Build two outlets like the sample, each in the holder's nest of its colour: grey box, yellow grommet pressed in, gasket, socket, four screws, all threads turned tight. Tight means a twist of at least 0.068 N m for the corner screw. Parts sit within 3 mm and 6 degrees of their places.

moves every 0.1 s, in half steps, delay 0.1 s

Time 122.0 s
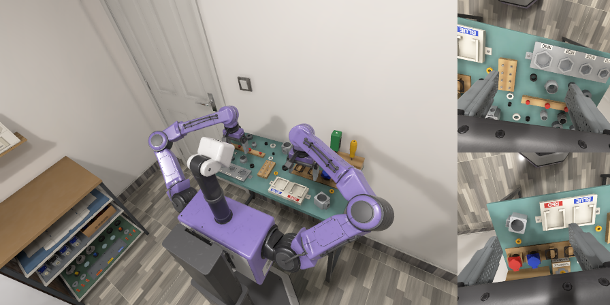C542 R531707416500600500417500556094e557660337 L463710475500600500418500557094e381662459

hold
R503506501500496500500 L493498504
R507514500500490500500 L485498513
R514530503500478500500 L466496528
R521548503500464500490 L449494542
R532568505500448500500 L432490556
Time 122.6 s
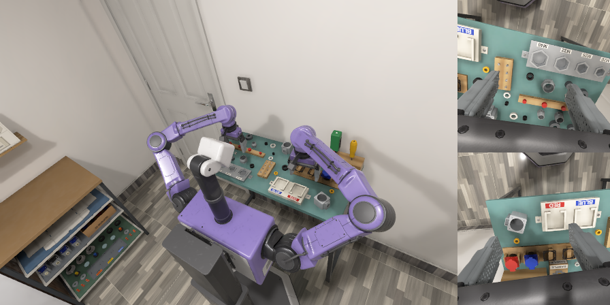C542 R533710416500600500413500549084e559662337 L459709478500600500418500557094e379663459

R539586505500436500491e547568505 L420490564e450534500
R548600506500426500500 L413488568e450538500
R551606507500422500495 L411490572e454538500
R552608506500420500500 L415490570e462530497
R549604505502422499500 L420490564e469526497
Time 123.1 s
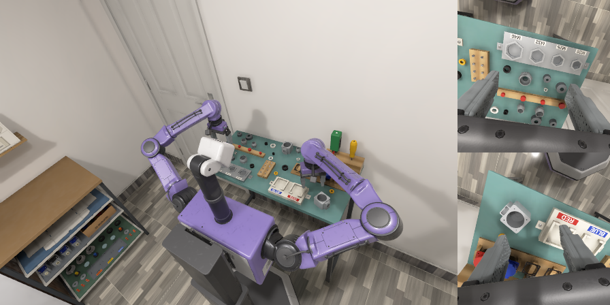C542 R541728417500600500400500505070e568676338 L443707491501600500418501557094e368670459

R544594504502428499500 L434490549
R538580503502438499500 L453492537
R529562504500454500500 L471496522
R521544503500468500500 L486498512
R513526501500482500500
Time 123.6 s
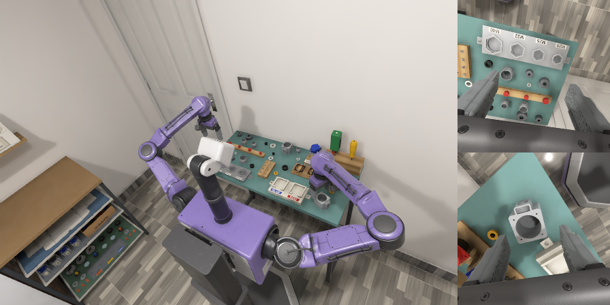C542 R551750418500600500412500452070e573690337 L430705502500600500418501557094e363675458

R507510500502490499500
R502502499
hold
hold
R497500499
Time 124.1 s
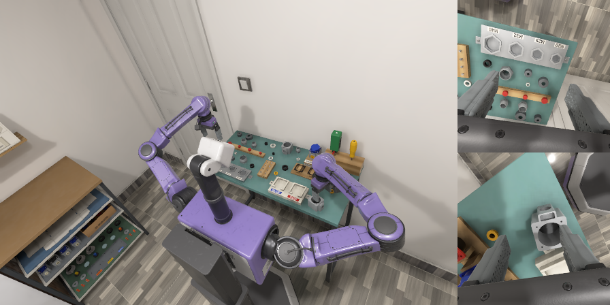C542 R552752418500600500415500447070e574691337 L430705503500600500418500557094e363675458

R486500497500498500500
R472500495500494500500
R464498493500490500500
R464498493500490500500
R475498495
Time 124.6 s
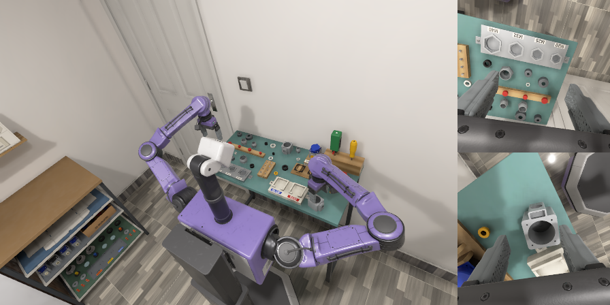C542 R548752417500600500418500443070e574691337 L430705503500600500418500557094e363675458

hold
hold
hold
R500518500
R498536501498500501500
R498554501e506524508
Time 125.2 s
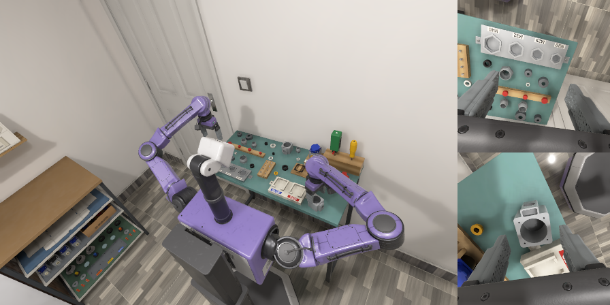C542 R545752417500600500419500442070e574690338 L430705503500600500418500557094e363675458

R500556500e506528508
R500544500
R500526500
R500510500
hold
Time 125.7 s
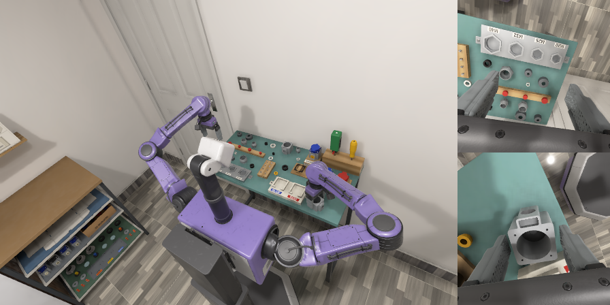C542 R545762417500600500419499442070e574695340 L430705503500600500418500557094e363675458

hold
R500500500500498500460
R500500500500498500460
R500500500500500500460
R500500500500500500490
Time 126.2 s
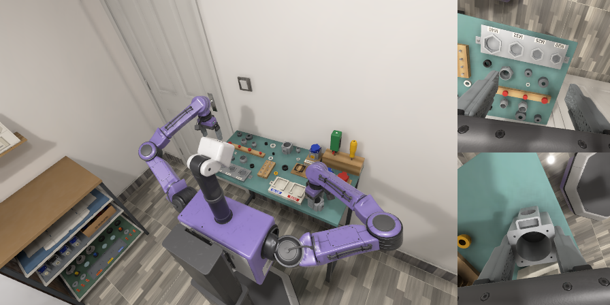C542 R545763417500600500419499441053e574695340 L430705503500600500418500557094e363675458

R500500500500500500490
R500500500500500500490
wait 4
R500486500
R500472500500504500500
R497458502500518500500
R491454508499538498500
R481450522499558498500
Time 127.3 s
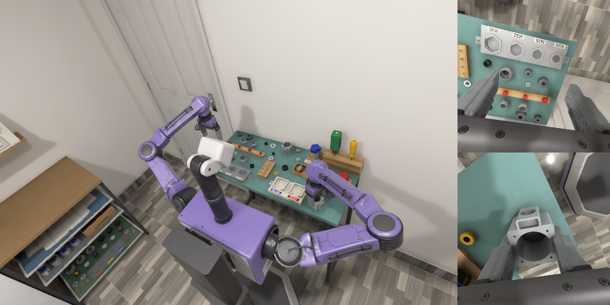C542 R545759417500600500417500444053e574693339 L430705503500600500418500557094e363675458

R470450537500576500500e483456543
R456458552500588500500e477452559
R445468561500596500500e469448572
R443482565500596500500e462448576
R446492563503592501500e459454571
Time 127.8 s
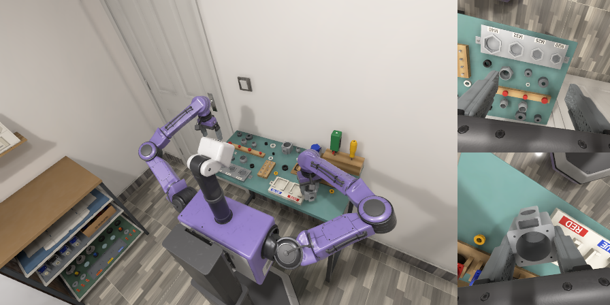C542 R539750425500600499400500491053e570683350 L430705503500600500418500557094e363675458

R454506553503578501500e464468561
R463512542503564501500e469478550
R477518527500546500500
R488516515500532500500
R496512505
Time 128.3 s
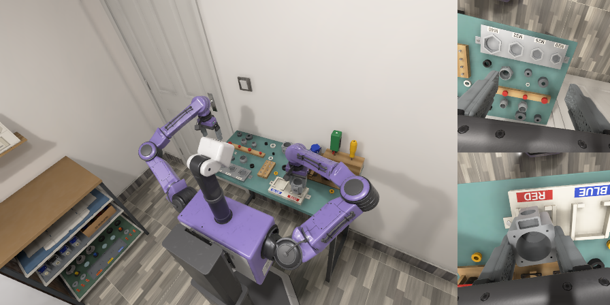C542 R528750438500600500415500553053e562675363 L430705503500600500418500557094e363675458

hold
hold
hold
R501508502501500502500
R501518502504502502500
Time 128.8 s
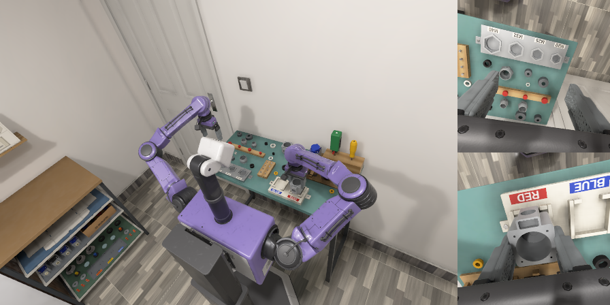C542 R528751438500600500419500559053e561675364 L430705503500600500418500557094e363675458

R503524501
R502524499
R500524500
R499528498
R500532500e506518508
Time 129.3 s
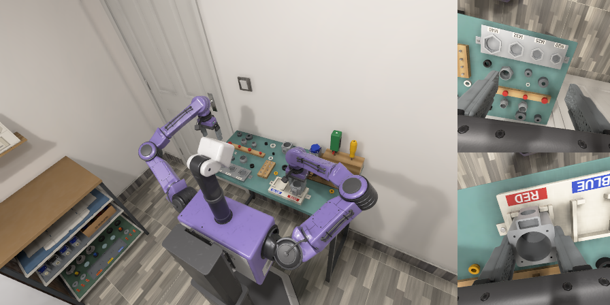C542 R528756438500600502420499560053e562677365 L429705503500600500418500557094e363675458

R500534500e506520508
R500530500
R500526500
R502520499
R502514499
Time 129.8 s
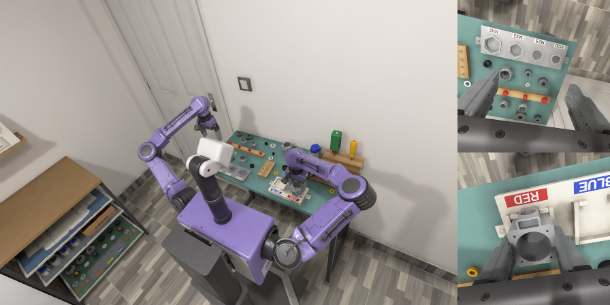C542 R528757439500600501420499560053e563678366 L429705502500600500418500557094e363675458

R502508499
R502502499
hold
hold
hold
R500502500500500500514
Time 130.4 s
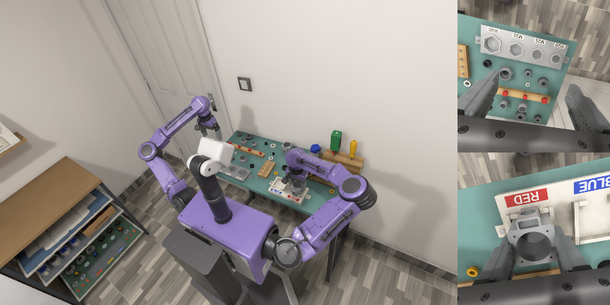C542 R528757439500600501420499560053e563678365 L429705503500600500418500557094e363675458

hold
R500500500
hold
R499490498
R499474498
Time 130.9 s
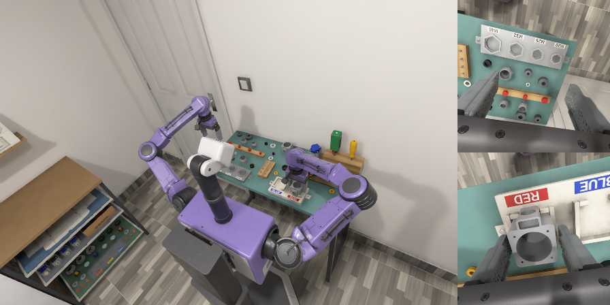C542 R528758439500600501420499560067e563678365 L430705503500600500418500557094e363675458

R507454496
R520438487500498500500e505484468
R539426471e515486447
R562422453e520488426
R579420442498498501500e521492413
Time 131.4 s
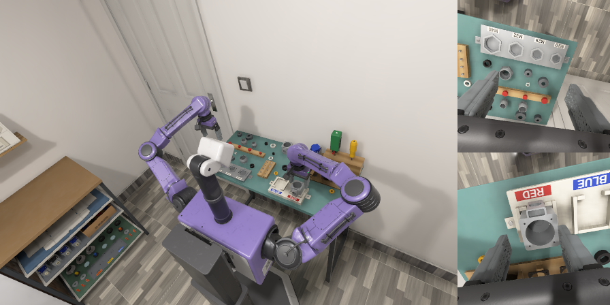C542 R531747436500600501420499560067e563674360 L429705503500600500418500557094e363675458

R589422435e519498407
R590424434e516504409
R592424433499498498500e510506416
R593426434e507508421
R593426434497498499500e504510427
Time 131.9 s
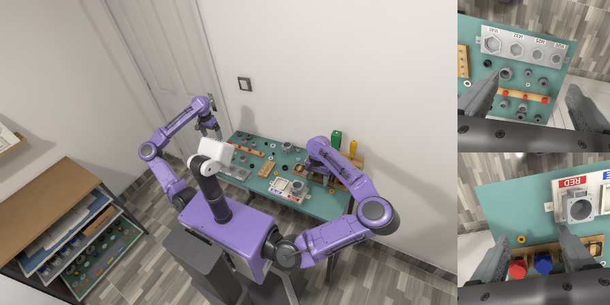C542 R548731424499600501419498559067e567674339 L430705503500600500418500557094e363675458

R594428432497498499500e501510437
R594428432e498510443
R592430433499498498500e496508452
R590434437e496506462
R578444444497498499500
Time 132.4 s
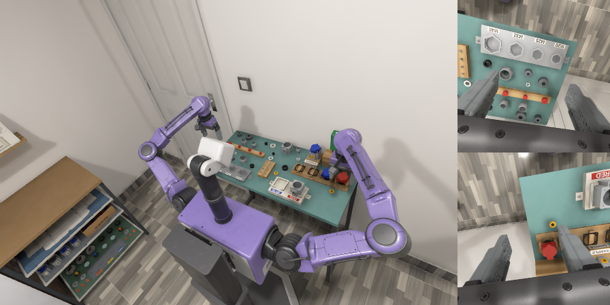C542 R568715409499600501418499558067e567677325 L430705503500600500418500557094e363675458

R560458457
R538474474
R518488488
R507496496499500498500
hold
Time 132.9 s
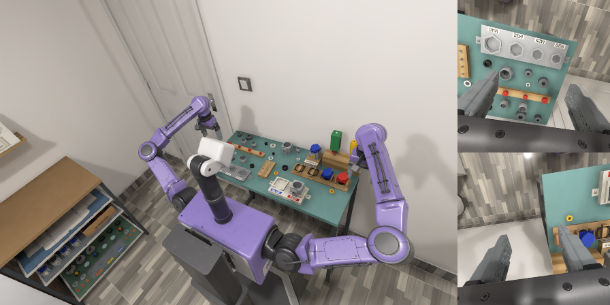C542 R582705398499600500418499557067e566677320 L430705503500600500418500557094e363675458

hold
B500500496
B500500483
L502500499 B500500465
R502500496 B500500448
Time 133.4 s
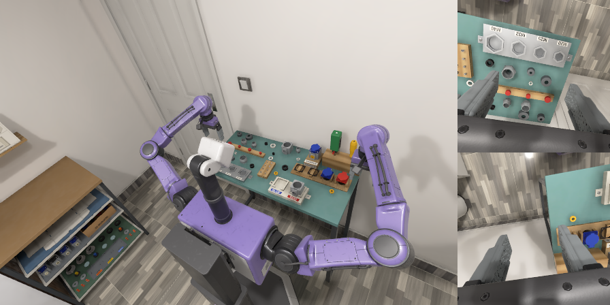C542 R583705394500600500419500559067e565677318 L434705503500600500420500559094e365675460

L505498497 B500500439
B500500436
L502500499 B500500440
B500500450
L498500501 B500500465
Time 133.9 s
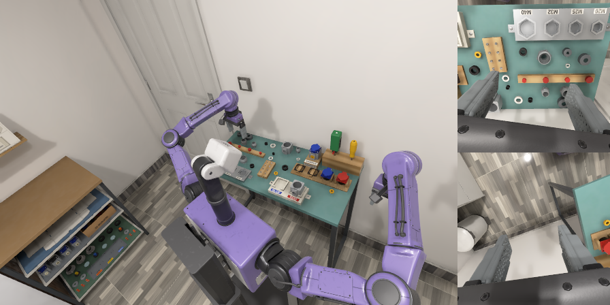C542 R588705361500600500435500576067e554677292 L467705501500600500435500576094e389674474

L497500502 B500500482
R499500503
hold
L497500502
hold
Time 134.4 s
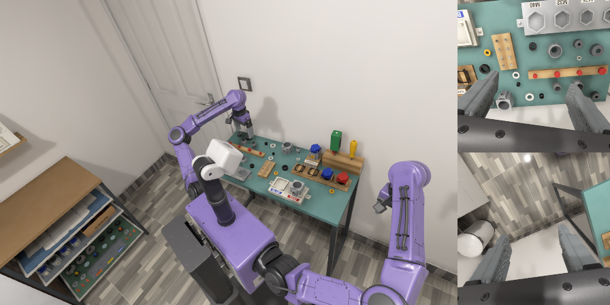C542 R588705354500600500438500579067e549677285 L474705500500600500438500579094e397675477

R500500500
hold
hold
L490502492500506500500
L485508481500514500500
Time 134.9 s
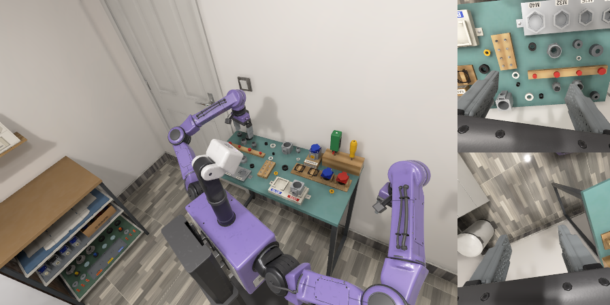C542 R588705355500600500438500579067e549677285 L473705500500600500438500579094e396675477

L500530478500526500500
L525552483500536500495
L558572500500546500500
L582580514500552500496
L596580524500556500500
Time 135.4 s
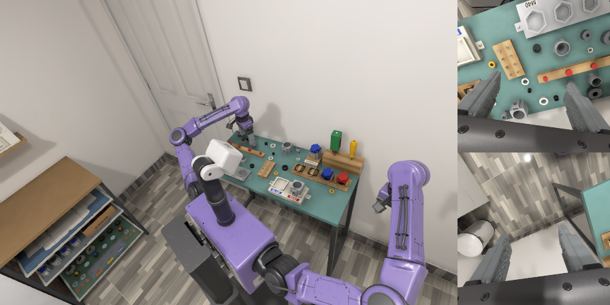C542 R588705355500600500438500579067e549677285 L478715497500600500460500592085e397678479

L601578531500558500495e590516526
L602574537499558498500e598522523
L603574541501560497496e600528519
R500500500 L604572543501560497500e606532513
L602572544502558499500e608538506
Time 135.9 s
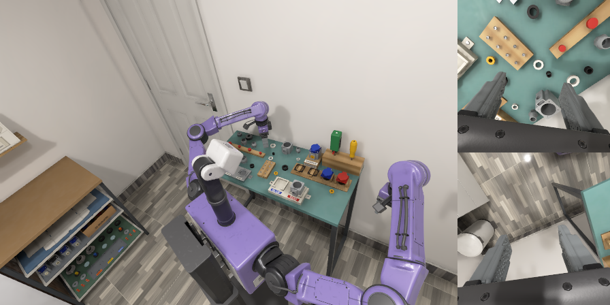C542 R588705355500600500438500579067e549677285 L500731504499600499504501600076e417681484

L602570547502558499500
L600570551502558499500
L591564549501554497500
L579556545502546496500
L558542536502534496500
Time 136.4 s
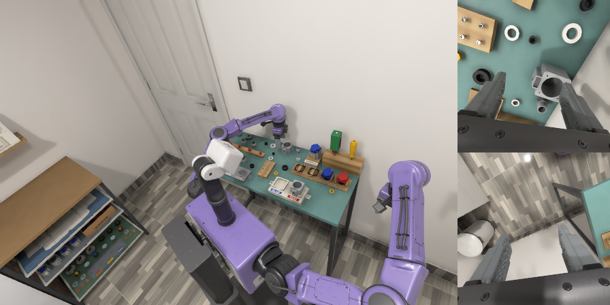C542 R588705355500600500438500579067e549677285 L522747514499600499546502589076e443691483

L538528525503524498500
L520514515
L507504507502506499500
L502500503
hold
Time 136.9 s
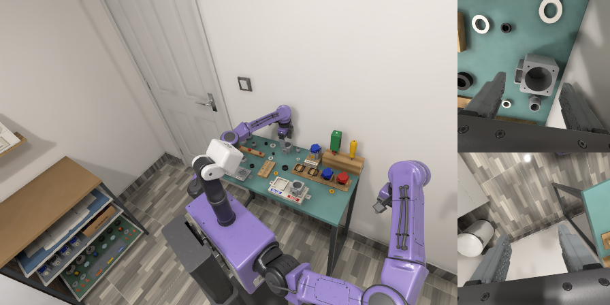C542 R588705355500600500438500579067e549677285 L529752519500600500558500582076e455697478

hold
L501516502
L501534502500498500500
L501550502
L501554502
L501542502
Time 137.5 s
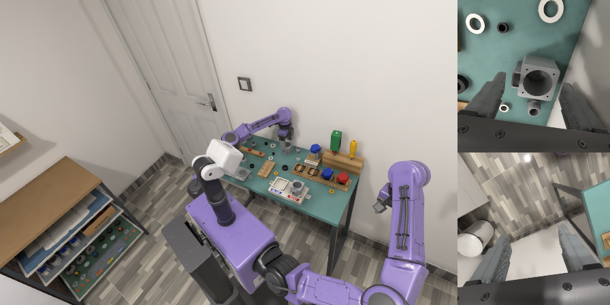C542 R588705355500600500438500579067e549677285 L529756519500600500558500582076e456699478

L500526500
hold
hold
hold
L500500500500500500460
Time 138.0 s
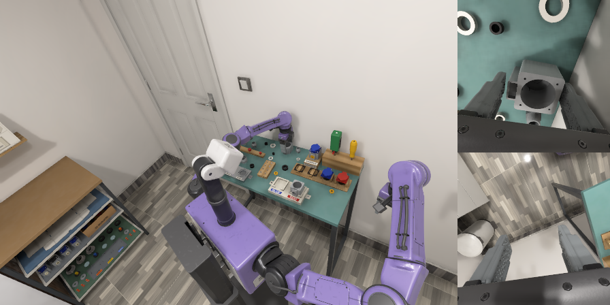C542 R588705355500600500438500579067e549677285 L529762519500600500557500582076e456701478

L500500500500500500460
L500500500500500500460
L500500500500500500490
L500496500500500500490
L500484500500500500490e496500501
L499468496
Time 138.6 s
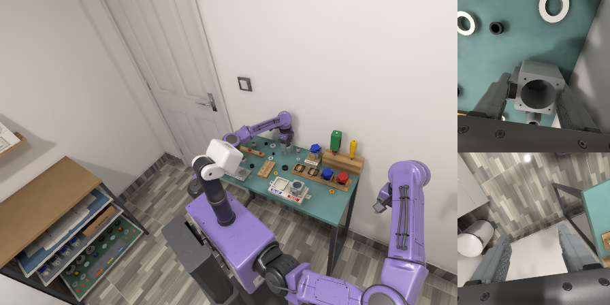C542 R588705355500600500438500579067e549677285 L529762519500600500557500582064e456701478

L493452478
L485442452
L474442423500502500500
L468450403
L464462389e430464518
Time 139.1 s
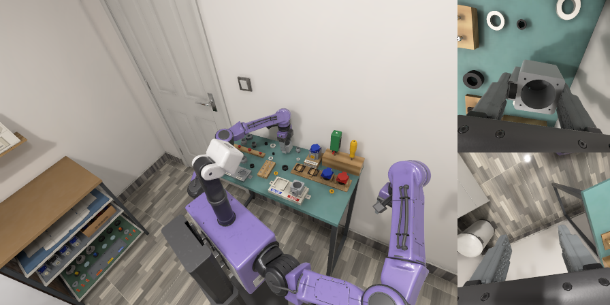C542 R588705355500600500438500579067e549677285 L527752512500600501558499582064e449695481

L463472385
L464478382
L462482380498502501500
L462488380e464478500
L462494380e471482500
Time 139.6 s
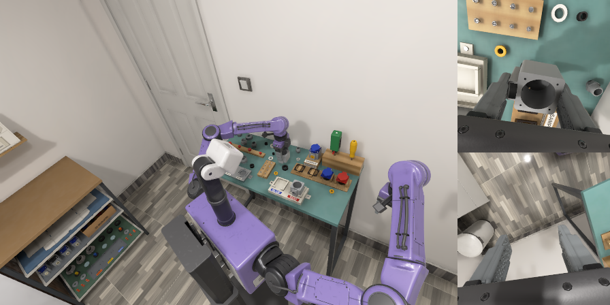C542 R588705355500600500438500579067e549677285 L518745484501600501559499581064e435687484

L464498379e477484499
L465504381498502501500
L465516388
L470524402
L478530428
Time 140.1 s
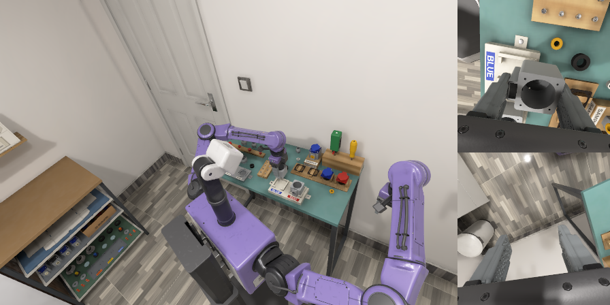C542 R588705355500600500438500579067e549677285 L510746459500600501560499580064e430683484

L487530456
L494522480
L498512494
hold
hold
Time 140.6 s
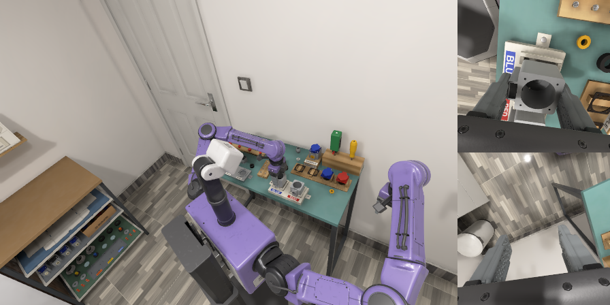C542 R588705355500600500438500579067e549677285 L508751451500600500560500580064e431682483

hold
L501508502497500499500
L502516503e502516506
L501522502e506520505
L501524502
L500526500
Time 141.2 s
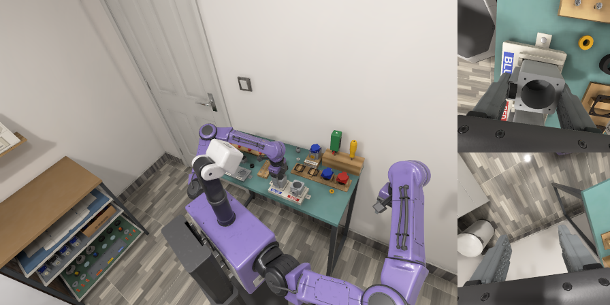C542 R588705355500600500438500579067e549677285 L508754452500600499560501580064e431684484

L500528500
L500530500
L500532500
L500526500
hold
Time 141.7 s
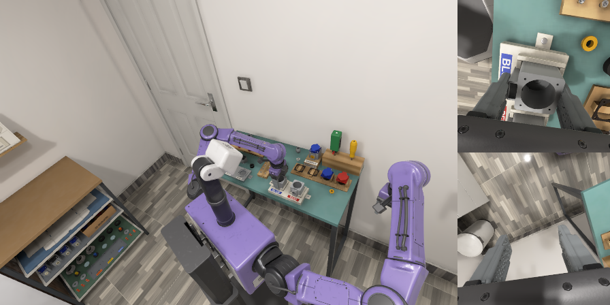C542 R588705354500600500438500579067e549677285 L508757452500600500560500580064e432686484

L498520501
L498514501
L498508501
L500504500
L500502500
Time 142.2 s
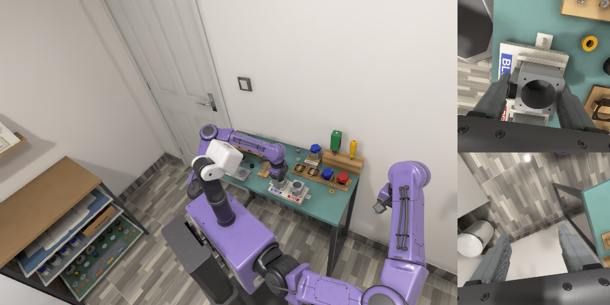C542 R588705354500600500438500579067e549677285 L508757452500600500560500580064e432686484

hold
hold
L500502500500500500514
hold
hold
hold
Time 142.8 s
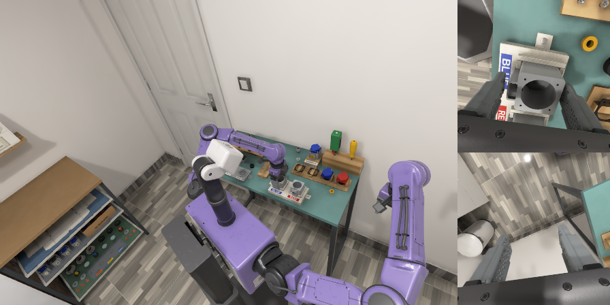C542 R588705355500600500438500579067e549677285 L508757452500600500560500580078e432686484

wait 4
L500498500
L500486500
L498470501
L498454504503496505500
L495446513506490513490e512468485
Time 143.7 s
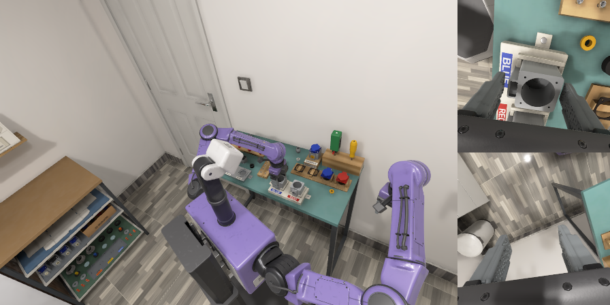C542 R588705355500600500438500579067e549677285 L508755452500600500560500580078e432684484

L493442536515480526500e528454474
L491444562520470537481e546448464
L489460587525462548500e563450455
L486480601527458557487e582464449
L485518595524456561500
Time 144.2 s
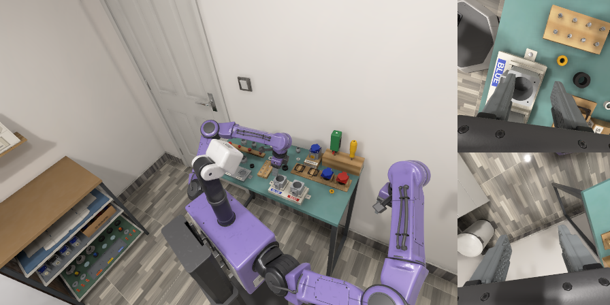C542 R588705355500600500438500579067e549677285 L506743461479597509545501589051e438675478

L486550575522456560500
L487570545514462553500
L490568524510470544500
L491554508507478532500
L494536502506486523500
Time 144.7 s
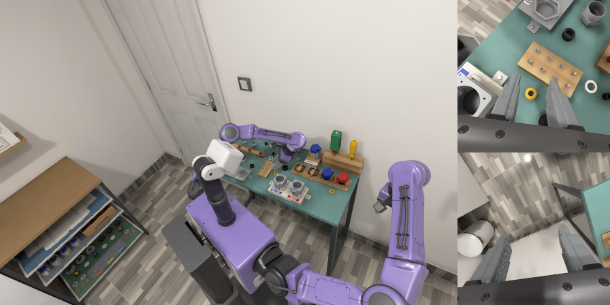C542 R588705355500600500438500579067e549677285 L504752476438578509515501599038e460678467

L496520501503492512500
hold
hold
hold
L501514497
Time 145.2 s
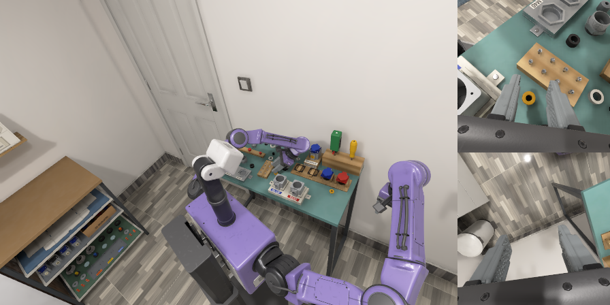C542 R588705355500600500438500579067e549677285 L503757476430571506508500600038e466682464

L501526497497500499500e501520509
L501536497e502526511
L500536500e504526509
L500528500
L499518498
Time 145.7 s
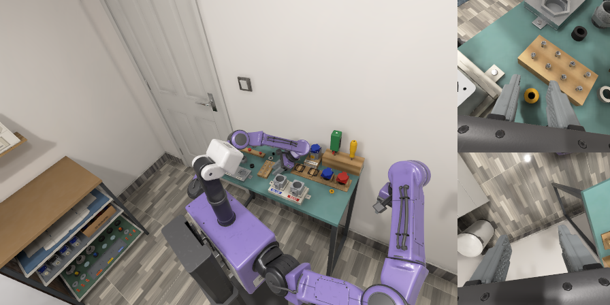C542 R588705355500600500438500579067e549677285 L503763476429571505508501600038e467686465

hold
hold
hold
L501500502500500500462
hold
L500500500
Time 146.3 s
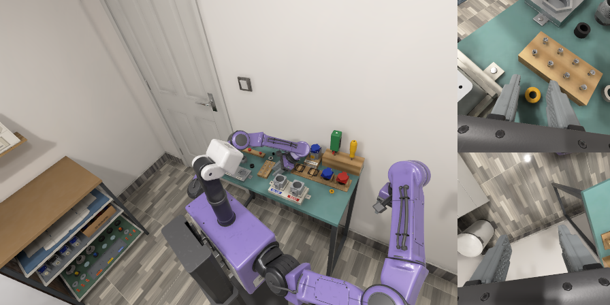C542 R588705355500600500438500579067e549677285 L503765476430571505508501600038e467688466

hold
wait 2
L500484500
L500468500501498497500
L502458496500490483500
L505454494502478467500
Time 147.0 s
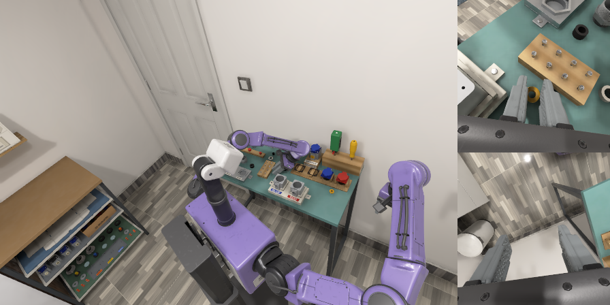C542 R588705355500600500438500579067e549677285 L503763476430571505508501600021e467686465

L512448485502464446500e402442545
L518440476506454431500e371438549
L524432460513448416500e349436542
L531428445523444412500e345438525
L533430427530442412500e361440502
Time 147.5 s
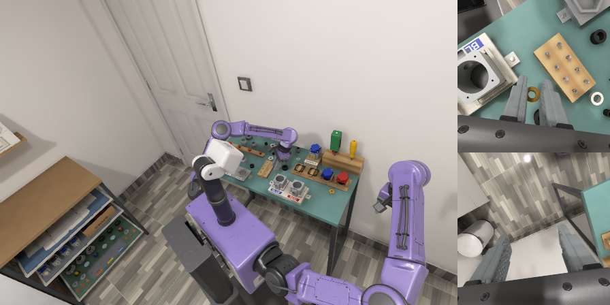C542 R588705355500600500438500579067e549677285 L506751472465594494481499598021e445673474

L535434413536442415500e389434476
L534446400541446421500e435420443
L532458391544450429500e484402405
L526480386543456442500e533402381
L522500386541460453500e573424376
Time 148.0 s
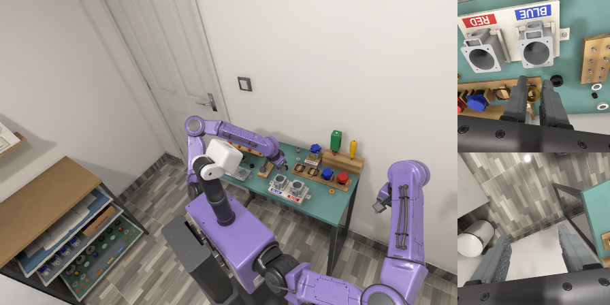C542 R588705355500600500438500579067e549677285 L513737453526594522440498580021e425656466

L518526391535468462500e603450374
L516546399529474471500e614470362
L512568417521482478500e612490366
L506582438514486485500e602512383
L504574463
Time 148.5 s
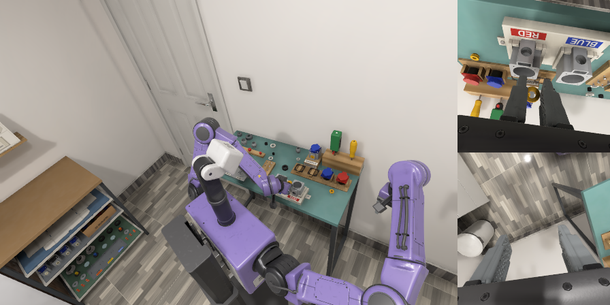C542 R588705355500600500438500579067e549677285 L517743429541574553422499563021e445644436

L502558484502496496500
L501532497
hold
hold
L499500498
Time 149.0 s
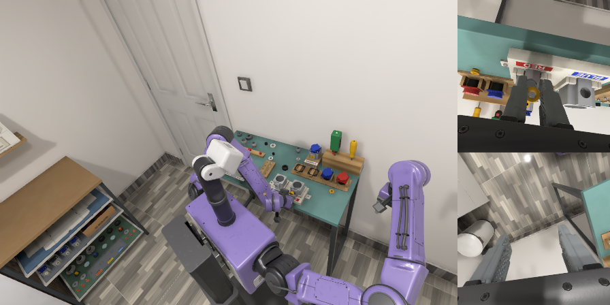C542 R588705355500600500438500579067e549677285 L517755425542571557420500560021e456647425

hold
L500502500
L502514503
L504526507
L511530512500502500500
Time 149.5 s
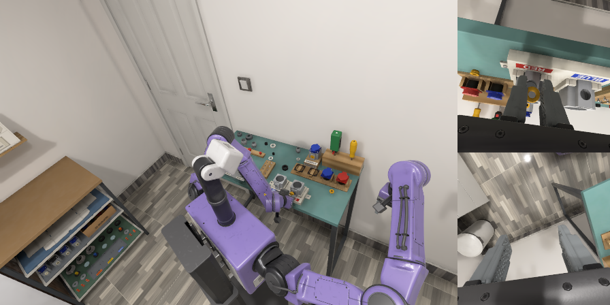C542 R588705355500600500438500579067e549677285 L517755425542571557420500560021e457648424

L514524517
L514514517
L511508517
hold
hold
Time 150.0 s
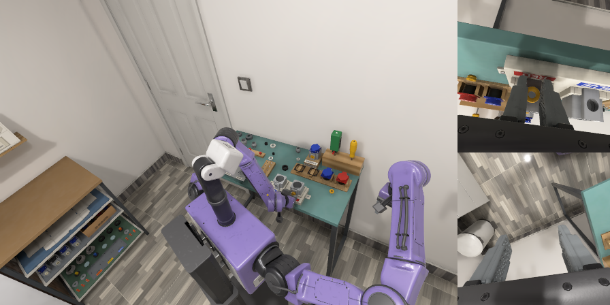C542 R588705354500600500438500579067e549677285 L520760428543571556420500560021e461650424

L504500507
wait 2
R498506508498492501500 L504502507500500500511
R496510515497486502500
R496510515498486504500 L503502505
hold
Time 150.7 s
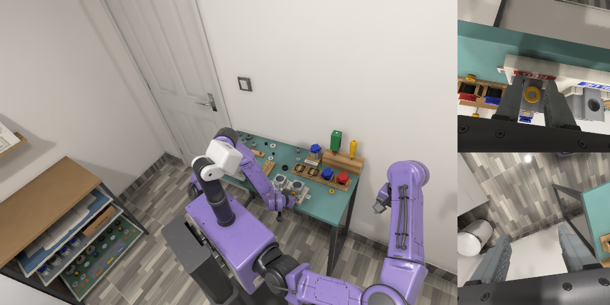C542 R587706355499600499435500576067e550677286 L521760428543571556420500560032e461651425

hold
R498502501498496501500 L498496497
R494514519495480503500 L492490488e494494502
R486530541490458507497 L482480481498500501500e482486505
R477546562485434510500 L467464486490504507500e453476541
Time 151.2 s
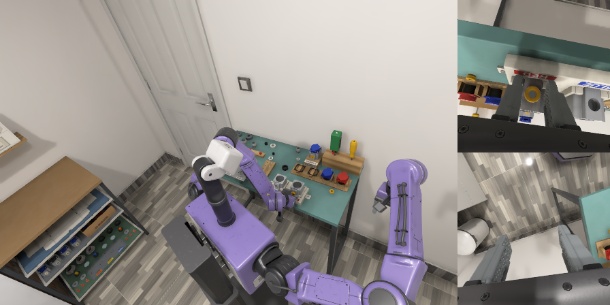C542 R587707357497600498430500571067e551676288 L520760428543571556420500560032e461650425

R474556576479418512494 L455450504481508515500
R471564585475406510500 L445442533471510522500
R470568595473398506494e534510610 L442438557467512527500e364502655
R471572597471394503500e531522614 L438438573466514528500e348530661
R474572597470394499495e525532616 L438436583467514530500e344554644
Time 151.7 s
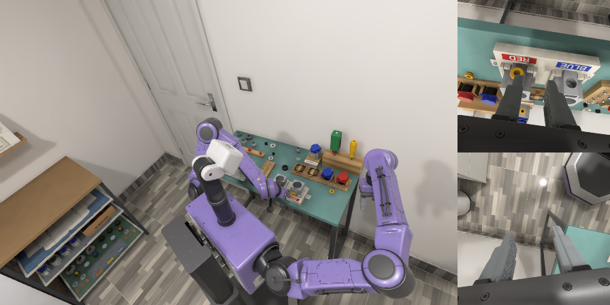C542 R582718371496598481403501525052e557675306 L512750429538581546423500564032e442646444

R477572598471394493500e519540610 L438436590469514529500e351566616
R478570599474394486494e515550604 L438436593471512529500e368572587
R480570603476394482500e512564596 L439436595473512528500e390578570
R483570606478394479497e510578585 L439436599476512526500e411578553
R485570609483394475500e508594572 L442436603480510523500e430574543
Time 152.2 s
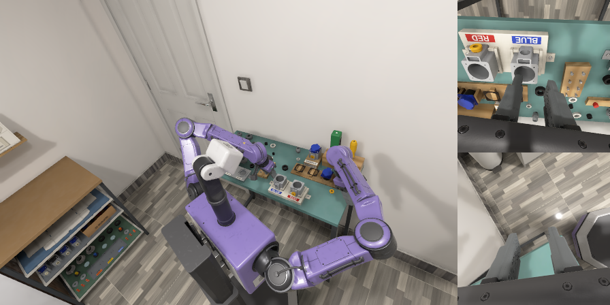C542 R577735396527590465421500439041e562684331 L497734450521596519431500572032e411660470

R482568612488394472500e506608559 L443436604483508521500e445562530
R480564610493398471500e504618541 L444436606485508520500e459544518
R480558606498404472500e498618526 L444436606488506518500e472534512
R482550592500418476500e498600511 L445436608490504514500e480526509
R485540578503432479500e496574501 L448438608493504512500e486516505
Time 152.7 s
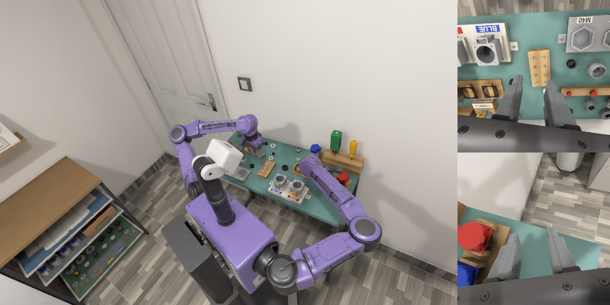C542 R573751421562578492489499401038e563707344 L485720474507600504436501577032e398673477

R489528556503450483500e498546494 L449440607494502509500e492504498
R493518539505466489500e500528493 L454444599497502507500e498496497
R497508521505480494500 L463454578
L475468556
L485482532
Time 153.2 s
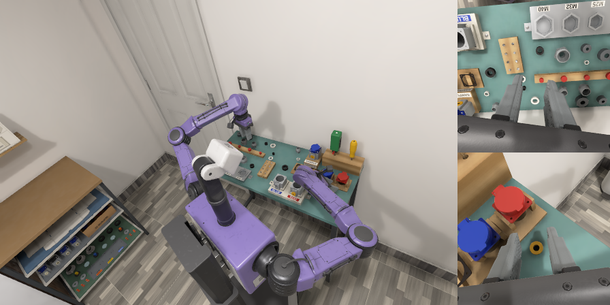C542 R570757433568571518525500403038e562718345 L475707496501600500438501579032e396675478

L493492514501500502500
hold
hold
hold
R502514499
R504526499
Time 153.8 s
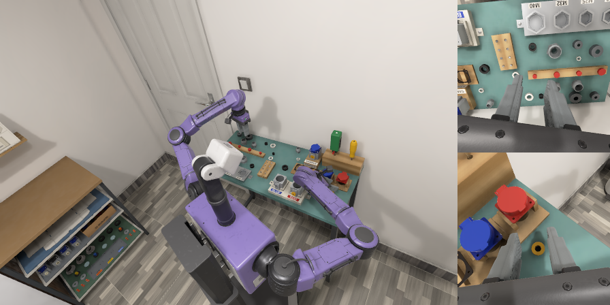C542 R570757433568571519527500404038e562718344 L473705500500600500438500579032e396675477

R506538498
R504538499497500499500
R502530499
R500516500500500500500 L500500500
hold
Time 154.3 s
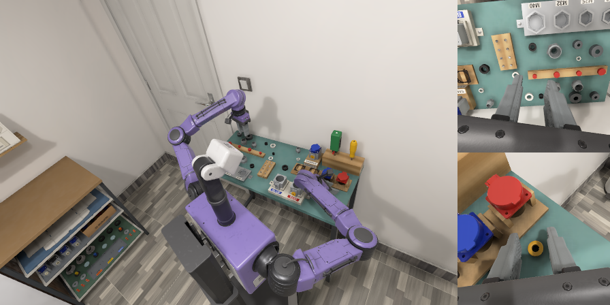C542 R571764433568571518527499404038e562720344 L473705500500600500438500579032e396675477

R500502500
Re498508501
R500500500500500500462
hold
hold
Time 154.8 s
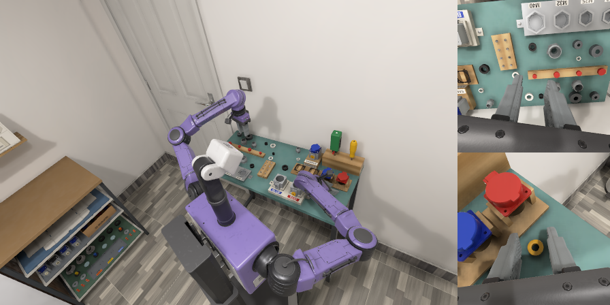C542 R571765433568571519527500404036e562721344 L473705500500600500438500579032e396675477

hold
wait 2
R499484498
R497466499498504501500
R486454497497516509500
R468452495496534522500e486472543
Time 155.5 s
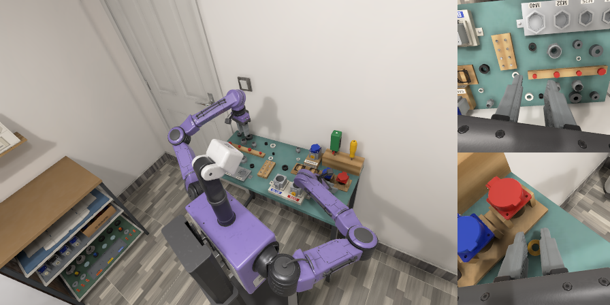C542 R571763433568571518526500403021e562720344 L473705500500600500438500579032e396675477

R441452492498556536500e479450558
R417448491500574546500e472424570
R395446491504586555500e466400564
R380444494512594560500e468404549
R374446499522598560500e479422522
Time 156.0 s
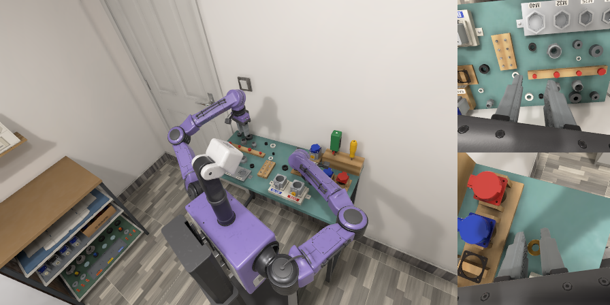C542 R555751432544589491477501403021e558707356 L473705500500600500438500579032e396674477

R370448504529600557500e491444501
R369454509538600552500e507466478
R368460512546600546500e516480467
R370468516552598537500e522492458
R374476518559598530500e521494459
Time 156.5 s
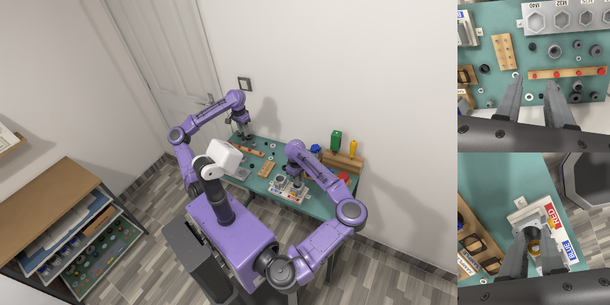C542 R526740434501600502415502447021e556695356 L473705500500600500438500579032e396675477

R378494520562598521500e511488473
R384512518564598512500e495472496
R402538516563594501500e474466530
R424558513560590493500e451458560
R453568510553578488500e438462573
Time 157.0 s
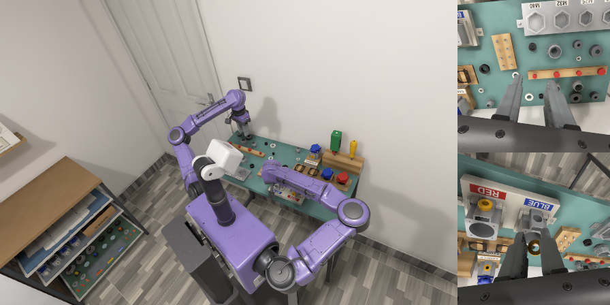C542 R502742438512588546402503520021e556690353 L473705500500600500438500579032e396675477

R479566505544564487500
R494552502531546489500
R500536500520532491500
R502518499511518495500
hold
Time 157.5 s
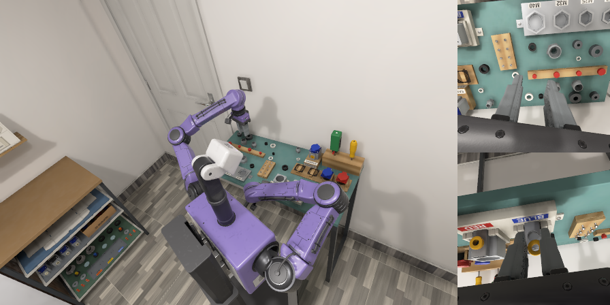C542 R498754439541572557419500558021e543684368 L473705500500600500438500579032e396675477

hold
hold
R504514502
R506526505
R511532512e507528507
R513526515e508526504
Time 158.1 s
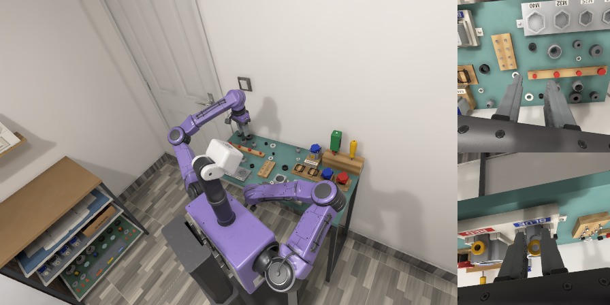C542 R499757440542571557420500560021e542684369 L473705500500600500438500579032e396675477

R514518517
R513508515
hold
R507500507
hold
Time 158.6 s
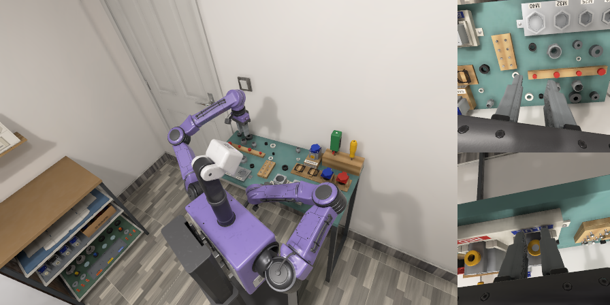C542 R501760442542571557420500560021e543688370 L473705499500600500438500579032e396675477

hold
R506500505500500500511
hold
hold
hold
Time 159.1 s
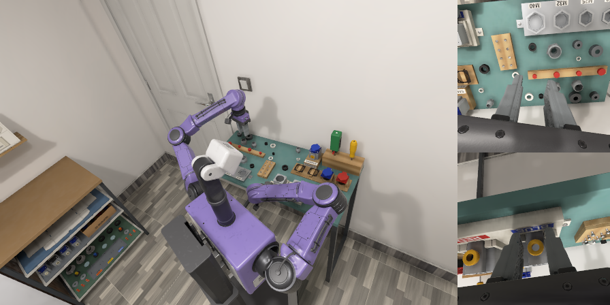C542 R502760443542571557420500559032e543688370 L473705500500600500438500579032e396675477

R497496495
R491488487
R485474478500500500520
R479458473
R483442478500500500540e497466485
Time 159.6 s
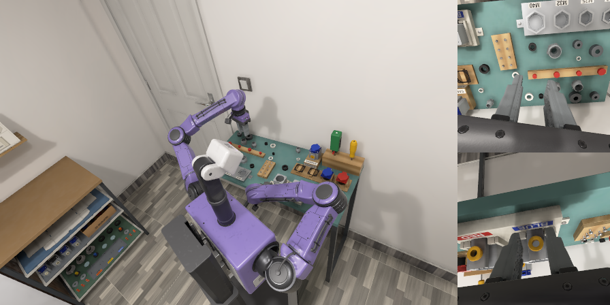C542 R500758441542571557420500559049e543686369 L473705500500600500438500579032e396675477

R493428490500500500540e501466480
R504430502e505474479
R506444508
R506466508
hold
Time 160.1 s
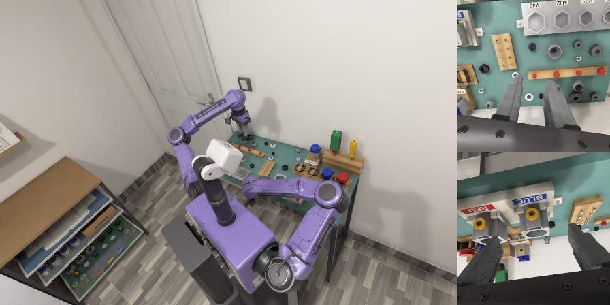C542 R499744439542571557420500559092e543679365 L473705500500600500438500579032e396675477

hold
hold
B501500500
B509500500
B524500500
R505502504 B539500500
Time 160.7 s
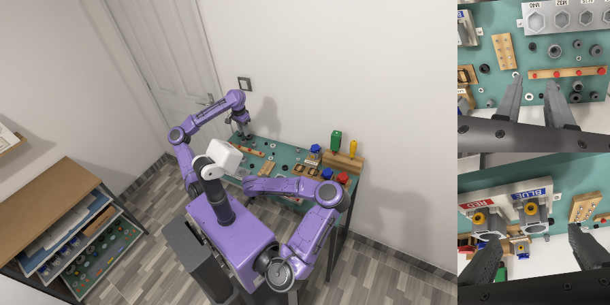C542 R500742440542571557420500559092e544678366 L474704500501600500438500579032e397675478

B548500500
B548500500
B540500500
B526500501
B510500503
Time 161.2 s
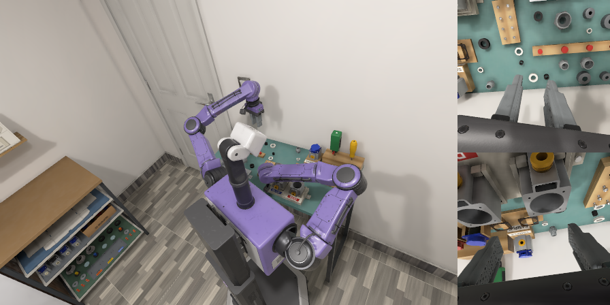C542 R519743456542571556420500559092e562679380 L493705516500600500438500579032e415675492

B500500513
B498500531
B499500548
R498500504 L498502504 B500500558
L498502504 B500500560
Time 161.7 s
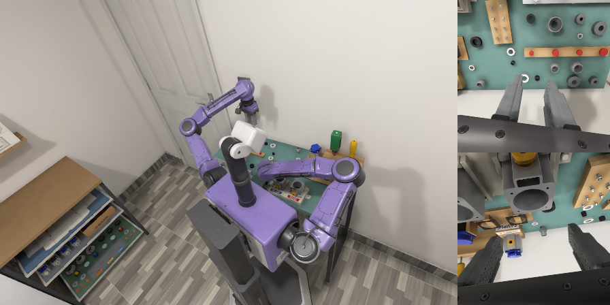C542 R513743460537571560415500553092e563678389 L482705518500600500432500573032e407675489

B500500556
B500500544
R502500499 B500500527
L504500499
R506502501 L507500500
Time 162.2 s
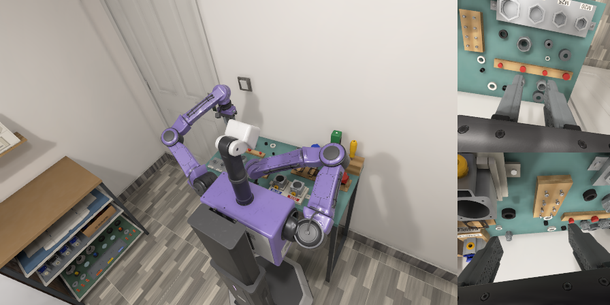C542 R496743468526571566407500537092e558678407 L456705519501600500420500560032e387675477

hold
hold
hold
hold
L500500500
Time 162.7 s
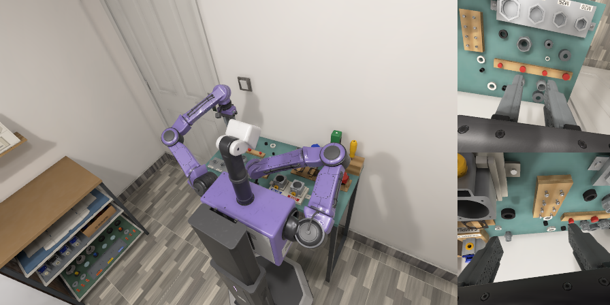C542 R496743468526571566407500536092e559678407 L456705519500600500420500560032e387675477

hold
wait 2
R501502497496492501500
R503504493491482504500
R505506487482466505500
R508508480473452506500e576554466
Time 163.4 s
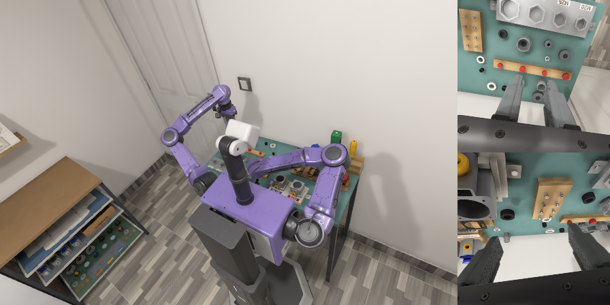C542 R497743468522573565405500532092e561680406 L456705519500600500420500560032e387675477

R513512472462436504500e585568457
R515516465453424503500e576570456
R520516462449416496500e556560465
R522516458449412489500e529546483
R527514458450412483500e508524497
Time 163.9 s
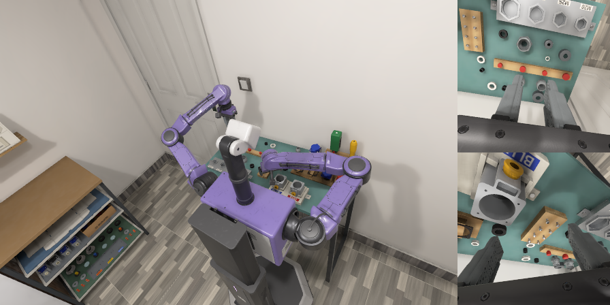C542 R500746462493590544401500484092e577693398 L456705519500600500420500560032e387675477

R530512458454414478500e492508510
R529510464462424475500e482500520
R525506469469434475500e479492522
R519506478478452479500e480494521
R514504485487468485500e485488513
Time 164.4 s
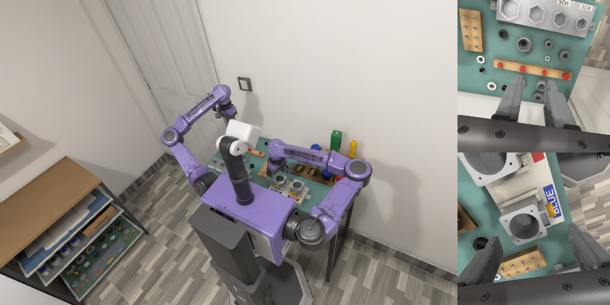C542 R505749453492600506429499430092e576696399 L456705519500600500420500560032e387675477

R508502494493484490500e491494508
Re495494503
R502500499499498498500
hold
hold
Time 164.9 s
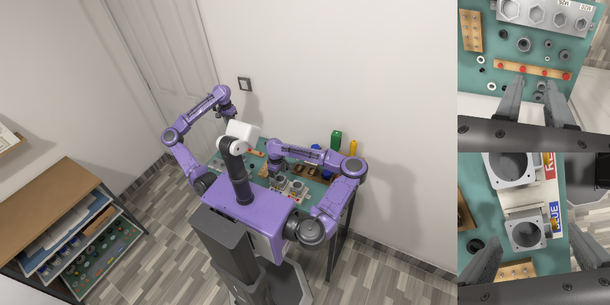C542 R507749451499600499440499420092e574695401 L456705519500600500420500560032e387675477

R502514499
R503532501
R503546501
R503550501e506532501
R502538499e504530502
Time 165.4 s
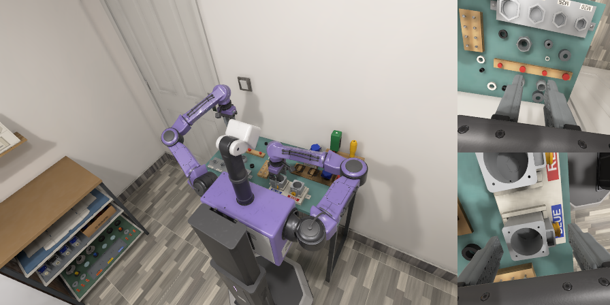C542 R508755451499600499440499420092e575697401 L456705519500600500420500560032e387675477

R501524497
hold
R500502500500500500460
R501500502500500500460
R502502503500500500460
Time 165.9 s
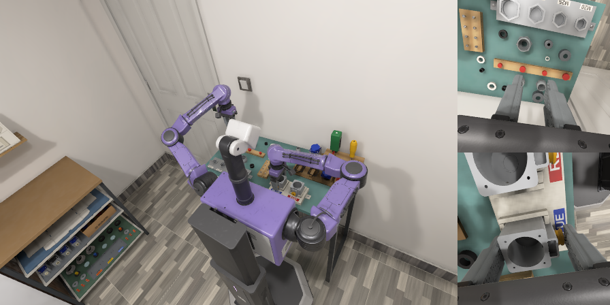C542 R508759451499600499440498420073e575701401 L456705519500600500420500560032e387675477

R501502502502500499460
R500504500502500499460
R500506500500500500460
R500508500500500500460
R500512500
hold
R500508500
R500504500
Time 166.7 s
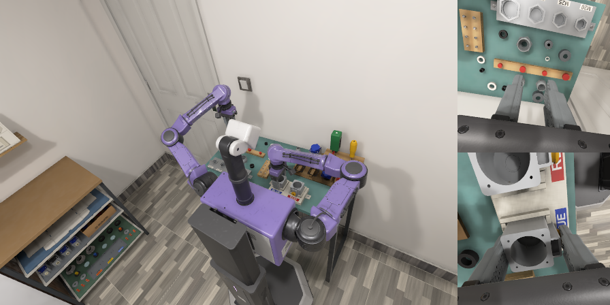C542 R508759451500600499440499420069e575701401 L456705519500600500420500560032e387675477

hold
R500502500
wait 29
R500502500500500500513
hold
hold
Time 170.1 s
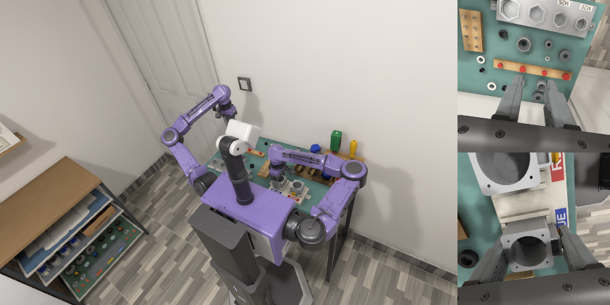C542 R508759451500600499440499420080e575701401 L456705519500600500420500560032e387675477

hold
R500492500
R500478500
R502460499e503478493
R505444497e503470491
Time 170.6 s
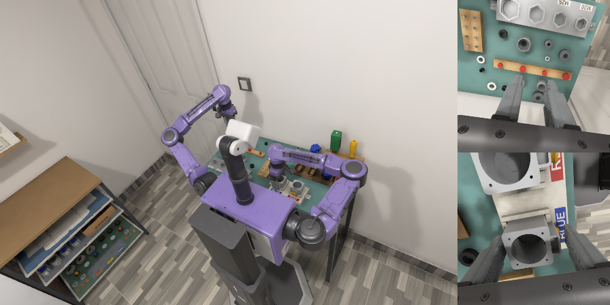C542 R508757451499600499440499420082e575700401 L456705519500600500420500560032e387675477

R520438484500500500506e516466474
R549444462e537468448
R572464442500500500504e556482423
R585486433e565504410
R577506438
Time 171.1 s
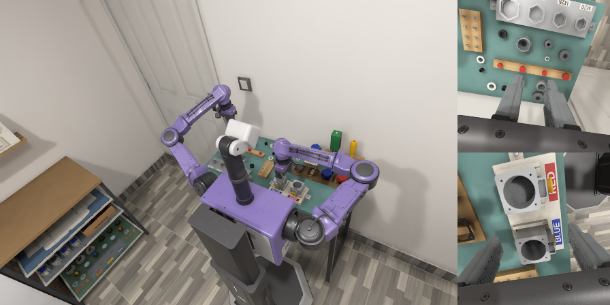C542 R517746444499600500440499420092e581693393 L456705519500600500420500560032e387675477

R556520455
R532522476
R514516488
hold
R502502499
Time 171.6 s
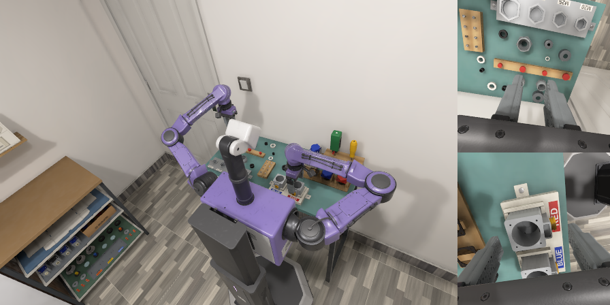C542 R526749437499600499440499420092e589696380 L456705519500600500420500560032e387675477

hold
hold
R501516502
R504532502
R503548501e504532502
R503550501e504536502
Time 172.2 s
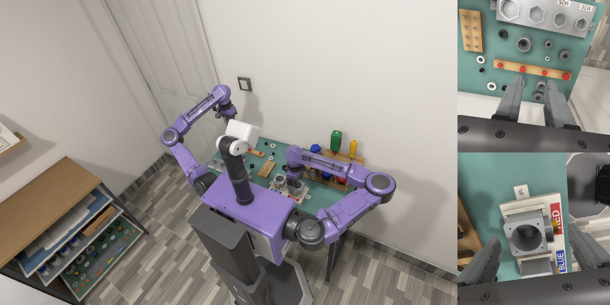C542 R527752437499600499440499420092e589698380 L456705519500600500420500560032e387675477

R502540499
R500524500
hold
R500502500500500500460
R501500502500500500460
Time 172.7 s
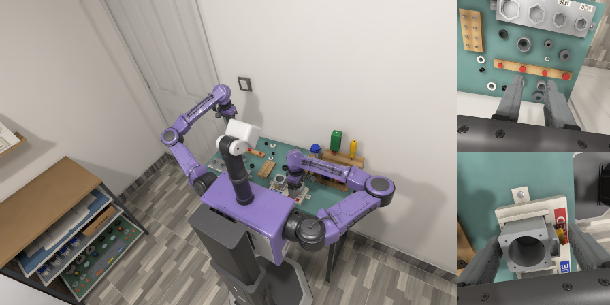C542 R527759437499600499440499420092e589703381 L456705519500600500420500560032e387674477

R502502503500502500460
R501502502500500500460
R501502502500500500460
R501504502500500500460
R501508502500500500460
R501510502
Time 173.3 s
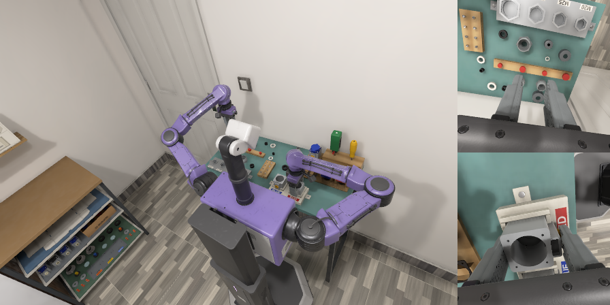C542 R527759437500600499440499420069e589703381 L456705519500600500420500560032e387674477

R501512502
R501508502
R500504500
R500502500
hold
hold
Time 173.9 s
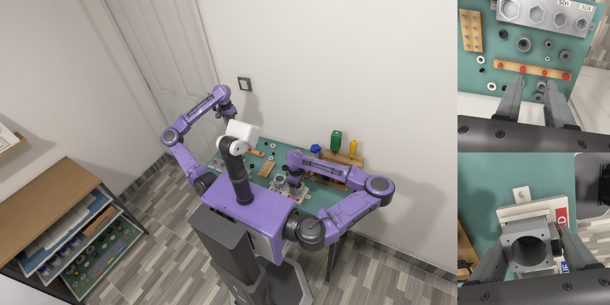C542 R527759437500600499440499420069e589703381 L456705519500600500420500560032e387675477

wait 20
R500502500498500501513
hold
hold
hold
hold
hold
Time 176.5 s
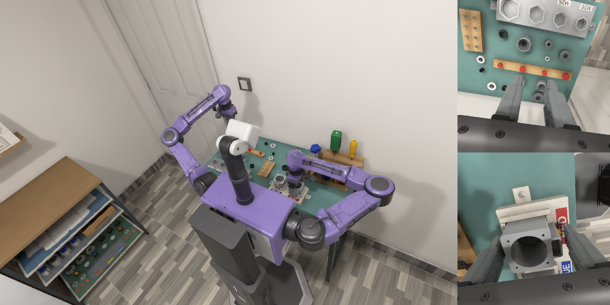C542 R527759437499600498440498420082e589703381 L456705519500600500420500560032e387674477

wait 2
R500498500
R500484500
R500468500502502499500e499484498
R501450502502506499500e498472497
R504442502500514500497e497464495
R516444516500536500500e497458492
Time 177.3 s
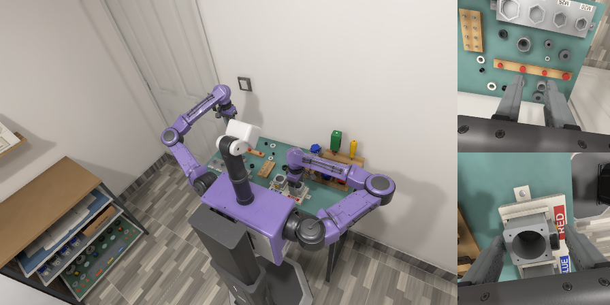C542 R527755437500600499439499421082e589700381 L456705519500600500420500560032e387675477

R530454530500558500492e494458495
R549474551500582500500e493466497
R562492567500596500491e492474503
R571510575500606500500e491484511
R573520576502610499495e488488518
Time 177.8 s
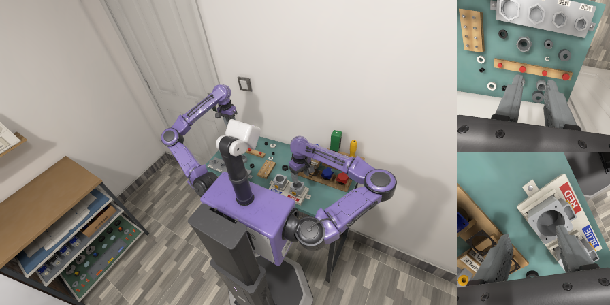C542 R533746444499600499413499450062e588692380 L456705519500600500420500560032e387675477

R571530573501608497500e487492521
R566536569501604497500e485496527
R557538558501590497500e489502522
R544538547502574499500
R529532529502554499500
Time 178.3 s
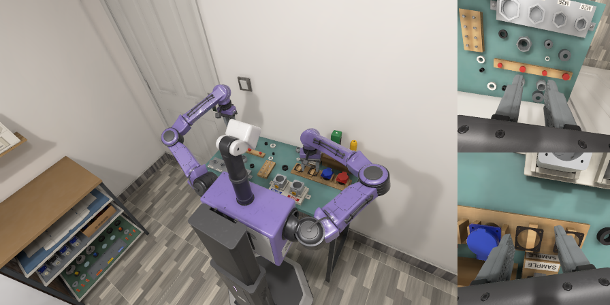C542 R550752461500600499407500536057e585690385 L456705519500600500420500560032e387675477

R516526516502536499500
R507514507502520499500
hold
hold
hold
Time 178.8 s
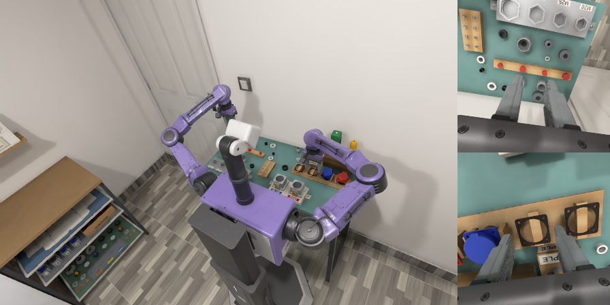C542 R554757465500600500420500560057e584691387 L456705519500600500420500560032e387675477

R500514500500498500500
R500526500
R502534499e504520502
R502534499500498500500e504520502
R502526499e502516503
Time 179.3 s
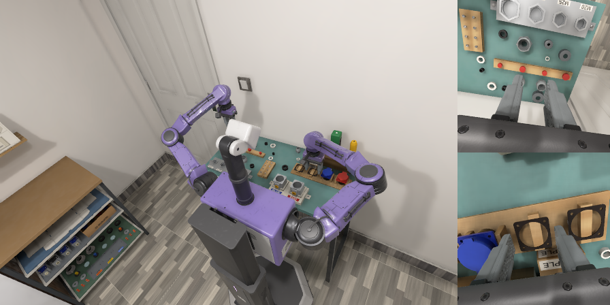C542 R555762465500600500420500560057e584692387 L456705519500600500420500560032e387675477

R500516500e503514501
Re499504503
hold
hold
R500500500500500500473
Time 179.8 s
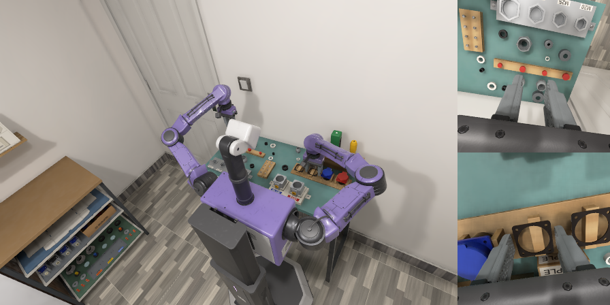C542 R555765465500600500419500559057e584695388 L456705519500600500420500560032e387675477

hold
hold
hold
R500500500500500500497
hold
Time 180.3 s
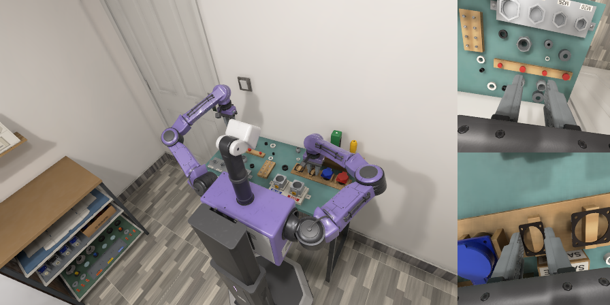C542 R555765465500600500419500559031e584695388 L456705519500600500420500560032e387675477

hold
R500498500
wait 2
R500500500
R500498500
R500486500
R499470498
R492448491
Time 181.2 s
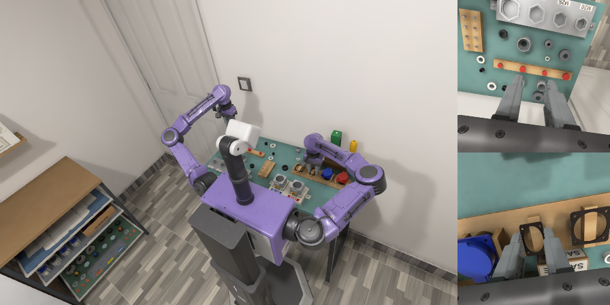C542 R555764465500600500419500559030e584694388 L456705519500600500420500560032e387675477

R480434477e500466483
R458436456e504462473
R436446435e505460468
R422462420e504460466
R416474415e500464471
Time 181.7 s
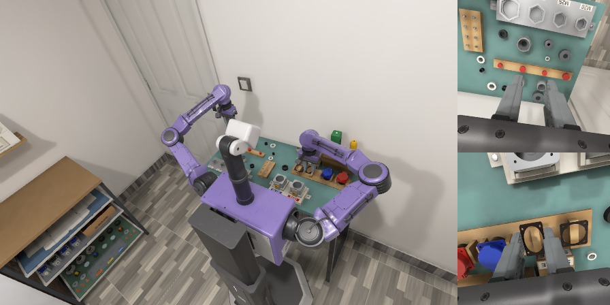C542 R548751459500600500419500559030e584686383 L456705519500600500420500560032e387674477

R418486415498502501500e499470474
R424492421e498476479
R440498437e497482488
R457500454e497488495
R476500475
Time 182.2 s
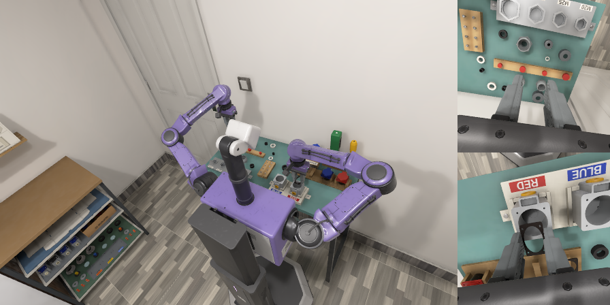C542 R530748440500600500420500560030e584680378 L456705519500600500420500560032e387675477

hold
hold
hold
R500510500
R500518500
R500522500
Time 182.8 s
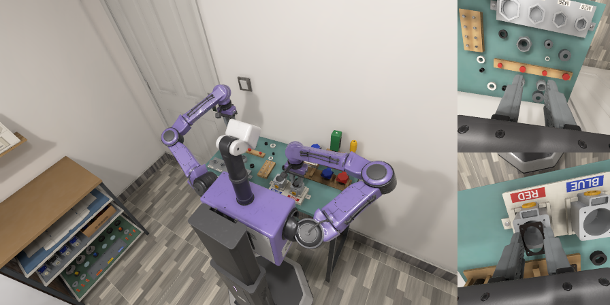C542 R528748438500600500420500560030e584679378 L456705519500600500420500560032e387675477

R500520500
hold
R500506500
hold
hold
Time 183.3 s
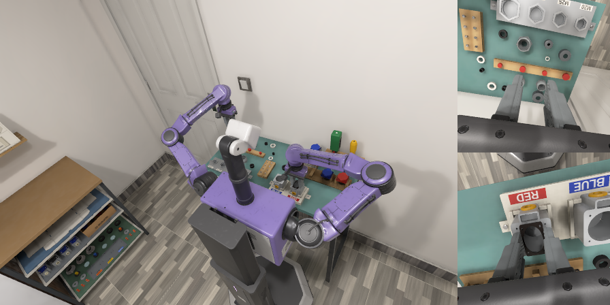C542 R528752438500600500420500560030e584680378 L456705519500600500420500560032e387675477

hold
R502502499
R502502499501502502500
hold
R500500500500500500530
hold
R500500500500500500500
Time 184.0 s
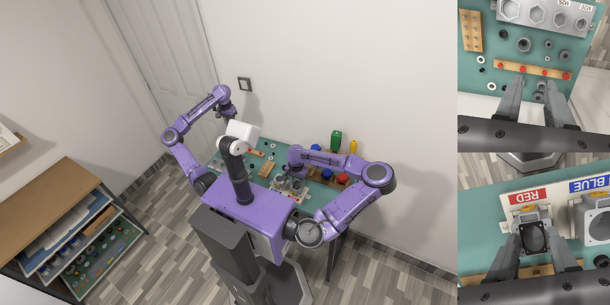C542 R528752438500600500420500560056e585681378 L456705519500600500420500560032e387675477

hold
R502498499
R502486499
R502474506
R508470533e492494513
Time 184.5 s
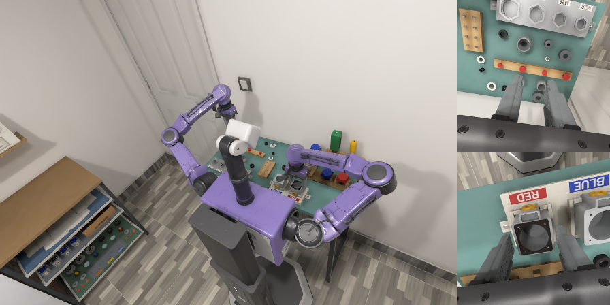C542 R528751438499600500420499560060e585680378 L456705519500600500420500560032e387675477

R515478562500500500503e485502532
R525494590e480514550
R528508605e476522560
R529520611e472528565
R530528608502498499500e468534567
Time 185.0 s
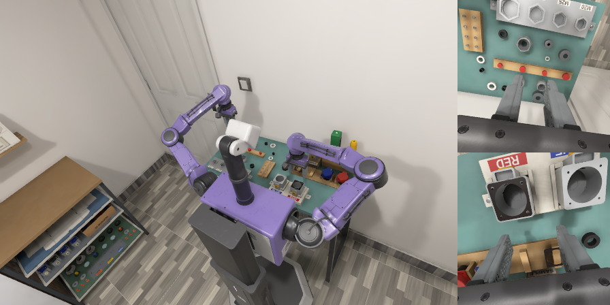C542 R533748455499600500420500560063e581681385 L456705519500600500420500560032e387675477

R528534602e468536563
R525538590e471538553
R518536565502500499500e476534543
R511532538
R505520518
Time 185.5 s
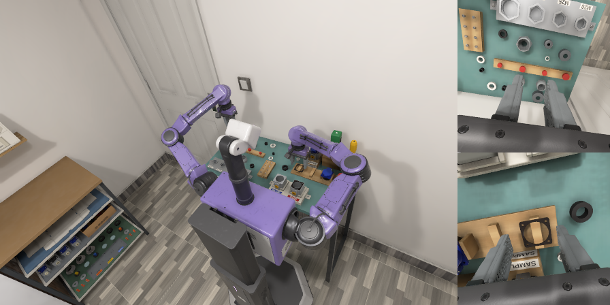C542 R538756474500600499420500560063e575689399 L456705519500600500420500560032e387675477

hold
hold
hold
R502512499
R503524501
R503534501
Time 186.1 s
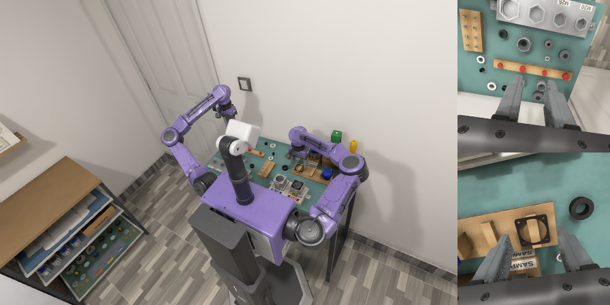C542 R539758475500600500420500560063e574691400 L456705519500600500420500560032e387675477

R501534502
R500526500
R499516498
hold
hold
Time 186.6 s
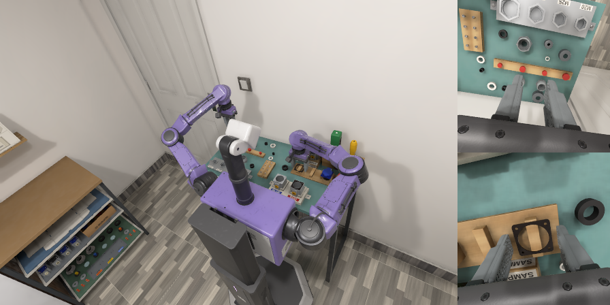C542 R539764476500600500420500560063e574693401 L456705519500600500420500560032e387675477

hold
R501500502502500499467
hold
hold
hold
hold
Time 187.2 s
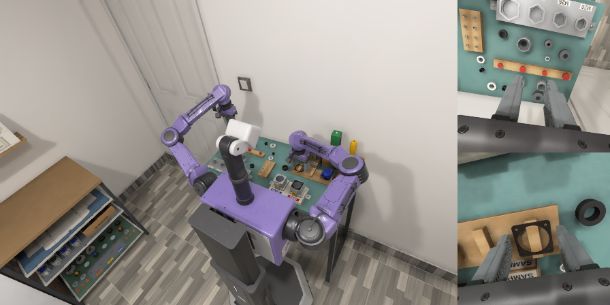C542 R539765476500600501420500560063e574693401 L456705519500600500420500560032e387675477

hold
hold
hold
R499492498
R499476498e501494497
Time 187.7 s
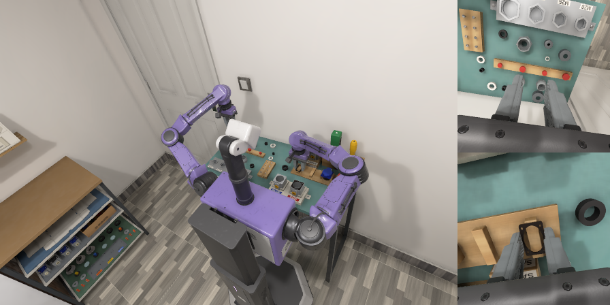C542 R539765476500600501420500560031e574693401 L456705519500600500420500560032e387675477

R494456495e501484494
R487440487e499470491
R466434472e497458488
R441440453e494454487
R418454437498500501500e493456486
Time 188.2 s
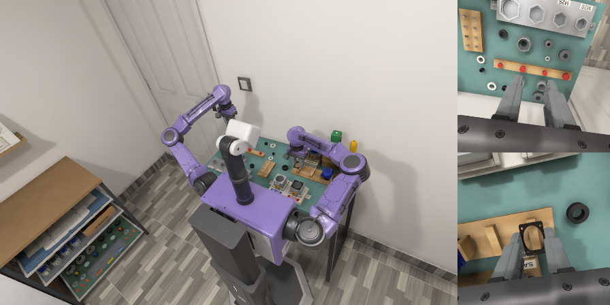C542 R535754473500600501420500560031e574689399 L456705519500600500420500560032e387675477

R406470426e490460490
R405482424e487464495
R408490429e482464498
R422494439e482474502
R441498453e483482504
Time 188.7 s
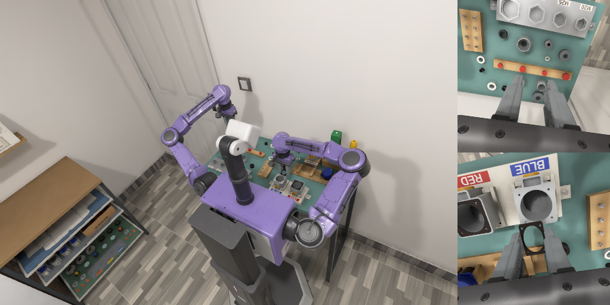C542 R515748458500600501420500560031e572679397 L456705519500600500420500560032e387674477

R464500471e491492504
R483502485
hold
R499500498
hold
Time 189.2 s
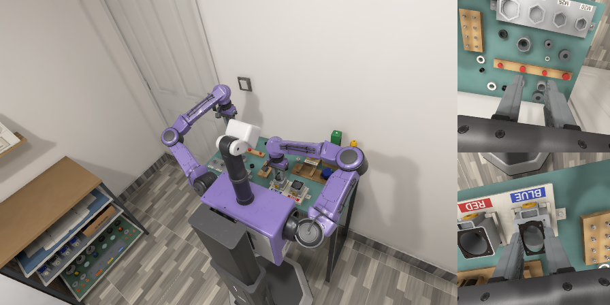C542 R509748453500600500420500560031e570677397 L456705519500600500420500560032e387675477

hold
R501508502
R501516502
R501520502
R502518499499502498500
R502512499
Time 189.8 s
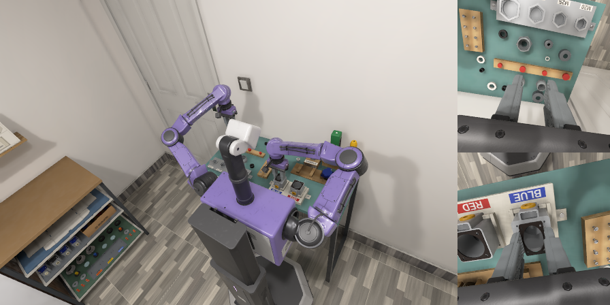C542 R509750453500600500420500560031e570678398 L456705519500600500420500560032e387675477

R500506500500500500500
hold
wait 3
R502502499
hold
R502502499500500500529
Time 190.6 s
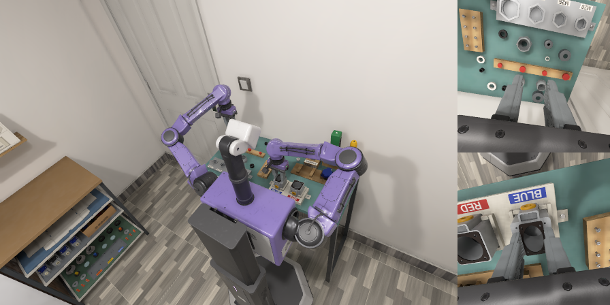C542 R509752453500600500420500560031e570678398 L456705519500600500420500560032e387675477

R500500500
hold
hold
R500496500
R502484499
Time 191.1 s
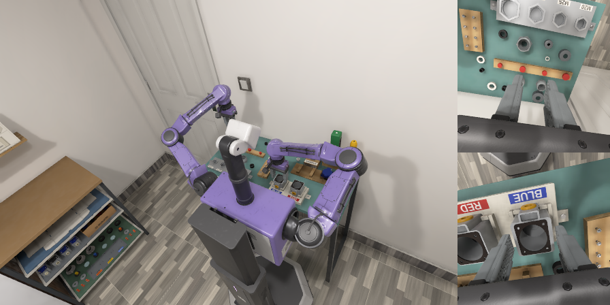C542 R509752453500600500420500560060e570678398 L456705519500600500420500560032e387675477

R512472499e507492488
R544470501e525498473
R582480503e543508456
R610494502e555518446
R625504502e557526442
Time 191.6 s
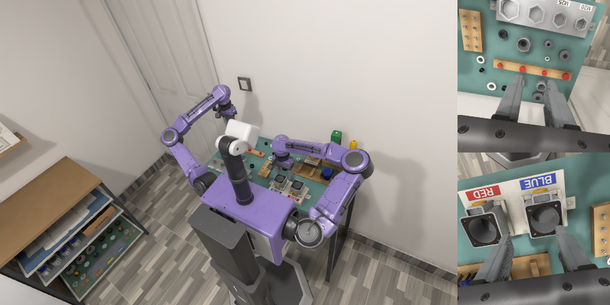C542 R515747453500600500420500560060e573678394 L456705519500600500420500560032e387675477

R630508503e554528441
R630512503500500500503e548530443
R630516503e542534448
R629516504e535532452
R624518505e528530459
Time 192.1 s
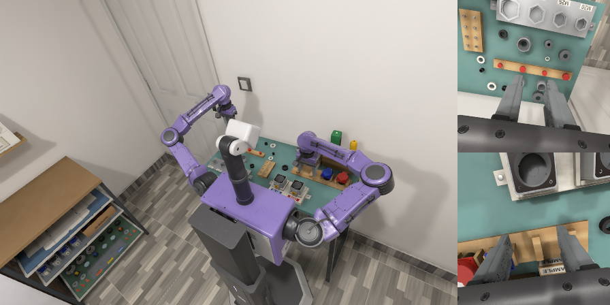C542 R547749453499600500420499560063e585684381 L456705519500600500420500560032e387674477

R614516505e522526465
R590514501e516524474
R563508501e510516483
R534504501e504506492
R513502501
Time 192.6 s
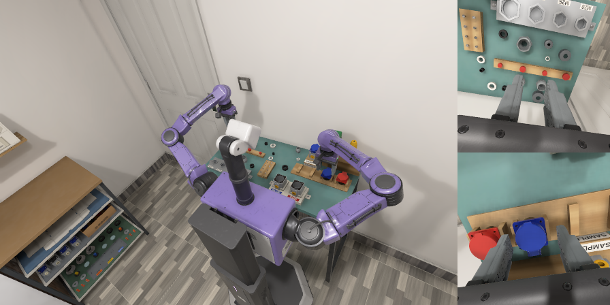C542 R568752454499600500420499560063e590690373 L456705519500600500420500560032e387675477

hold
hold
hold
R501512502
R501524502
R501534502501500497500
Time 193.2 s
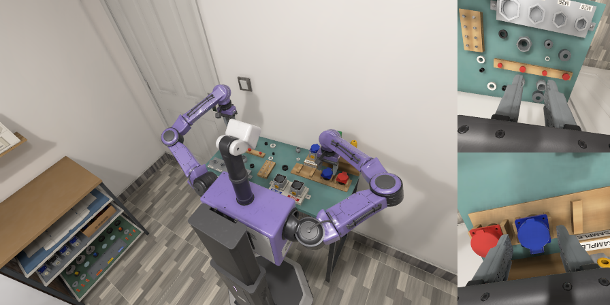C542 R569753454500600500420500560063e590690373 L456705519500600500420500560032e387674477

R501532502
R500524500
R499516498500498500500
hold
hold
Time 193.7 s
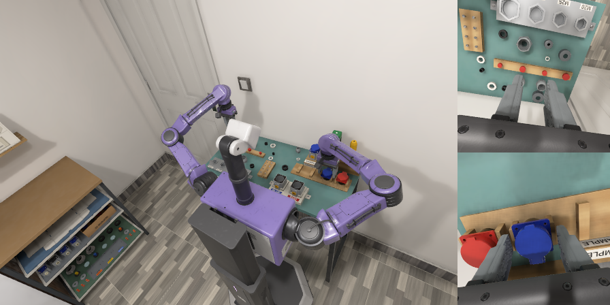C542 R569759454501600500420501560063e590693374 L456705519500600500420500560032e387674477

hold
R500500500500500500460
R500500500500500500460
R500500500500500500460
R500500500500500500490
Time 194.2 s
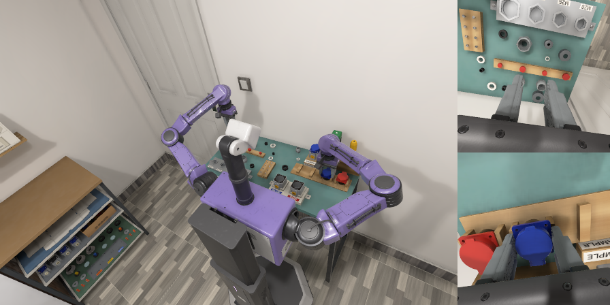C542 R569760454501600500419501559049e590693374 L456705519500600500420500560032e387674477

R502500499500500500490
R502500499500500500490
hold
R500500500
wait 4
R500482500
R500466500e499492496
R498450501500492500500
R494446499500480500500
R483446500500456500500
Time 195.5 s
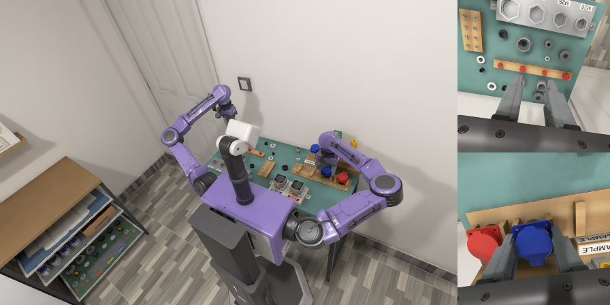C542 R569754454501600500418500557049e590691373 L456705519500600500420500560032e387675477

R466452499500432500500e496494505
R447460497500408500500e496502512
R433466497500394500500e495506518
R426472497500388500500e492506524
R422476495500386500500e491512530
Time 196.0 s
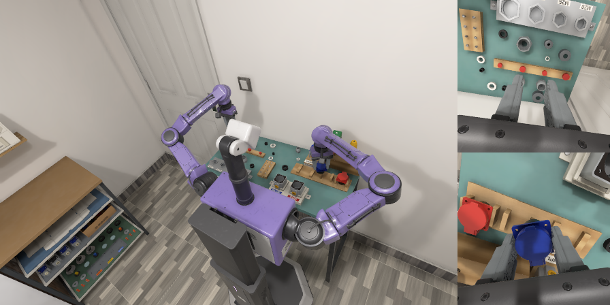C542 R559744454501600501400501499049e589690375 L456705519500600500420500560032e387675477

R420480496500386500500e489514534
R420484496498386501500e489520537
R417488496498386501500e485522542
R417490496500386500500e481524547
R417492496500386500500e479528548
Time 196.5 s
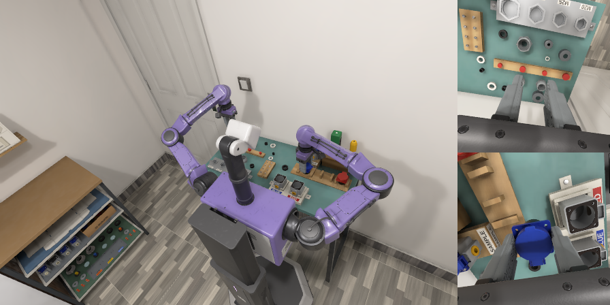C542 R541740453500600500438500422049e587693382 L456705519500600500420500560032e387675477

R418494497500386500500e476530550
R418496497500386500500e473530550
R418498497500386500500e470530549
R420500496500388500500e464538554
R422504495500392500500
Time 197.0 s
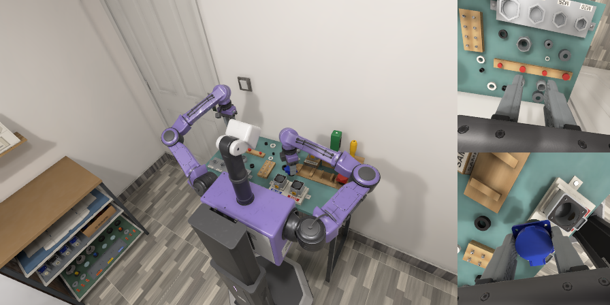C542 R524739453500600500513500401049e581699394 L456705519500600500420500560032e387675477

R430508497501404502500
R443510498501418502500
R462512497500440500500e476534526
R477512499500460500500
R490510500500480500500
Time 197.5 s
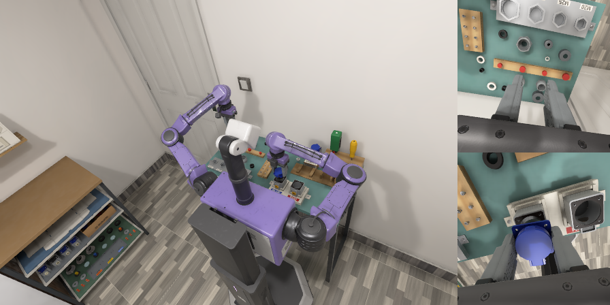C542 R509741453500600500576500436049e574707403 L456705519500600500420500560032e387674477

hold
R500500500500498500500
hold
hold
R500504500499500503500
R501510502499502503500
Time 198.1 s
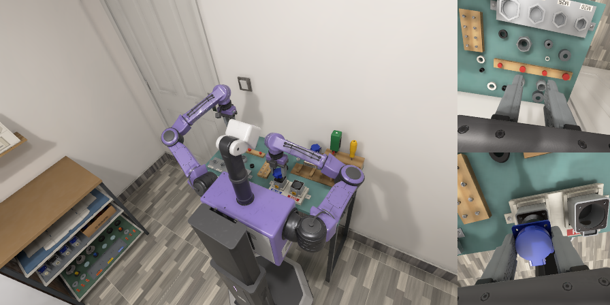C542 R509742453500600500580500440049e573710404 L456705519500600500420500560032e387675477

R501514502
R502512499501502502500
R500508500
hold
hold
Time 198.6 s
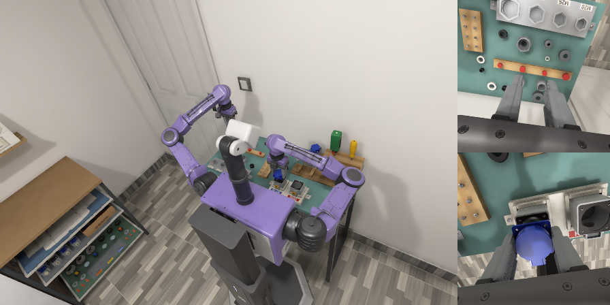C542 R509744453499600500580501440049e574712403 L456705519500600500420500560032e387675477

hold
R502504499
R502508499
R502512499
R500512500
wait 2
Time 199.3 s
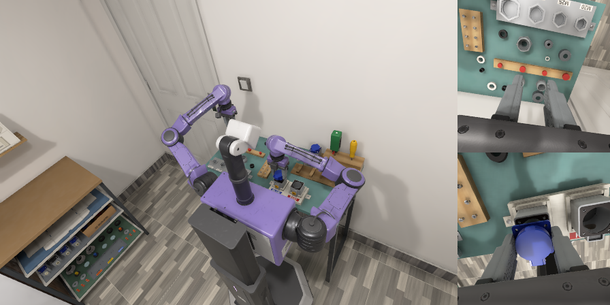C542 R509746453499600500580501440049e574714403 L456705519500600500420500560032e387675477

hold
R501504502
R502506503
R501508502
R501510502
R502510499
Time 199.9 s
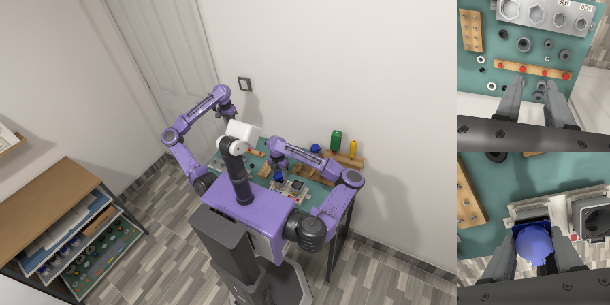C542 R509747453498600500580501440049e574715403 L456705519500600500420500560032e387675477

R502510499
R502512499
R499516498
R499516498
R499512498
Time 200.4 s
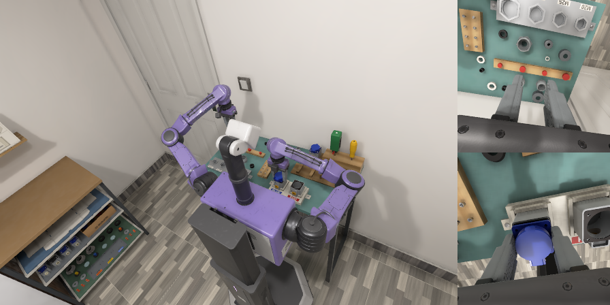C542 R509750453499600500580501440049e574717403 L456705519500600500420500560032e387675477

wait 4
R500498500
hold
hold
R500500500
R500502500
Re497506502
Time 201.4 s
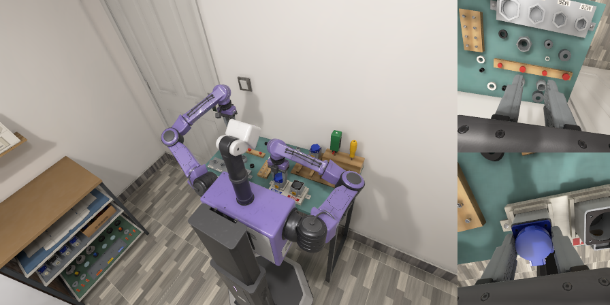C542 R509751453499600500580501440049e574718403 L456705519500600500420500560032e387675477

R500502500
hold
hold
R500502500500500500519
hold
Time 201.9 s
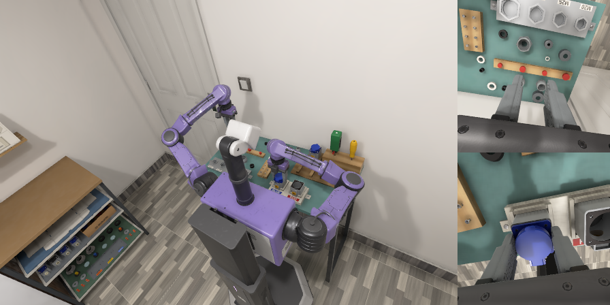C542 R509752453499600500580501439050e574718403 L456705519500600500420500560032e387675477

hold
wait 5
R500496500
R499484498
R500466500
R502452499500508500500
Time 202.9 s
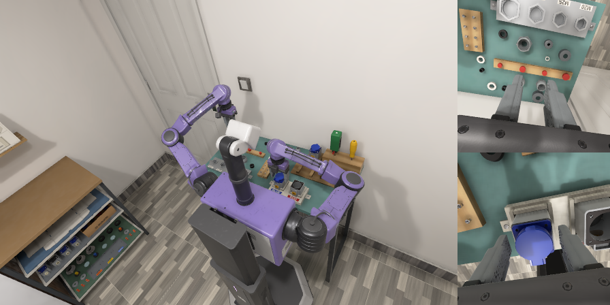C542 R509751453499600500580501439068e574718403 L456705519500600500420500560032e387675477

R509446499500520500500e504448499
R528454495500544500500e519448482
R552466494500568500500e532454466
R576482492500590500500e544456448
R590492490500604500497e548464439
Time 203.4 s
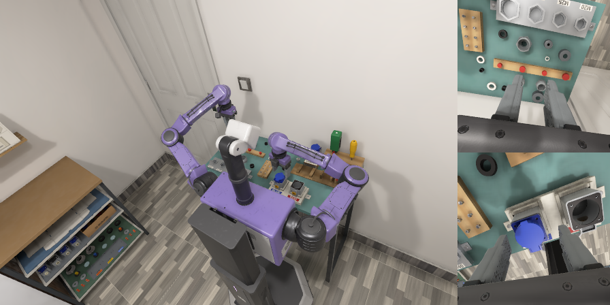C542 R513741452499600501563501423068e577707400 L456705519500600500420500560032e387675477

R599502489497612499500e548466431
R599508489497614499500e544470429
R599512489499614498500e538472431
R599516489500614500500e533480431
R599516489500614500500e529480432
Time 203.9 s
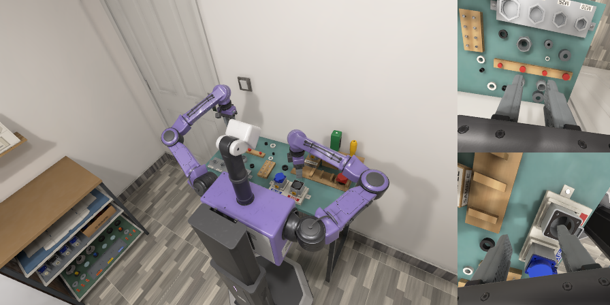C542 R534741450500600501484501401065e587700385 L456705519500600500420500560032e387675477

R600518488500614500497e523486438
R599518489499616498500e520488440
R599520489499616498500e516490446
R597522490498616501500e514494449
R597522490500614500500e512496453
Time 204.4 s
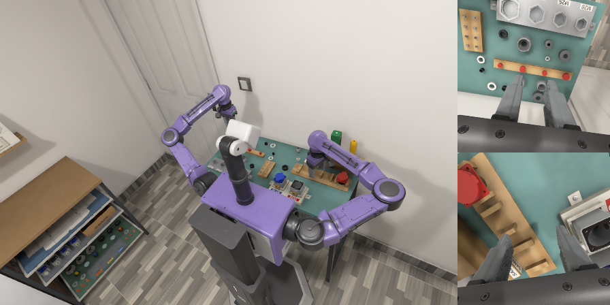C542 R556746447500600500413501451062e592697371 L456705519500600500420500560032e387675477

R596524488500612500500
R591524489500608500500
R581520491500596500500
R568516493500580500500e503498479
R547512495500558500500e503504486
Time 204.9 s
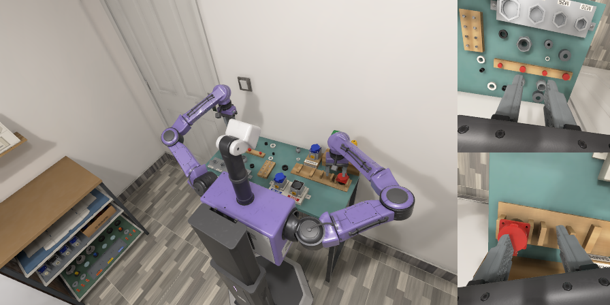C542 R577751444500600500406500533062e594695362 L456705519500600500420500560032e387674477

R531508496500538500500
R518504498500520500500
hold
hold
hold
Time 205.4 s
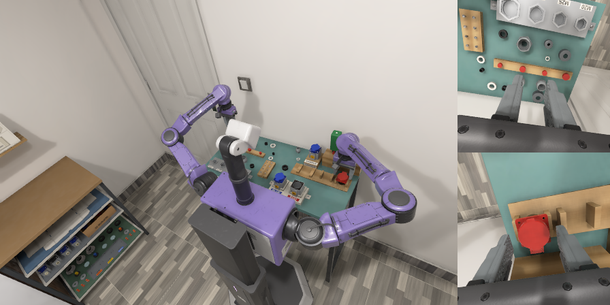C542 R584753443500600500420500560062e594696360 L456705519500600500420500560032e387675477

R498512501
R498524501499500498500
R500534500
R501534502
R501526502
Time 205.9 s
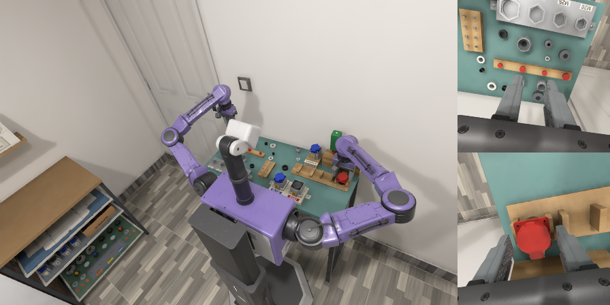C542 R584757443500600500420501560062e594697360 L456705519500600500420500560032e387675477

R500516500
hold
hold
hold
R500500500500500500460
R500500500500500500460
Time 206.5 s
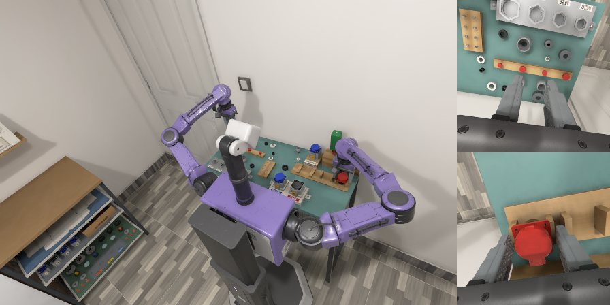C542 R584760444501600500420501560062e594698361 L456705519500600500420500560032e387675477

R500500500500500500460
R500500500500500500490
R500500500500500500490
R500500500500500500490
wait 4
R499484498
R499468498500498500500e499492496
R499450498500490500500e498486497
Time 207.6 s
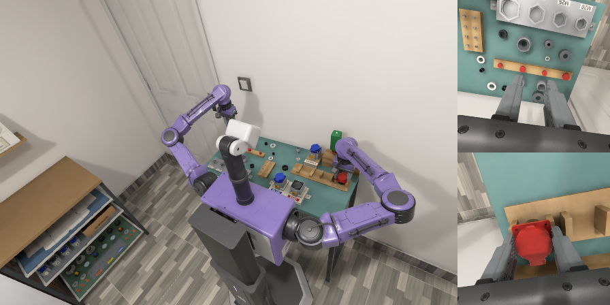C542 R584759444501600500420501560049e594697361 L456705519500600500420500560032e387675477

R496444501500478500500e497486499
R484446498500456500500e498490501
R469452497500432500500
R451460495500410500500
R439466493500396500500e498500508
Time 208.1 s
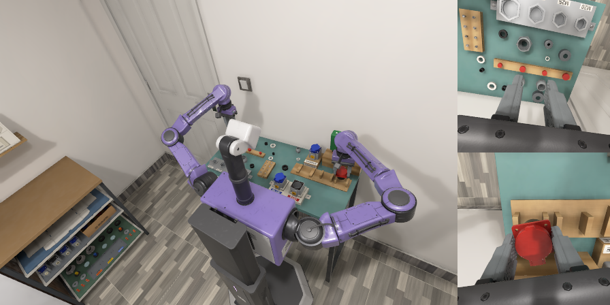C542 R582748443501600500408501539049e594695360 L456705519500600500420500560032e387674477

R429472492500388500500e499506513
R427476492500386500500e498508516
R425480493498386501500e499512520
R424484491498386501500
R424488491498386501500
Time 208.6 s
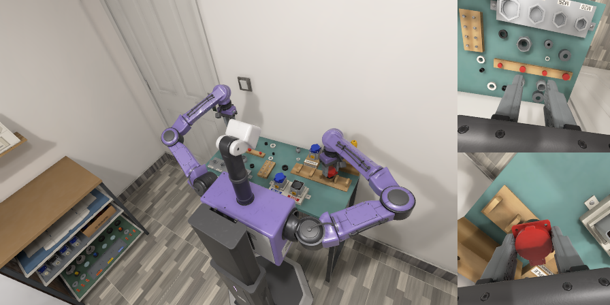C542 R567742442501600500410501456049e594696363 L456705519500600500420500560032e387675477

R424490491500386500500e496514529
R424492491500386500500e495518532
R424492491500386500500e495522535
R424496491500386500500e490526543
R423498490500386500500e489526544
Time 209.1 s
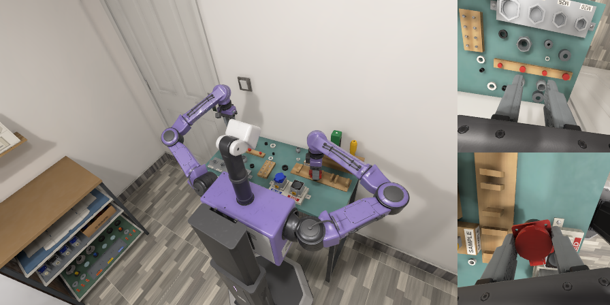C542 R550739440501600500477500403049e593699370 L456705519500600500420500560032e387675477

R424502491500388500500e485530549
R427504492498392501500e482530551
R435508493498404501500e483532546
R445510494500418500500e482532541
R463512496501440502500
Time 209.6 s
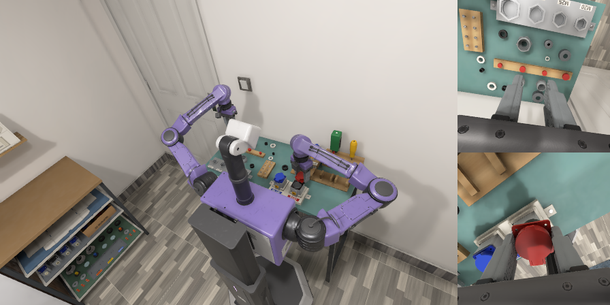C542 R533740439500600500558499419049e589705381 L456705519500600500420500560032e387675477

R478512496501460502500
R492510498500478500500
hold
R500500500500498500500
hold
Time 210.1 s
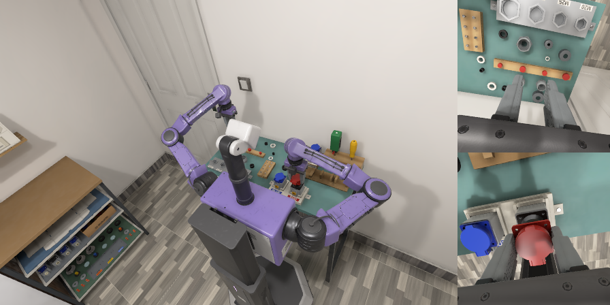C542 R528742438500600500580500441049e588710384 L456705519500600500420500560032e387674477

hold
R500504500501502502500
R501510502502504503500
R501514502
R501512502
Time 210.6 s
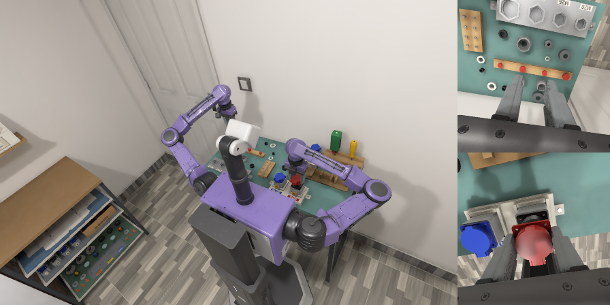C542 R528743438499600501579501439049e588711384 L456705519500600500420500560032e387675477

R500508500
hold
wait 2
R500504500
R500508500
R500512500
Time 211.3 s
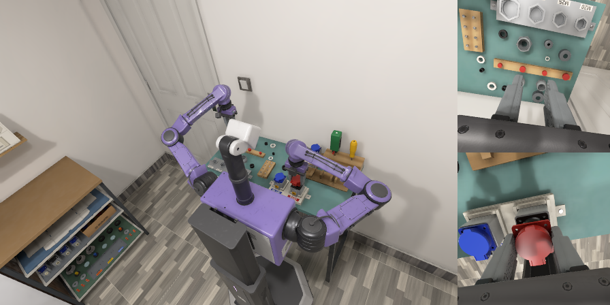C542 R528744439499600501579502439049e588713383 L456705519500600500420500560032e387675477

R500512500
hold
hold
hold
hold
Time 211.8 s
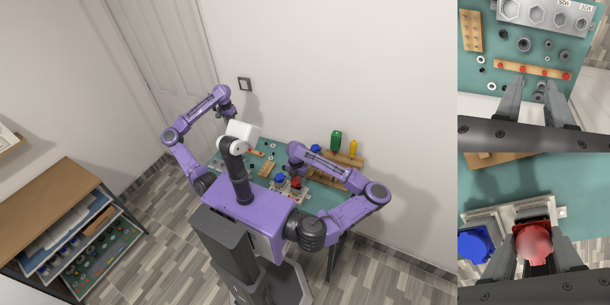C542 R528747439499600501579502439049e588714383 L456705519500600500420500560032e387675477

R501502502502500499500
R504506502
R504508502
R501510502
R502510503
R501510502
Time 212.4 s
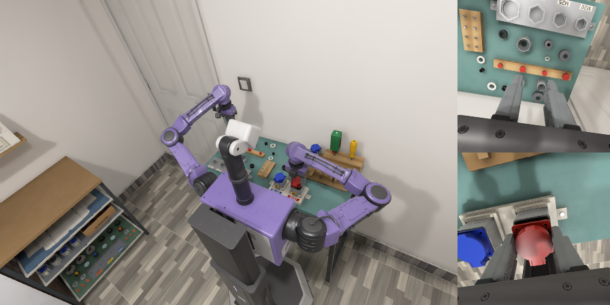C542 R528748439499600502579502439049e588715383 L456705519500600500420500560032e387674477

R500512500
R499516498
R499516498
R502512499
R502506499
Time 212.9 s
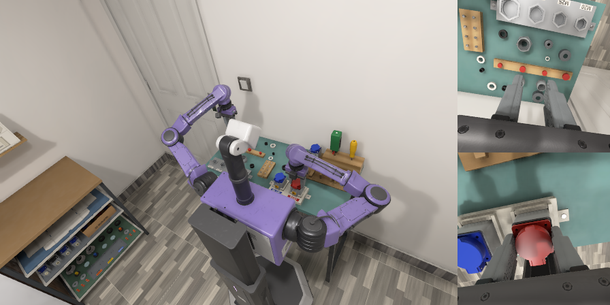C542 R528751439499600502579502439049e588717383 L456705519500600500420500560032e387675477

hold
R500502500
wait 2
R500500500
R498498501
Re500508500
hold
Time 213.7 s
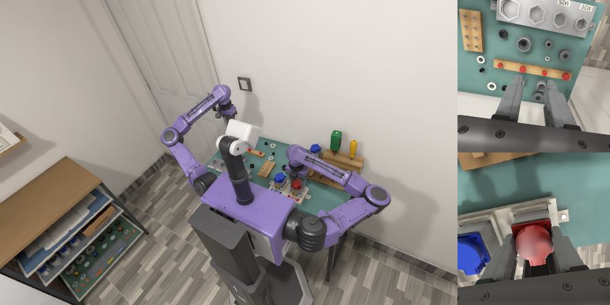C542 R528752439499600502579501439049e588718382 L456705519500600500420500560032e387675477

R500502500
R500502500
hold
R500502500
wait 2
R500502500500500500519 L508510497500496500500
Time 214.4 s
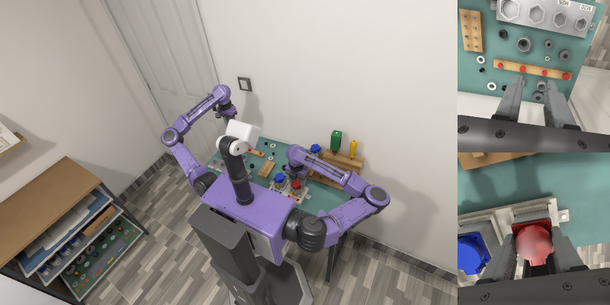C542 R528752439499600502579501439049e588719383 L456705519500600500420500560032e387675477

R500500500 L519524492500490500500
R500484500 L533546485500480500500
R502466499 L548564477500472500494
R508444497 L560580471500464500500
R517430493 L567592467500460500494e527502518
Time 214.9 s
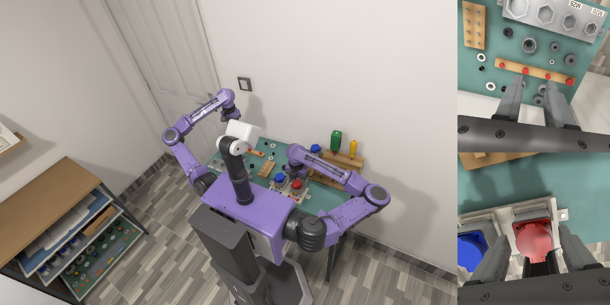C542 R528749439499600501579501439068e588716383 L461712517500600500414500551028e389675478

R546422483 L571596466500458500500e533502521
R576422473 L573598465500456500496e543500524
R598428463 L575598464501456497500
R609434457e526470410 L573598462501456497500
R613440457497498499500 L573598465501456497500
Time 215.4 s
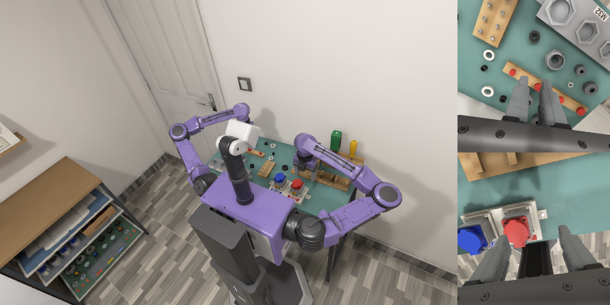C542 R537735435499600502579501439068e592705373 L475731510499600500403499524018e397674483

R616442457e513466409 L571598466499456498500
R618444456e508464408 L568592468499460498500
R619448455e502464407 L560582471500464500497
R618450454e495462414 L545562477502472499497
R619450455e492466424 L530542484502480499500
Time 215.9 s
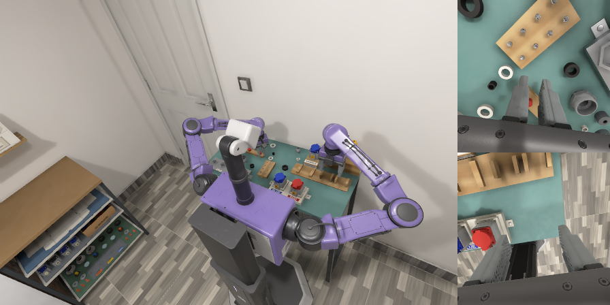C542 R563721425499600501580501440068e595698352 L490752502499600499400499492018e414673487

R619452455e488466436 L516522492
R618454456499498498500e487470446 L508508497
R613456457e485466457
R606460460e486468468
R585468469e487472477
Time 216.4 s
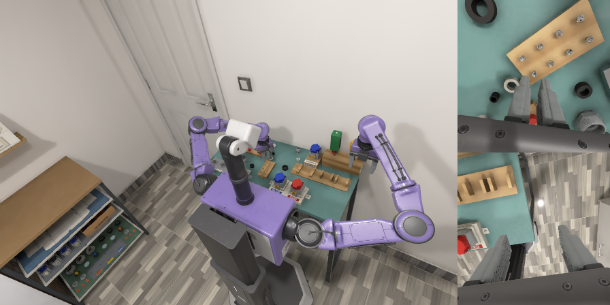C542 R592709414499600501580501440068e592691338 L496759500499600500402500480015e419673488

R560478478e491478487
R533488488
R514496495
hold
hold
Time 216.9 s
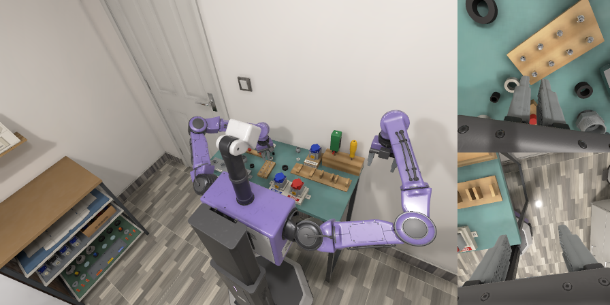C542 R604705409499600500580501441068e590687335 L496759500500600500402500480015e419673488

R500500500
L500502500
L500512500499500498500
L502522499
L503524501
L501516502
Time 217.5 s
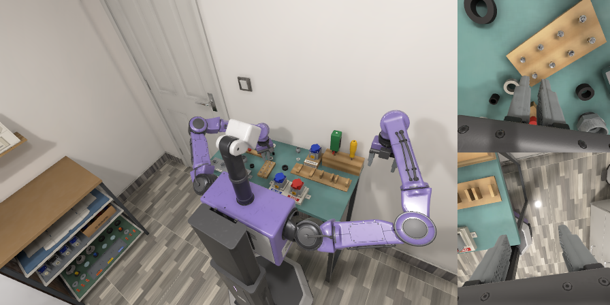C542 R605705409500600500580500440068e590687335 L496761500500600500402500480015e419674488

L500508500
hold
hold
L500500500500500500485
hold
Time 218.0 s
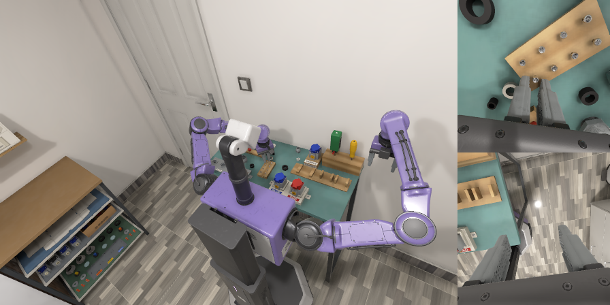C542 R605705409500600500580500440068e590687335 L496763500500600500402500480015e420674489

hold
hold
L500496500
L500484500e492500498
L501466497
L506446477499498498500
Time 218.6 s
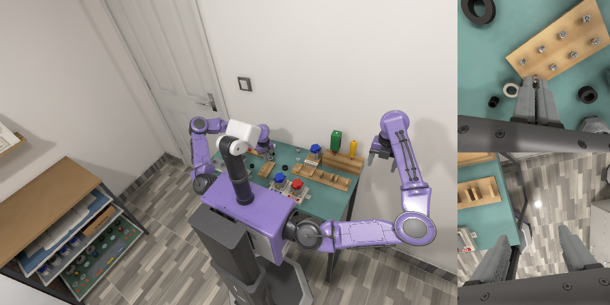C542 R605705409500600500580500441068e590687335 L496763500500600500402500480007e420674489

L515432451497498499500
L522426422496498501500e508460476
L530428405494498502500e514458474
L532434394493498500500e520458472
L534444390493496500500e527458469
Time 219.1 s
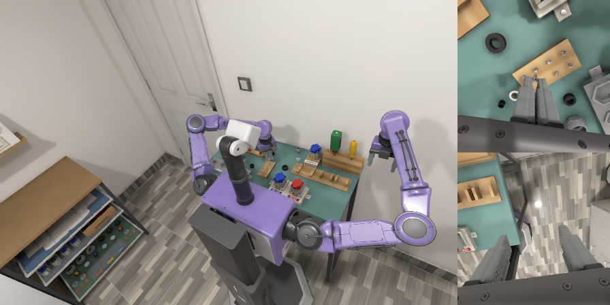C542 R605705409500600500580500440068e590687335 L500747486501600497402500479007e420667484

L534460390493498500500e533464473
L531480397493498500500
L522502422
L513518452494498499500
L505520479
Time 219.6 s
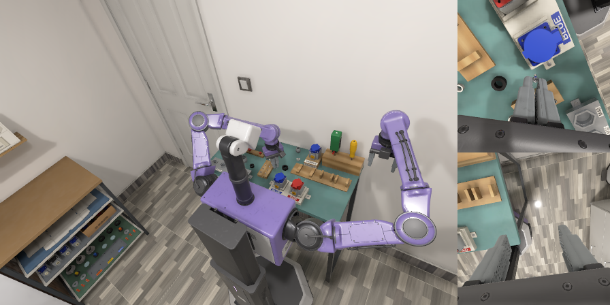C542 R605705409500600500580500440068e590687335 L506741464500600493403499477007e427659478

hold
hold
hold
hold
L503508501502502499500
L503514501502502496500
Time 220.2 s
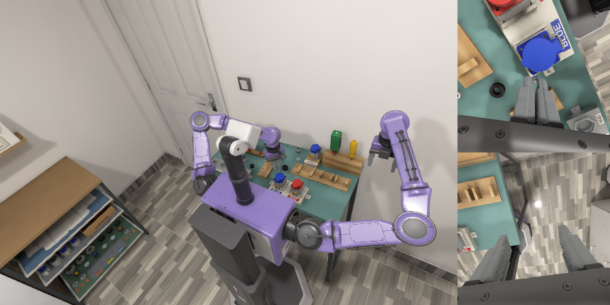C542 R605705409500600500580500440068e590687335 L507743462501600492403499477007e428660478

L503518501
L502516499
hold
hold
L500502500
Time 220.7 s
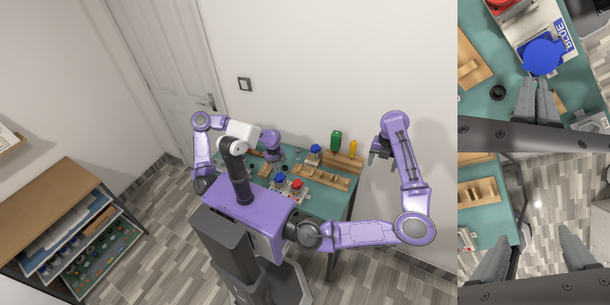C542 R605705409500600500580500440068e590687335 L507746462503600493403501478007e429660479

hold
hold
L500500500500502500500
L500502500
L500504500
L500506500
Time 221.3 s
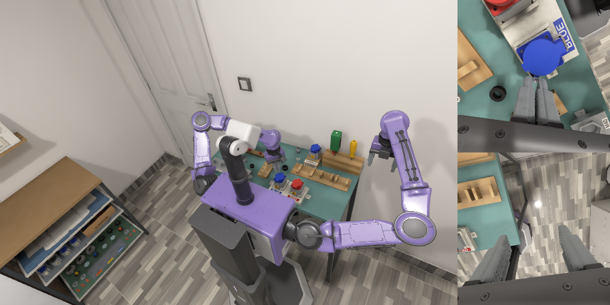C542 R605705409500600500580500440068e590687335 L507747462503600493402501478007e429660479

L498508501
L498508501e500508507
hold
L500502500
hold
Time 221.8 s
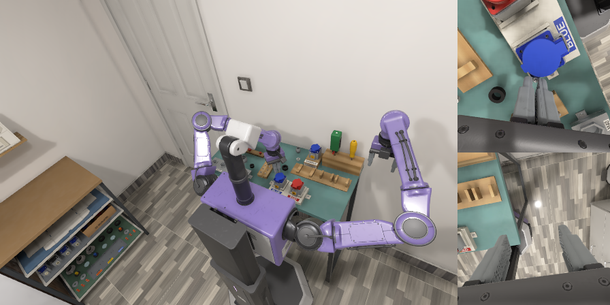C542 R605705409500600500580500440068e590687335 L507748463503600493402501478007e429661480

hold
L499502498
L499506498
L499508498
L500508500
hold
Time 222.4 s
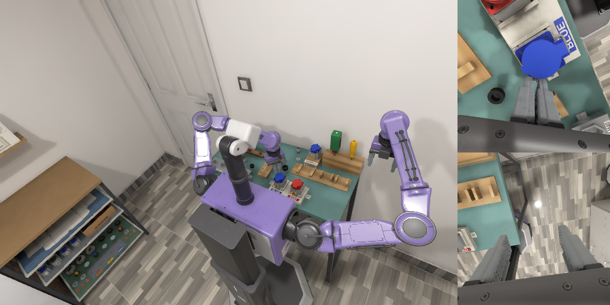C542 R605705409500600500580500440068e590687335 L507749462503600493402501478007e430662480

hold
L500502500500500500510
L500502500500500500505
hold
hold
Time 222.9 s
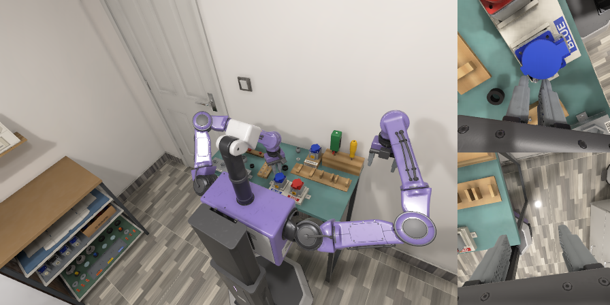C542 R605705409500600500580500440068e590687335 L507750462502600493402501478012e430662480

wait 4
L498498501
L499486506
L498472511500504500500
L497464514500522500500
L492466517502546499500e482514512
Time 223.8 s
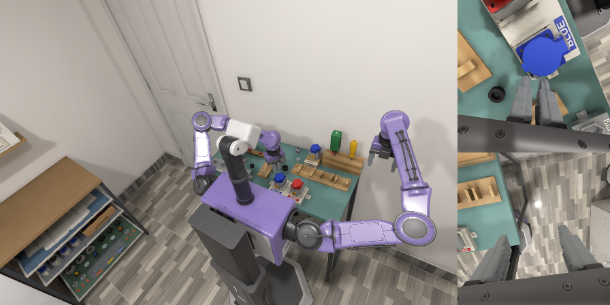C542 R605705409500600500580500440068e590687335 L507749463502600493402501479012e429661480

L481476522503572501500e477528523
L471490529503590501503e470538530
L464508532504602499500e466548532
L463526530504608499500e468554534
L465538526504610499500e469558533
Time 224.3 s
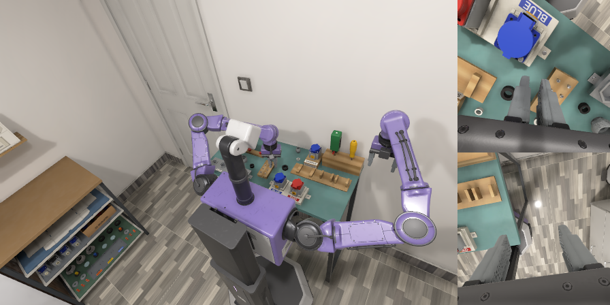C542 R605705409500600500580500440068e590687335 L503743469499600494405501533015e423667485

L468544524504612499500e473560531
L472548519505610497500e470560527
L475548517504606495500e472562524
L479544512502594496500
L484538508501580497500
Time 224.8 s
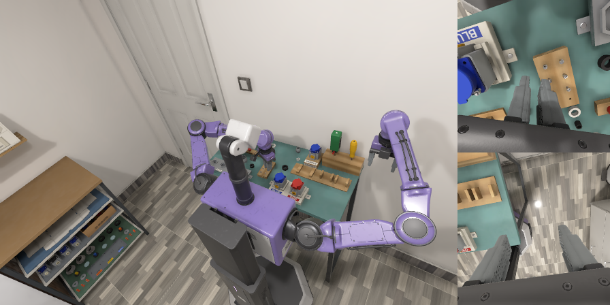C542 R605705409500600500580500440068e590687335 L496752473498600499455500589015e416681492

L491528504502560499500
L497520502502540499500
L500510500502522499500
hold
hold
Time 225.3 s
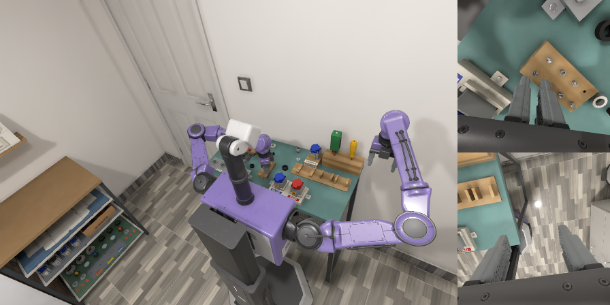C542 R605705409500600500580500440068e590687335 L494759475500600500506500600015e414687493

hold
L500512500497498499500
L500522500
L498524501
L498518501e501514504
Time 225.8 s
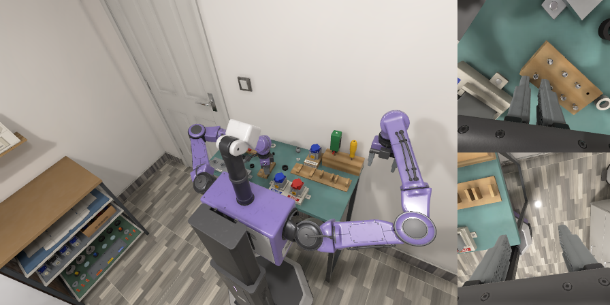C542 R605705409500600500580500440068e590687335 L494761475500600499506501600015e414688494

hold
hold
hold
L500500500500500500485
hold
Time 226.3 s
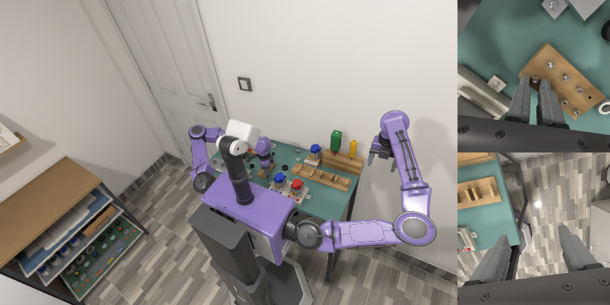C542 R605705409500600500580500441068e590687335 L494763475500600499506501600015e414690494

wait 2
L500498500
L500486500
L502468499
L507442493501496502500
L516422484501494504500e518456488
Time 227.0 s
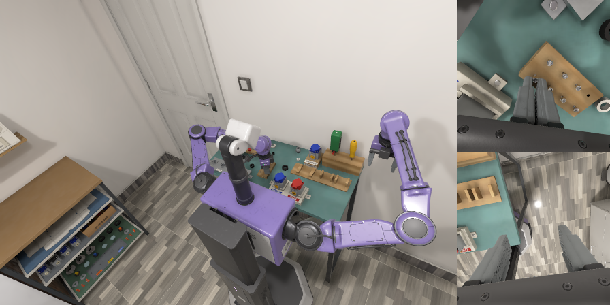C542 R605705409500600500580500440068e590687335 L494761475500600499506501600007e414689494

L535414469499492506500e543446485
L556418455500492507500e570440482
L575432439500492507500e594442478
L585452430500490507500e607450473
L584474428499490506500e608464470
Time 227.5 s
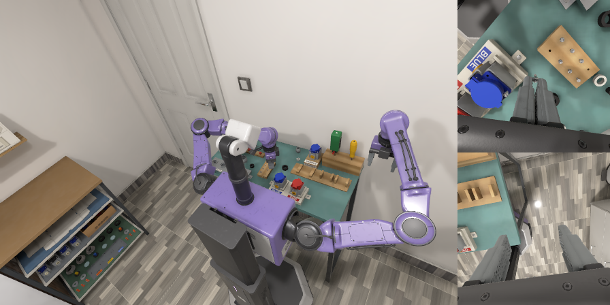C542 R604705409500600500580500440068e590687335 L501745469497600500501500600007e425677490

L578494433499492503500e598478470
L558510451499494503500e575492478
L537520470
L519516485
L507510496
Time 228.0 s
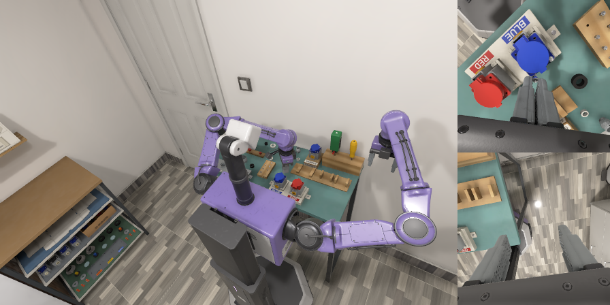C542 R605705409500600500580500440068e590687335 L517742455492600499495500600007e445672484

hold
hold
hold
L498508501497498499500
L498514501
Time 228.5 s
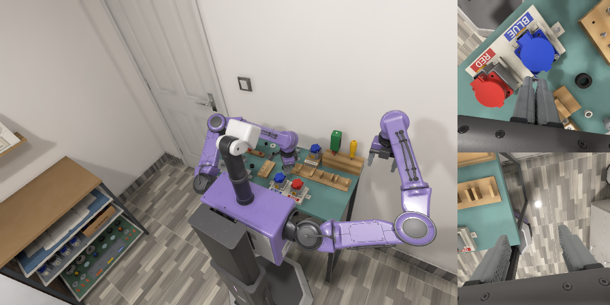C542 R605705409500600500580500441068e590687335 L519743454492600499494501600007e446672484

L498518501497498499500
L500516500
hold
L500504500
hold
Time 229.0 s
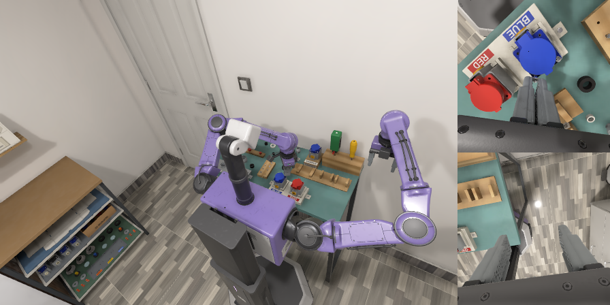C542 R605705409500600500580500440068e590687335 L519747454492600498493502600007e446674485

hold
L500502500
L500504500
L500506500
L500506500
L500506500
L500508500
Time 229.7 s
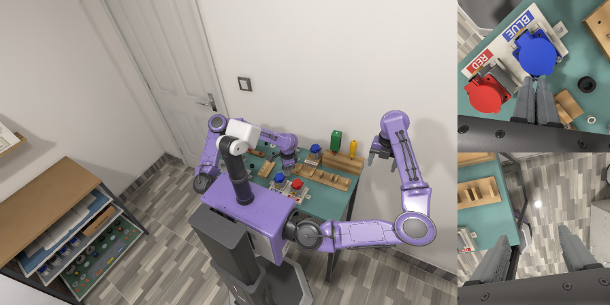C542 R605705409500600500580500440068e590687335 L519748454493600497493502600007e446674485

hold
hold
hold
L498502501
L498504501
L500506500
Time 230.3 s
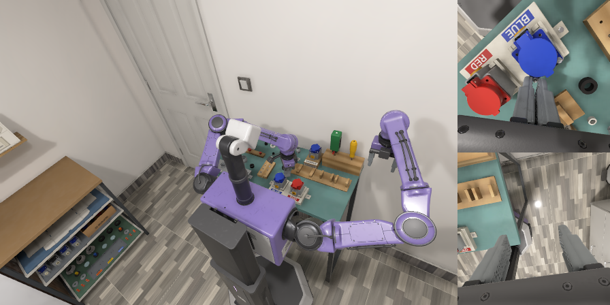C542 R605705409500600500580500440068e590687335 L519749454493600497493502600007e447675485

L500508500
L500506500
hold
hold
L500502500499500498510
L500502500499500498505
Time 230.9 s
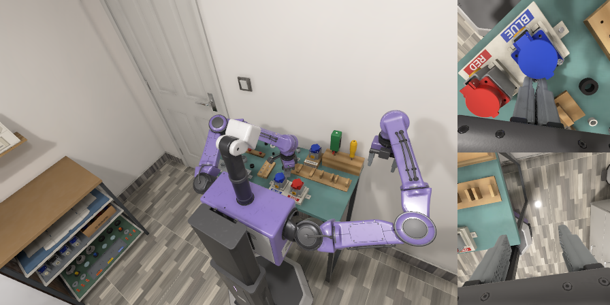C542 R605705409500600500580500440068e590687335 L519750454492600498493502600007e447675485

L500502500
hold
hold
hold
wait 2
L503492501
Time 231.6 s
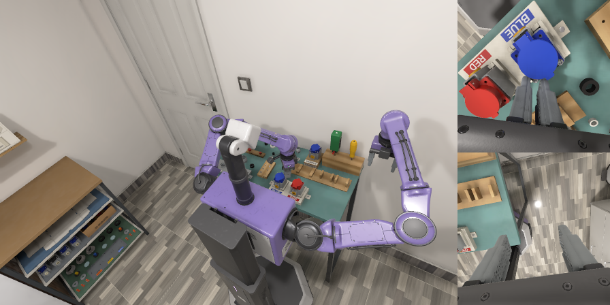C542 R605705409500600500580500440068e590687335 L519750454493600497493502600012e447675486

L506478501
L503468508500510500500e494496499
L492462520500524500500e480502506
L473468538501544497500e457514519
L449480556501562497500e429524531
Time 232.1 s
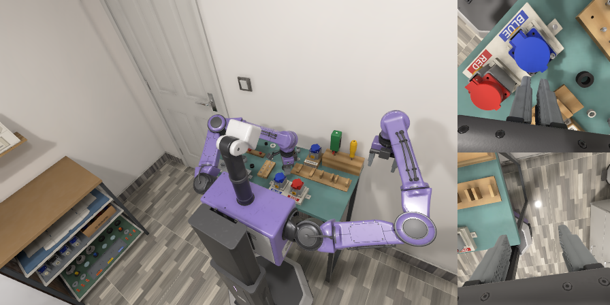C542 R605705409500600500580500440068e590687335 L518744456493600498502502600012e445675485

L431496569501576494503e410542539
L419514577499586496500e396558539
L418532575498590494500e394572533
L425550568499588496500e401580526
L439560553499580496500
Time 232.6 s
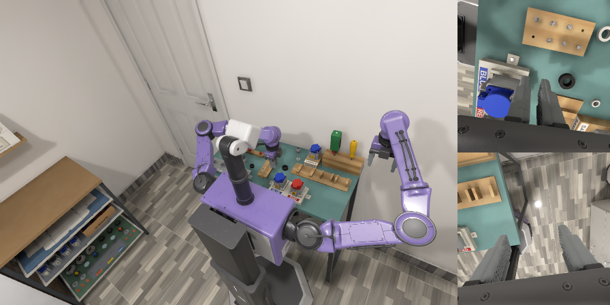C542 R604705409500600500580500441068e590687335 L503746472497600500560501580015e426684493

L459564535501568497500
L477558520499552498500
L490544510499536498500
L497528502499522498500
hold
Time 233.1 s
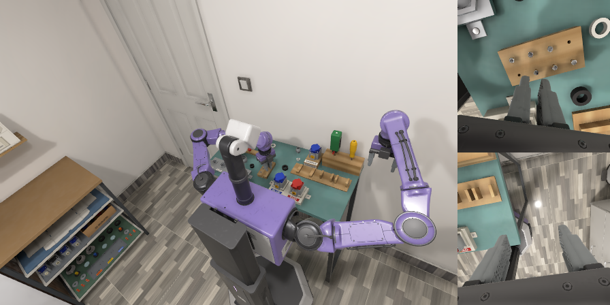C542 R605705409500600500580500440068e590687335 L496758478500600500588500547015e414698496

L500504500500504500500
hold
hold
L500512500
L503522501
L503524501
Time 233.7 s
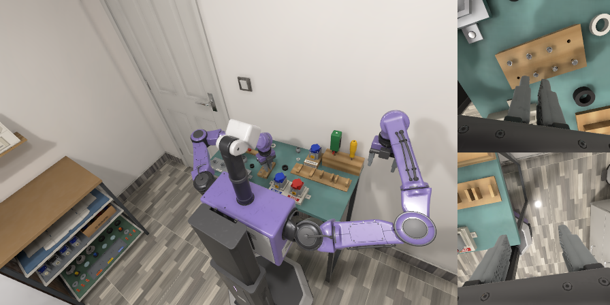C542 R605705409500600500580500440068e590687335 L496760478500600500590500545015e414699496

L500518500
hold
hold
L500500500
L500500500500500500485
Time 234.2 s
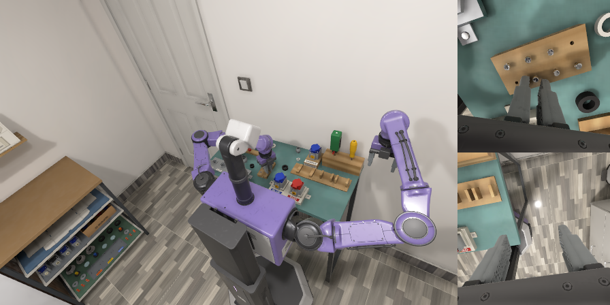C542 R605705409500600500580500440068e590687335 L496763478500600500590500545015e414700496

Le503510501
L500500500
hold
L500498500
L500484500
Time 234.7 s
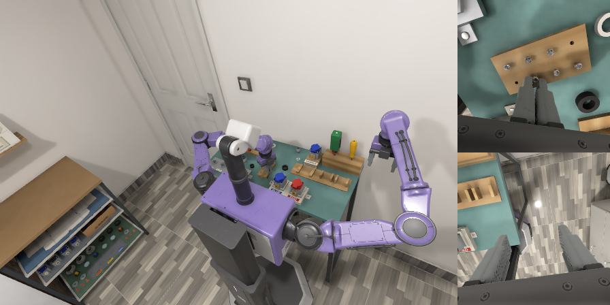C542 R605705409500600500580500440068e590687335 L496763478500600500590500545007e414702497

L502464499
L505436487503500501500
L514416471
L526410442506498501500
L536420418506498501500e561436490
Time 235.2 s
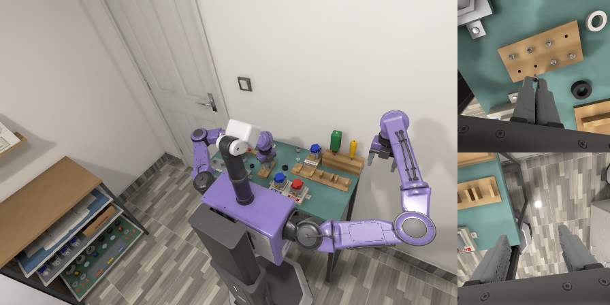C542 R604705409500600500580500440068e590687335 L497756477500600501590500545007e415696496

L544440398506498501500e582440485
L548458390506500501500e591446481
L549478387506500501500e600452476
L546494394e596462471
L536510418503498501500e578480476
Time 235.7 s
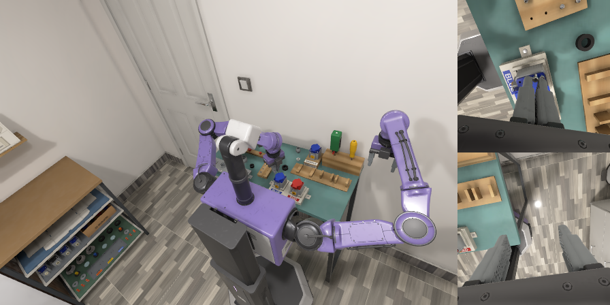C542 R605705409500600500580500440068e590687335 L506741455499600506589498545007e433682492

L523518445
L511516473
hold
hold
hold
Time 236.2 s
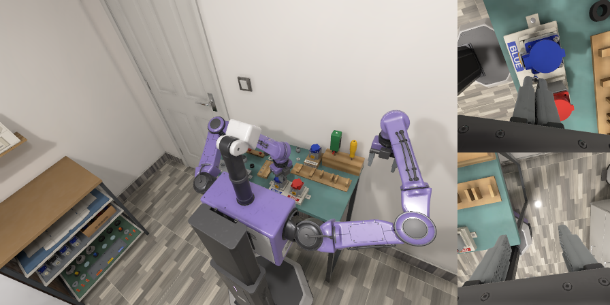C542 R605705409500600500580500440068e590687335 L511743443499600508589498546007e445680488

hold
L501508502499500503500
L501516504498500504500
L501518504
L502516503
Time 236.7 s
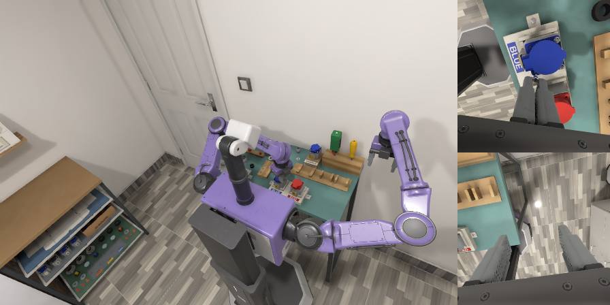C542 R605705409500600500580500440068e590687335 L511745443497600507589499546007e445680488

hold
hold
L499502498
hold
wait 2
L498502501498502501500
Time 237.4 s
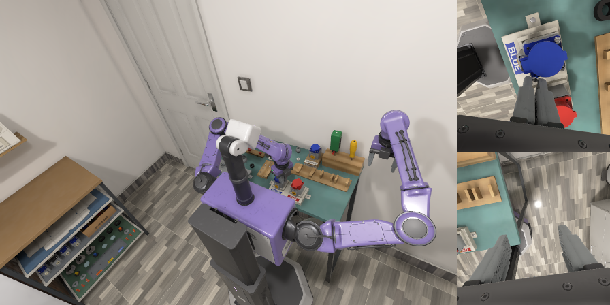C542 R605705409500600500580500440068e590687335 L511747443497600507589500546007e446681489

L498504501
L500506500
L500508500
L500508500
hold
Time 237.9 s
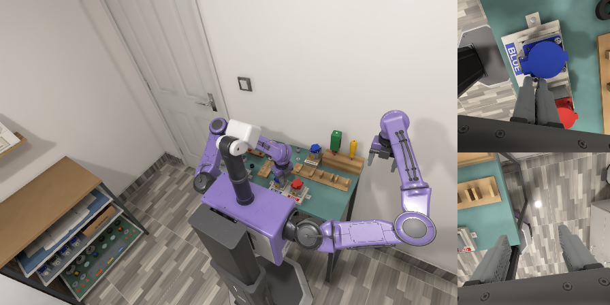C542 R605705409500600500580500440068e590687335 L511748443496600506589501545007e446682489

L500502500
hold
hold
L498500501
hold
L498498501
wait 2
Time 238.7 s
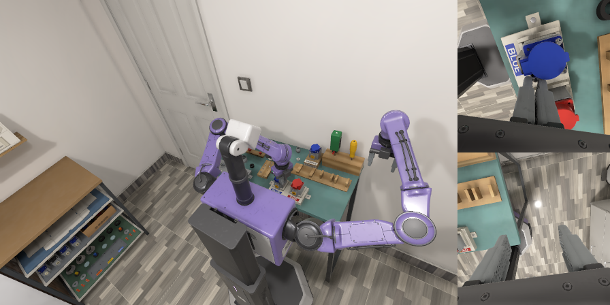C542 R605705409500600500580500440068e590687335 L511748443497600506589500545007e446683489

L500500500
L500502500
L500506500
L500508500
L500508500
L500506500
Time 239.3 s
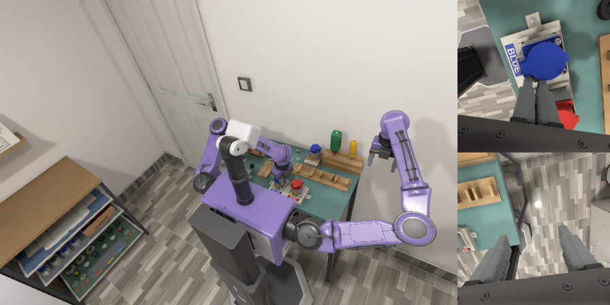C542 R605705409500600500580500440068e590687335 L511749443497600506589500545007e446683489

hold
hold
L500502500500500500510
L500502500500500500505
hold
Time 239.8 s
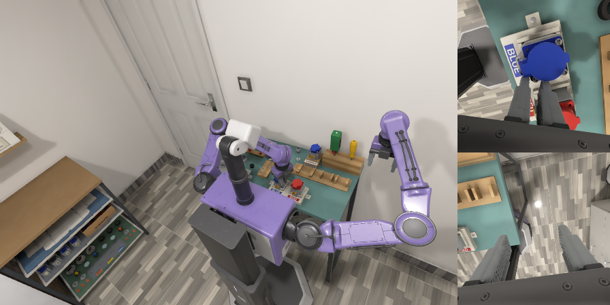C542 R605705409500600500580500440068e590687335 L511750443496600506589501545017e446683489

hold
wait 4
L499496498
L499484496
L499470491500502500500e499488496
L495460496500520500500e491494501
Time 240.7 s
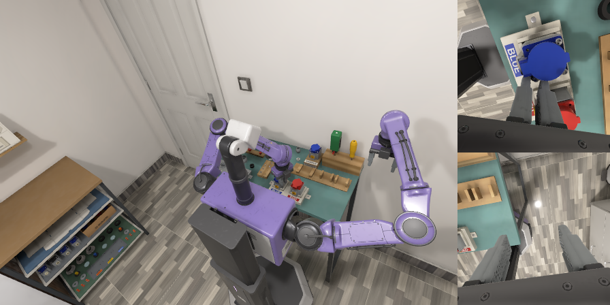C542 R605705409500600500580500440068e590687335 L511750443496600506589501545012e446682489

L486458507499542498500
L470468530497566499500
L453482551497584499503e428548532
L442498568496598501500e411570536
L438510576496606501500e399580532
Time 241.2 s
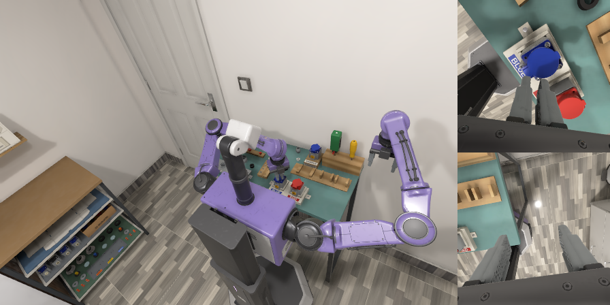C542 R605705409500600500580500441068e590687335 L507741447499600506599500512015e438685492

L437520579497610502500e399584522
L437526579498612501500e403586510
L439534578498612501500
L439538578499610503500
L443544573499608503500
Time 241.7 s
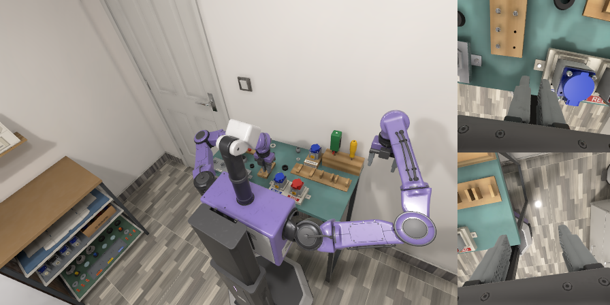C542 R605705409500600500580500440068e590687335 L495745463502600502580499440015e416704497

L447546565501602504500e432558481
L458548552499590503500
L468546539499574503500
L481538522499554503500
L491528511501536502500
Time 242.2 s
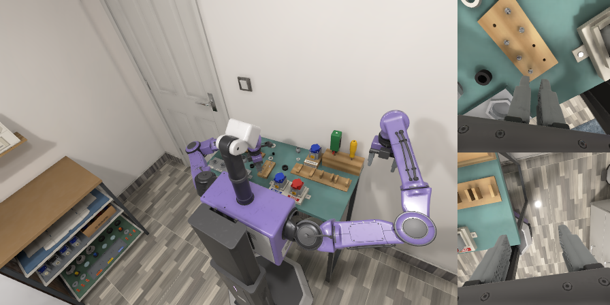C542 R605705409500600500580500440068e590687335 L483756478501600500510499401015e401716493

L498516504501520502500
hold
L500502500
hold
hold
L502512499
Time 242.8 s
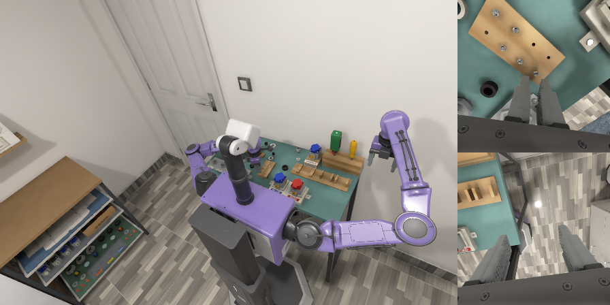C542 R605705409500600500580500440068e590687335 L482759480500600500494500400015e400718493

L502522499501498497500
L502524499
L500516500
L500508500500500500500
hold
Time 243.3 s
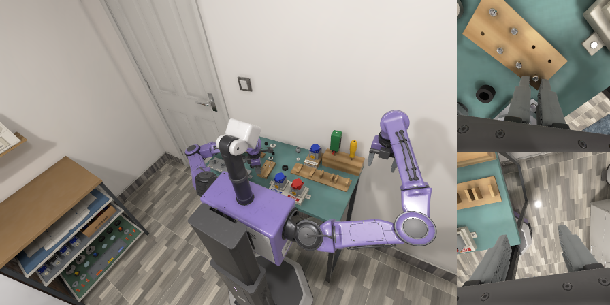C542 R605705409500600500580500440068e590687335 L482763479501600500495500400015e399720492

hold
L500500500500500500485
hold
hold
hold
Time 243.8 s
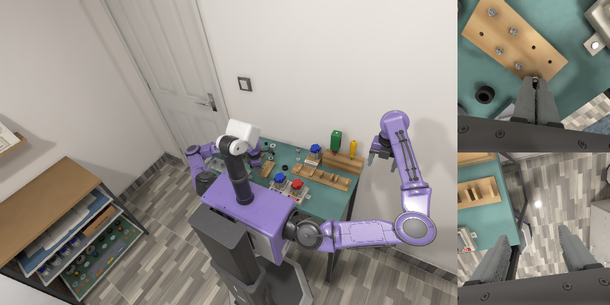C542 R605705409500600500580500440068e590687335 L482763479501600500494500400007e399720492

L500498500
L500486500
L501470497
L510450486502502499500e518484509
L520436469501506497500e529478514
L535428448501508497500e551472521
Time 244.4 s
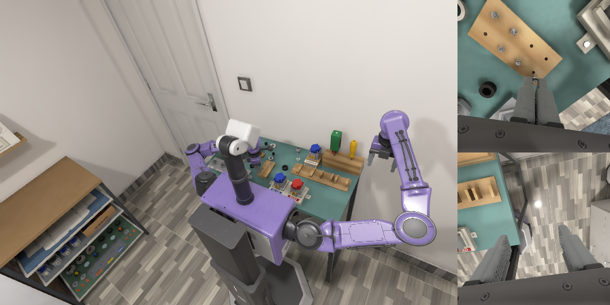C542 R604705409500600500580500440068e590687335 L483757478501600500494501400007e400718493

L543426432501510494500e570466520
L551430419501510494500
L553438414501512494500
L553458414501510494500
L548480421499510496500
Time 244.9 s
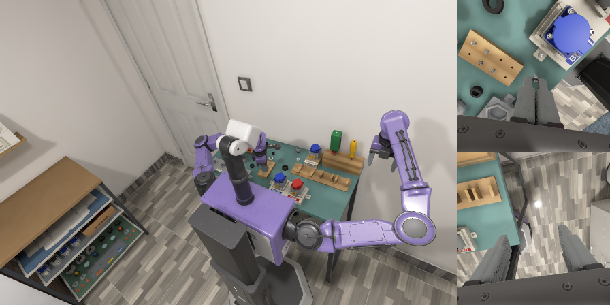C542 R605705409500600500580500440068e590687335 L493742462505600502486502401007e416710497

L534504443499506496500
L519518468499504496500
L508518487
L502510496499502498500
hold
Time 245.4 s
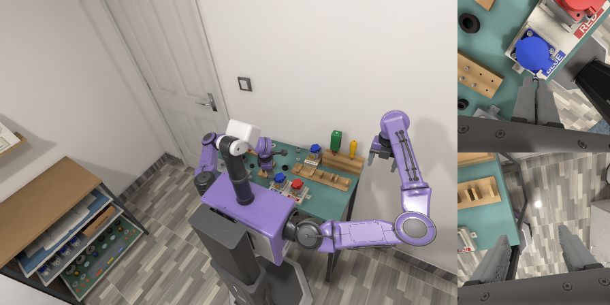C542 R605705409500600500580500441068e590687335 L499743452508600501482503402007e427708497

hold
L501508502504500499500
L501516502506500498500
L501520502506500498500e506514498
L503516501e504518499
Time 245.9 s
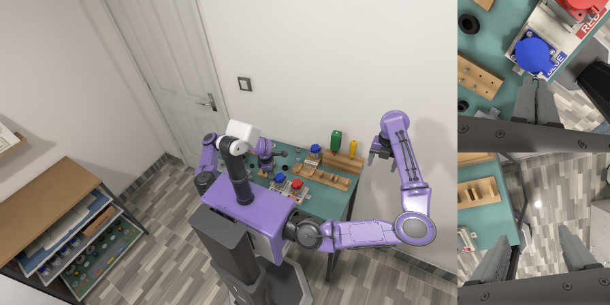C542 R605705409500600500580500440068e590687335 L499745452508600503482505402007e427709497

L500510500503500498500
L500504500
hold
hold
L500502500498498501500
L500504500
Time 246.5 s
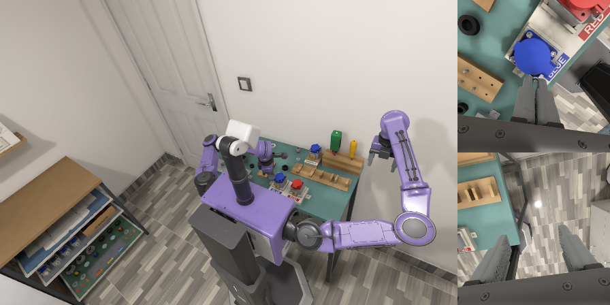C542 R605705409500600500580500440068e590687335 L499747452509599505482507402007e428712497

L500506500
L500506500
L500506500
L500506500
L500506500
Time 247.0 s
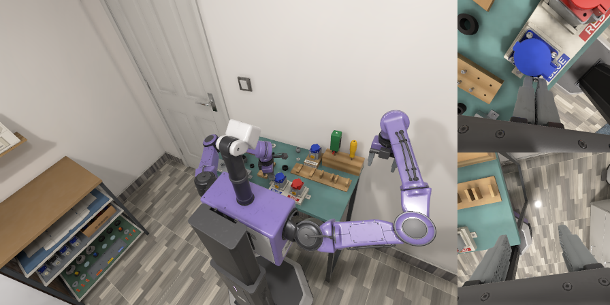C542 R605705409500600500580500440068e590687335 L499748452509600505483506402007e428712497

hold
hold
L498500501
L498494501
hold
hold
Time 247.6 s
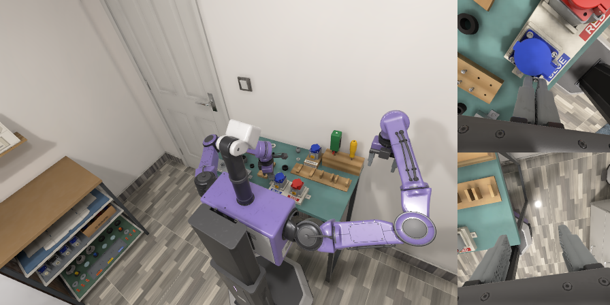C542 R605705409500600500580500440068e590687335 L499747452509599505483506402007e428712497

L499500498
L499504498
L500508500
L500508500
L500506500
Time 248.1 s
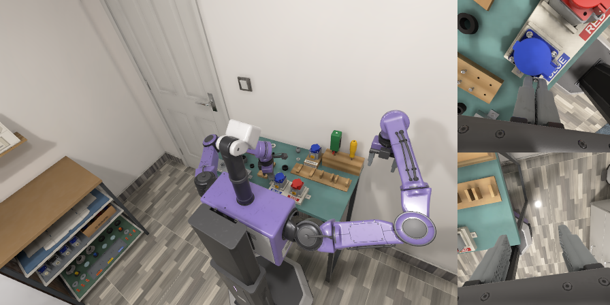C542 R605705409500600500580500440068e590687335 L499748452509600505483506402007e428712497

hold
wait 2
L500502500
L500504500
L500506500
L500508500
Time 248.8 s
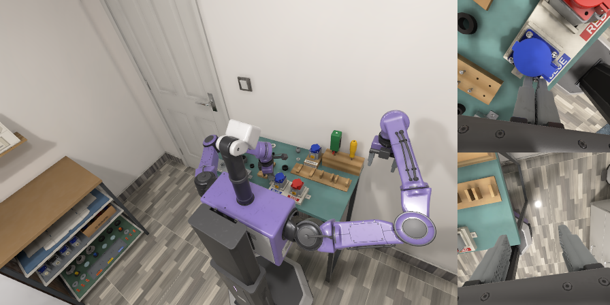C542 R605705409500600500580500440068e590687335 L499749452509600505483506402007e427713497

hold
hold
hold
L500502500500500500510
L500502500500500500505
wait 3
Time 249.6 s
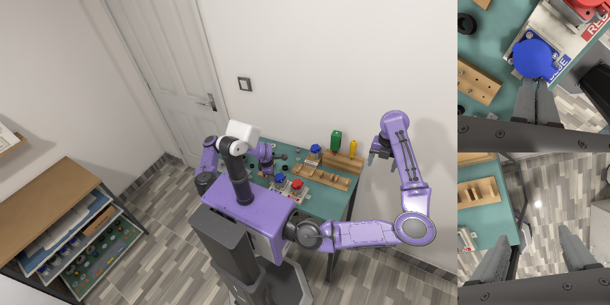C542 R605705409500600500580500440068e590687335 L499750452509599505483506402007e427713497

hold
hold
hold
L497492499
L492478498
L487466509499506503500
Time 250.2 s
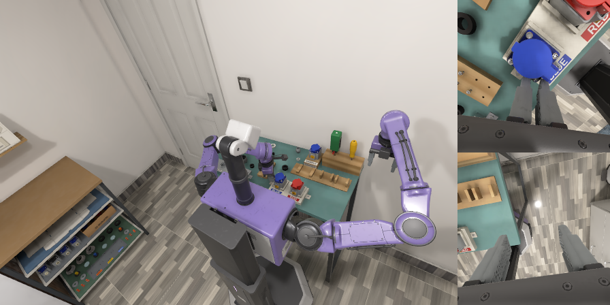C542 R605705409500600500580500440068e590687335 L499750452509599505483506402012e427713497

L484462530499518503500
L487474559498530504503e463512499
L494498584498538504500
L501522598497540507500
L505536603498542508500
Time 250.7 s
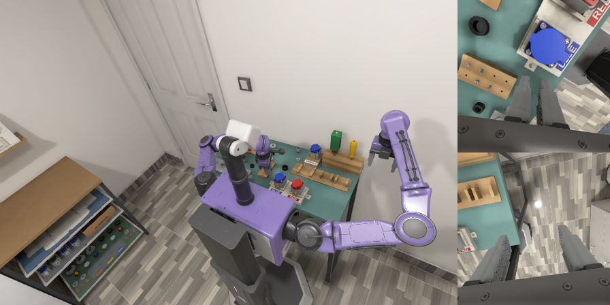C542 R605705409500600500580500440068e590687335 L497744461508600502468505405015e421713497

L509542603500544507500
L510546600500544507500e494550492
L510548597502542506500e503552491
L510548590502540506500e508550490
L508542576502534503500
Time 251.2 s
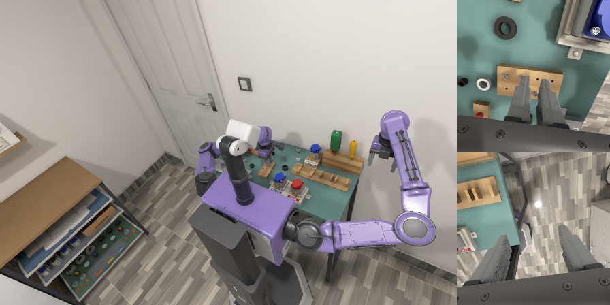C542 R605705409500600500580500440068e590687335 L499753483502600499438501421015e418724496

L507532556502524503500
L505518535501514502500
L503508515
hold
hold
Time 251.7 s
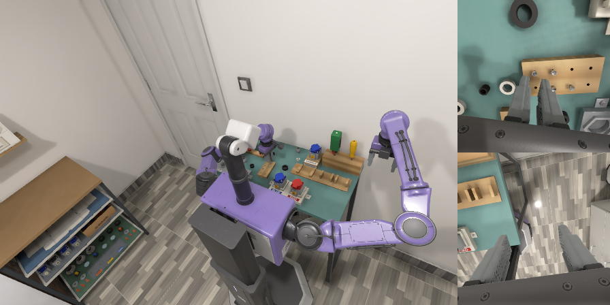C542 R605705409500600500580500440068e590687335 L500759495500600499425499433015e420729494

hold
L502510499502502499500
L503522501
L502524499
L500518500
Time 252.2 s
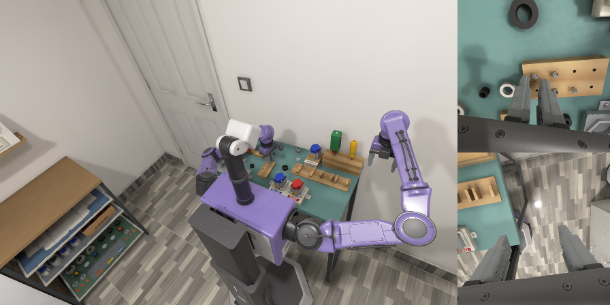C542 R605705409500600500580500440068e590687335 L500762495500600500425500434015e420731494

hold
hold
hold
L500500500500500500485
hold
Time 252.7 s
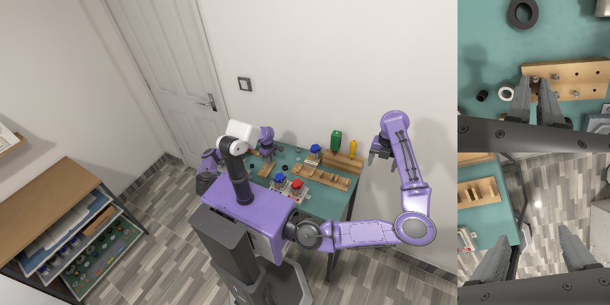C542 R605705409500600500580500440068e590687335 L500763495500600500425501434014e420732493

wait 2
L500498500
L500484500
L502466496500502500500
L514448474500510500500
L530438448497518499500e535462512
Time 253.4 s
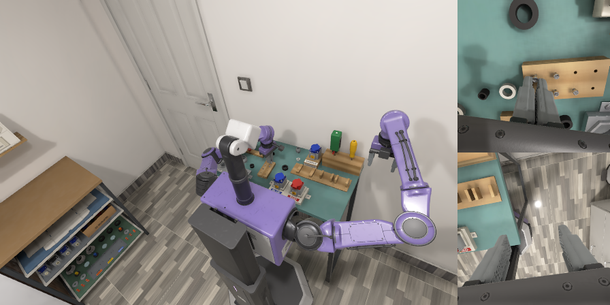C542 R605705409500600500580500440068e590687335 L501761495501600500425501434007e420730494

L545436421496524498500e557464510
L554438405494528499500e568462507
L559444395494530499500e579464502
L561448391494532499500e583464497
L562456388493532497500e587470489
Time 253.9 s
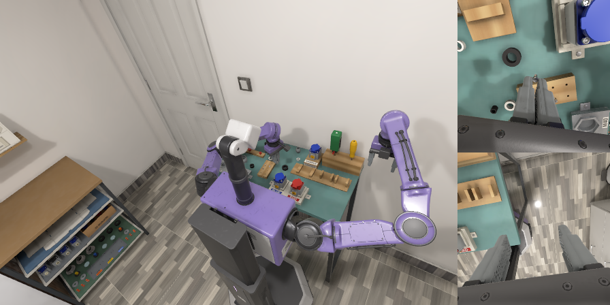C542 R605705409500600500580500440068e590687335 L510747478501600498414500449007e432722496

L562462388493532497500e591476481
L560478392493530497500e593488473
L555492402496526498500e585500469
L540508427496520498500
L523520455496514498500
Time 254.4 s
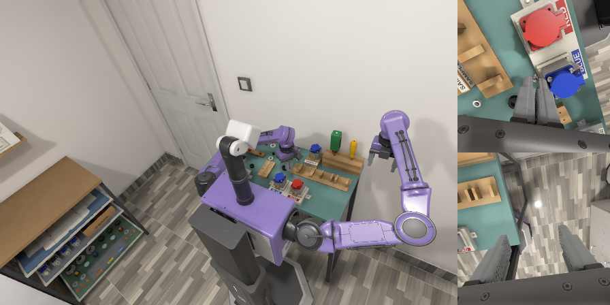C542 R605705409500600500580500440068e590687335 L522740456501600494405499469007e452717491

L509520482
hold
hold
hold
L502508499502502496500
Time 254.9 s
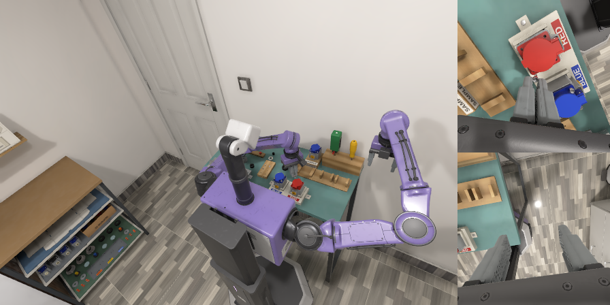C542 R604705409500600500580500441068e590687335 L526743448501600492403499476007e457720489

L503514501504504492500
L501518502503502491500
L501516502503502493500
L500512500
L500506500
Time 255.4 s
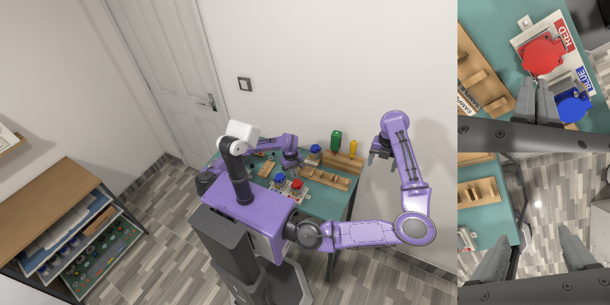C542 R605705409500600500580500440068e590687335 L527746448506600494403504478007e456725488

hold
hold
hold
L498502501
L498504501
L498506501
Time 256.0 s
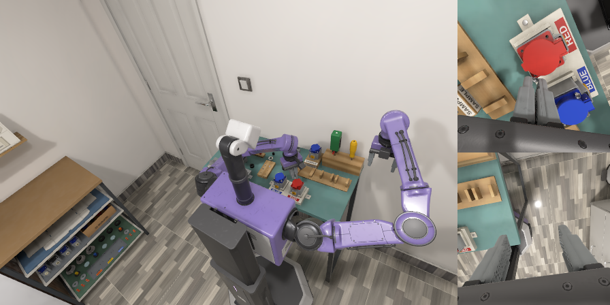C542 R605705409500600500580500440068e590687335 L526747448506600494402505478007e455725488

L500506500
L500506500
L500508500
hold
L500508500498498501500
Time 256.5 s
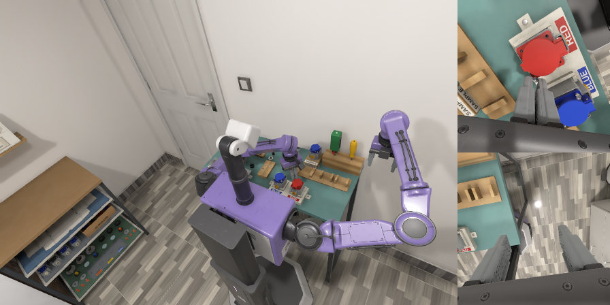C542 R604705409500600500580500440068e590687335 L526748448506600494402505478007e455726488

hold
hold
L500502500500500500500
L502496499
hold
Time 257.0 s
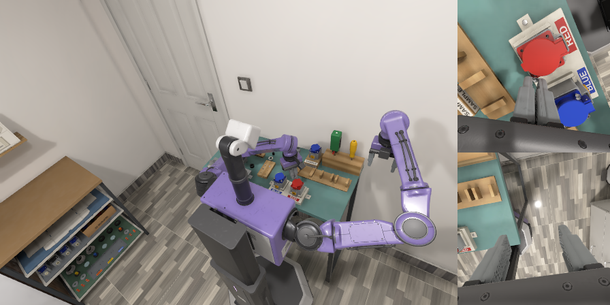C542 R604705409500600500580500440068e590687335 L526748448506600493403504478007e455726488

hold
L500500500
L500502500
L500506500
L500508500
hold
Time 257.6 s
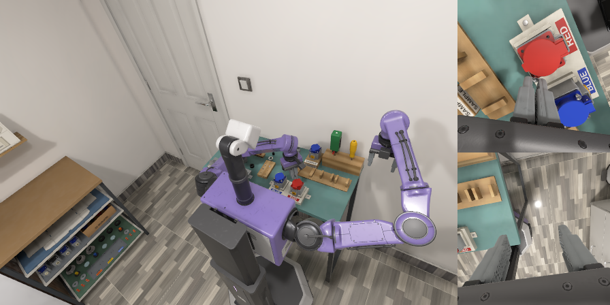C542 R605705409500600500580500440068e590687335 L527748448506600493403504478007e455726488

hold
hold
hold
L497500499
hold
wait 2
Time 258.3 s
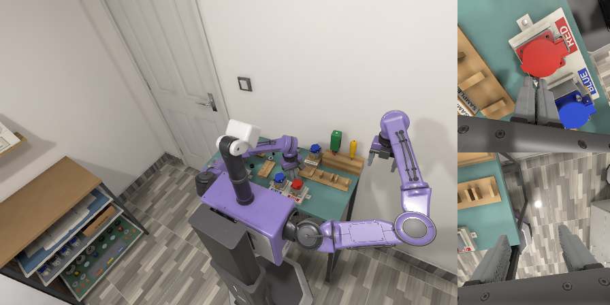C542 R605705409500600500580500440068e590687335 L526749448506600493403504478007e455727488

hold
L500502500
L500504500
L500506500
L500508500
hold
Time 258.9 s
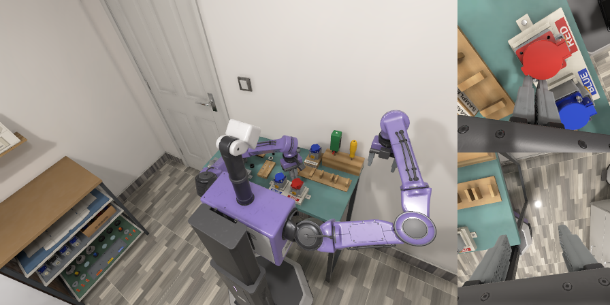C542 R605705409500600500580500440068e590687335 L526749448506600493403504478007e455727488

hold
hold
L499502503500500500510
L499502503500500500505
hold
L500500500
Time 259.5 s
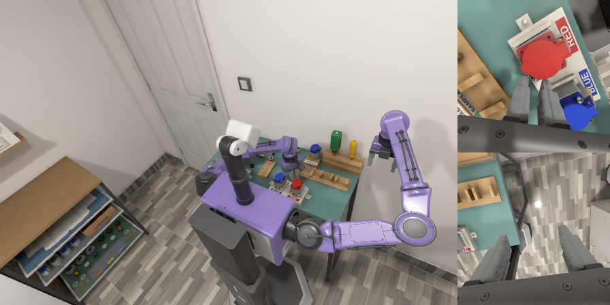C542 R605705409500600500580500440068e590687335 L526750448506600493403505478012e454728488

hold
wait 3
L499492503
L498476508
L498466511501486502500e497472509
L497466514501464502500
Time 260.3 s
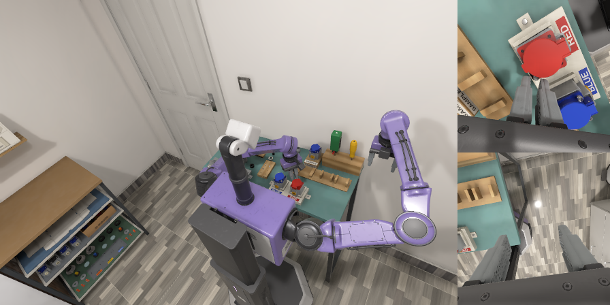C542 R605705409500600500580500440068e590687335 L526748449506600493403505478012e454727488

L495470518501436502500
L491472523501412502500
L487474531501396502500e469438521
L481480537501390502500e466438518
L476490540501388502500e462446519
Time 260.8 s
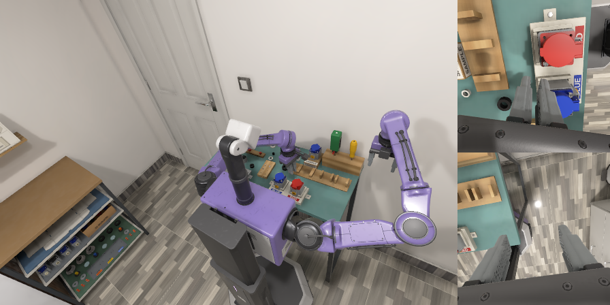C542 R605705409500600500580500441068e590687335 L525742453507600497425504434012e451715492

L475498541499386503500e459448514
L474504540499386503503e459450511
L474508540498386501500e460454508
L473512538498386501500e465458505
L473516535498386501500e462460504
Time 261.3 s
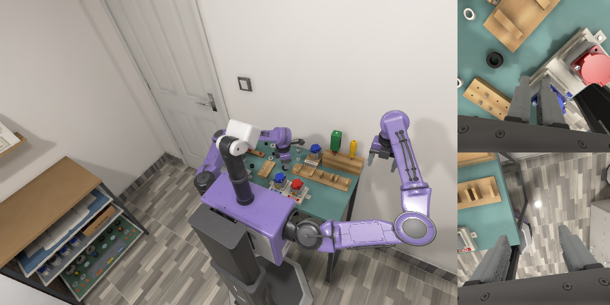C542 R605705409500600500580500440068e590687335 L520741462505600503504503400015e442704495

L473518535498386501500e465464502
L473518535498386501500e467468501
L475520534498386501500e471476500
L474522532498386501500
L475522531497386499500
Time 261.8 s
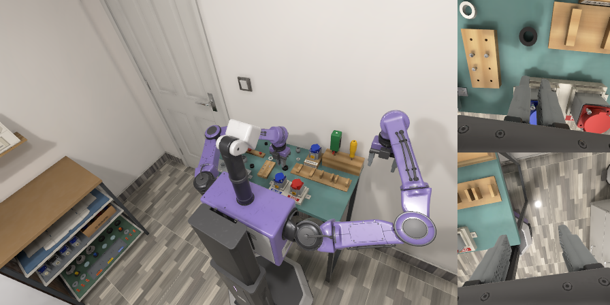C542 R605705409500600500580500440068e590687335 L514745470501600505574502433015e435696496

L475522531497386499500e470480499
L475524531497386499500e470484499
L477526530497386499500e470486499
L477526530499386498500e472484497
L476526528499386498500e473486496
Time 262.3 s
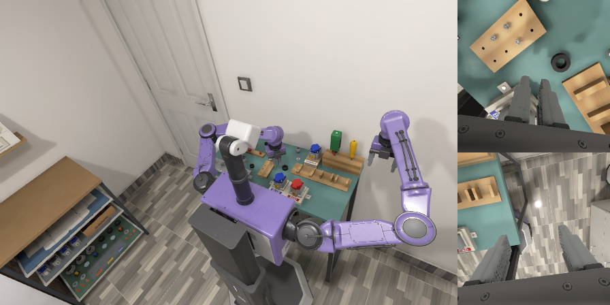C542 R605705409500600500580500440068e590687335 L509751477498600502597501524015e428692495

L476526528499386498500e473486496
L477526527499388498500e475488495
L479526526501396497500e478490496
L481522522502408499500e481492496
L485518517502426499500
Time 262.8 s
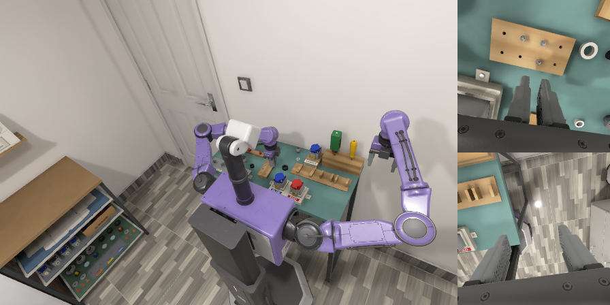C542 R605705409500600500580500440068e590687335 L504757484499600500545501589015e422689495

L490512514500446500500
L494508509500466500500
hold
hold
hold
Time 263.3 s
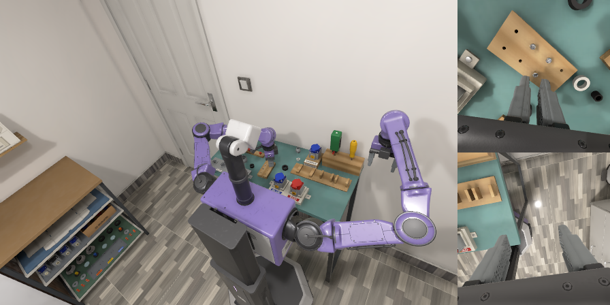C542 R605705409500600500580500440068e590687335 L501759487500600500506500600015e420687494

L502512499
L502522499
L502524499
L500518500
hold
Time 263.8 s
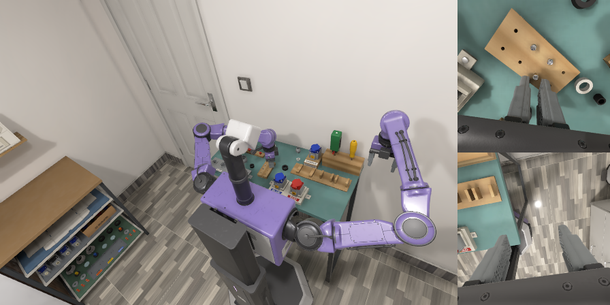C542 R605705409500600500580500440068e590687335 L502762487500600500506500600015e420688495

hold
hold
L500500500499500498485
hold
hold
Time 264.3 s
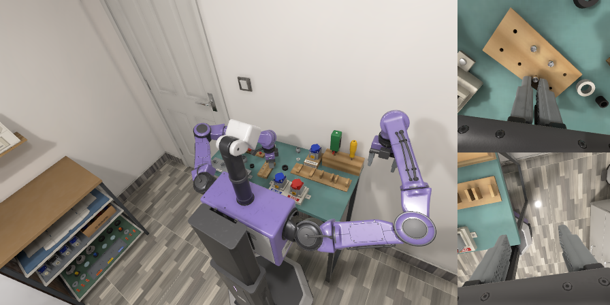C542 R605705409500600500580500440068e590687335 L502763487500600500506500600007e420689495

hold
L500498500
L500486500
L502470496e501490497
L515452480501498502500e515478494
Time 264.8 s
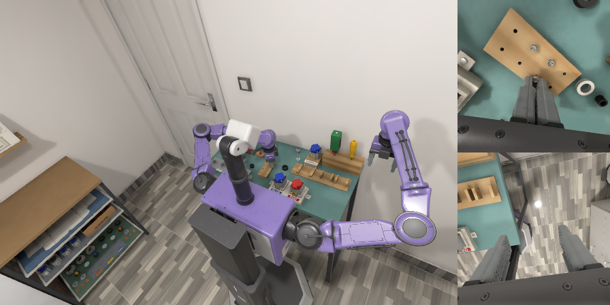C542 R605705409500600500580500440068e590687335 L502762487500600500506500600007e420689495

L532444459e535466491
L551440436501496504500e560456486
L563444421499494506500e577452479
L569450412499494506500e586454473
L570454411499494503500e588456467
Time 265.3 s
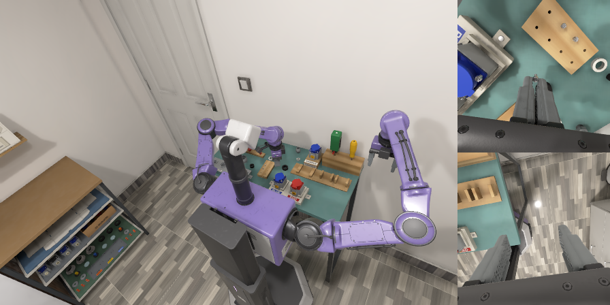C542 R605705409500600500580500440068e590687335 L511750475498600500503500600007e429681492

L571458408499494503500e590460461
L572462407499492503500e591466455
L573468405498492504500e596474449
L574474406498494504500e591480445
L572486410499494503500e587488443
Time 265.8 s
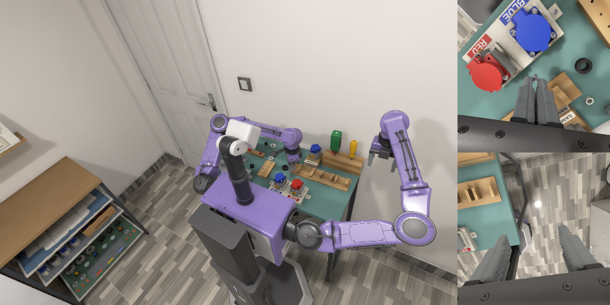C542 R605705409500600500580500440068e590687335 L527741454494600499498500600007e450672482

L563500418499494503500e578498447
L546514440
L527522465
L513518487
L503510498
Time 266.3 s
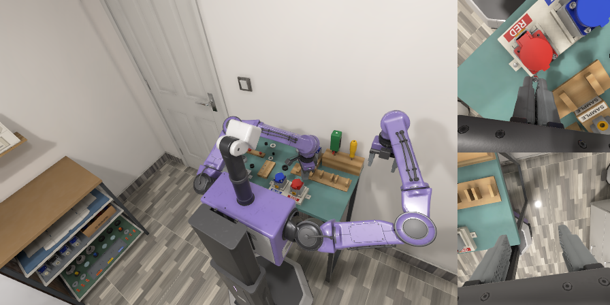C542 R605705409500600500580500440068e590687335 L538742440492600499495500600007e465672472

hold
hold
hold
L500508500496500501500
L497514499491502501500
L497518499490502500500
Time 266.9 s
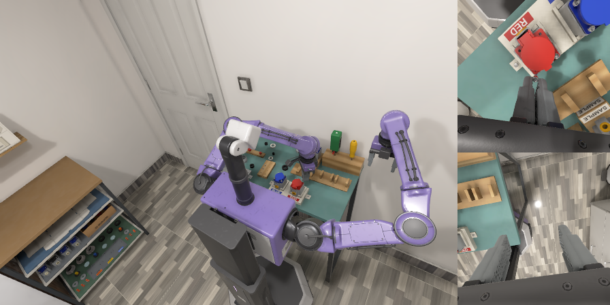C542 R605705409500600500580500440068e590687335 L538744439492600498495501600007e466673472

L498516501
L500510500497502499500
hold
hold
hold
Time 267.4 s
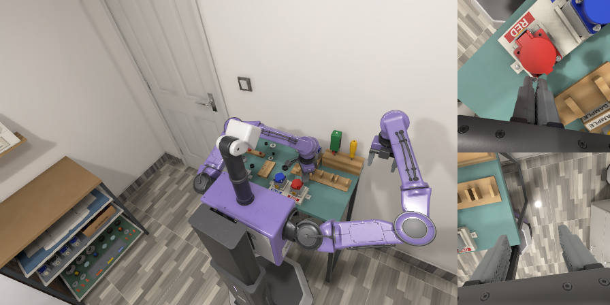C542 R605705409500600500580500440068e590687335 L538747439492600494496506600007e466675474

hold
L498502501
L498504501
L498506501
L499508498
L499508498
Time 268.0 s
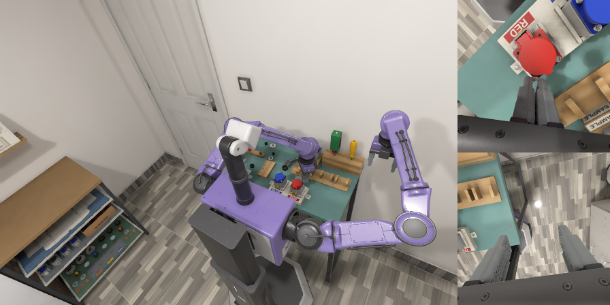C542 R605705409500600500580500440068e590687335 L538747440492600494496506600007e466675474

L500508500
hold
hold
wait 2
L501498502
hold
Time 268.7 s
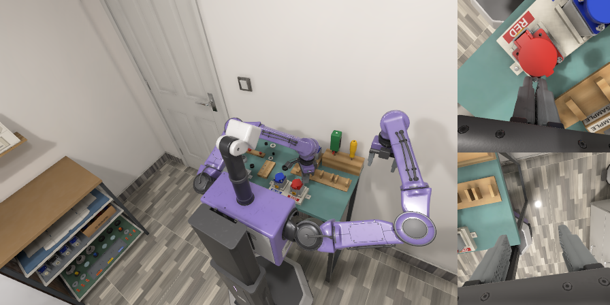C542 R605705409500600500580500440068e590687335 L538749439492599494496506600007e466676474

hold
hold
L499500498
L499502498
L499506498
L498508501
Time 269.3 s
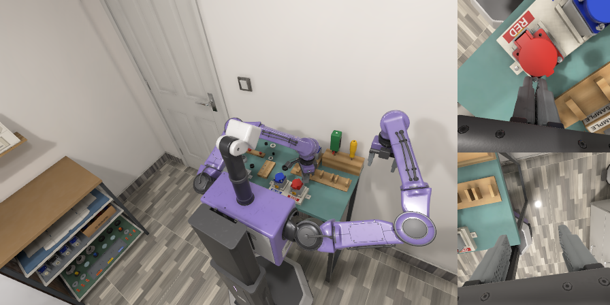C542 R605705409500600500580500440068e590687335 L538748439492600494496506600007e466676474

L498508501
L500506500
hold
hold
L500502500500500500510
L500502500500500500505
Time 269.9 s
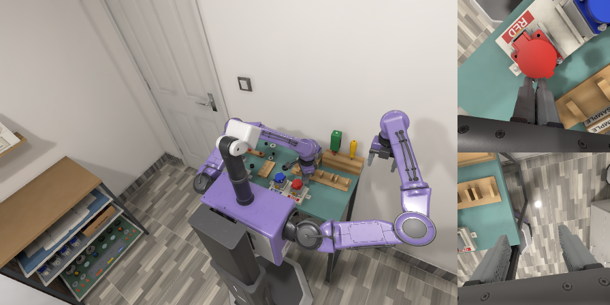C542 R604705409500600500580500440068e590687335 L538750440492600494496506600007e467676474

hold
hold
L503490501
L508476502e502498499
L502462511500506500500e492494503
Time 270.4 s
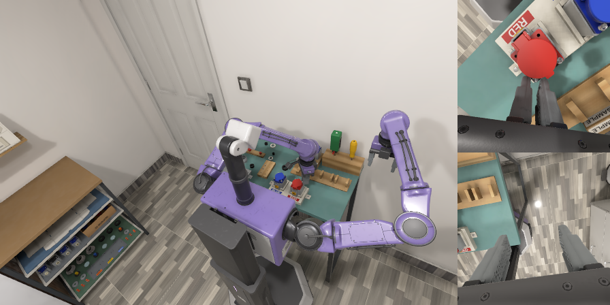C542 R605705409500600500580500440068e590687335 L538750440492599494496506600012e467676474

L486452526502520499500e476490514
L464454544501532497500e453490527
L443466558502542496500e434496542
L427482564502544496503e423506550
L422492567502546496500e417514552
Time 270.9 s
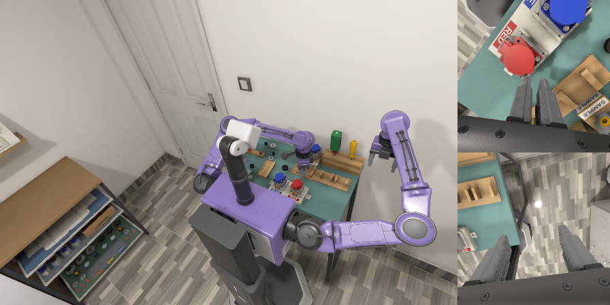C542 R605705409500600500580500440068e590687335 L534741446493600496513505599012e460675478

L420502567501546497500e413522550
L420506564501546497500e412528545
L418512565502544499500e409532540
L420516564502544499500e408540536
L420522564501546497500
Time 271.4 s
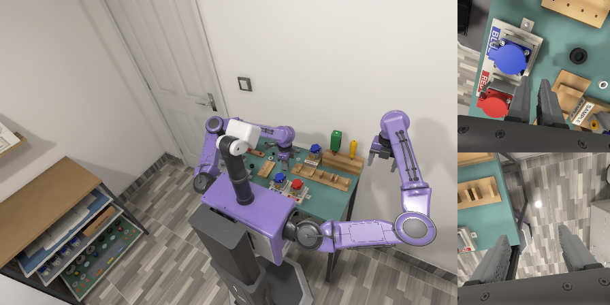C542 R605705409500600500580500440068e590687335 L516741461495600499546503589015e440679490

L421528561501546497500
L422534560501546497500
L424540556499546498500
L431548552499544498500e417560506
L439558546499542498500
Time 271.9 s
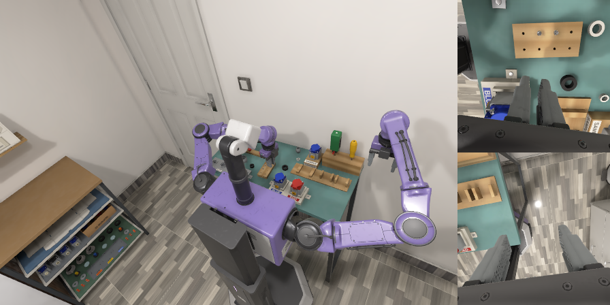C542 R605705409500600500580500440068e590687335 L499747475498600500574501567015e419690495

L456560535501536497500
L473552521501528497500
L488536508500518500500
hold
L500506500
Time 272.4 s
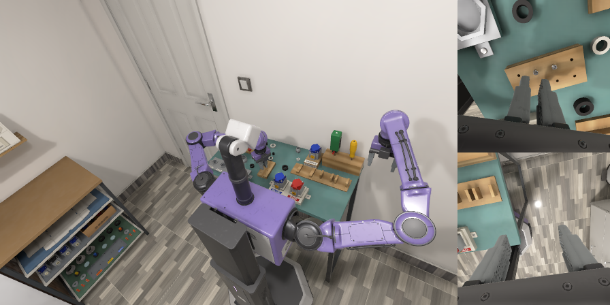C542 R604705409500600500580500440068e590687335 L490758482500600500588500547015e407700495

hold
hold
L500512500502500499500
L500522500501500497500
L500524500
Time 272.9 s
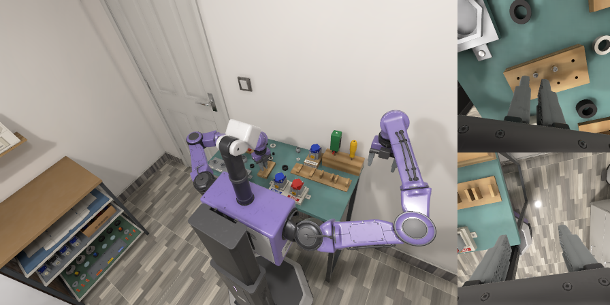C542 R605705409500600500580500440068e590687335 L490760482500600500590500544015e407701495

L500516500
L500508500
hold
hold
L500500500500500500485
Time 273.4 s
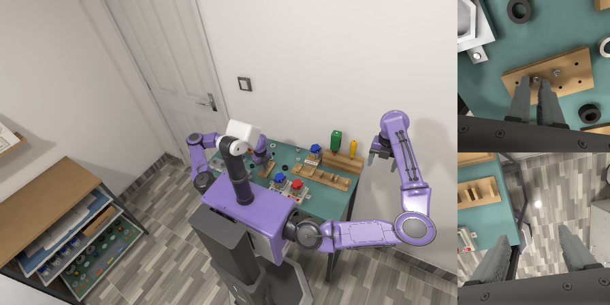C542 R605705409500600500580500440068e590687335 L490763482501600500590499545015e407702495

hold
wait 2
L500498500
L500484500
L502468499
L509444489e507478500
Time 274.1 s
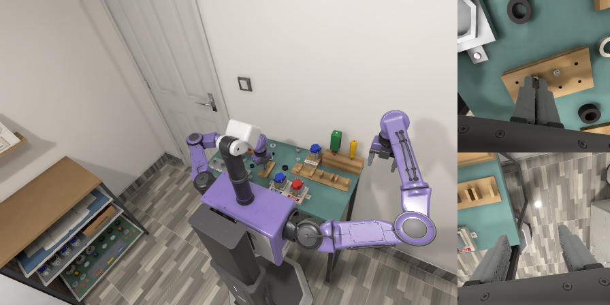C542 R605705409500600500580500440068e590687335 L490763482501600500590499545007e407702495

L519426475503500501500e527466501
L536422454e550454502
L552426434504498502500e572444502
L563440418e587444499
L569450410503500501500e598444491
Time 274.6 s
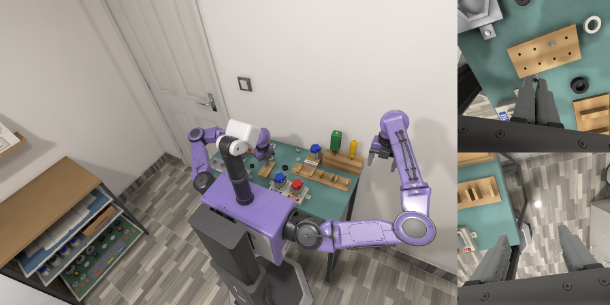C542 R604705409500600500580500440068e590687335 L496748475500600502589499545007e414694495

L571460406503500501500e604450485
L573468405503500501500e606454479
L573476405503498501500e608458470
L575482403e608464460
L575490401502500499500e608470453
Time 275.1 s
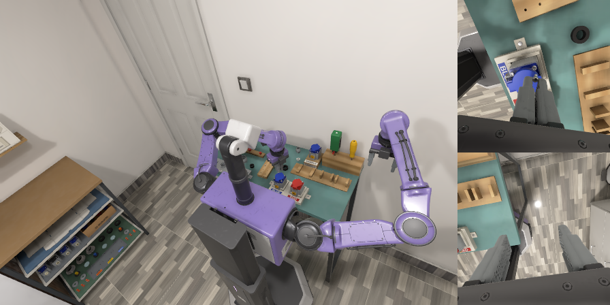C542 R605705409500600500580500440068e590687335 L511739454499600505589499545007e438682491

L576498402503500498500e607478447
L571510408503500498500e599488447
L563520418e588498448
L544528441502500499500e563510465
L527530465
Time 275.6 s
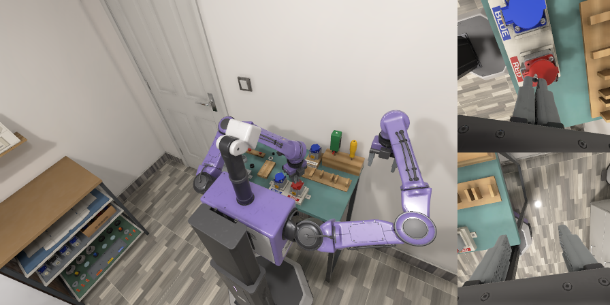C542 R605705409500600500580500440068e590687335 L526739435498600507589498546007e461677479

L513522487
hold
L500504500
hold
hold
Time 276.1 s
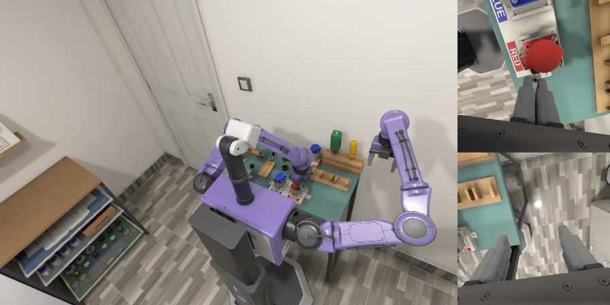C542 R605705409500600500580500441068e590687335 L530743429499600508589497546007e466679476

L499506503498498504500
L499514503497496507500
L499518503496496508500
L500518500
L500510500498498501500
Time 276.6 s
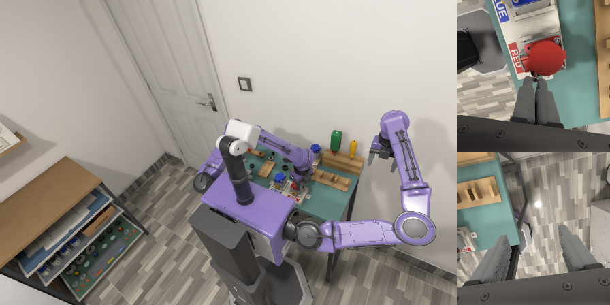C542 R605705409500600500580500440068e590687335 L530746429495600506588501547007e467680476

hold
hold
hold
L501502502
L501504502
L500506500
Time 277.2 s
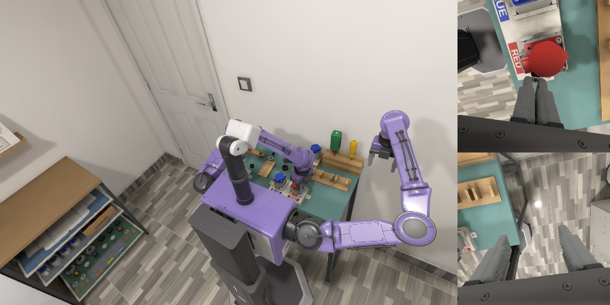C542 R605705409500600500580500440068e590687335 L530747429495600505588502548007e467681476

L500506500
L500506500
L500508500
hold
hold
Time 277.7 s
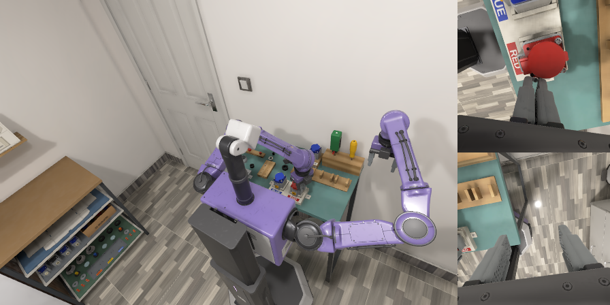C542 R605705409500600500580500440068e590687335 L531748429495600505588502548007e467681477

hold
L497498499
L496498501
hold
hold
hold
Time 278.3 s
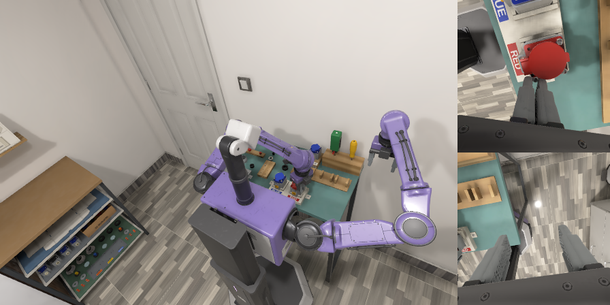C542 R605705409500600500580500440068e590687335 L530748429495600505588502548007e467681477

L500500500
L500502500
L500506500
L500508500
L500508500
hold
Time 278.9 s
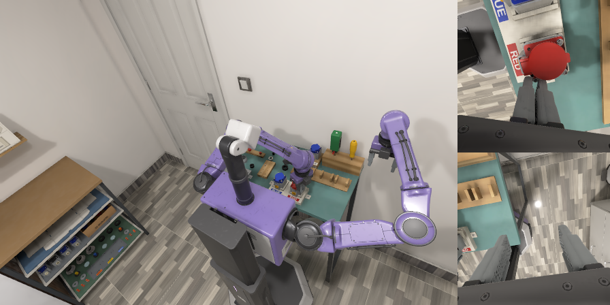C542 R605705409500600500580500440068e590687335 L530749429495600505588502548007e467682477

hold
hold
L499502498498500501510
L499502498498500501505
hold
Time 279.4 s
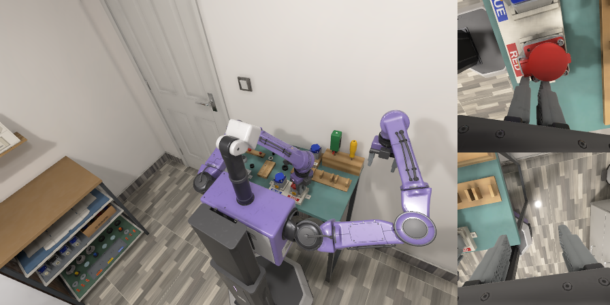C542 R605705409500600500580500440068e590687335 L530750429495600505588502548017e468682477

hold
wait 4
L499492498
L501476494
L496462498500510500500e493488500
L486454512500528500500e479492512
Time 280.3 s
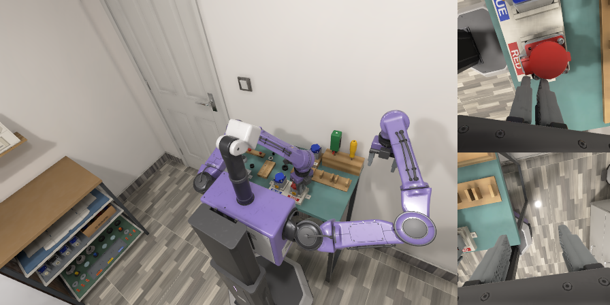C542 R605705409500600500580500440068e590687335 L530748428495600505588502548012e467681476

L470458537499550498500e457510536
L451468567499568498500e432526556
L438480590497582499500e412546570
L430490603497588499500e400562570
L428500607497592499503
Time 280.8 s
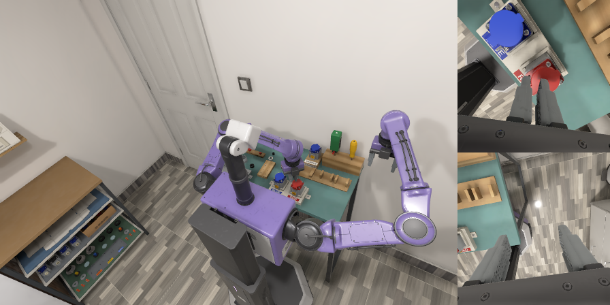C542 R605705409500600500580500440068e590687335 L523740438498600506599502511012e457684485

L429508609497594499500
L429514609498596501500e389578539
L429518609498596501500e394582526
L429524609499596503500e395580516
L429532609498594504500e401578504
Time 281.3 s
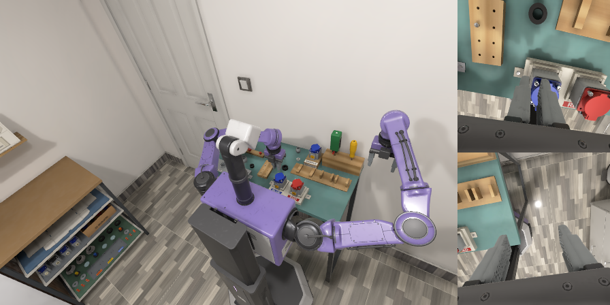C542 R605705409500600500580500440068e590687335 L508741462502600503582500442015e432701497

L430540603498594504500
L434548598498592504500
L445554586499584503500
L456560566499572503500
L470556545501556502500e470550484
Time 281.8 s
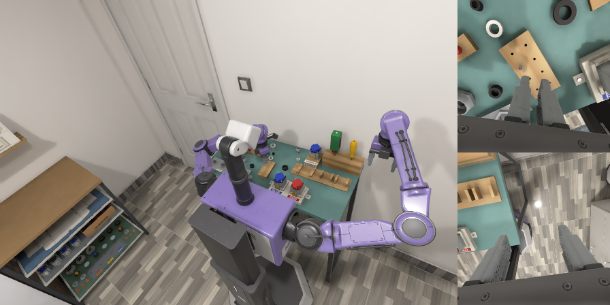C542 R605705409500600500580500440068e590687335 L493750485501600500524499403015e412717496

L482546524501540502500e487542487
L492530510501526502500
hold
hold
hold
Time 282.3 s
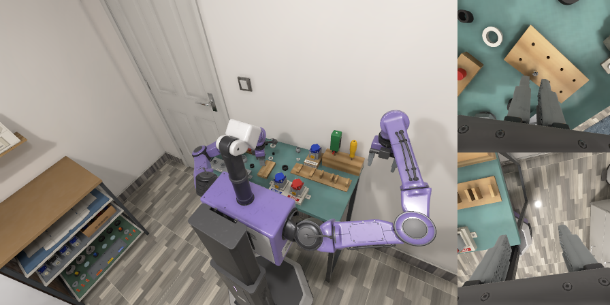C542 R605705409500600500580500441068e590687335 L489759491500600500494500400015e408725494

L500500500
hold
L501506502
L501518502
L503524501
L502522499
hold
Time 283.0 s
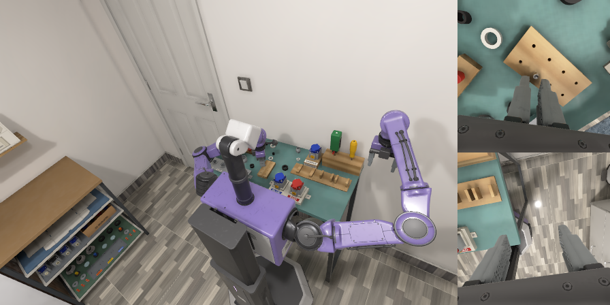C542 R605705409500600500580500440068e590687335 L490762491500600500494500400015e408726493

hold
L500502500
L500500500500500500485
hold
L500500500
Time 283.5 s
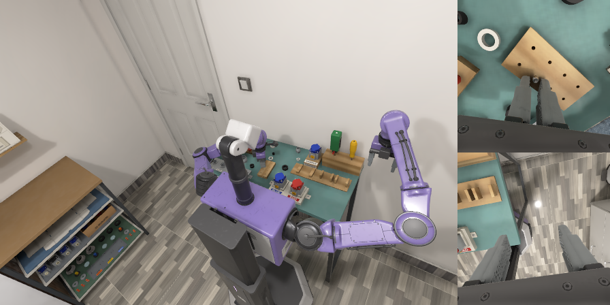C542 R605705409500600500580500440068e590687335 L490763491500600500494500400007e408727493

hold
L500498500
L500484500
L502468496
L513448477502502499500
L525438452501504497500
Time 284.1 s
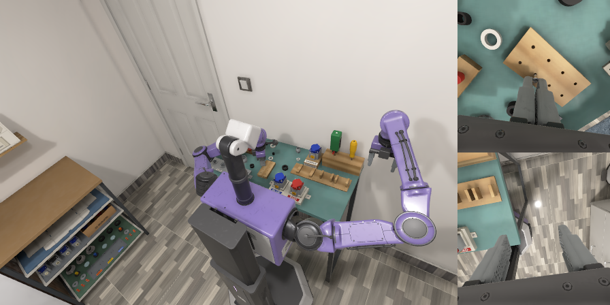C542 R605705409500600500580500440068e590687335 L490760491500600500494500400007e408726494

L540432427501506497500e550464517
L549434409501506497500e569462516
L555438400501506497500
L556444397499506496500
L556450394499506496500
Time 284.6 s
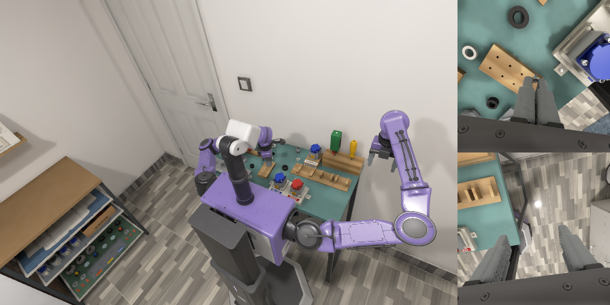C542 R605705409500600500580500440068e590687335 L500746473502600501490501401007e420717497

L558456393501508494500e594460496
L558464390501508494500e603468491
L560474389499506496500
L557494396499506496500
L549516409499506496500
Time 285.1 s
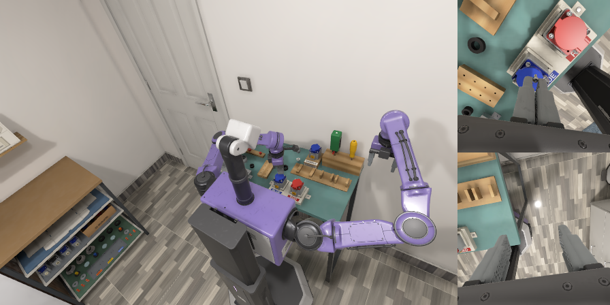C542 R605705409500600500580500440068e590687335 L512737449505600502485502401007e442708495

L534532436
L518536466498504497500
L507526488
hold
L500504500
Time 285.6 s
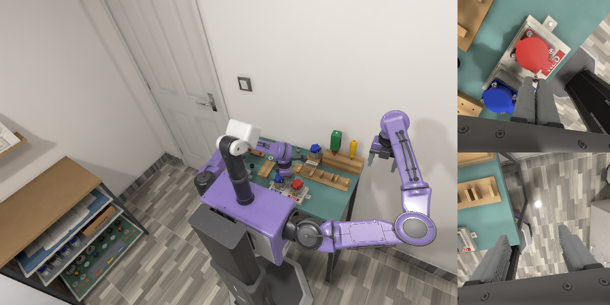C542 R605705409500600500580500441068e590687335 L518743438507600501482502402007e453710491

hold
hold
L501508502504498499500e507506496
L503516501509496499500
L502520499
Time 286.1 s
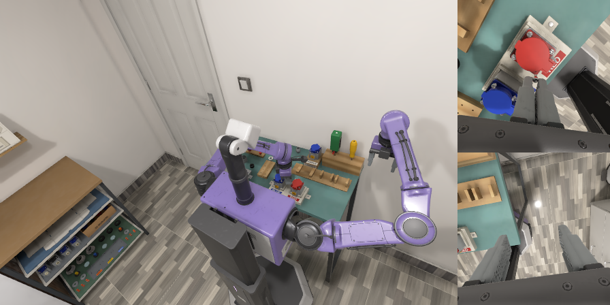C542 R605705409500600500580500441068e591687335 L518744438508600502482503402007e454711491

L502518499506498498500
hold
hold
hold
hold
L500502500
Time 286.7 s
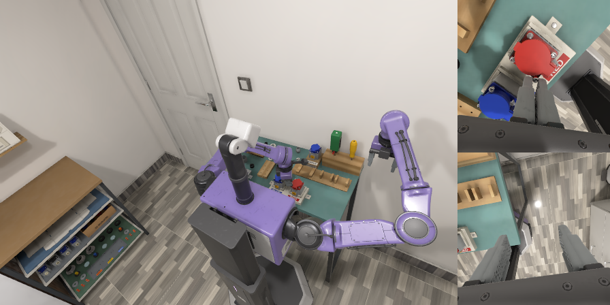C542 R605705409500600500580500441068e591686335 L518747438508599506483507402007e455712491

L498504501
L498506501
L500506500
L499506498
L499508498
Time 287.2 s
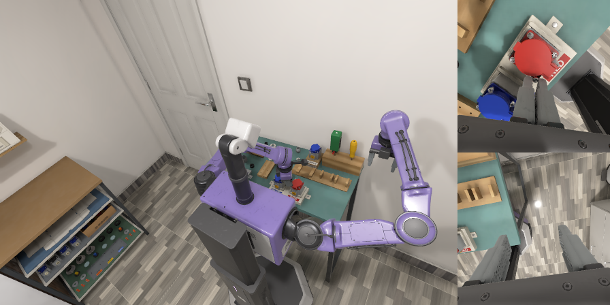C542 R605705409500600500580500440068e591686335 L518748438508599506484507402007e454713491

hold
hold
hold
L500502500
L500504500
L500506500
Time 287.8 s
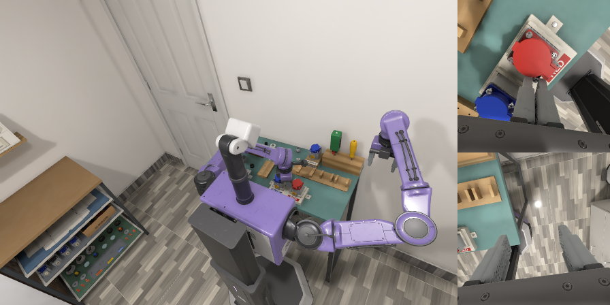C542 R605705409500600500580500440068e591686335 L518749438508599506484507402007e454713491

L500508500
hold
hold
hold
R500490500500508500500 L500502500500502500510
R498484501500516500500e493478500 L500502500500502500505
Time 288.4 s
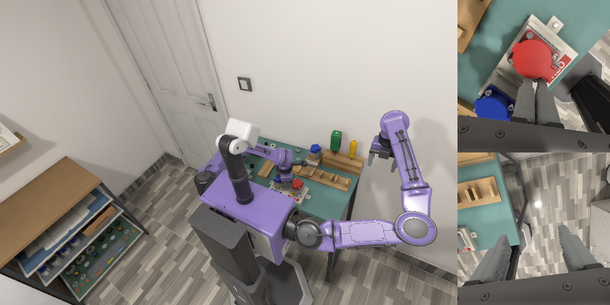C542 R605705409500600500580500441068e591686335 L518750438509599506484507402007e454714491

R498484501500514500500
hold
hold
R500496500500504500500 L499496498
R499478503498522501500 L494484499
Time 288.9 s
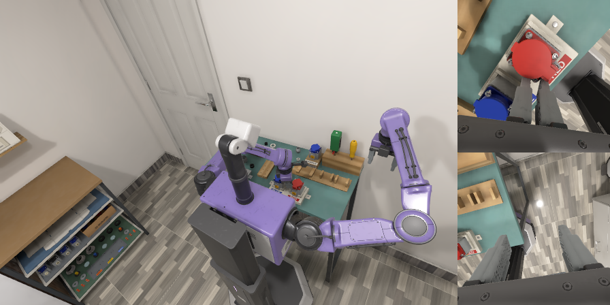C542 R604702409500600500576500435068e590683335 L518750438509599506483507402012e454715491

R499454506498544501500e482450510 L485468503
R495428513498566501500 L466452525498498501500
R490414524498584501500 L449444549e438464525
R482412544498598501500 L435444575498498504500
R477422566498604501500 L427444588498498504500
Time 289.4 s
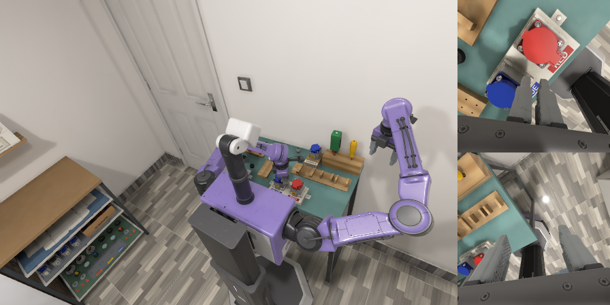C542 R604692411498600499548500412068e585672338 L514743441509599505484507402012e449709493

R472446587499608503500 L424446598498498504500e387478519
R468474599501608502500 L422448602498498504500e386482510
R467502605501608502500 L422450602498498504500e387482501
R467522607501608502500 L423450600499498506500e393480495
R468538606502608503500 L424450602499498506500
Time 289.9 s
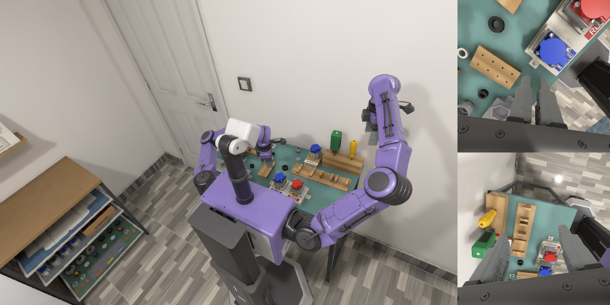C542 R598681430497600501468500405068e574656355 L497731463506600504485505401012e424704497

R469548603504610502500 L423452603
R472554601504610502500e468494570 L423452603498498504500
R473558598504608502500e466500571 L423452603498498504500e417472474
R471564597504608502500e465504572 L423452603498498504500e427466470
R474568593503608501500e461508570 L423452603498498504500e435464469
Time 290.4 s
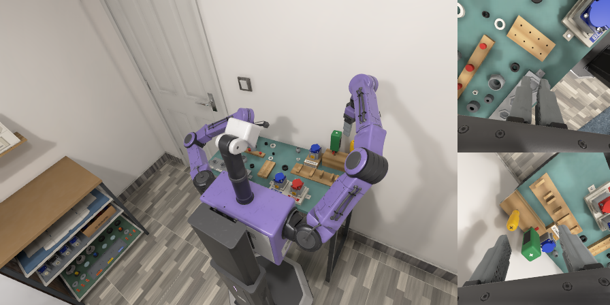C542 R592691453498600505407500462068e566652372 L481720485504600502486503401012e403700494

R475568587503604501500 L423454603498498504500e447468471
R476564579504596499500 L423454603e456464472
R480558567504584499500 L426456598499496503500e469464475
R484550554503568501500 L431460590499496503500e478464479
R490536538503550501500 L446468570e487470485
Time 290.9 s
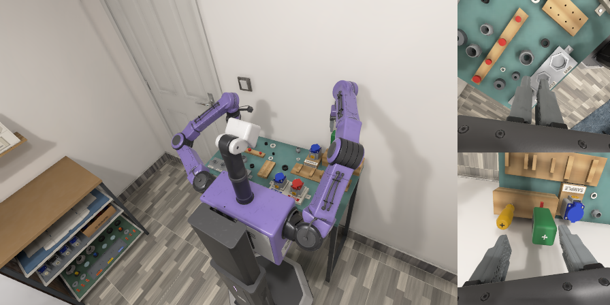C542 R586704472503600507407500538068e558655388 L464710509502600500487500401012e391692488

R494526526502532499500 L463478552
R496514512502518499500 L480488528501500502500
hold
hold
L500498500501500502500
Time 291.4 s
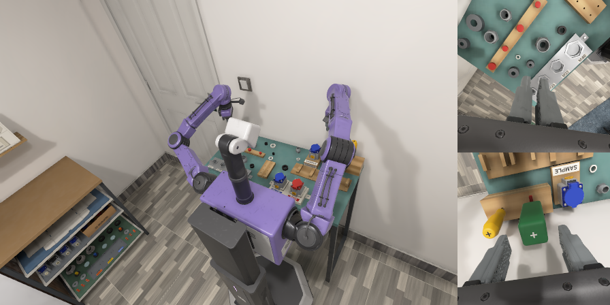C542 R585710477506600507420500560068e555657394 L456705519501600500488500401012e389688485

hold
hold
R500512500
R500526500498498501500
R500550500
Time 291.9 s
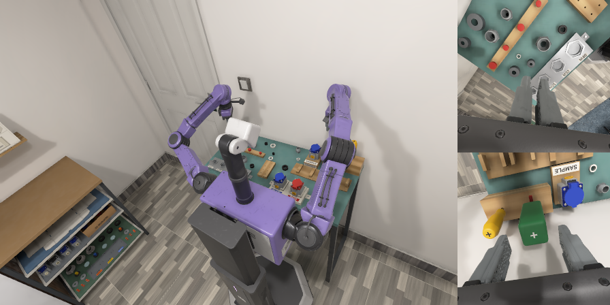C542 R585710477506600507420500560068e555657394 L456705519500600500488500401012e389688486

R500570500
R502580499
R500580500
R502566499
R500548500
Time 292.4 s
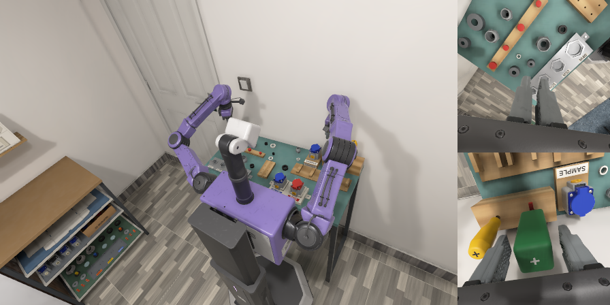C542 R585725477505600506420500559068e556659394 L456705519500600500488500401012e389688486

R500528500
R500516500
hold
hold
hold
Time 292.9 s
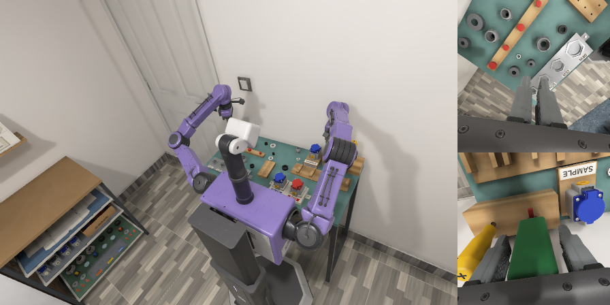C542 R585732478505600507420500559068e557660395 L456705519500600500488500401012e389688486

R500500500500500500460
R500500500500500500460
R500500500500500500460
R500500500500500500490
R500490500500500500490
R500476500500500500490
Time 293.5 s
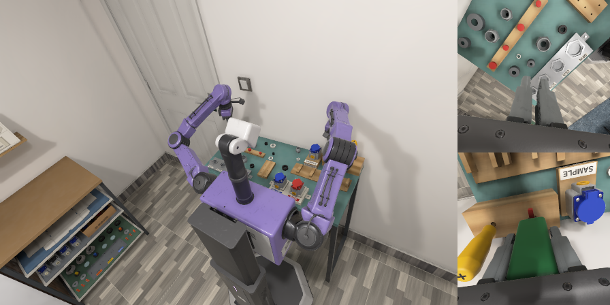C542 R585732478505600507419500559046e557660395 L456705519500600500488500401012e389688486

R499456498
R499438498
R499426498
R499422498
R491426494
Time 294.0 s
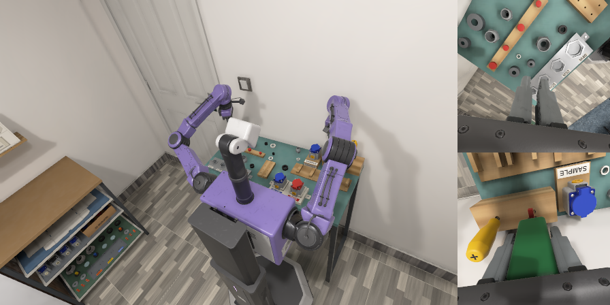C542 R585722477505600507419500559046e556659394 L456705520500600500488500401012e389688486

R476428482
R453438462
R426452441e473440431
R410468428
R401482422
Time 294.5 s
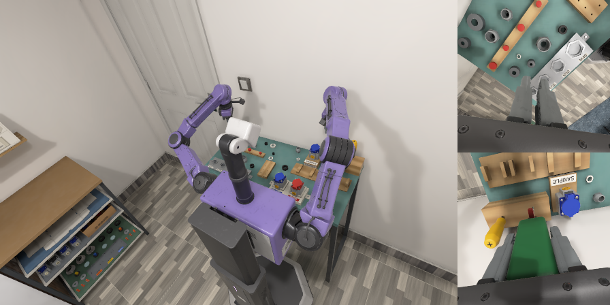C542 R578708472505600507420500559046e551651387 L456705520500600500488500401012e389688486

R399492419
R399498419e463456417
R399500419e484470416
R399504419e510484418
R403506421e530496427
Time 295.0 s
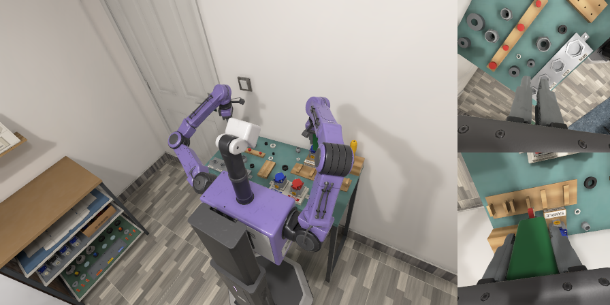C542 R556706455506600507420500559046e543640369 L456705520500600500488500401012e389688486

R408506425e542504438
R421506437e543510454
R441504453e537512470
R463504470e528510484
Re515506494
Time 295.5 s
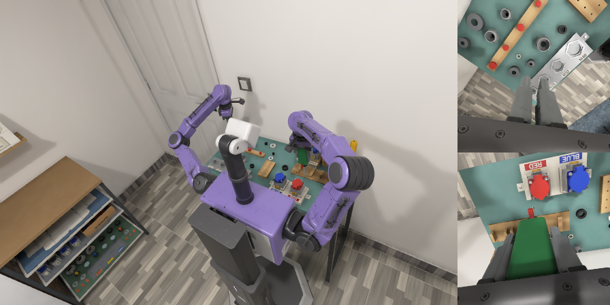C542 R537708440506600507420500559046e550640355 L456705519500600500488500401012e389688486

hold
hold
hold
hold
R500508500e509504503
R500520500501500502500e519510506
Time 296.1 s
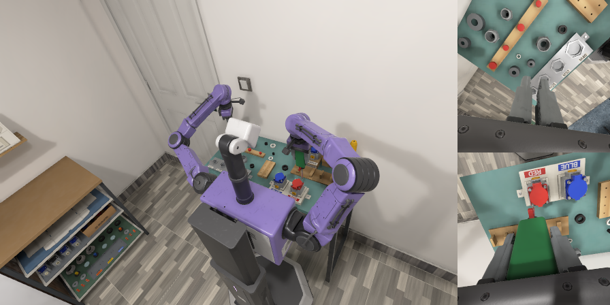C542 R534708439505600507420500559046e552641355 L456705520500600500488500401012e389688486

R499526498e526512509
R500524500e524512510
R499522498e521512510
R499520498e518512509
R499518498e514510507
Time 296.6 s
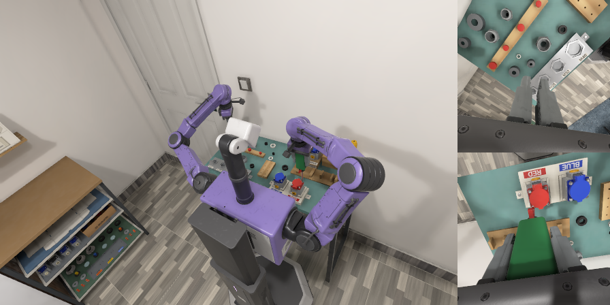C542 R534713439505600507420500559046e557643356 L456705519500600500488500401012e389688486

hold
R501518502
hold
hold
hold
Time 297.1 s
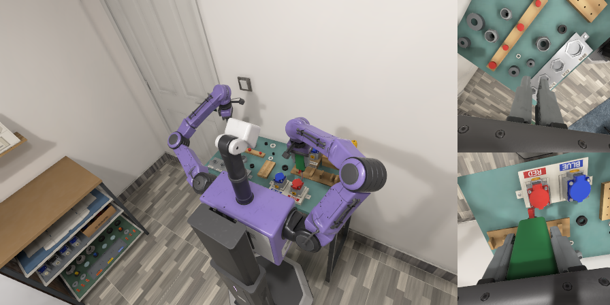C542 R534713439506600508419500559046e558644356 L456705519500600500488500401012e389688486

hold
hold
hold
hold
hold
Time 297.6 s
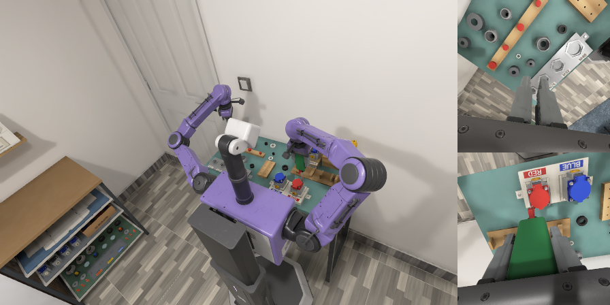C542 R534713439506600508419500559046e558644357 L456705519500600500488500401012e389688486

hold
hold
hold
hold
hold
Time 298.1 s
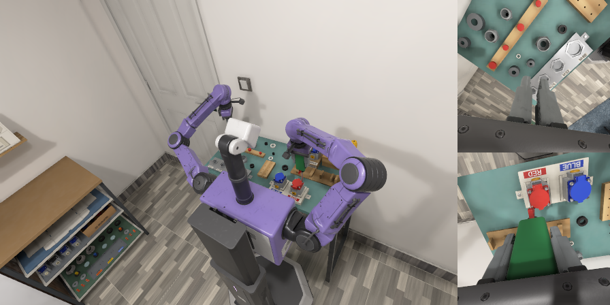C542 R534714439505600507419500559046e558644357 L456705519500600500488500401012e389688486

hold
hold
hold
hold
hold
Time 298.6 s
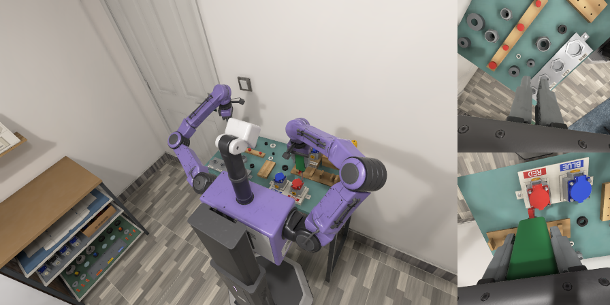C542 R534714439505600507419500559046e558644357 L456705519500600500488500401012e389688486

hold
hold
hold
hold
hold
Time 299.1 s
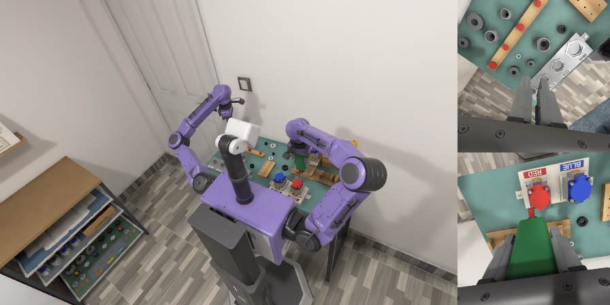C542 R534714439505600507419500559046e558644357 L456705519500600500488500401012e389688486

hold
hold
R500508500499502503500
hold
hold
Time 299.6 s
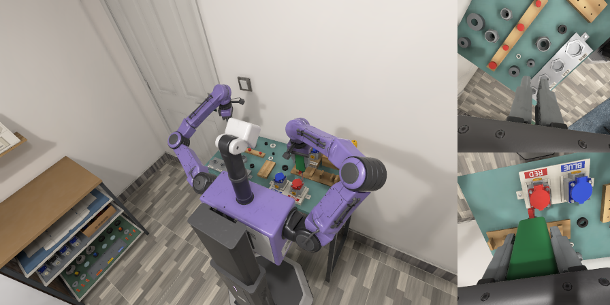C542 R534714439506600507418501558046e558644357 L456705519500600500488500401012e389688486

R500504500
R500500500499502503500e514510503
R500498500499490503500e533522506
R500498500499474503500e548532511
R500498500499464503500e553536510
R500498500501462502500
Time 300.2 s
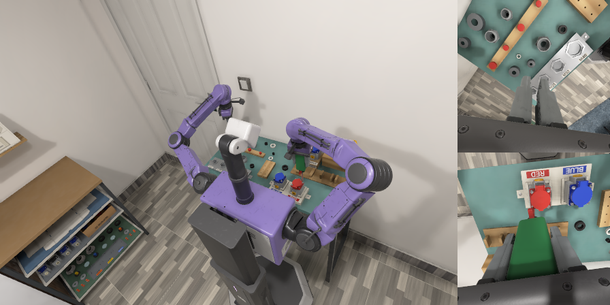C542 R534714439505600507413501549046e563647358 L456705520500600500488500401012e389688485

R500496500501472502500
R500492500
R499488498
R499484498
hold
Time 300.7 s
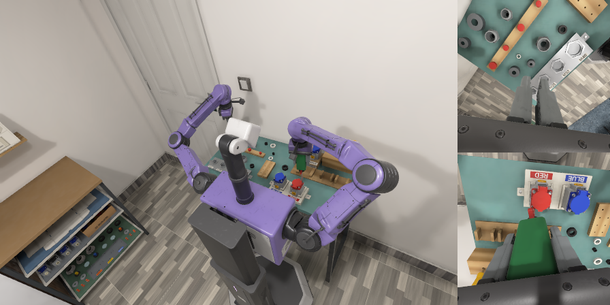C542 R534713439502600508407499536046e568651358 L456705520500600500488500401012e389688486

hold
hold
hold
R499484498
R497470495500504500500
R487470485500516500500e487488487
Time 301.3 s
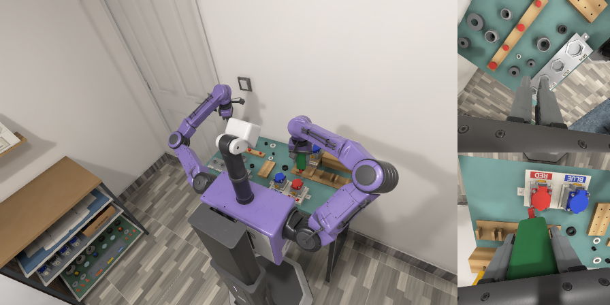C542 R534711439502600508407499536046e568650358 L456705520500600500488500401012e389688486

R478480471499530498500e489490483
R473494463499538498500e494494485
R473504463499538498500e500500486
R480514475500526500500e508506494
R490524485e514510503
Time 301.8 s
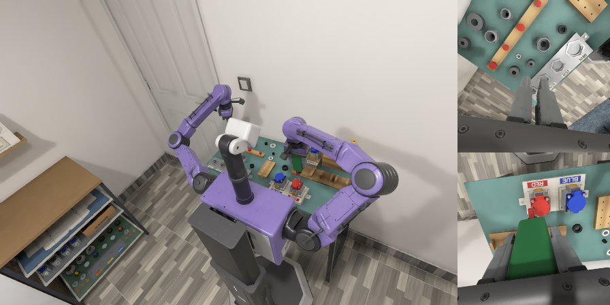C542 R529708432505600507417500556046e566648355 L456705519500600500488500401012e389688486

R497526495e514510507
R499524498
R500520500
R500520500
R500520500
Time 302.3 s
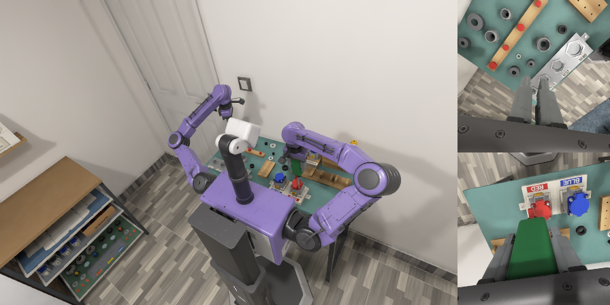C542 R529712431505600507419500559046e568650355 L456705519500600500488500401012e389688486

hold
hold
hold
hold
hold
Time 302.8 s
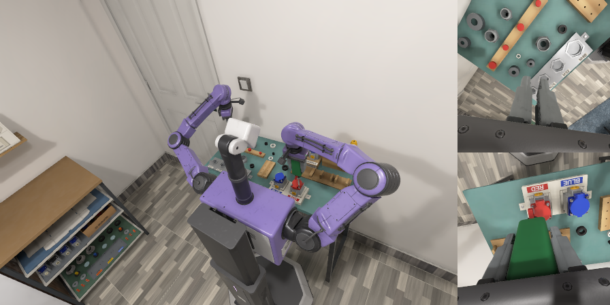C542 R528713431505600507419500559046e568650356 L456705519500600500488500401012e389688486

hold
hold
hold
hold
hold
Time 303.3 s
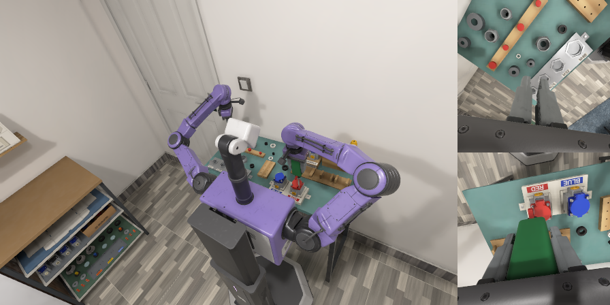C542 R528713431505600507419500559046e568650356 L456705519500600500488500401012e389688486

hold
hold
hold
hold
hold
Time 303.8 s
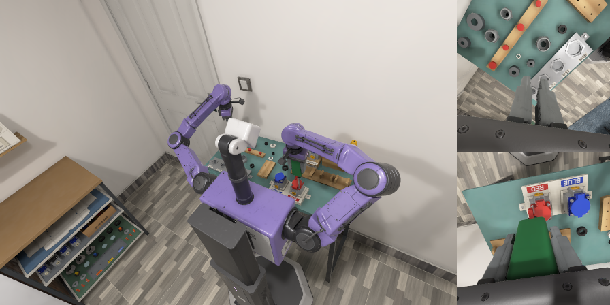C542 R528714431505600507419500559046e568650356 L456705519500600500488500401012e389688486

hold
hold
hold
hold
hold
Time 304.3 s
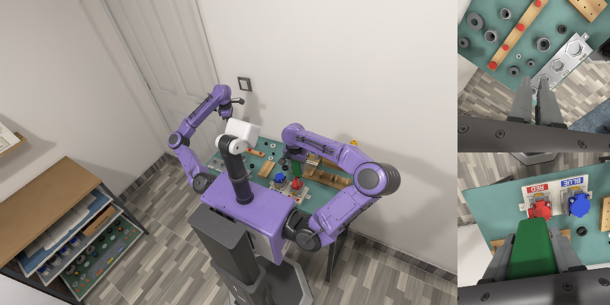C542 R529714431505600507419500559046e568650356 L456705519500600500488500401012e389688486

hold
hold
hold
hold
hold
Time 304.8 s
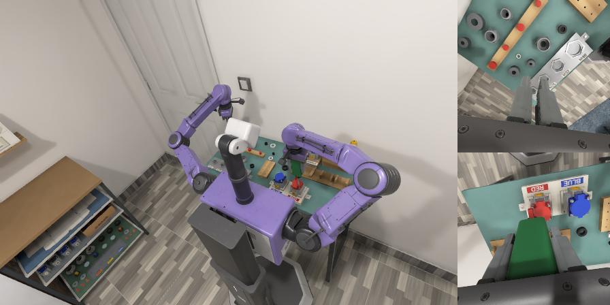C542 R529714431505600507419500558046e568650356 L456705519500600500488500401012e389688486

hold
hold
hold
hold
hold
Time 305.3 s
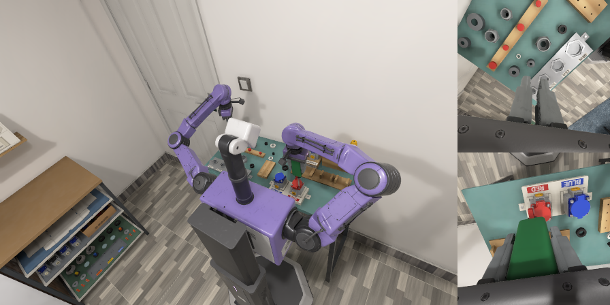C542 R528714431505600507418500557046e568650356 L456705519500600500488500401012e389688486

R500504500
R501500502
R503498501500490500500
R502498499500474500500
R502498499500464500500
R502498499500462500500e522520507
R500496500500472500500
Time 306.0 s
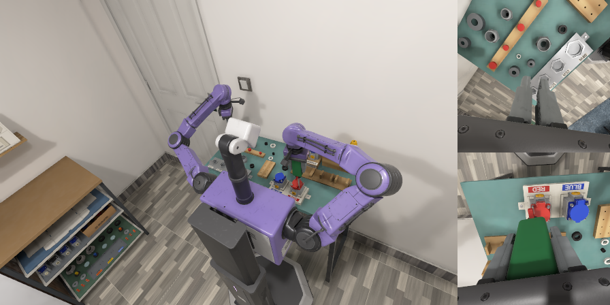C542 R529714431504600507411500546046e570652356 L456705520500600500488500401012e389688486

R500492500
R500488500
R499484498
hold
hold
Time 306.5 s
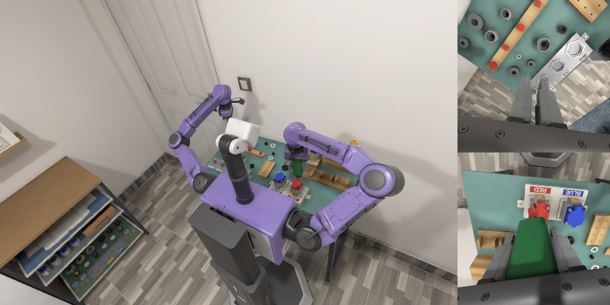C542 R529713431503600507406500535046e572654356 L456705520500600500488500401012e389688486

hold
hold
R498482501500502500500
R495470503500504500500
R483470511500516500500
R472482519500530500500
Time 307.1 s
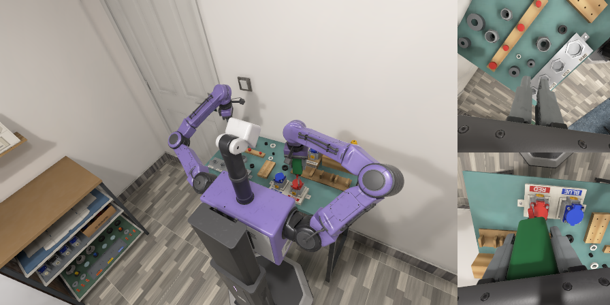C542 R529711431503600507407500536046e571652356 L456705520500600500488500401012e389688486

R463494527500540500500
R463502527500540500500e458476531
R473512521501528502500
R487522509501516502500
R497526502
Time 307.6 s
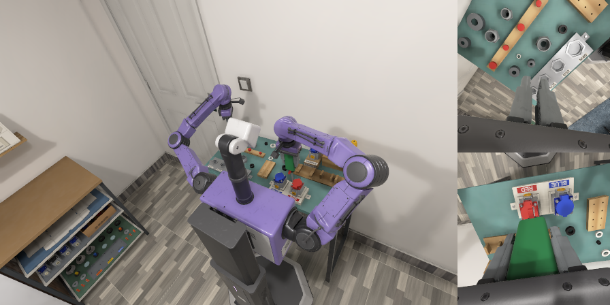C542 R522709437505600506419500558046e562647361 L456705520500600500488500401012e389688486

R500526500
R500522500
R499520498
R499520498
hold
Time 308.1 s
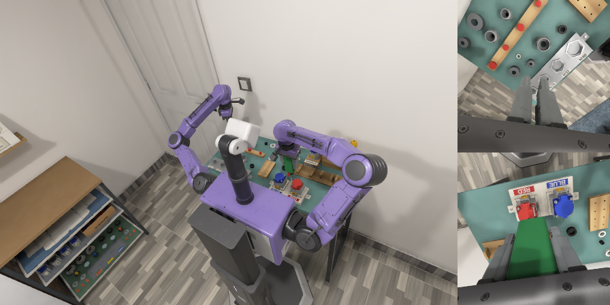C542 R521713437504600506420500561046e562647363 L456705519500600500488500401012e389688486

R501520502498500501500
hold
hold
hold
R503518501
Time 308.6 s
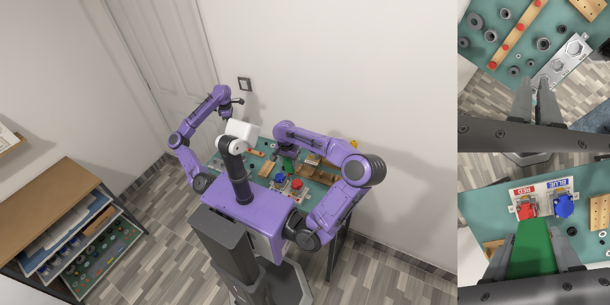C542 R521713437505600507421500561046e562647363 L456705519500600500488500401012e389688486

hold
hold
hold
hold
hold
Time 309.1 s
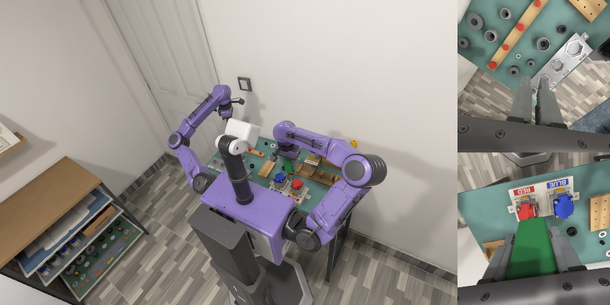C542 R521713437505600507421500561046e562647363 L456705519500600500488500401012e389688486

hold
hold
hold
hold
hold
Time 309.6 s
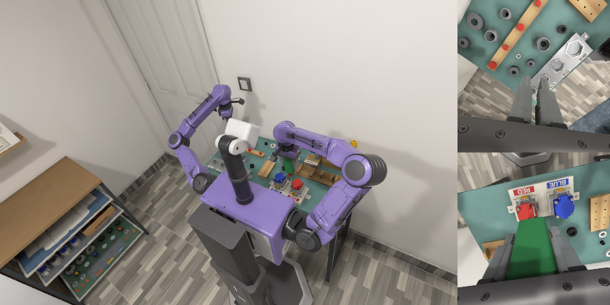C542 R521714437505600507421500561046e562647363 L456705519500600500488500401012e389688485

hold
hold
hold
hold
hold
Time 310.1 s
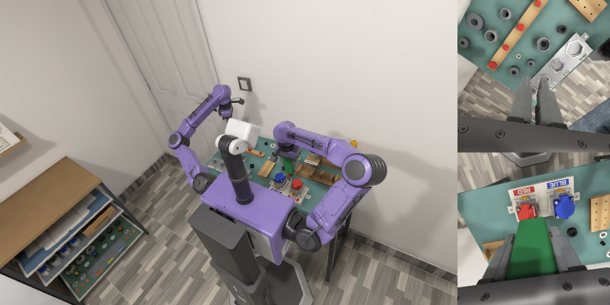C542 R521714437505600506420500561046e562647363 L456705519500600500488500401012e389688486

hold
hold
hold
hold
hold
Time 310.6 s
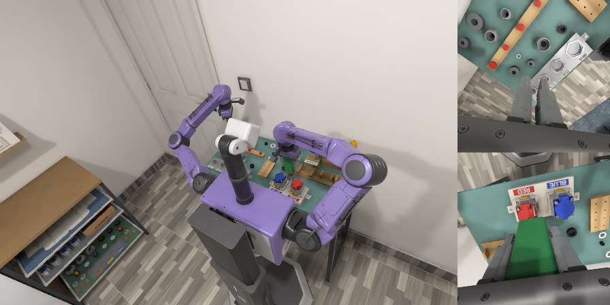C542 R521714437505600507420500560046e562647363 L456705519500600500488500401012e389688485

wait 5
R502504499
R502500499498502501500
R502498499498488501500
R502498499500474500500e519514506
R502498499500464500500
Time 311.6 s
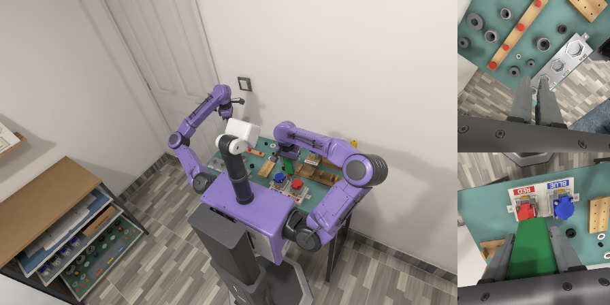C542 R521714437504600507418500557046e563648363 L456705520500600500488500401012e389688485

R502498499500462500500
R500496500500472500500
R500492500
R500488500
R499484498
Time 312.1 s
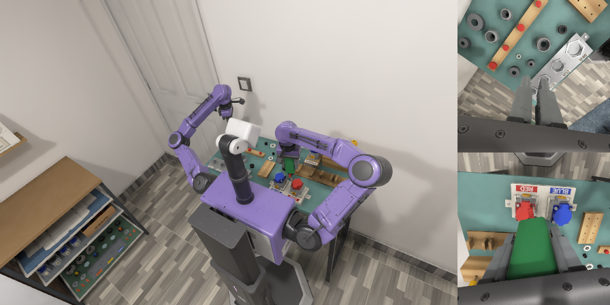C542 R522714437503600507407500537046e567651364 L456705520500600500488500401012e389688486

hold
hold
hold
hold
R501484502
R502470503500504500500
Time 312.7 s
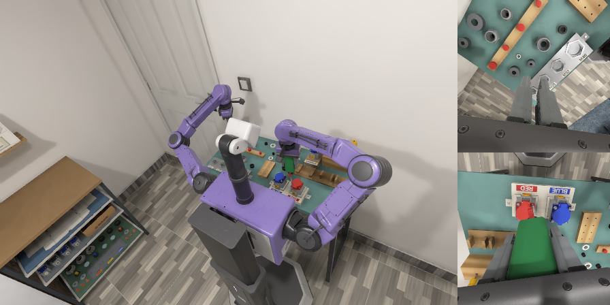C542 R521712437503600508407500537046e567650363 L456705520500600500488500401012e389688486

R510470515500516500500
R519480528500530500500e485492513
R526494538499538498500
R529504539499538498500
R521514527500526500500
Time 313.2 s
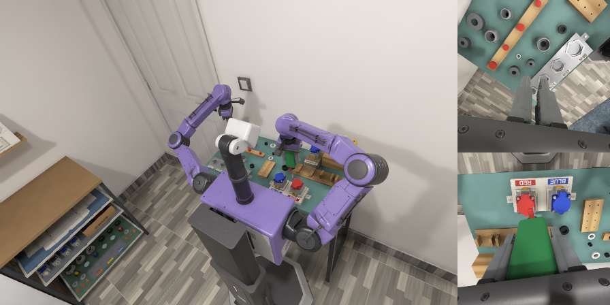C542 R524708441504600507414500550046e564648365 L456705519500600500488500401012e389688486

R509522513500514500500
R502526503
R500524500
R500522500
R500518500
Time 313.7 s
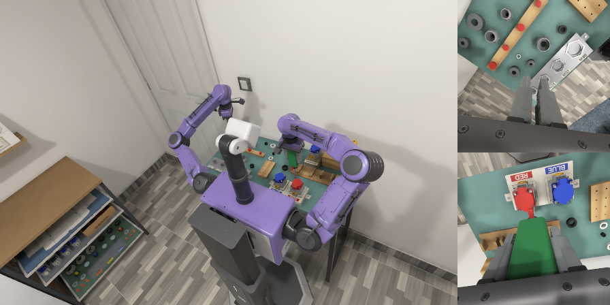C542 R527712445505600506420501560046e562648368 L456705519500600500488500401012e389688486

R502520499
R502520499
hold
hold
hold
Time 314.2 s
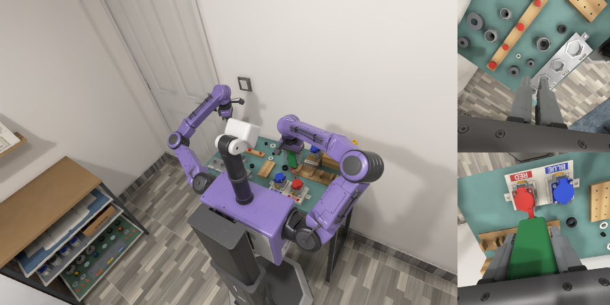C542 R527713445505600506420500560046e562648367 L456705519500600500488500401012e389688486

hold
hold
hold
hold
hold
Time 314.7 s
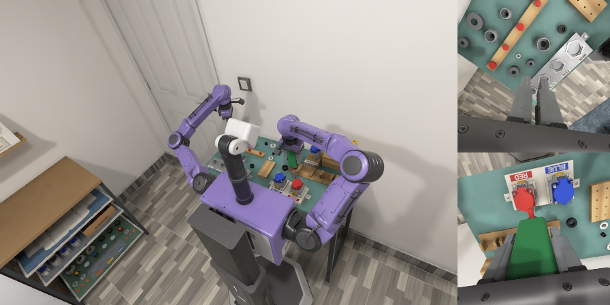C542 R527713445505600506420500560046e562648367 L456705519500600500488500401012e389688486

hold
hold
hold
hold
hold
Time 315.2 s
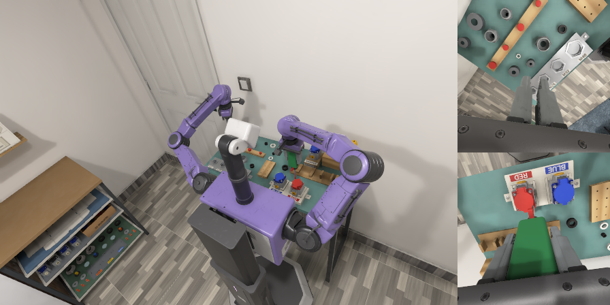C542 R527713445505600506420500560046e563648367 L456705519500600500488500401012e389688486

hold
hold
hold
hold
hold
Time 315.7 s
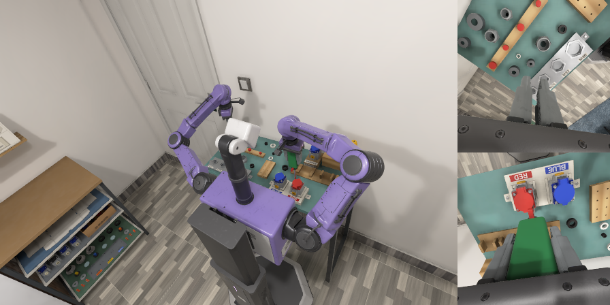C542 R527714445505600506420500560046e563649368 L456705519500600500488500401012e389688486

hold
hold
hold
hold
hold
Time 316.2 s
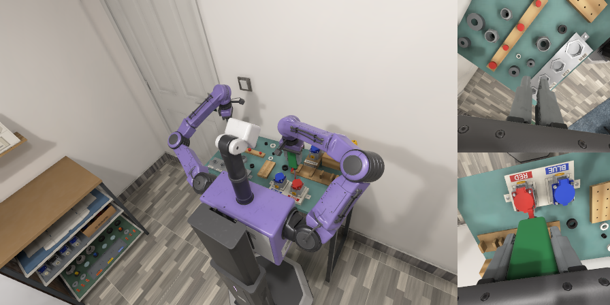C542 R527714445505600506420500560046e563649368 L456705519500600500488500401012e389688486

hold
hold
R500508500500502500500
hold
hold
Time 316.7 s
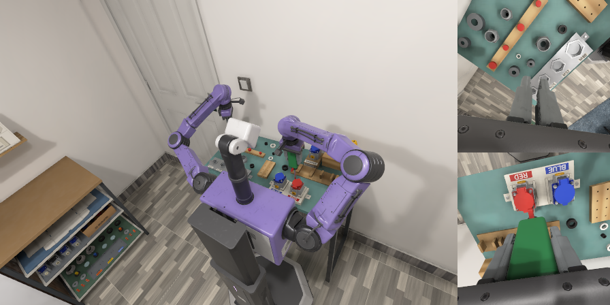C542 R527714445505600506420500560046e563649368 L456705519500600500488500401012e389688486

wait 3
R500504500
R500500500498502501500
R502498499498490501500e512510504
R502498499498474501500
R502498499500464500500
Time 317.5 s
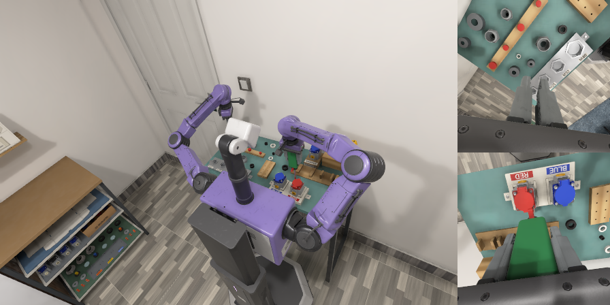C542 R527714445505600506417500556046e564649368 L456705520500600500488500401012e389688486

R501498497500462500500
R499496498500472500500
R499492498
R500488500
R500484500
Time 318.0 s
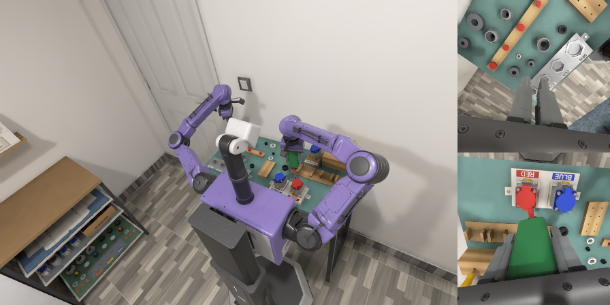C542 R527714445503600507407500537046e567652368 L456705520500600500488500401012e389688486

hold
hold
hold
hold
R498482501
R492470503500504500500
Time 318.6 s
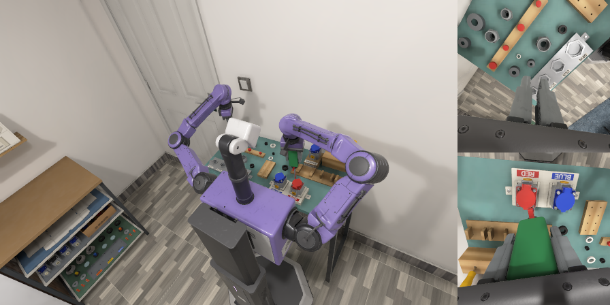C542 R527712445503600507407500537046e567652368 L456705520500600500488500401012e389688486

R474468515500514500500e472486516
R454480529500528500500e455480533
R440492540502536499500e443478544
R442502542502536499500
R457514529503526501500
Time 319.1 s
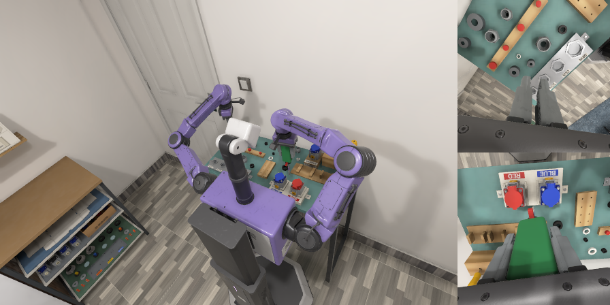C542 R519707450504600506415501552046e559648373 L456705520500600500488500401012e389688486

R478524515
R495528503
R502526499
R502522499
R499520498
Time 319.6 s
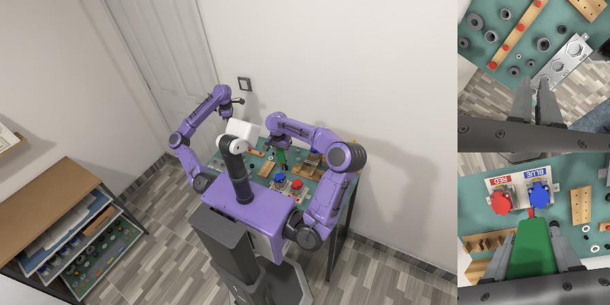C542 R515712453504600507419499559046e555647377 L456705519500600500488500401012e389688486

hold
R500520500
R501520502497500502500
hold
R501518502
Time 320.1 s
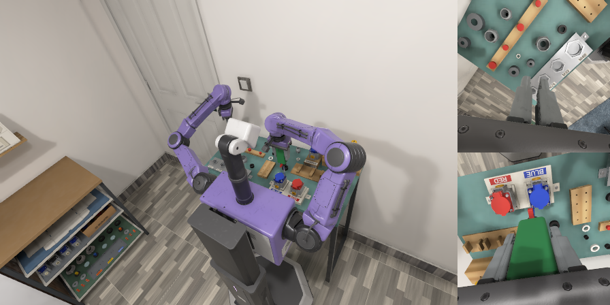C542 R515713453505600507420500559046e554647377 L456705519500600500488500401012e389688486

hold
hold
hold
hold
hold
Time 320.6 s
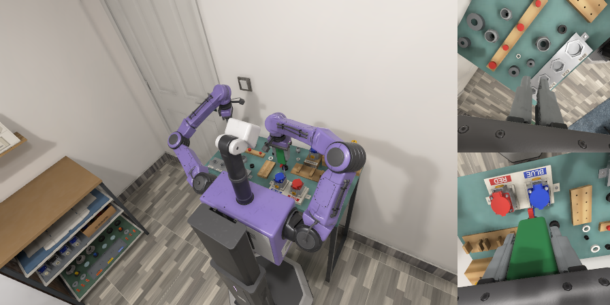C542 R515713453505600507420500559046e554647377 L456705519500600500488500401012e389688486

hold
hold
hold
hold
hold
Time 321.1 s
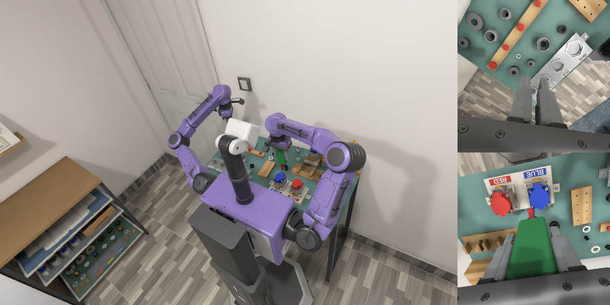C542 R515714453505600507419500559046e554647378 L456705519500600500488500401012e389688486

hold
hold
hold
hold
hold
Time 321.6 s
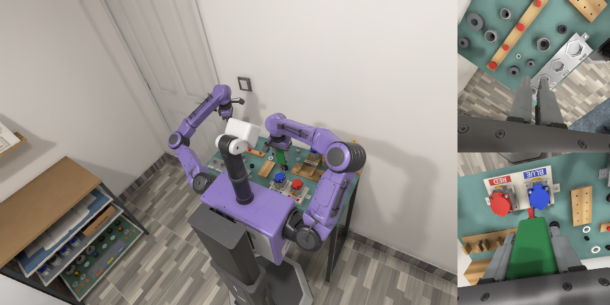C542 R515714453505600507419500559046e554647378 L456705519500600500488500401012e389688486

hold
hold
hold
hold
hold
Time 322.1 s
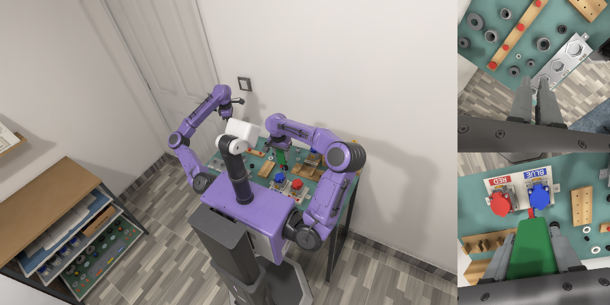C542 R515714453505600507419500559046e554647378 L456705519500600500488500401012e389688486

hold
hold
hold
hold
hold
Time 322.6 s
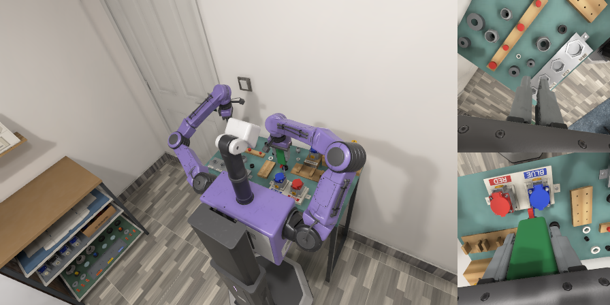C542 R515714453505600507419500559046e555647378 L456705519500600500488500401012e389688486

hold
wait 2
R500504500
R500500500500502500500
R500498500500490500500
R500498500500474500500
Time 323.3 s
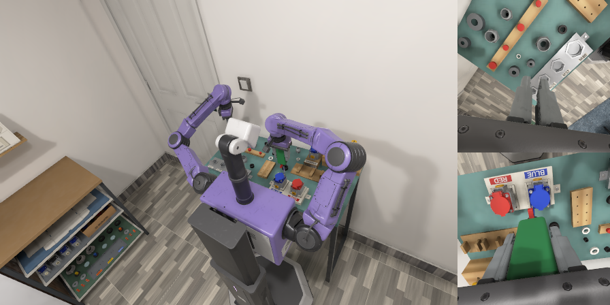C542 R515714453505600507418500557046e555647378 L456705519500600500488500401012e389688486

R502498499500464500500e527518508
R502498499500462500500
R502496499500472500500
R500492500
R500488500500496500500
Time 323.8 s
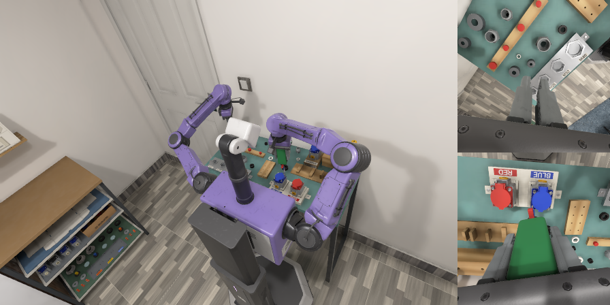C542 R515714453503600507407500536046e559650379 L456705520500600500488500401012e389688486

R500484500
hold
hold
hold
hold
R499482498
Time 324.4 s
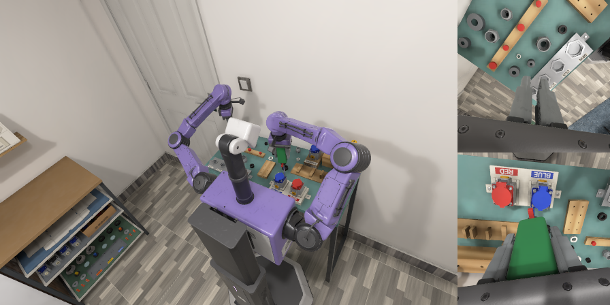C542 R515712453503600507407500536046e559650379 L456705520500600500488500401012e389688486

R496470501500504500500
R483468511500516500500
R470480520500530500500
R462492526500540500500
R463502527501540502500e454492524
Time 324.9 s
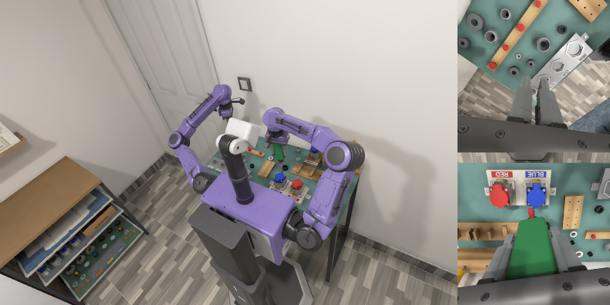C542 R512707455504600507411500547046e554648379 L456705519500600500488500401012e389688486

R472514519501528502500
R485524510501516502500
R497526502
R500524500
R499522498
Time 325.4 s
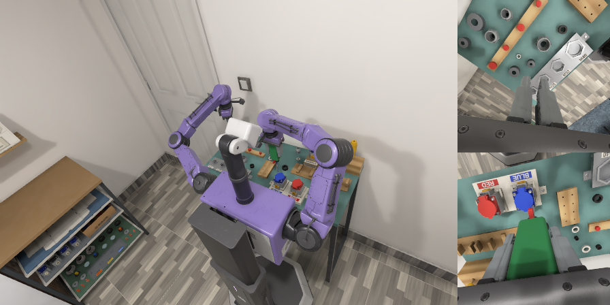C542 R508712459504600506421500561046e548647383 L456705520500600500488500401012e389688485

R499520498
R499520498
hold
hold
L502502503
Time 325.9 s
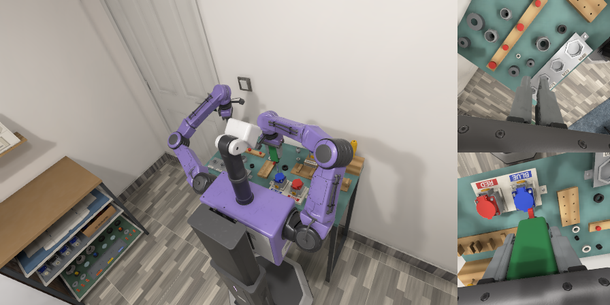C542 R508713459505600507421499561046e548647383 L456705519500600500488500401012e389688486

hold
hold
hold
hold
hold
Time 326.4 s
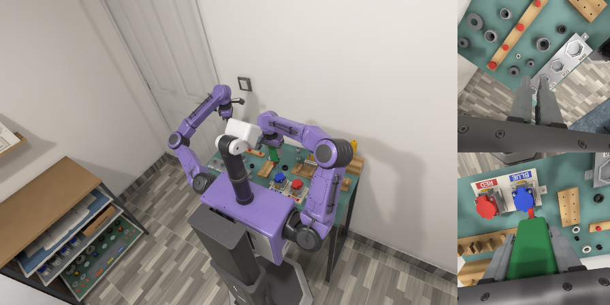C542 R508713459505600507421500561046e548647384 L456705519500600500488500401012e389688486

hold
hold
hold
hold
hold
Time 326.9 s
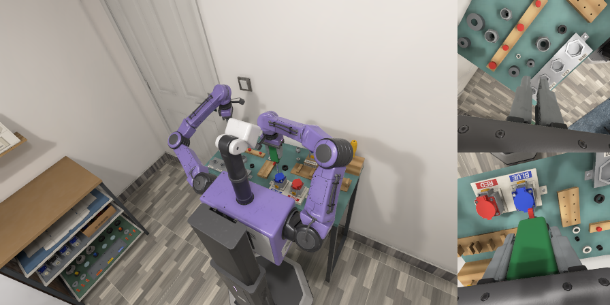C542 R508713459505600507421500561046e548647384 L456705519500600500488500401012e389688486

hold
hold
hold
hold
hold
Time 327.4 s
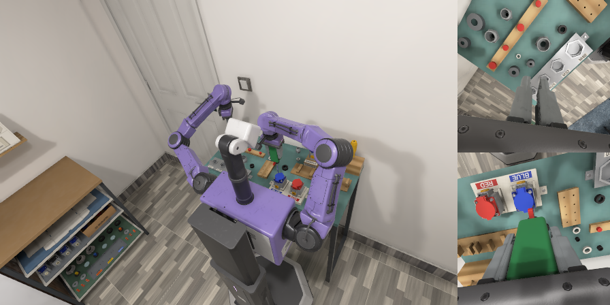C542 R508714459505600507421500561046e548647384 L456705519500600500488500401012e389688486

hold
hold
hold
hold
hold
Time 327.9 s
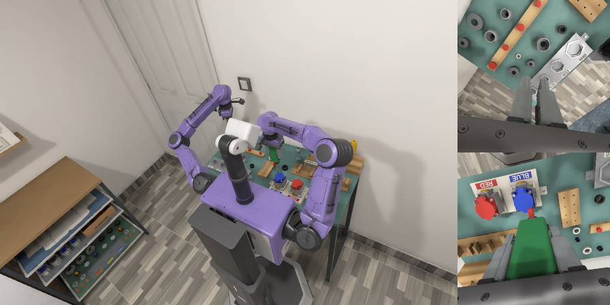C542 R508714459504600507420500561046e548647384 L456705519500600500488500401012e389688486

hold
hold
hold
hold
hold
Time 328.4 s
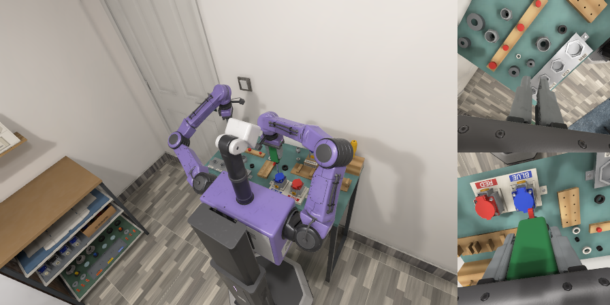C542 R508714459505600507420500560046e548647384 L456705519500600500488500401012e389688486

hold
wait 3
R500502500
R500500500498502501500
R500498500498490501500
R500498500498474501500e522512507
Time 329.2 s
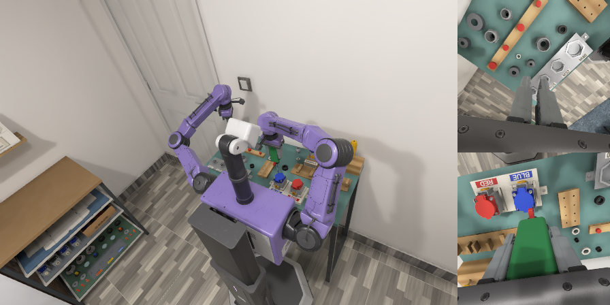C542 R508714459505600507419500559046e548647384 L456705519500600500488500401012e389688486

R501498497498464501500
R501498497498462501500
R502496499498472501500
R500492500
R500488500
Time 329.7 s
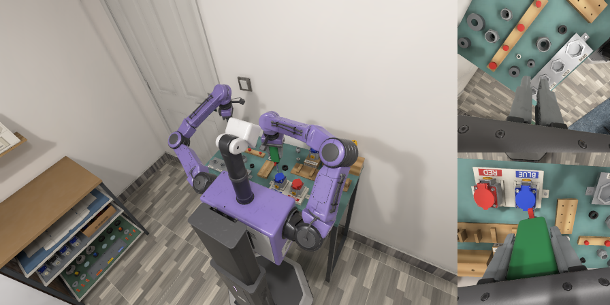C542 R508714459503600507408500538046e552650385 L456705519500600500488500401012e389688486

R499484498
hold
hold
hold
hold
R499484498
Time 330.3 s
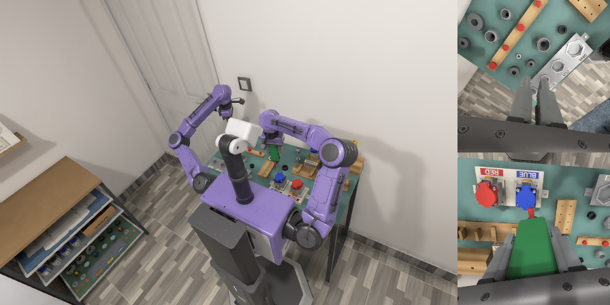C542 R508712459502600506407500537046e552650385 L456705519500600500488500401012e389688486

R497470495502504499500
R488470482502514499500
R479480469503528498500e482478474
R470494460503536498500
R470504460503536498500
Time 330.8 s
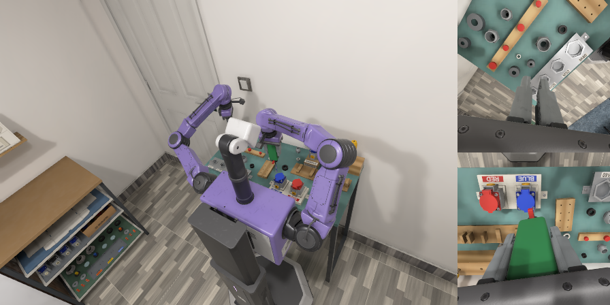C542 R505708455504600507412500547046e550647382 L456705519500600500488500401012e389688486

R481514472502524499500
R490522485500512500500
R498524497
R500524500
R500522500
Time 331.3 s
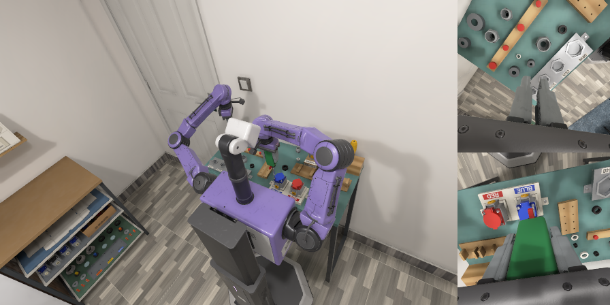C542 R502712451506600508419500559046e546644379 L456705519500600500488500401012e389688486

R501520497
hold
hold
hold
hold
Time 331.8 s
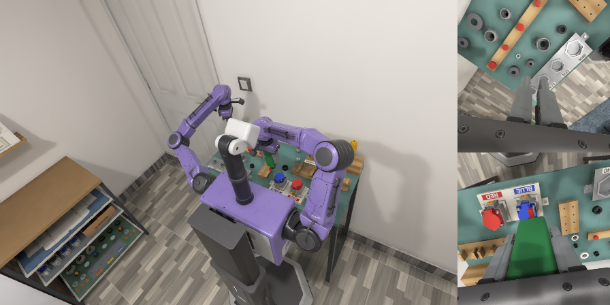C542 R502713451506599509419500559046e546644379 L456705519500600500488500401012e389688486

R501518502
hold
hold
hold
hold
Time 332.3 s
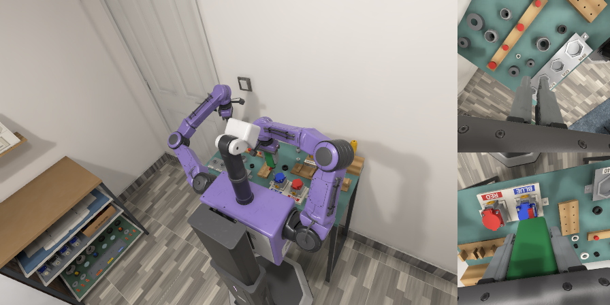C542 R502713451506599508419500559046e546644379 L456705519500600500488500401012e389688486

hold
hold
hold
hold
hold
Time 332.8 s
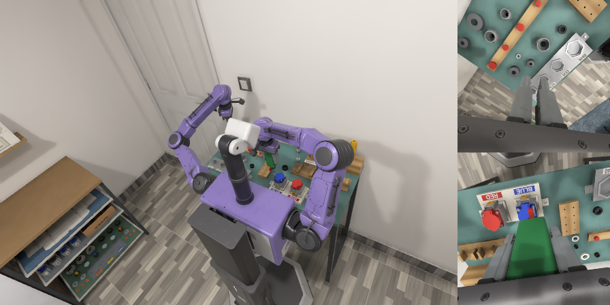C542 R502713451506600508419500559046e546644379 L456705519500600500488500401012e389688486

hold
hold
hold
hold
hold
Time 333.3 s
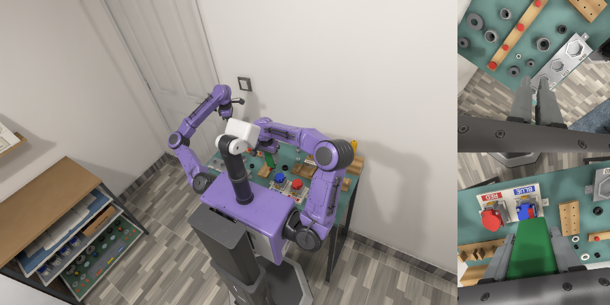C542 R502714451506600508419500559046e546644379 L456705519500600500488500401012e389688486

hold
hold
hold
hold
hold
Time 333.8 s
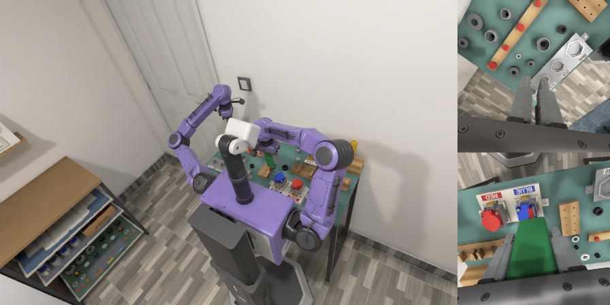C542 R502714451506600508419500559046e546644379 L456705519500600500488500401012e389688486

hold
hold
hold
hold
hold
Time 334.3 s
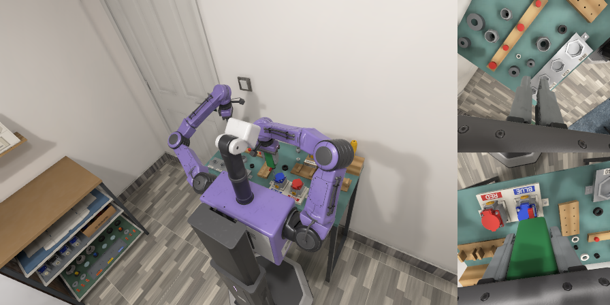C542 R502714451506600508419500558046e546644379 L456705519500600500488500401012e389688486

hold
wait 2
R503504501
R503500501500502500500
R503498501500490500500
R503498498500474500500e522512507
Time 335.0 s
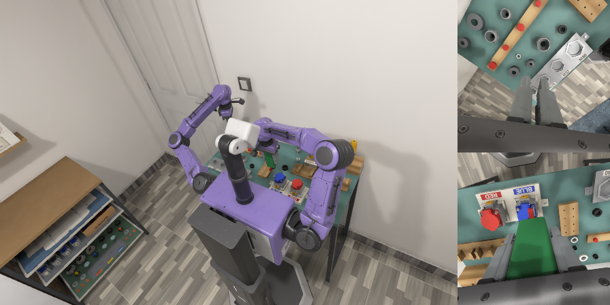C542 R502714451505600508418500557046e547644379 L456705519500600500488500401012e389688486

R503498498500462500500
R503498498500462500500
R502496499500472500500
R500492500
R498488501
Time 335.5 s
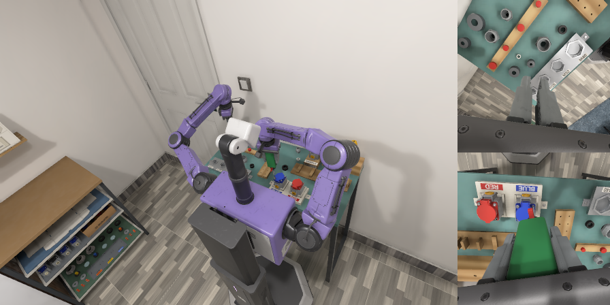C542 R502714451503600509407500537046e552647380 L456705519500600500488500401012e389688486

R500484500
hold
hold
hold
hold
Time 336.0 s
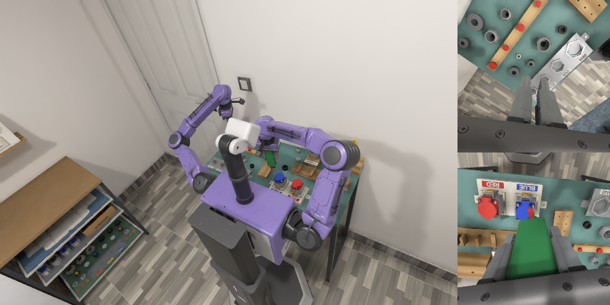C542 R502712451503600509406500535046e551647380 L456705519500600500488500401012e389688486

R500482500
R502470496500504500500
R514468488500516500500e501492480
R527480479500530500500
R538494474499538498500
R538502474499538498500
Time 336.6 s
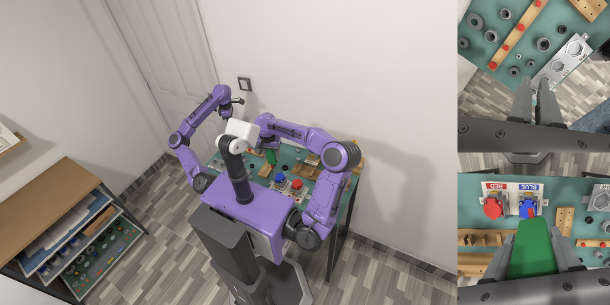C542 R504708449504600509410500543046e551645377 L456705519500600500488500401012e389688486

R528514481499528498500
R515522490
R505526497
R500524500
R499522498e507506507
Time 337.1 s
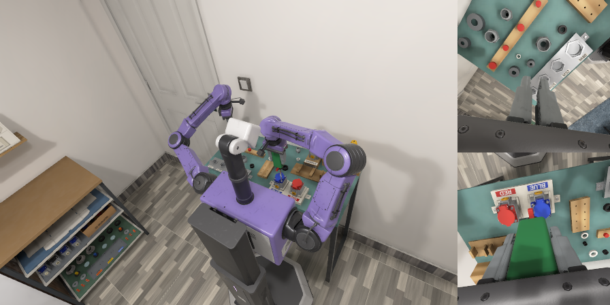C542 R510711446506600507419501559046e552644372 L456705519500600500488500401012e389688486

R499522498
R500524500
hold
hold
hold
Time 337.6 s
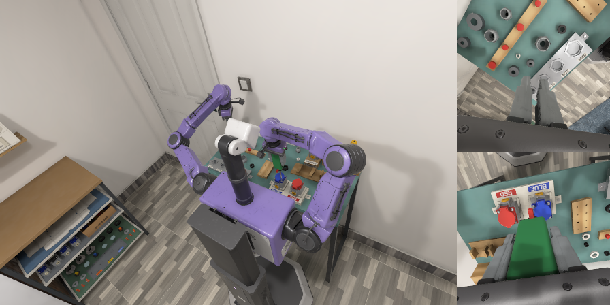C542 R509712445507600507419501559046e552644373 L456705519500600500488500401012e389688486

hold
hold
hold
hold
hold
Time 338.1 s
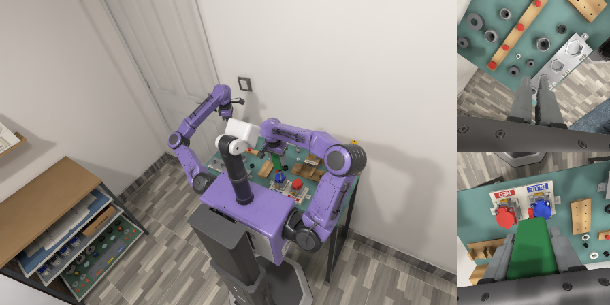C542 R509713445506600507419500559046e553645373 L456705519500600500488500401012e389688486

hold
hold
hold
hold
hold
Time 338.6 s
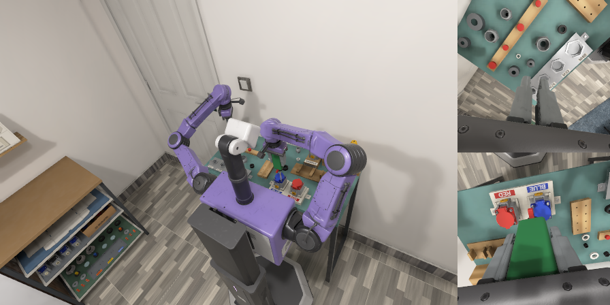C542 R509713445506600507419500559046e553645373 L456705519500600500488500401012e389688486

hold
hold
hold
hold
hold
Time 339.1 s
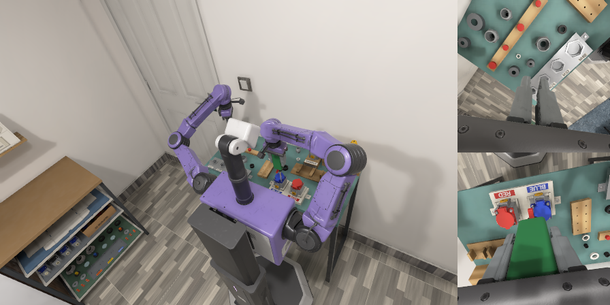C542 R509714445506600507419500559046e553645373 L456705519500600500488500401012e389688486

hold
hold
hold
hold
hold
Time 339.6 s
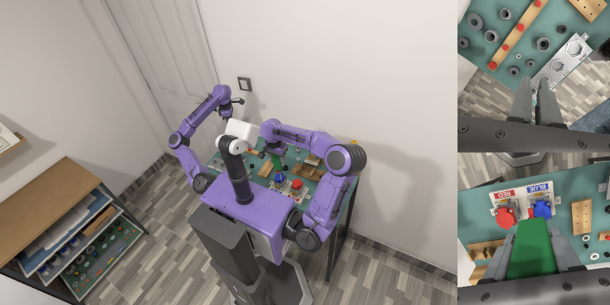C542 R509714445506600507419500559046e553645373 L456705519500600500488500401012e389688486

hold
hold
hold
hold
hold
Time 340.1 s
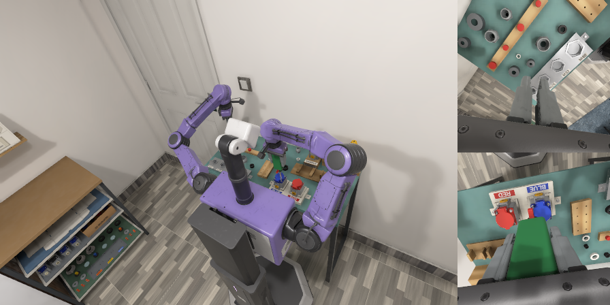C542 R509714445506600507419500559046e553645373 L456705519500600500488500401012e389688486

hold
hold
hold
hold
R503506501
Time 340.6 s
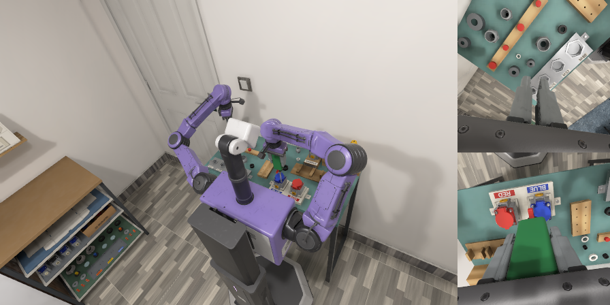C542 R509714445505600507418500557046e553645373 L456705519500600500488500401012e389688486

R503502501
R503500501502502499500
R503498501502490499500
R503498501502474499500
R503498501502464499500
R503498501502462499500
R502496499502472499500
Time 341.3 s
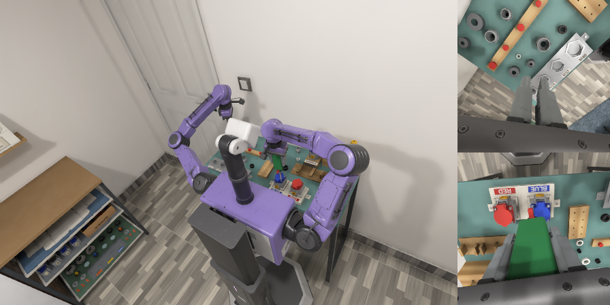C542 R510714445504600508412500547046e555646374 L456705519500600500488500401012e389688486

R500492500e511506505
R500488500
R500484500
hold
R499492498
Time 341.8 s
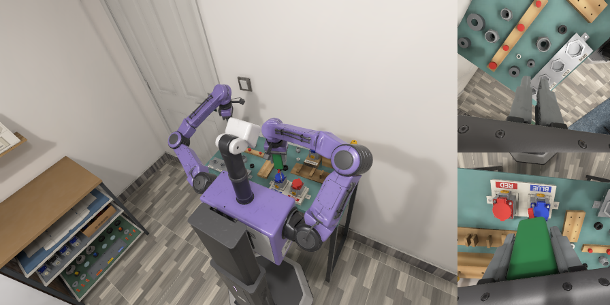C542 R510713445504600509406500535046e558647374 L456705519500600500488500401012e389688486

hold
hold
hold
R500482500
R506466501
R531458513500504500500
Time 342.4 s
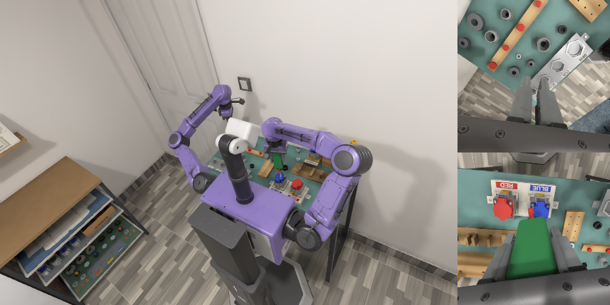C542 R510712445504600509406500535046e557647374 L456705519500600500488500401012e389688486

R562462528500508500500e517508496
R594472542500510500500e527518501
R614484551500512500500e533524506
R624492554500512500500e531526510
R622496552500514500500e529526514
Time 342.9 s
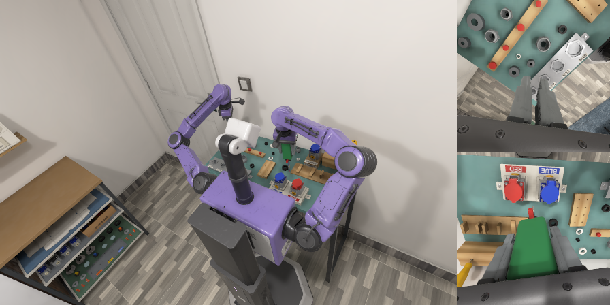C542 R521704451504600509408500540046e561649373 L456705519500600500488500401012e389688486

R622500552502512499500e525528519
R624502554502512499500e524530525
R624504554502512499500e520532530
R624506554502514499500e516532538
R622510555502514499500e512534543
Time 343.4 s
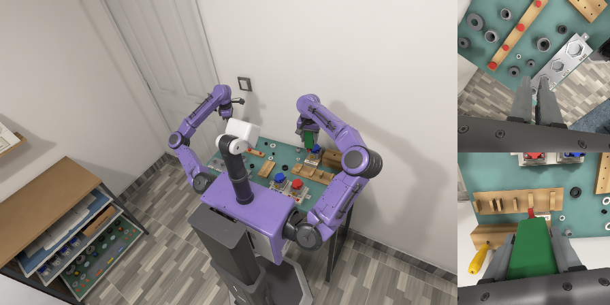C542 R549704462504600508412500548046e567656377 L456705519500600500488500401012e389688486

R619512554502514499500e508538548
R615516552501512497500e504540553
R605520547501510497500
R577526535502508499500
R545526520
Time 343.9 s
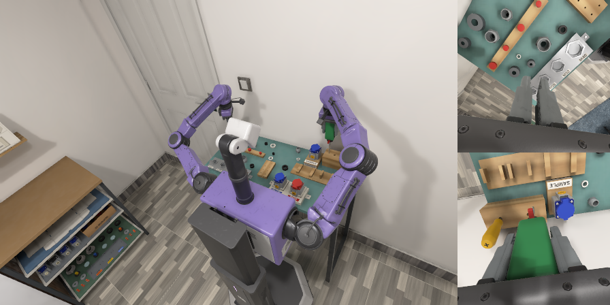C542 R579708475505600507418500558046e569664388 L456705520500600500488500401012e389688486

R518518509502502499500
hold
hold
hold
hold
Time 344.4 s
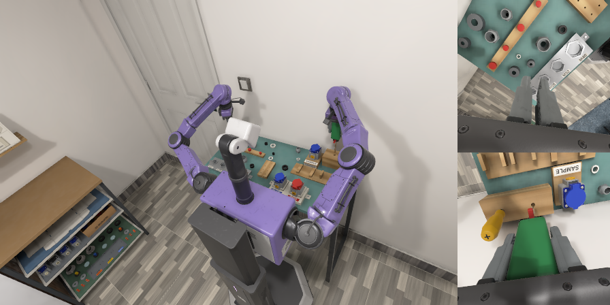C542 R585712477506600507420500559046e570668391 L456705519500600500488500401012e389688486

R500510500
R501524502498500501500
R501536502
R501544502
R502552499
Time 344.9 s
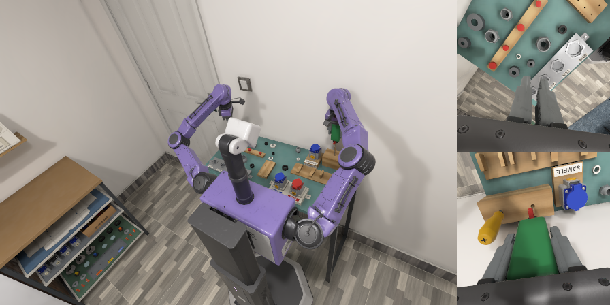C542 R585715478505600507420500559046e570669391 L456705519500600500488500401012e389688486

R499558498e518520495
R499558498
R499552498
R500536500
R499522498
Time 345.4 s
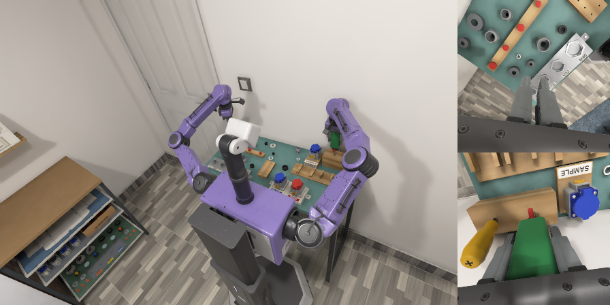C542 R585728478505600506420500559046e573673391 L456705519500600500488500401012e389688486

hold
hold
R499498498
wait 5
R499496498
hold
hold
R499498498500500500520
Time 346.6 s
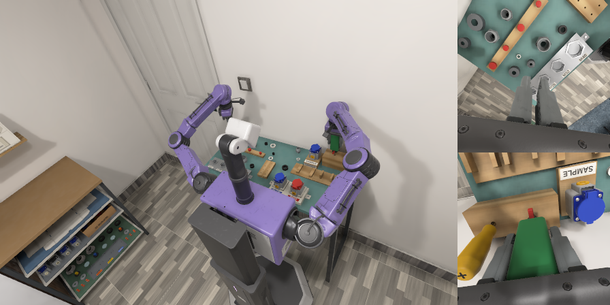C542 R585731478505600507419500559046e574673390 L456705520500600500488500401012e389688486

hold
hold
hold
R500494500
R500482500
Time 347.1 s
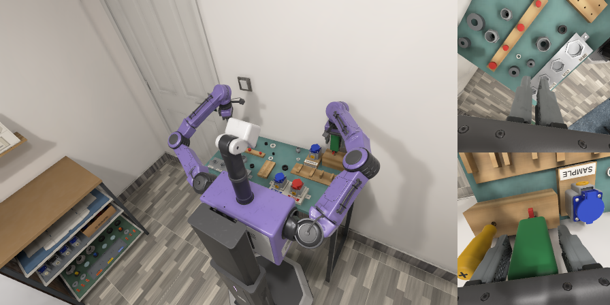C542 R585731477505600507419500559066e574673390 L456705519500600500488500401012e389688486

R500458500
R500436500
R500418500
R499408498e480480506
R497410485
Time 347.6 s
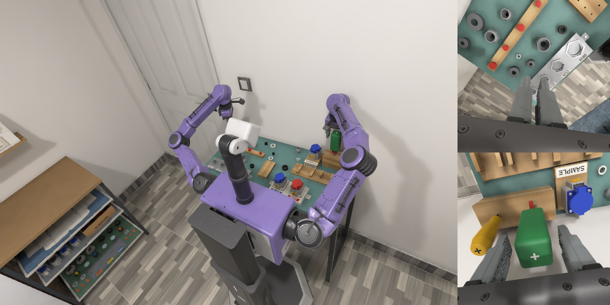C542 R585719477505600507419500559066e571670391 L456705519500600500488500401012e389688486

R492416464
R489432435
R485446411
R482462399e528466399
R482474399e528478399
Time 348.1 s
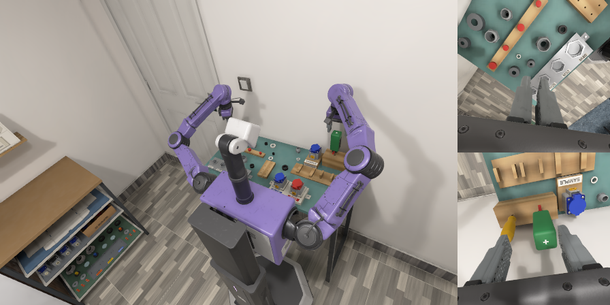C542 R583704468506600507419500559066e571662382 L456705520500600500488500401012e389688486

R485484414
R489490437
R493494461
R497498481
hold
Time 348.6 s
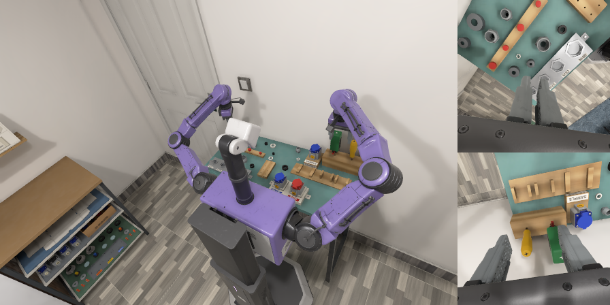C542 R580699451506600507420500559066e575658364 L456705519500600500488500401012e389688486

hold
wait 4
R501502502
hold
hold
hold
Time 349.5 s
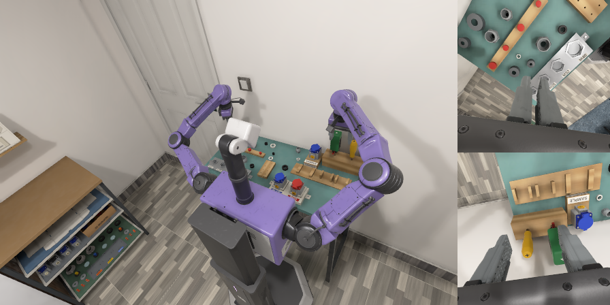C542 R580700450505600507420500559066e575658364 L456705519500600500488500401012e389688486

hold
hold
hold
hold
hold
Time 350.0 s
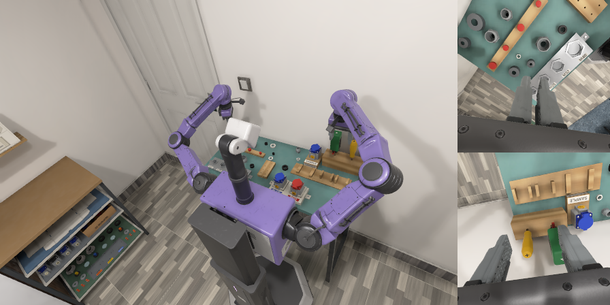C542 R580700450505600507420500559066e575658364 L456705519500600500488500401012e389688486

hold
hold
hold
hold
hold
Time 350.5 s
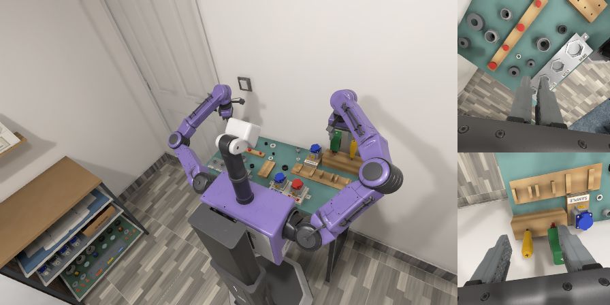C542 R580700450505600507420500559066e575658364 L456705519500600500488500401012e389688486

done
